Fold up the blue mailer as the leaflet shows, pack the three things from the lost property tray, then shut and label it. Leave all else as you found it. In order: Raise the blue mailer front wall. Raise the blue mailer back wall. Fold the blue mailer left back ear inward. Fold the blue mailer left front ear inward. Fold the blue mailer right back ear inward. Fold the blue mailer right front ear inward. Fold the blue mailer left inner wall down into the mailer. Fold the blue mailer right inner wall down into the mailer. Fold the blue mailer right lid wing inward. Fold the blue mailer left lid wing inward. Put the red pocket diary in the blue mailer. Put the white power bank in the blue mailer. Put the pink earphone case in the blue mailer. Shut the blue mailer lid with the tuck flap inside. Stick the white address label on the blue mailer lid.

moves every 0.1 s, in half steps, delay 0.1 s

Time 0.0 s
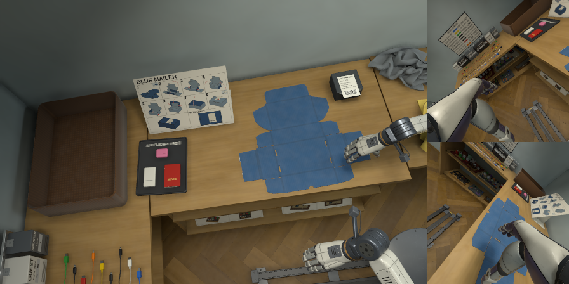C564 R602870395500600500401500489096t515488623i521606624m504606625r487607622l472604602e688867429 L546826295500600500599500511096t515512623i521394624m504394625r487393622l472396602e614798229

hold
R500496500 L500496500
R500488500e500488500 L500488500e500488500
R500474500e500474500 L500474500e500474500
R500462500e500462500 L500462500e500462500
R500452500e497454500 L500452500e501454501
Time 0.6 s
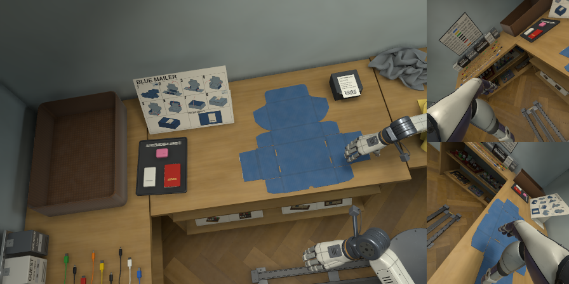C564 R602867395500600500401500489096t515488623i521606624m504606625r487607622l472604602e687863429 L546822295500600500599500511096t515512623i521394624m504394625r487393622l472396602e614794229

R500444500e496450501 L500444500e501450501
R500446500e496448501 L500446500e501450501
R500452500e499452501 L500452500e500452500
R500456500e500454500 L500456500e500454500
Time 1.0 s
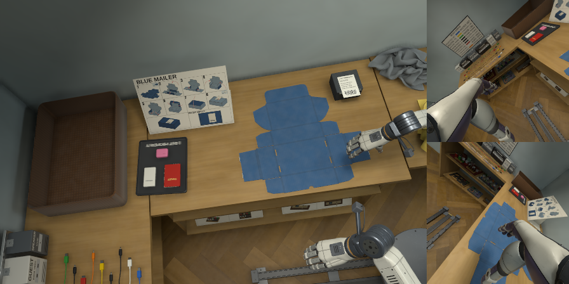C564 R602856395500600500401500489096t515488623i521606624m504606625r487607622l472604602e687853429 L546812295500600500599500511096t515512623i521394624m504394625r487393622l472396602e614784230

R500454500e500454500 L500454500e500454500
R500454500e500454500 L500454500e500454500
R500454500e500454500 L500454500e500454500
R500454500e500454500 L500456500e500456500
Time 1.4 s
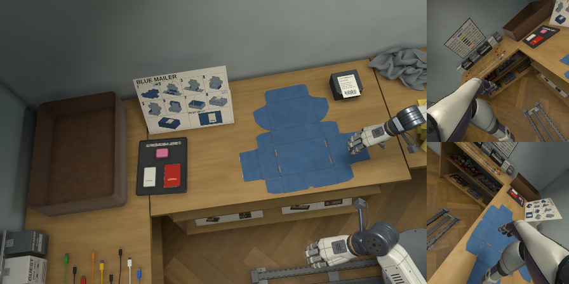C564 R602847395500600500401500489096t515488623i521606624m504606625r487607622l472604602e687844429 L546802295500600500599500511096t515512623i521394624m504394625r487393622l472396602e614774230

R500456500e500456500 L500456500e500456500
R500458500e500458500 L500458500e500456500
R500460500e501458499 L500458500e500458500
R500458500e500456500 L500456500e500458500
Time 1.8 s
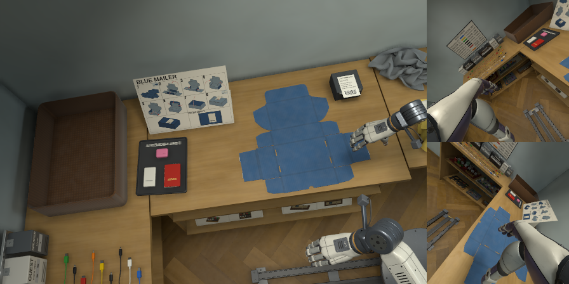C564 R602838395500600500401500489096t515488623i521606624m504606625r487607622l472604602e687835429 L546793295500600500599500511096t515512623i521394624m504394625r487393622l472396602e614766230

R500456500e500456500 L500458500e500458500
R500456500e500456500 L500458500e500456500
R500462500e503460497 L500464500e500458497
R500474500e507468496 L500474500e499466496
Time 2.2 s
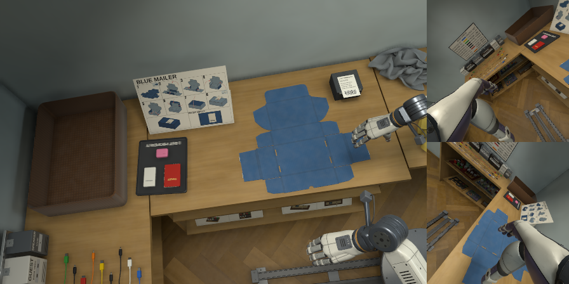C564 R602830395500600500401500489096t515488623i521606624m504606625r487607622l472604602e687826429 L546785295500600500599500511096t515512623i521394624m504394625r487393622l472396602e614757229

Re506482497 L500488500
hold
hold
hold
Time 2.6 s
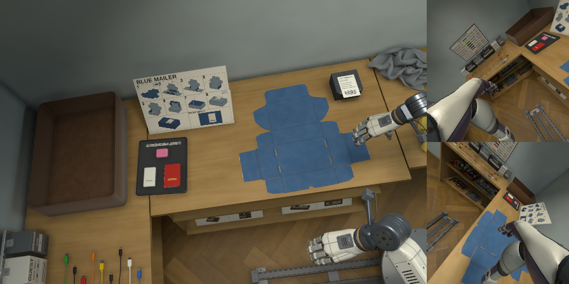C564 R602828395500600500401500489096t515488623i521606624m504606625r487607622l472604602e688824429 L546783295500600500599500511096t515512623i521394624m504394625r487393622l472396602e614755229

hold
hold
B501500499
B503500494
B507500488
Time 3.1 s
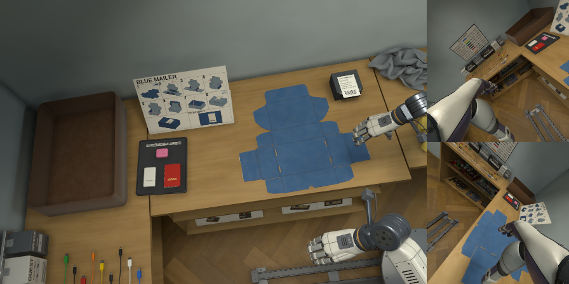C564 R602827395500600500401500489096t515488623i521606624m504606625r487607622l472604602e688824429 L546783295500600500599500511096t515512623i521394624m504394625r487393622l472396602e614755229

B511500481
B515500474
L497500500 B519501467
B523502460
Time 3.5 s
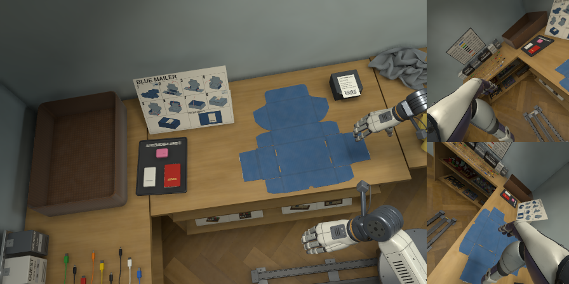C564 R603827400500600500400500494096t515488623i521606624m504606625r487607622l472604602e690824429 L542783303500600500600500506096t515512623i521394624m504394625r487393622l472396602e606755234

B527502455
B532503449
B537505443
B540508438
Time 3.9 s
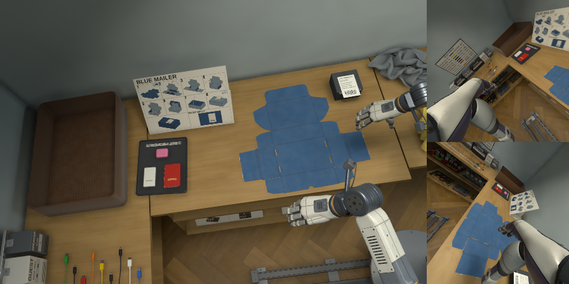C564 R607827412500600500400500510096t515488623i521606624m504606625r487607622l472604602e698824427 L532782326500600500599500490096t515512623i521394624m504394625r487393622l472396602e580755249

L497502500 B544511434
B547514430
B550517426
B552521423
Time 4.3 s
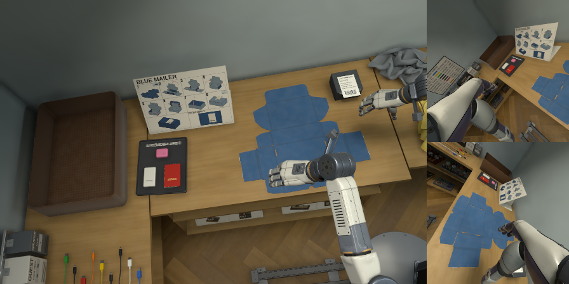C564 R611827422500600500404500527096t515488623i521606624m504606625r487607622l472604602e703824421 L522782350500600500596500473096t515512623i521394624m504394625r487393622l472396602e559755264

B554526420
B554530418
B554534416
B553538415
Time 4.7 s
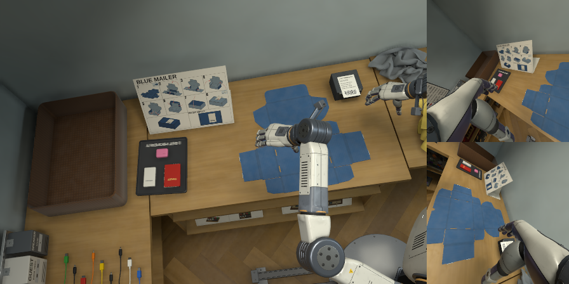C564 R618827429500600500415500552096t515488623i521606624m504606625r487607622l472604602e707824401 L513783384500600500585500448096t515512623i521394624m504394625r487393622l472396602e523755294

B551542415
B548545415
B544547416
B539548418
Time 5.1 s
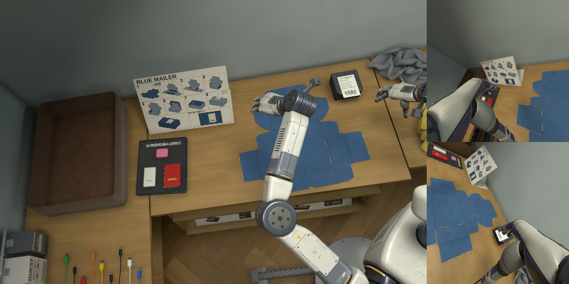C564 R626828427500600500431500572096t515488623i521606624m504606625r487607622l472604602e704824376 L513783410500600500569500428096t515512623i521394624m504394625r487393622l472396602e499755319

B535549419
B531549421
B527548424
B522546428
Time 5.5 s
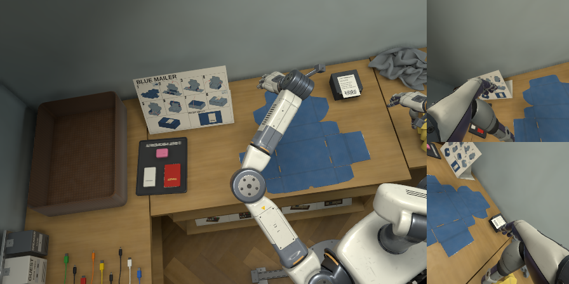C564 R633827416500600500450500587096t515488623i521606624m504606625r487607622l472604602e697824347 L519783427500600500550500413096t515512623i521394624m504394625r487393622l472396602e485755341

B517544431
B513540437
B511537441
B508533447
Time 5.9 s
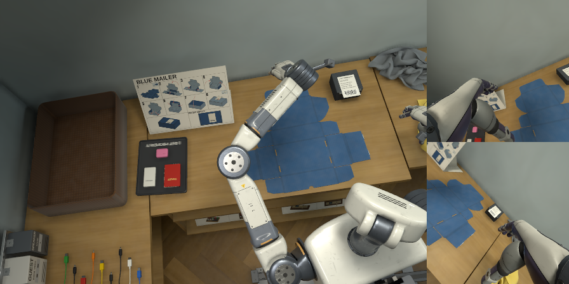C564 R639827401500600500468500595096t515488623i521606624m504606625r487607622l472604602e689824322 L529783434500600500532500405096t515512623i521394624m504394625r487393622l472396602e479755356

B506529452
B504525458
B502521464
B501517471
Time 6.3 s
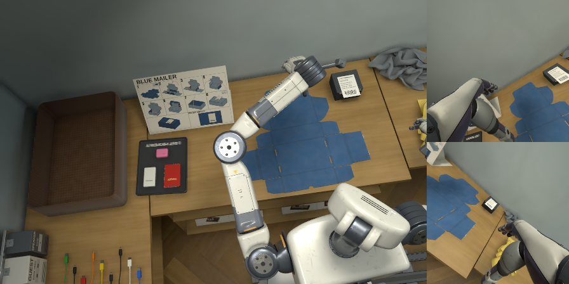C564 R642827390500600500480500598096t515488623i521606624m504606625r487607622l472604602e683824307 L538783437500600500519500402096t515512623i521394624m504394625r487393622l472396602e478755364

B501513478
B501509485
B500505492
hold
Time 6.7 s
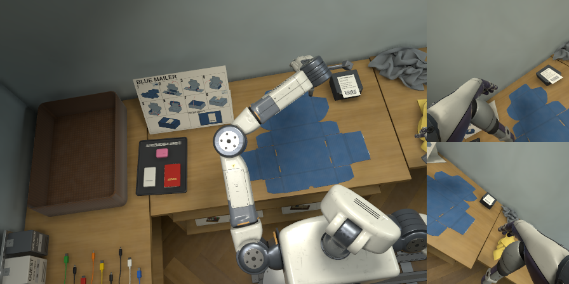C564 R644827383500600500487500599096t515488623i521606624m504606625r487607622l472604602e678824298 L543783437500600500512500401096t515512623i521394624m504394625r487393622l472396602e478755368

hold
hold
hold
hold
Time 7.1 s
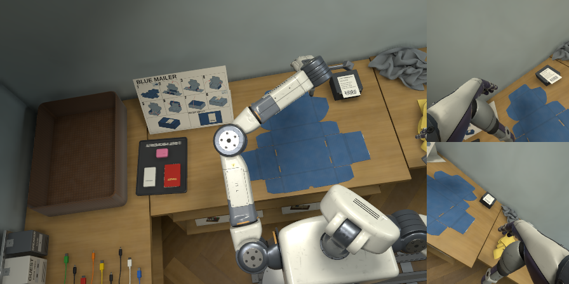C564 R644827382500600500488500599096t515488623i521606624m504606625r487607622l472604602e678824297 L543783437500600500512500401096t515512623i521394624m504394625r487393622l472396602e478755368

hold
hold
hold
hold
R497502503
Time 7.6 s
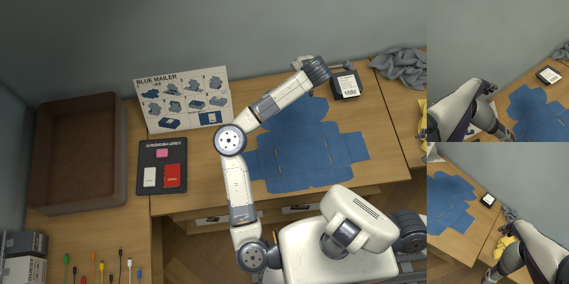C564 R644827382500600500488500599096t515488623i521606624m504606625r487607622l472604602e678824297 L543783437500600500512500401096t515512623i521394624m504394625r487393622l472396602e478755368

R496504507500498503500
R493508513500496506500e497508508
R490512518500494508500e496512513
R484514524501494510500e494514514
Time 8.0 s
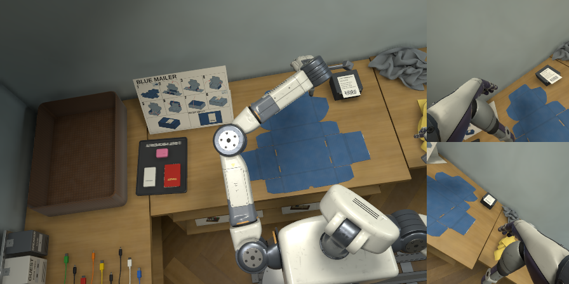C564 R643828384498600500486500599096t515488623i521606624m504606625r487607622l472604602e678825298 L543783437500600500512500401096t515512623i521394624m504394625r487393622l472396602e478755368

R480518528503492511500e493516515
R477522534503492514500e491518520
R471524539501490516500e493518527
R467526544503488517500e490520530
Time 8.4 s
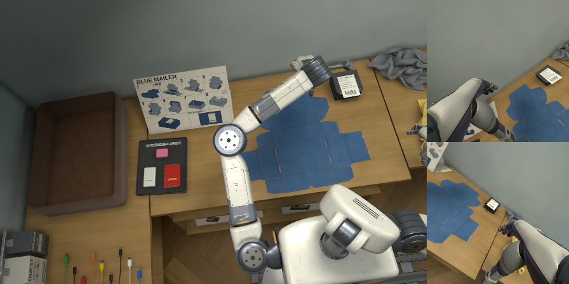C564 R638832390489599501481497598096t515488623i521606624m504606625r487607622l472604602e677828303 L543783437500600500512500401096t515512623i521394624m504394625r487393622l472396602e478755368

R463528548504488516500e487522532
R457532551504488518500e486524534
R450534555504486518500e485522539
R446536556504486518500e484522544
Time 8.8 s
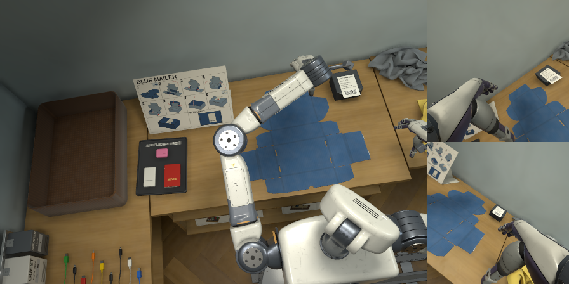C564 R631837399479598501474493596096t515488623i521606624m504606625r487607622l472604602e675831308 L543783437500600500512500401096t515512623i521394624m504394625r487393622l472396602e478755368

R440538559506486517500
R437538559506486517500
R433540560507484516500e481514552
R430540560507486513500e481508555
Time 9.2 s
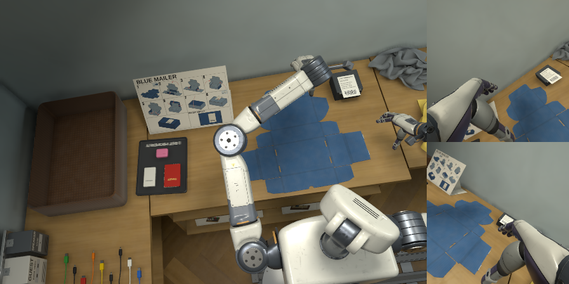C564 R618846412466594501464487592096t515488623i521606624m504606625r487607622l472604602e671835320 L543783437500600500512500401096t515512623i521394624m504394625r487393622l472396602e478755368

R427542557507486510500e481504555
R427542554506488509500e480502556
R429544553506488506500e478498558
R433544552508488503500e480494556
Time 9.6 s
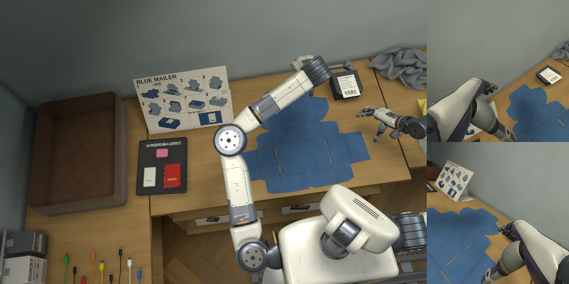C564 R603854423460592500456481588096t515488623i521606624m504606625r487607622l472604602e667836332 L543783437500600500512500401096t515512623i521394624m504394625r487393622l472396602e478755368

R437544550508488500500e480490556
R443544548510490499500e483486554
R449542545510492496500e481482552
R457542542510492493500e484478549
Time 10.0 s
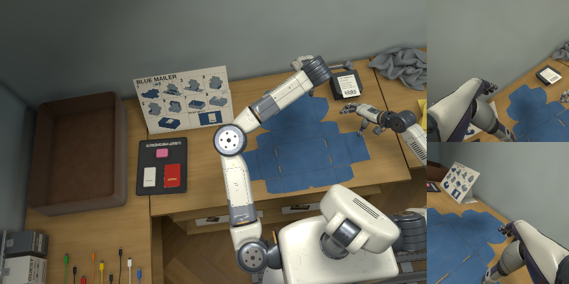C564 R592862432460592502450477583096t515488623i521606624m504606625r487607622l472604602e664834341 L543783437500600500512500401096t515512623i521394624m504394625r487393622l472396602e478755368

R464538541510494490500e483476548
R474538539511494489500e484476544
R481534538511494489500e485476539
R491532537513496487500e488474537
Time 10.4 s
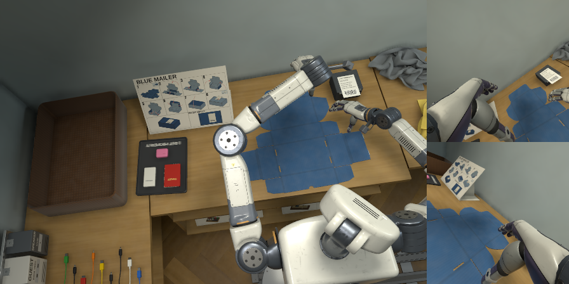C564 R585871441467594506444475579096t515488623i521606624m504606625r487607622l472604602e659828352 L543783437500600500512500401096t515512623i521394624m504394625r487393622l472396602e478755368

R497526534513496487500e490474532
R501522533510498487500e490474530
R504518530510498487500e490476527
R507514527509498489500e491478523
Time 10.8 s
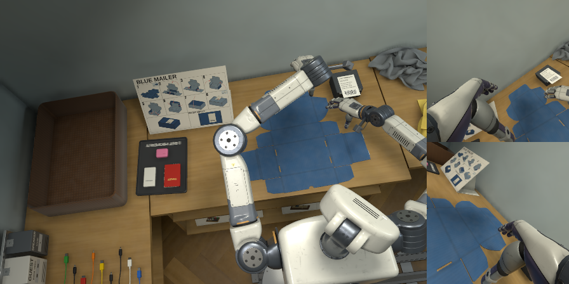C564 R584876448475596513439474575096t515488623i521606624m504606625r487607622l472604602e657823359 L543783437500600500512500401096t515512623i521394624m504394625r487393622l472396602e478755368

R510512524510498490500e494480517
R511508520509498492500e496482516
R510506516507500493500e497486511
R506504511503500494500e497490508
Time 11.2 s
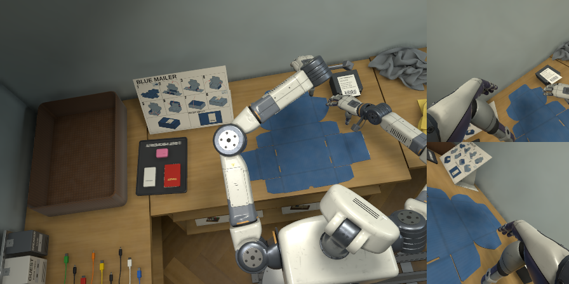C564 R586878453480596518437474573096t515488623i521606624m504606625r487607622l472604602e656820361 L543783437500600500512500401096t515512623i521394624m504394625r487393622l472396602e478755368

R503504506501500496500
R501500504
R501500501
hold
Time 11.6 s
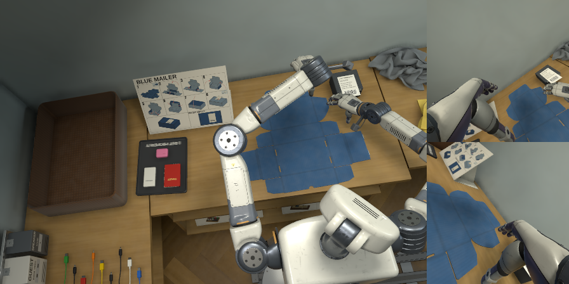C564 R587879454483597519436474572096t515488623i521606624m504606625r487607622l472604602e656819363 L543783437500600500512500401096t515512623i521394624m504394625r487393622l472396602e478755368

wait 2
L503502500500500497500
L511508500499500493500
L521514499497500486500
L533518499496502479500e497514506
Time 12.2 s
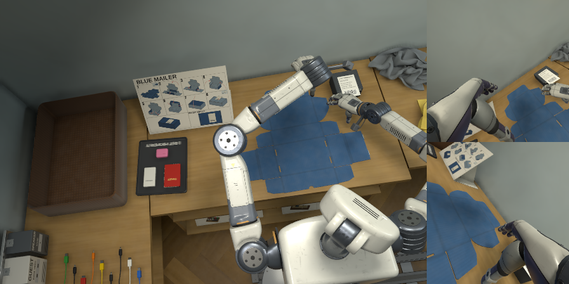C564 R587879454483597519436474572096t515488623i521606624m504606625r487607622l472604602e656819362 L545784437505600499512499401096t515512623i521394624m504394625r487393622l472396602e478756369

L541522499495502472500e494516506
L548524498492500466500e494518506
L557524492489498457500e491528508
L565524489486498452500e490534510
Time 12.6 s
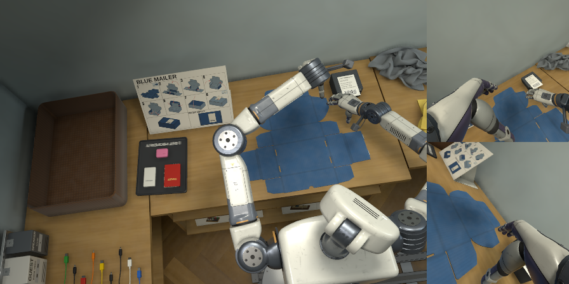C564 R587879454483597519436474572096t515488623i521606624m504606625r487607622l472604602e656819362 L554788436523597495511492401096t515512623i521394624m504394625r487393622l472396602e477759370

L572522485482496445500e487540510
L575516482479494439500e489540511
L577508481474490433500e487546510
L577496481468488428500e486552508
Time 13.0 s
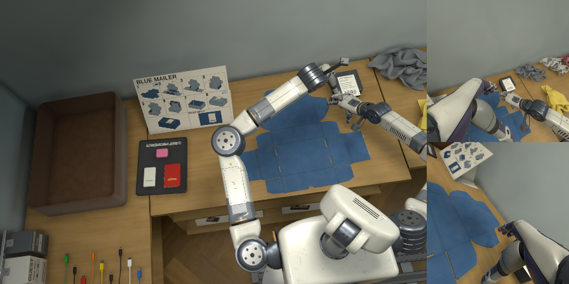C564 R587879454483597519436474572096t515488623i521606624m504606625r487607622l472604602e656819362 L572791432563576483507473404096t515512623i521394624m504394625r487393622l472396602e475768372

L572486479463486422500e487556510
L567476482455484418500e483556506
L555466488447480415500e484560504
L541458493440478410500e483566503
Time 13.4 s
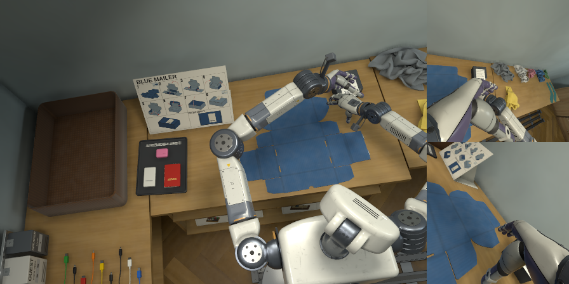C564 R587879455483597519436474572096t515488623i521606624m504606625r487607622l472604602e656819362 L586786428591533476496448414096t515512623i521394624m504394625r487393622l472396602e473776374

L524452504433476409500e483572500
L506448514429476407500e489568500
L488452525426476407500e486570494
L470460535422476406500e489566494
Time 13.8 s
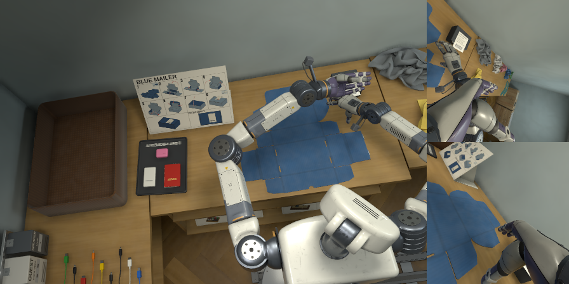C564 R587879454483597519436474572096t515488623i521606624m504606625r487607622l472604602e656819362 L589772431590457498463424447096t515512623i521394624m504394625r487393622l472396602e470792374

L452472545417478404500e487568490
L433488555415478402500
L419508560412480399500
L406534561413480397500e489574480
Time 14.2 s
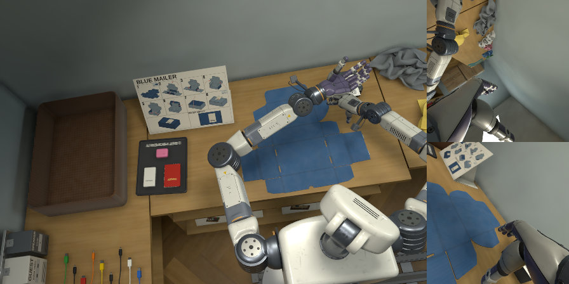C564 R587879454483597519436474572096t515488623i521606624m504606625r487607622l472604602e656819362 L575767443545423546421442480096t515512623i521394624m504394625r487393622l472396602e467805372

L395558561415478396500e492574477
L388580554416476395500e490568476
L386606544418472396500e493568473
L385630531419468395500e493568470
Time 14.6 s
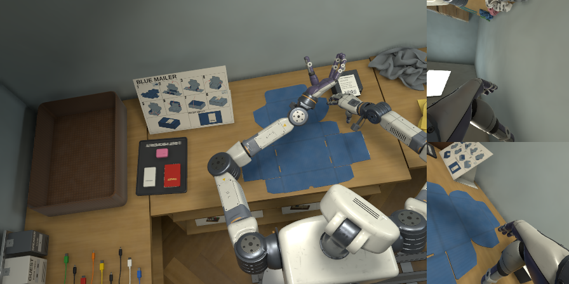C564 R587879454483597519436474572096t515488623i521606624m504606625r487607622l472604602e656819362 L551784456486454588401499483096t515512623i521394624m504394625r487393622l472396602e465818367

L381654519420462396500e492568466
L373682510417454404500e489570460
L378690505417456427500
L395676502423468453500e488552462
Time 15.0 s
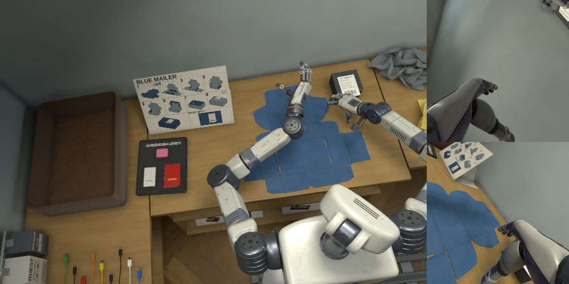C564 R587879454483597519436474572096t515488623i521606624m504606625r487607622l472604602e656819362 L526820459453527584425537446096t515512623i521394624m504394625r487393622l472396602e463832360

L415648499432484471500e486540466
L429630494438494477500e486534469
L441614485442502478500e488532470
L451600478449506477500e488528470
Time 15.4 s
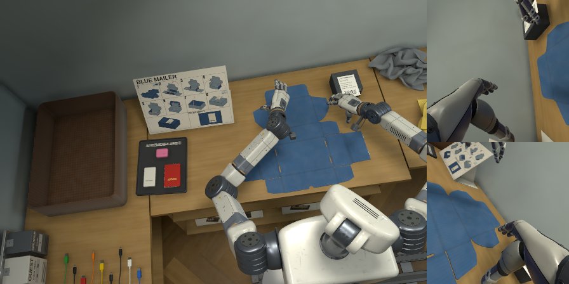C564 R587879454483597519436474572096t515488623i521606624m504606625r487607622l472604602e656819362 L512846457455564562434523428096t515512623i521394624m504394625r487393622l472396602e461838354

L458590474456506476500e486526469
L463580471462508473500e488524470
L471568470466508471500e489524472
L473558470471508470500e488520473
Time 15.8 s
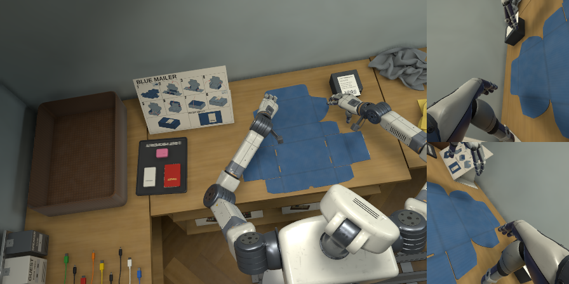C564 R587879454483597519436474572096t515488623i521606624m504606625r487607622l472604602e656819362 L504866450473588540433513427096t515512623i521394624m504394625r487393622l472396602e458844347

L478548472475508471500e489518474
L480538472479508470500e490516476
L483530474483508472500e492516477
L483524477488506473500e492514477
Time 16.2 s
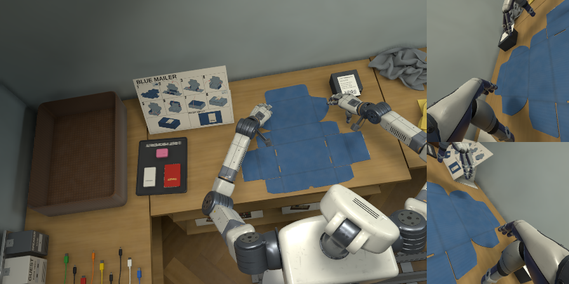C564 R587879454483597519436474572096t515488623i521606624m504606625r487607622l472604602e656819362 L501874445491596527432514428096t515512623i521394624m504394625r487393622l472396602e456847343

L486518480490506476500e493512482
L487512484493504479500e493510484
L489510486493504482500e494508486
L489506489494502483500
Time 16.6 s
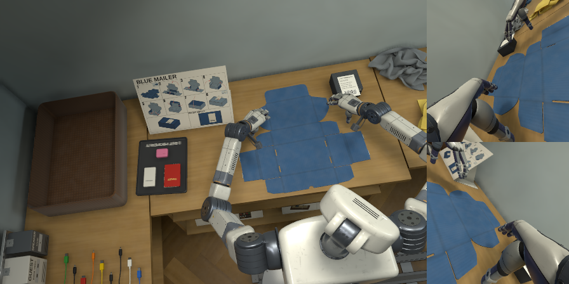C564 R587879454483597519436474572096t515488623i521606624m504606625r487607622l472604602e656819362 L499878440509597521432521430096t515512623i521394624m504394625r487393622l472396602e454850338

L490504490497502486500
L493504493499500490500
L496502496499500493500
L497500497
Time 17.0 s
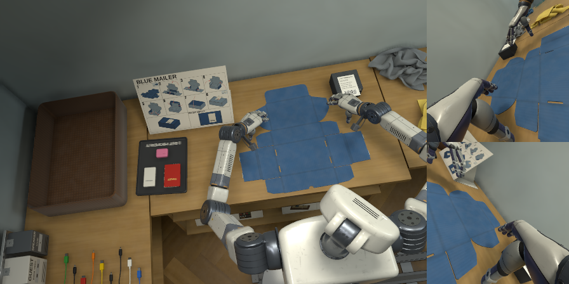C564 R587879454483597519436474572096t515488623i521606624m504606625r487607622l472604602e656819362 L498878439517597519434526430096t515512623i521394624m504394625r487393622l472396602e453851336

hold
hold
hold
R499518499 L503520500
R499540499 L506540500
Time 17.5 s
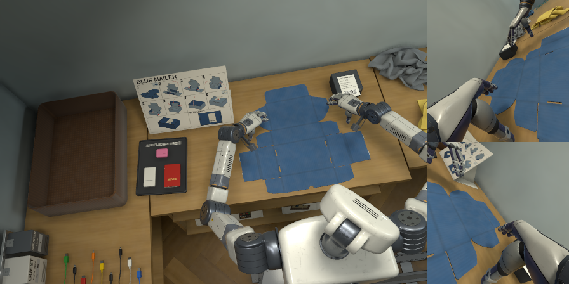C564 R587879454483597519436474572096t515488623i521606624m504606625r487607622l472604602e656820362 L497879439517597519434526430096t515512623i521394624m504394625r487393622l472396602e453851336

R494564497 L509564497499502499500
R493570499501500501500 L510570499
R493564496 L511564497
R494546494 L509546497
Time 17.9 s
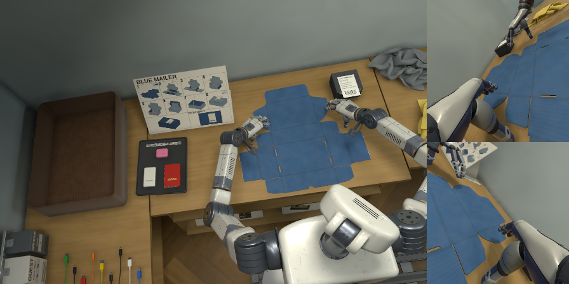C564 R586892454483597519436474572096t515488623i521606624m504606625r487607622l472604602e652826362 L499892438518597518433526430096t515512623i521394624m504394625r487393622l472396602e457854335

R497528494 L507530496
R496516496 L506518497
R499510499
L500508500
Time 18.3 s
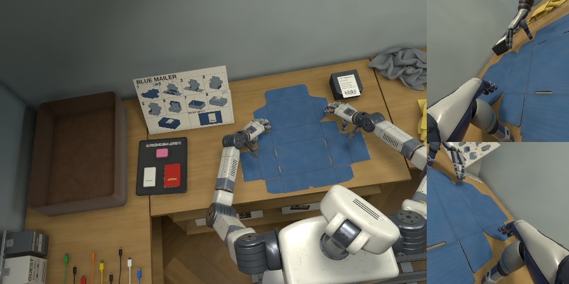C564 R585895453483596520436474572096t514487623i521606624m504606625r487607622l472604602e651828362 L500895438518597518433526430096t514513623i521394624m504394625r487393622l472396602e458855334

hold
Rt502501500 L500508500t502499500
hold
R499510496 L503508497t503499501
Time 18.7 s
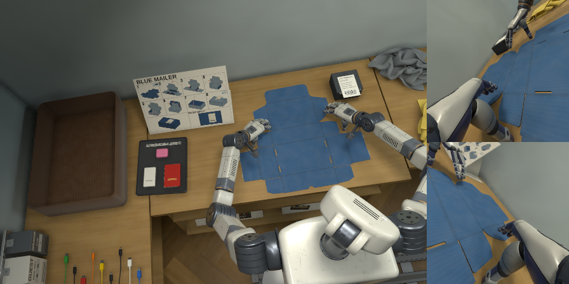C564 R585895453483597520436474572096t514487623i521606624m504606625r487607622l472604602e650828362 L500895438518597518433525430096t514513623i521394624m504394625r487393622l472396602e458855335

R493508493t502501501 L509508497501500499500
R486508486 L514506492
R480506477t504501501e509494497 L520504486t505498501
R476504464t506502501 L512504475t505497501
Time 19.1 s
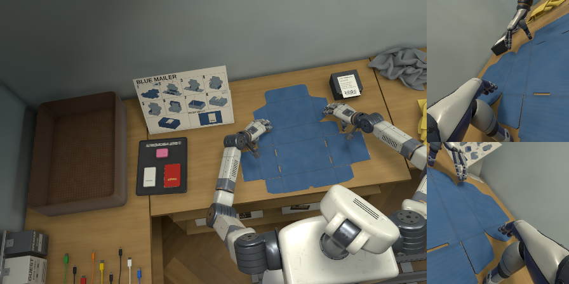C564 R583895451484597519436475572096t512487622i521606624m504606625r487607622l472604602e651827362 L502895436517597518433525430096t513514622i521394624m504394625r487393622l472396602e458855333

R471504450 L495504463t505497501
R468506439t505501501 L476504453
R467506432 L468504447
R469504440t506501501 L471504453
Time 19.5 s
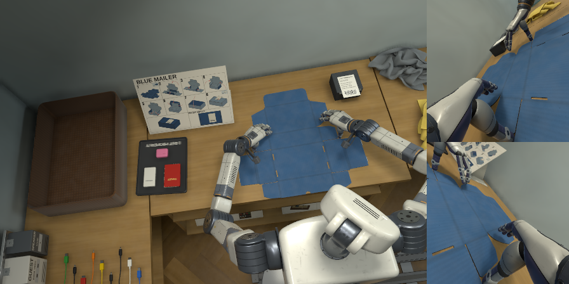C564 R578895441483597520436474572096t513487623i521606624m504606625r487607622l472604602e655829357 L499895428518597519433526430096t516510623i521394624m504394625r487393622l472396602e453857326

R479504459t507502501 L479506467t502501500
R487504479 L487506482t502501499
Lt502501499
hold
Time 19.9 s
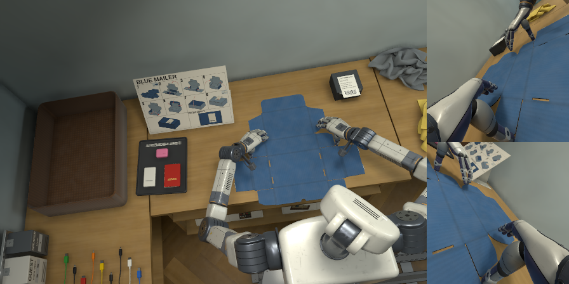C564 R575895435483597520436474572096t515488623i521606624m504606625r487607622l472604602e656832354 L496895424518597519433526430096t516511623i521394624m504394625r487393622l472396602e450858321

Lt503500500
Rt506502501 Lt503499500
Lt504497501
R499504499
R501502501t501501500i500489501m500488500r500488500l500491504 L499504501
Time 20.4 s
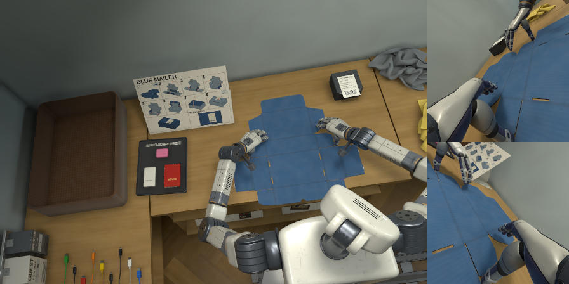C564 R575895435483597520436474572096t515488623i521606624m504606625r487607622l472604602e656832354 L496895424518597519433526430096t516511622i521394624m504394625r487393622l472396602e450858321

R507500507 L493502504t503498501
R513490516t499500500i500487500m500488500r500489500l500494503 L484494510
R517472520t499500500i500489500m500488500r500488500l501492503 L480482514t500498500
R513456507i500488500m500488500r500488500l501487503 L483466511500502500500t497501500
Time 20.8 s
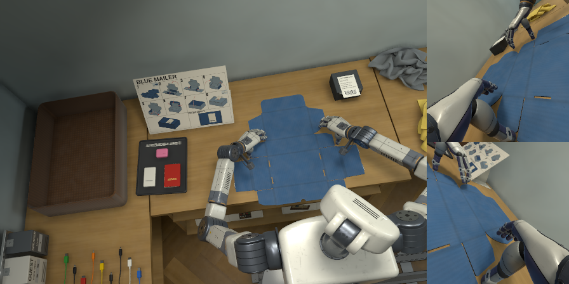C564 R577894437483597520436474572089t515488623i521591625m504592625r488593622l472596606e656831355 L494895425518597518433526430096t519509623i521394624m504394625r487393622l472396602e450857322

R503446483503502503500t500509502i500499500m500501500r500494500l500493502 L494452503500506503500t497503500
R489456449504504504500t500523503i500495500m500499500r500497500l500496501 L514454489499516504500t497503500
R477476414506506506500t500514501m500495500r500497500l500497500 L537470469496530510500
R470492392508506506500t500509499m500495500 L556490457493542513500
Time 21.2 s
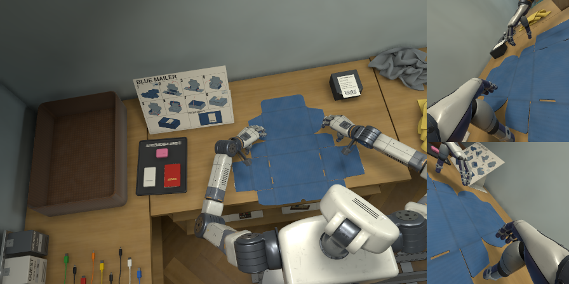C564 R575885429481596523438471573063t515505625i521581625m504585625r488583622l473584609e662830348 L496886423516597515425522438096t515512623i521394624m504394625r487393622l472396602e447854325

R467498384510506507500t500506499i500499500m500496500 L568504447491550517500
R464498381511508509500t500502500i500498500 L577510441490556518500
R464500378511508509500t501515499i500491499m500494499 L577514438490558518500
R463502377511508509500t500504500i500501500m500499500 L574518444491552517500
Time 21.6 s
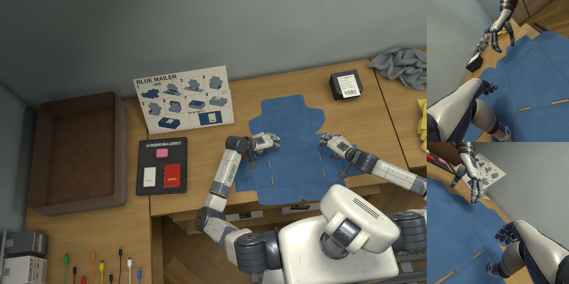C564 R568884405477593531444462574052t515512625i521577625m504580625r488581622l473583609e664841330 L510888412508600505405509469096t515512623i521394624m504394625r487393622l472396602e449852331

R466502379510508507500t500509499i500498500m500498500 L565526453493542515500
R464502378510508507500t500497500i500505500m500502500e480546388 L554536464494532514500
R464502378510508507500t500497500e476538381 L538542476494520511500
R463504382510506507500 L524542487497510508500
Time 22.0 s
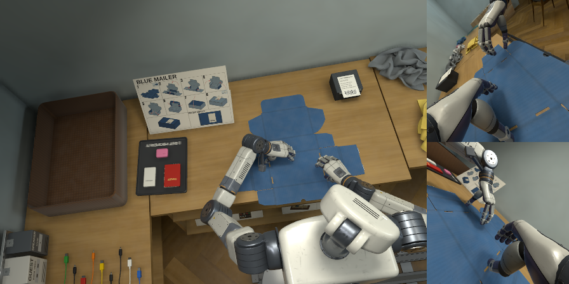C564 R561884382474589538451454574049t515515624i521579625m504580625r488581622l473583609e660850307 L521894404499600500400499492096t515512623i521394624m504394625r487393622l472396602e455852336

R466506388510506507500 L511538494
R470516406508506506500 L504530499
R472532429507504504500 L500528497
R476550462 L499530499
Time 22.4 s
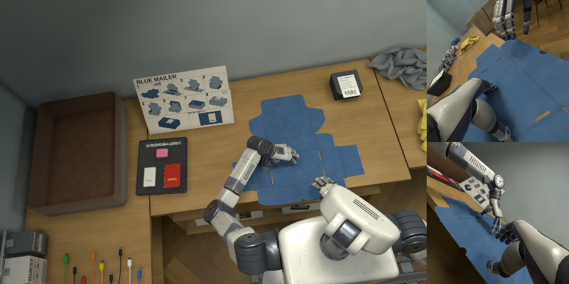C564 R554887362473585545456447573052t515514624i521580625m504580625r488581622l473583609e651854282 L522898403499600501400499493096t515512623i521394624m504395624r487393622l472396602e457853336

R482564490501500501500e462514461 Lm500497501
R489562511e469518488 Lm500497502
R491552525e476520507 Lm499496502
R494534531e483520520 Lt500501500
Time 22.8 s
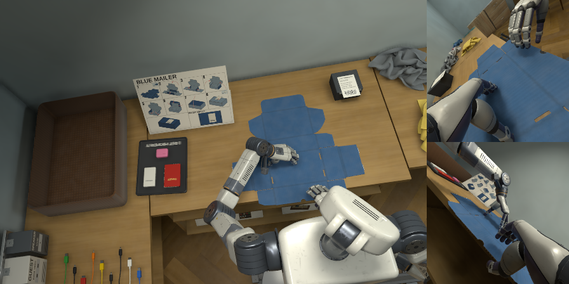C564 R552897361472584546456446572052t515514624i521580625m504580625r488581622l473583609e645856277 L522898403501600502400501493096t515512623i521394624m505396624r487393622l472396602e457854335

R495518530e491514523 Lm499495503
R498508524e497508520
Re500504511 Lm498494502
Lm498493501
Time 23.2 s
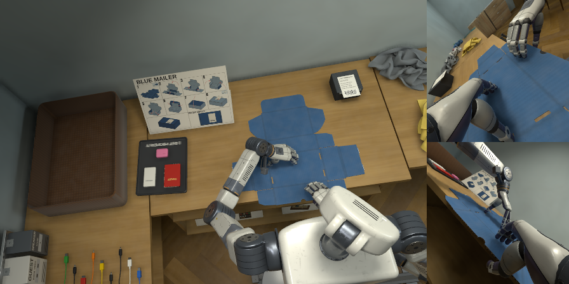C564 R551900366472584546456446572052t515514624i521580625m504580625r488581622l473583609e643859281 L522898403501600502400501493096t515513623i521394624m505396625r487393622l472396602e457854335

hold
Lm498492501
hold
Lm497492501
R503502506 Lm497492500
Lm497491500
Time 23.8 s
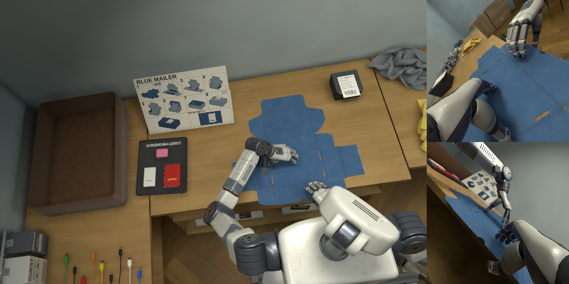C564 R551900366472584546456447572052t515514624i521580625m504580625r488581622l473583609e643859281 L522898403502600502400502493096t515513623i521394624m504395626r487393622l472396602e457854335

hold
hold
R500490508 Lm497490499
R500478511
R500460520496502499500
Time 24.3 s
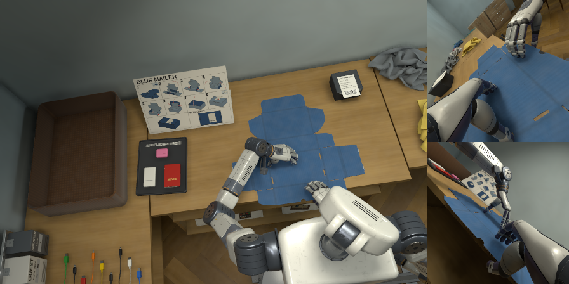C564 R551898367472584546456447572052t515513624i521580625m504580625r488581622l473583609e644859283 L522898403501600502400502493096t515513623i521394624m504394625r487393622l472396602e457854335

R498450527494502497500
R495446538492502494500t499502500
R494450545487502493500t499506500 Lt500499500m500501501
R492454555483506491500t499509500 Lm501504502
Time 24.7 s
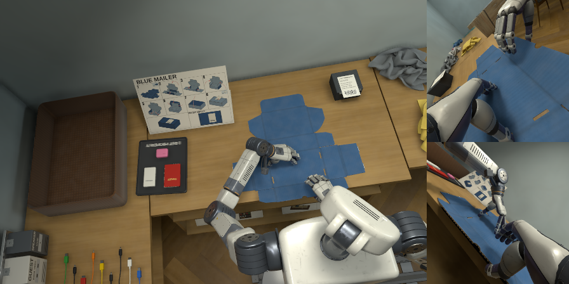C564 R550889372476588541456452576060t516505624i521580625m504580625r488581622l473583609e647860295 L523898403501600502400501493096t515513623i521394624m501384623r487393622l472396602e457854335

R492462564480508489500t499512500e476518599 Lm501506503
R491474568477510488500t498513500e462520599 Lm502509503
R492484572476512487500t498512500e451518593 Lt501498501m503511503
R492494572476514487500t498512500e443518584 Li501500500m503512503
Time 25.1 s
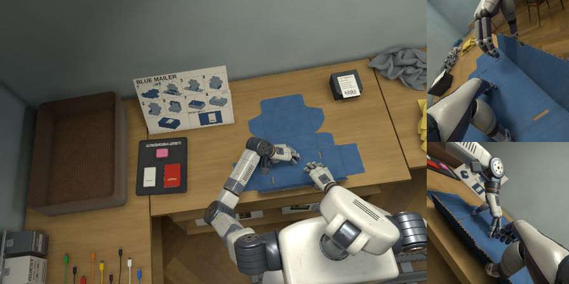C564 R549883383485595529458468585056t516510624i521580625m504580625r488581622l473583609e640864313 L523898403501600502400501493096t515514622i521394624m502384623r487393622l472396602e457854335

R494502573476516487500t498512499 Lm503514504
R494514571476514490500 Lt500497501m503515504
R494522568477514491500t499509499 Lm503517504
R495526561485512493500 Lt500496501m504518504
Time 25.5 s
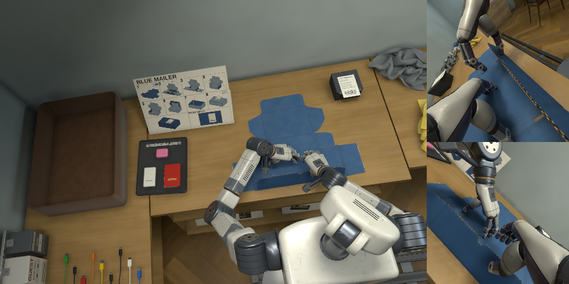C564 R549885394493599515464483592052t515514624i521580625m504580625r488581622l473583609e632866324 L523898404501600502400501493096t515514623i521395624m502385623r487393622l472396602e457854335

R495528555490508496500 Lm504520504
R497530545494504497500 Lt500496501i500498499m504521504
R498530538499504499500t498510499 Lt500496501m504523504
R501532533t498515499 Lt500496501m504523504
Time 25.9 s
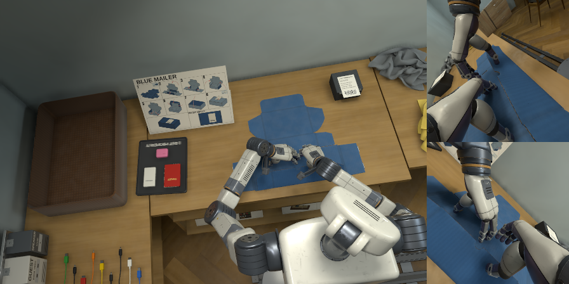C564 R548888402496600508468491594059t516506624i521580625m504580625r488581622l473583609e625866331 L523898403501600502400501492096t515511623i521394624m502387624r487393622l472396602e457854335

R503532525t498519499 Li500500501m504523503
R504530521t498522499 Lm504523503
Rt498525499 Lm504524503
Rt498527499 Lt501498501
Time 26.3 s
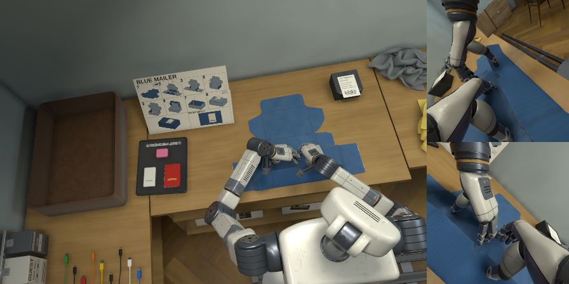C564 R547889403497600506469493595062t516503624i521580625m504580625r488581622l473583609e623866333 L524898403501600502400501492096t515509624i521395624m504391625r487393622l472396602e457854335

Rt498529498 Lm503523503
Rt498531498 Lt501498500m503523502
R504526516506500500500t498533497
R504524516t498535496 Lt501499499
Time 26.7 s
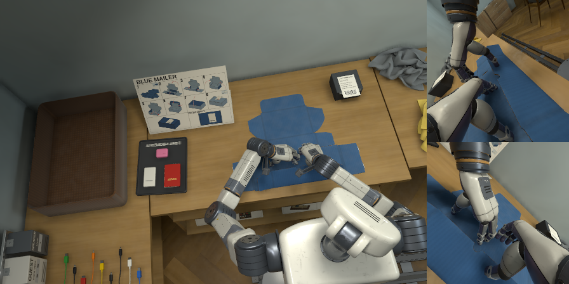C564 R547889403497600506469493595062t515504624i521580625m504580625r488581622l473583609e623866333 L524898403501600502400501492096t516508624i521395625m505394625r487393622l472396602e457854335

R506518509t498536496
R509510497t498537495 Lm502520503
R510498482506502500500 L487520498t499504500m502516503
R512486469504504501500 L483510497m502515503
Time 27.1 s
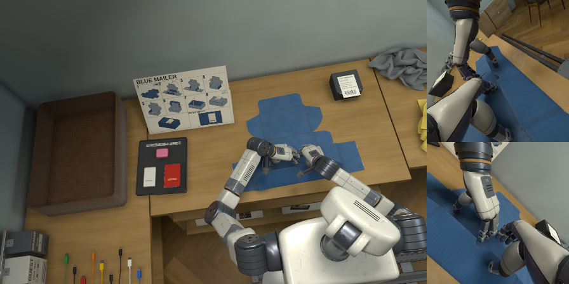C564 R548889400498600507469493595044t515521624i521580625m504580625r488581622l473583609e624866331 L524898403501600502400501492096t516509623i521395625m505398626r487393622l472396602e457854335

R512482458503506500500t499519495 L475488497494500508500m502514502
R510486448500508500500t500508498e513504465 L459466501496498507500t500501500m501513502
R506494441497512500500t500498501e505506465 L442448509499494501500m500505501
R501506441496514499500t501491503 L426446516501488496500m498487499
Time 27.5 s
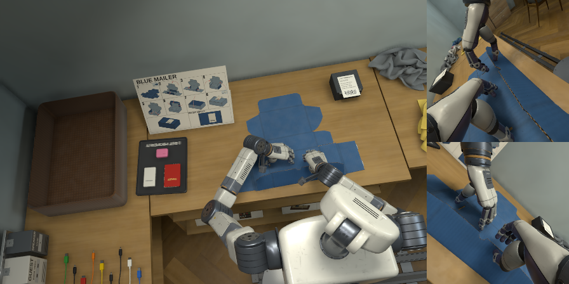C564 R550886390498600507475493597028t513537620i521580625m504580625r488581622l473583609e626868325 L516892404499600500400499491094t515512623i521395625m506411628r487393622l472396602e452851335

R489518446493516499500t501487503 L406462522503484492500m498484498
R482526456493516499500t501486502 L391476529503482489500m498487497
R475536469493512499500t501486502 L384486530502482487500m499494498
R475540480494510497500t501489501 L381488530502480487500
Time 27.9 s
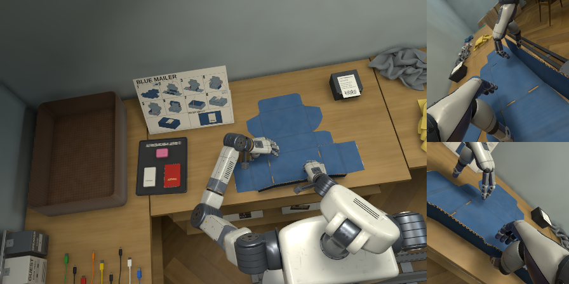C564 R548890381499600502485498599044t514521624i521580625m504580625r488581622l473583609e621870318 L496886409506600502402506479096t515512623i521395625m504395626r487393622l472396602e443848331

R480536491496506499500t501493500 L384488530504480487500
R487528498t500496500 L384488530504480487500
R494520503 L384488530504480487500
R496514501 L388488529503480489500
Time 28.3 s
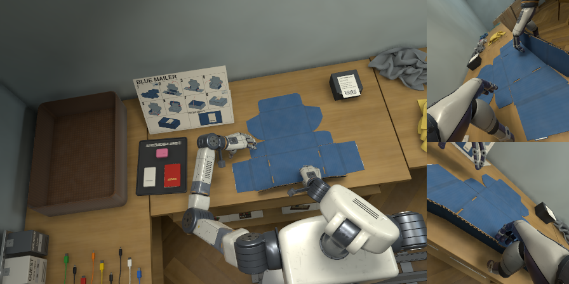C564 R545896380500600500487500599052t515514624i521580625m504580625r488581622l473583609e618871316 L474883415515599506407516467096t515512623i521395625m504394625r487393622l472396602e436844327

L408490523503484492500
R500502500 L438494516503490494500
L469498508500494497500
hold
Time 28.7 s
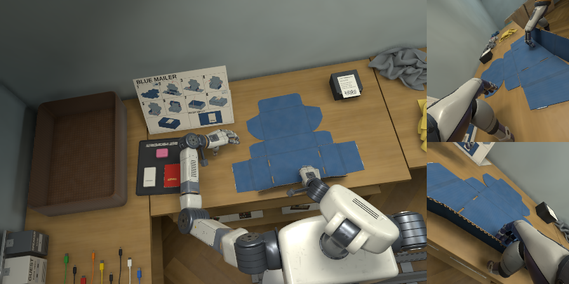C564 R544897380500600500487500599052t515513624i521580625m504580625r488581622l473583609e618871316 L460882419519598509411521459096t515512623i521395625m504394625r487393622l472396602e434842328

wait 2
L500500500
R499500499
R499500496
hold
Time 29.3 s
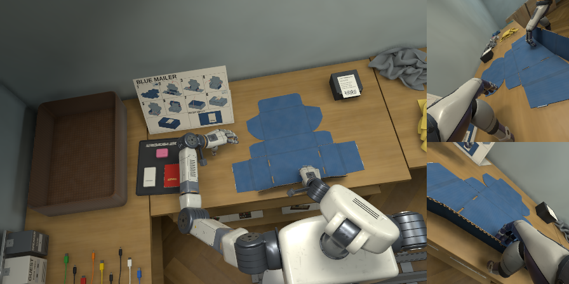C564 R544897380500600500487499599052t515513624i521580625m504580625r488581622l473583609e618871316 L460881419519598508411521459096t515512623i521395625m504394625r487393622l472396602e434842328

hold
hold
Rt501509500i500491500m500509500r500492500
Rt501517501i502493501m500515501r498492502
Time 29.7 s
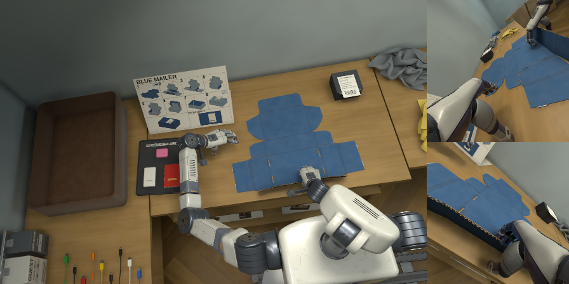C564 R544897380500600501487499599050t515515624i521578625m504582625r488579622l473583609e618871316 L460881419519598508411521459096t515512623i521395625m504394625r487393622l472396602e434842328

Rt502519500i502486498m500515501r498493502
Rt502520499i501486497m500511500r499493501
Rt503519497i499486496r500491500
Ri498487495r501490499
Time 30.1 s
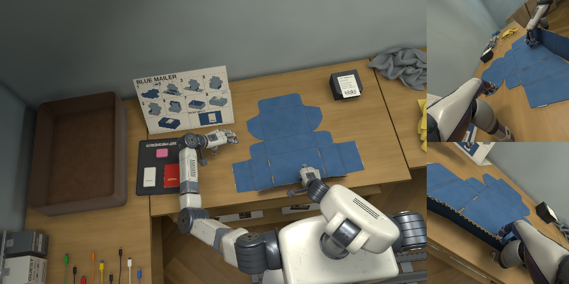C564 R544897380500600500487500599025t518540624i522561623m504599626r486569624l472582609e618871316 L460881419519598508411521459096t515512623i521395625m504394625r487393622l472396602e434842328

Ri498487494r501490499
Rt500506498i499487494r501490498
Rt500509496i499488494
Rt500510496
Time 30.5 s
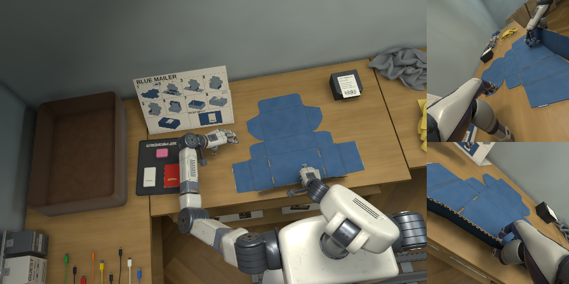C564 R544897380500600500487499599020t518542623i521555620m504600626r487557622l472583609e618871316 L460881419519598508411521459096t515512623i521395625m504394625r487393622l472396602e434842328

Rt499512495r501495499
Rt499515494i500490495r501493498
Rt499517493r501491498
Lt505497501i500496499m500499500
Lt533476502i501491496m500492499r500497499
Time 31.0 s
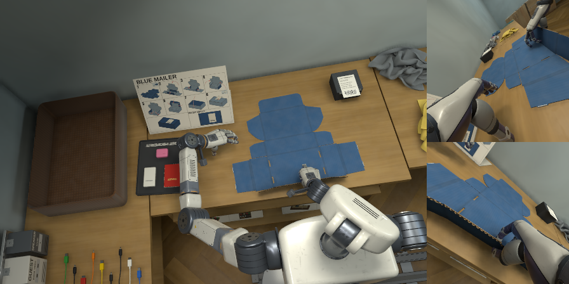C564 R544897380500600501487499599020t517542623i522555620m504600626r487556623l472583609e618871316 L460881419519598508411521459096t515512623i521395625m504394625r487393622l472396602e434842328

Rt497509496r500499498 Lt556446489i503477487m500478495r499488496l498496497
Rt498513494r501502498 Lt551421469i504471481m500465486r497476488l494493495
Rt497515493 Lt513414454i504474479m500469484r496473484l491487489
Rt498518492r501500498 Lt485438463m500481487r497482487l491485486
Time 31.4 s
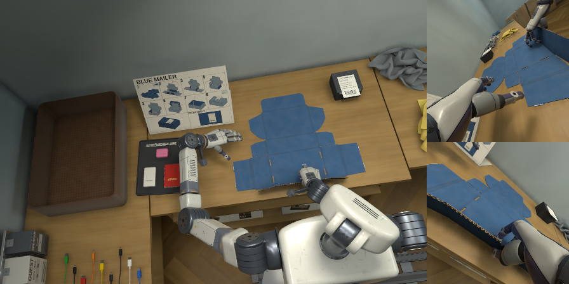C564 R544897380500600501487499599020t516542623i522555620m504600626r488557621l472583609e618871316 L460881419519598508411521459065t579445603i525367608m504363616r485374613l468392600e434842328

Rt498521491r500498499 Li501493492m500490491r498490491l494489490
Rt498524489r499496501 Lt486488493i501496495m500493493r499492492l497494493
Lt493495498
R500494500t496505498r500497500 Lt496497499i500497496l499498497
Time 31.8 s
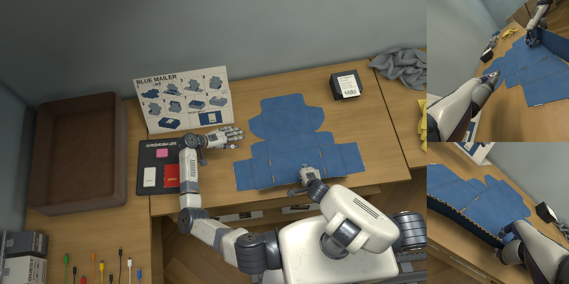C564 R544897380500600501487499599019t515544623i522556620m504600626r487557622l472583609e618871316 L460881419519598508411521459029t558397575i526360601m504347602r483356599l461380588e434842328

R500486500t496508496r501495499 Li500497496l499497497
R499472499504500501500t496510495r502494498 L499504499
R500458494507500501500r501494497 L497510497501500499500t501500500
R500448489510500502500t497515494r501494497e500498506 L492526491503500497500
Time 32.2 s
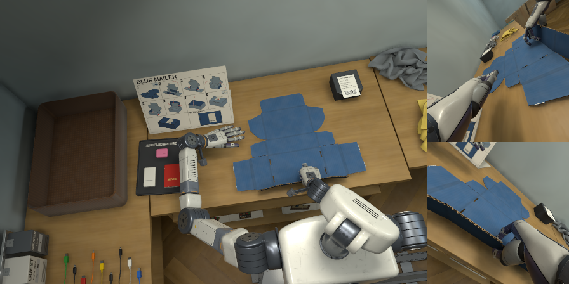C564 R544892379499600503487497599020t514541624i522554619m504600626r488554622l472583609e617871316 L460882419519598509411521459028t556396574i526360601m504346602r483355598l460377585e434842328

R500442486513500502500t497518492 L487548484503498494500
R500438483513500502500 L482570479503498494500t499500500
R499438482513500502500 L479582476504498493500
R499438482513500502500 L478584474506498492500t498499500
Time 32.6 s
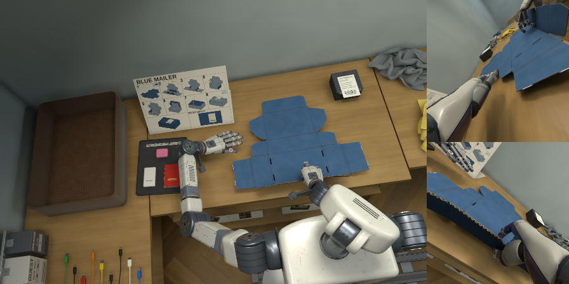C564 R544880376498599511487488599020t514542623i522554620m504600626r488554621l472583609e617871317 L456894415523597511413526459029t557397574i526360601m504346602r483355598l460377585e436846324

R500438483513500502500 L476586473504498490500
R500446483513500502500 L479576476503498492500
R502458487510500502500e494500508 L482560481503498494500t499500500
R500472492506500500500 L492540489
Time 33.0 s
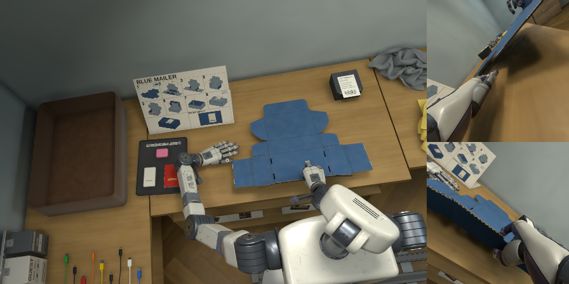C564 R544869374497598520487480597020t514542623i522554620m504600626r488554621l472583609e615872317 L452909411529595514415532458028t555396574i526360601m504346602r483355598l460377585e440849324

R500486497503500500500 L496518496
Lt501500500
hold
hold
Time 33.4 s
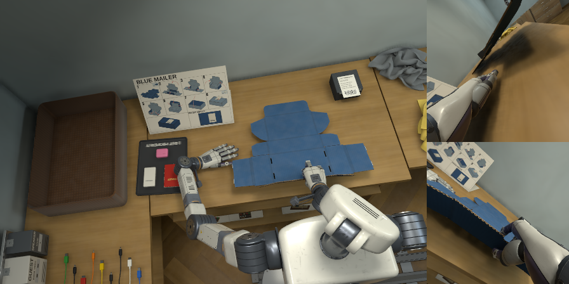C564 R544867373497598521487479597020t514542623i522554620m504600626r488554621l472583609e614872318 L452912410529595514415533458028t556396574i526360601m504346602r483355598l460377585e440850324

L513500504500502500500
L531502509500504497500t501500500
L555504516500506497500
L569504522500506497500t499500500
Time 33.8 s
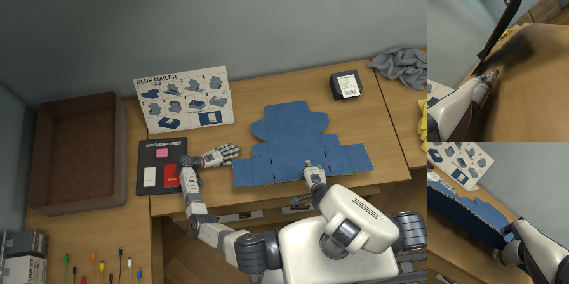C564 R544867373497598521487479597020t514542623i522554620m504600626r488554621l472583609e614872318 L456912411530594514415533460029t557396574i526359601m504346602r483355598l460377585e441850325

L578504525503508497500t497499500
L579504523503508497500t496499500
R500500500 L579504523503508497500t499500500
L578504525501508496500
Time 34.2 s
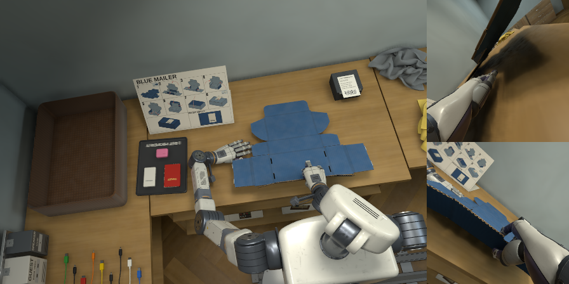C564 R544867373497598521487479597020t514542623i522554620m504600626r488554621l472583609e614872318 L473913416533593513413536465028t554395574i526359601m504346602r483355598l460377585e449853329

R500504500 L575504522500508497500
R500512500497500500500 L568504520500506497500
R501528499493500499500 L547502513501504499500
R501544499489500497500 L524502507
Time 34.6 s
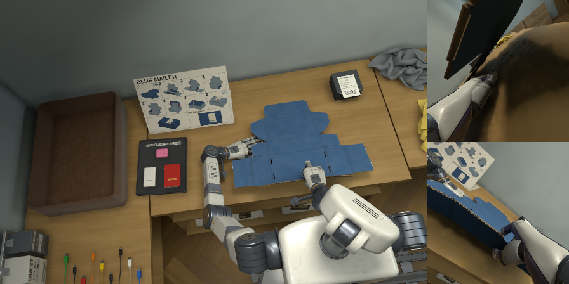C564 R544870373497598519487481597020t514542623i522554620m504600626r488554621l472583609e615872317 L486913420536593512413538469029t555396574i526359600m504346602r483355598l460377585e456854334

R500558500486500497500 Li501497496
R499564499483500497500
R501568499482500498500e511498492 Li501497495
R501566499482500498500 Li501497495
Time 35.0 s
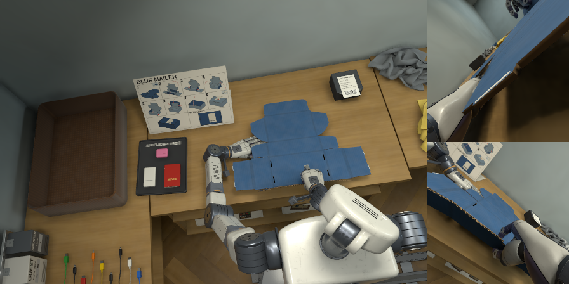C564 R544882372499600508487492599020t514542623i522554620m504600626r488554621l472583609e617872314 L487914420535593512413538469029t555396574i527358599m504346602r483355598l460377585e456854334

R500566500483500497500t497508497r499502500 Li501497495m501500500
R499564499484500498500t498513495r499503501 Li500497496
R500556500487500498500t499519492r498504501 Lm501500499
R501546499490500498500t499521491r500501501 Li500498497
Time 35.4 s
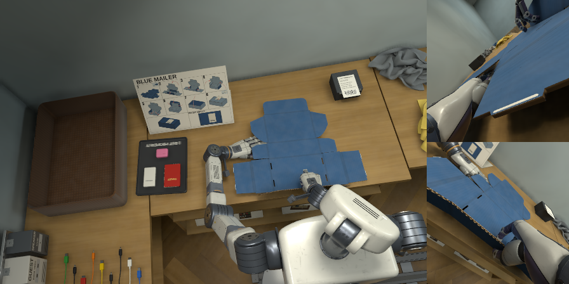C564 R544894372500600498487502599020t514541624i522554619m504600626r487556622l472583609e618872313 L487914420535593512413537469029t555396574i527358599m505346602r483355598l460377585e456854334

R501532499493500499500t500523490r500499500 Li500501500
R501524499t499524489 Li500499498
R501522499 Lt502500500m500499499
Lm500498498
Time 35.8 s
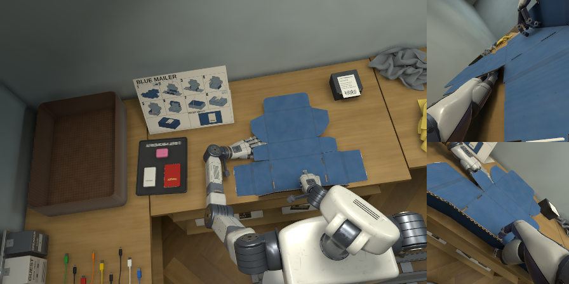C564 R544897372500600497488503599020t514544623i522555620m503601624r487556622l472583609e618872312 L487914420535593512412537469028t555396575i526359600m505348603r483355598l460377585e456854334

Lt500499500i501497496
hold
Lt501500499i501497495m499497497
L503494506500502500500t499499499i501497495
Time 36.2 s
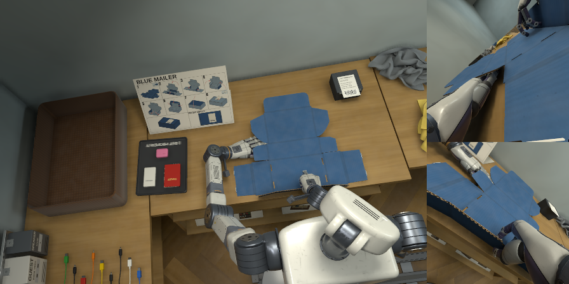C564 R544897372500600497488503599019t514544623i522555620m503601624r487556622l472583609e618872312 L487914420535593512412537469029t555396575i526358599m505347603r483355598l460377585e456854334

L503486511499504504500t501500499i501497495
L507472518499506507500i500497495m500497496
L510456524496510510500i500498498m500498497
L511444523496516510500m500497496
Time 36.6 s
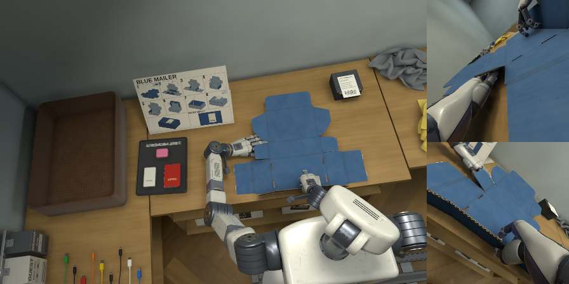C564 R544897372500600498488502599020t514545623i522557620m502602623r487557622l472583609e618872312 L488909423531595510409532473029t555396575i527357598m504348603r483355598l460377585e456852337

Rt497505497m503497503r501498499 L513438516497520508500i500499498e488468531
Rt497506495m505494504r502496498 L513438502499522504500
Rt496505496m507494504r502494497 L513436485500526500500i502498497m499496495
Rt497508496m507494504r501494497 L516442468500526497500i504496495
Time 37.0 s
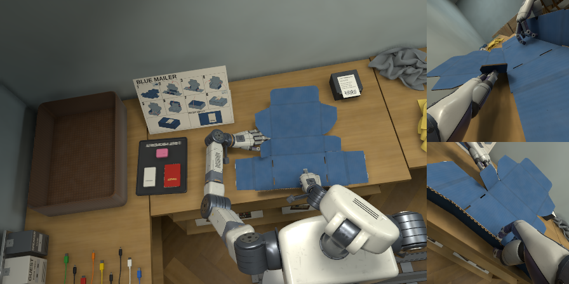C564 R544896373500600500489500599022t514542623i522557621m502602623r488555621l472583609e618872312 L489900424526596505405527483027t556396575i523361602m505347603r483355598l460377585e454847341

Rt499513494m507494504r500495498 L517454452500524497500i505495495
Rt499515494m507494504r499496499 L518472441499520496500t500499499i505494494
L518488432499514499500i506494493m500502502
L516504431499510499500i507491489m500503503
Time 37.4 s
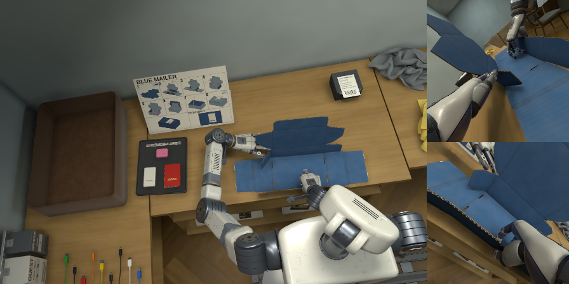C564 R544897373500600500489500599021t513542623i522555620m503600624r487553621l472583609e618872312 L491892412527596501404527498027t556396574i523363604m504344599r483355598l460377585e449849335

L516520431t501501500i508490488
Rm498502500r501502501 L510532436t501501501
Rm495505500r501504502 L508540445t499500501i508496494
Rm492507500r502506502 L506534463i512499498
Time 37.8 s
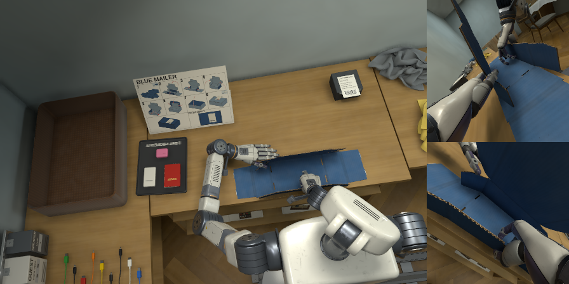C564 R544896372500600498488502599019t511540623i521552618m505598624r488555622l472583609e618872312 L493895401529596501404529497032t557396574i518352589m504347601r483355598l460377585e445853325

Rm492506501r501503501 L504520484i516501503m501501502
Rm493505501r499499499 L498502510t501500500i514502504
Rm494504501r499497499 L493486538i518503505m501500500
L487480558503506509500t499500500i518504505m500499499
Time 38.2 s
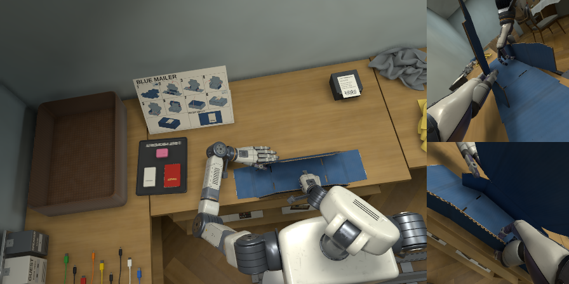C564 R544897372499600497487503599020t510541623i521553619m502599624r488557622l472583609e618872312 L493895402530596500405530497032t557396574i519351589m505348603r483355598l460377585e446853325

R504522501492500497500 L480482568503502511500i515503503
L474488568501498513500i512503502
L468498565500494517500i508502501
L460508556500490520500i507500498
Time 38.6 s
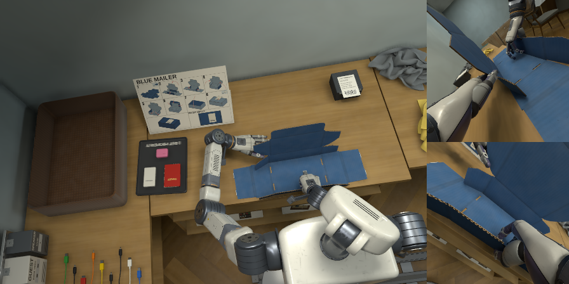C564 R544897372500600497486503599020t510541623i521553619m500600624r488556622l472583609e618872312 L488892416521598500402521495029t555396574i536359599m505346602r483355598l460377585e449846339

L450514543498486521500i501498496
L440514528498484521500i499497495
L429510511497482523500i496496495
L422506501497480523500i495495495
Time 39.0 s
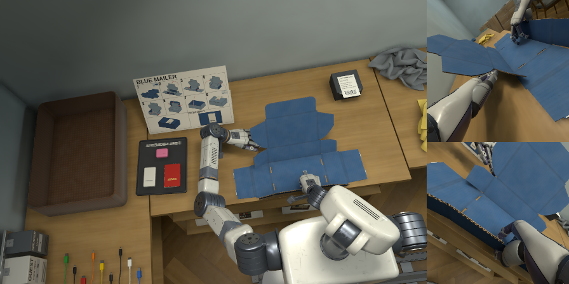C564 R544897372500600497486503599020t510541623i521553619m500600624r488556622l472583609e618872312 L478893422509600500401509486029t555396574i537359599m504346602r483355598l460377585e449843343

L418506494496480521500i493497497
L428506492496482518500i493497497e463486480
L445504495497488514500i495500500
L465504498498492510500i498501501
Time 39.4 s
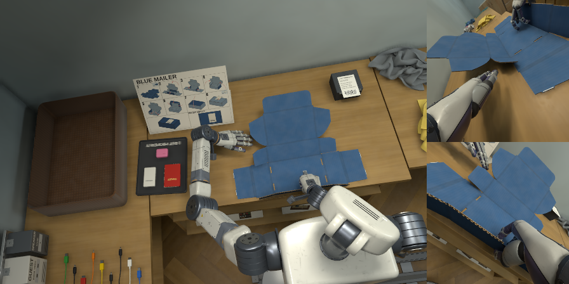C564 R544897372500600497486503599020t510541623i521553619m500600624r488556622l472583609e618872312 L463894421495600498404495473031t555396574i528355595m504346602r483355598l460377585e442840339

L483502500
Li500501501
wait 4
L500504506
L501506507
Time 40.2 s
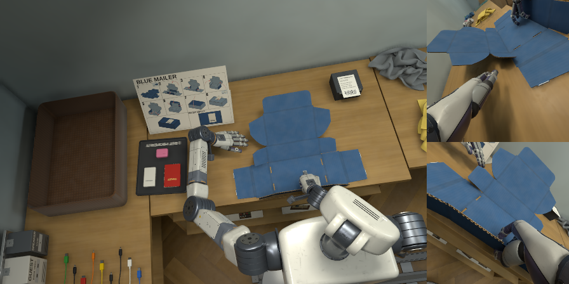C564 R544897372500600497486503599020t510541623i521553619m500600624r488556622l472583609e618872312 L459894420492600497405492471030t555396574i527357597m504346602r483355598l460377585e440839338

hold
hold
hold
L507500485501496507500
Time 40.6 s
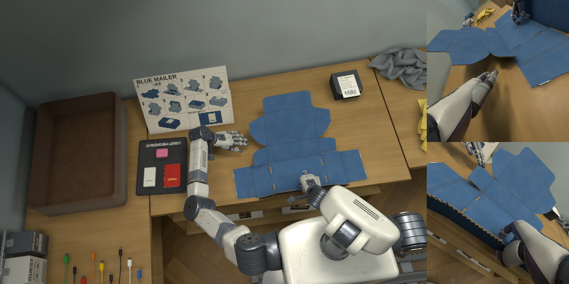C564 R544897372500600497486503599020t510541623i521553619m500600624r488556622l472583609e618872312 L459895421492600497405492471030t555396574i527357597m504346602r483355598l460377585e440839338

L519496465504490516500
L532492438505484526500
L542486423507482530500
L546480418507482530500
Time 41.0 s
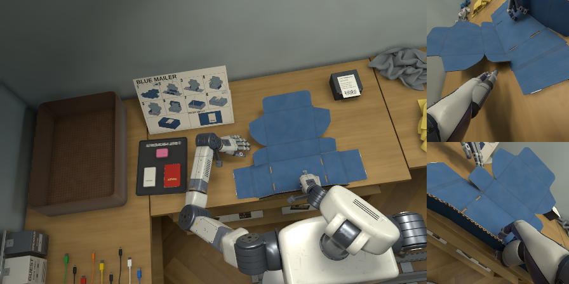C564 R544897372500600497486503599020t510541623i521553619m500600624r488556622l472583609e618872312 L463893412480598499409481463030t555396574i527357597m504346602r483355598l460377585e435842330

L545474425507484524500
L544464440503490514500
L546456452500496506500
L557458469
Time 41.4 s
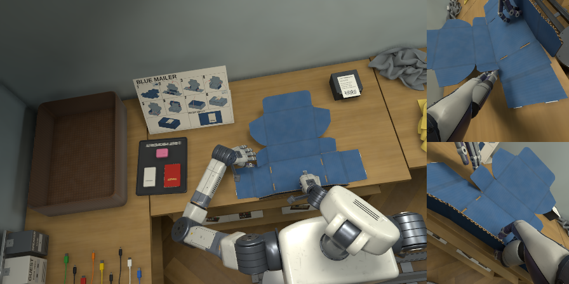C564 R544897372500600496486503599020t510541623i521553619m500600624r488556622l472583609e618872312 L472885397466594501417470454030t555396574i527357597m504346602r483355598l460377585e429842318

L569468482
L576484498i500499499
L576498509
L568512520
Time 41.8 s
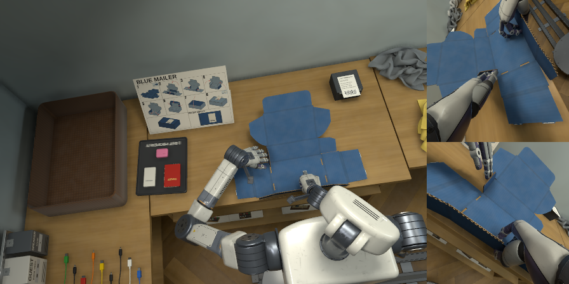C564 R544897372500600497486503599020t510541623i521553619m500600624r488556622l472583609e618872312 L486881394465594501417470454029t555396574i527356597m504348603r483355598l460377585e434845322

L559520529
L542524529
L529520524500500500500
Lm501499498
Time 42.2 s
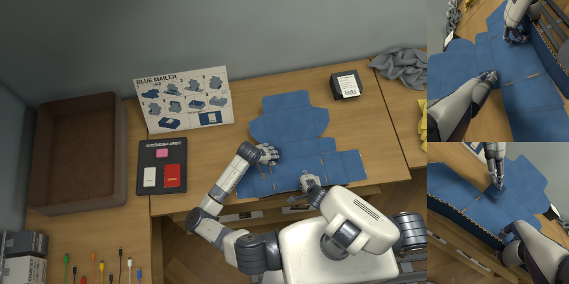C564 R544897372500600497486503599020t510541623i521553619m500600624r488556622l472583609e618872312 L496885399465594500417469454030t555396574i527356597m504347603r483355598l460377585e441848328

L499500507
L479480501
L462464501
L448456501m499500501
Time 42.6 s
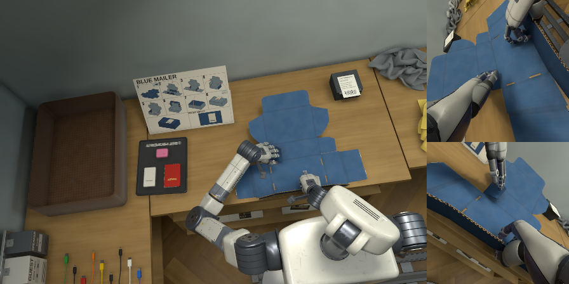C564 R544897372500600497486503599020t510541623i521553619m500600624r488556622l472583609e618872312 L492881399465594501417470454030t555396574i527356597m505346601r483355598l460377585e439846328

L442458498
L444466483497502500500
L451478461494504500500
L467492432492504497500
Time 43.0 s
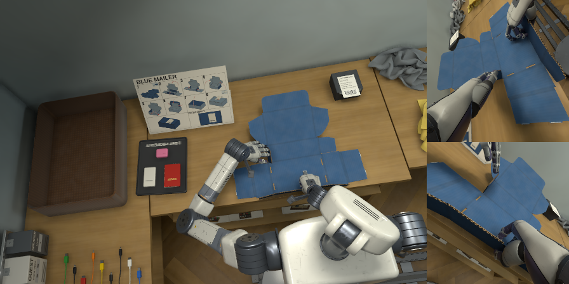C564 R544897372500600496486503599020t510541623i521553619m500600624r488556622l472583609e618872312 L483874396466594500416469455030t555396574i527356597m504346602r483355598l460377585e433842326

L480500408492504497500
L490508387490506496500
L494510380490508496500
L497510374490508496500
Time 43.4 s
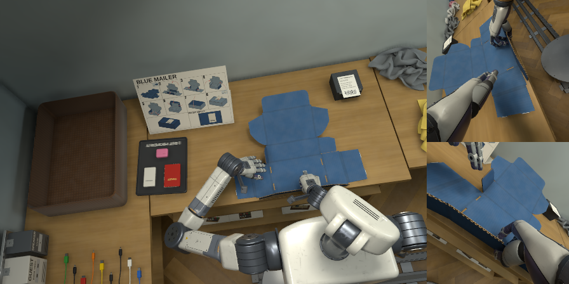C564 R544897372500600497486503599020t510541623i521553619m500600624r488556622l472583609e618872312 L479874377468595497414469460030t555396574i527356597m504346602r483355598l460377585e424839312

L498512376489508497500e457454408
L497516380489506497500e461446412
L497522394490506496500
L498536421492504497500
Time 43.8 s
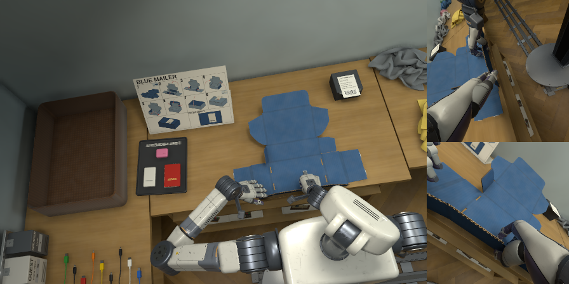C564 R544897372500600497486503599020t510541623i521553619m500600624r488556622l472583609e618872312 L478877349470595492411469467030t555396574i527356597m504346602r483355598l460377585e413826290

L496550453493504499500
L492548497496502499500
L486534534
L488512562
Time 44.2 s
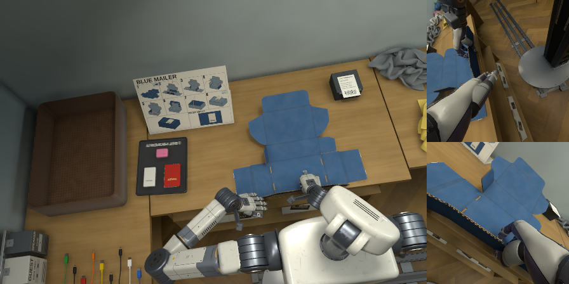C564 R544897372500600497486503599020t510541623i521553619m500600624r488556622l472583609e618872312 L477885344470595490410469469030t555396574i527356597m504346602r483355598l460377585e412824286

L495496575
L511486579
L526486578r498500499
L543488567
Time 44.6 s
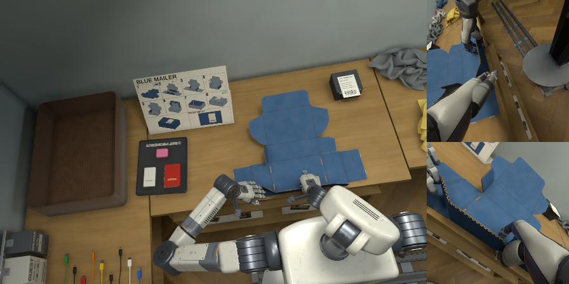C564 R544897372500600496486503599020t510541623i522553619m500600624r488556622l472583609e618872312 L478884360471595490410469470030t555396574i527356597m504346602r484356599l460377585e419835298

L556492554r497499498
L568496535m499499498r499499499
L571500518m499499498
L566502502m499499498
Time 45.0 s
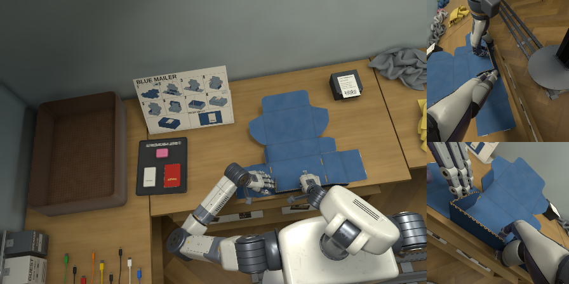C564 R544897372500600496486504599020t510541623i522553619m500600624r488556622l472583609e618872312 L490883367470595490410469469029t555396574i526358599m504347602r482355597l460377585e427844309

L557504495r501500501
L535504493
L511500497i502499498
L487490501i502499498
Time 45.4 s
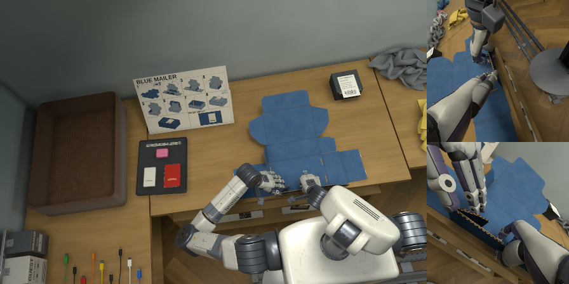C564 R544897372500600497486503599021t510541623i522553619m500600624r488556622l472583609e618872312 L498883366471595490410469469029t555396574i526357597m504347601r482355598l460377585e432847312

L466478505r500500499
L446466502499500499500i502500500
L432460499500500497500r500500499
L419474495501502493500m501500500
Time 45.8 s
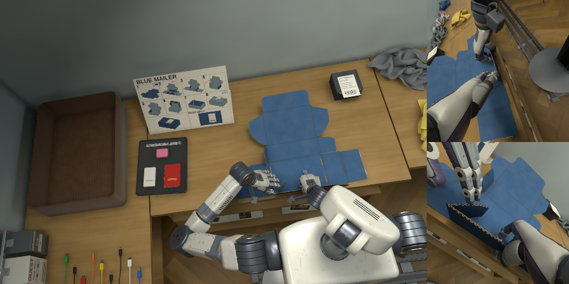C564 R544897372500600497486503599021t510541623i522553619m500600624r488556622l472583609e618872312 L490878366471595490410469469030t555396574i528356596m504347601r482355597l460377585e428844310

L410494494503502489500i499500501e446442427
L397522495503502483500e448438413
L391542498506502477500e457436413
L384556502507502476500i500500499r500500501
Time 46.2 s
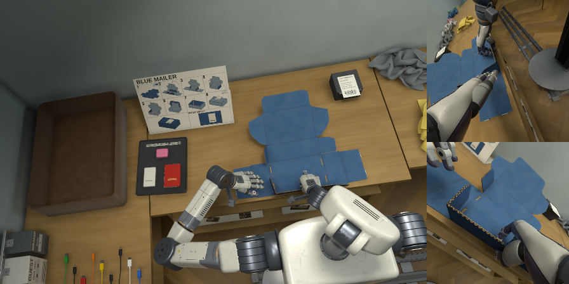C564 R544897372500600497486503599021t510541623i522553619m500600624r488556622l472583609e618872312 L469879364482598493406481470030t555396574i527356597m505347601r482355597l460377585e415829293

L385562503510502476500i500501500
L394570503510502476500
L409576502509502475500
L428584501507502473500
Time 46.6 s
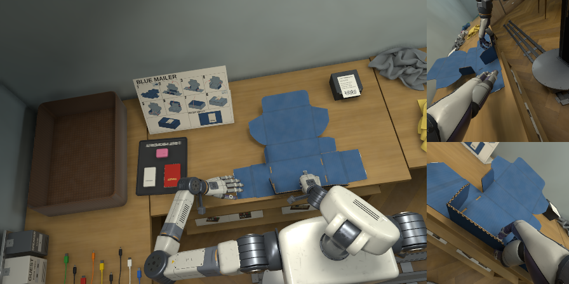C564 R544897372500600497486503599021t510541623i522553619m500600624r488556622l472583609e618872312 L451890365498600499405498470029t555396574i527357597m505347601r482355598l460377585e412823285

L443586499509502475500
L463576500507502479500
L476558501506500486500
L489532503501500493500
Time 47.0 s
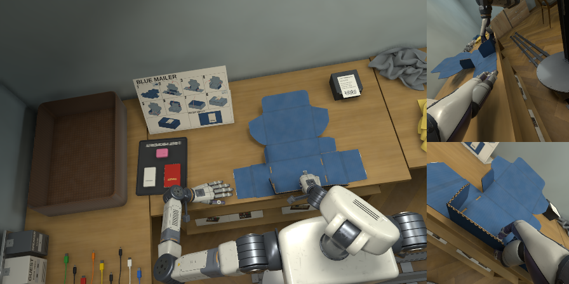C564 R544897372500600497486503599021t510541623i522553619m500600624r488556622l472583609e618872312 L441907364516599505406517471029t555396574i527357597m505347601r482355598l460377585e419835284

hold
hold
hold
L500502503500500500500
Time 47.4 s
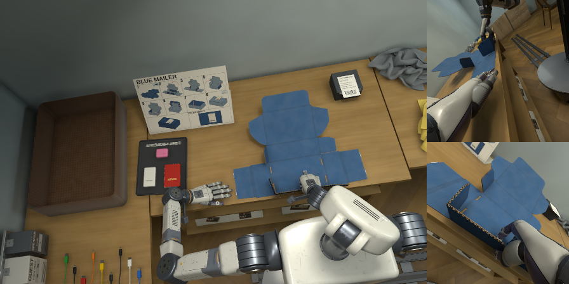C564 R544897372500600497486503599021t510541623i522553619m500600624r488556622l472583609e618872312 L440908364517598505406518471029t555396574i527357597m505347601r482355598l460377585e419836285

R504516501
R503506503
R503494503496502499500 L503500503
R503474506501502499500 L504500501
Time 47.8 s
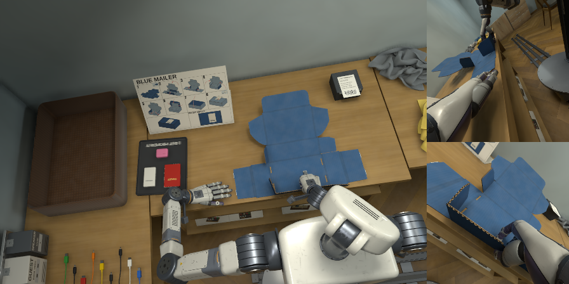C564 R544897372500600496486504599021t511541623i522553619m500601624r488556622l472583609e618872312 L440908364517598505406518472029t555396574i527357597m505347601r482355598l460377585e419836285

R501458504506500500500m507497502r499498499e496498516 L508500500
R499454504m507497501 L518500496
R499464501504500501500r500496498 L528502495
Rr501495498 L537502495
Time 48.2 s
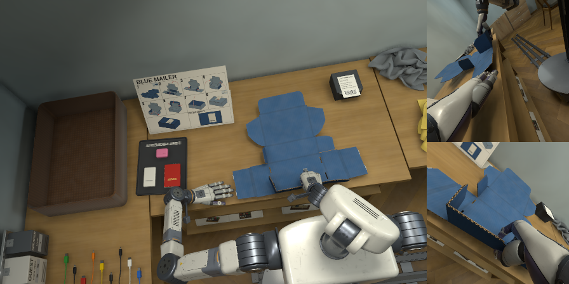C564 R544890373500600499487501599020t511542623i522553619m504599626r487556622l472583609e617872314 L443908364517598505406518471029t555396574i527357597m505347601r482355598l460377585e419836284

R500500500500500500500m500501500r501494498 L542502495
R500526497496500499500r502494498 L542496495
R501544496493500499500 L538490496
R501550496493500499500 L531480500
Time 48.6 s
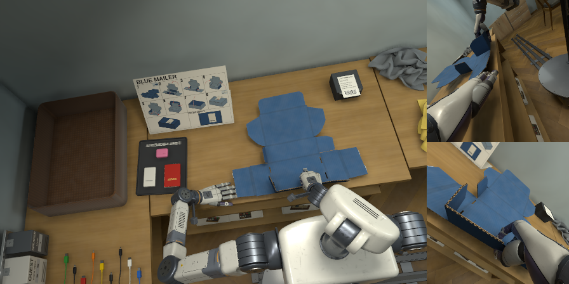C564 R544891372500600498487502599020t511541623i522553619m505600626r488555622l472583609e617872314 L451908363517598505406517471029t555396574i527357597m505347602r482355598l460377585e420837282

R501544496493500499500 L527470504m499500500
R500530497493500499500 L523458512m499500501
R501520499492500500500r499499500 L522448517
R501518499487500498500m499499502r498499499 L525442523500502500500
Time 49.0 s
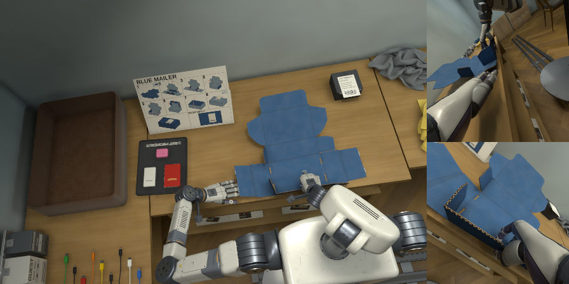C564 R544897372500600495487505599021t511541623i522553619m504601624r488555622l472583609e618872312 L457900365517598505406517472029t555396574i527357597m504347603r482355598l460377585e418834282

R501516499484500498500m498498503 L528440526500504500500i500500501m500499499
R500516500483500497500m498496504r499497498 L531442529i500499500
R501516499483500497500m498494504r500496498 L528446529500504497500m500499498
R503516497483500497500m499494504r501496498 L498460524500506497500m500500499
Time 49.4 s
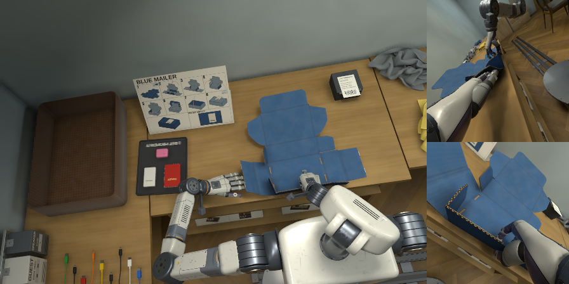C564 R544897372501600493487508599021t510541623i522553619m504600624r486555621l472583609e617872313 L462889369516599505405517474029t555396574i527356597m504348604r482355598l460377585e417832285

R503516497482500498500 L462478521500506497500i500500499m500498498
L433490521500506494500m500497497
R503518497484500498500 L428492523501506493500m500497496
L443486531501506493500
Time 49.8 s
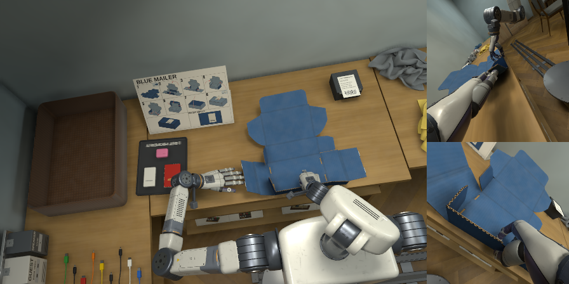C564 R544896372501599490487510599020t510541623i522553619m503599625r487555621l472583609e616872314 L452885373520598504405521478029t555396574i527357596m504347602r482355598l460377585e416832290

L467480538500508492500
L508478545497510489500i500500501m500500501
L545484551496510487500
L582496554494510486500m500501502
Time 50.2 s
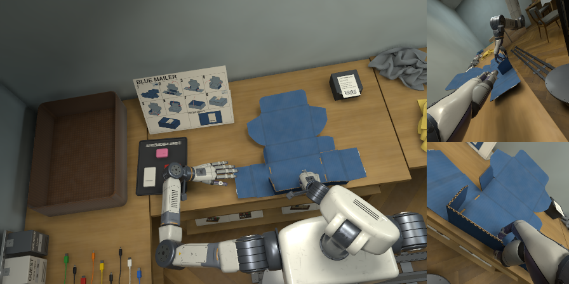C564 R544896373501599490487510599020t510541623i522553619m503599625r487555621l472583609e616872314 L453880381528596502405528484031t555396574i527356597m504345601r482355598l460377585e419836300

L600508553492510486500m500501500
L613518552489512483500i500500499m500501500
L614520553489512483500i500499499e557536578
L615522552489512483500i500500499m500501500
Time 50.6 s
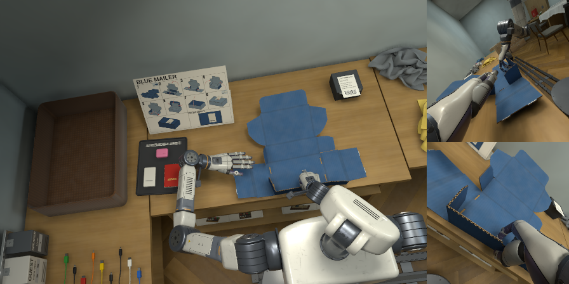C564 R544896373501599490487510599020t510541623i522553619m503599625r487555621l472583609e616872314 L471882390537593495407536489029t555396574i527357597m504349605r482355598l460377585e427843311

L615520552490510484500m500501500
L617522551490510484500m500497495
L614520551490510484500
L594518542492508486500
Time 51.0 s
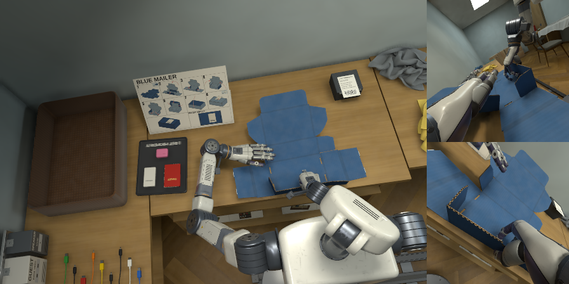C564 R544896373501599490487510599020t510541623i522553619m503599625r487555621l472583609e616872314 L498886400547587483412547493028t555396574i527357596m505350607r482355598l460377585e445849331

L570514532493506490500
L537508517
Lm500501500
L500502503501500499500m500497496
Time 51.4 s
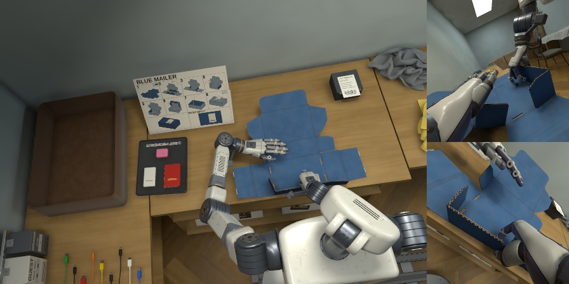C564 R544896373501599490487510599020t510541623i522553619m503599625r487555621l472583609e616872314 L507888404550584479414550494028t555396574i527357596m504351607r482355598l460377585e453850337

L499502501
hold
hold
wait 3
L499500501
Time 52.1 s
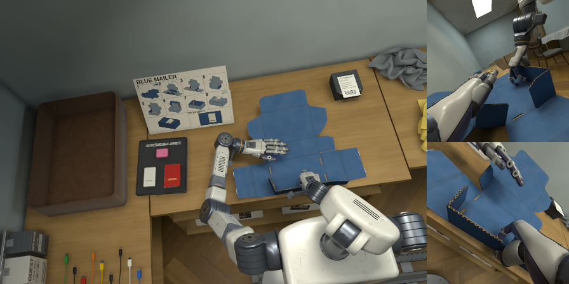C564 R544896373501599490487510599020t510541623i522553619m503599625r487555621l472583609e616872314 L507888404551584480414551494028t555396574i527357596m504350606r482355598l460377585e453850337

hold
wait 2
L499514501
L496524499500498500500
R504520496489498497500 L494536497499496501500
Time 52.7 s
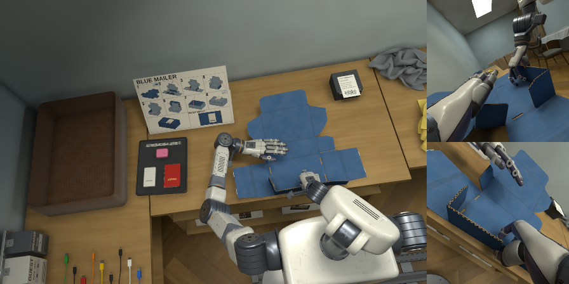C564 R544896373501599490487510599020t510541623i522553619m503599625r487555621l472583609e616872314 L507889404551584480414551494028t555396574i527357596m504350606r482355598l460377585e453851337

L494540497
R504520496490498498500 L499534490500496500500
L503522480
R506520497490498498500 L505512468
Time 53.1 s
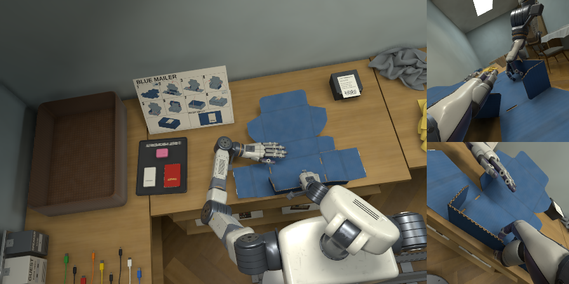C564 R544896373501600491486509599020t511540623i522553619m503599625r487554621l472583609e616872314 L506895402551584481414551492028t555396574i527357596m504350606r482355598l460377585e454852336

R504520499490498498500 L506506460
L509504455e476512456
R504522499490500498500 L509508452
L509512452r500500499l500502502
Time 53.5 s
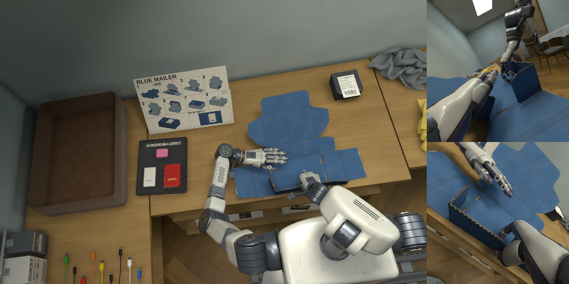C564 R544896373501600492485508598020t511540623i522553619m503598625r487554621l472583609e617872314 L507896394551584482414551492028t555396574i527357596m504350606r482355598l460377585e449855325

L507516453
L507520456l500501501
L507524459497502500500l500499498
L506524472499502501500
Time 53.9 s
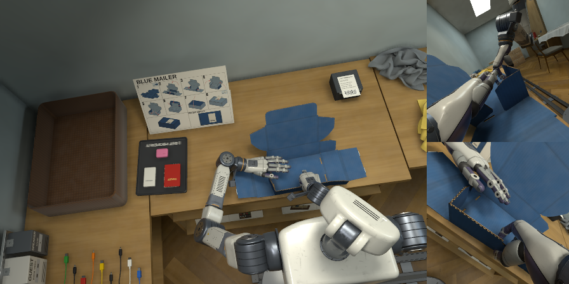C564 R544896373501600493485507599020t511540623i522553619m503598626r487554620l472583609e617872314 L509896386551584483414551493028t555396574i527357596m505350606r482355597l460378586e447857319

L504524487501500501500
L503520500501500501500r500500501
L503520503501500501500t499500500
L506520503t499500501
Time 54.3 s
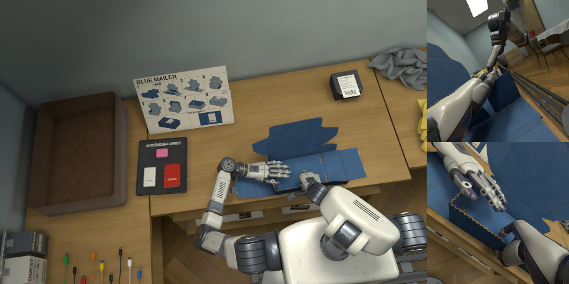C564 R544896373501600493485507599020t511541623i522553619m503598626r487554621l472583609e617872314 L509898382551585487414551495027t554395573i527357596m504350606r482355597l460377584e446858315

L508520503t502501502
L508520500l499501501
L506520500t503502502
Lt502502502
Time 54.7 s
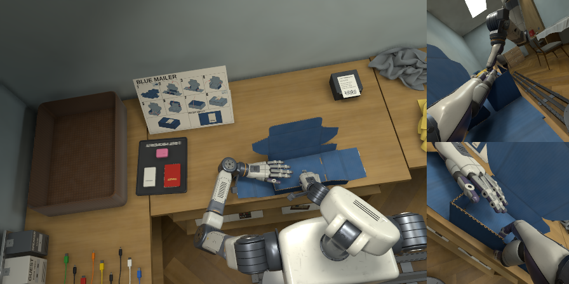C564 R544896373501600493485507599020t511541623i522553619m503598626r487554621l472583609e617872314 L511899383551585488414551496026t553395573i527357596m505350606r482355598l460377584e446858315

hold
Lt502502503l500501501
Lt504503503
Ll500501502
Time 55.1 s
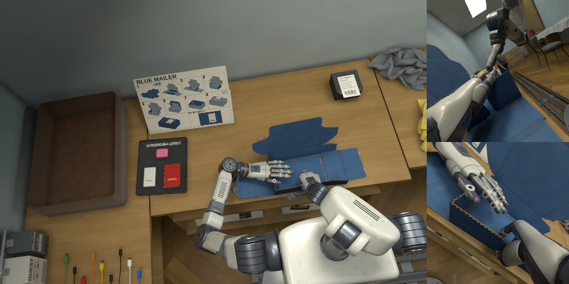C564 R544896373501600493485507599020t511541623i522553619m503598626r487554621l472583609e617872314 L511899383551585488414551496027t553395574i527357596m504350606r482355598l460377584e447858315

Rt502515494m501502500r501501501 Lt503503503
Rt501508497i500496498m501501500r500500501
Rt500499500i500501500m500500501r500500499 Lt504503502l499500501
R503516497t500497500i500502500m500502501r499502499l500503500
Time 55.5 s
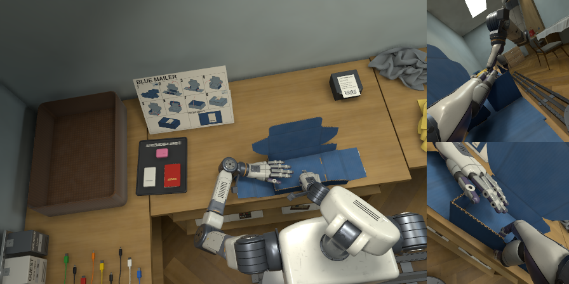C564 R544897373501600492485508599020t511541623i522554619m503598624r487555622l472583609e617872314 L511899383551585488414551496028t554396575i527357596m504350606r482355598l460377585e446858315

R503510497493498499500t500495500i500504500m499504501r500504500l500505500 L501522499t505503501
R503492497499498499500t501482501i500515504m500506501r499515501l500510498e504498507 Ll500501501
R503466497503500500500t502477501i501522505m500508501r499519501l501502500e503498511
R501434501511500503500t503481500i499519504m501506500r500514500l501497501 Lt503502502
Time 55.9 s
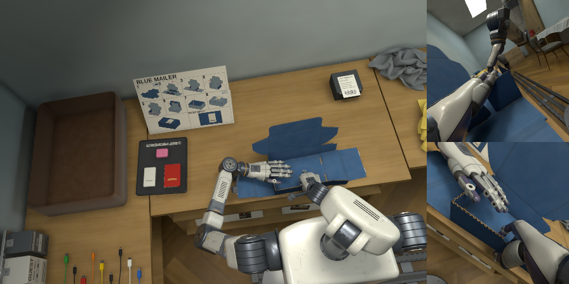C564 R544896372501600492484508598033t511533624i522561621m503602625r487561621l472589609e618872314 L511899383551585488414551496028t555396574i527357596m504350606r482355598l460377585e446858315

R501414501517498503500t502490500m501501500l500495501 Lt504503502
R514420511517492503500t502496500i499503501m500495500r501507500 Lt503502502
R531436526513480502500m500492500r501506500l500498500
R559458546506466500500m500491500l501497500
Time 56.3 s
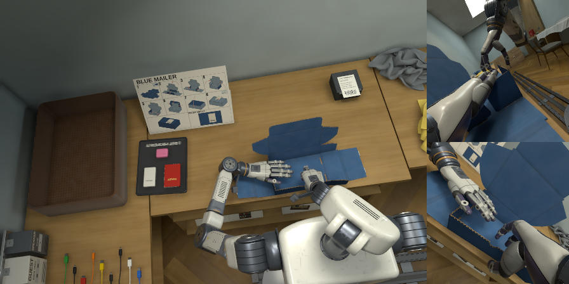C564 R546880373499600503481497598063t514514624i521580625m504604625r487578622l472586609e621870319 L511899383551585488414551496028t556396574i527357596m504350606r482355598l460377585e446858315

R580478562501452499500m500491500 Lm500501500
R597490567499444493500i500501500m500491500e644426549 Lt503503502m500497496
R601496566497442489500m500491500
R604496563494442483500m500491500 Lt503502502
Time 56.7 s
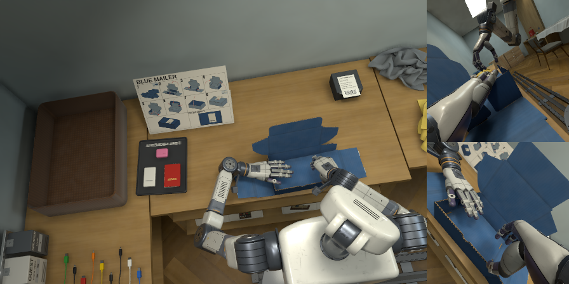C564 R560876383500600505454496589058t515514624i521580625m504593625r487581621l473583609e639862325 L511899383551585488414551496027t556396574i527357596m505352608r482355598l460377585e447858315

R607496560493444479500m500491500 Lt503502502
R610496555493444476500m500493500
R611496553495444474500 Lt503502502
R610496552493444473500 L500522497t504503502
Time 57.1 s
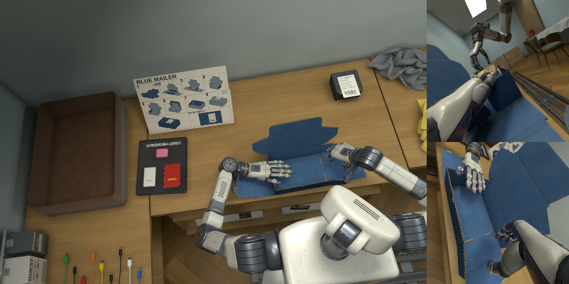C564 R584874395515599503421510560052t515514624i521580625m504581625r487581621l473583609e664839334 L511899383551585488414551496028t556396574i527357596m505350606r482355598l460377585e447858315

R608498550495444472500 Lt505503501
R596500543495450474500 Lt503502502
R575500533496462482500
R544500522497476489500
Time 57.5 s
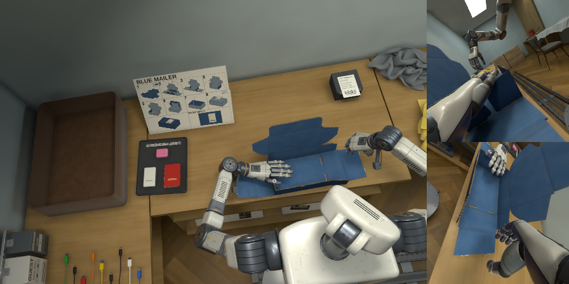C564 R605873404530595508408527528052t515514624i521580625m504580625r487581621l473583609e669828338 L511899383551585488414551496028t557396574i527357596m504350606r482355598l460377585e447858315

Lt503503502
R503502506 Lt503502502
Ll500501500
hold
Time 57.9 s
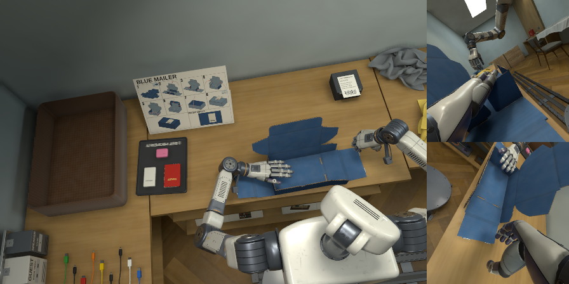C564 R610873406533594510407530521052t515514624i521580625m504580625r487581621l473583609e669827338 L511899383551585488414551496028t556396574i527357596m504350606r482355598l460377585e447858315

hold
hold
R499504504 Ll499500500
hold
Ll499500500
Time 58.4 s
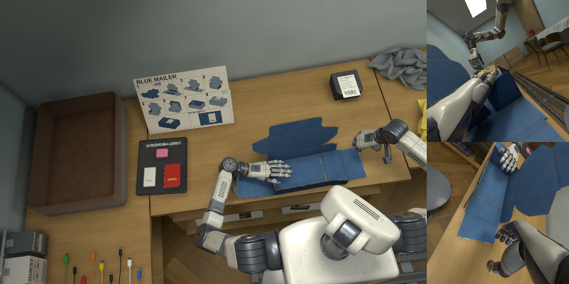C564 R609873406533594510407530522052t515514624i521580625m504580625r487581621l473583609e669827338 L511899383551585488414551496028t556396574i527357596m504350606r482355598l460377584e447858315

Lt502502502
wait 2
Rt501500500i500501500 Ll500500501
Rt518508501i500511500m500506501r500501500
Rt544531492i502533494m500525502r499512500l498504499 Ll500502503
Rt551553476i504549482m500548494r498533497l495514496 Ll500504504
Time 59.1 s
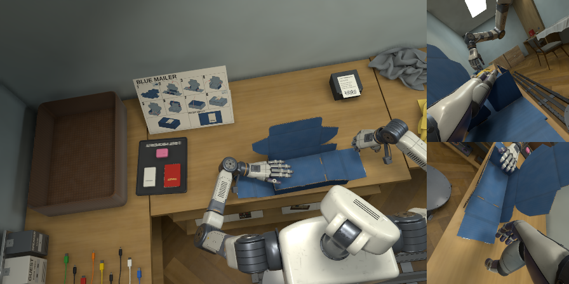C564 R609873406533594510407530522054t538524625i522596625m504590627r487584622l472584609e669827338 L511899383551585488414551496028t556396574i527357596m505350606r482355598l460376584e447858315

Rt531566460i505545476m500560478r496550485l490530485 Ll500503504
Rt495562456i503524483m501543477r497542482l491530482
Rt484539471i501509492r498523486l493523481
Rt488517487i500504495m500507493r499510492
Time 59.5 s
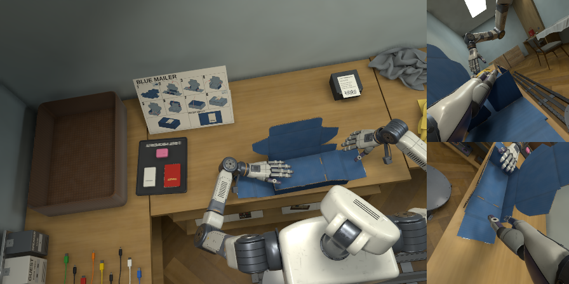C564 R609873406533594510407530522034t566595580i526638603m504649607r484635607l462616593e669827338 L511899383551585488414551496028t555396574i527357596m504350606r482355598l460378587e447858315

Rt495505497i500505495r499508492
R499502507t497501501
R496504524 Lt503503502
R493508544i500501499
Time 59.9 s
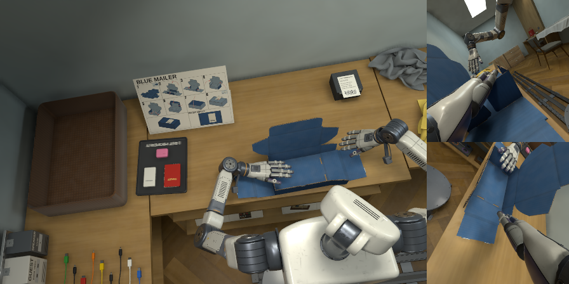C564 R609874407533594510407530522030t556604574i526644597m504654602r482645598l460623585e668828339 L511899383551585488414551496028t555396574i527357596m505350606r482355598l460378587e447858315

R488514568i500499500 Ll500501500
R481524575t501500500i500499500 Ll499500500
R473540558 Lt505503502l499500500
R470554527t499500500 Lt506503502l499500499
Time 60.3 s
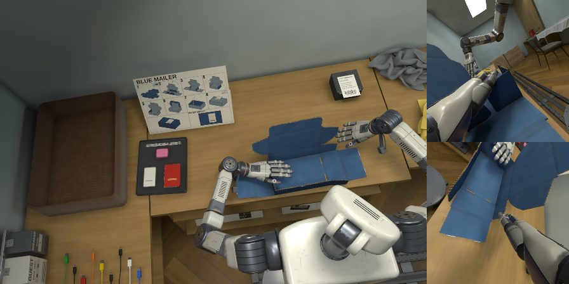C564 R606878419533594510407530521030t557603574i526643597m504654602r482645597l460623585e660833348 L511899383551585488414551496028t556397574i527357596m504350606r482355598l460378586e447858315

R480550489t497501500 Ll500502501
R490538462t496501500 Lt502502502l500500499
R499518439t499500500i500499501 Lt501502502
R499502428500502500500 Lt501502502
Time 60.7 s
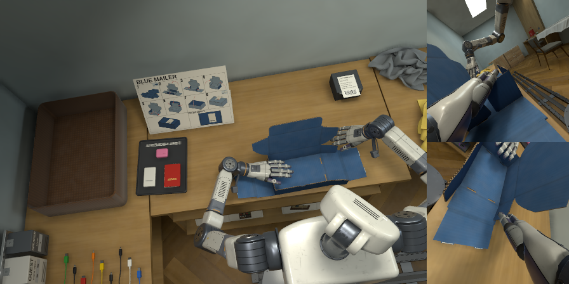C564 R603885415533594510407530522029t554605574i525643596m504654602r482645597l460623585e659836346 L511899383551585488414551496028t557396574i527357596m504350606r482355598l460378585e447858315

R491498422499504501500i502499502 Lt502502503l499499499
R477498428496508504500t501500500i502499502 Lt501502503
R461500435493514507500i503500500 Lt502503503
R451502442491520511500i503501499 Lt503503502
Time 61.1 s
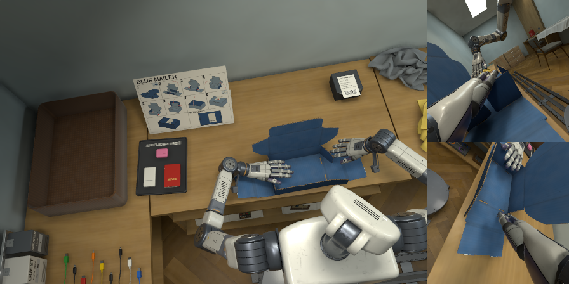C564 R600885400531595507408528526029t556604574i526642599m504654602r482645597l460623585e666834337 L511899383551585488414551496028t554396575i527357596m505350606r482355598l460376584e447858315

R442506450491524514500i502502498 Ll500501501
R437508458491526514500i502502497
R432508474491524514500i501502498e465544495 Lt505502501
R429510488493522513500i499501499m501501498 Lt505502501l499500500
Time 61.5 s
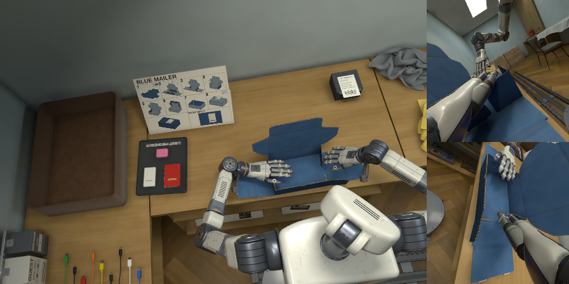C564 R587886390522598497411521541029t556604574i528644596m503653603r482645597l460623585e662841334 L511899383551585488414551495028t555396575i527357596m505350606r482355598l460377584e447858315

R433510504494518511500m502501498 Lt503502501
R442510512494516508500i499499501
R456506515497510506500 Lt503502502l500500501
R474504511 Lt503502502
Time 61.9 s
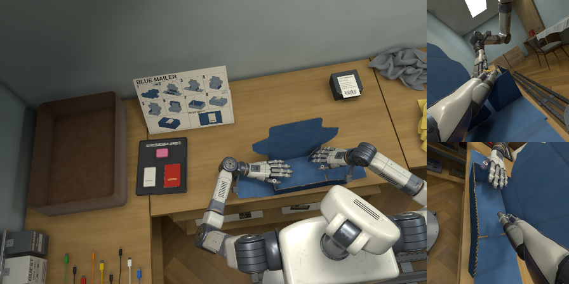C564 R576887390515598491415518550029t556604574i527644597m505653602r482644598l460623585e655847335 L511899383551585488414551496028t555396574i527357596m505350606r482355598l460376583e447858315

R493500504 Ll500502503
R510492502501498499500m499500501 Lt503503502
R533478496501492496500
R551466498501488493500
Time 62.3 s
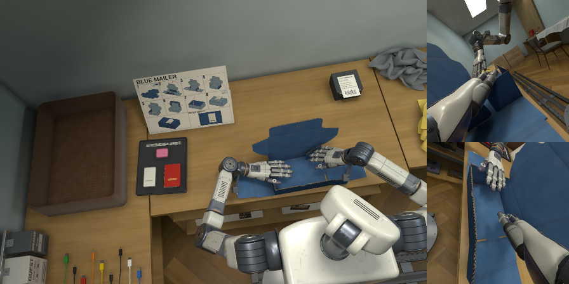C564 R577886390516598492415518549030t556604574i527643597m504654602r483644598l460623585e655847336 L511899383551585488414551496028t555396574i527357596m504350606r482355598l460377585e447858315

R564458502504482490500m500499501
R568458506506478489500m500499501 Lt506503502
R568462501503476489500m500500499
R568470486500474489500 Lt504503502
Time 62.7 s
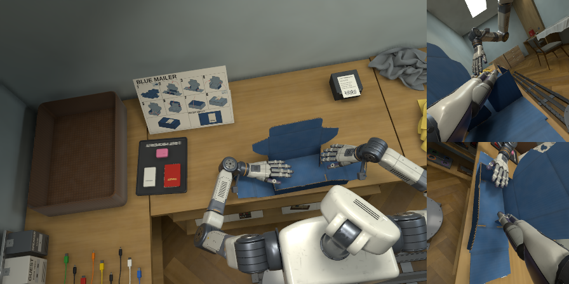C564 R590877390524597498410522537029t556604574i527643597m504652603r482645597l460623585e665836335 L511899383551585488414551496029t557397574i527357596m504350606r482355598l460377585e447858315

R567478462496472490500 Lt501502502l500501500
R564488440493472493500
R562498417492474494500 Lt502502502l500501501
R555510407490476496500 Lt502502503
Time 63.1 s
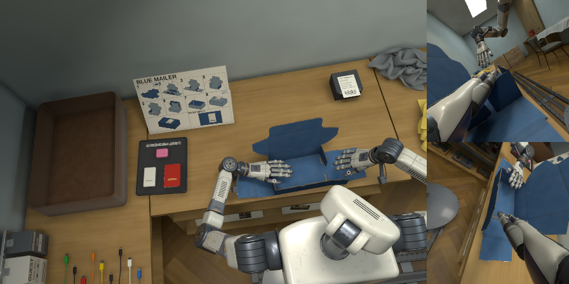C564 R603874379529596501406528519029t556604574i527643597m504653602r482645597l460623585e676822327 L511899383551585488414551496028t555396574i527357596m504350606r482355598l460377585e447858315

R545526414489480497500
R533542437490484498500
R521552473493490499500 Lt503503502
R510550510 Lt504503502m500501500
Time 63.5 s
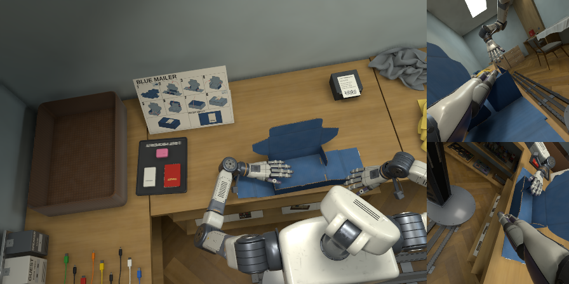C564 R611881365531595499405531506029t556604574i527643597m504653602r482645597l460623585e682810320 L511899383551585488414551496028t554396575i527357596m505350606r482355598l460378585e447858315

R497532545 Lm500497496
R487512566
R472500575 Lt504503501
R460498570
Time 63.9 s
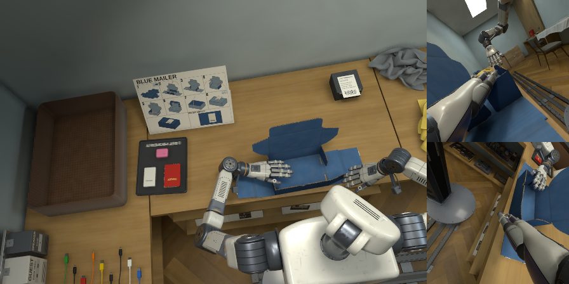C564 R609885376530595498405530505029t556604574i527643597m504653602r484645598l460623585e677822325 L511899383551585488414551496028t555396575i527357596m505350607r482355598l460378585e447858315

R446498559500500500500r498500500
R436498543 Ll499500500
R428500523r498501499 Lt503502502
R426500505
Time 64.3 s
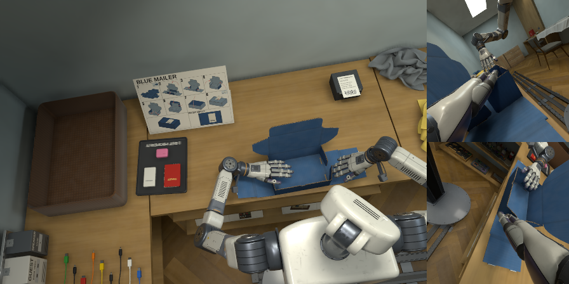C564 R597884385530595498405531505028t556604574i527643597m505652604r482645597l460623585e666835335 L511899383551585488414551496029t556397574i527357596m505350606r482355598l460377585e447858315

R431502487m499501499
R441502477i500502498m500501499r501500500 Lt502502501
R459500478i501502497 Lt501501501
R478500486
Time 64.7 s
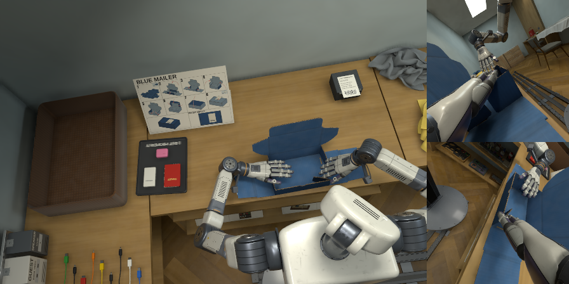C564 R586884381531595498405531505029t556604574i526643598m504653602r482645597l460623585e660840338 L511899383551585488414551496028t555396574i527357596m504350606r482355598l460377585e447858315

R496496499i502502497 Lt500501502
R511490509i502502498
R534474520i502501499 Lt499501502
R548464526499498501500 Lt498501503l500501501
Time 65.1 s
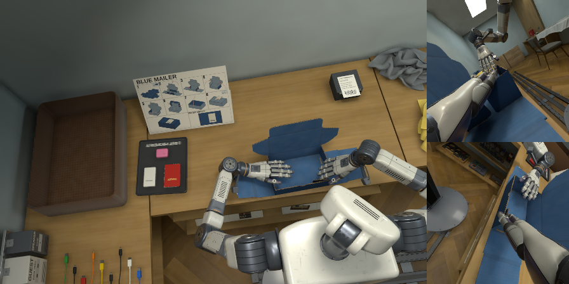C564 R586883381530595498405530505030t556604574i526645595m505653602r483645597l460623585e660840338 L511899383551585488414551496028t554396574i527357596m505350606r482355598l460377585e447858315

R545464526497496508500 Lt498501503
R530474521494494517500 Lt498500502
R501494518488490531500i499499501 Lt498500502
R473516518484484544500
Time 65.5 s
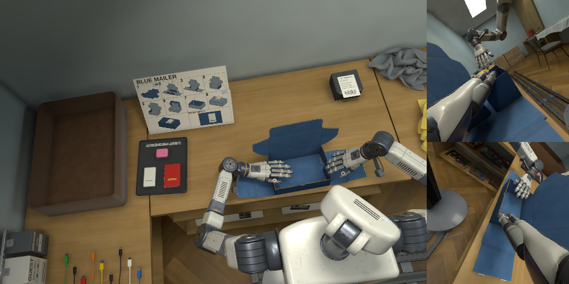C564 R593876385523597497403523502030t556604574i528644596m505653602r483645597l460623585e666834337 L511899383551585488414551496027t549395575i527357596m504350606r482355598l460377585e447858315

R446538519483480556500 Lt502501501
R432550519481476563500 Lt502501500
R425556521480476565500 Lt502501500
R425556521480476565500 Lt504502500
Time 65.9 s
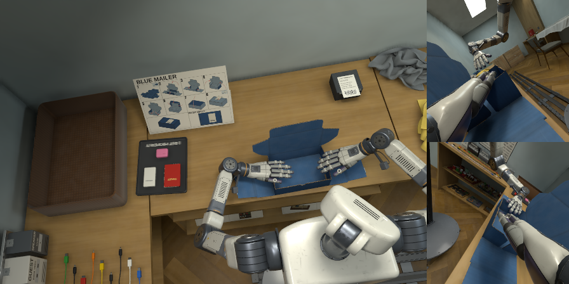C564 R579885389480596483404477485029t556604574i527643597m505653602r483645597l460623585e656845337 L511899383551585489414551496026t548394575i527357596m504350606r482355598l460377585e447858315

R438548516484482552500 Lt504502500l500500501
R453536512490486538500
R476518507494492520500 Lt503501501
Lt502501501l500502503
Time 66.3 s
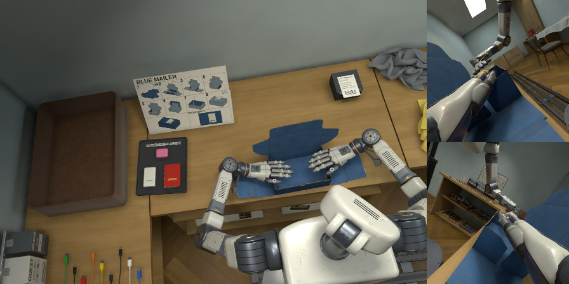C564 R569891390456586472416450479029t556604574i527643597m505653602r483645597l460623585e645852340 L511899383551585489414551496027t550395574i527357596m505350606r482355598l460376585e447858315

R500502503 Lt501501501l500503503
hold
Lt500501501l499501501
Ll499499499
R497510503 Lt500500502l499499499
R496518504 Ll499499499
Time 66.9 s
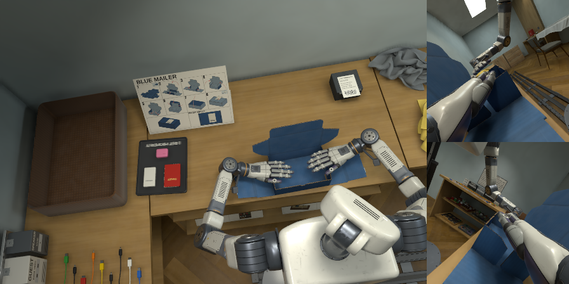C564 R569891390456585472416449479029t556604574i527643597m505653602r483645597l460623585e643853341 L511899383551585489414551496026t548394574i527357596m505350606r482355598l460378586e447858315

R494528506 Ll499499498
R493534507 Lt503502500
R494536506 Lt504502500l499501500
R493530504 Lt505503500l499500500
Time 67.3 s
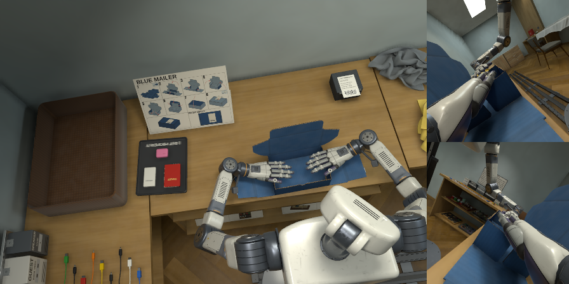C564 R568896391456585472416449479029t556604574i527643597m505653602r483645597l460623585e641854342 L511899383551586489414551497026t549394575i527357596m504350606r482355598l460377585e447858314

R491522503 Lt506502501l499499498
R489516500l500500501 Lt504502501
R486516500 Ll499499498
R484516498 Lt502502501
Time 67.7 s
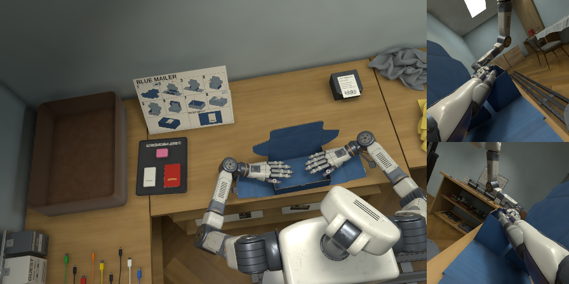C564 R566899391455585473417449478029t555605573i527643597m505653602r483645597l460624585e638856342 L511899383551585488414550496026t551394574i527357596m504350606r482355598l460378587e447858315

R484518498t500499502l500498502 Lt501501502
R489518497l501497503 Lt501501502l499499497
Rl500498502 Lt500501502l499498496
R499516501t500499502l500501499 Ll499497495
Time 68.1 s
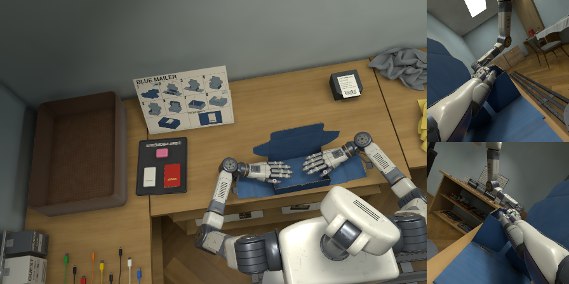C564 R563899391455585473417449478029t556604573i527643597m505653602r483645597l461621587e637856342 L511899383551585488414550496026t550394574i527357596m505350606r482355598l460378587e447858315

Rt500498502l500502498 Ll499497494
Rt501498502l500501498 Ll499496493
Rt499499503 Ll500496493
Rt499499503l499501499 Ll500497493
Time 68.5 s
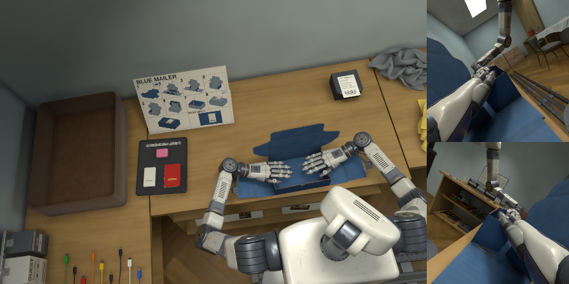C564 R563899391455585473417449478029t555604573i527643597m505653602r483645597l461623585e637856342 L511899383551585488414551496026t548394574i527357596m504350606r482355598l459376584e447858315

Rt499499503l499500500 Ll499497493
Rl499500500 L496506501l499498494
Rt500499502l500499500 L492494500l500500499
Rt501498502 L477478497499500501500
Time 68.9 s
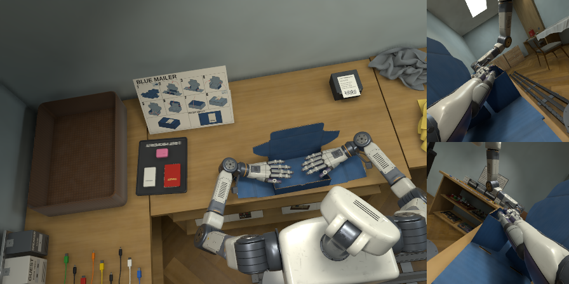C564 R563899391455585473417449478030t557604574i527643597m505653602r483645597l460623585e637856342 L511899382551585487414550495026t548394574i527357596m505350606r482355598l459372576e447858315

L459462493500498503500l501504506
Rt498499503l500501499 L434460484501492507500t505500499l501504507
Rt497499503 L413472474501488513500t505500499m500501500l501503506
Rl500501499 L394482467504484518500t505501499m500497496l500502504
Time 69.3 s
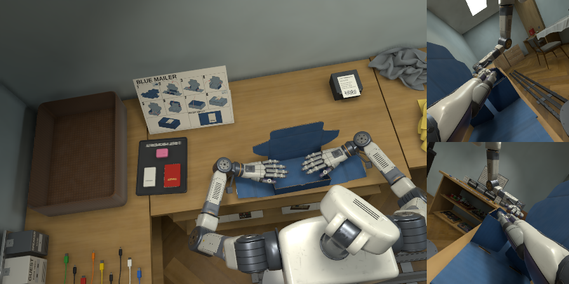C564 R563899391455585473417449478030t557603574i527643597m505653602r483645597l460624583e637856342 L501892380548587489412547492027t552395575i527357596m504350606r482355598l460376582e437853307

Rt497500502 L387488462503484520500e427446429
Rt498500502l500500501 L384490462504482521500
L383492464504482521500t499500500
Rl501498503 L383492464504482521500t500500499
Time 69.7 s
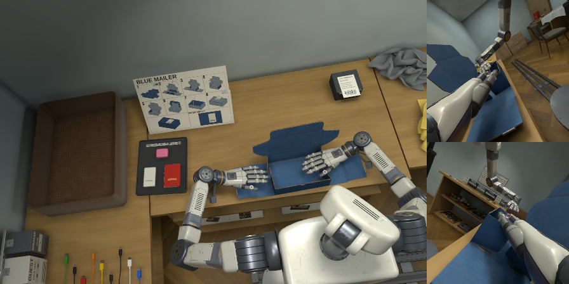C564 R563899391455585473417449478030t556604575i527643597m505653602r483645597l460625583e637856342 L480890373537593496408536484028t555396575i527357596m504350607r482355598l460377585e426845297

Rt498499502l501497504 L383492464504482521500
Rt499499502 L390500465503484520500t501500500
Rt498499502 L400512469503486517500
L418536477501490513500
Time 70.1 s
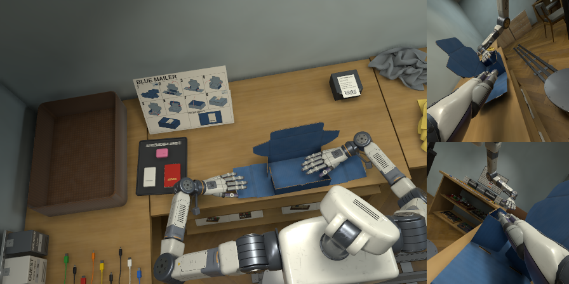C564 R563899391455585473417449478029t555604575i527643597m505653602r483645597l461622586e637856342 L454889365523597503406523473028t556396574i527357596m505350606r483355598l460377585e416830281

Rt498500502l500497502 L439558484501494510500
Rt500499502 L463578491500496506500
Rt499500502l499500500 L484584498e521536510
L517566506
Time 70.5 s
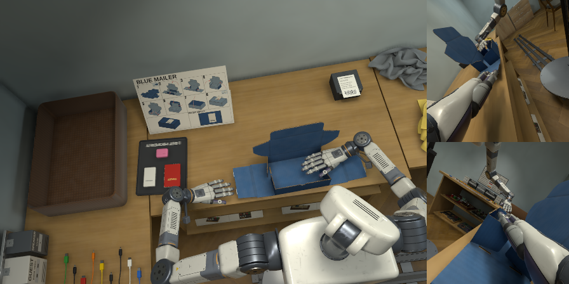C564 R563899391455585473417449478029t556604574i527643597m505653602r483645597l461620588e637856342 L443901362517598506407518469028t556396574i527357596m504350606r482355598l460377585e418833280

Rl500502498 L544536510
Rt499499502 L561500513
Rt498499502l500501498 L561474516
L549454516500502500500i500501501
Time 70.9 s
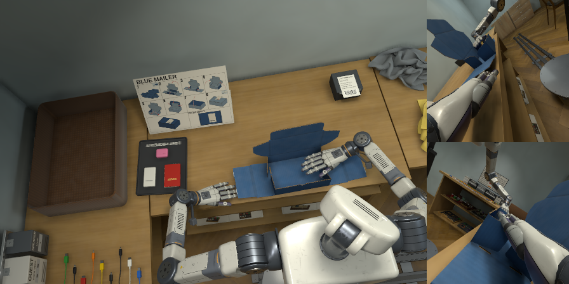C564 R563899391455585473417449478029t556604574i527643597m505653602r483645597l460622586e637856342 L452906364517598505407518469028t556396574i527357596m505350606r483355598l460377585e420836281

L541440516500502500500i499500500
L535434516500504500500
Rt500499502 L538436519i500499500
Rt500499502 L542440520500504500500i500499500
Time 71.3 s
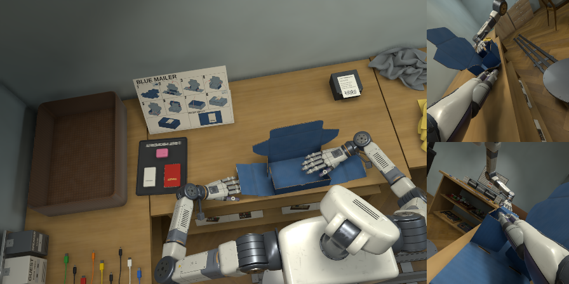C564 R563899392455585473417449478030t555604575i527643597m505653602r483645597l460623584e637856342 L460894366516599505406517471028t556396574i527357597m505350606r483355598l460377585e417833283

L546446524500506500500
Rt498500502 L552454527499508499500i499500500
L558460533499508499500i500499499m499496494
Rl500499501 L560468536500508500500i500500499m499495493
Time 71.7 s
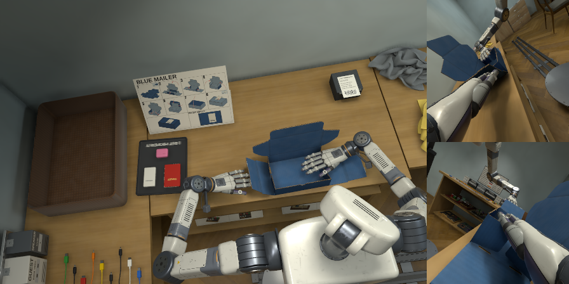C564 R563899391455585473417449478029t556604575i527643597m505653602r483645597l460623584e637856342 L468885370516599504405517474028t556396574i527357597m505351607r482355598l460377585e417833287

Rt498500502 L562474537500510503500i500500499m499494492
Rt499499502l500499501 L563482536499510501500m499495492
Rt499499502l500499501 L565488535499510501500m499495492
L563496530499508501500m499495492
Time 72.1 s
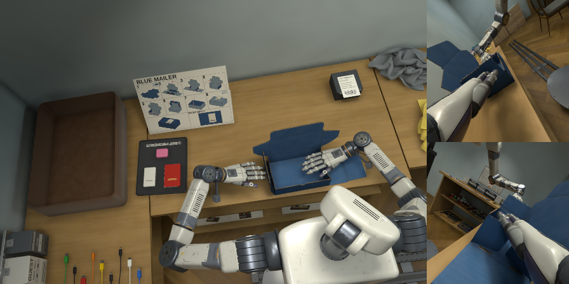C564 R563899391455585473417449478030t557604574i527643597m505653602r483645597l460622585e637856342 L480879376515599503403516480028t556396574i527357597m505349605r482355598l460377585e421838298

Rt496500502l500500501 L563502527500508503500m499496492
L561508522
L562516518m500499495
Rt498500503 L552518513m500499496
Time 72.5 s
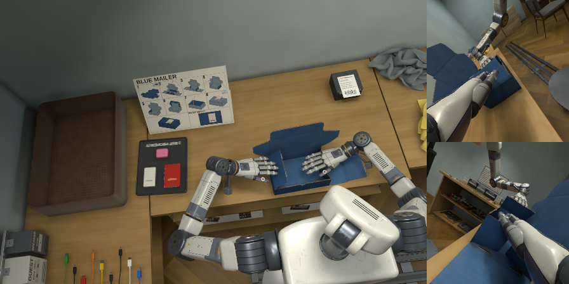C564 R563899391455585473417449478029t554604574i527643597m505653602r483645597l460623585e637856342 L494879381514599502402514485030t556396574i527357596m504346599r482355598l460377585e429845309

L538514510m500499497
Rt498499502l499500500 L521510507m500498498
Rt498499502 L510506504m500499500
Rt497500502
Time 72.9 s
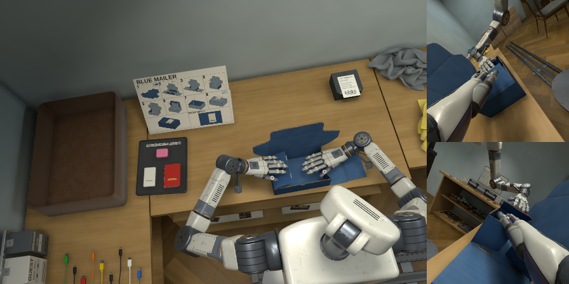C564 R563899391455585473417449477030t557603574i527643597m505653602r483645597l460623585e637856342 L500881383514599502402515485031t556396574i527357596m504345596r483355598l460377585e431847311

Rl500501499 Lm500500502
Rt496501502
Rt499499502l500501499 Lt501501500i500500501m500500502
Rt499499502 Lt520516506i499503503m500504505
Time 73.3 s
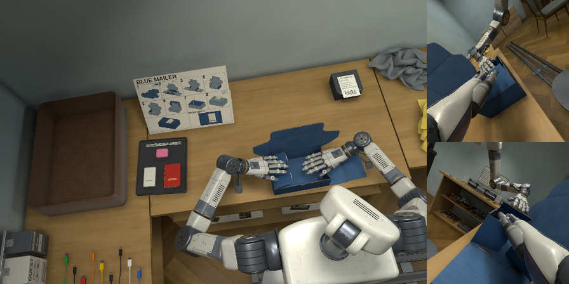C564 R563899391455585473417449478029t555604574i527643597m505653602r483645597l460624584e637856342 L500881383515599503402515485031t556396574i527356596m504344598r483355598l460377585e431847311

Lt530547522i497508507m500509507r501500500l501500500
Rl501499501 Lt514579535i495511508m500519509r503507504l504499500
Lt473598534i496510506m500519507r504512506l508499500
Lt434593511r503509503l508499499
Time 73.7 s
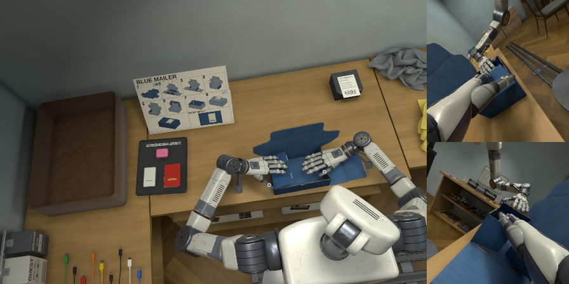C564 R563899391455585473417449478029t553605574i527643597m505653602r483645597l460624584e637856342 L501881383515599503402515485068t584442597i523364603m504353604r484357600l461377585e431847311

Rl500499501 Lt444559497l505499499
Rt501498502l500498501 Lt466528489m500508502r501503501
Rl500498501 Lt489510493m500509503
Rt501499502l500499501 Lt496498501i500503504m500510506r501505504l502502503
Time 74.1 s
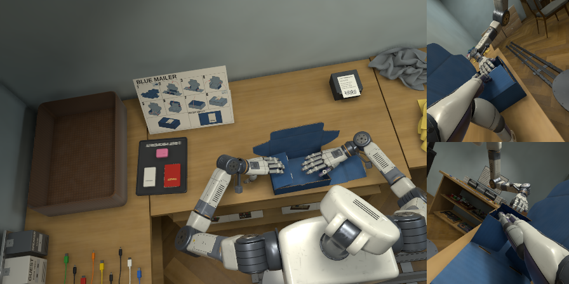C564 R563899391455585473417449478029t553604574i527643597m505653602r483645597l461622585e637856342 L501881383515599503402515485096t518534610i521370606m504367607r487368604l469375584e431847311

Rt500499502 Lt498487509i500512510m500514511r500513510l503509510
Rt501499502 L503502503t499488508m500512510r500512510
Rt502498502l500498502 L507500504t500491505i500513509m500512509r500512509l502511510
Rl499499502 L510500504499502499500i500511507m500513508r500512508l500511509
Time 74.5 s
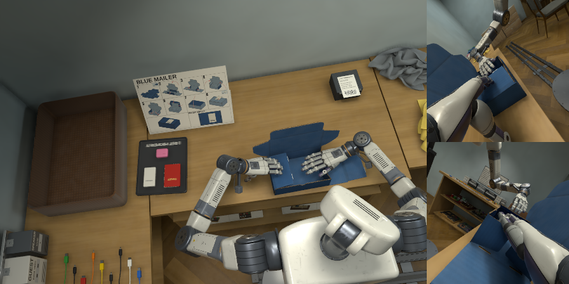C564 R563899391455585473417449478029t554604574i527643597m505653602r483645597l461622585e637856342 L501881383515599503402515485096t515525616i521380615m504377615r487379613l471383592e431847311

L510498504t500497501i500511507m500514508r500513506l500511508
Rl499500500 L511498503500500497500t500497502i500511506m500514506r500513504l500509506
Rl500500499 L511498503t500496502i500512503m500514503r500512501l501510506
L511498503500500497500t500494504i500512502m500513502r500513500
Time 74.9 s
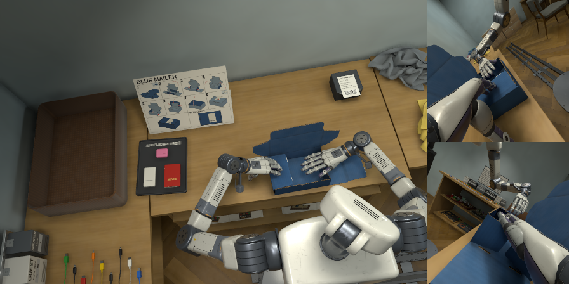C564 R563899391455585473417449478029t556604575i527643597m505653602r483645597l460622587e637856342 L503880383517599503403517485096t515519619i521395625m504391624r488397621l472397603e432848311

Rl500501499 L510500504t500493504i500513500m500510501r500512500l500508504
Rl500500501 L510500504500500497500t500489504i500512500m501513501r500513500l500508503
Rl500500501 L507502504500500497500t500487502i500511500m501512500r500513500l500509503
Rl500501500 L507502504500500497500t500486501i500512500m500512500r500512500l500512501
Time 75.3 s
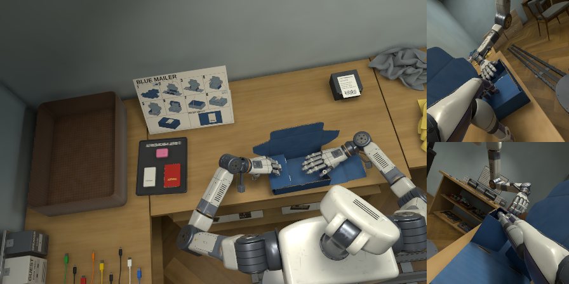C564 R563899391455585473417449478029t556604575i527643597m505653602r483645597l460623585e637856342 L505879383519598503403519485085t515509624i521412625m504406625r488414621l472409608e433849312

Rt501499501l500501499 L507504504500500497500t500490500i500512500m500512500r500512500l500513500
L507504504500500497500t500492500i500512500m500512500r500511500l500511500
L506506503499500496500t500491500i500512500m500512500r500505500l500505500
L507506504500500494500t500490500i500506500m500512500r500503500l500505500
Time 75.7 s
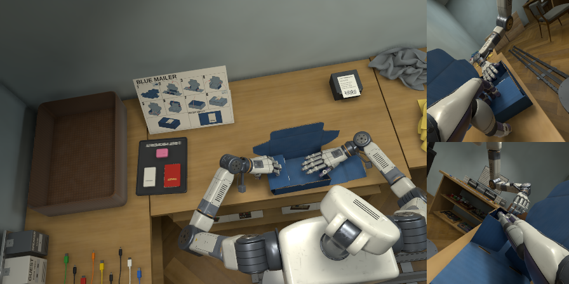C564 R563899391455585473417449478029t556604574i527643597m505653602r483645597l460624584e637856342 L506879383521598503403521486061t515496625i521421626m504418625r488428621l472423609e434849312

L510508504500500494500t500490500i500507500m500505500l500504500
L510510504501500493500t500490500i500506500m500506500
Rl500499500 L513510504502500490500t500489500
L517512506502500487500t500492499i500505499m500503500
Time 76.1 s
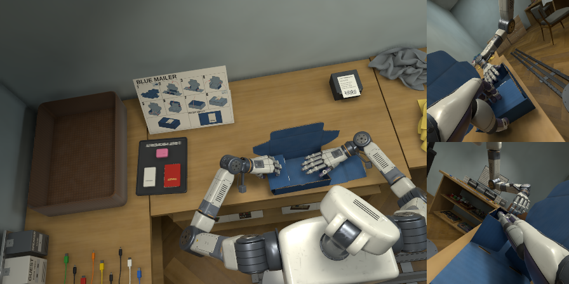C564 R563899391455585473417449478029t556604574i527643597m505653602r483645597l460624584e637856342 L509879384527596504405527486037t515482625i521431626m504429625r488431621l472428609e435851311

Rl500500499 L520514506500500489500t501483496i500509498m500506499
Rl500499501 L521516507502500490500t501486497i500508498r500509500l500509500
Rl499500500 L520520506t500491498i500506499m500504499
L518524504499500501500t500495499i500504499m500502499
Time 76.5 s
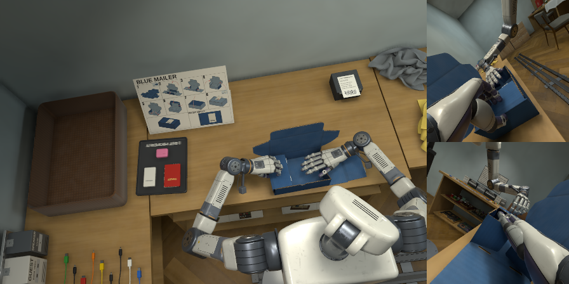C564 R563899391456585473417449478029t556604574i527643597m505653602r483645597l460623584e637856342 L512880384535594505407535486027t516476624i521436625m504434625r488436622l472433609e438853310

L518534504497500514500t500495499
Rl501500500 L516546504496500524500
Rl501499501 L513560504493500532500t500490499i499502501
Rt501498502 L508574503493502538500t501483498i499503501m500500501
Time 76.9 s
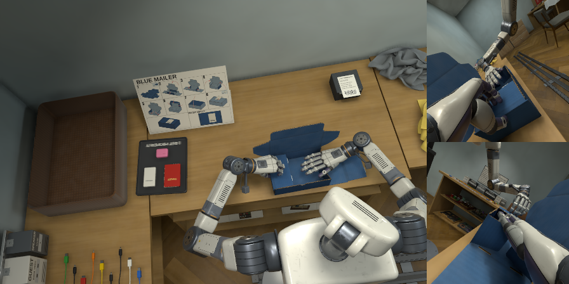C564 R563899391456585473416450478029t555604574i527643597m505653602r483645597l460623584e637856343 L513879385527596505405528486029t516482624i521439622m504437623r488440621l472437609e438852314

Rl500498502 L503590503491502542500t501480496i499504501m500500501
R500506511 L498506510499500496500
R498506510500500500500 Li499501503
R499506507500500500500t504498501
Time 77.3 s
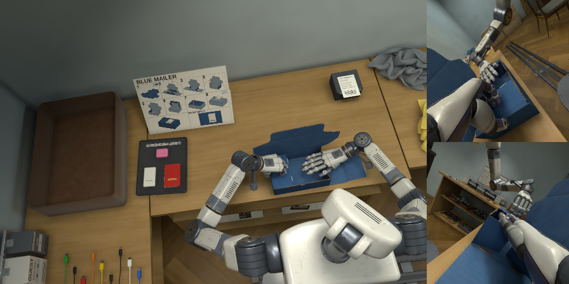C564 R563899391456585472416449479029t553604575i527643597m505653602r483645597l460622586e637856343 L514879384516599503402516486029t515484625i521442621m504439622r488440621l472437609e438851318

Rt503498501 Lt500490499i500502501m500501501r500502500l500502500
Rt503499501 Lt500496500i500500501m500500501
R501508499l501500501
Rt501500500 L503512503t500495499i500502500m500501500r500502500l501503500
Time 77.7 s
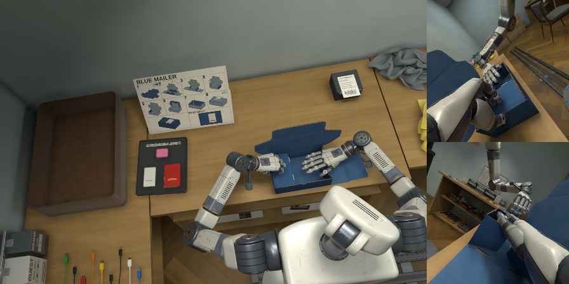C564 R563899392455585472417449478031t559602575i527643597m505653602r483645597l460621586e637856343 L514879386522597504404522485020t515474624i520442624m504438624r488441621l472439609e438851316

Rt498500500 Lr500502500
Rt496501501l500501499 Lt500496500i500501501l500502500
Rt496501501l499502498 Lt500498500r500501500
Rt499500501 Lm500500501r500501500l500501500
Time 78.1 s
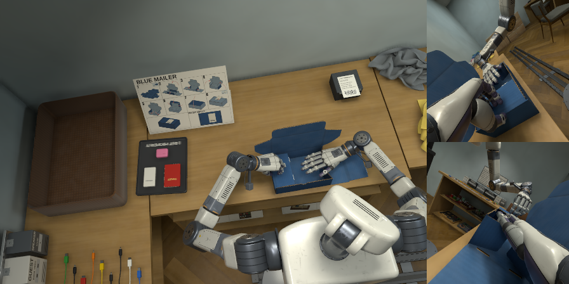C564 R563899392455585473417449478030t557603575i527643597m505653602r483645597l461623585e637856343 L514879386522597504404522485020t515475624i520442625m504439624r488444621l472442609e438851316

Rt498501500 Li500499500
Rl500501499 L501510501t500502500i501493501m500494501r499493501l499493501
Rt497501500l499500500 L501508501t500508500i501485501m500490500r500487501l499482501
Rl500499501 L501504501t500512500i500479501m500486500r500476500l500478500
L503502503501500496500t500511500i500479500m500485500l501484499
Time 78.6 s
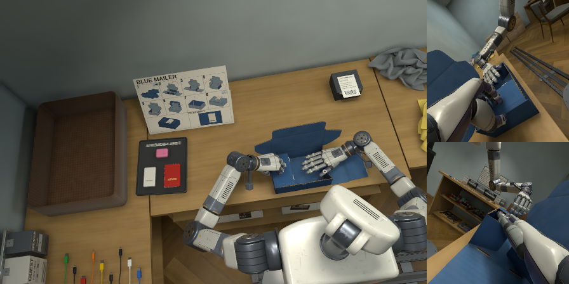C564 R563899392455585473417449478029t556604574i527643597m505653602r483645597l460624584e637856342 L514879386522598504404522486032t515480624i521434625m504431625r487434622l471429611e438851316

L504504501502500490500i500484499r500489499l501490499
R500508497t498500501l500500499 L504506501502500487500i500489499r500496500
R500510497 L503508500503500486500i500496500
R501510496 L504510501503500486500i500503501
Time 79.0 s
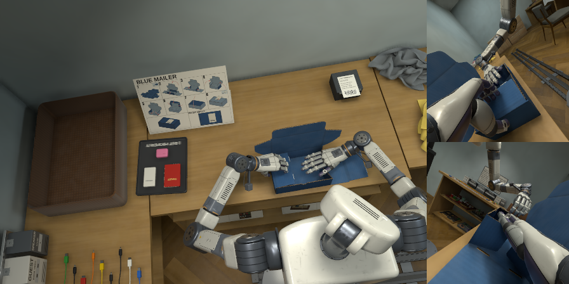C564 R563899392455585473417449478029t555604574i527643597m505653602r483645597l460623585e637856342 L514879386527596504405527486056t515488624i521415624m504420625r487419622l472416610e438852314

R500512494t498500501l500500501 L504510501502502484500i500505501
R500512494 L504510501503502486500m500498500
R500512494 L504508501503502489500
L503506500501500493500
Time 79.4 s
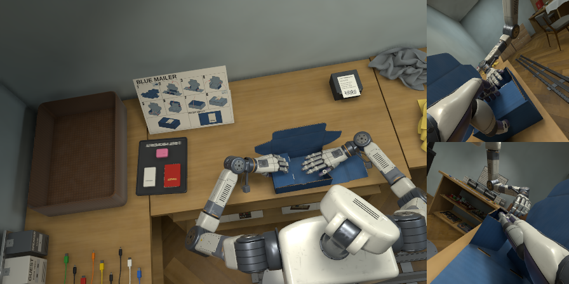C564 R563899391455585473417449478028t552605574i527643597m505653602r483645597l460623585e637856342 L516880386538592506408538487056t515489624i521418625m504418625r487418622l472416609e440855311

Lm500499501
R501512496 L501504501499500499500t500499501
Rl501499501 Lt500498501
hold
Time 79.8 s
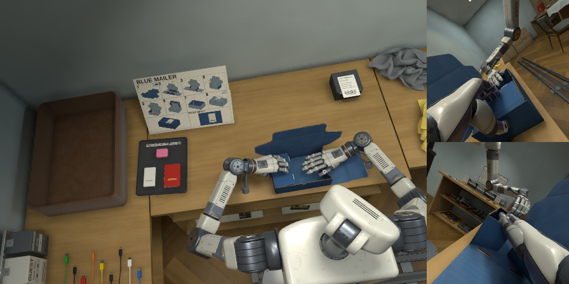C564 R563899391455585473417449478028t552605574i527643597m505653602r483645597l460623585e637856342 L516881386540591507410541488057t515489624i521418625m504417625r487418622l472416609e440855310

Rl501500500 Lt500499500
Rl500501499 Lt500496500i500502500m500501500r500506500l500506500
R501512496496500499500t500499502l499501498 Lt501492499i500504499m500502499
R500510494493500499500t499499502
R500510494493500499500 Li500503500m500503500
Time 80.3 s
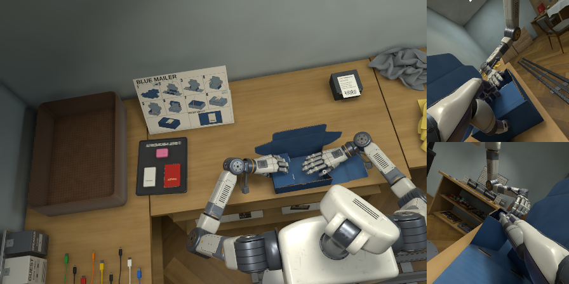C564 R563899391455585472416449479028t551605574i527643597m505653602r483645597l460623585e637856342 L516881386540591506410541487054t515488625i521421625m504418625r487423622l472421609e440855310

R500508494490500498500
R501508493489500497500t500500501 Lt500495500i500501500
R501508493489500497500t499500500l500499501 Lt500497500m500501500
R503508494490500498500 Lt500498500i500499500
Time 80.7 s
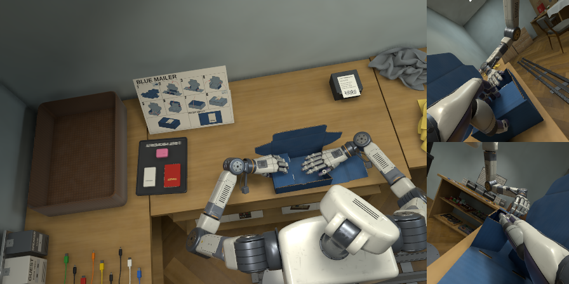C564 R563899390456584468416449481029t551605576i527643597m505653602r483645597l460623584e637856342 L516881386540591506410541488053t515488624i521422625m504419625r487424622l472421609e440855310

Rt502500499
Rt505500499l500499501 Lt500498500i500498500
Rt505499499 Lt500499500
R500510497t503499499l500499501
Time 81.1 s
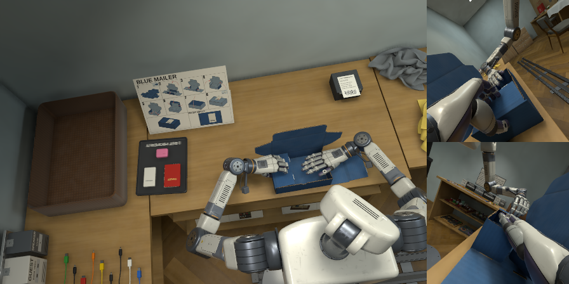C564 R563899390456583467416449482029t554604575i527643597m505653602r483645597l460622585e637856342 L516881386540591506410541488054t515489624i521420625m504419625r487424622l472421609e440855310

Lm500499500
Rt496502500l500500501
Rt498501500 L499500501501500496500t500499500
Rt501500500 L497500500503500489500
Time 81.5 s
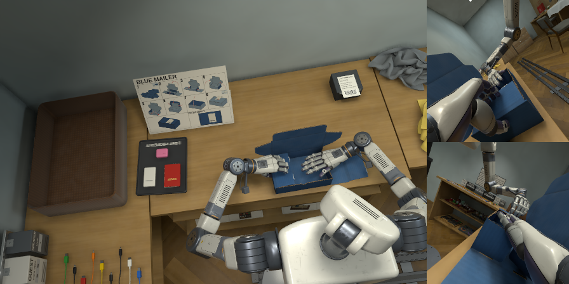C564 R563898390456583467416449482029t555604574i527643597m505653602r483645597l460622585e637856342 L516881386540591506410541488055t515489624i521420625m504419625r487424622l472421609e440855310

Rt501499500l500501500 L492500500503500480500
L489498500503500475500
L487498501503500472500m500501500
Rt499500500 L489498500503500472500t500499500i500499500r500494500l500494500
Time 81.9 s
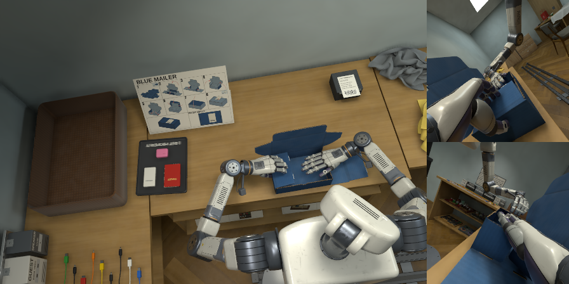C564 R563898390456583467416448482029t555604574i527643597m505653602r483645597l460623586e637856342 L515880385553584508416554489055t515489624i521420625m504418625r487424622l472421609e442857306

L492498500503500477500
Rt501500500l499501499 L493498501502500484500
Rl499501498
Rt501500500
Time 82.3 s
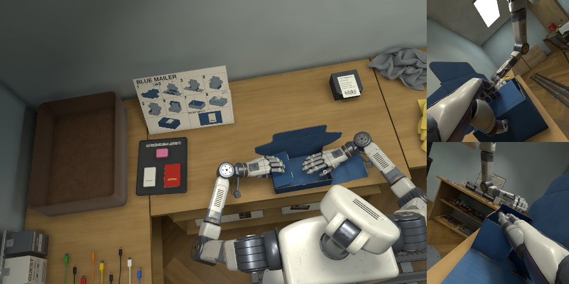C564 R563898390456583467416448482029t555604574i527643597m505653602r483645597l460623585e637856342 L513879385565576510425565490055t515488624i521419625m504418625r487418622l472416610e444859304

Rl500499500
Rl500500499
Lt500498500i500501500m500501500r500501500
R500510497493498499500t501500500l500501499 Lt500496500i500502500r500502500l500502500
R501510496492498497500l500501499 Lt501491499i500505500m500502500
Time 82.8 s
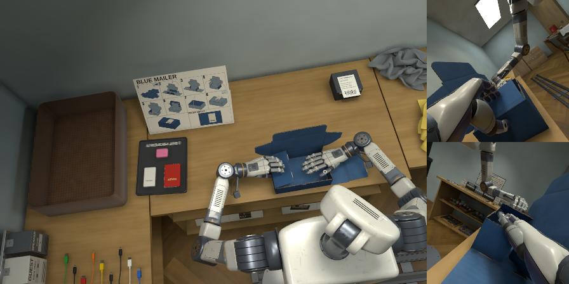C564 R563898390456583467416449482029t556604574i527643597m505653602r483645597l460623584e637856342 L513879385565576510425565490054t515487624i521419625m504418625r487418622l472416610e444859304

Rt500500501 L501502501t501486499i500507500m500504500
R501510496490500498500t500500501 L501502501500500503500t500494499i500502500m500502500r500505500l500505500
R500510494490500498500t499500501 L504504501499500507500t500494500i500503500m500503500r500507500l500507500
Rl500500501 L508504503497500514500t500497500i500501500m500501500
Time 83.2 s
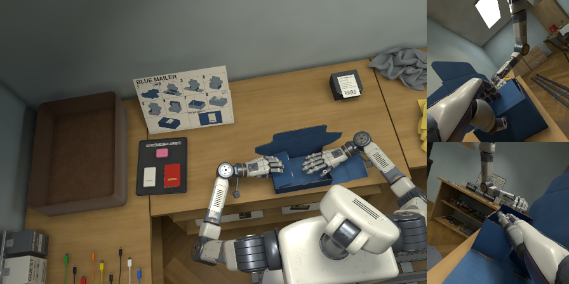C564 R563898389456583466416449483030t557604575i527643597m505653602r483645597l460624583e637856342 L513879385564576510425565490045t515482624i521424625m504421625r487421622l472419610e444859304

Rt501500500 L511506503496500521500m500502500r500504500l500504500
Rl501498503 L513510504497500525500t500498500m500501500
Rt501500499 L513510504497500528500t500499500i500499500
L514512503496500527500
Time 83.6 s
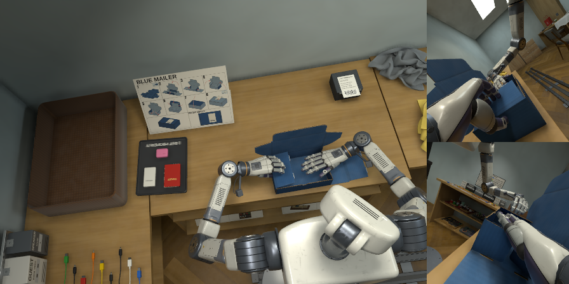C564 R563898389456583465416448483030t557603575i527643597m505653602r483645597l460624584e637856342 L514880385552585508416553489044t516482624i521425625m504422625r487428622l472426610e441856307

R501512499t498501500l500498502 L514514503496500527500t499500500
Rl500498502 L511516503494500525500m500499501
L510516502496500524500t500499500
Rt499500500 L508514503497500523500
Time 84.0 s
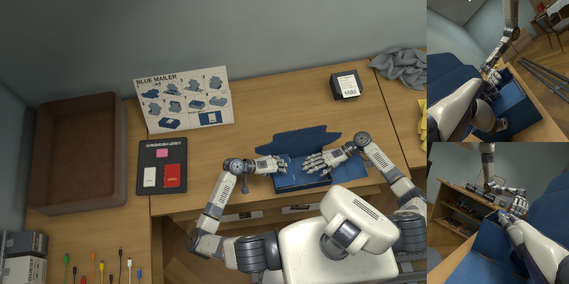C564 R563898389456583465416448483029t556604574i527643597m505653602r483645597l461622586e637856342 L516882386536593506408537487046t515484624i521424625m504423625r487428622l472426610e440854312

Rt501500500 L507516501496500521500
Rt499500500 L504514501496500521500
Rl499500500 L504514501496500518500
Rt499500500l499501499 L504512501497500514500
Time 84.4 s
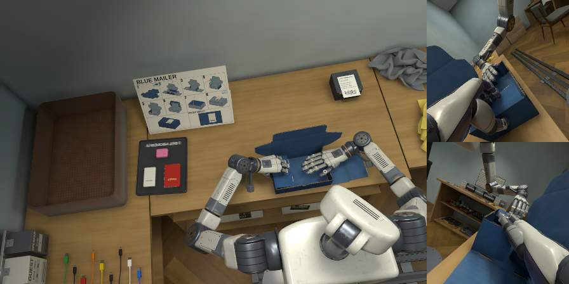C564 R563898389456583465416448483029t555604574i527643597m505653602r483645597l461622587e637856342 L516884386522597504404523487046t515484624i521424625m504423625r487428622l472426610e440853316

L501510501498500510500
Rt499500500 L501508501
Rt501500500
L501506501499500501500t500499500
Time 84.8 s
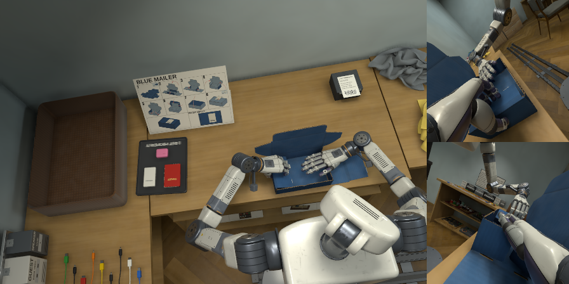C564 R563898389456583465416448483029t554604574i527643597m505653602r483645597l460623585e637856343 L516885386517598504402517486046t515484624i521424625m504422625r487428622l472426610e440853317

hold
hold
L499510501499500501500t500496500i500501500
Rt500500501 L499514501t500491499i500503500m500502500
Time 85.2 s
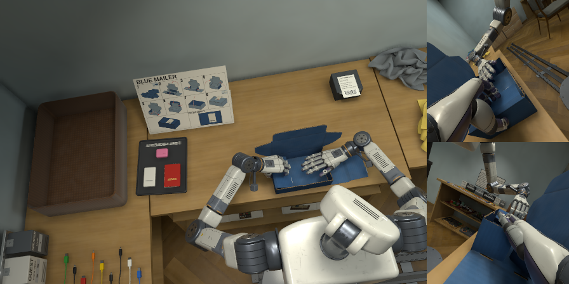C564 R563898389456583465416448483029t555604574i527643597m505653602r483645597l460623585e637856343 L516885386517599504402517486047t515485624i521424625m504422625r487428622l472426610e440853317

L499522501497500506500
L500528500498500510500i500504500m500503500r500502499l500501500
L501532501497500514500r500501500
Rl501500500 L501532501496500518500t501493500i500503500m500502500r500502500l500502500
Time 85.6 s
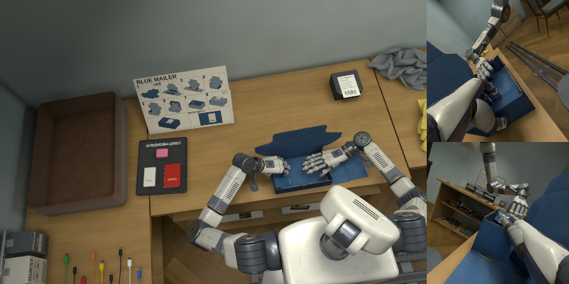C564 R563898389456583465416448483030t556604575i527643597m505653602r483645597l460623585e637856343 L515888385512599503402513486040t515481624i521427625m504425625r487429621l472426610e441853318

L500532503496500521500t501492499i500503499m500502499r500502500
L500530500496500524500t501491499i500504500m500502500l500502500
Rt501500500 L500526500497500523500t501490498i500505499m500503499r500502500l500502500
L501520501497500517500t501490499i500505500r500502500
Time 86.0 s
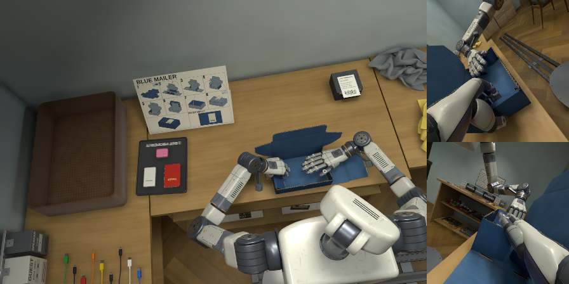C564 R563898389456583465416448483029t555604575i527643597m505653602r483645597l461623585e637856343 L515893385500600501401500486034t515477624i521429625m504427625r487430622l472428610e442853321

Rl499500500 L501514501498500510500t501490498i500505499m500503499r500502500l501502500
Lt501489498i500504500m500503500r500502500l501502500
Lt501487497i500504499m500503500r500502500l500502500
Lt501486497i500504499m500503500r500502500l500502500
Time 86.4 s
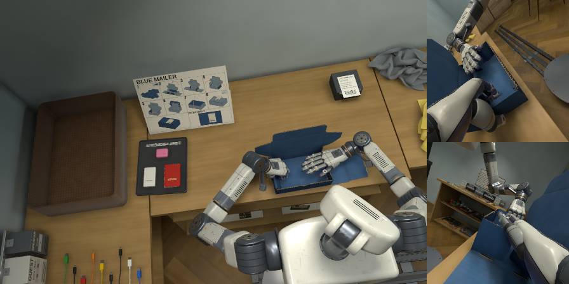C564 R563898389456583465416448483029t556604574i527643597m505653602r483645597l460623585e637856343 L514895385491600500401492486026t516474624i521434624m504431624r487433622l473431610e443852323

Rl500499501 Lt501485497i500505499r500502500l500502500
Lt501484496i500505499m500502500
Lt501483496i499506499m500503500r500502500l500502500
L504506501t501482495i499507499
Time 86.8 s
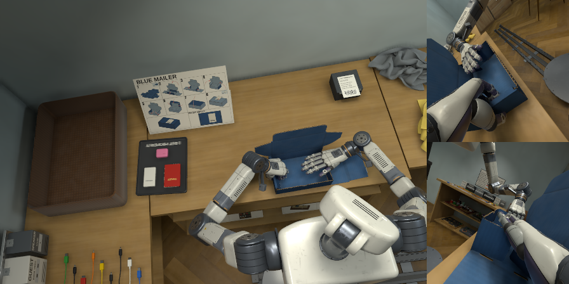C564 R563898389456583465416448483029t556604574i527643597m505653602r483645597l460623585e637856343 L514895385491600500401491486022t516472624i521436624m504434624r487435622l472433610e443852323

Rt500500499 L503506500t501480494i499507498m500503499r500502500l500502500
L501506499t501479493i500507498m500503499r500502500l500503500
L500504500497500500500t501480493i500507498m500503499r500502500
Rt499500500 L497502500i500509498m500503500r500502500
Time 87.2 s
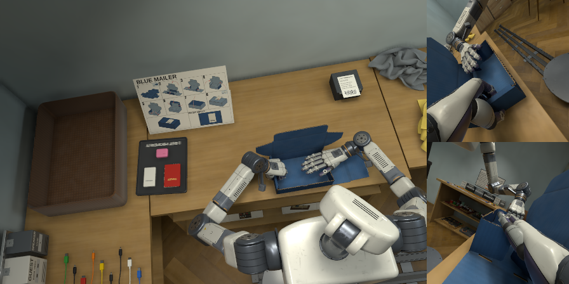C564 R563898389456583465416448483029t555604574i527643597m505653602r483645597l460623585e637856343 L513895385491600500401491486011t515465622i521440624m504438623r487438622l472436610e443852322

Rt502499501 L496504499499500501500t502482494i500511497m500503500r500502500l500501500
L496504499t502481493i500512496m500505499r500503500l500502500
L496504499t502481493i499513495m500506498r500503500l500503500
Rt499500501 Lt502481492i499513495m500505498r500503500
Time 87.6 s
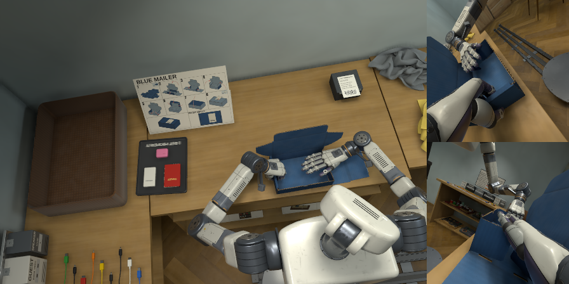C564 R563898389456583465416448483030t557603574i527643597m505653602r483645597l460623585e637856343 L512895385490600500401491486005t515461622i521442624m504440623r487440622l472438610e442852322

Lt502480492i499514495m501506498r501505498l500502500
L499508501t502479491i500515494r501506498
Rt498500500 L499512501t503478490i500516493m500507497l500502500
L497518500t503476489i499517493m500507497
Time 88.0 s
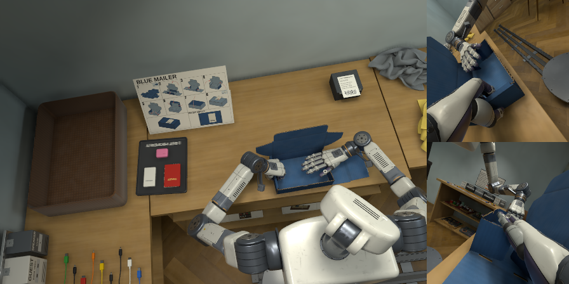C564 R564898389456583465416448483029t555604575i527643597m505653602r483645597l460623585e637856342 L512895385491600500401491486004t515461622i522442624m504441623r488442622l472441610e442852322

Rt499500500 L497526500
Rt502500500l500501500 L497532500
L497538500t504473487i500514495m500505499
Rt499500500 L497540500
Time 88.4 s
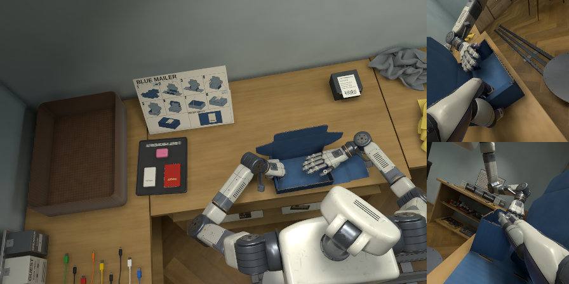C564 R564898389456583465416448484029t556604574i527643597m505653602r483645597l460624585e637856343 L513896385491600501401492486004t515462622i520444623m504443622r488443621l472442610e442852322

Rt499500500 L494542500
Rl500499501 L494542500
Rt501500500
Rt501500500
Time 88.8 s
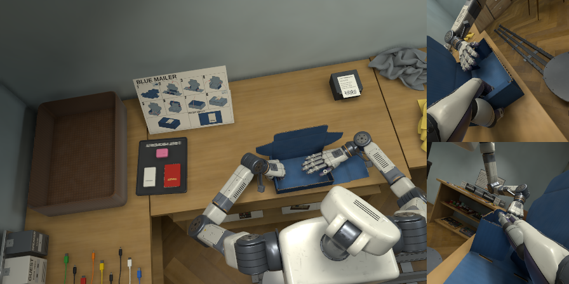C564 R564898389456583465416448484029t554604574i527643597m505653602r483645597l460623585e637856343 L513897385491600501401492486004t515462622i521444624m504443623r488443621l472442610e443853321

Rl500501499
hold
Rl500501498 L496534499
L496538499
L496542499
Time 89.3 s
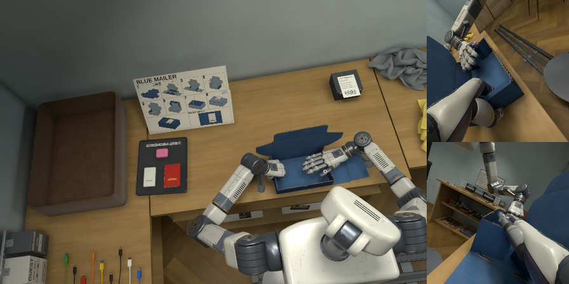C564 R564898389456583465416448484029t555604574i527643597m505653602r483645597l460624584e637856343 L513897385491600501401492486004t515462622i521444624m504443623r488443621l472442610e443853321

Rl500498501 L496546499
Rt501500500l500499501 L494546500
Rl501497503
hold
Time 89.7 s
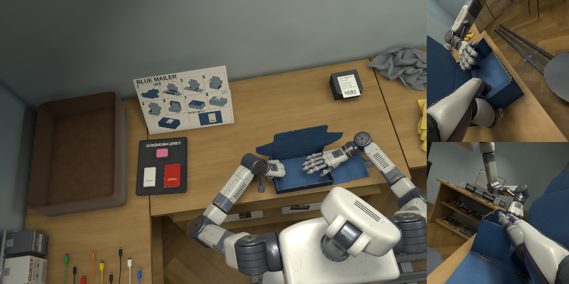C564 R564898389456583465416448484029t556604574i527643597m505653602r483645597l460623584e637856343 L513898385492600501401492486004t515463623i521445623m504444623r488444621l472442610e443853321

Rt501499501
Rt500499501l500500501
Rl500501500
R497504500l500500501 L493542499
R497490497l499500500 L496536499
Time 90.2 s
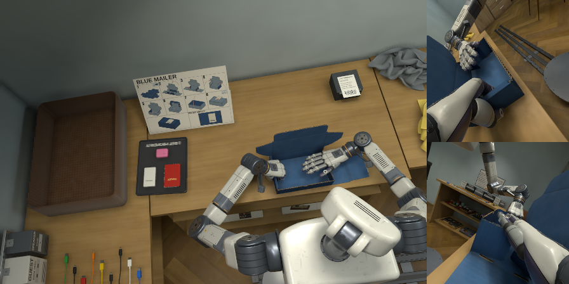C564 R564898389456582464416448484030t555604575i527643597m505653602r483645597l461622586e637856343 L513898385492600501401492486004t515463623i521445623m504444623r488444621l472442610e443853321

R493476493497506497500t499501500l499501499 L496528499
R485460487501512496500t500501500 L499522499
R472460474504522493500l500501499 L499516499
R458468460506532492500t501500499 L500514500
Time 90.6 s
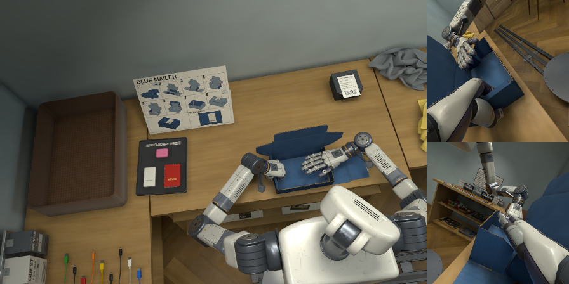C564 R562893387456583466414450487029t556604575i527643597m505653602r483645597l460623585e640856340 L513898385491600500401491486004t515463623i521444623m504444623r488444621l472442610e443853322

R447480446510544490500t501500500 L500514500
R438486434511552489500
R437492433511552489500t499500500
R438492437513550490500t501500500
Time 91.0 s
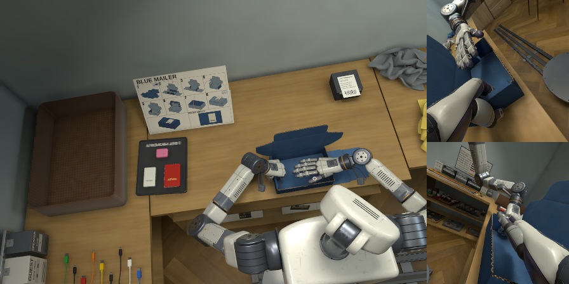C564 R552889378456588483410457509030t557603574i527643597m505653602r483645597l460623585e648857326 L513898385491600500401491486004t515463623i521444624m504443623r488444621l472442610e443853322

R438494440513546490500t499500500e475528406 L500514500
R438494440513546490500e435546379
R438496443513546490500e399552355
R447504451511544492500
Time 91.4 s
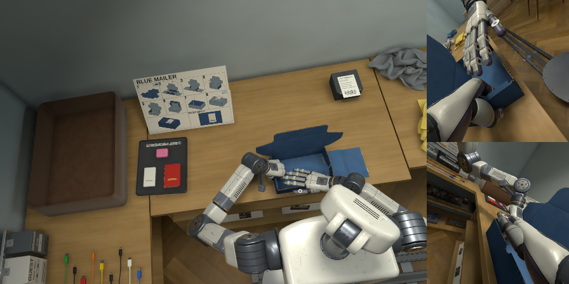C564 R540887366461592504414462534030t556604574i527643597m505653602r483645597l460623585e643862307 L513898385491600500401491486004t515463623i521444624m504443623r488444621l472442610e443852322

R454512459510538490500
R468524473507528490500
R479534484506518494500
R490540493503508497500
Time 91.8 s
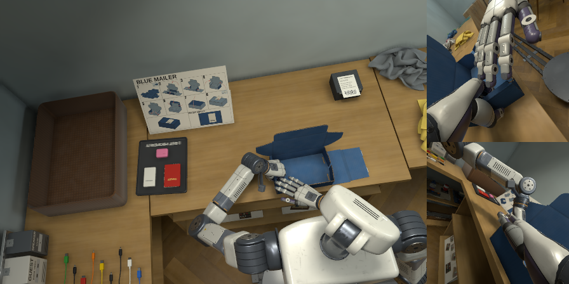C564 R531889358469593519424464554030t555604574i527643597m505653602r483645597l460623585e622867281 L513898385491600500401491486004t515463623i521444624m504443623r488444621l472442610e443852322

R497540500
R500534503
R500530503
R501530501m499498503
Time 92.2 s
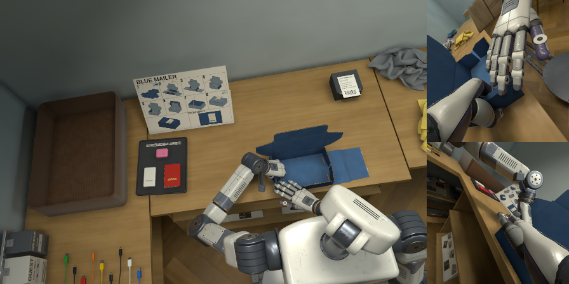C564 R530896357470593522426463556031t555604574i527643597m505657597r483645597l460623585e621866277 L513898385491600500401491486004t515463623i521444624m504443623r488444621l472442610e443852322

R501532501m499495507
R501532501m499492510
R501530501m498491512
Rm498489515r500499501
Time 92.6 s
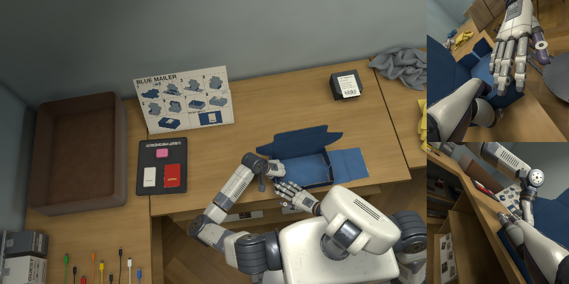C564 R529899357468592524427460555034t555604574i527643597m505662590r483646596l460623585e622866277 L513898385491600500401491486004t515463623i521444624m504443623r488444621l472442610e443852322

R503524500m498487518
Rm499484520
Rm499482522
Rm499485519r499499501l501499501
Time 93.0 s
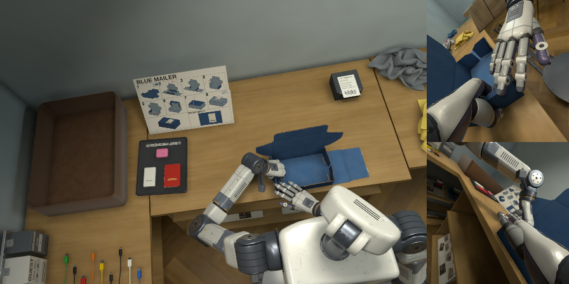C564 R529899357467591525427459554034t555604574i527643597m504661591r482645597l460623585e622866277 L513898385491600500401491486004t515463623i521444624m504443623r488444621l472442610e443852322

Rm499485518r499499501
R504524499489500489500m499485519 L500516500
R506524500486500486500m499483520r500499501
R507524499483500483500m499482522e484508510 L500520500
R507524499483500480500m500480523e489508517 L500522500
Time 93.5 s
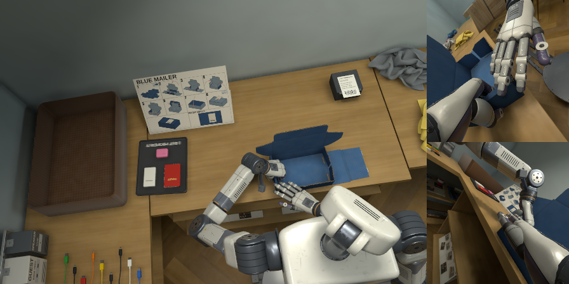C564 R530899357469592523426461555034t555604574i527643597m504662590r482644598l461623585e622866277 L513898385491600500401491486004t515463623i521444624m504443623r488444621l472442610e443852322

R507526499483500480500m499477525l499500500e490510521 L500524500
R507528499483500480500m499476527r501500501e489510520 L500526500
R507530499482500481500m499474528r501500500 L499528499
R506532500482500481500m499472529r501500500
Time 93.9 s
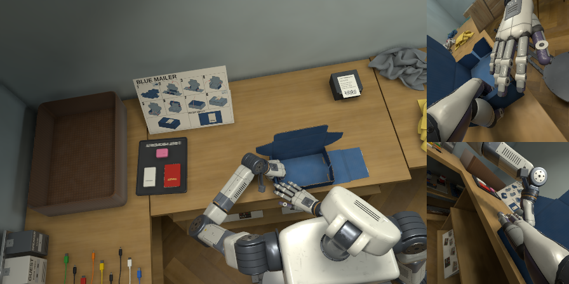C564 R530898356473594521425466556034t555604574i527643597m504662589r482645597l460623585e622867279 L513898385491600500401491486004t515463623i521445623m504444623r488444621l472442610e443853322

Rm499471530
R507534501m498469531
hold
hold
R507538501 L499532499
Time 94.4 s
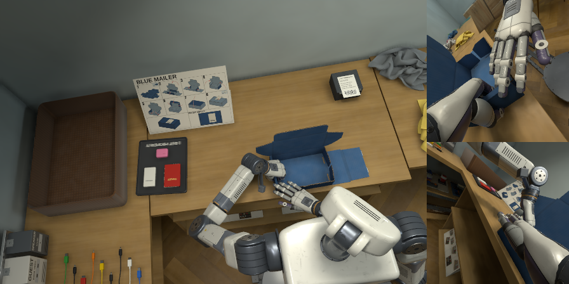C564 R530898356474594521424467556033t555604574i527643597m505661591r483645598l460623585e622867280 L513898385491600501401491486004t515463623i521445623m504444623r488444621l472442610e443853322

R507542501 L499534499
R507546501 L497538500
R508548500 L497540500
L497542500
Rm497469531r499500500
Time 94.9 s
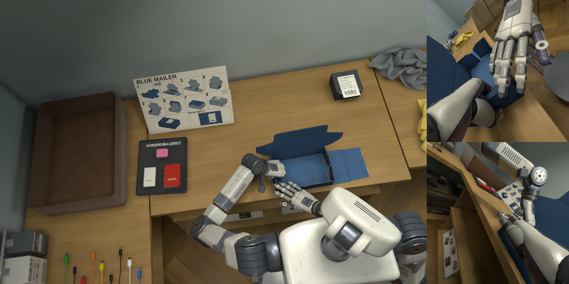C564 R530898356473594522425466556034t555604574i527643597m505662590r483645597l460623585e622867280 L513898385491600501401492486004t515463623i521445623m504444623r488444621l472442610e443853322

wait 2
L497538500t503476490i500508497m500501499
L497534500t502481493i500506498m501500500r500501500
Rr501499501 L497528500t502484494i500504499m500499500
R508544500 L497520500t501486496i499502500m500499501
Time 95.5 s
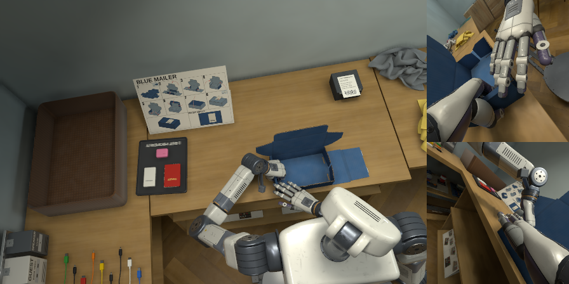C564 R530898356473594522425465556034t555604574i527643597m505662589r482645597l460623585e622867280 L513898385491600500401491486005t515464623i521446623m504444623r488444621l472442610e443853322

Rm498468532 L497516500t501488496m500499501
L497514500t501489497i500501500m500499501
L497514500t501490497
Rm497467532 Lt501491497i500501500m500499500r500501500
Lt501492498
Li500501501
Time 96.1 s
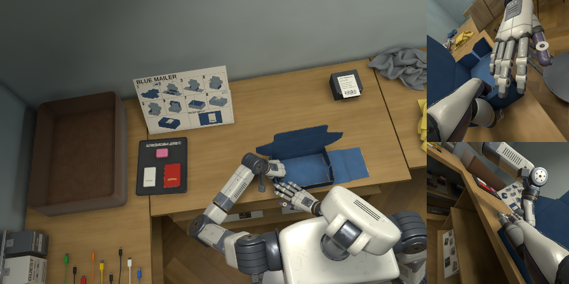C564 R530898357473594522425465556034t555604574i527643597m505662590r483645597l460623585e622867279 L513898385491600500401491486006t515464624i520445624m504442624r488444622l472442610e443853322

hold
R508538500483500483500 Lt501493498m500499501
R508526500485500484500
R507510501485502487500
R506488500489502491500
R509476494492502494500
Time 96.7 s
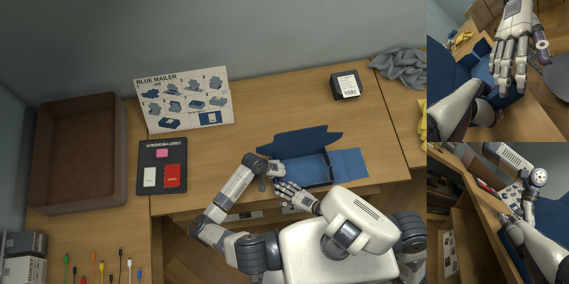C564 R530896357473594521424466556031t555604574i527643597m505657597r483645598l460623585e622867280 L513898385491600500401491486007t515465624i521445624m504441624r488444622l472442610e443853322

R516478482493502496500m496471524
R524486465494502497500m496474519
R533500448m496477516
R534518447m496478514
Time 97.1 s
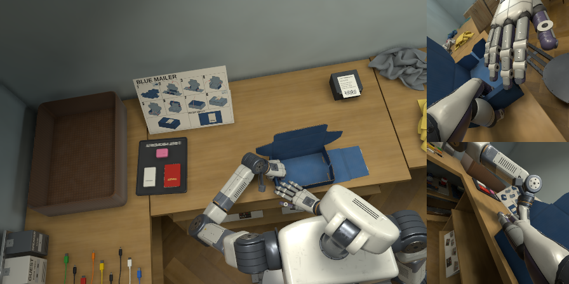C564 R532890352473594520424466556024t555604574i527643597m503642613r483645598l460623585e625864274 L513898385491600499401491486007t515464624i521444624m504441624r488444622l472442610e443853322

R524536459m499484510
R510538482m502514491
R503538497m503523484
R500530508m503519485
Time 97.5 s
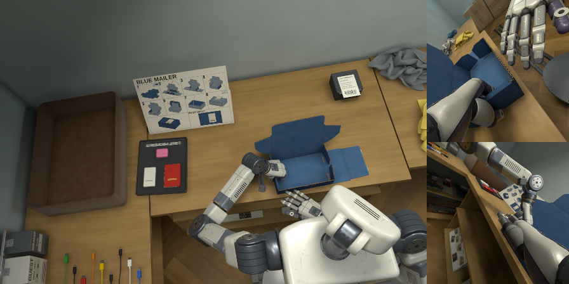C564 R536896345475595519424468557021t556604574i527643597m502636618r483644598l460623585e629860269 L513898385491600499401491486007t515464624i521445624m504441624r488444621l472442610e443853322

R497516517m501510491
R497506517m500507492
R497502514m500505495
R498502510
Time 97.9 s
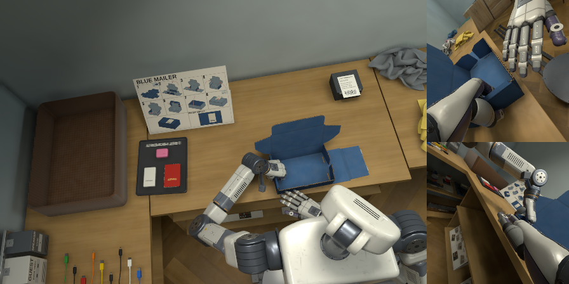C564 R536899347475595519424469557028t555604574i527643597m504650605r483644598l460623585e629862271 L513898385491600499401491486007t515464624i521445624m504441624r488444621l472442610e443853322

Rr499501499
hold
Rr498501499
hold
L499502501500500500500
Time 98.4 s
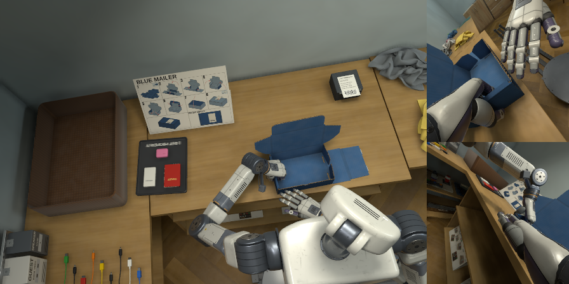C564 R536899348475595519424468557030t555604574i527643597m504654602r483645598l460623585e629862272 L513898385491600499401491486007t515464624i521445624m504441624r488444621l472442610e443853322

Rr498501499
Rr498501499 Lt500492498i500503499m500501500l500501500
Rr498501499
Rr498501498
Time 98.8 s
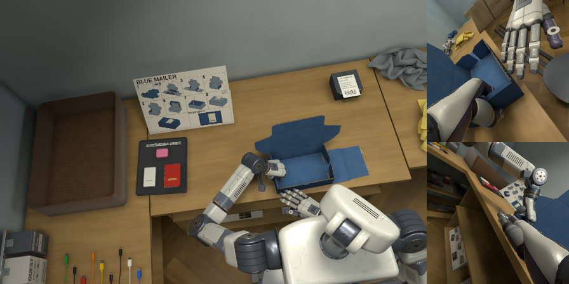C564 R536899348475595519424469557030t555604574i527643597m504654602r483645598l460623585e629862272 L513897385491600499401491486007t515464624i521444624m504441624r488444622l472443610e443853322

Rr498500499 L500500500
Rr498501498 Li500505499
Rr498500499
Rr498500500
R500500500 Lt500494499i500504499m500501500l500501500
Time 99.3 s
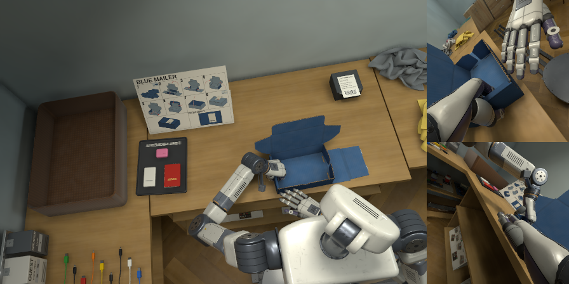C564 R536899348475595519424469557030t555604574i527643597m504654602r482645597l460623585e629862272 L513897385491600499401491486006t515464624i521444625m504442624r488444622l472443610e443852322

R500496494 Lt500498499i500501499r500501500
R503486489 Lt500501500i500499500m500499500r500499500l500499500
R511468489 Lt500503500i500497500m500496500r500496500l500496500
R518450496500498500500r501500500 L500502500i500497500l500496500
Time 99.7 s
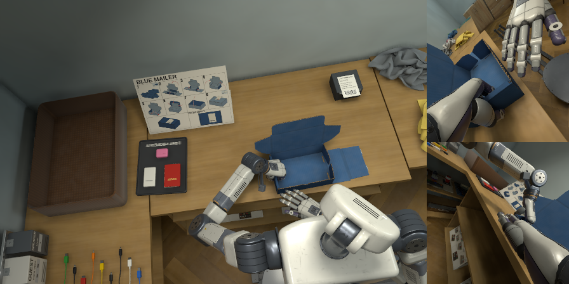C564 R536897347475595519424469557030t555604574i527643597m504654602r481645597l460623585e629861271 L513897385491600499401491486009t515466624i521443625m504442624r488443622l472443610e443852322

R530448513499490501500r502500500 L499508499m500498500r500498500
R538458533497480506500 L497512500
R546480556496468510500 L499506501499500501500
R552498573494460511500 L500498500i500498501
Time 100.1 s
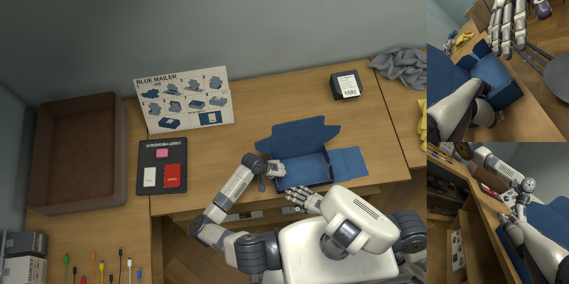C564 R543888351470594514419467548030t555604574i527643597m504654602r482645597l460623585e644860286 L513898385491600500401491486012t515467624i521441624m504439624r488440622l472440610e443852322

R552506578493458510500e613436681 L500492500
R549506573494462508500e589420662 L503486500500498500500i500498501
R545506565494464508500e560428626 L503480500501498499500t500501500r500497500l500494500
R549510570494464508500e523458584 L504480499i500499500m500499501l501495500
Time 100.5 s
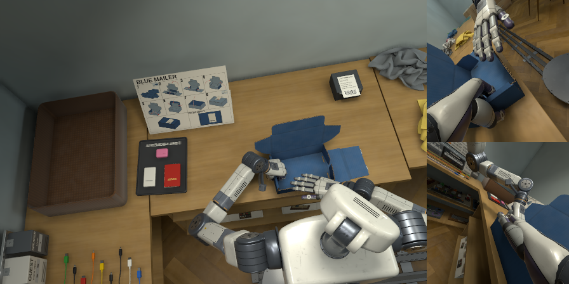C564 R552889364463593503411464528030t555604574i527643597m504654602r483645597l460623585e660850312 L513896385491600499402491485014t515467624i521439625m504439624r488440622l472439610e443852322

R550510577494460511500e488498554 L503478500i500499500
R550508580493456513500e466518551 L503480500500498500500r500499500
R553508585493452515500e451520567 L503482500
R553510585493450515500 L503488500
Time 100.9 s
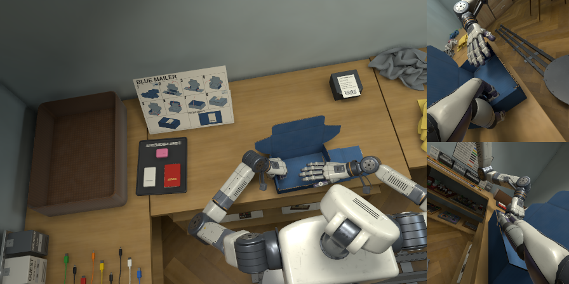C564 R562891378458590488409458504030t555604574i527643597m504654602r483645597l460623585e660846326 L514892385491600499402491484016t515469624i521438625m504438625r488437622l473435610e442852323

R545518574494456511500
R533526557494466508500 L501500501500500497500
R519534534496478504500 L500500500
R510536518499486501500
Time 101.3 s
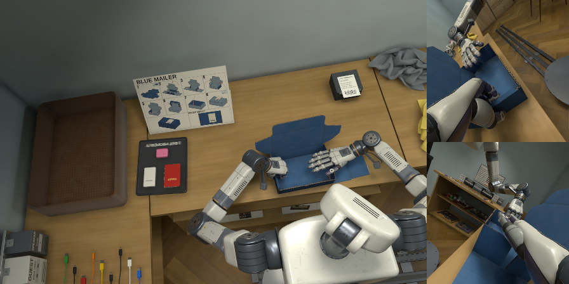C564 R570894391455585473416450482030t555604574i527643597m504654602r483645597l460623585e649849341 L515891385492600499402492484016t515469624i521438625m504438625r488437622l473435610e442851323

R501534507
R497528500
R493524496t499500500
R490524493t499500501
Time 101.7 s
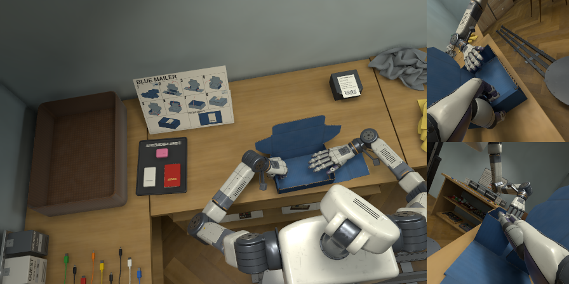C564 R570899393455585472417449477029t554605573i527643597m504654602r483645597l460623585e643850346 L514890385492600500402492484016t515469624i521438625m504438625r488437622l473435610e442851323

R487526493l501500500
R487526490t500499502
R490528490t502498502
R493526490
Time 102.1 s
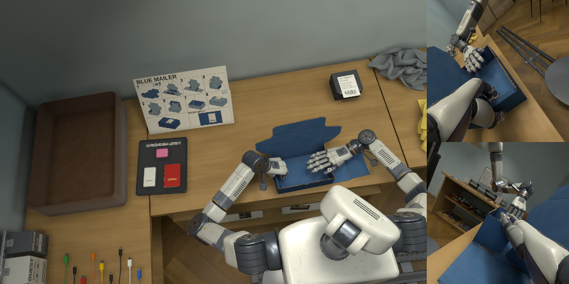C564 R568899392455585473417449477027t550606573i527643597m504654602r483645597l461623585e642851345 L515890385492600500402493484016t515469624i521438625m504438625r488437622l473435610e442851323

R496526493t505497503
Rl499500500
Rt506496504 Lm500500499
Rt507495503
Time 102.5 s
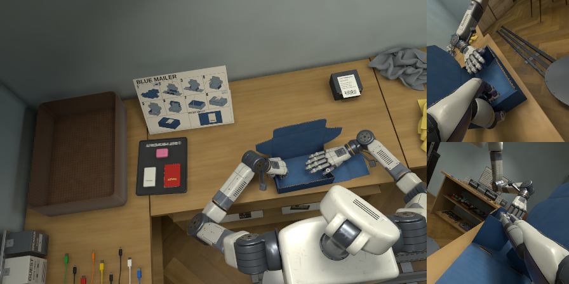C564 R567899392456585473417450477028t553606573i527643597m504654602r483645597l460623584e642851345 L514890385492600500402493484016t515469624i521438625m504437625r488437622l473435610e442851323

Rt506496503
Rt507495503l500499501 Lt500496500m500504500r500505500l500506500
R504526493t507495503 L499500504499500501500
Rt507495503 Lt501500500m500499500r500505500
R504526490t506496503l500499501 L499498504499498501500t501488496i500507498m500502499r500503499
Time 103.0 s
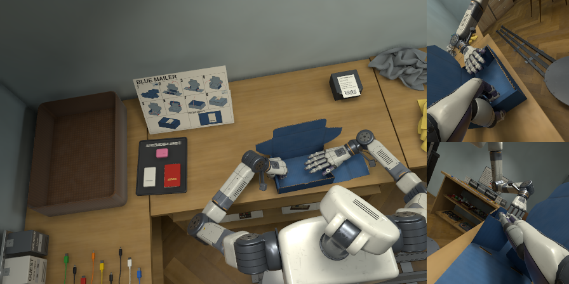C564 R567899392456585473417450477029t554605574i527643597m504654602r483645597l460623585e642851346 L514890385492600499402492484013t515467624i521438625m504439626r488440622l473440610e442851323

Rt507495503 L497496506t503476490i499514495m500506497r500505498
Rt505496503l500499501 Lt504468484i499517493m500508496r501507497
Rt506496503l500500501 L499496504t503472486m500506497
Rt505496503 Li499515494m500506498l500501500
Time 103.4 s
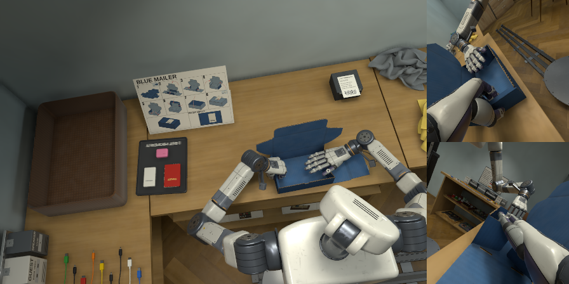C564 R567899392456585472417450477029t555604574i527643597m504654602r483645597l460622586e642851345 L513890385492600499402492484004t516461622i521442624m504441624r488442622l473441610e442851323

Rt506496503 L501500504
Rl500498502 L501506504
Rl500498503 L501512504t503474487
R504526493t505495503l500499501 L501516504499498501500
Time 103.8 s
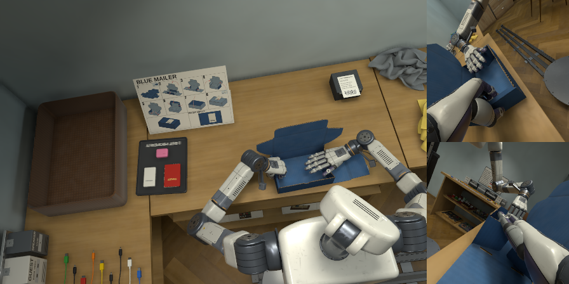C564 R567899392456585472417450477029t556604574i527643597m504654602r483645597l460622587e642851345 L513890385492600499402492484004t516461622i520442624m504441624r488442622l473442610e442851323

Rl499501499 L501520504
Rt506495503l499501498 L501526504
Rt509495502 L501532504
Rt510494502l500500499 L500536503t503472486r500503499
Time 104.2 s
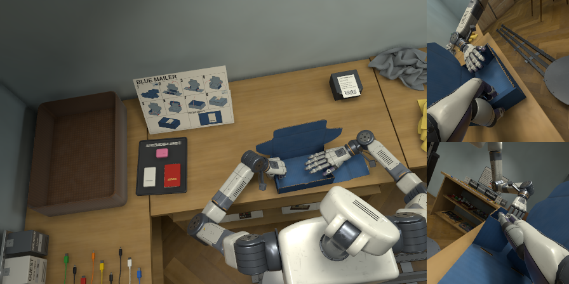C564 R567899392456585472416450478030t555603575i527643597m504654602r483645597l460622586e642851346 L514891385492600499402492483004t516461622i520443624m504442623r488443621l473442610e442851323

L499538504
Rl500502496 L499538504
Rt505497503
Rt501498503l499503496
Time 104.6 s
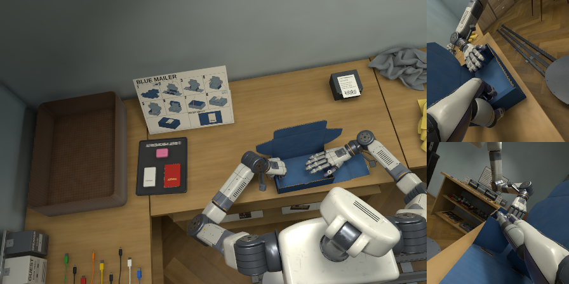C564 R567899392456585472416450478031t559602574i527643597m504654602r483645597l460621588e642851346 L514892385492600500402492483004t516462622i520444623m504443623r488443621l473442610e442851323

Rt499499503l499502496
Rt499498503l499502496
Rt500498503l499502496
R501522499t500498503l499502495
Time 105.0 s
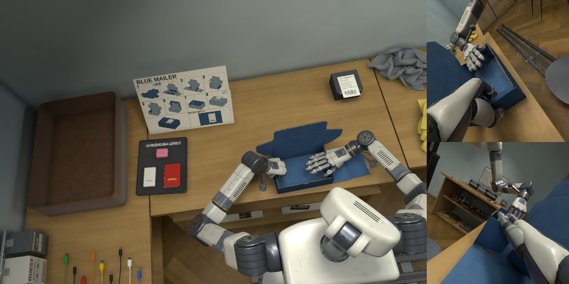C564 R567899391456585472417450478030t556604574i527643597m504654602r483645597l460622586e642851345 L514892385492600500402492483004t516462623i520444623m504443623r488443621l473442610e442851323

R506512500t500498504l500502495
R513498502t499498504l500502495
R528480503500504497500t498499503l500501496
R547468505503508494500t497500501l500499500 L500530503
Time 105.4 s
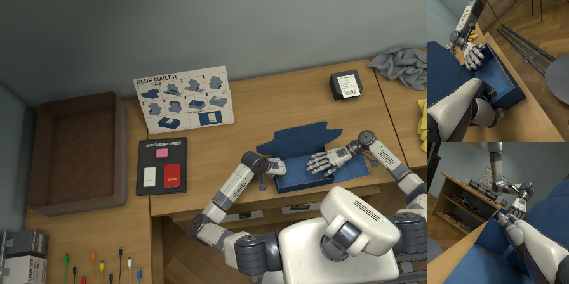C564 R570897391457586472416451478031t554602577i527643597m504654602r483645597l460624581e645850344 L514892385492600500402492483004t516462623i520444623m504443623r488443621l473442610e442852323

R575470508507512490500t499502499l500501500e568464472 L499524501
R600484511509518486500t502501498e577456464 L499516504499500501500
R616492512510522482500t503501498l500500501e580448455 L497506508
R622496510509522480500l500498503e574446453 L493498515500502500500
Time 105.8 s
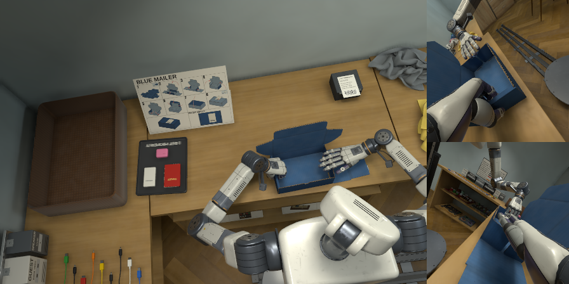C564 R588893393463591482409460486030t555604575i527643597m504654602r483645597l460625582e659842337 L514892386492600499402492483004t516462623i520443624m504442624r488442621l473442610e442851323

R623496508510522479500l500498503e568442453 L486498525500504500500
R624498507513522479500t501500499e563440452 L480498534500504500500
R620502505511522480500t500500499e553442457 L480500537500506500500
R616510507510520482500e541450465 L480504534
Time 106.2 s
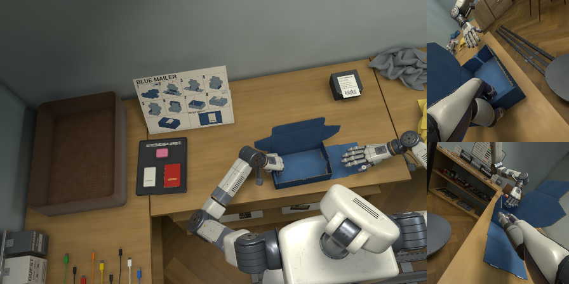C564 R610892394473596492404472496029t556604574i527643597m504654602r483645597l460623584e669833330 L511891391492600499401492486004t516461623i520443624m504442624r488442621l473442610e442850325

R605524509509516486500 L488506523
R592538508506512489500 L494506508501500501500
R576556506504508493500
R562566506
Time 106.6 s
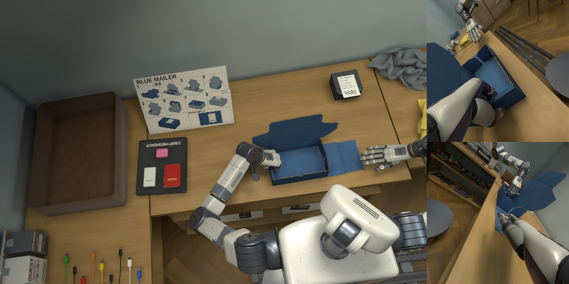C564 R633899396481598500402481506029t555604574i527643597m504654602r483645597l460623585e675827324 L509891394492600500401492488004t516461622i520443624m504442624r488442621l473442610e443849328

R545562506
R530546505500500497500 Lt504473487i500515494m501506497r500505498
R516526502
hold
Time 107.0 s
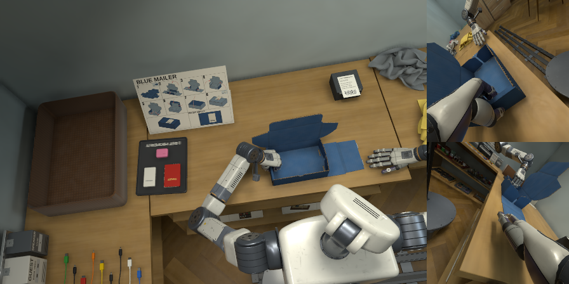C564 R640909397482598501402482506030t555604574i527643597m504654602r483645597l460623585e671832326 L509892394492600500401492488004t516461623i521443624m504442624r487442621l473442610e443849328

R500502500
hold
hold
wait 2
R501500499
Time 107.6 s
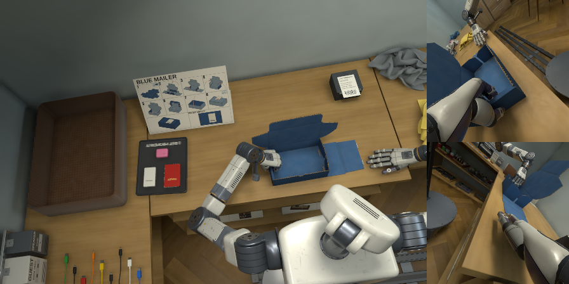C564 R640909397483598501402483506030t555604574i527643597m504654602r483645597l460623585e671832326 L509892394492600500401492488004t516461623i521443624m504442624r487442621l473442610e443849328

hold
hold
L500502500499500501500
L499498504493500501500
L498492510487500498500
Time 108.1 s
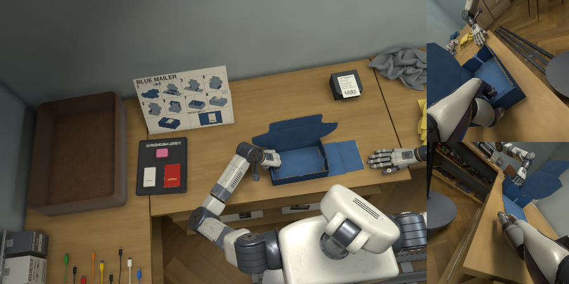C564 R640909397483598501402483506030t555604574i527643597m504654602r483645597l460623585e671832326 L509891394492600500401492488004t516461623i521443624m504442624r487443621l473442610e443849328

R496500501 L498486516480500497500
R493500501 L498480516477498497500
R482500504 L500482514479498498500
R472500505 L500486511483498500500
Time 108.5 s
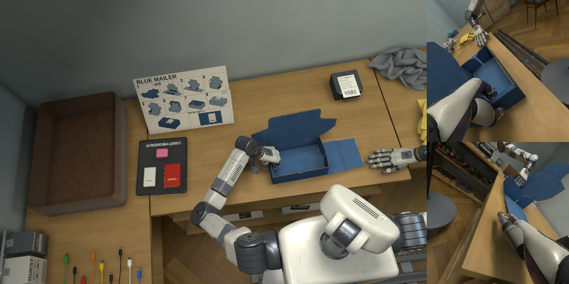C564 R639909397483598501402483506030t555604574i527643597m504654602r483645597l460623585e671832326 L509889396493599488401492489004t517461623i521442624m505442624r487443621l473442610e446848334

R460498508501498501500
R455498508 L500500500500500500500i499516493r501504499
R457494508500498500500 L500508492511500500500
R462490507500498500500e497498508 L502516487520500503500
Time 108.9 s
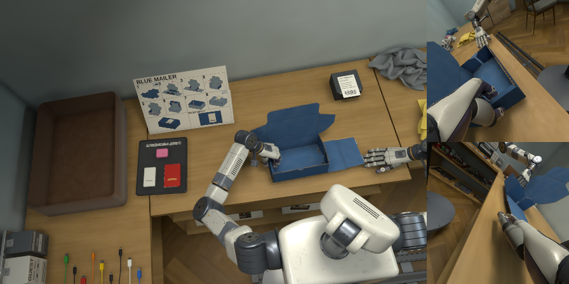C564 R631908398482598501402482505029t555604574i527643597m504653602r483645597l460623585e670834327 L509888397494598482401492489004t517461623i522442624m505442624r488443621l473442610e447847336

R470484504r500500501 L502522484525500506500
R479480501r500500501 L503524486524500507500
R486476500m500501498r500499501 L502524490517500509500
R487470501r500500499 L501522496507500510500
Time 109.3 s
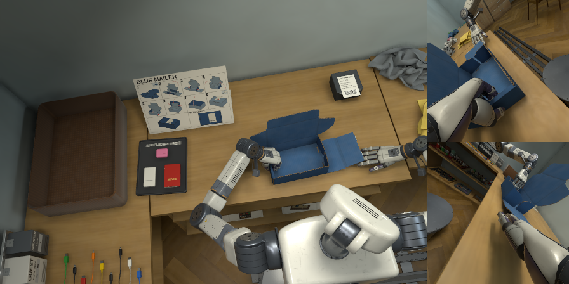C564 R626906399482598501402482504029t555604574i527643597m504653602r482645597l460623585e670833328 L509891395491600496401490487004t517461623i522443624m505443623r488444621l473442610e444849330

R480458503500498500500m500501499r500500499 L501520499
R472446505 L500520497
R465440507500496500500 L500520497497502503500
R457440508500496500500m500501498 Lt502471486i498513495m500504499r500503499
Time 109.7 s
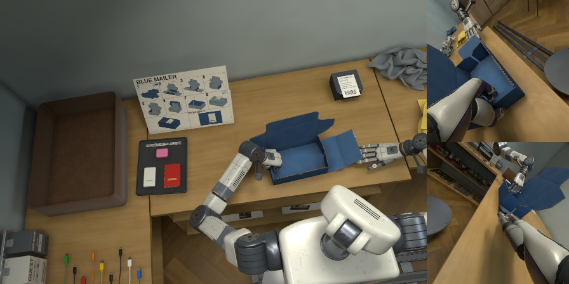C564 R621896399483598501402483503029t555604574i527643597m504653603r483645597l460623585e673829328 L509892395487599500402487487004t517463623i522444623m505444623r488445621l473442610e444849330

R452444508499494501500
R446448511499494501500m501502497
R440456514500492500500
R436462515500492500500m500503497 L503518500
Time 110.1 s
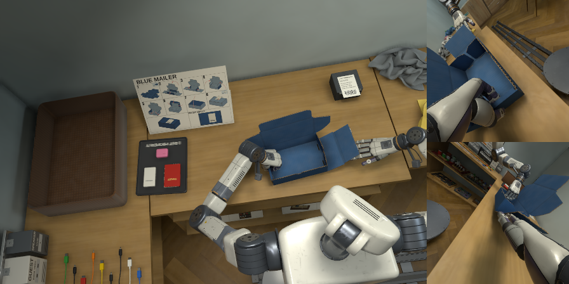C564 R613886400483598500402483500029t555604574i527643597m505652603r483645597l460623585e672828330 L508892395486599500402486487004t517464623i520445623m504445623r488446620l473442610e444849330

R435470516499490499500
R432476516499490499500
R429482516500490497500m499502497e470514544
R429490513500490497500
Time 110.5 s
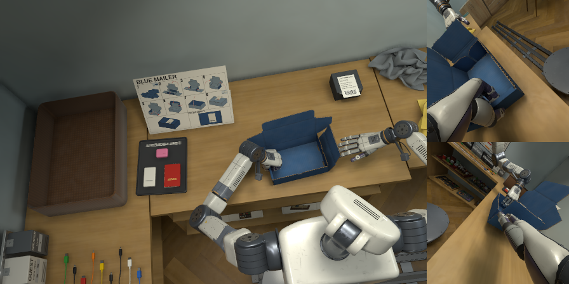C564 R600879403484599499402484493029t555604574i527643597m505653602r483645597l460623585e668831337 L509892395486599500402486488004t516463623i520444623m504445623r488446621l473442610e444849330

R432498511500492497500
R433504506499494499500m499501499
R435510502500496500500
R439516498
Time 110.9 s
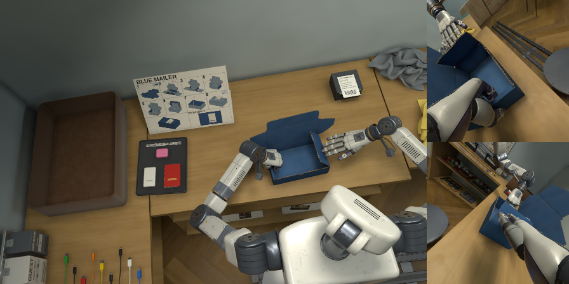C564 R585878405486599498402485487030t555604574i527643597m504654601r483645597l460623585e659835346 L509892395486599500402486488004t516463623i520444624m504444623r488445621l473442610e444849330

R451518495
R463514497
R480510500
hold
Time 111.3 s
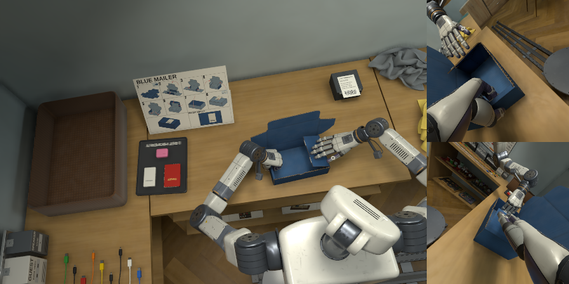C564 R577881404485599498402485487030t555604574i527643597m504654601r483645597l460623585e656838347 L509892395486599500402486488004t516463623i520444624m504444623r488445621l473442610e444849330

Rm500500501
hold
hold
Rt504498501i500500501m501498502
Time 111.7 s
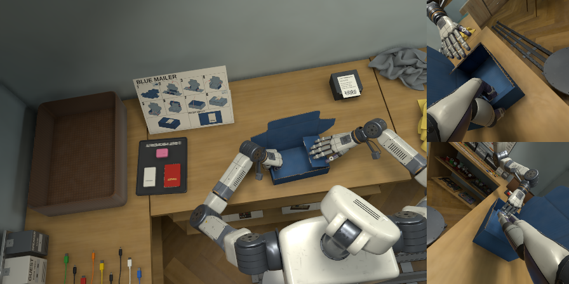C564 R576881404485599498402485487030t555604574i527643597m504655601r483645597l460623585e656838347 L509892395486599500402486488004t516463623i520444624m504444623r488445621l473442610e444849330

Rt524479509i498497503m501497502r500499501
Rt529447526i496492507m500491506r502496503l502500500
Rt508416537i495491507m500481508r503493505l505501500
Rt464401531i497491506m500480506r504493504l508502499
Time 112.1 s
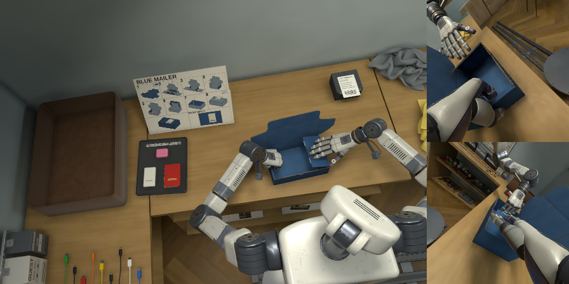C564 R576881404485599498402485487060t583569592i524637602m504650604r484641600l461623585e656838347 L509892395486599500402486488004t516462623i520444624m504444623r488445621l473442610e444849330

R500502503500500497500t435414508m500488502r503492503l507501499
Rt445448493m500494500r502494502
Rt471475488m500493501r501496501
Rt490491492m500492502l501501499
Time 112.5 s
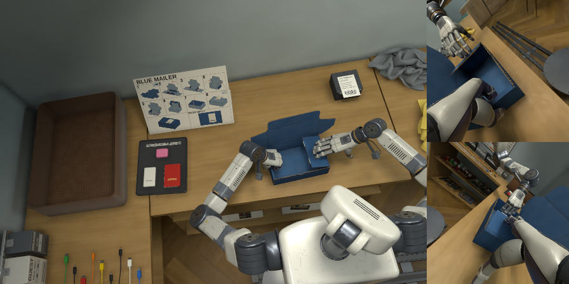C564 R576881404485599498402485487096t520469612i522630607m504634606r487632604l469624584e656838347 L509892395486599500402486488004t516462623i520444624m504444623r488445621l473442610e444849330

Rt498502503i500490508m500488509r500491508l503494507
R497502506t499511508i500487510m500487511r500488510l503491511
R494502508500498500500t499511508i500487510r500487510
R490500510499496501500t499509506i500488509m500487509r500487509l501490509
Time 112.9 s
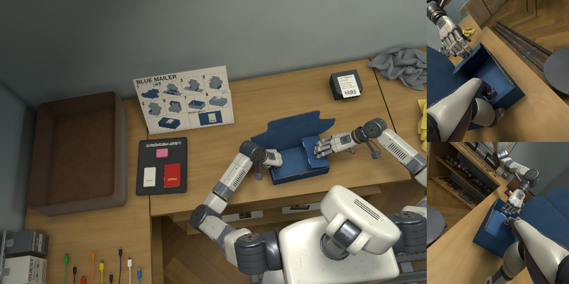C564 R576881404485599498402485487096t516469612i521622614m504625613r488624611l471620590e656838348 L509892395486599500402486488004t516462623i520444624m504444623r488445621l473442610e444849330

R489500511499496501500t500505503i500487507m500487508r500487507l500488509
R490498513499496501500t500504502i499483506m500487507r500487505l500489507
R490498513499496501500t500503502i499483504m499486505r500487502l500488507
R490498513499496501500t500505503i499488501m499488502r500488501l500493504
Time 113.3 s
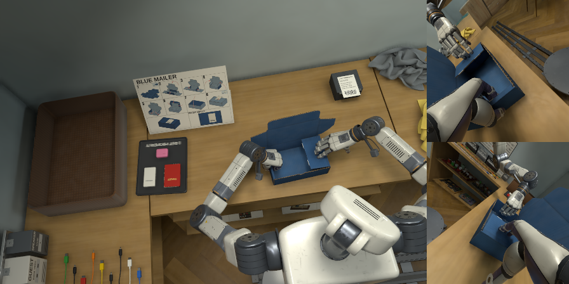C564 R574880405484599498403484484096t515479618i522605624m505611623r488607621l472605602e653839350 L509892395486599500402486488004t516462623i520444624m504444623r488445621l473442610e444849330

R489500511t500508504i499491499m500489500r500488500
R491502508500498503500t500510504i500491499m500488500r500488500l500498501
R491502506t500511503i500488500m500487500r500489500l501493503
R493502504500500503500t500510502i500489501m500487501r500490500
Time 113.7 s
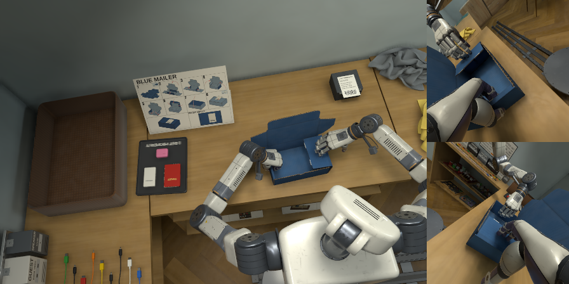C564 R572879407481598497404481482087t515489623i521589625m504594625r488588622l472597606e651839351 L509892395486599500402486488004t516462623i520444624m504444623r488445621l473442610e444849330

R491502503500500503500t500511500i500494500m500488500r500495500l500492503
R491504503499500504500t500512500i500496500m500495500r500497500l500489501
R493504501t500511500m500496500l500495500
R493504501499500504500t500508500m499500500l500496499
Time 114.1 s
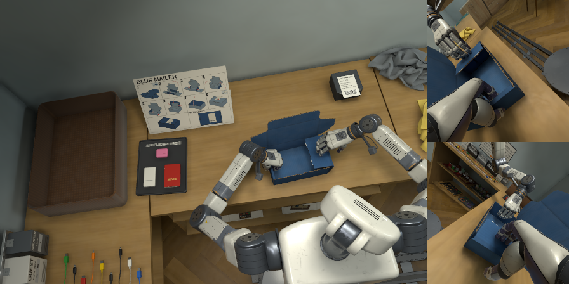C564 R571879407479598496404479481062t515504624i521580625m504582625r488581622l473584610e650840351 L509892395486599500402486488004t516462623i520444624m504444623r488445621l473442610e444849330

R490504501499500504500t500509500i499494499m500496499l500499500
R490506501499500507500t501521498i499488498m500492499
R487506501497500508500t502530494i499484497m500490498
R484506501498500510500t500497500i500505501m500502501
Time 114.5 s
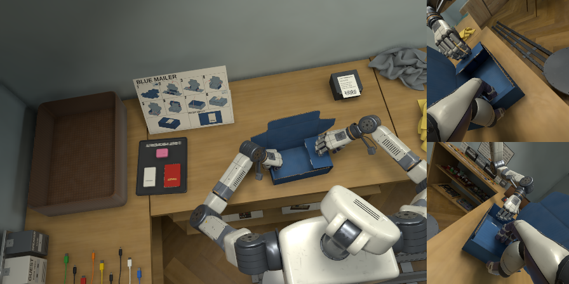C564 R569879406475597496405475482036t515522624i521572624m504576624r488581622l473582609e649841351 L509892395486599500402486488004t516462623i520444624m504444623r488445621l473442610e444849330

R482506501497500511500t499486502i501512502
R483508500498500510500t499482503i501514502
R482510498497500508500t500494500i501508500
R482514498499500501500t500499500i500500499
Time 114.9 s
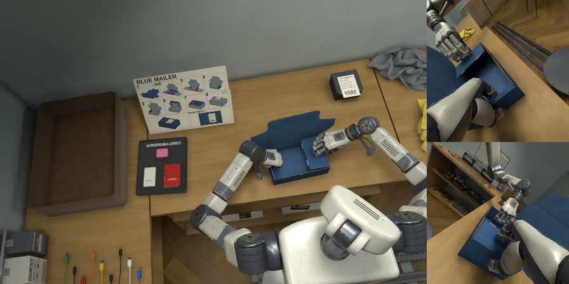C564 R565880406468595494407468482052t515514625i521582626m504578625r488581622l473582609e648844350 L509892395486599500402486488004t516462623i520444624m504444623r488445621l473442610e444849330

R484516498500500494500i500497500m500502501
R489514500502500490500
R493510501502500490500
Rm500501500
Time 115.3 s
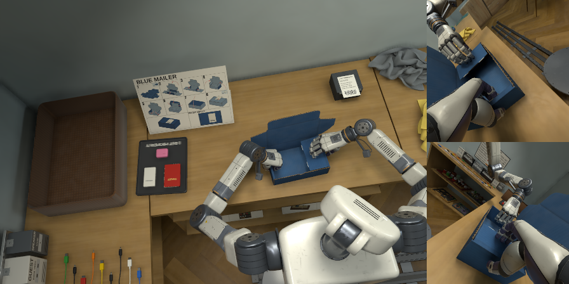C564 R563882405471596494406471482051t515514625i521580626m504580626r488581622l473582609e646844351 L509892395486599500402486488004t516462623i520444624m504444623r488445621l473442610e444849330

R497506503
hold
hold
R500508503503500492500t500503500i500497500m500498500r500498500l500498500
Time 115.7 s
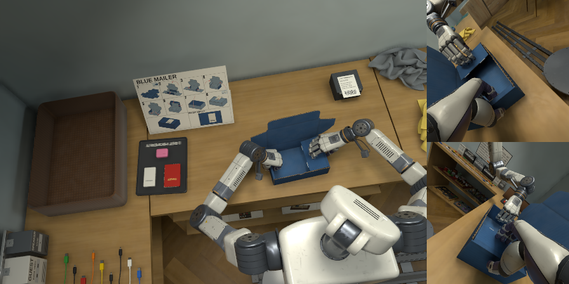C564 R563883405473596495406472482052t515514625i521580626m504580625r488581622l473582609e646844351 L509892395486599500402486488004t516462623i520444624m504444623r488445621l473442610e444849330

R500514503503500483500t500505500i500495500m500495500r500495500l500496500
R497520503504500473500t500505500i500495500r500495500l500496500
R499522504506500469500t500505500i500499500m500501500r500495500l500496500
R501522504506500469500t500501500i500498500m500499500r500495500l500495500
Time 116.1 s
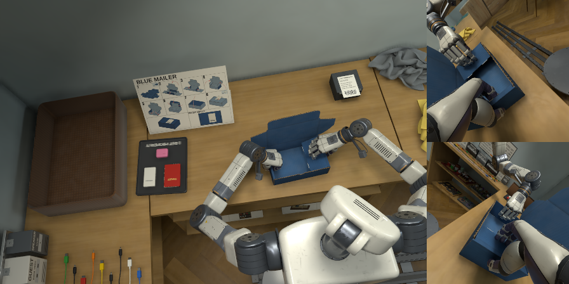C564 R563885405482598497403482481045t515517625i521577626m504578625r488576622l473579609e645843353 L509892395486599500402486488004t516462623i520444624m504444623r488445621l473442610e444849330

R504520504504500473500t500506499i499496499m500498500
R506516503504500479500
R507514504504500484500t500506499i500495500m500497500l500497500
R508510506502500490500t500504500i500495500m500497500r500499500l500497500
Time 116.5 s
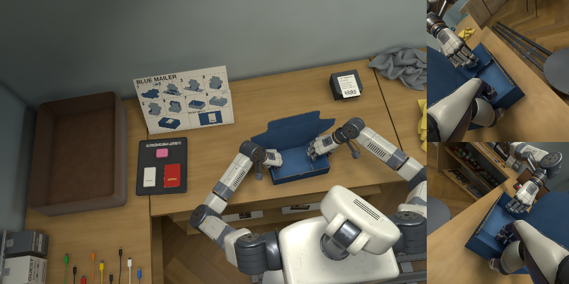C564 R564888406502600501402502481036t515523624i521573625m504576625r488572622l472574609e644841357 L509892395486599500402487488004t516462623i520444624m504444623r488445621l473442610e444849330

R508508506500500492500t500503500l500497500
R507506504t500503499i500495499m500497499r500499500l500497500
R507506504501500496500t500503499i500494499m500497499l500497500
Rr500499500
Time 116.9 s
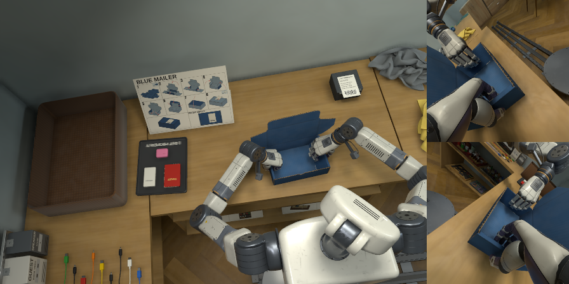C564 R566889406507600502402507481029t515528623i521571625m504573625r488571622l472570609e644840357 L509892395486599500402487488004t516462623i520444624m504444623r488445621l473442610e444849330

Rm500498500
R503502503t500501500r500499500l500499500
R503504503
R501508504t500501500m500499500r500499500l500499500
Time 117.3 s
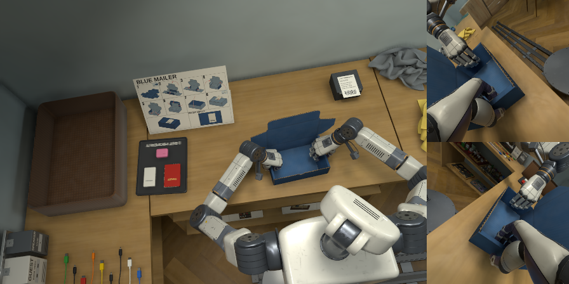C564 R567890406508600502402508481026t515529623i521570625m504571625r488570622l472568609e644840357 L509892395486599500402487488004t516462623i520444624m504444623r488445621l473442610e444849330

R500512503t500501500i500495499m500499500
R500518503499500499500t500501500m500499500l500499500
R503524503m500499500r500499500
R503528503
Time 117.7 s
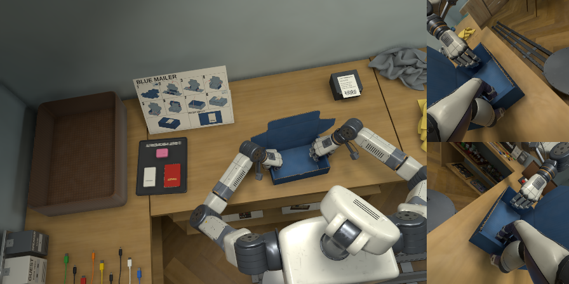C564 R566891406507600502402508481024t516530623i521568625m504570625r488569622l472567609e643841357 L509892395486599500402487488004t516462623i520444624m504444623r488445621l473442610e444849330

R506528503
R506526503
R507522504t500502500r500499500
R508520503t500503500i499495500m500499500
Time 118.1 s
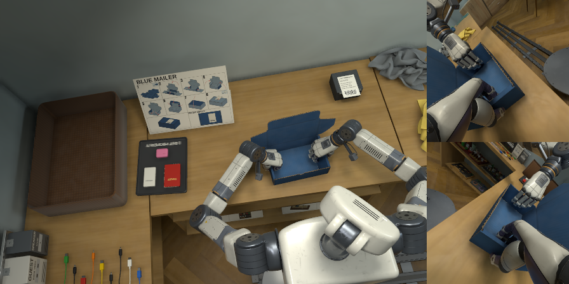C564 R566894406507600502402507481024t516530623i521569625m504570625r488569622l472567609e642842356 L509892395487599500402487488004t516462623i520443624m504444623r488445621l473442610e444849330

Rt500504499i499494500m500498500
Rt500505499i499493499
Rt501506498i500492498r500498500
Rt501507498m500497499
R508518503t501508498i500491499
R508520503t501509497i500491498r500497499
R508524503t501510497i500490498m500497500
R510530504t501511497
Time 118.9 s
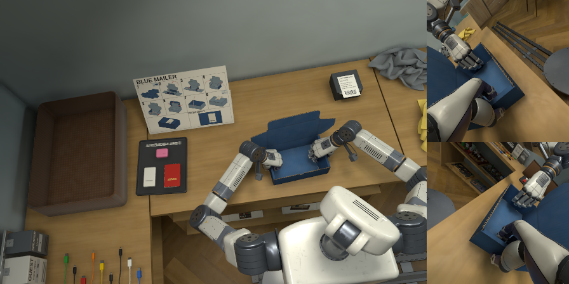C564 R565894406506600502402507481023t516531623i521569625m504569624r488568621l472567609e642842356 L509892395487599500402487488004t516462623i520443624m504443623r488445621l473442610e444849330

R510534504t501512496i499490498m500497499r500498500
R510536504t501514496i499489498m500496500
R511536503
Rt501516495i499489498m500496500
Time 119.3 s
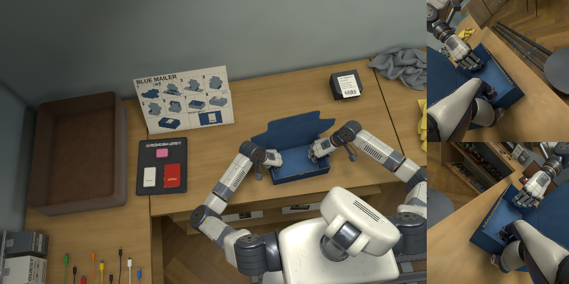C564 R565895406506600503402506481023t516531623i521568624m504569624r488568621l472567609e642842356 L509892395487599501402487488004t516462623i520443624m504443623r487445621l473442610e445849330

hold
Rt502518494i499487497r500498500
Rt502519493m500495499
hold
R511530503t502521493i500486497r500497499
R511524503t502522492i500485497m500494499
R511514503t502523491
R511504503t502524491i499484496
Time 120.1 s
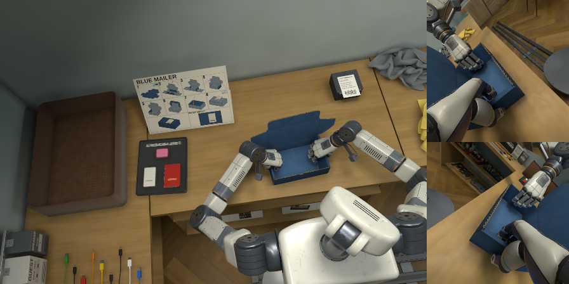C564 R565895406506600502402506481022t516531623i521568625m504569624r488568621l472567609e642842356 L509892395487599500402487488004t516462623i520443624m504443623r487445621l473442610e444849330

R510498504t503525490i499483495m500493498
R510490504e508488506
R507486504t503527489i499478494m501489497r500496499l500498500e508486506
R504486504t503525489r500496499l500497500
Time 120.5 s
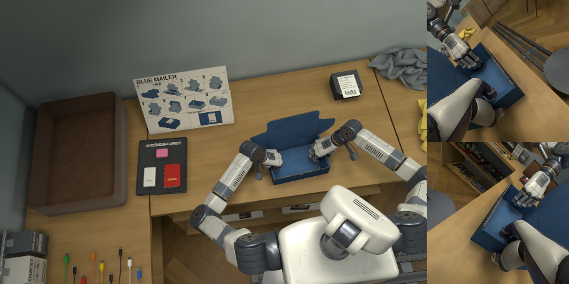C564 R567893406507600502402508481014t516537622i521566625m504567624r488567621l472566609e644841357 L509892395486599500402487488004t516462623i520443624m504444623r487445621l473442610e444849330

hold
R500496503t503523489i500482494m500492498r500498500l501496500
Ri500484494l500496500
Rt503522490r500499500
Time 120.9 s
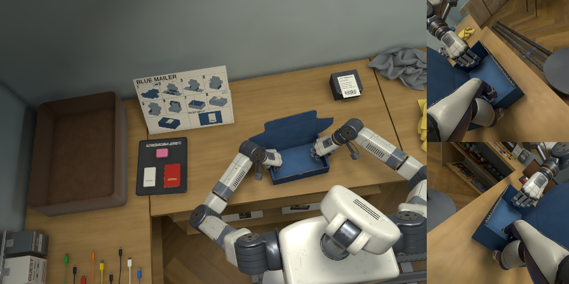C564 R567892406508600502402508481004t516541621i521560624m504561623r488563620l472562609e644840357 L509892395486599500402486488004t516462623i520444624m504444623r488445621l473442610e444849330

Rt503523489i499483494m500494498r500498500l500498500
Rt503524489l500498500
Ri498482493m500493498l501497499
hold
Rt503525488r500498500
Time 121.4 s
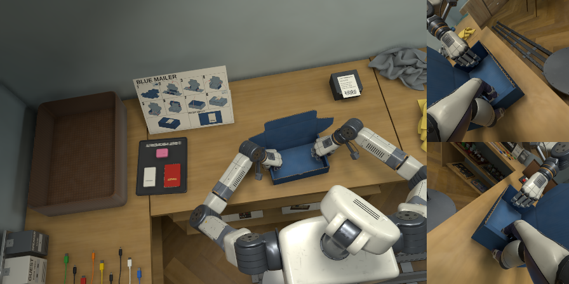C564 R567892406508600502402508481004t515540622i519559625m504560624r488561620l472559609e644840357 L509892395486599500402487488004t516462623i520444624m504444623r488445621l473442610e444849330

R497504503
R499508504
R499514504
R497518503r500498500l500499500
R497522503
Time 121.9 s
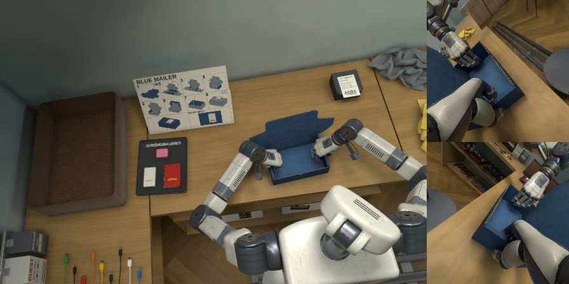C564 R567893406508600501402508481004t515540622i519559625m504559624r488560621l472559609e644840357 L509892395486599500402487488004t516462623i520444624m504444623r488445621l473442610e444849330

R497522503
R497522503
R497526503
R499526501t504527487r500497499l501499500
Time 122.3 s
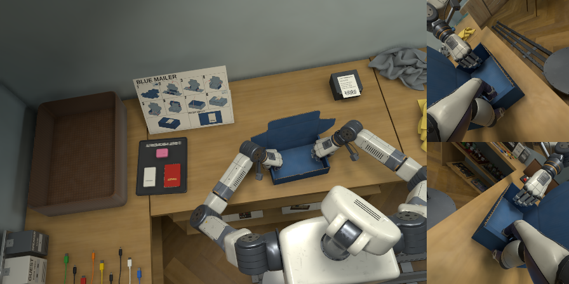C564 R567895406507600502402508481004t515539622i519558624m504559624r487559621l472558609e643841356 L509892395486599500402486488004t516462623i520443624m504444623r487445621l473442610e444849330

hold
hold
R499528501
R499532501
R500538503
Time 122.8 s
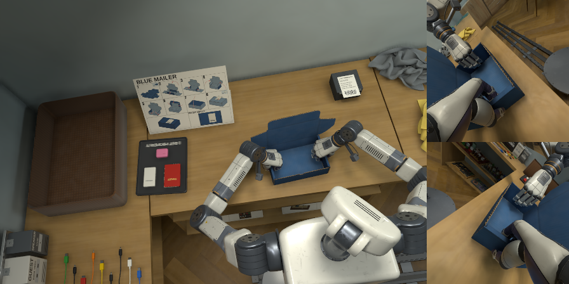C564 R567895406507600502402508481004t515539622i519557624m504558623r487558621l473558609e643841356 L509892395486599501402486488004t516462623i520443624m504444623r487445621l473442610e444849330

R500544503
R501546501
R503544503
hold
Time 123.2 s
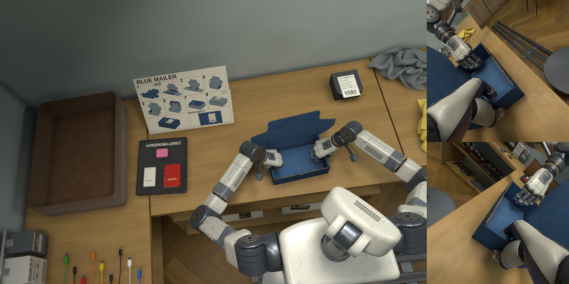C564 R567897406507600503402507481003t516539623i519556624m504557623r487558620l473557609e643842356 L509892395486599501402487487004t516462623i520443624m504443623r487445621l473442610e444849330

R503538500
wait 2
R501534501t501515494i501492497m500498499r500499500
R503530500t501500500i500499500m500499500r500499500
R503524500t500498500i500502500m500502500r500502500l500502500
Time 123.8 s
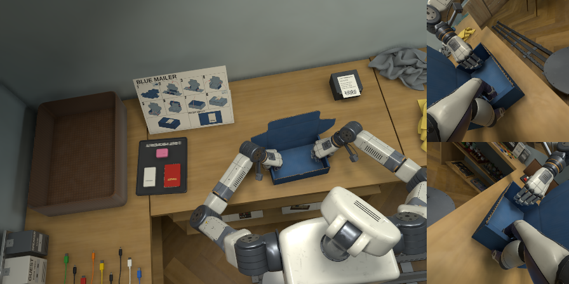C564 R567898406507600502402507481005t516537623i520556623m504557623r487557620l473557609e642842356 L509892395486599500402487488004t516462623i520443624m504443623r487445621l473442610e444849330

R504508501t500497500i499505501m500505501r500505500l500505500
R507494501499502501500t500491500i500513502m500511501r500510501l500513500
R506474500499500507500t500488501i501516503m500509502r500510501l499511500
R506448497496500516500t500492501i502512501l500509500
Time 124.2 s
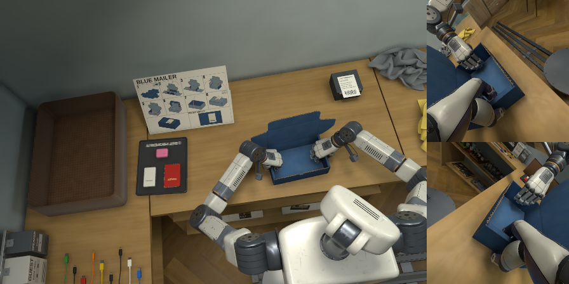C564 R567897406506600501402506481020t516530623i519565624m504565624r487565621l473567609e643842356 L509892395486599500402487488004t516462623i520443624m504443623r487445621l473442610e444849330

R507428499494500523500i501503500m500503501
R513422502494502528500i501499500r500501500
R520426506494504534500r500501500
R531440512494506542500
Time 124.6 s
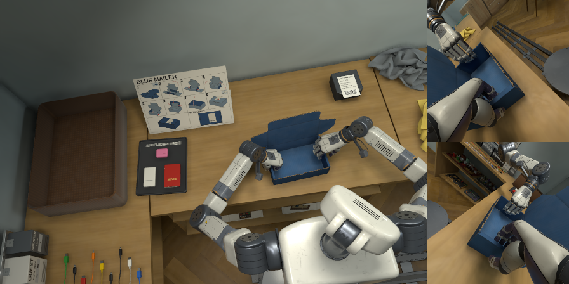C564 R569882405490599499402490482031t515524624i521571625m504570625r487570621l473573609e648840354 L509892395486599500402487488004t516462623i520443624m504443623r487445621l473442610e444849330

R542454520494508551500i500499500
R559470534494512559500
R569484544492516566500
R575494550492518569500
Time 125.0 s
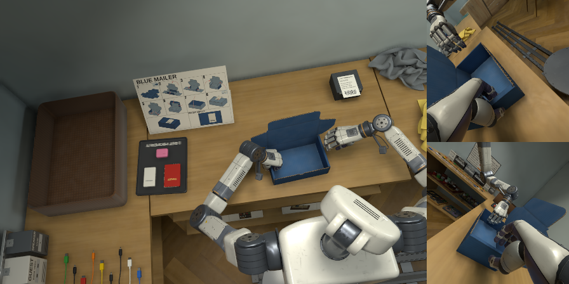C564 R577873410455589497411455489030t515524624i521570625m504570625r487570621l473573609e654840346 L509892395486599500402487488004t516462623i520443624m504443623r487445621l473442610e444849330

R569498556494516568500
R555500567495512558500
R535502578494508545500
R506504583495504530500
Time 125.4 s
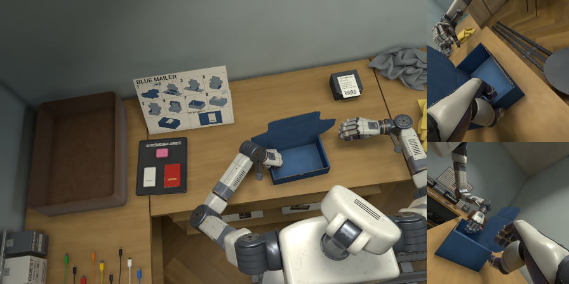C564 R588870421422562500438422498030t515524624i521570625m504570625r487570621l473573609e648847345 L509892395486599500402486488004t516462623i520443624m504443623r487445621l473442610e444849330

R481504578497500517500
R456504558499498507500
R446502533
R453504498e496510493
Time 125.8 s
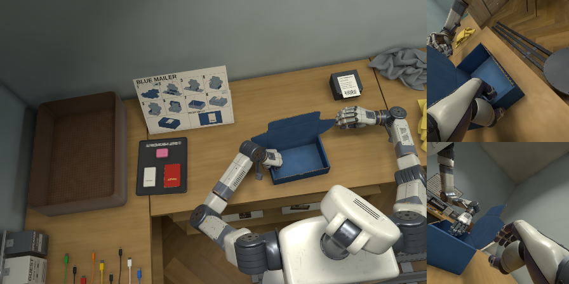C564 R582870434415552499448415500030t515524624i521569625m504570625r487570621l473573609e632843362 L509892395486599500402487488004t516462623i520443624m504444623r487445621l473442610e444849330

R468504470500502500500
R486504446500506500500i500502500
R495502435500510500500
R489500432500510500500
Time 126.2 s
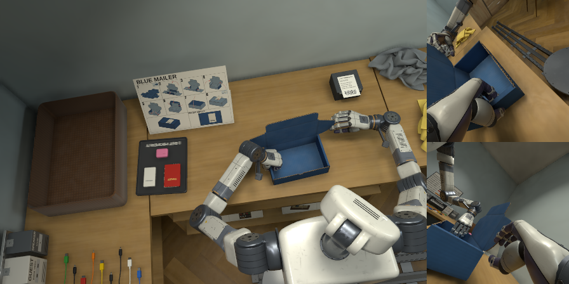C564 R578870426415553503447415502030t515524624i521570625m504569625r487570621l473573609e639850350 L509892395487599500402487488004t516462623i520444624m504444623r488445621l473442610e444849330

R475500435500510500500
R458502443500510500500m501501501
R447504451499508501500m501503502e512522444
R435506463499506501500
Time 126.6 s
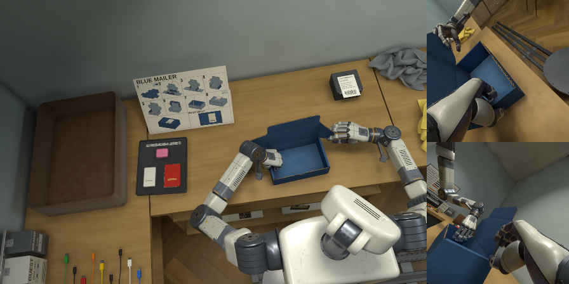C564 R574869416416553510447415505029t515524624i523571625m502566623r487570621l473573609e644854337 L509892395486599500402486488004t516462623i520444624m504444623r488445621l473442610e444849330

R428510472497504500500i498498500m503506504
R438510480497502500500t500499500i496496500
R470504493i497497500m503506503
R517502489497496500500i499500500m502504502
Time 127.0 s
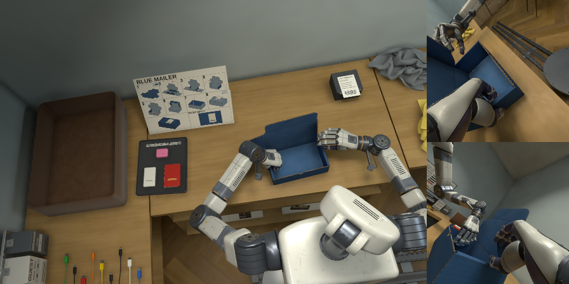C564 R563870411416553513448415508031t515524624i521569625m504570626r487570621l473573609e643858331 L509892395487599500402487488004t516462623i520444624m504444623r488445621l473442610e444849330

R548502481499492499500
R557502472497494494500
R537502466494500486500m501501500
R500502469489508469500m499500499e560462475
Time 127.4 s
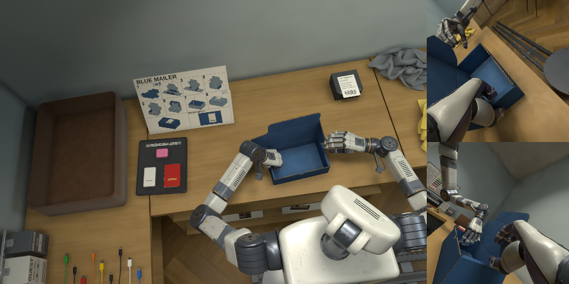C564 R572870405418556510444417508033t515523624i521570625m506573627r487570621l473573609e649856326 L509892395486599500402486488004t516462623i520444624m504444623r488445621l473442610e444849330

R463504474485514456500m498498498e564450494
R444504483485518453500m498498498e555444519
R436504490488518456500m499498499
R436502495489518457500
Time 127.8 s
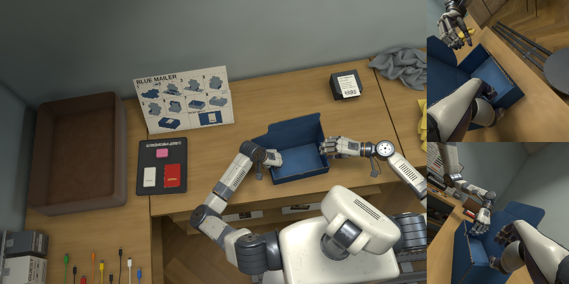C564 R564872400440579511424439522032t515523624i521570625m504571625r487570621l473572609e660845328 L509892395486599500402486488004t516462623i520444624m504444623r488445621l473442610e444849330

R436504495489518460500
R438504494488518462500
R438508494488516462500
R439512498489518460500
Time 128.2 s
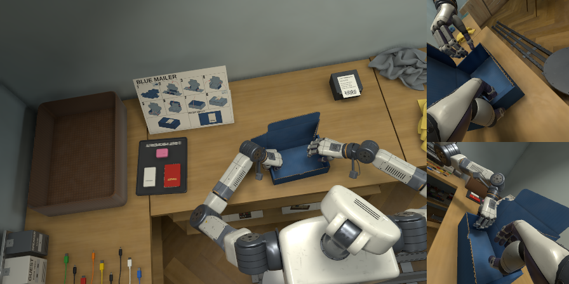C564 R552873398465593509414464536031t515523624i521570625m504570625r487570621l473572609e658840342 L509892395486599500402486488004t516462623i520444624m504444623r488445621l473442610e444849330

R439524501488518459500l499501500
R442540501488518459500
R456558501489514466500
R473572501493508476500
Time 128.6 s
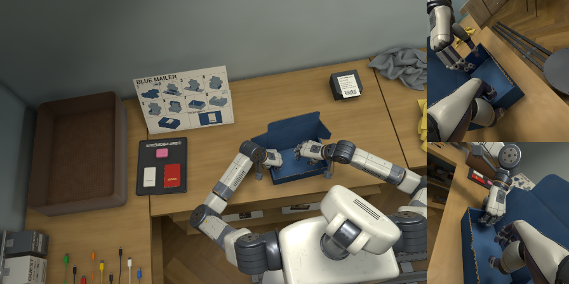C564 R542880398491600504413490547031t515523624i521570625m504570625r487570621l472573609e642847351 L509892395486599500402486488004t516462623i520444624m504444623r488445621l473442610e444849330

R490582501494504486500l501499500
R496584501496500490500
R499570501497500494500
R500552503499500496500
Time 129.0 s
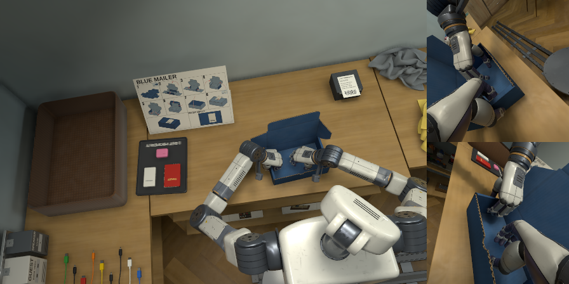C564 R541896398499600501413499549031t515523624i521570625m504570625r487570621l473572609e636851350 L509892395486599500402486488004t516462623i520444624m504444623r488445621l473442610e444849330

R500536503499500499500
R501526501
R501528501t500503500i500499500
Rt500508499i500497499m500498499
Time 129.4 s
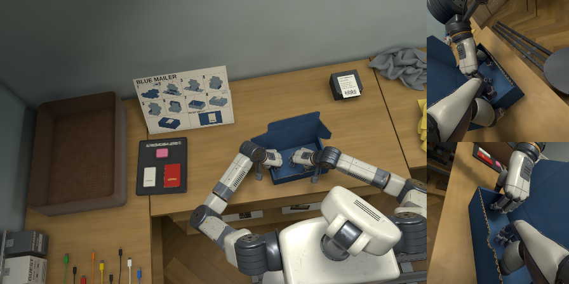C564 R541898398500600501413499549032t515522624i521569625m504570625r487570621l473572609e635852350 L509892395486599500402486488004t516462623i520443624m504444623r488445621l473442610e444849330

Rt500513498i500495499m500497499
Rt501515498i500494499
Lt503472487
Rt501512498i500498500 L497518500t501486495i500506498m500502499r500501500
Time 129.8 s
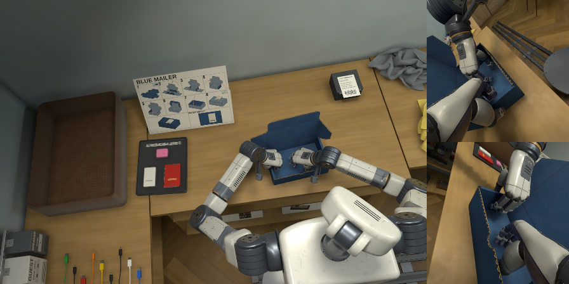C564 R541898398501600500413501549026t516524624i521563624m504567624r487570621l473572609e635852350 L509892395486599501402486487004t516462623i520444624m504444623r488445621l473442610e444849330

Rt500510498i500501500 L497514500t500501500i500499500m500499500r500499500
Rt499499501i500507501m500503501 L497510500t500502500i500498500m500498500r500498500l500497500
Ri500509502 L497504500t500504500i500496500m500496500r500496500l500495500
Ri500509502 L497498503t500511501i500489501m500490501r500491500l499487500
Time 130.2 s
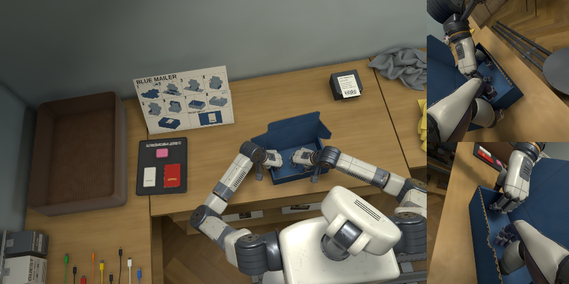C564 R541898398501600500413501549031t516522624i521566625m504569625r487570621l473572609e635852350 L509893394486599499402486488010t516465623i520440624m504441623r487443621l473439610e444849330

Ri501507502 Lt500511501i501487501m500488502r500491500l500489500
Rt499503501i501508502 Li501491501m500492502r500490500
Ri501508501 Lt499503500i501498500
R499504504500500500500t498504500
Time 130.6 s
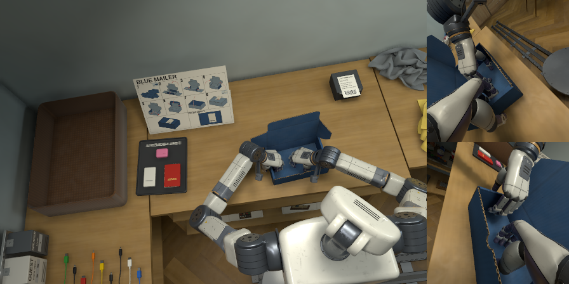C564 R541897398500600500413500549033t516522625i521570626m504570625r487570621l473572609e635852350 L509892394486599499402486488031t516476624i521429625m504430625r487431621l473428610e444849330

R499504504i500506500 L499504504i500502500
hold
Rt500500499
Ri500501500
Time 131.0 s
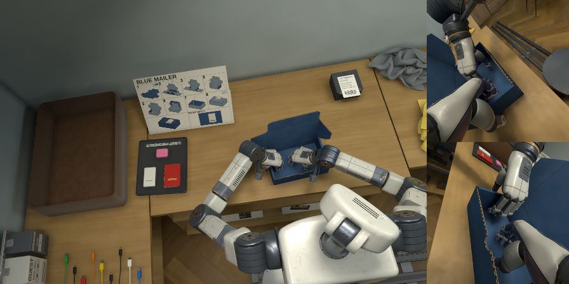C564 R540897399501600500413500549033t514524625i521574625m504570625r487570621l473572609e635852351 L509892395486599499402486488031t515476624i521430625m504430626r487430621l473428610e444849330

R501508499i500500501 L500500500
R506522497i500499500 L501498499
R509530494t501499500i500498500 L500490497501500496500
R510532493499500499500 L499478496502498490500
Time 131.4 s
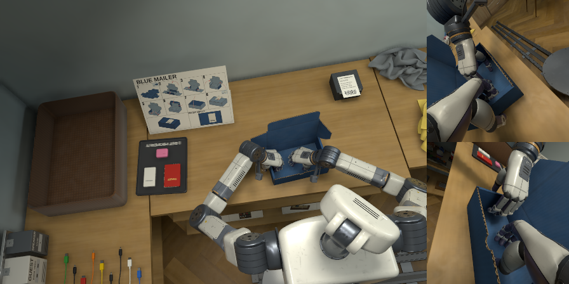C564 R540897399499600501413499549032t514525624i521573625m504570625r487570621l473572609e635852350 L509892394486599499402486488031t515476624i521430625m504430626r487430621l473428610e444849330

Rt501498501i500497500 L496464499502496482500
Ri500496500 L490448498503492469500
Rt501497502i500495500 L482438498507488456500
Ri500494500 L466440500510486448500
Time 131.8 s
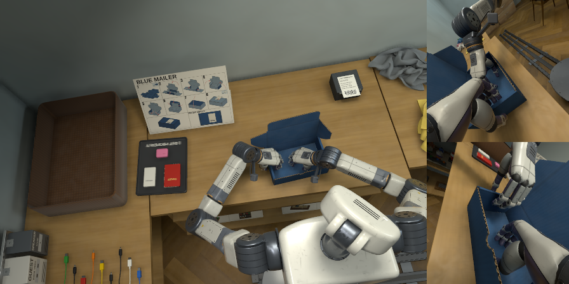C564 R541898399498600501413498549032t514525623i521574626m504570625r487570621l473572609e636852350 L509883393502600502401502484031t515476624i521430625m504430626r487430621l473428610e441848326

Ri500493500 L452452502513486442500
Rt502496502 L436466509516486437500
Ri500492499 L425480512519484434500
Rt502496501i500492499 L415490516520482432500
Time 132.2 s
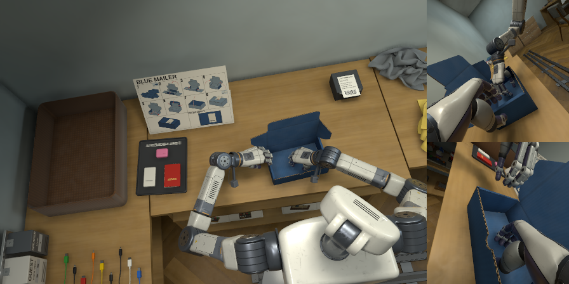C564 R541897399499600501413498549029t514526624i521570626m504570625r487570621l473572609e636852350 L498872394546588515415548477031t515476624i521431625m504430626r487430621l473428610e434851307

Rt502495501 L415496522520482435500
Rt502493501 L422500537517486444500
Rt503493502 L434502553515490455500
Rt503493502i500500499 L454502570510496468500
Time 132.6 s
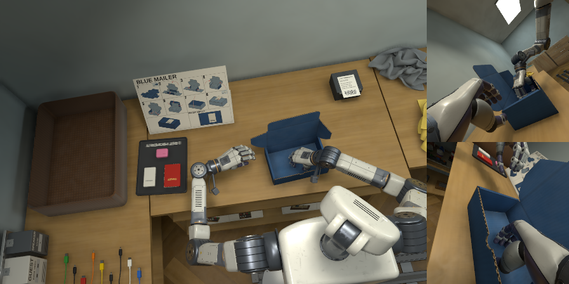C564 R541897399499600501413499549027t514526624i521566625m504570625r487570621l473572609e635852350 L484870401573561531443579478031t515476624i521431625m504430626r487430621l473428610e441857305

Rt503493502i500501500 L478504578506500480500
Rt503492502i500503500 L506502575502502490500
Rt503491502i500503500 L528502560
Ri500503500 L544502530500500500500
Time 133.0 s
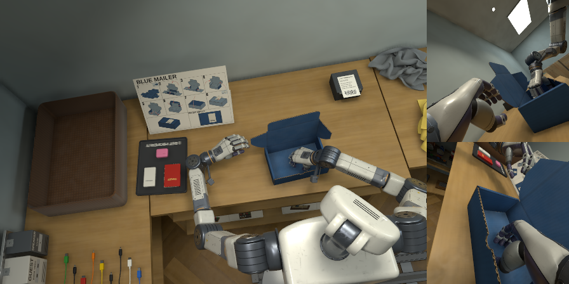C564 R541897399500600501413500549028t515526624i521568625m504570625r487570621l473572609e635852350 L483870414579553532451585480031t515476624i521431625m504430626r487430621l473428610e448857320

Rt503490502 L545504498500498500500
L543504466500494500500i500494502
L536502448499492501500i500493502
Rt504490501 L534502441499490501500
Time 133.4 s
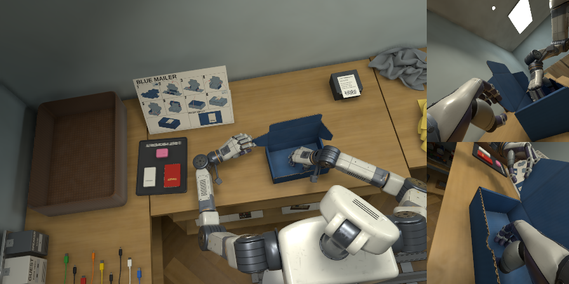C564 R541897399500600501413500549029t514526624i521569625m504570625r487570621l473572609e635852350 L491870409577553534452585478031t515476624i521430626m504430625r487430621l473428610e450860312

L543502447500490500500i500500499e505520422
Rt504490501 L556502459501490499500
L567502471500492500500m501498500
Rt504493502i500502501 L574504484499494499500i499500500m501496501
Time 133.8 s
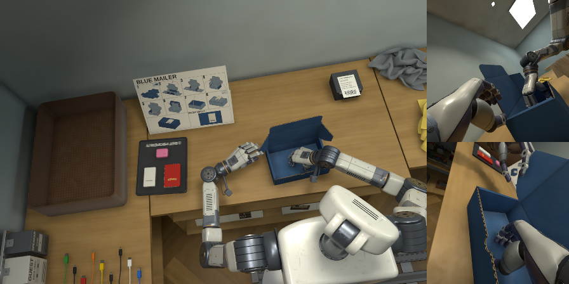C564 R540898399500600501413500549032t515522624i521568625m504570625r487570621l473572609e635852350 L497870402574553541453585476030t515476624i523430625m502433624r487430621l473428610e451863300

L576504495499496499500m503495502
Rt504497502 L572506505497496497500i496501500m504494504
Rt505501501i500503501 L555506505496500499500i495503500
Rt505505500 L518506493497504500500i495505500m504492505
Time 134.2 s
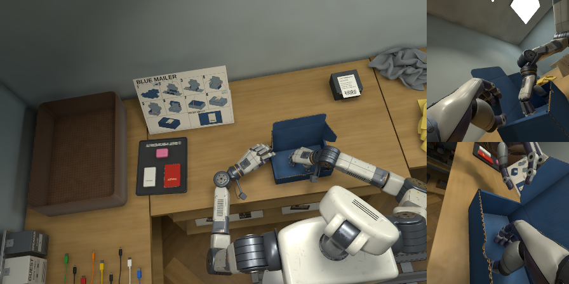C564 R541897399501600501413501549040t514514626i521568625m504570625r487570621l473572609e635852350 L510869400572552546455585473032t515476624i524426626m503434623r487430621l473428610e457867295

Rt505506500 L479504476499508501500i497507499m503492504
Rt505507500i500502500 L454504456499510499500i500502499m502495502
Rt505509500 L451504447499510499500i501499500e465484459
Rt505510499 L459502450i501498500m499500499
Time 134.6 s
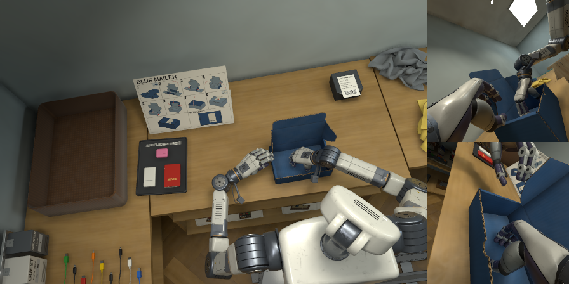C564 R541897399501600500413500549039t515516625i521570625m504570625r487570621l473572609e635852350 L506870393574553542454585474032t515476624i520432625m507426627r487430621l473428610e455866291

Rt505511499 L475502466499504501500m498503498
Rt505513499 L486502486m498504498
Rt505514498
Rt505515498 L499504504
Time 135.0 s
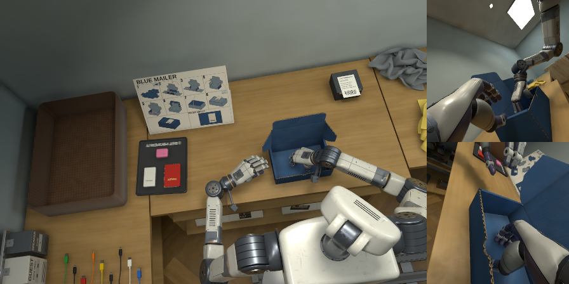C564 R541897398501600500413500549039t515517625i521571625m504570625r487570621l473572609e635852350 L501870387575553540453585475031t515476624i520430625m504429625r487430621l473428610e451864285

Rt505516498
Rt505517497
Rt505518497i500499500
R500532497t505519497 L497504506
Rt505520497i500498500 L496504507
hold
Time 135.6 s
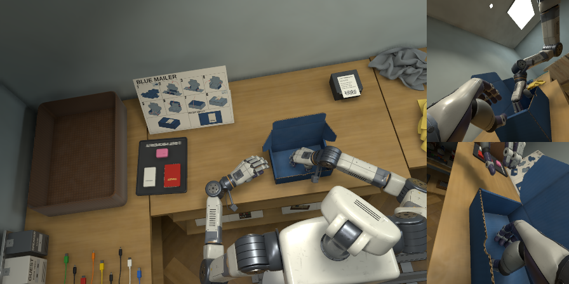C564 R542897398500600501413500549037t515518625i521572625m504570625r487570621l473572609e636852350 L501870387575553540453585475031t515476624i520430625m504430625r487430621l473428610e451864285

Rt505521496i500497500
Rt505522496
Ri500496500
Rt503508498i500501501m500504500r500504500l500504500 Lt500504500i501496500m500496500r500495501l500495500
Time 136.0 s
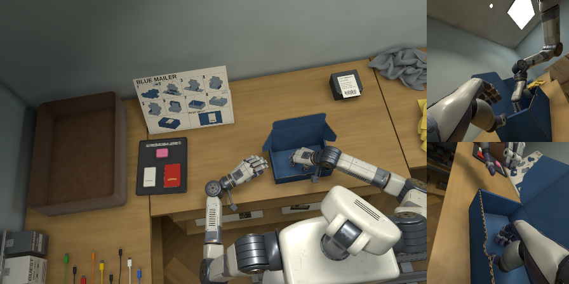C564 R541898399498600501413498549015t519538622i521567624m504569624r487570621l473572609e636852350 L501870387575553540453585475031t515476624i520430625m504430625r487430621l473428610e451864285

R507514493t497478503i500516502m500516501r500513500l500513500 L493500501494498508500t500516500i501484500m500484500r500483501l500484500
R509496489t496473503i500520501m500518500 L483500497487494518500t500527500i500473500m500475500r500473500l499478497
R504464487t496477502i500521501m500515500r500508500 L466500494474488534500t500523500i500478500m500478500l500483496
R503430489t497483500i500512499m500504500 L455500491464482546500r500488499
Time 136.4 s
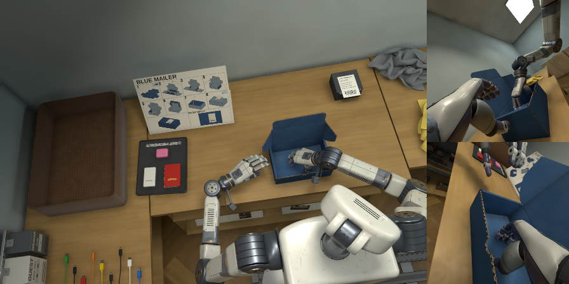C564 R542897397499600500413499549050t517519624i521583626m504585625r487582621l473584609e637852349 L498870387569562538447579469073t515497625i521408626m504409626r487408622l472409608e447862284

R506408489t499494500i500499500m500497501 L449496488461480555500l501496498
R517412486500502500500t500499500i500495500m500495500 L449496485461480555500i500499500l500497499
R534422486501504501500t500502500i500495500m500497500 L445498490461474549500
R555436488501506504500 L442502495464468541500
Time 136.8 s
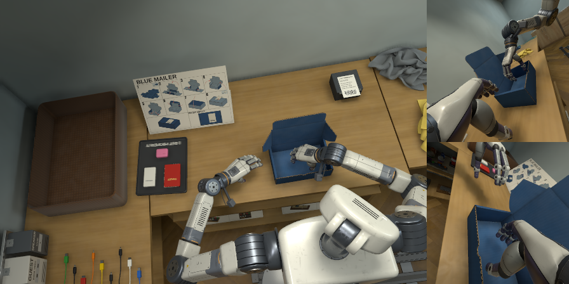C564 R545878395499600501413499550059t515510624i521584626m504583625r487584621l473585609e641847352 L485871384532592523430539441088t515505624i521402625m504402626r487401621l472401605e422839285

R578452485503508506500 L435504499471458531500
R598464485503510506500 L428506504477450520500
R610472487503514506500 L424510505484440510500e502498476
R616472490504516507500 L419512509489434503500e516518468
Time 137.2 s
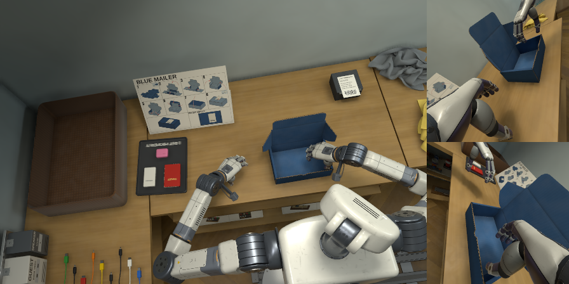C564 R560871392496600503417495555058t515510624i521583625m504583625r487584621l473585609e654841346 L473872384513598514445518419088t515505624i521402625m504402626r487401621l472401605e417833285

R612466497504516507500 L416514512492428500500
R605456507504518507500 L412512513493428499500
R595444522506520506500 L412514513493426499500
R586432533504522504500 L412514513493426499500
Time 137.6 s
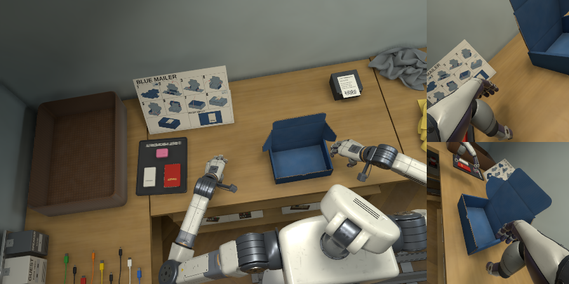C564 R582863392491599508424488564058t515510624i521583625m504583625r487584621l473585609e673825332 L456874386506599513489513402088t515505624i521402625m504402626r487401621l472401605e421837279

R576426540504522504500 L412514513494426497500
R567426543504522504500 L412514513494428497500
R556436537504518504500 L412514513492426497500
R542450529503514503500 L414514512492426497500
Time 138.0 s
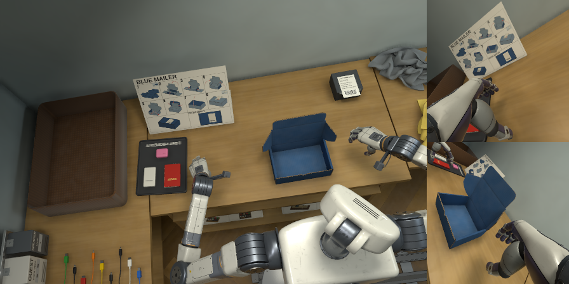C564 R598847401490599513436483575058t515510624i521583625m504583625r487584621l473585609e683803325 L436877389502599510544508410088t515505624i521402625m504402626r487401621l472401605e430849282

R527468519501510501500 L415514513493426499500
R517482511 L415516513493428499500
R508492506500502500500 L414516515492428497500
L414516515492426497500
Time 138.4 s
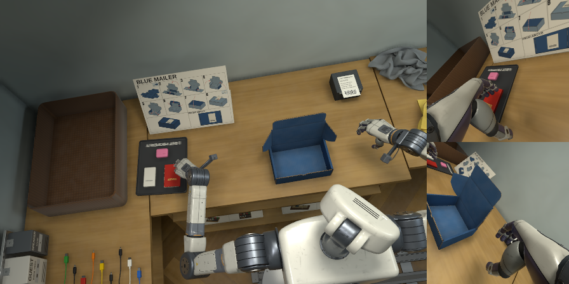C564 R602842403489598514440483578058t515510624i521583625m504583625r487584621l473585609e684798324 L421879392500600507578505437088t515505624i521402625m504402626r487401621l472401605e435854290

L414514515492426497500
L415516513492428497500
L426524511494438497500
L442534509496450499500
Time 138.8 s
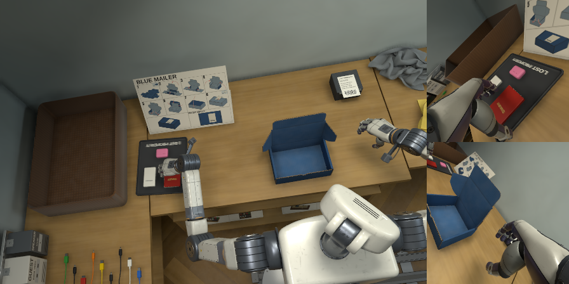C564 R602842404489598514440483578058t515510624i521583625m504583625r487584621l473585609e684798324 L403881394500600502598501482088t515505624i521402625m504402626r487401621l472401605e439855307

L463538505496466499500
L483536506497482500500e504496521
L497526503
hold
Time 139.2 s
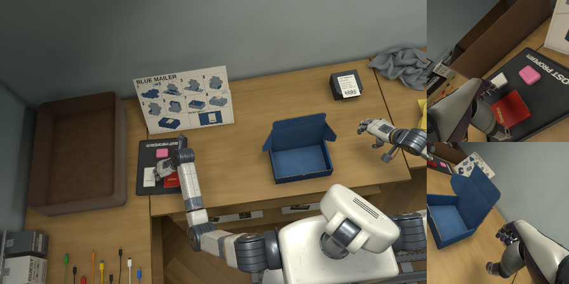C564 R602842404489598514440483578058t515510624i521583625m504583625r487584621l473585609e684798324 L396888395500600500600500503088t515505624i521402625m504402626r487401621l472401605e441854316

hold
hold
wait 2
L500500497
L501498496
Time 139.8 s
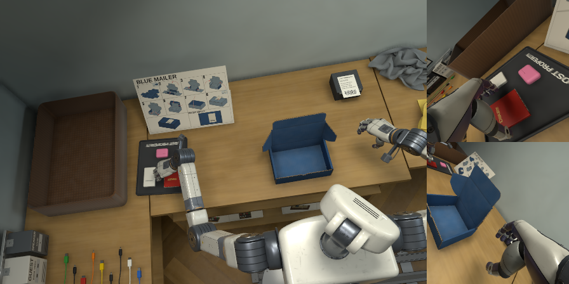C564 R602842404489598514440483578058t515510624i521583625m504583625r487584621l473585609e684798324 L396888395500600500600500502088t515505624i521402625m504402626r487401621l472401605e441854316

L501498496
hold
hold
hold
L500508500
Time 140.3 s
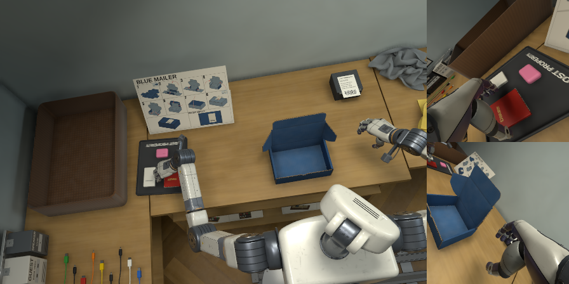C564 R602842403489598514440483578058t515510624i521583625m504583625r487584621l473585609e684798324 L397888395500600500600500502088t515505624i521402625m504402626r487401621l472401605e441854315

L500518500
L500532500
L500538500
L500536500
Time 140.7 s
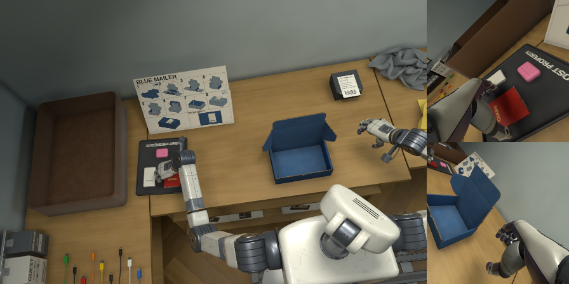C564 R602842403489598514440483578058t515510624i521583625m504583625r487584621l473585609e684798324 L397894395500600500600500502088t515505624i521402625m504402626r487401621l472401605e442855315

L500526500
hold
hold
L501502501
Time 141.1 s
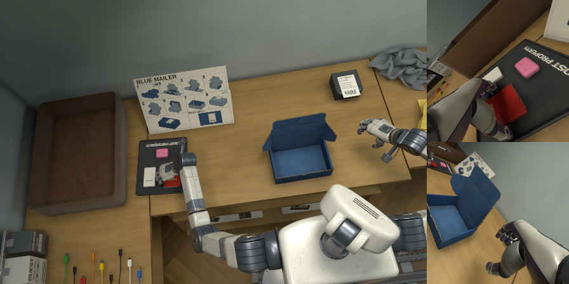C564 R602842403489598514440482578058t515510624i521583625m504583625r487584621l473585609e684798324 L397897395499600500600501502088t515505624i521402625m504401625r487401621l472401605e443856314

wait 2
Lt500494500i500505500m500505500r500505500l500503501
hold
Lt500495500i500505500r500505500
Lt500495500i500505500m500505500r500505500l500507503
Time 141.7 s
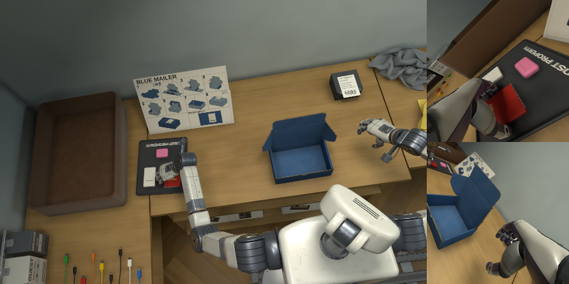C564 R602842403489598514440483578058t515510624i521583625m504583625r487584621l473585609e684798324 L397897395499600500600501502079t515499624i521407625m504404625r487406621l472404606e443856314

Lt500495500i500505500m500505500r500505500l500513503
Lt500495500i500505500m500505500r500505500
Lt500501500i500499500m500505500r500501500
Li500499500m500505500l500504500
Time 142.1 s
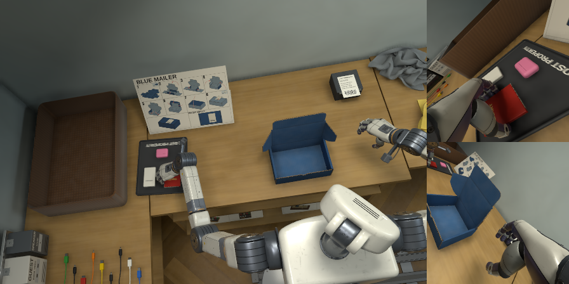C564 R602842403489598514440483578058t515510624i521583625m504583625r487584621l473585609e684798324 L397897395499600500600501502074t515497624i521410625m504407625r487410621l472417609e443856314

Lm500505500l500504500
Lt500499500m500505500l500504500
Lm500505500l500504500
Lt500495500i500503500m500501500r500501500l500492500
Lt500486500i500507500m500503500r500502500
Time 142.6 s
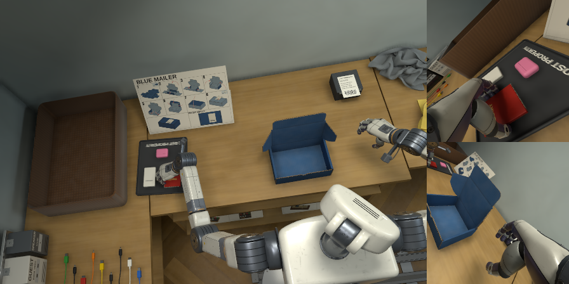C564 R602842403489598514440483578058t515510624i521583625m504583625r487584621l473585609e684798324 L397897395499600500600501502073t515498624i521409625m504410625r487410621l472420610e443856314

Lt501478500i500511501m500505500r500503500
Lt501477499i499512500m500507500r500504500
Lt501477499i499514500m500509500l501501500
hold
Li500513500
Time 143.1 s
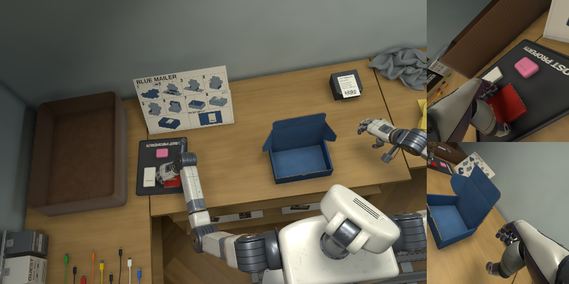C564 R602842403489598514440482578058t515510624i521583625m504583625r487584621l473585609e684798324 L397897395499600500600501502070t515495625i521410625m504410625r487410621l472414609e443856314

Lt500477498
hold
L500498500
L500490500
L501476499
L504458499500502500500
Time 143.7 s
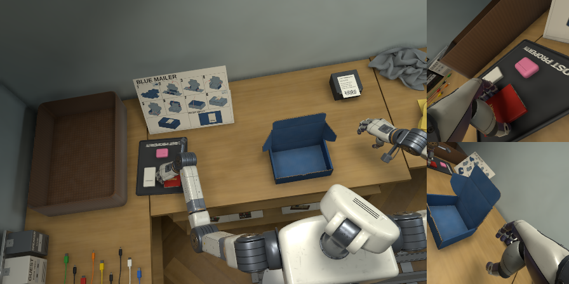C564 R602842404489598514440483578058t515510624i521583625m504583625r487584621l473585609e684798324 L397896395500600500600500502070t515495624i521411625m504411625r487410621l473414609e443856314

L517450497500508500500
L535446496500516500500
L561454493499526499500
L585464489499538499500
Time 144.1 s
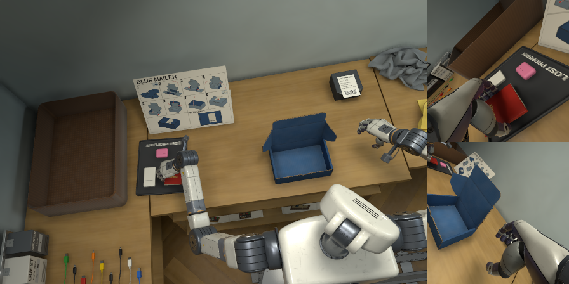C564 R602842404489598514440483578058t515510624i521583625m504583625r487584621l473585609e684798324 L403885394500600500600500492070t515495624i521411625m504411625r487410621l473414609e442856311

L608474487500548500500e499512448
L625480484500556500500e501510443
L633482484500560500500e502508448
L636484484499560499500e503508458
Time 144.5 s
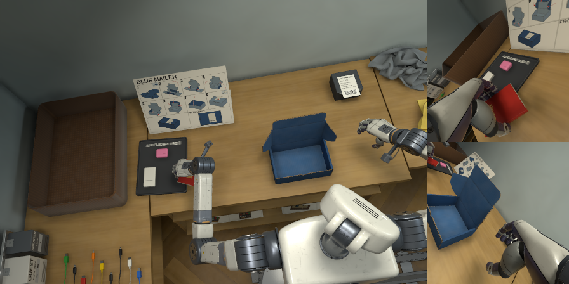C564 R602842403489598514440483578058t515510624i521583625m504583625r487584621l473585609e684798324 L423881391499600500592501462070t515495624i521411625m504411625r487411621l473414609e442858303

L636484484499560499500
L636484484499562499500
L636484484500562497500
L636484484500562497500
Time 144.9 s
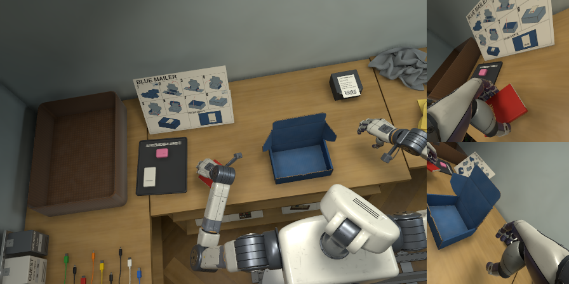C564 R602842404489598514440483578058t515510624i521583625m504583625r487584621l473585609e684798324 L450878388499600500569501428070t515495624i521411625m504411625r487411621l473414609e443859296

L637484486500560497500t499477498r501504500e506502506
L636484487499558499500e507504518
L634484491500552500500
L633486496500544500500
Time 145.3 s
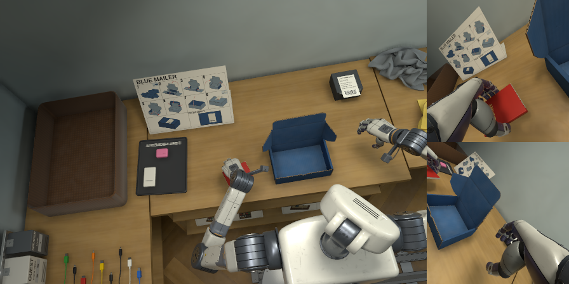C564 R602842403489598514440483578058t515510624i521583625m504583625r487584621l473585609e684798324 L480874384499600500531500405070t515495624i521411625m504411625r488411621l473414609e445860299

L630490504500534497500
L629494511500522497500
L624498518499512499500
L620500525
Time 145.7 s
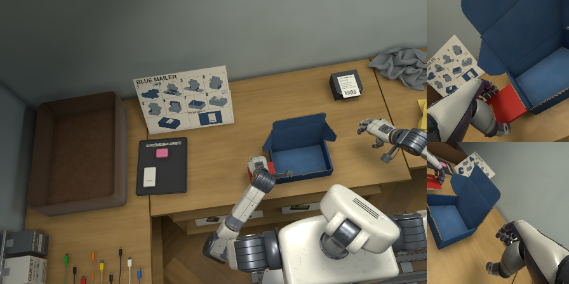C564 R602842403490598514440483578058t515510624i521583625m504583625r487584621l473585609e684798324 L506873386500600500514500401070t515495624i521411625m504411625r488411621l473414609e459865310

L614502531
L607502535501500499500e582504557
L599504538e573496554
L593506540
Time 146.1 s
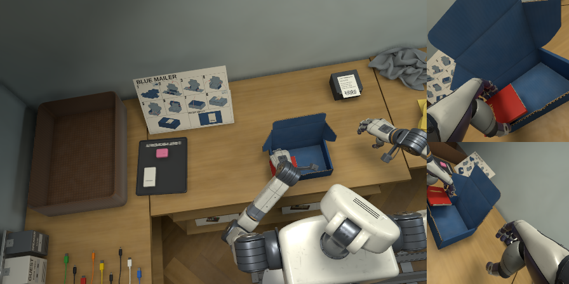C564 R602842403490598514440483578058t515510624i521583625m504583625r487584621l473585609e684798324 L528873393500600500514500401070t515495624i521411625m504411625r488411621l473414609e476866322

L589506542
L587506543
L576506537e555482542
L561504530e529478544
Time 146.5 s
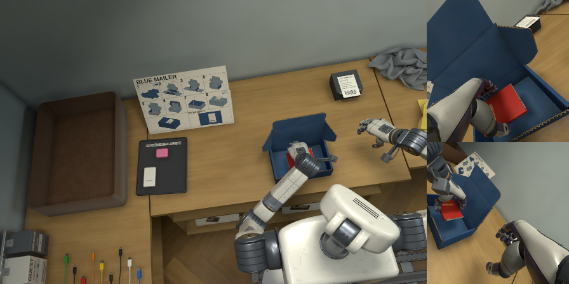C564 R602842404489598514440483578058t515510624i521583625m504583625r487584621l473585609e684798324 L545875401500600500514500401070t515495624i521411625m504411625r488411621l473414609e490864330

L538502519e510480535
L517500509
hold
hold
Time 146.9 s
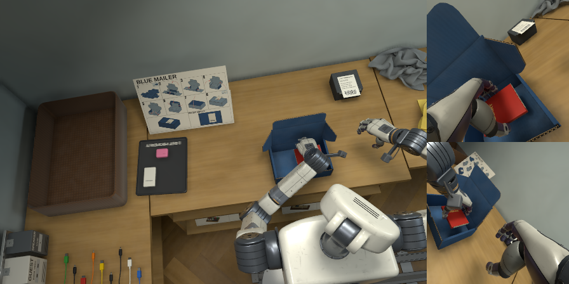C564 R602842404489598514440483578058t515510624i521583625m504583625r487584621l473585609e684798324 L550875403500600500514500401070t515495624i521411625m504411625r488411621l473414609e491861335

hold
L499514501
L499532501
L497556500
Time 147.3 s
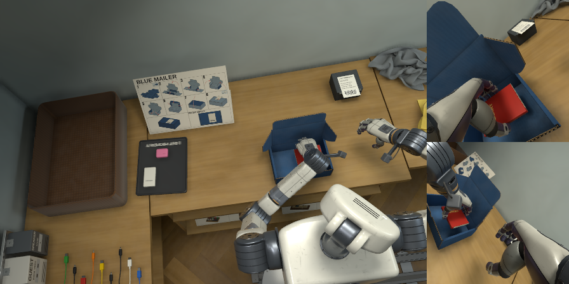C564 R602842404489598514440483578058t515510624i521583625m504583625r487584621l473585609e684798324 L550878403500600500514500401070t515495624i521411625m504411625r488411621l473414609e490862334

L500568500
L500576500
L500570500
L499556499
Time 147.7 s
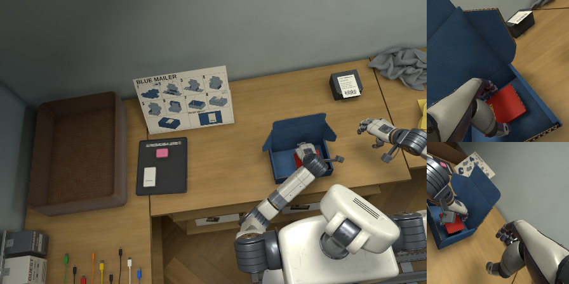C564 R602842403489598514440483578058t515510624i521583625m504583625r487584621l473585609e684798324 L550890403500600500513500401070t515495624i521411625m504411625r488411621l473414609e489864330

L500540500
L500524500
L500514500
L500506500
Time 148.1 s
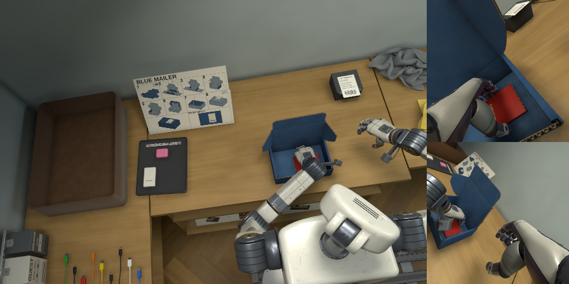C564 R602842403489598514440483578058t515510624i521583625m504583625r487584621l473585609e684798324 L550897403500600500514500401070t515495624i521411625m504411625r488411621l473414609e489865327

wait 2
L500504500t500482499i500509500m500506499r500503500
Lt500494500i500503500m500502500r500501500
Lt500501500i500499500m500499500r500499500l500499500
Lt500503500i500497500m500496500r500496500
Lt500504500i500495500m500494500r500494500l500495499
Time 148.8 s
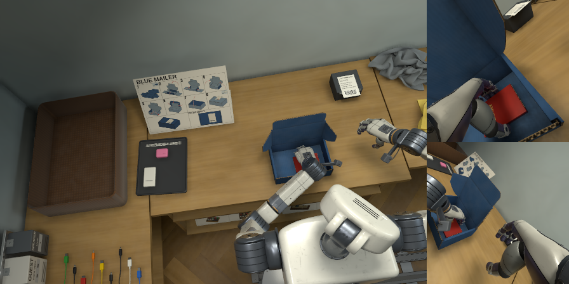C564 R602842403489598514440482578058t515510624i521583625m504583625r487584621l473585609e684798324 L550898403500600501514501401074t515498624i521409625m504410625r487409621l473413609e489865327

Lt500507500i500492500m500491500r500493500l500489497
Lt500505500i500495500m500490500
Lt500502500m500491501
Ll500498499
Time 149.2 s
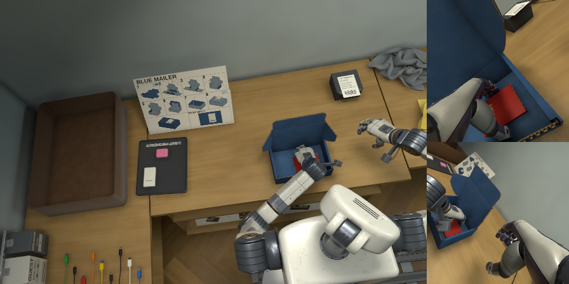C564 R602842403489598514440482578058t515510624i521583625m504583625r487584621l473585609e684798324 L550898403500600501514501401088t515504624i521402625m504401625r487402621l473403606e489865327

hold
L500500500
L500484500e497494511
L500464500m500499500
L497436500m500503500
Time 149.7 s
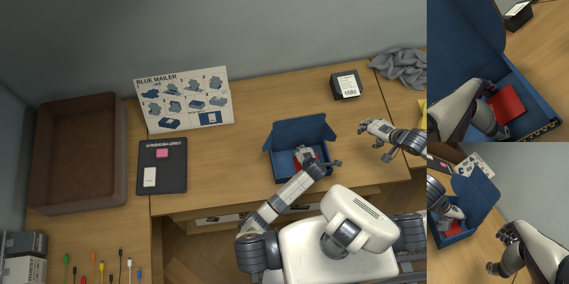C564 R602842403489598514440482578058t515510624i521583625m504583625r487584621l473585609e684798324 L550897403500600500514500401089t515504624i521402625m504398626r487402621l473402606e489865327

L496420496m500504500
L485416490
L469426480
L447446466499500501500
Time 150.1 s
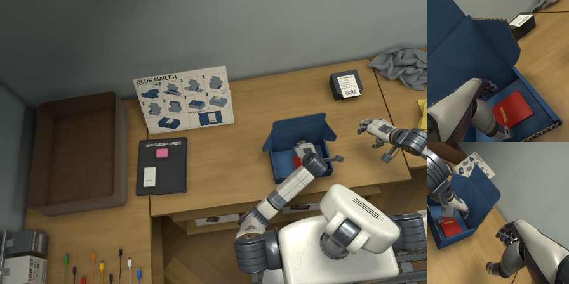C564 R602842403489598514440482578058t515510624i521583625m504583625r487584621l473585609e684798324 L549882402501600501514500401087t515504624i521402625m504402626r487402621l473402606e489863331

L428460453e442506481
L409476447
L396488445
L386496452
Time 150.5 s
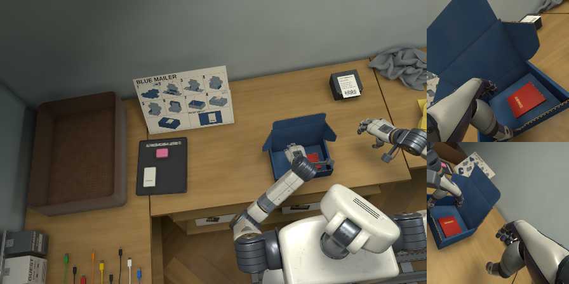C564 R602842403489598514440482578058t515510624i521583625m504583625r487584621l473585609e684798324 L533873393500600500514500401087t515504624i521402625m504402626r487402621l473402606e474865324

L382500459
L377502469e395484435
L374504475500498500500e392474433
L371504483500492500500e400466433
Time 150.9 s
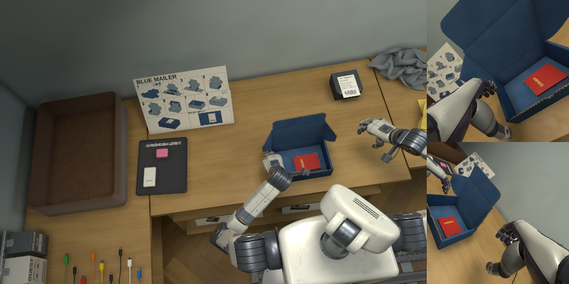C564 R602842403489598514440482578058t515510624i521583625m504583625r487584621l473585609e684798324 L509873385500600500514500401087t515504624i521402625m504402626r487402621l473402606e453862311

L370506488499486501500
L369506495499478501500
L368508500500470500500
L364508507500462500500
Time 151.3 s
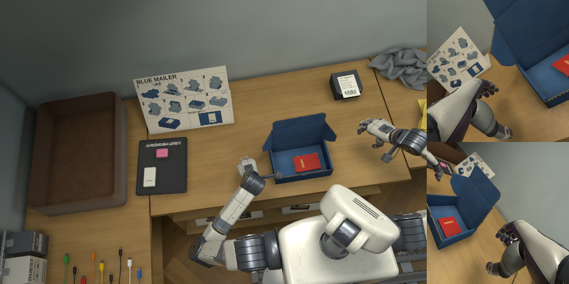C564 R602842403489598514440482578058t515510624i521583625m504583625r487584621l473585609e684798324 L483874383500600500524500403087t515504624i521402625m504402626r487402621l473402606e438855298

L361510510500458500500
L363510514500456500500
L361510513500454503500
L364510513500454503500e480482491
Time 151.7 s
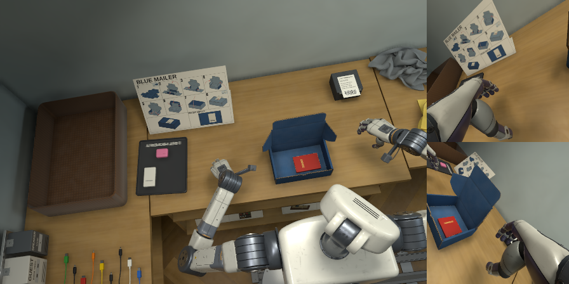C564 R602842403489598514440482578058t515510624i521583625m504583625r487584621l473585609e684798324 L455876386501600500551499414087t515504624i521402625m504402626r487402621l473402606e432851292

L361510513500452503500
L361508513500454500500
L364508513500454500500
L364508513501454501500
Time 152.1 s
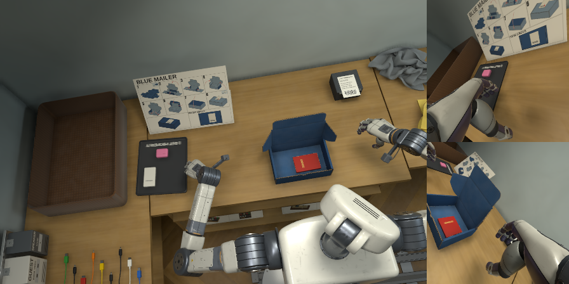C564 R602842403489598514440482578058t515510624i521583625m504583625r487584621l473585609e684798324 L428878388501600500575499434087t515504624i521402625m504402626r487402621l473402606e429848293

L364510513500454503500
L364510513500456503500e491486540
L361510513500454503500e490482549
L361508513501454501500e492482558
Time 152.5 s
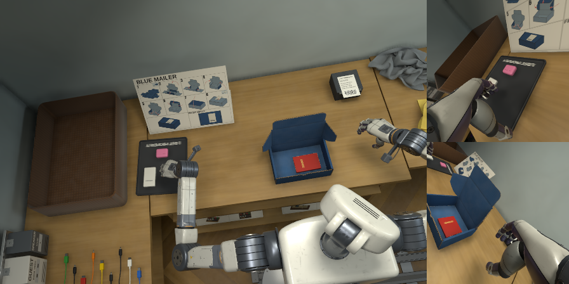C564 R602842403489598514440482578058t515510624i521583625m504583625r487584621l473585609e684798324 L404880391501600500591499458087t515504624i521402625m504402626r487402621l473402606e429847298

L366512514500454500500e494480568
L385520512499462501500e498480566
L407528510500468503500
L443534508500480503500
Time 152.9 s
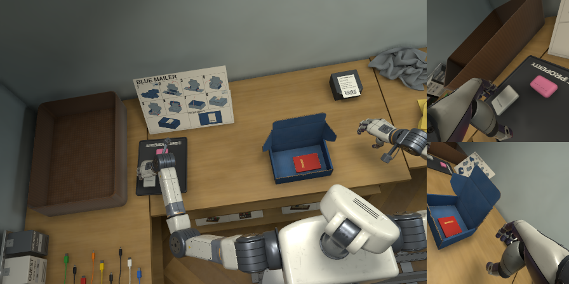C564 R602842404489598514440483578058t515510624i521583625m504583625r487584621l473585609e684798324 L376883393501600500599499489087t515504624i521402625m504402626r487402621l473402606e427842313

L473532504
L493522501
hold
hold
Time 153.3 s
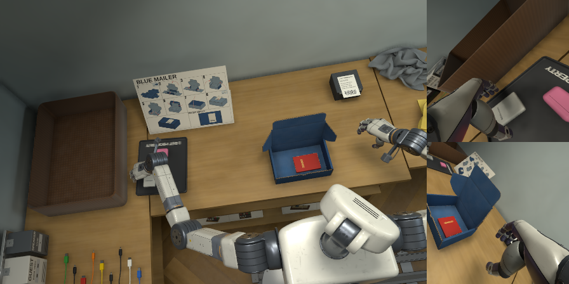C564 R602842404489598514440483578058t515510624i521583625m504583625r487584621l473585609e684798324 L370888394501600500600499495087t515504624i521402625m504402626r487402621l473402606e428842316

hold
L501508501t500495500i500505500m500504500r500505500l500501501
L501518501
L501530501t500496500m500504500
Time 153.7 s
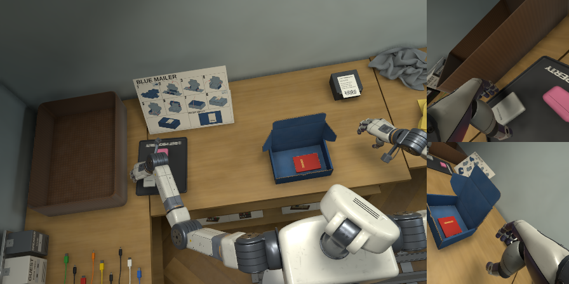C564 R602842403489598514440483578058t515510624i521583625m504583625r487584621l473585609e684798324 L370890394500600500600500495079t515500624i521407625m504405626r487406621l472403606e429842316

L500538500t500496500i500501500m500501499l500503501
L500536500t500499500m500502500
L500526500m500501500
L500514500t500501500l500502501
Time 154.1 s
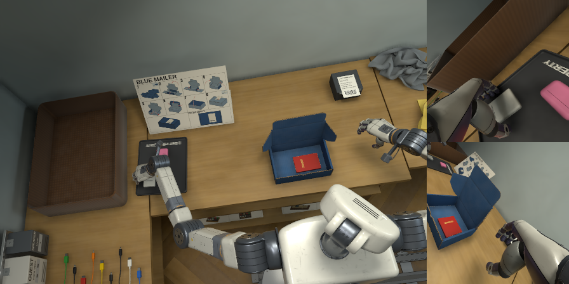C564 R602842404489598514440483578058t515510624i521583625m504583625r487584621l473585609e684798324 L370896394500600500600500495076t515498624i521407625m504407625r487407621l473406607e430844317

hold
Ll500501501
Ll500499500
hold
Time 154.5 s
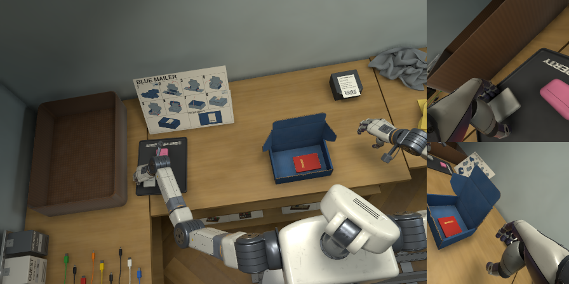C564 R602842403489598514440482578058t515510624i521583625m504583625r487584621l473585609e684798324 L370897394500600500600500495076t515498624i521407625m504407625r487407621l472407608e431844317

Lt500494500i500505500m500505500r500505500l500505501
Ll500504501
Lt500495500i500505500r500505500l500508501
Lt500495500i500505500m500505500r500505500l500506500
Lt500495500i500505500m500505500r500505500l500505500
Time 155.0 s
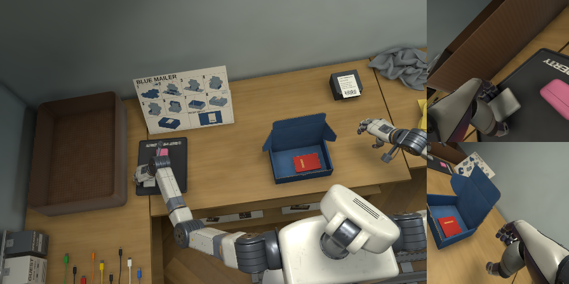C564 R602842403489598514440483578058t515510624i521583625m504583625r487584621l473585609e684798324 L370897394500600500600500495066t515492624i521413625m504410625r488413621l473415609e431844317

Lt500495500i500505500m500505500r500505500l500505500
Lt500496500i500505500m500505500r500505500l500506500
Lt500496500i500499500m500505500r500505500l500506500
Lt500501500i500499500m500505500r500505500l500505500
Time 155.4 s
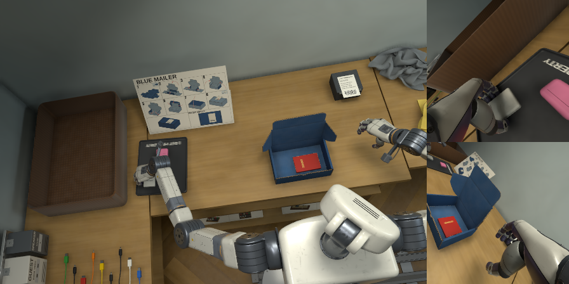C564 R602842403489598514440483578058t515510624i521583625m504583625r487584621l473585609e684798324 L370897394500600500600500495057t515488624i521418626m504414625r488419621l473421609e431844317

Lm500505500r500500501l500505500
Lm500505500l500505500
Lm500505500r500499500l500505500
Lm500505500l500505500
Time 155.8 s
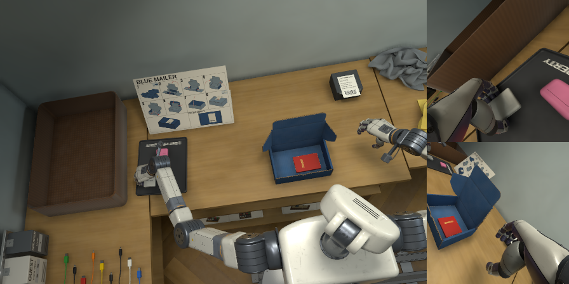C564 R602842403489598514440482578058t515510624i521583625m504583625r487584621l473585609e684798324 L370897394500600500600500495056t515488624i521417626m504418625r487420622l472428609e431844317

Lt500495500i500502500m500501500r500501499l500492500
Lt501487499i500506500m500503499r500502499
Lt501479497i500510499m500505499r500503500
Lt501479497i500511499m500507499r500503500
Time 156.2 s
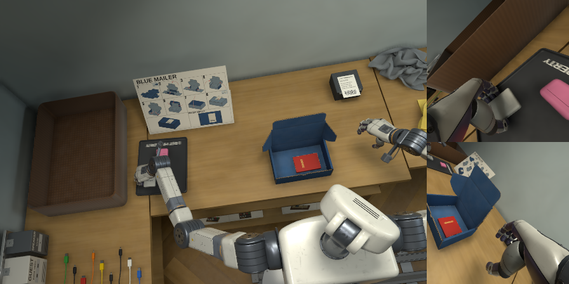C564 R602842403489598514440482578058t515510624i521583625m504583625r487584621l473585609e684798324 L370897394500600500600500495053t515486624i521418626m504419625r487420621l472424609e431844317

Lt501478496i500513498m500509498l500501500
Lr500504500l500502500
Lm500509499
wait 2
L500498500
L500492500
L503478500
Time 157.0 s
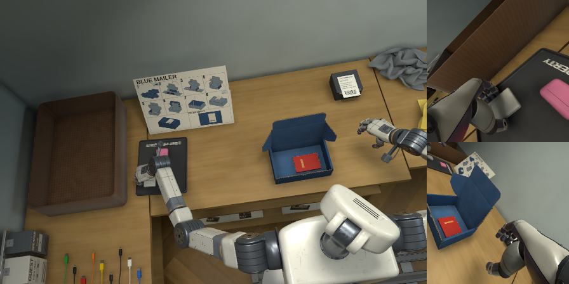C564 R602842403489598514440483578058t515510624i521583625m504583625r487584621l473585609e684798324 L370897394500600500600500495051t516485624i521419625m504420625r487421622l472423609e430844317

L504458499
L516448499500504500500
L535448496500512500500
L561456493500520500500
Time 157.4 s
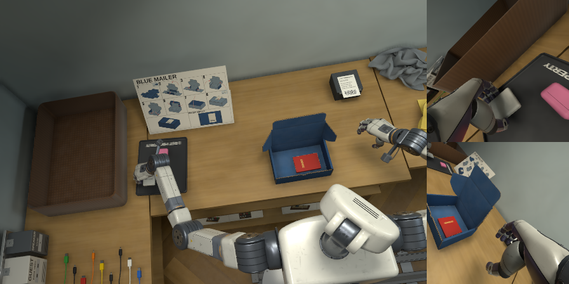C564 R602842404489598514440483578058t515510624i521583625m504583625r487584621l473585609e684798324 L372889394500600500600500493051t516485624i521419625m504420626r487422622l472423609e429844313

L585466492500528500500e493510445
L608476492500536500500
L625482490499542499500t499478496r501504499
L634486488499544499500
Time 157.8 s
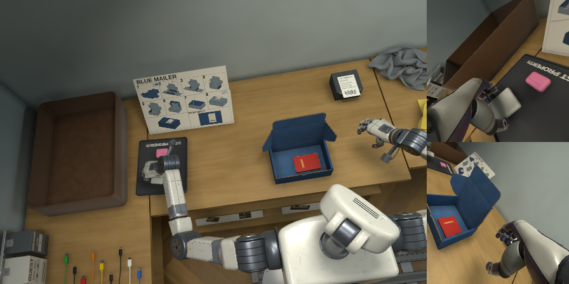C564 R602842404489598514440483578058t515510624i521583625m504583625r487584621l473585609e684798324 L387883393499600500597501477051t516485624i521419625m504420626r487422622l472423609e428845305

L634486488499544499500
L637488489500546497500e503508458
L636488490500546497500e502504467
L637488489499546499500e504506476
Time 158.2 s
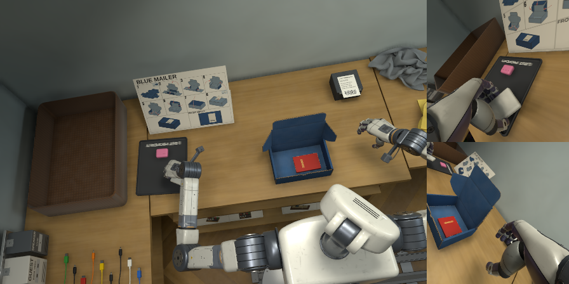C564 R602842404489598514440483578058t515510624i521583625m504583625r487584621l473585609e684798324 L417880390500600500584500445051t515486624i521419625m504420626r488422622l472423609e429848294

L637486489500546500500e507508487
L639486487499546499500e509510494
L639486490500546497500e511510503
L636486490500546497500
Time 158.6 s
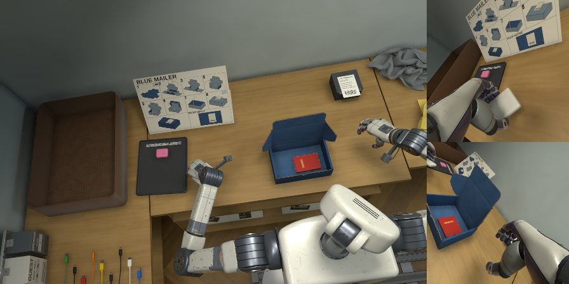C564 R602842403489598514440483578058t515510624i521583625m504583625r487584621l473585609e684798324 L444877387499600500563500422051t515486624i521419625m504420626r488422622l472423609e431850292

L636488490501546499500
L636486490500544500500
L636486490499542499500
L634488494499538499500
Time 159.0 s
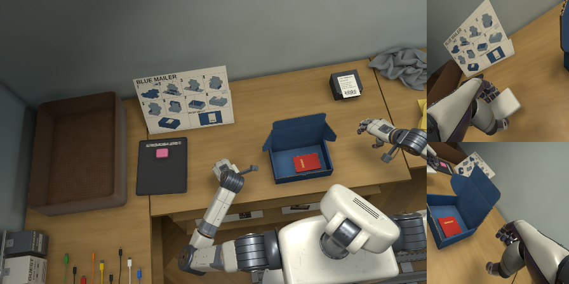C564 R602842403489598514440483578058t515510624i521583625m504583625r487584621l473585609e684798324 L471874385499600500536500407051t515486624i521419625m504420626r488422622l472423609e436854297

L632490500499534499500
L630492507501526499500
L629494514501516499500e576532569
L627498518499508499500e586528573
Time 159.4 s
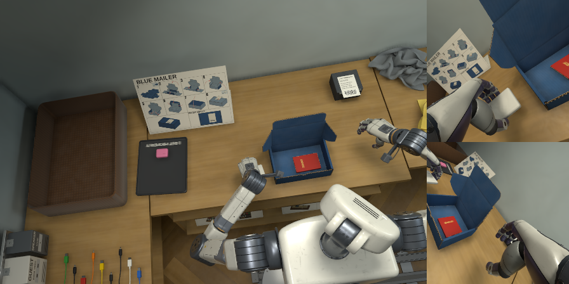C564 R602842403490598514440483578058t515510624i521583625m504583625r487584621l473585609e684798324 L497873385500600500516500401051t515486624i521419625m504420626r488422622l472423609e449861309

L620500525
L611502531
L604502535
L599504538
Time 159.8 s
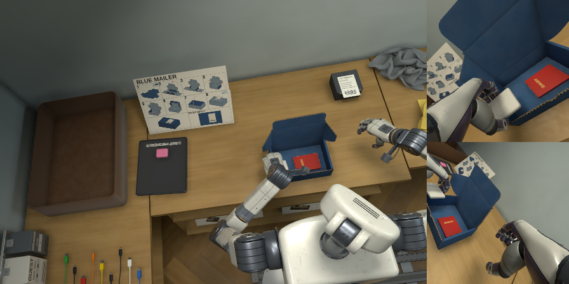C564 R602842404490598514440483578058t515510624i521583625m504583625r487584621l473585609e684798324 L518873389500600499514499401051t515486624i521419625m504420626r488422622l472423609e463864319

L593504540
L589506542
L587506543e567488543
L576506537
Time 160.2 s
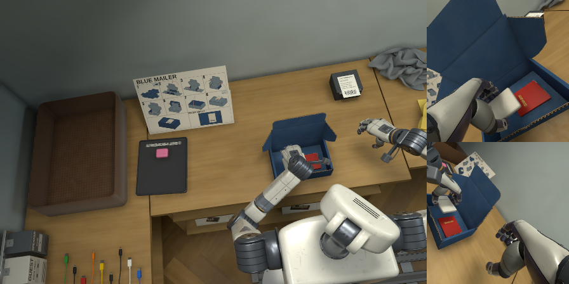C564 R602842404490598514440483578058t515510624i521583625m504583625r487584621l473585609e684798324 L539874398500600499514499401051t515486624i521419625m504420626r488422622l472423609e484863331

L559504529
L538502519
L517500509
hold
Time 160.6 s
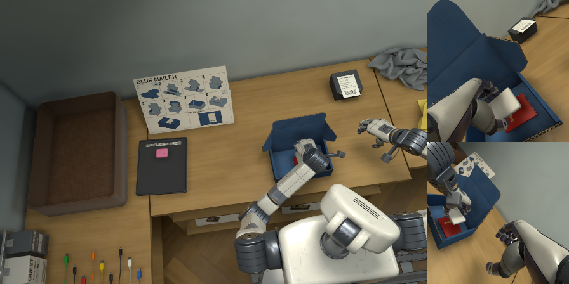C564 R602842404489598514440483578058t515510624i521583625m504583625r487584621l473585609e684798324 L549875403500600499514499401051t515486624i521419625m504420626r488422622l472423609e490861335

hold
hold
hold
L500518500
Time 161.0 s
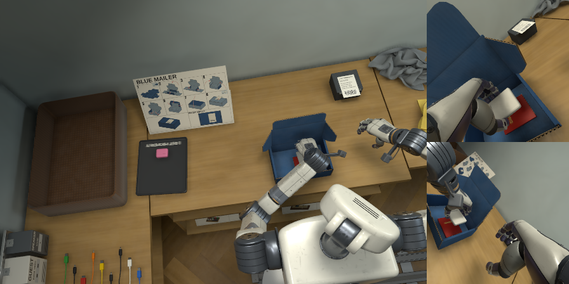C564 R602842404489598514440483578058t515510624i521583625m504583625r487584621l473585609e684798324 L550875403500600499514499401051t515486624i521419625m504420626r488422622l472423609e491861335

L500540500
L501564499
L501574499
L500570497
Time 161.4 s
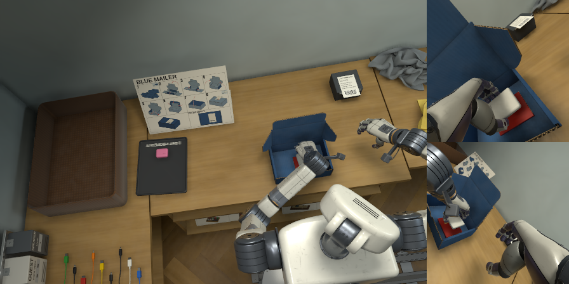C564 R602842404489598514440483578058t515510624i521583625m504583625r487584621l473585609e684798324 L550886403500600499514499401051t515486624i521419625m504420626r488422622l472423609e490863331

L499554499e489508486
L500534500
L500520500
hold
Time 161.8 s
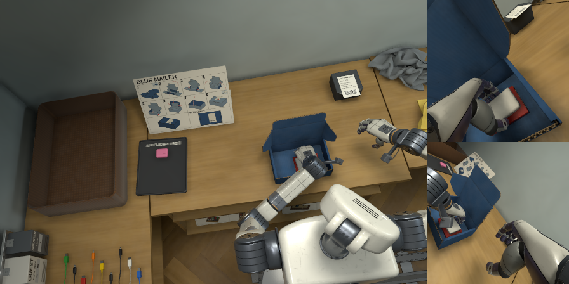C564 R602842403489598514440483578058t515510624i521583625m504583625r487584621l473585609e684798324 L550894403500600499514499401051t515486624i521419625m504420626r488422622l472423609e488864329

hold
L500504500t499483497i500508500m501506499r500502500
Lt499494500i500503500m500502500r500501500
L500502500500500500500t500501500i500499500m500499500r500499500l500499500
Lt500503500i500497500m500497500r500497500l500496500
Lt500504500i500495500m500494500r500495500l500494500
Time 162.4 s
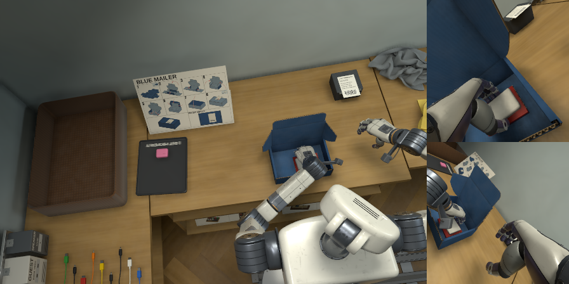C564 R602842403489598514440482578058t515510624i521583625m504583625r487584621l473585609e684798324 L550894403500600500514500401054t515488625i521418625m504420625r488421622l472423609e488865329

Lt500507500i500493500m500491500r500492500l500488500
L500502500t500505500i500495500m500491500l500491500
Li500499500m500493500
Lm500499500
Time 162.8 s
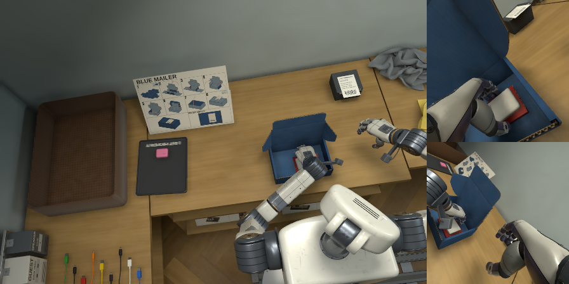C564 R602842403489598514440483578058t515510624i521583625m504583625r487584621l473585609e684798324 L550894403500600500514500401067t515494625i521412625m504412625r488414622l472411609e488865329

Lm500502500
L500494500t500499500m500503500
L500478500
L500460500
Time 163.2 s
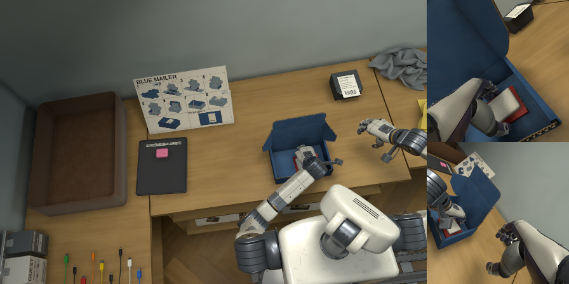C564 R602842403489598514440483578058t515510624i521583625m504583625r487584621l473585609e684798324 L550894403500600500514500401067t515494625i521412625m504412625r488413622l472410609e488865329

L496438496
L489424491
L472426480
L454440470e463498500
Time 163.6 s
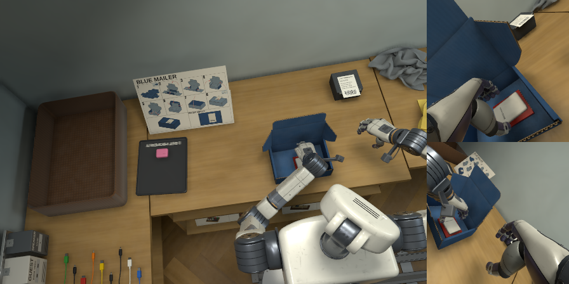C564 R602842404489598514440482578058t515510624i521583625m504583625r487584621l473585609e684798324 L548881402500600500514500401066t515494625i521412625m504413625r488413622l472410609e489863331

L428458456
L410472448
L394486444
L386494449
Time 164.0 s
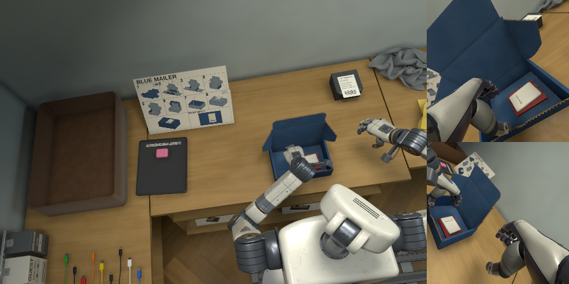C564 R602842404489598514440482578058t515510624i521583625m504583625r487584621l473585609e684798324 L531873392500600500514500401066t515493625i521412625m504413625r488413622l472410609e474865325

L380500458e394494438
L376502468
L373504476
L373504485500496500500
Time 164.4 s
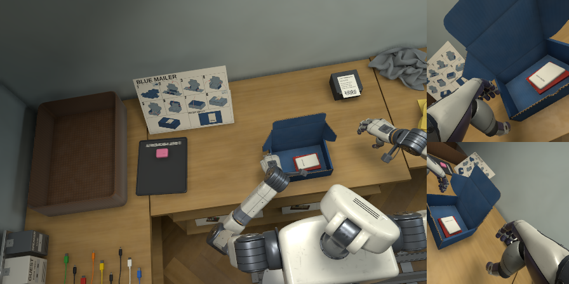C564 R602842403489598514440482578058t515510624i521583625m504583625r487584621l473585609e684798324 L510873385500600500514500401066t515493625i521412625m504413625r488413622l472410609e458864315

L371506497500486500500
L370508510499478501500
L370508524499470501500e447468468
L371510534500462500500e461472483
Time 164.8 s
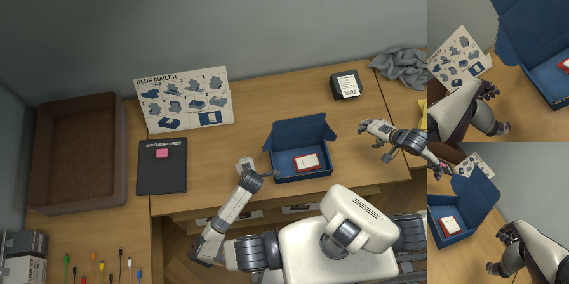C564 R602842403489598514440482578058t515510624i521583625m504583625r487584621l473585609e684798324 L481875386500600500526500404066t515493625i521412625m504413625r488413622l472410609e439856301

L369510544500456500500
L369510547500454500500
L368508548501454501500
L368508548501454501500
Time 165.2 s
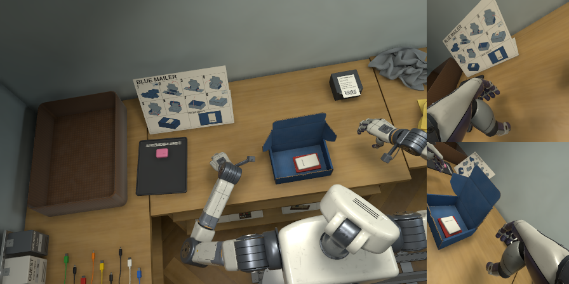C564 R602842403489598514440482578058t515510624i521583625m504583625r487584621l473585609e684798324 L455876395501600500554499416066t515493625i521412625m504413625r488413622l472410609e435853302

L368510548500454503500
L371510548500454503500
L371510548501452501500e498486549
L368510548501452501500
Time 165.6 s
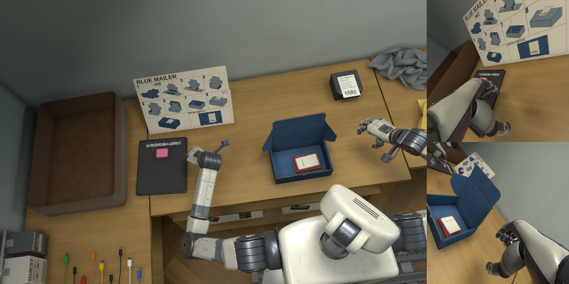C564 R602842403489598514440483578058t515510624i521583625m504583625r487584621l473585609e684798324 L429878405501600500578499437066t515493625i521412625m504413625r488413622l472410609e435851309

L368510548501452501500
L369510550500454503500
L369510550500454503500
L374512548500456503500
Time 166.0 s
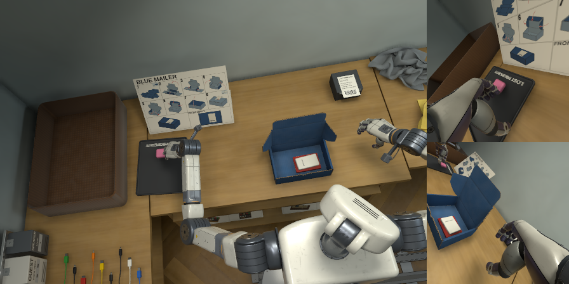C564 R602842403489598514440483578058t515510624i521583625m504583625r487584621l473585609e684798324 L402880415501600500594499465066t515493625i521412625m504413625r488413622l472410609e436846324

L391520543501460501500
L411528535501468501500
L446532522500480503500
L473530512500490503500
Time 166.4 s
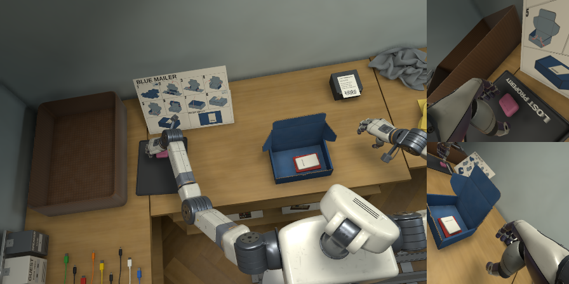C564 R602842404490598514440483578058t515510624i521583625m504583625r487584621l473585609e684798324 L385885421501600500599499486066t515493625i521412625m504413625r488413622l472410609e438838337

L494520506
hold
hold
hold
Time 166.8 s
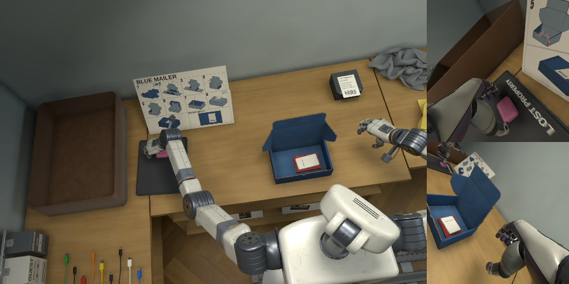C564 R602842403489598514440482578058t515510624i521583625m504583625r487584621l473585609e684798324 L383888422501600500599500489066t515493625i521412625m504413625r488413622l472410609e439835342

L500510500t500506500i500495500m500494500r500494500l500495498
L500518500
L500530500m500496500
L501536501
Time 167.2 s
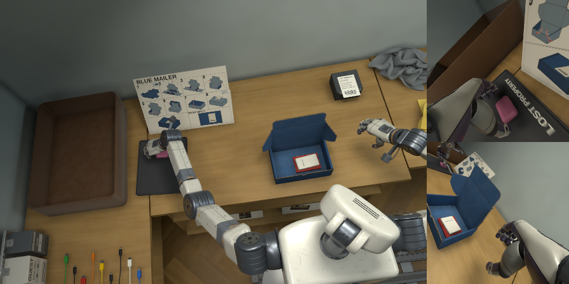C564 R602842403489598514440483578058t515510624i521583625m504583625r487584621l473585609e684798324 L383891422500600500599500488076t515499625i521408625m504407625r488407622l472408608e440835342

L501536501
L501526501
L500514500
hold
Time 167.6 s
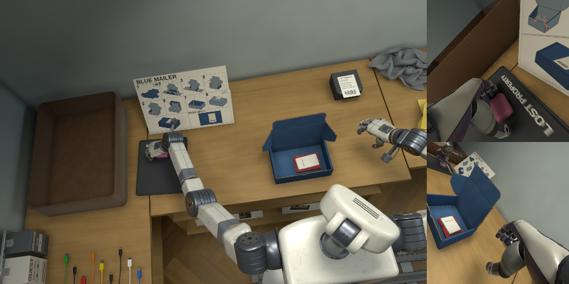C564 R602842404489598514440483578058t515510624i521583625m504583625r487584621l473585609e684798324 L383897422500600500599500488077t515499625i521408625m504407625r488407622l472407608e442835344

hold
Lt500496500i500505500m500505500r500505500l500506501
hold
Lt500496500i500505500m500505500r500505500l500504500
Lt500496500i500505500m500505500r500505500l499499499
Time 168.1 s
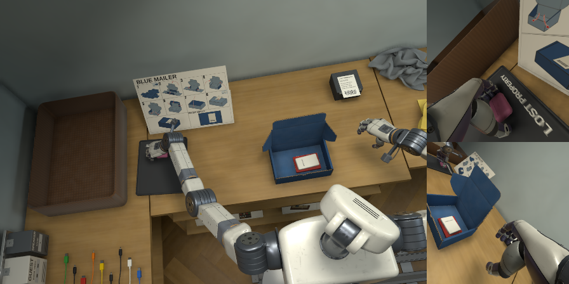C564 R602842403489598514440483578058t515510624i521583625m504583625r487584621l473585609e684798324 L383897422500600500599500488070t515496625i521412625m504411625r488411622l473416611e442835344

Lt500496500i500505500m500505500r500505500
Lt500496500i500505500m500505500r500505500l499497498
Lt500496500i500505500m500505500r500505500l499497498
Lt500496500i500505500m500505500r500505500l499497498
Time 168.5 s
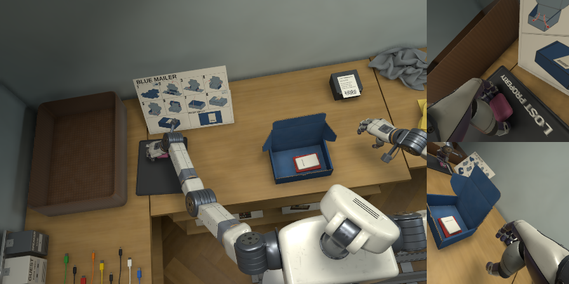C564 R602842403489598514440483578058t515510624i521583625m504583625r487584621l473585609e684798324 L383897422500600500599500488059t515492625i521418625m504417625r488417622l473417611e442835344

Lt499500500i499500500m500505500r500505500l499492498
Lt500501500i500499500m500505500r500505500
Lm500505500r500505500
Lt500494500i500503500m501500500r500502500
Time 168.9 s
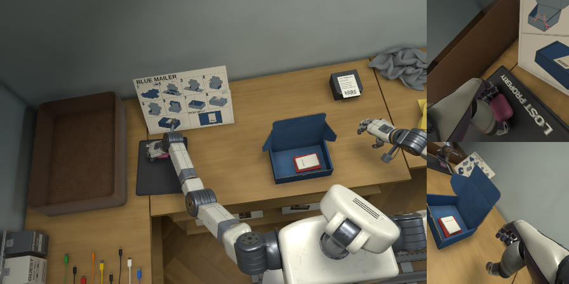C564 R602842403489598514440483578058t515510624i521583625m504583625r487584621l473585609e684798324 L383897422500600500599500488057t515492625i521418625m504422625r488424622l472411609e442835344

Lt500484499i500508500m500501500
Lt501476497i500511499m500503499r500503499l500501500
Li500511499m500505499
Lt501477497i500513498m500508499l500501500
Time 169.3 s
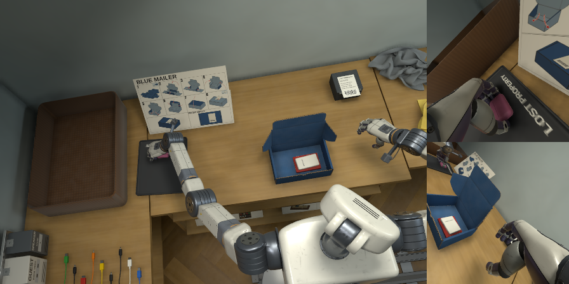C564 R602842403489598514440483578058t515510624i521583625m504583625r487584621l473585609e684798324 L383897422500600500599500488054t515489624i521420626m504422625r488424622l472411609e442835344

Ll500502501
hold
Lm500507498l500501500
Ll500499500
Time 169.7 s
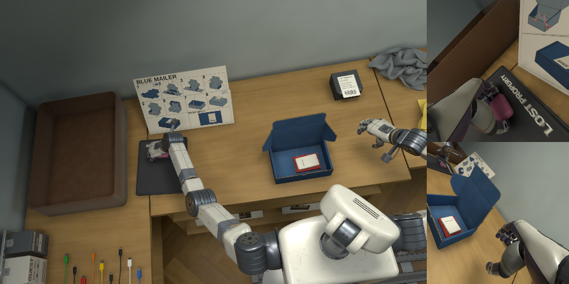C564 R602842403489598514440483578058t515510624i521583625m504583625r487584621l473585609e684798324 L383897422500600500599500488053t516489625i521420625m504422626r488424621l472412610e442835344

L500500500
L500492500
L500480500
L504462499
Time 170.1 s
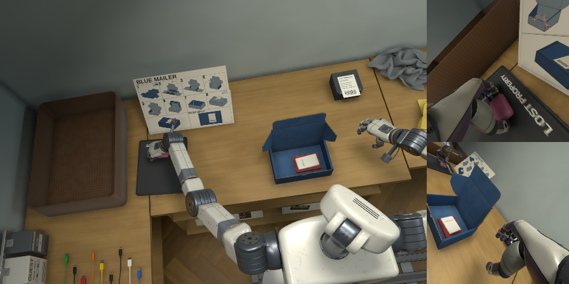C564 R602842404489598514440483578058t515510624i521583625m504583625r487584621l473585609e684798324 L383896422500600500599500488053t516489625i521420625m504422625r488425621l472412610e441835343

L513450496500504500500
L533448488500512500500e481522455
L554454481500520500500e479532439
L581466471500528500500e482542425
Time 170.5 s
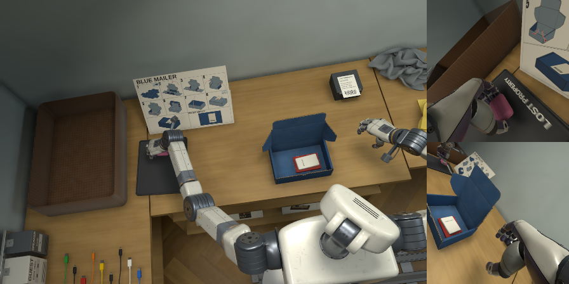C564 R602842404489598514440483578058t515510624i521583625m504583625r487584621l473585609e684798324 L387887421500600500599500483053t516489625i521421625m504422625r488425621l472412610e438840335

L604474463499536499500t500477496
L622482456499542499500
L628484453499546499500
L633486453499548499500
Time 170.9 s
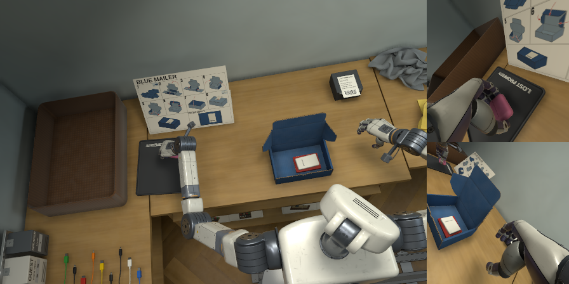C564 R602842404489598514440483578058t515510624i521583625m504583625r487584621l473585609e684798324 L405882414499600500593501463053t515489624i521421625m504422625r488425621l472412610e436846322

L632486455499546499500e494520433
L632488455499546499500e493514442
L633488453499548499500e496510450
L633486453500548497500e499510459
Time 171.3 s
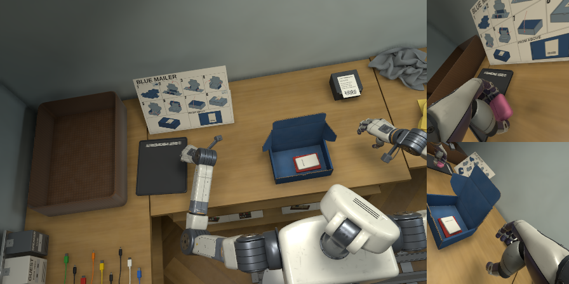C564 R602842403489598514440483578058t515510624i521583625m504583625r487584621l473585609e684798324 L434879404499600500574501433053t515489624i521421625m504422625r488425621l472412610e435852306

L633486453500548497500e502508467
L632486452499546499500e506508477
L632486455499546499500e510510487
L635488455499546499500e514512497
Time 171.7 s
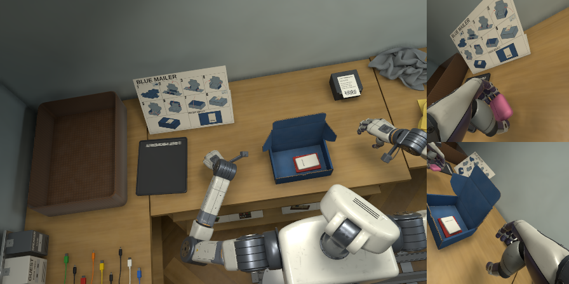C564 R602842403489598514440483578058t515510624i521583625m504583625r487584621l473585609e684798324 L460876394499600500549501413053t515489624i521421625m504422625r488425621l472412610e436853301

L635488457499546499500
L633488464499540499500
L632490477500532497500
L629492494501522499500
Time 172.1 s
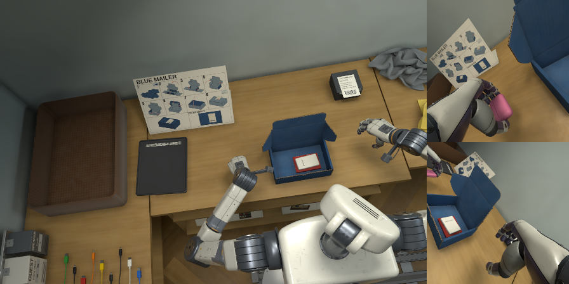C564 R602842403489598514440483578058t515510624i521583625m504583625r487584621l473585609e684798324 L483874386499600500525500403053t515489624i521421625m504422625r488425621l472412610e440856303

L627496507500514500500
L623500522
L611502534499502499500
L597506548e580508567
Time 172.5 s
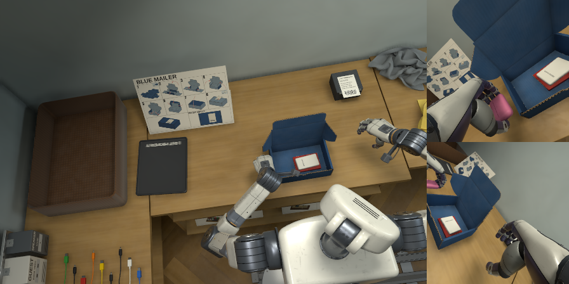C564 R602842403490598514440483578058t515510624i521583625m504583625r487584621l473585609e684798324 L511873388500600500514500401053t515489624i521421625m504422625r488425621l472412610e460864317

L582510557
L559510554
L538508544t499477497
L518504524
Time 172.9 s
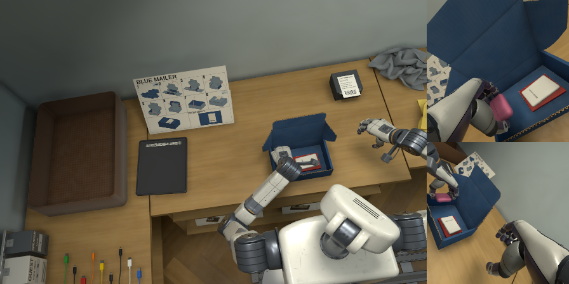C564 R602842404489598514440483578058t515510624i521583625m504583625r487584621l473585609e684798324 L525874397500600500514500401053t515489624i521421625m504422625r488425621l472412610e470863326

hold
L500500500
hold
hold
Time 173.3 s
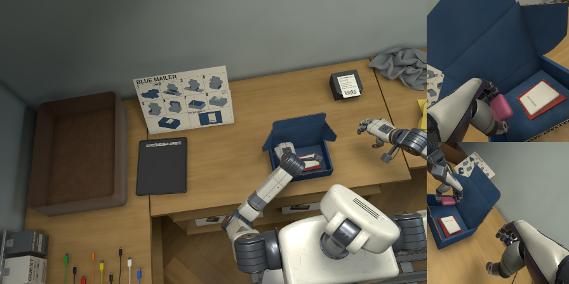C564 R602842403489598514440483578058t515510624i521583625m504583625r487584621l473585609e684798324 L528875400500600500514500401053t514490624i521421625m504422625r488425621l472412610e473863328

L500514500
L499532501
L499554501
L499568501
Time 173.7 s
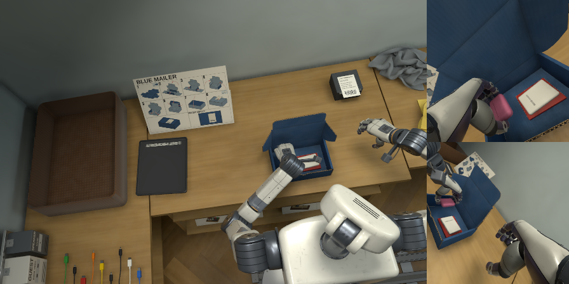C564 R602842403489598514440483578058t515510624i521583625m504583625r487584621l473585609e684798324 L528881400500600500514500401053t514490624i521421625m504422625r488425621l472412610e472864326

L497576500
L497570500t501476497e489506477
L499556501
L500540500
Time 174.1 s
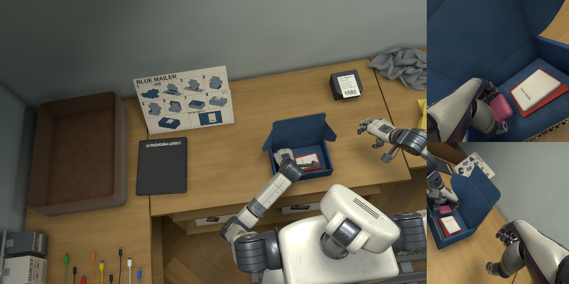C564 R602842403489598514440483578058t515510624i521583625m504583625r487584621l473585609e684798324 L527894401500600500514500401053t514490624i521421625m504422625r488425621l472412610e470866321

L500526500
L500514500
L500506500
hold
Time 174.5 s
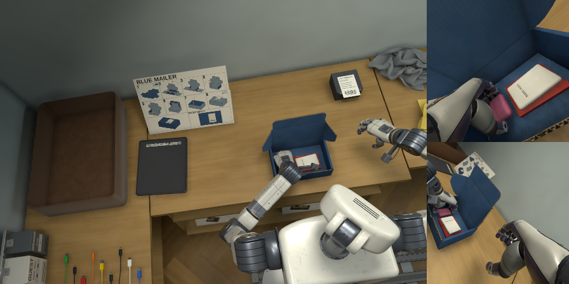C564 R602842403489598514440482578058t515510624i521583625m504583625r487584621l473585609e684798324 L527898400500600500514500401053t514490624i521421625m504422625r488425621l472412610e470866320

hold
L500500500500500500500
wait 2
Lt502476497i499512499r501503500
Lt501485499i499507499m500504499r500502500
Lt500498500i500501500m500501500r500501500l500499500
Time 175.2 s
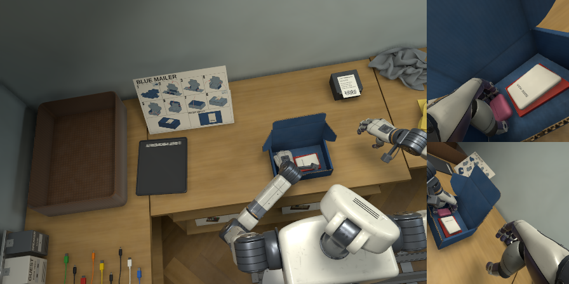C564 R602842403489598514440483578058t515510624i521583625m504583625r487584621l473585609e684798324 L527897400501600500514500401053t515490624i521421625m504422625r488424622l472412610e470866320

Lt500502500i500498500m500498500r500498500l500498499
Lt500503500i501496500m500496500r500496500l500497499
Lt500506500i500492500m500490500r500488500l500493498
Li500492500m500491500r500489500l500496499
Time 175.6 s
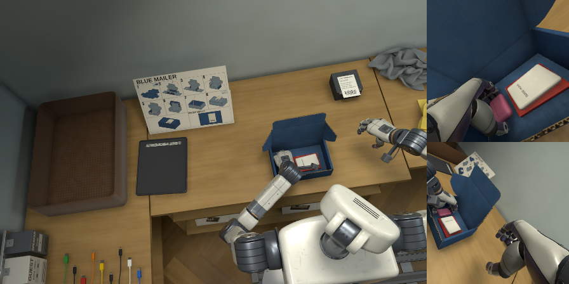C564 R602842403489598514440483578058t515510624i521583625m504583625r487584621l473585609e684798324 L527897400500600500514500401063t515494624i521416625m504417625r488419622l472408608e470866320

Lt500501500i500496500m500493500l500501500
Ll500503501
Lm501498500
L500502500
R497498500 L500498500
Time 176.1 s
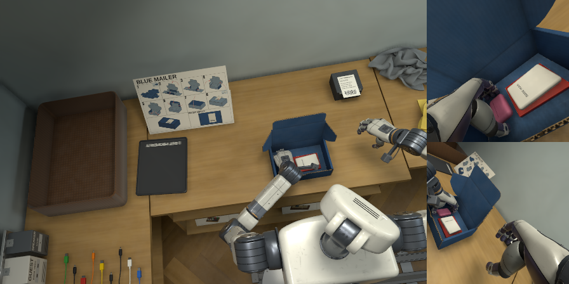C564 R602842403489598514440483578058t515510624i521583625m504583625r487584621l473585609e684798324 L527898400500600500514500401069t515495624i521412625m504411625r488412622l472409609e470866320

R491494503503500503500 L500484500m500501500
R477482508506498506500 L500460500
R455466517510494510500 L500432500
R433450523517490514500 L499418496
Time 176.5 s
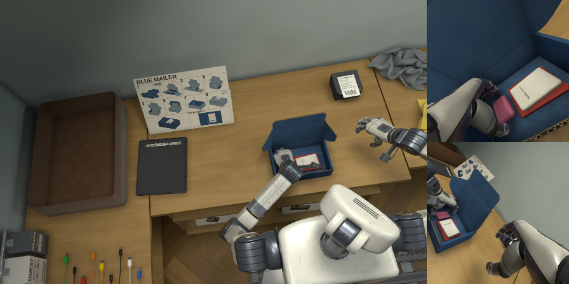C564 R597838405486597517439478576058t515510624i521583625m504583625r487584621l473585609e682803326 L527891400500600500514500401069t515495624i521412625m504411625r488412622l472410609e471865322

R416438529520488517500 L497416486
R406436530521488519500 L490426470499504501500
R401440530520488517500 L483442452499510501500e472494497
R398452527517490514500 L471460442500520500500
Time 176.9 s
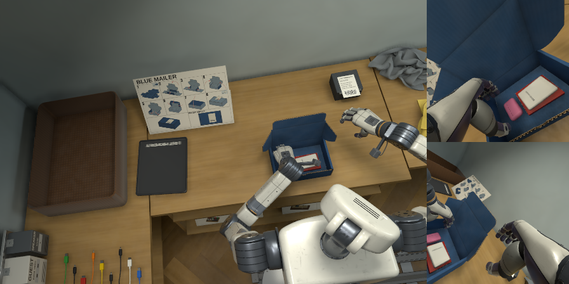C564 R582828411474593527437462568058t515510624i521583625m504583625r487584621l473585609e676815335 L526877396500600500512500401069t515495624i521412625m504411625r488412622l472410609e471864324

R392464524513492510500 L462476439500536500500
R385476520507496507500 L455488440501554499500
R380486517504498504500 L451494450501570499500
R378496516 L449500460503578497500
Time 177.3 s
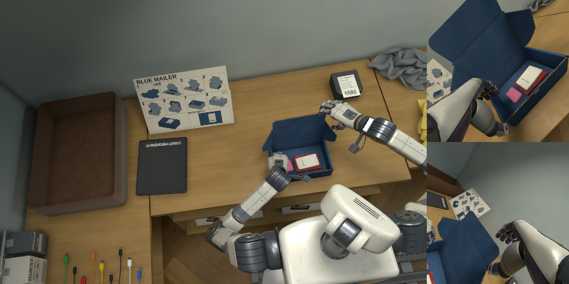C564 R557821416466588532437453562058t515510624i521583625m504583625r487584621l473585609e655830357 L517872384500600501477501403069t515495624i521412625m504411625r488412622l472410609e451860315

R381502516 L454502470506580494500
R391508512 L458506477510580490500
R408518509 L462510484513578485500
R429528505 L465516493517572478500
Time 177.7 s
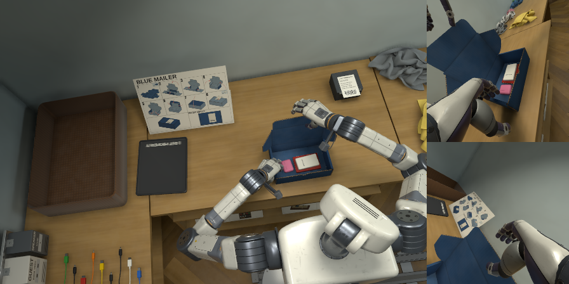C564 R537821419466588533437453562058t515510624i521583625m504583625r487584621l473585609e638834367 L510873379505600505434507425069t515495624i521412625m504411625r488412622l472410609e433849308

R455538502 L470520504517564472500
R475542500 L474526511517556472500
R490540498 L480530514516544476500
R496534499 L487536510511530480500
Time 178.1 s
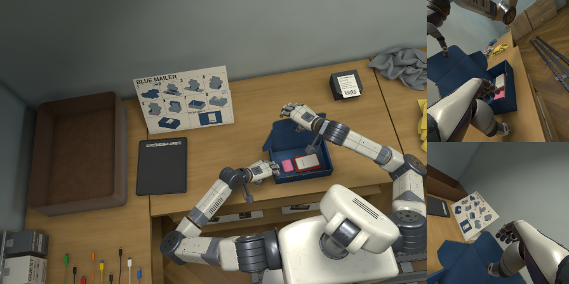C564 R528830419466588533437453562058t515510624i521583625m504583625r487584621l473585609e629839367 L505878379527596510411529464069t515495624i521412625m504411625r488412622l472410609e421837303

R500524497 L494536506506516489500
R501514499 L499534501
L501524501
L500526500m499501501
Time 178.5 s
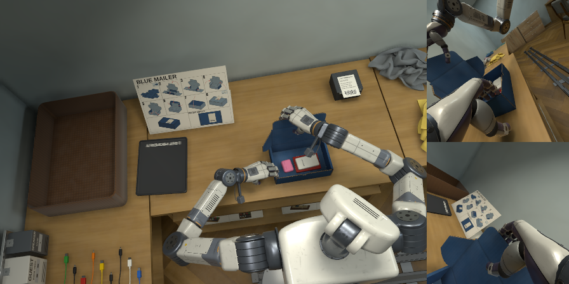C564 R528833419466588533437453562058t515510624i521583625m504583625r487584621l473585609e629841365 L504882380534593511411536471069t515495624i521411625m505410624r488412622l472410609e423840302

Lm499502502
L500524500
Li499502500m499503503
Lm499504503
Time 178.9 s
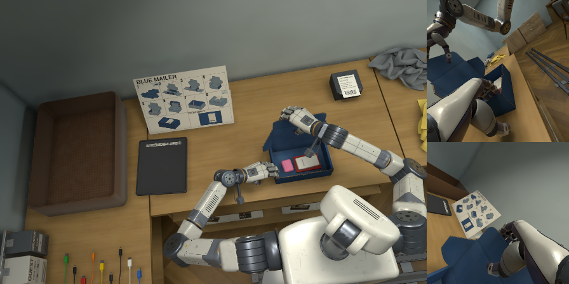C564 R528833419466588533437453562058t515510624i521583625m504583625r487584621l473585609e629841365 L505883380535593512412537472070t515495624i521411625m505410623r488412622l472410609e423840302

hold
Li500502500m499504503
Lm499505503
R499502507 Li500502500
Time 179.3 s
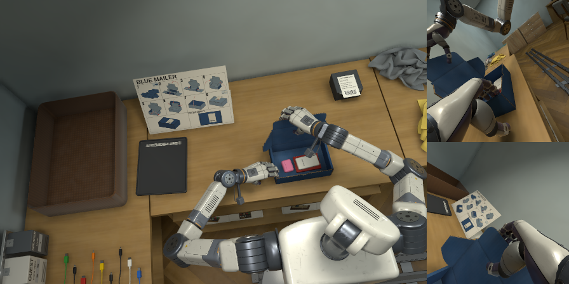C564 R528833419466588533437453562058t515510624i521583625m504583625r487584621l473585609e630841365 L505882380536593512412538472069t515495624i521411625m504410624r488412622l472410609e423840302

Lm499505503
R500502506
hold
Lm498506503
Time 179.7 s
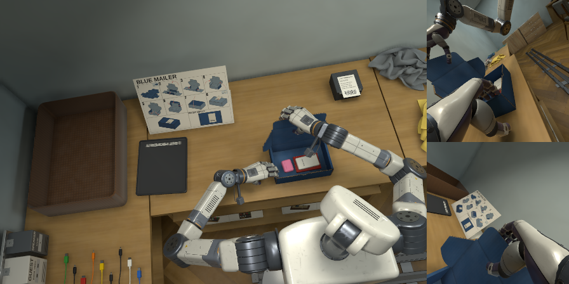C564 R528833419466588533437453561058t515510624i521583625m504583625r487584621l473585609e629841366 L505882380536593512412538472069t515495624i521412625m504410625r488412622l472410609e423840302

hold
R501504499
R504504487 Li500499500
R507506470 Lm499506502
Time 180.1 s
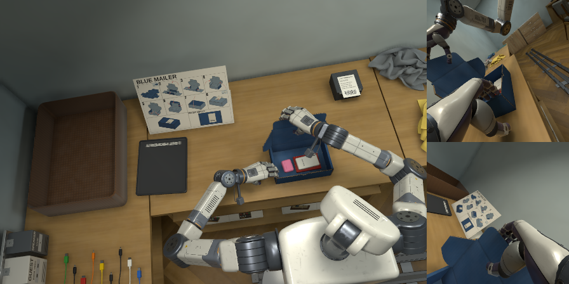C564 R528833418466588533437453561058t515510624i521583625m504583625r487584621l473585609e630841365 L505882380536592513412538472068t515495624i521413625m504411626r488412622l472410609e423840302

R510506453 L499524501494500508500
R512510444
R512510441i501499500
R510516442 Lm499507502
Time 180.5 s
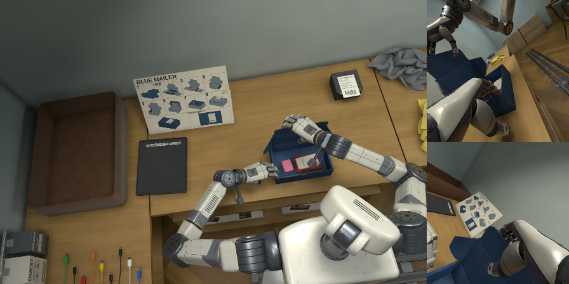C564 R530834408466588533437453561058t515510624i521584625m504583625r487584621l473585609e632843362 L505882380536592513412538472069t515495624i521412625m504411626r488412622l472410609e423840302

R509522444i501498500e519516473
R509528446i500497500
R508534448 Lm499507501
R508540451i500495500
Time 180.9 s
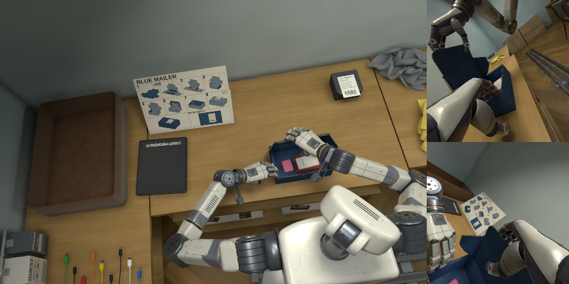C564 R532838395466588534437452561059t515511624i521586625m504583625r487584621l473585609e636848354 L505882380536593512412538472069t515495624i521412625m504411626r488412622l472410609e423840302

R506548455 Lm499508501
R503554466i501492500
R502558479i501490500
R500554500i501490500m501498500
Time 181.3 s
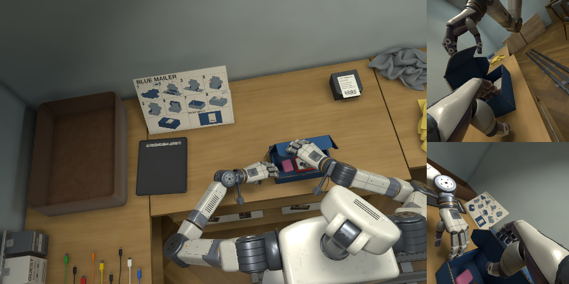C564 R533846388466588534438452562060t515511624i521586625m503586625r487584621l473585609e638852347 L505882380536593513412538472069t515495624i521412625m504411625r488412622l472410609e423840302

R496548524i500492500m501496500
R493538547i500495500m501495500 Lm500508501
R490528564i500503500
R489526569i500505500
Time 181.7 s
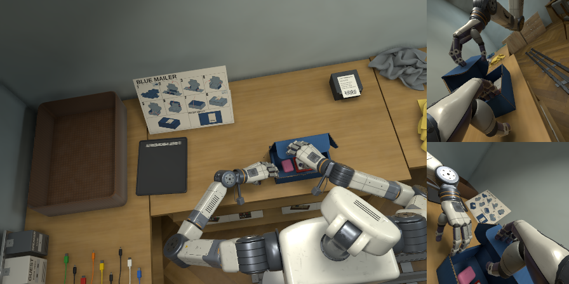C564 R532852392466587534437451561054t515511624i521577625m504582625r487584621l473585609e640853344 L505882380535593513412538472069t515495624i521412625m503411625r488412622l472410609e423840302

R491532565m500501500r500499501
R492536558
R492532552i500501500r500498501 Lm500509501
R494522540
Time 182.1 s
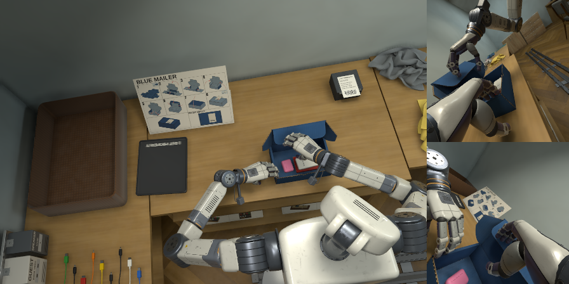C564 R531857403466588534437452561057t515511624i521582625m504583625r488584621l473585609e638852347 L505882380535593513412538472069t515495624i521412625m504411625r488412622l472410609e423840302

R498510521r500499501
R503496497
R504480476e508494500
R506470458r499500500
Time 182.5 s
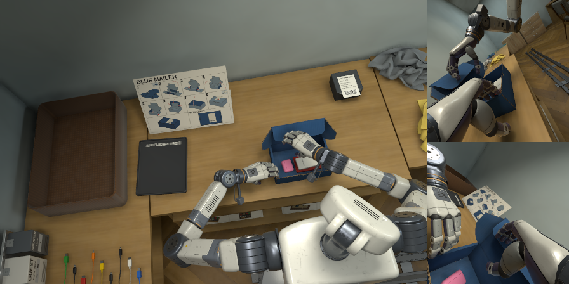C564 R531857404466588533437452561057t515511624i521582625m504583625r488583622l473585609e638852348 L505882380535593513412538472069t515495624i521412625m504411625r488412622l472410609e423840302

R508466445
R508472445
R506480455 Lm499510501
R504490473
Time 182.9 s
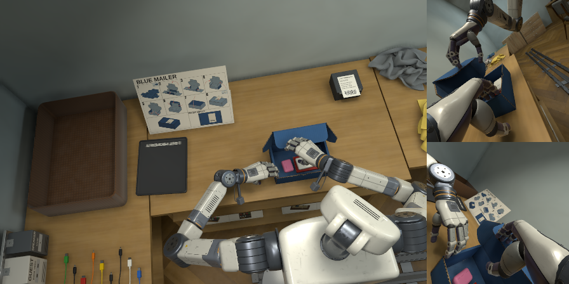C564 R532850392466588534437452561057t515511624i521583625m504583625r487583622l473585609e639852346 L505882380535593513412538472069t515495624i521412625m504411625r488412622l472410609e423840302

R502496487
hold
hold
Rm499500500
hold
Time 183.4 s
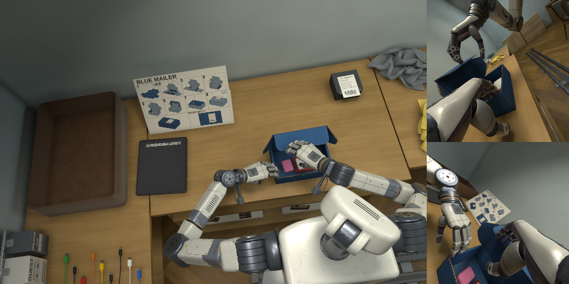C564 R533850390466588533437453561057t515511624i521583625m504583625r487583622l473585609e639852346 L505882380535593513412538472069t515495624i521412625m504411625r488412622l472410609e423840302

Lm500510501
hold
R499504504
Rm500499500
hold
Lm500511501
hold
R500502503m501500500 L497522500t500495500i500505500m500511500r500505500l500505500
R510504490 L494516500m500507500
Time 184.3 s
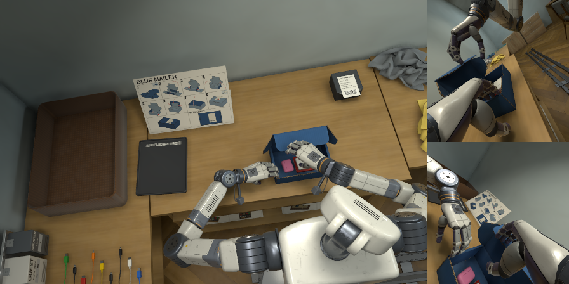C564 R533850390466588533437453561057t515511624i521583625m504583625r487583622l473585609e639852346 L505882380535593513412538472069t515495624i521412625m504411625r488412622l472410609e423840302

R526510478501498501500 L490506498496500504500m500506500l500503500
R551528469504494507500 L480494497499500499500t501500500i500501500m500501500
R575544465510488513500r500500499 L472482497500500492500t501493500i500505500m500504500
R594558470513482518500 L469474497504500482500t500492500i500505500m500503500
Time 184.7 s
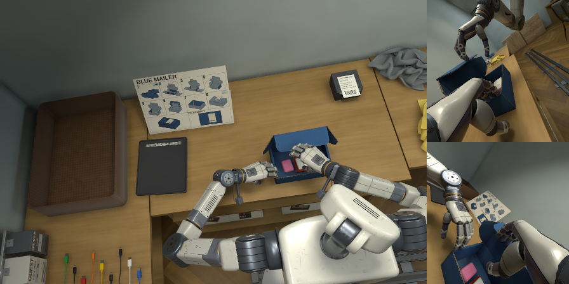C564 R537852386464587534437451560057t515511624i521583625m504583625r487584622l473585609e647851339 L503882380536592512412538472062t515491624i521415625m504413625r488416622l472414609e422840301

R601564477515478524500 L469474497506500475500t500491499i500506500m500504500
R593560501508476534500 L466478503505500468500t499504500i500498500
R583548525497474542500 L465480510500500460500t500506500i500497500
R576528552480474551500 L466482514492498460500
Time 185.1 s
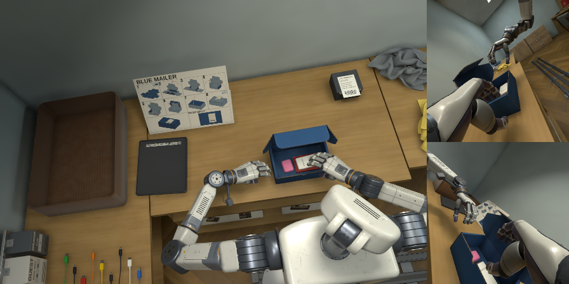C564 R557864383442575533440434545057t515511624i521583625m504583625r487583621l473585609e672833318 L497876380554583515421556474053t515486624i521419625m504417625r488416622l472414609e423841294

R576512566466470556500e516448557 L472480520485496462500
R590498560456466552500e508454565 L477476525475498466500t500501500
R607494543449458542500e502460559 L481474530465498467500
R617488525445456529500 L483472534459500470500
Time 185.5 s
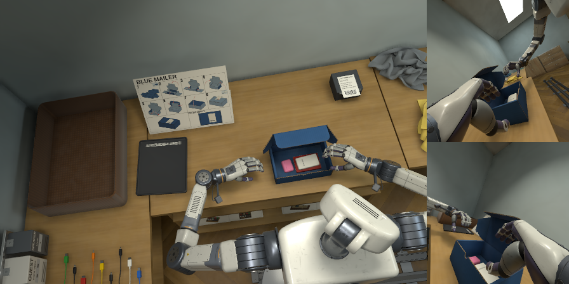C564 R570865392417556507455426550057t515511624i521583625m504583625r487583621l473585609e675825327 L492871383571569509437570466057t515489624i521418625m504417625r488416622l472414609e426844295

R620486514443454522500 L486470537452500471500
R602484521446460514500 L488468539451500473500
R575484536450468507500 L490470541449500474500
R533482563458478502500 L493472544451500476500e507494550
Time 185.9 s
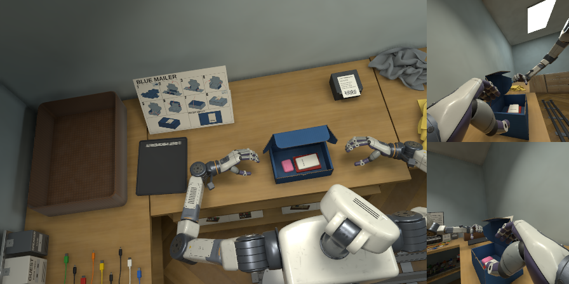C564 R593862395413536466450439562057t515511624i521583625m504583625r487583621l473585609e674820335 L490865390584553490451567444057t515489624i521418625m504417625r488416622l472414609e428845304

R499482585465486501500 L498476547452500477500
R467482597470494498500 L507478552455500480500e524506550
R448486596475498497500 L515480558456500481500e533514551
R437488584477500497500 L526482564461498485500
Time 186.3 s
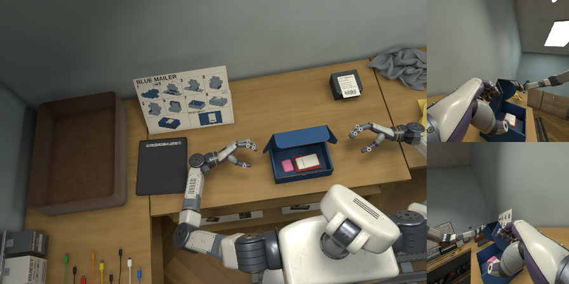C564 R596858409418524449444455570057t515511624i521583625m504583625r487583621l473585609e665824348 L490859398591533475460552425057t515489624i521418625m504417625r488416622l472414609e431845314

R433492572477500497500 L533486565465498490500
R443494550483500497500 L533490560472500494500
R459496532489502497500 L529494547479500496500
R479498515 L518498527487500498500
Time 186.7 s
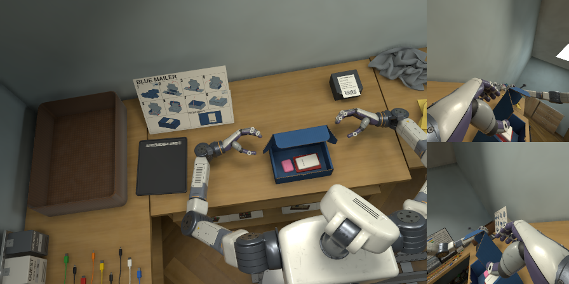C564 R584856424418517445442467575057t515511624i521583625m504583625r487583621l473585609e653827361 L496855411593518468464535414057t515489624i521418625m504417625r488416622l472414609e437846326

R491500506497502500500
hold
hold
hold
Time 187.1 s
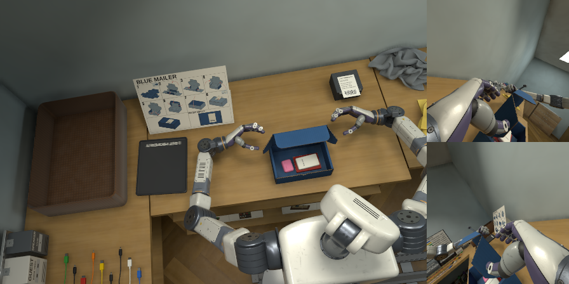C564 R581856426418516445443470577057t515511624i521583625m504583625r487583621l473585609e651827362 L498855414593516467464530412057t515489624i521418625m504417625r488416622l472414609e439846329

hold
hold
R503498497
R501498496
hold
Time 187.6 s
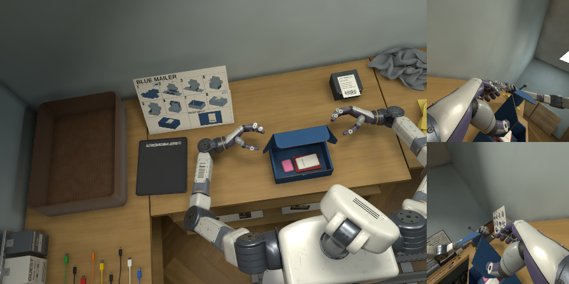C564 R581855426418516445443470577057t515511624i521583625m504583625r487583621l473585609e651827362 L498855414593516467464530412057t515489624i521418625m504417625r488416622l472414609e439846329

hold
L501500501
R489500497 L511500503
R476500496 L525500503
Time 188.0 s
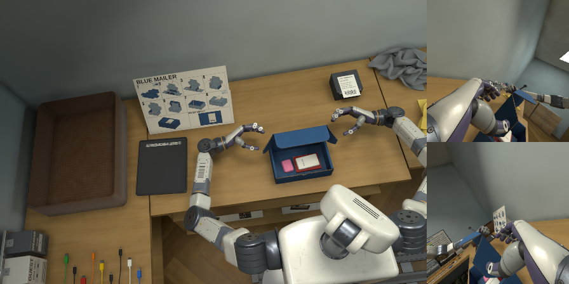C564 R581855425418516445443470577057t515511624i521583625m504583625r487583621l473585609e652827362 L498855414593516467464530412057t515489624i521418625m504417625r488416622l472414609e440846329

R459500493 L542500503
R448500490 L552500505
R444500488503500500500 L557500503503500500500
R448502484506500500500 L554502500507498501500e516508504
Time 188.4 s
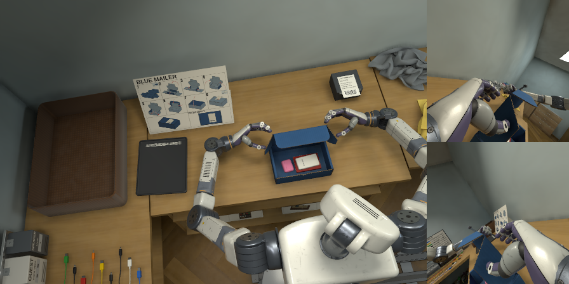C564 R571855423418516445443469576057t515511624i521583625m504583625r487583621l473585609e651828362 L508855415593516467464530412057t515490624i521418625m504417625r488416622l472414609e443848330

R463506477517500503500 L544506488517498503500
R479510467528500503500 L530508473528500503500
R492514460538500505500 L519514462538500505500
R502518456545502506500 L510518459545500506500t499499500
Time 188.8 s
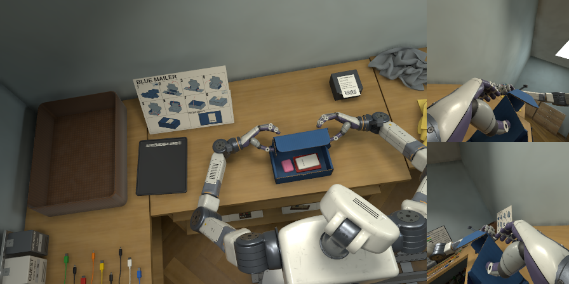C564 R566857419418522447443459571057t516510624i521583625m504583625r487583621l473585609e651830360 L514856412593522470463541417058t516490624i521418625m504417625r488416622l472414609e444850329

R506522458549500508500 L509524458548500506500
R506524460549500508500t499500500 L507524459548500506500
R506528463548500506500 L506528463548500506500t499499500e506520469
R505532465547500507500 L506532466548500506500e509518475
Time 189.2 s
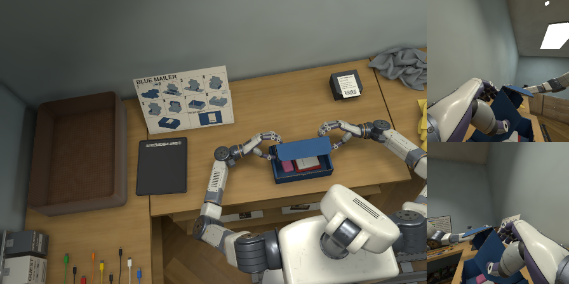C564 R567862410416536459446433551058t515511624i521584625m504583625r487583621l473585609e654834353 L516861403591536481461567437057t516489624i521417625m504417625r488416622l472414609e446855320

R503534469548500506500 L505534470548500506500t498499500
R502536473548498506500 L504536473548500506500
R502536479545498506500i499497500 L504536479545500506500
R503532483540500506500 L503536483540500506500
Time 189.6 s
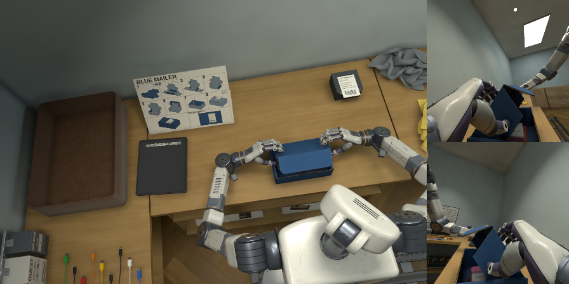C564 R568869405415544472449418526058t515511624i521585625m504583625r487583621l473585609e654838350 L516869398590544494458582461057t515489624i521417625m504417625r488416622l472414609e449859316

R513516493524502504500 L503526492528500503500
R523498500508502500500i500497500 L501518496514500503500
R533476496504508496500 L501510499504502501500t499500500
R533460482507516493500i500499500
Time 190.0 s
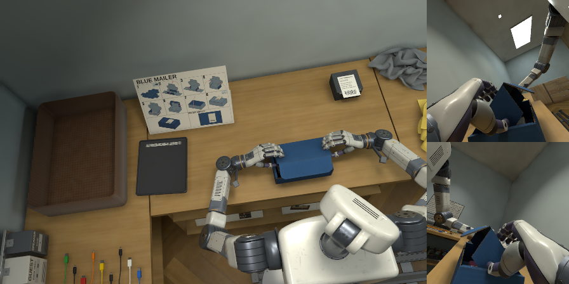C564 R571870404414546479450415518056t515511624i521582625m504583625r487583621l473585609e657837347 L516872397589546500456586473055t516486624i521414625m504417625r488416622l472414609e451860315

R523446458516526490500i500501500 Lt498504500i501504500
R509440438523534489500 L503504500
R491444428527534488500 Lt497505500i501505501
R477452430526530489500 Lt497506500i500506501
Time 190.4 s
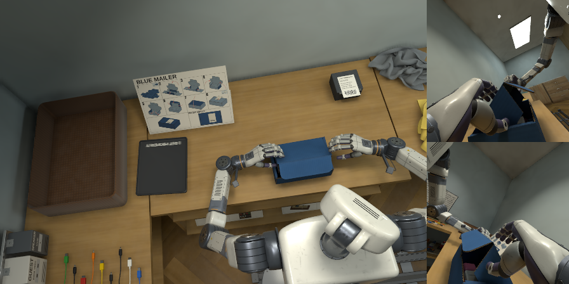C564 R574860396415553500447417517057t515511624i521582625m504583625r487583621l473585609e669829336 L516872397589546500456586473056t516486624i521415625m504417625r488416622l472414609e451860315

R458464443520524492500
R444478454514516494500 Lt497506500
R428490467509508497500 Lt497506500i500505500
R420498478
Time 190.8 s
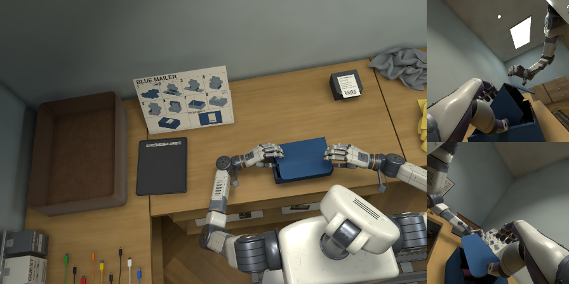C564 R563854385421557520445418514057t515511624i521582625m504583625r487583621l473585609e675825325 L516872397589545500456586473056t515487624i521417626m504417625r488416622l472414609e451860315

R428502487 Lt497507500
R446504491 Li500505499
R473502496
R490502498 Lt496508500
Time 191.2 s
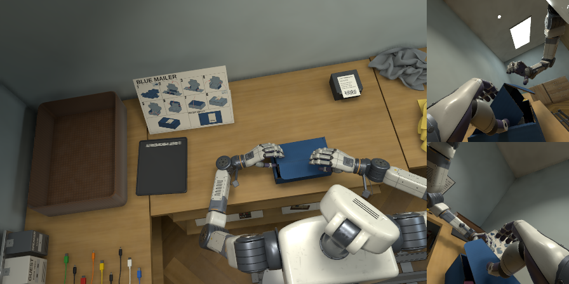C564 R552854383420557521445418514057t515511624i521582625m504583625r487583621l473585609e671831328 L516872397589545500456586473056t515488625i521417626m504417625r488416622l472414609e451860315

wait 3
Lt496508499
hold
Lt496509499
R500500503
hold
Lt496509499
hold
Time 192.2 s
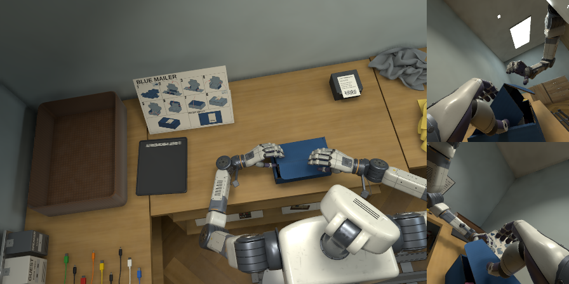C564 R552854383420557520445418514057t515511624i521582625m504583625r487583621l473585609e671832328 L516872397589546500456586473056t515488624i521418625m504417625r488416622l472414609e451860315

Lt496510499
R496506504 Li501504500
R491514508
R484524515 Lt496510500i501503500
R480532522 Li500503500
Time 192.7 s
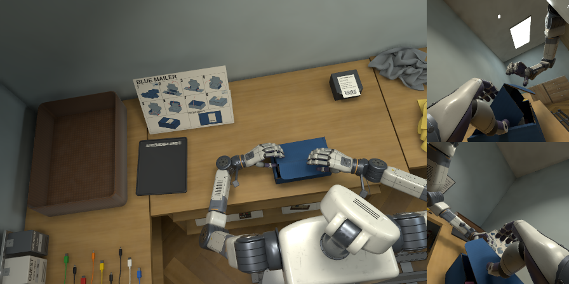C564 R551856384420557521445418514057t515511624i521582625m504583625r487583621l473585609e670833329 L516871397589546500456586473056t515489624i521418625m504417625r488416622l472414609e451860315

R479536527
R483534531
R488526525 L500510500501500501500
R496520516t499499500 L500510500503500503500t496511499
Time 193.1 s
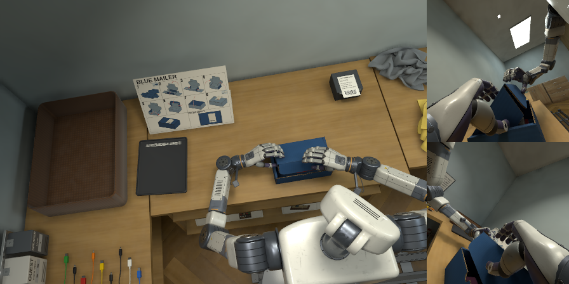C564 R547863389420557520445418514056t516511624i521582625m504583625r487583621l473585609e664838333 L516871397589546500456586474056t515489625i521418625m504417625r488416622l472414609e451860315

R499518504 L501512499506500509500
R501520499t498499500 L501514499510502513500i500502500
R500520494 L503514497511502520500
R500518492t497498500 L506514497512502527500t495513499e476486501
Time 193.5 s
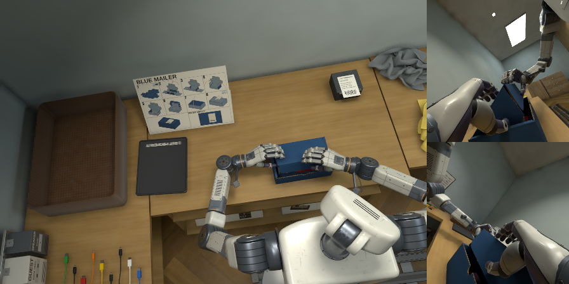C564 R547866389420557520445418514056t516511624i521582625m504583625r487583621l473585609e663840332 L517872396585552503449584479054t516486624i521418625m504417625r488416622l472414609e449859315

R500514492 L509514497512502533500t494514499i501501501e469480503
R501512493t497499500 L511514497514504537500t494516499
R500510494 L511514497512504538500
R500508497 L510514499510502533500i501501500
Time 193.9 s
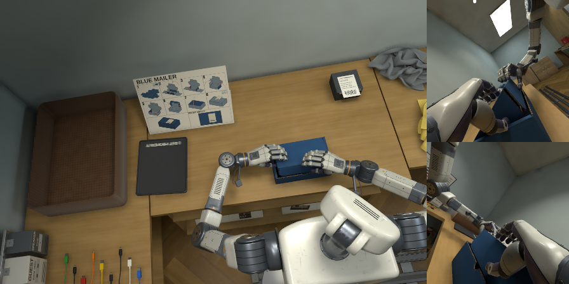C564 R547869387420557521445418514058t515510624i521582625m504583625r487583621l473585609e663841331 L518873396573568506434574487053t517486624i521418626m504417625r488416622l472414609e445856316

R501506499 L506516500505502523500t493517499
L501514501503500511500
R500502503t498501500
Rt498501500 Lt493516498i501500500
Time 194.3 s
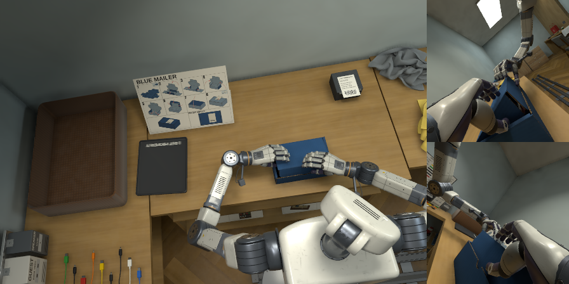C564 R548869386420557521445418514058t515510625i521582625m504583625r487583621l473585609e663841330 L519873395565576509425565490054t516487624i521418626m504417625r488416622l472414609e441853317

Lt493516498
R501500501 L497516503499502504500t493519498i500497500m500497500r500497500l501499501
R510494496t498502499 L503516500497502517500t493518498i500496500
R526486489 L509516497494502534500r500498500l500498500
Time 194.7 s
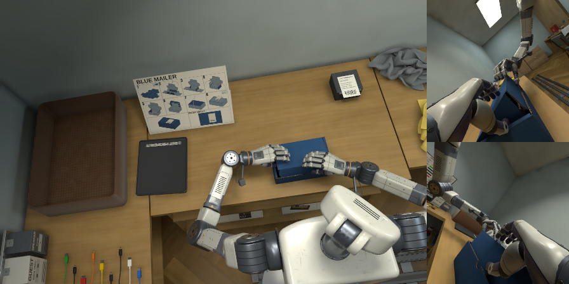C564 R548869386420557521445418514057t515510625i521582625m504583625r487583621l473585609e663841330 L519873395564577508424564490056t516487623i521416626m504416625r488415622l473413610e441853317

R548480486500502500500t499501500 L516518493492502555500t496515499i500501500m500501500r500503500l500502499
R568478489500506500500t501499500 L521522490491500571500t501503501i500506500m500502500r500507500l500506499
R583486499500514500500t502499500 L520524489489500578500t502500502m500503500r500506500
R593496515500520503500 L517526489489500575500t504499501i500506500
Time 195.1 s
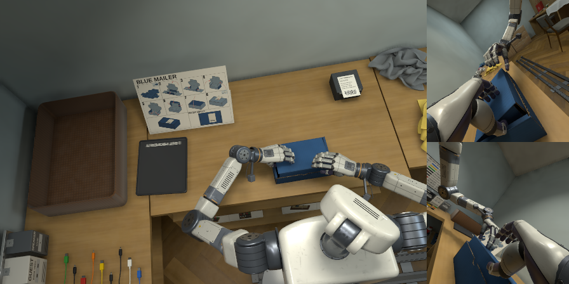C564 R559865384421557523445418516057t514511624i521582625m504583625r487583621l473585609e670835324 L522876394531595504406531488057t511487623i521414625m504416625r488419622l473418609e437846325

R603508533500526503500 L513526493490498564500t504497501
R610516549500530503500 L510524496494498548500t503493500i501508500m500503500r500501500l500501500
R614520556501532501500 L504516499496498527500t504495500i501502500m500499500r500493500l500493500
R610520555503534503500 Lt504498500i500498500
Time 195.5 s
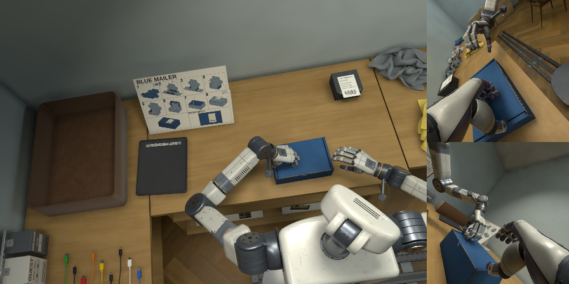C564 R583867392427555539451417527057t515511624i521582625m504583625r487583621l473585609e676828311 L523878393493600500401493487049t514484624i521421625m504419624r488419622l473417609e442840340

R593516546501530501500 Lt501508500i500493500m500495501r500495500l500497501
R569514536501522501500 Li500492500m500494501l500499500
R538508522501512501500 Li501492500
Li501492501m500495502
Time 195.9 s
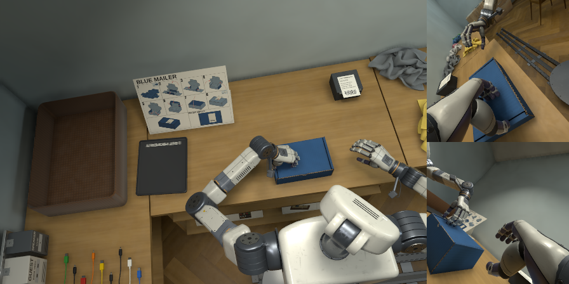C564 R597869399433554550456416532057t515511624i521582625m504583625r487583621l473585609e677828307 L523878393493600500401493487059t515491624i521418625m504416624r488414622l473412609e442840340

R501502504 Lm500495502
Li501492501m499494502
hold
L501514499
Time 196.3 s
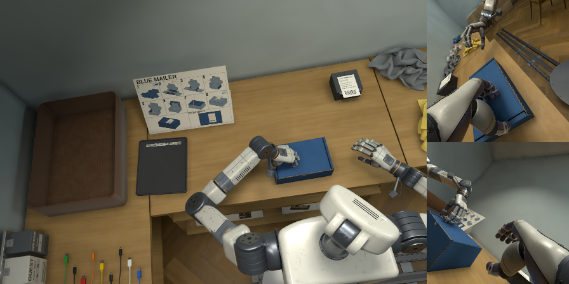C564 R598869400433554551457416533057t515511624i521582625m504583625r487583621l473585609e676828307 L523878393493600500401493487061t515492624i521415626m504416625r488414622l473412609e442839339

Li500493499m500494501
Rt500498501i500504501m500495499r500499500
Rt500491501i498511501m500482490r501485496l500494501 Lm500493501
Rt500483500i496517500m501464469r501466480l503472494
Rt500481498i495515498m501468460r502460457l506457475
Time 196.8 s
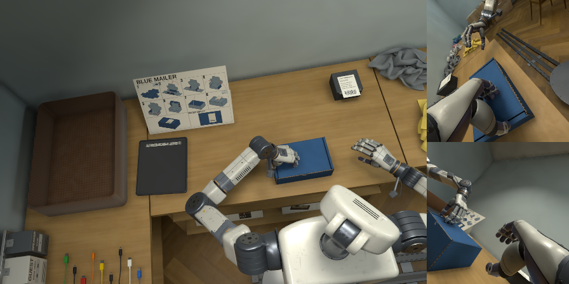C564 R598870400433554551457416533060t515505625i519591626m504568618r488572618l473580610e676828307 L523878393493600500401493487063t515492624i521412625m504416625r488414622l473412609e442840339

Ri496511497m502483464r503476454l505465454 Li500497500m500492502
Rr501493470 Li500498500
Ri500503499l500500480 Li500499500m500491502
Rm500500497r500501497l500501493
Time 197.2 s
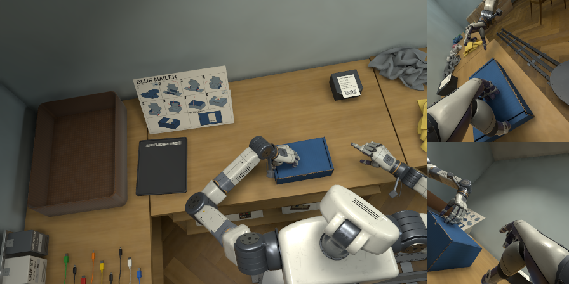C564 R598870400433554551457416533071t515489623i515606624m506543576r490540569l478538565e676828307 L523878393493600500401493487063t515492624i521412625m504416625r488414622l473412609e442840339

Rt500501501i500498501r500500498l501501496 Lt500498500m500494502r500501500l500501500
R504504516500504500500t500518502i500482502l501500498 L500508500t500488500i500512500m500510501r500512500l500513500
R510508538500508500500t500517502 L500502500t500488500m500511500
R516514571500516500500t500513500i500488500 L499494504t500489500i500512500m500512500r500512500l500511500
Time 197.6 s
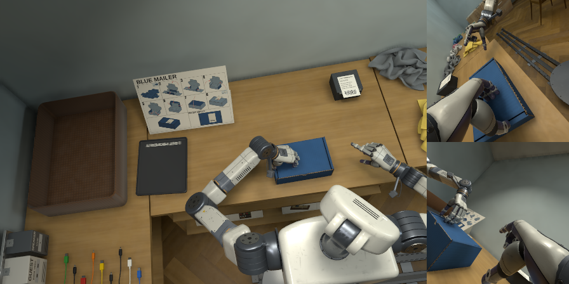C564 R598870402434554553458416533055t515499625i515594626m506543574r490540566l479539560e676830307 L523878393493600500401493487052t515485624i521418625m503419626r488421622l473420609e442840340

R522520599501522501500t500508499i500490499 L493482510t500490500i500512500m500513500r500512500l500512500
R524522613503526503500t500511500i500489500 L493472518t500491500i500512500m500512500r500512500l500512500
R526524620503528503500t500513500i500488500 L491470523499498499500t500490500i500512500m500511500r500506500l500505500
R527524622501530501500t500511500i500488500 L491472528500498497500t500494500i500505500m500506500r500505500l500504500
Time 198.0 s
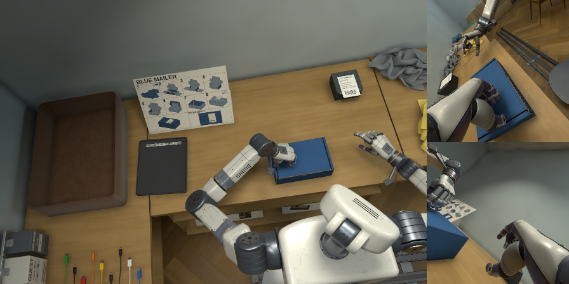C564 R603873419440553561463415537036t515510624i515581625m506543574r490540566l479539560e670838313 L522875394491600499401491487026t515474625i521432625m504434626r488435622l472434609e442838341

R527524622501530501500t500509500i500488500 L488476537i500505500l500503500
R524524619503528500500t500509500i500495500 L487478544500498497500i500501500m500501500
R522524613503526500500t500508500i500495500 L484480549500498497500t500494498i500505499m500502499
R516524605501522501500t501504499i501493499r500500499l500500499 L483482554501498496500t500499500i500501500m500501500
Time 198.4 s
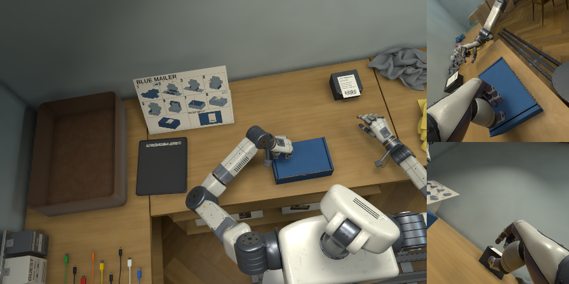C564 R609878446454551573473414543015t515525625i515568625m506543574r490540566l479539560e655849330 L520870403493600499401493485014t515468624i521439626m504440626r488440622l472438609e444835346

R510522593501516501500t501513496i502482495m500500498r500500497l500500497 L480482556501496496500t500495498i500503499m500501499
R505518576500510500500t500505499i500495499m500501500r500500499l500500499 L483484551t501491497i500505498m501502499
R501514555t501511497i501493497m500500498r500500498l500500499 L487488541500498497500t500501501i500499500m500499500
R500508531501504499500t499494502i498510503m500500501r500500502l500500502 L493492524t499504502
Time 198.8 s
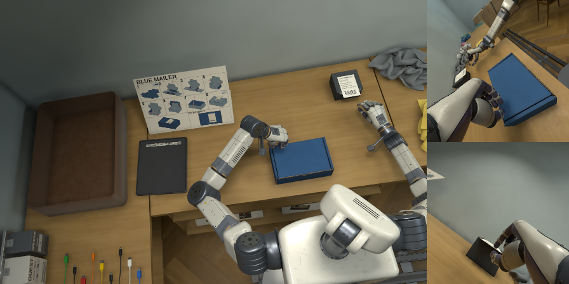C564 R611882464460550577478413545000t515535623i516556623m506544573r490540564l478539558e645850343 L516866413496600499401496484002t516460622i521444624m504442624r488440622l472438609e446832350

R498504513 L496496510
Rt499492502
R501500499m500500501 L500500500
Ri500501500
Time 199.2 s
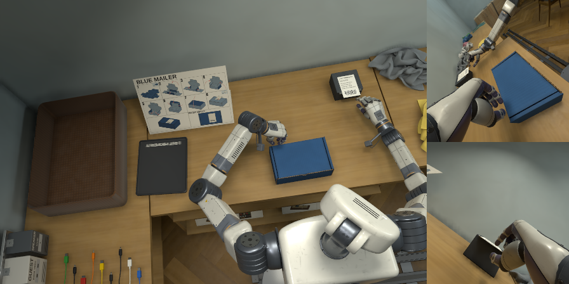C564 R611883467462549578478413544009t515529624i515564626m506543574r490540566l478539560e643851345 L516865415497600499401496484010t515466624i521440625m504441625r488440622l472438609e446832350

hold
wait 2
R500500497
hold
hold
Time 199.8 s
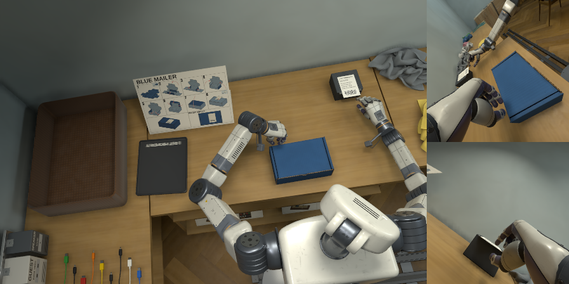C564 R611883466462549578478413544010t515529624i515564625m506543575r490540566l478539560e643851345 L516866415497600499401496483010t515466624i521440625m504441625r488440622l472438609e446832350

hold
R499500507
R496500516
R491500525
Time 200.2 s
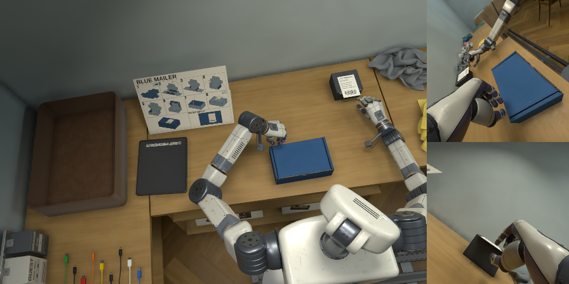C564 R611883467462549578478413544010t515529624i515564625m506543575r490540566l478539560e643851345 L516865415497600499401496483010t515466624i521440625m504441625r488440622l472438609e446832350

R488500534
R488500537
R488500537
R493500530
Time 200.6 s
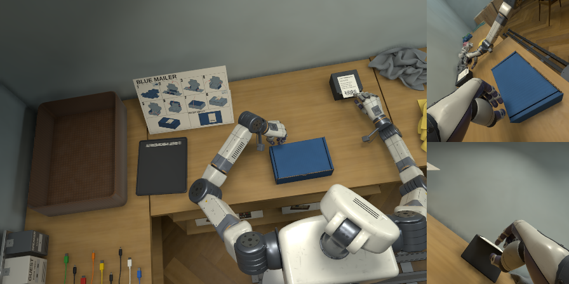C564 R609883473461549578478413544010t515529624i515564625m506543575r490540566l478539560e638849352 L516866415496600499401496483010t515466624i521440625m504441625r488440622l472438609e446832350

R496500521
R497500511
hold
hold
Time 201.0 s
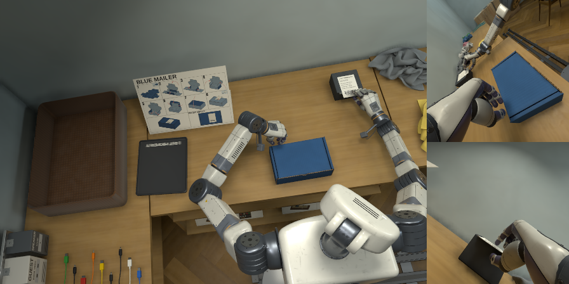C564 R608883477462549578478413544010t515529624i515564625m506543575r490540566l478539560e634847357 L516866415497600499401496483010t515466624i521440625m504441625r488440622l472438609e446832350

hold
Rt500505500i500495500
hold
Ri500494500
Rt500504500i501494500
Rt500504500i501494500
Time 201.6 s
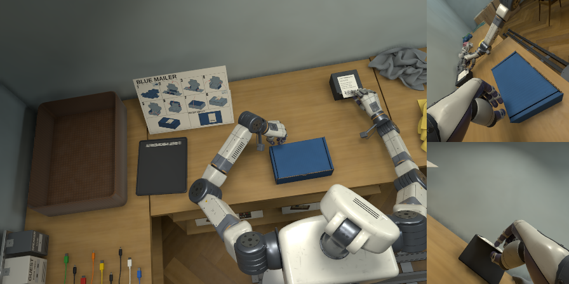C564 R608883477462549578478413544002t515533624i516559626m506543575r490540566l478539560e634847357 L516866415497600499401496483010t515466624i521440625m504441625r488440622l472438609e446832350

Rt500504500i500499499
Rt500504500i500500499
Rt500504500
Rt500504500
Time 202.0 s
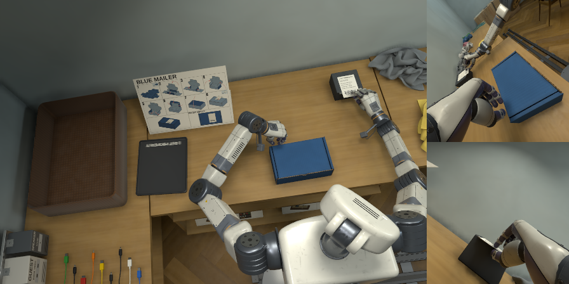C564 R608883477462549578478413544000t515538624i516558625m506543575r490540566l478539560e634847357 L516866415497600499401496483010t515466624i521440625m504441625r488440622l472438609e446832350

Rt500504500
Rt501503499i501496499m500500499l501500499
Rt501506497i502491497m500500497r500500497l501500498
Rt501508496i502489496l501500497
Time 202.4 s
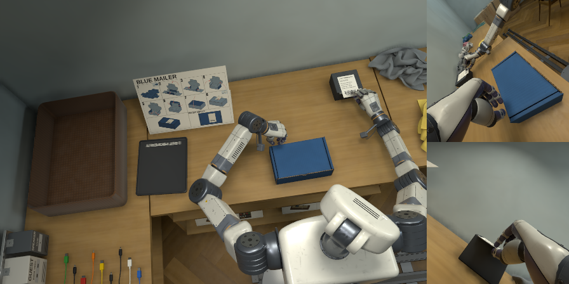C564 R608883477462549578478413544000t515541624i516558626m506544574r490540566l479539559e634847357 L516866415497600499401496483010t515466624i521440625m504441625r488440622l472438609e446832350

Rt501509497i502488496m500500497r500500497
Rm500500497r500500497l501500497
Rm500500497r500500497
Rm500500497r500500497l500500498
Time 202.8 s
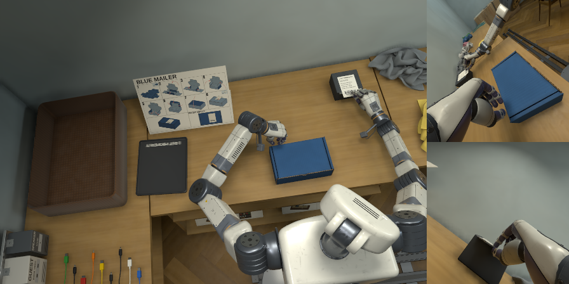C564 R608883477462549578478413544000t516543623i517556625m506544570r490540562l479539556e634847357 L516866415497600499401496483010t515466624i521440625m504441625r488440622l472438609e446832350

Rm500500497r500500497l500500498
hold
Rt501507497i501489496m500500497r500501498l500501498
R500498500
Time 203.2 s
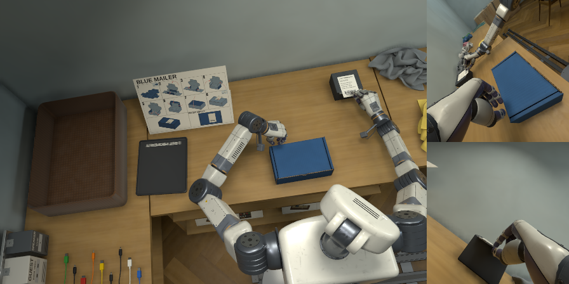C564 R608883477462549578478413544000t516543623i517557625m506544567r490540559l479540553e634847357 L516866415497600499401496483010t515466624i521440625m504441625r488440622l472438609e446832350

R500492500
R500480500i502489496m500501498r500501499l500501499
R500468500
R501456496
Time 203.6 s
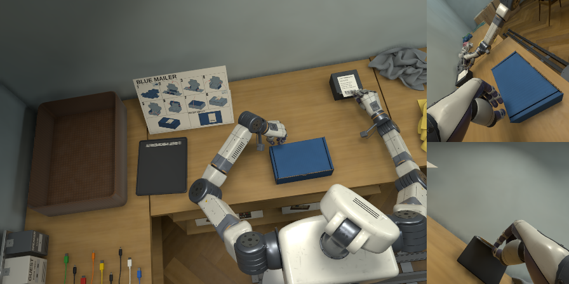C564 R608881477462550578478413544000t515543623i516555625m507545564r490541557l478541552e636847356 L516866415497600499401496483010t515466624i521440625m504441625r488440622l472438609e446832350

R503448489r499501499l500501499
R503444480
R500442472
R495446463
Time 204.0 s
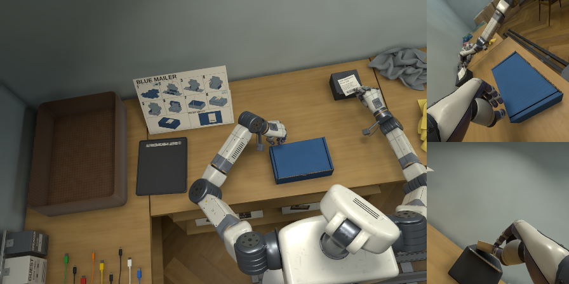C564 R608871475462550578478413544000t516543623i517554625m507545563r490542556l478542551e645846349 L516866415497600499401496483010t515466624i521440625m504441625r488440622l472438609e446832350

R486452452501498501500
R469464437503498503500
R455478426
R441490417506498503500
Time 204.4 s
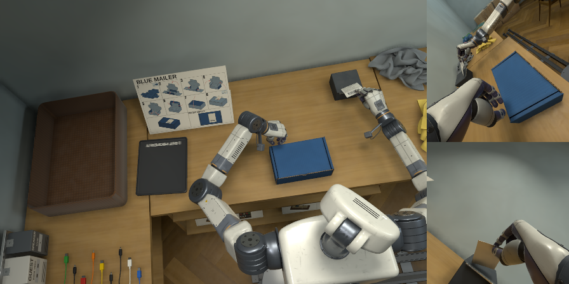C564 R604862464461549578478413544000t516543623i517554625m507545563r490542556l478542551e651849338 L516866415497600499401496483010t515466624i521440625m504441625r488440622l472438609e446832350

R433498412506498503500
R430502409507500504500
R427502406507500504500
R429504407506500503500
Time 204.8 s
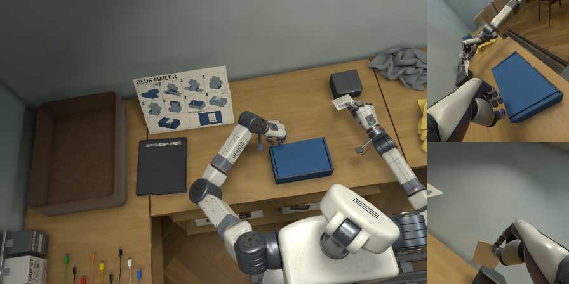C564 R591861446460545580480411540000t516543623i517554625m507545563r490542556l478542551e644860321 L516866415497600499401496483010t515466624i521440625m504441625r488440622l472438609e446832350

R429504407506498503500
R429504407506498503500
R427504406507498504500
R427502406507498504500
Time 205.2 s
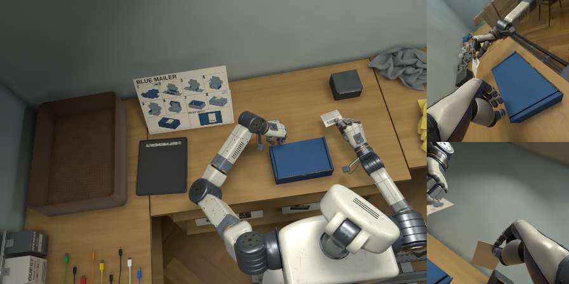C564 R576862428459541581481409537000t516543623i517554625m507545563r490542556l478542551e634867304 L516866415497600499401496483010t515466624i521440625m504441625r488440622l472438609e446832350

R426502405506498503500
R429504407506498503500
R431508413506498503500
R441514423506498503500
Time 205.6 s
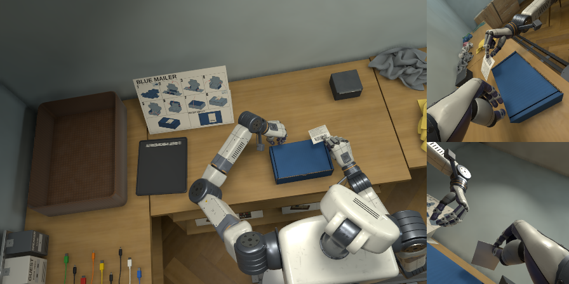C564 R562862409457537583483407533000t516543623i517554625m507545563r490542556l478542551e622869287 L516866415497600499401496483010t515466624i521440625m504441625r488440622l472438609e446832350

R451518436
R464528452503498503500
R476536467
R486544477
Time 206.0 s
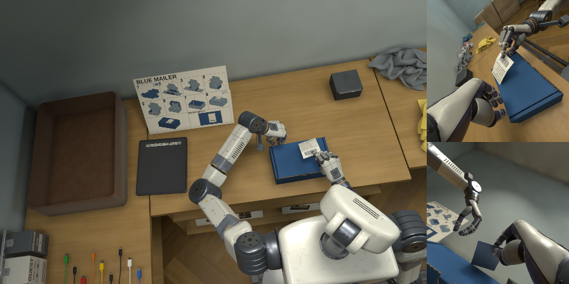C564 R553865398456534583484406530000t516543623i517554625m507545563r490542556l478542551e616868279 L516866415497600499401496483010t515466624i521440625m504441625r488440622l472438609e446832350

R492546483
R493544487
R494534491
R497522494
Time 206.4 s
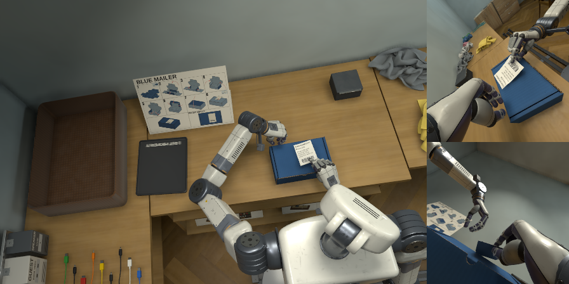C564 R551875394456534583484406530000t516543623i517554625m507545563r490542556l478542551e614868277 L516866415497600499401496483010t515466624i521440625m504441625r488440622l472438609e446832350

hold
hold
hold
R499500501500502500500 L514504497
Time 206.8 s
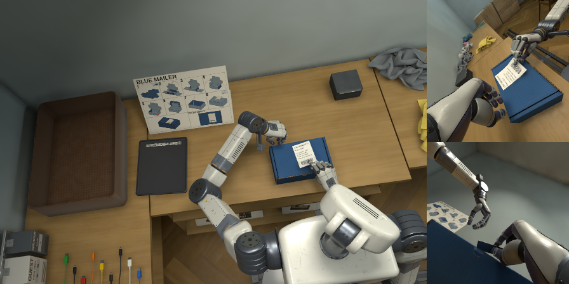C564 R551877394456534583484406530000t516543623i517554625m507545563r490542556l478542551e613868277 L516866415497600499401496483010t515466624i521440625m504441625r488440622l472438609e446832350

L531506495
R499502501500504500500 L555512491
R499500501500506500500 L568514489
R499500501500508500500 L576518487
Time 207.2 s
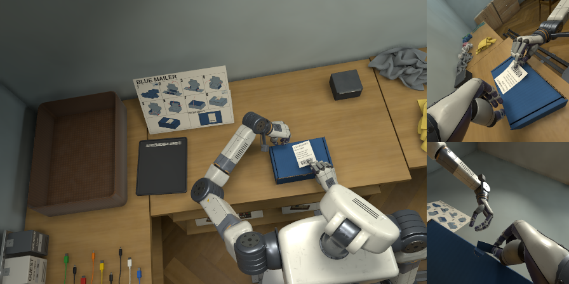C564 R550877394457534584485406530000t516543623i517554625m507545563r490542556l478542551e611868276 L523867414497600499401496483010t515466624i521440625m504441625r488440622l472438609e451833352

R497500503500508500500t502506498r500501500 L575518488
L565524489
R497500500500504500500 L555528493
L541532496
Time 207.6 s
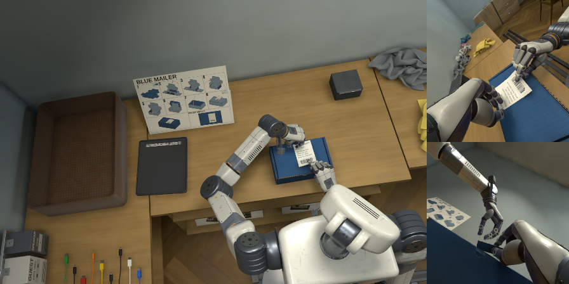C564 R550877394461534586486406531000t516543623i517554625m507545563r490543556l478542551e607868275 L536871412496600499401496483010t515466624i521440625m504441625r488440622l472438609e458836354

R499500501500502500500 L531532497501498499500
R499500501 L517530500
L508526500
L500520500
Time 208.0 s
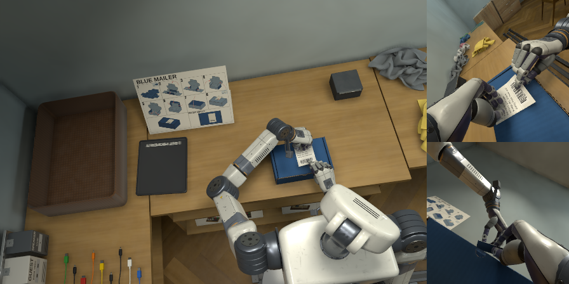C564 R550877394462534586487406531000t516543623i517554625m507545563r490543556l478542551e606867274 L542877411497600499402497483010t515466624i521440625m504441625r488440622l472438609e462839354

L500514500
L497514500i500499501
hold
hold
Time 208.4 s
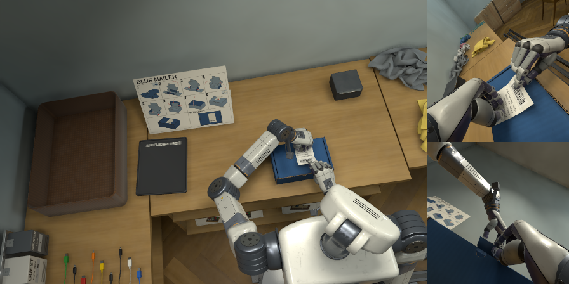C564 R550877394462534586487406531000t516543623i517554625m507545563r490543556l478542551e606867274 L543878411498600500402498483009t515466624i521442624m504441625r488440622l472438609e463839354

Rt500504499i500495498 Li500497502
Rt500501500i500501500 Li500496502
Rt500498500i500502500
Rt500496499i500505500 Li500495501
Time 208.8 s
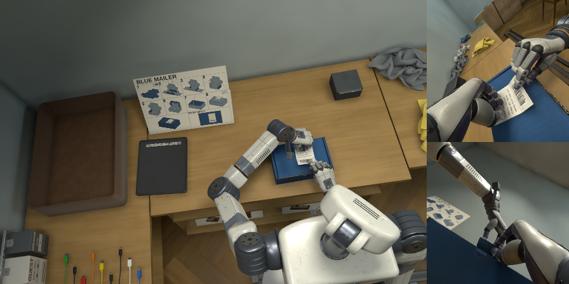C564 R550877394462534586487406531000t516542624i516554625m507545563r490543556l478542551e606868274 L543878411498600500402498483009t515466624i521443625m504441625r488440622l472438609e463839354

Rt500493500i499506501m500500502r500499502l500499501 Li500494501
Rt499492500m500499505r500499504l501498505
Rt499491500m500499503l500499503 Li500494502
Rt499491501i499501500m500499506r500499506l501499505 Li500494502
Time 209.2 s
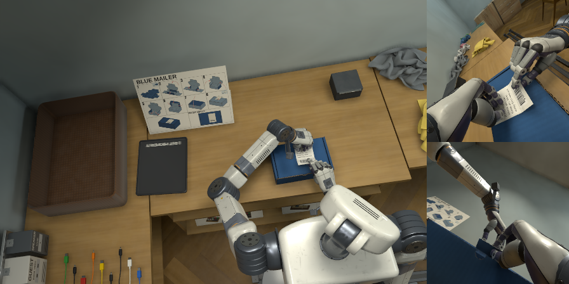C564 R550876395462533586487406531001t516536623i516561626m507544567r490542559l478540554e606868274 L543878411498600500402498483009t515466624i521442625m504440625r488440622l472438609e463839354

Rt499491501m500500505l501499504 Lm501500501
Ri500501500m500500505r500499504 Li500493502
R503510497t499492501r500500502l500500502
R504510493t499492501m500500502r500500502
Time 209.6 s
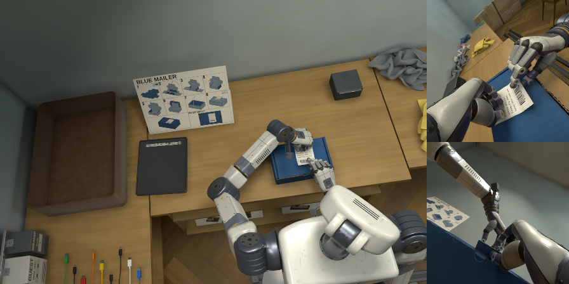C564 R550875394462533586487406531004t516533624i516562626m507543572r490540565l479539558e606867274 L543878411498600500402498483009t515466624i521442625m504441625r488440622l472438609e463839354

R507508482t499492501l500500501 Li501493502
R512506466t498492501 Li501492502
R515506449 Lm499499501
R518504438 Lm499498501
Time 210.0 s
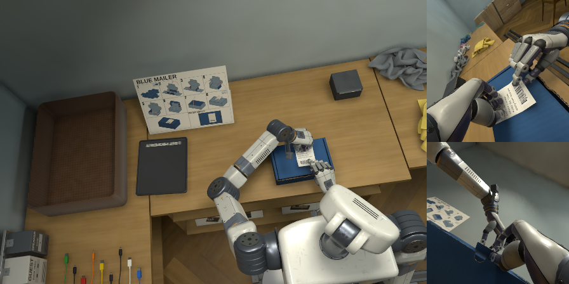C564 R551875391462534586487406531008t514529625i516562626m507543574r490541566l478539559e607865269 L543878411498600500401498483010t515466624i522440626m505441625r488440622l472438609e463839354

R525500437t500496500 L494514503i499495501
R533498442t501497500
R557494455t501498500 L493512504
R586490477t501498500 L494504503i499497501m500500499
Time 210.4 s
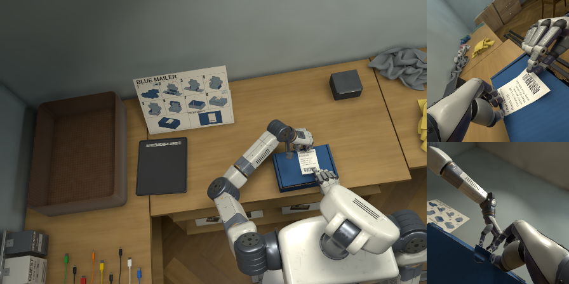C564 R556874379462534586487406531010t514527625i516562626m507543574r490541566l478539559e613860260 L543878411498600500401498483012t515466624i521438626m504440626r488440622l472438609e463839354

R610482495t501503500 L497498497i499498501m500501499
R624478504t501505500 L500490486i499500501e487492501
R622478504500502500500 L503490469500500503500i500501500
R615480502 L506494455i500503499
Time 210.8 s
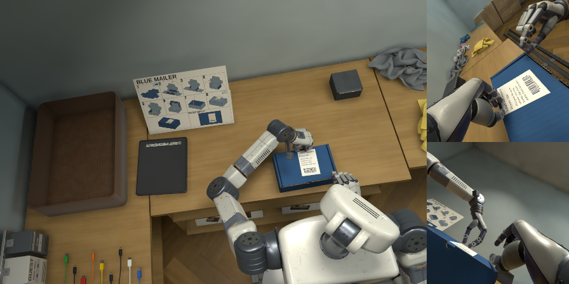C564 R578871378462534586487406531008t515530625i516562626m507543574r490541566l478539559e630853257 L543877409497600499402497483013t515466624i520436627m504441625r488440622l472438609e460839353

R596484501 L505508456i501504498
R576486504 L503520475
R548492503 L501522493
R524498502 L500516500
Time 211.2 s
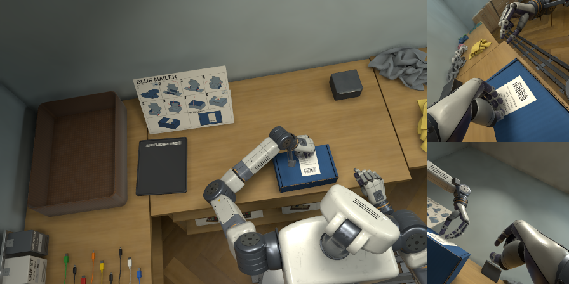C564 R596867378462534586487406531007t515531625i516562626m507543574r490541566l478539559e640847257 L544878403497600500402497483010t515466624i521441625m504441625r488440622l472438609e459841351

R508500500 L497510500i500499501m500499501
L497502500
L500494492m500498501
R500502503 L502488476
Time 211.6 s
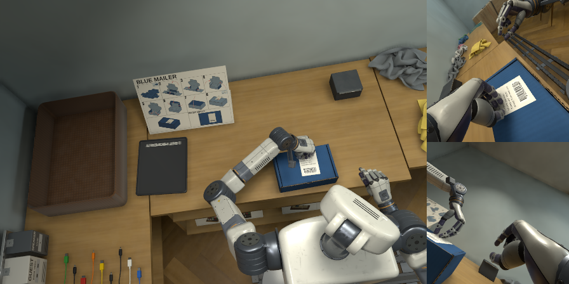C564 R598867378463534586487406531007t515531625i516562626m507543574r490541566l478539559e640847257 L544878402496600500402496483010t515466624i521441625m504441625r488440622l472438609e459841351

L506488460
L506498452m500501500
L506510460m500501500
L503522477
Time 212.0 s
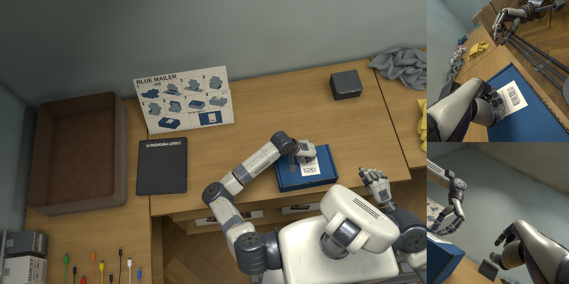C564 R598867378463534586487406531007t515531625i516562626m507543574r490541566l478539559e640847257 L545877395496600500402496483011t515466624i521440626m504440626r488440622l472438609e456842348

L501522493
L500514500
L497514500
Lm500498501
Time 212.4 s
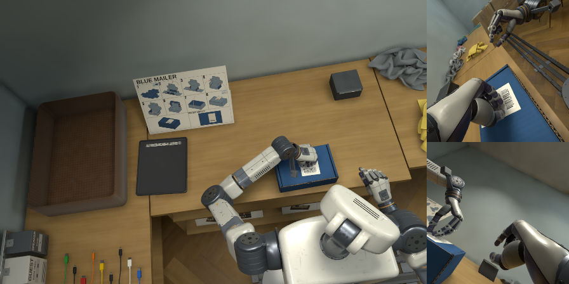C564 R598867378463534586487406531007t515531625i516562626m507543574r490541566l478539559e640847257 L545879393497600500402497483009t515466624i521442625m504442625r488440622l472438609e456843347

hold
Li500498501m500497501
hold
Li500497501
Lm500497501
Lt501499500
Li500496501m500497501
Lm500497501
R500500503 Lt501500500
Li500496501
Lm500497502
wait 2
L497500500t501514500i500482501m500484502r500488500l500488500
L493486501t501517499i500478500m500482501l499487500
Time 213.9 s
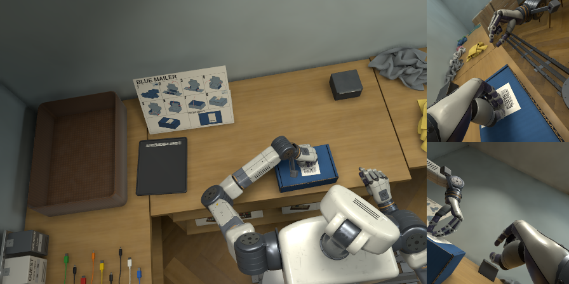C564 R598867378463534586487406531007t515531625i516562626m507543574r490541566l478539559e640847257 L545879393497600500402497483010t515466624i521441625m504441625r488440622l472438609e456843347

L486464503t500513499i500480499m501483500l500490500
L473446504t499503500i500498499m500494499r500497500
L453442507i500506500m500502499
L436450512m499505500
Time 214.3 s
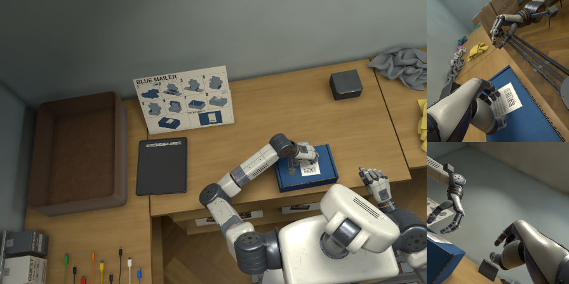C564 R598867379463534586487406531007t515531625i516562626m507543574r490541566l478539559e640847257 L542872394496600500402496483045t516481624i521420625m505422625r488428622l472425609e454841348

L415458519
L401466522i500502500
L388470523m500501500
L388470523
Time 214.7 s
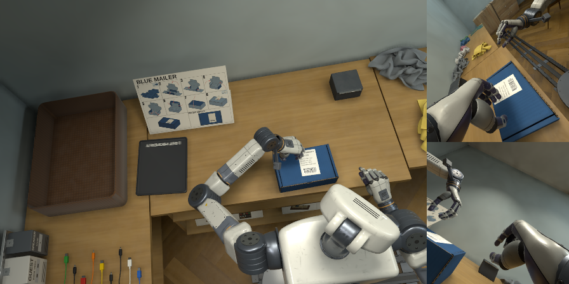C564 R598867379463534586487406531007t515531625i516562626m507543574r490541566l478539559e640847257 L524863397497600500402497483037t515479624i521427625m504427625r488428622l472425609e441834344

L384472524
L389474524
L409478519
L438484514
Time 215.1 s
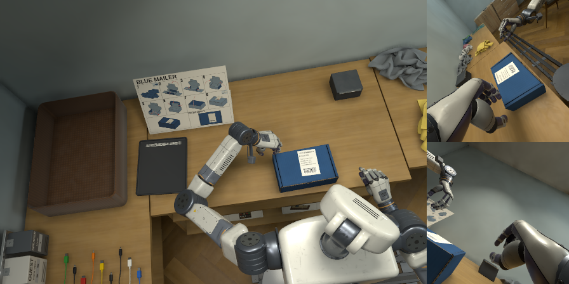C564 R598867378463534586487406531007t515531625i516562626m507543574r490541566l478539559e640847257 L504858402497600500402497483037t515479624i521428625m504427625r488428622l472425609e433829339

L466492508
hold
hold
hold
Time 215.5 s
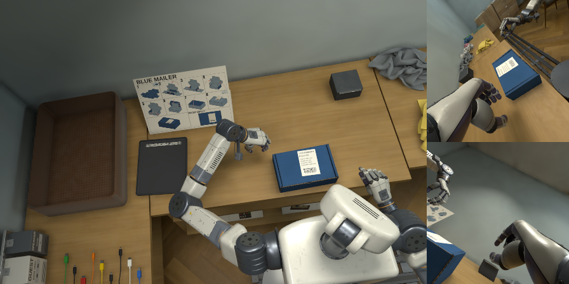C564 R598867379463534586487406531007t515531625i516562626m507543574r490541566l478539559e640847257 L496856403497600499402497483037t515479624i521428625m504427625r488428622l472425609e429827337

L520506492t500488500i500511500m500512500r500512500l500511500
L543514483
L574524472t500492500i500508500m500507500r500505499
L592530465t501492498i500504499m500502499r500503499l501504500
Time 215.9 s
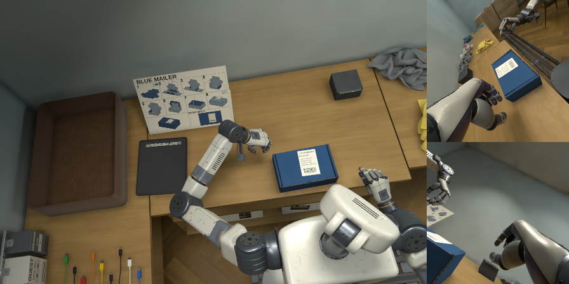C564 R597867378463534586487406531007t515531625i516562626m507543574r490541566l478539559e640847257 L501857401496600499402496483017t515469624i521438625m504438626r487438622l472435610e432829338

L604532463t500497500i500502500m500502500r500502500
L606532460t500492498i500504499m500503499
L606532460500498500500t501483494i500509497m501506498
L604532460t500498500i500501500m500501500
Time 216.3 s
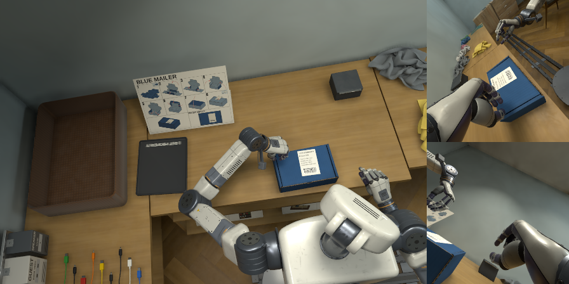C564 R598867379463534586487406531007t515531625i516562626m507543574r490541566l478539559e640847257 L521864394496600499402496483006t515462623i521442624m504441625r487440622l473438610e441836342

L599534461t500496499i500502500m500502500
L594536464t499510503i500496502m500498501
L577540472
L558544482i500497501
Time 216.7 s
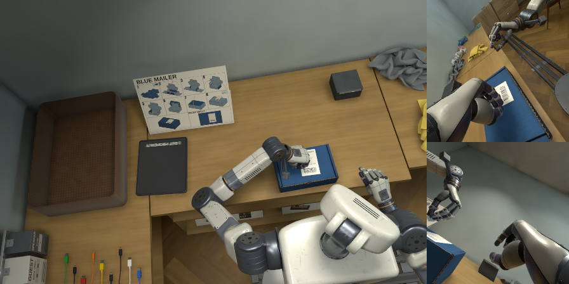C564 R598867379463534586487406531007t515531625i516562626m507543574r490541566l478539559e640847257 L541871386496600499402496482004t515461623i521442625m504442625r487440622l473438610e452842345

L531542492
L514536497
L503528500
L500518500
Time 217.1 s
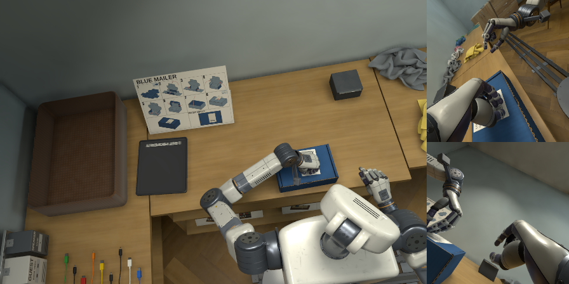C564 R598867379463534586487406531007t515531625i516562626m507543574r490541566l478539559e640847257 L546878385496600499402496482010t515466624i521441625m504441625r487440622l473438610e455845344

hold
Lm500499501
Li500498501m500498501
Li500497501
hold
Lt501500500
Li500496501
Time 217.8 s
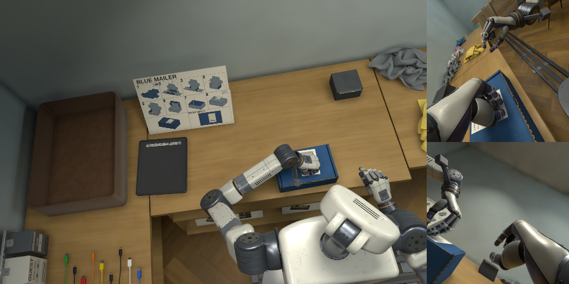C564 R598867378463534586487406531007t515531625i516562626m507543574r490541566l478539559e640847257 L547879385497600500402497482009t515466624i521442625m504442625r487440622l473438610e455846343

L496502501t501514500i500483501m499488501r500488500l501491500
L494486500t500517500i500480501m499486501
L486466500t500513500i500479500m499483501r500490500l500491500
L472444503t500503500i500493499m500492500l499494500
L450438504i500503500m501499500
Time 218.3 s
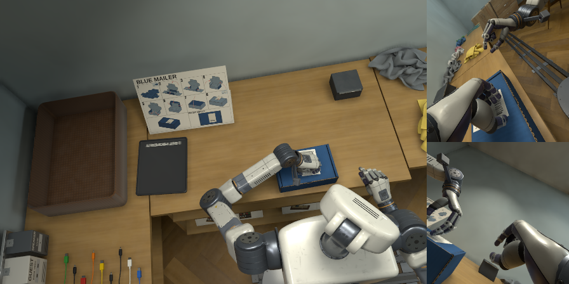C564 R598867379463534586487406531007t515531625i516562626m507543574r490541566l478539559e640847257 L546876385496600499402496482041t515481624i521423626m503427626r487428622l473429610e454845344

L428442506t500498500i500506500m501503500
L404454508i500505500
L385460512
L375464513
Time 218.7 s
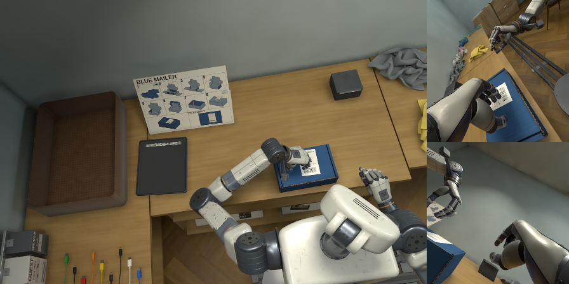C564 R598867379463534586487406531007t515531625i516562626m507543574r490541566l478539559e640847257 L530864386496600500402496482037t515479624i521427625m504427625r487427622l473425610e440837340

L371466512
L384470510
L405476509
L441484505
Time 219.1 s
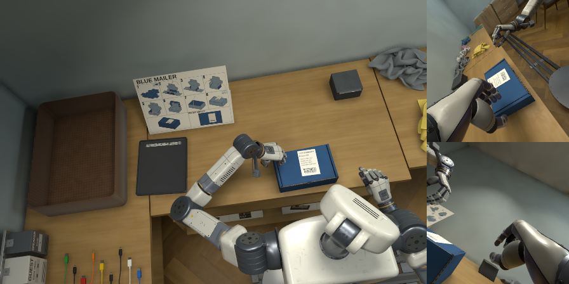C564 R597867378463534586487406531007t515531625i516562626m507543574r490541566l478539559e640847257 L508858388496600500402496482037t515479624i521427625m504427625r487427622l472425610e429830333

L473494504
hold
hold
hold
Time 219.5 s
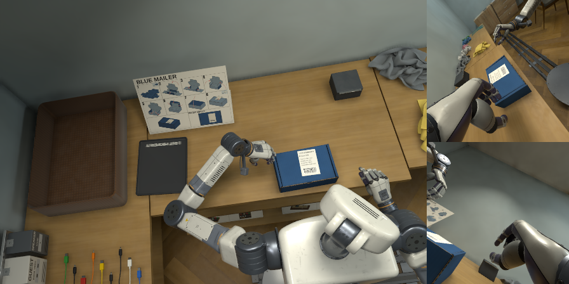C564 R598867379463534586487406531007t515531625i516562626m507543574r490541566l478539559e640847257 L500856389496600499402496482037t515479624i521427625m504427625r487427622l472425610e425828330

hold
hold
hold
hold
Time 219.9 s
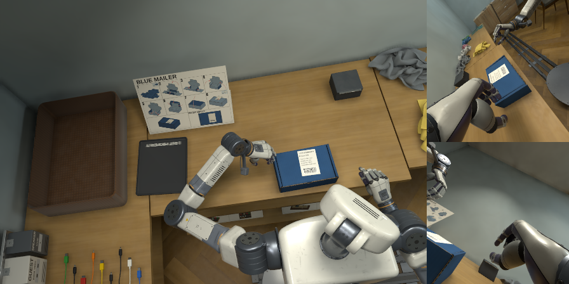C564 R598867378463534586487406531007t515531625i516562626m507543574r490541566l478539559e640847257 L500856389496600499402496482037t515479624i521427625m504427625r487427622l472425610e425828330

hold
hold
hold
hold
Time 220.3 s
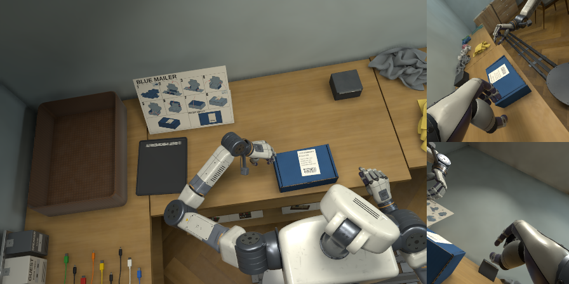C564 R598867379463534586487406531007t515531625i516562626m507543574r490541566l478539559e640847257 L500856389496600499402496482037t515479624i521427625m504427625r487427622l472425610e425828330

hold
hold
hold
hold
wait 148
done
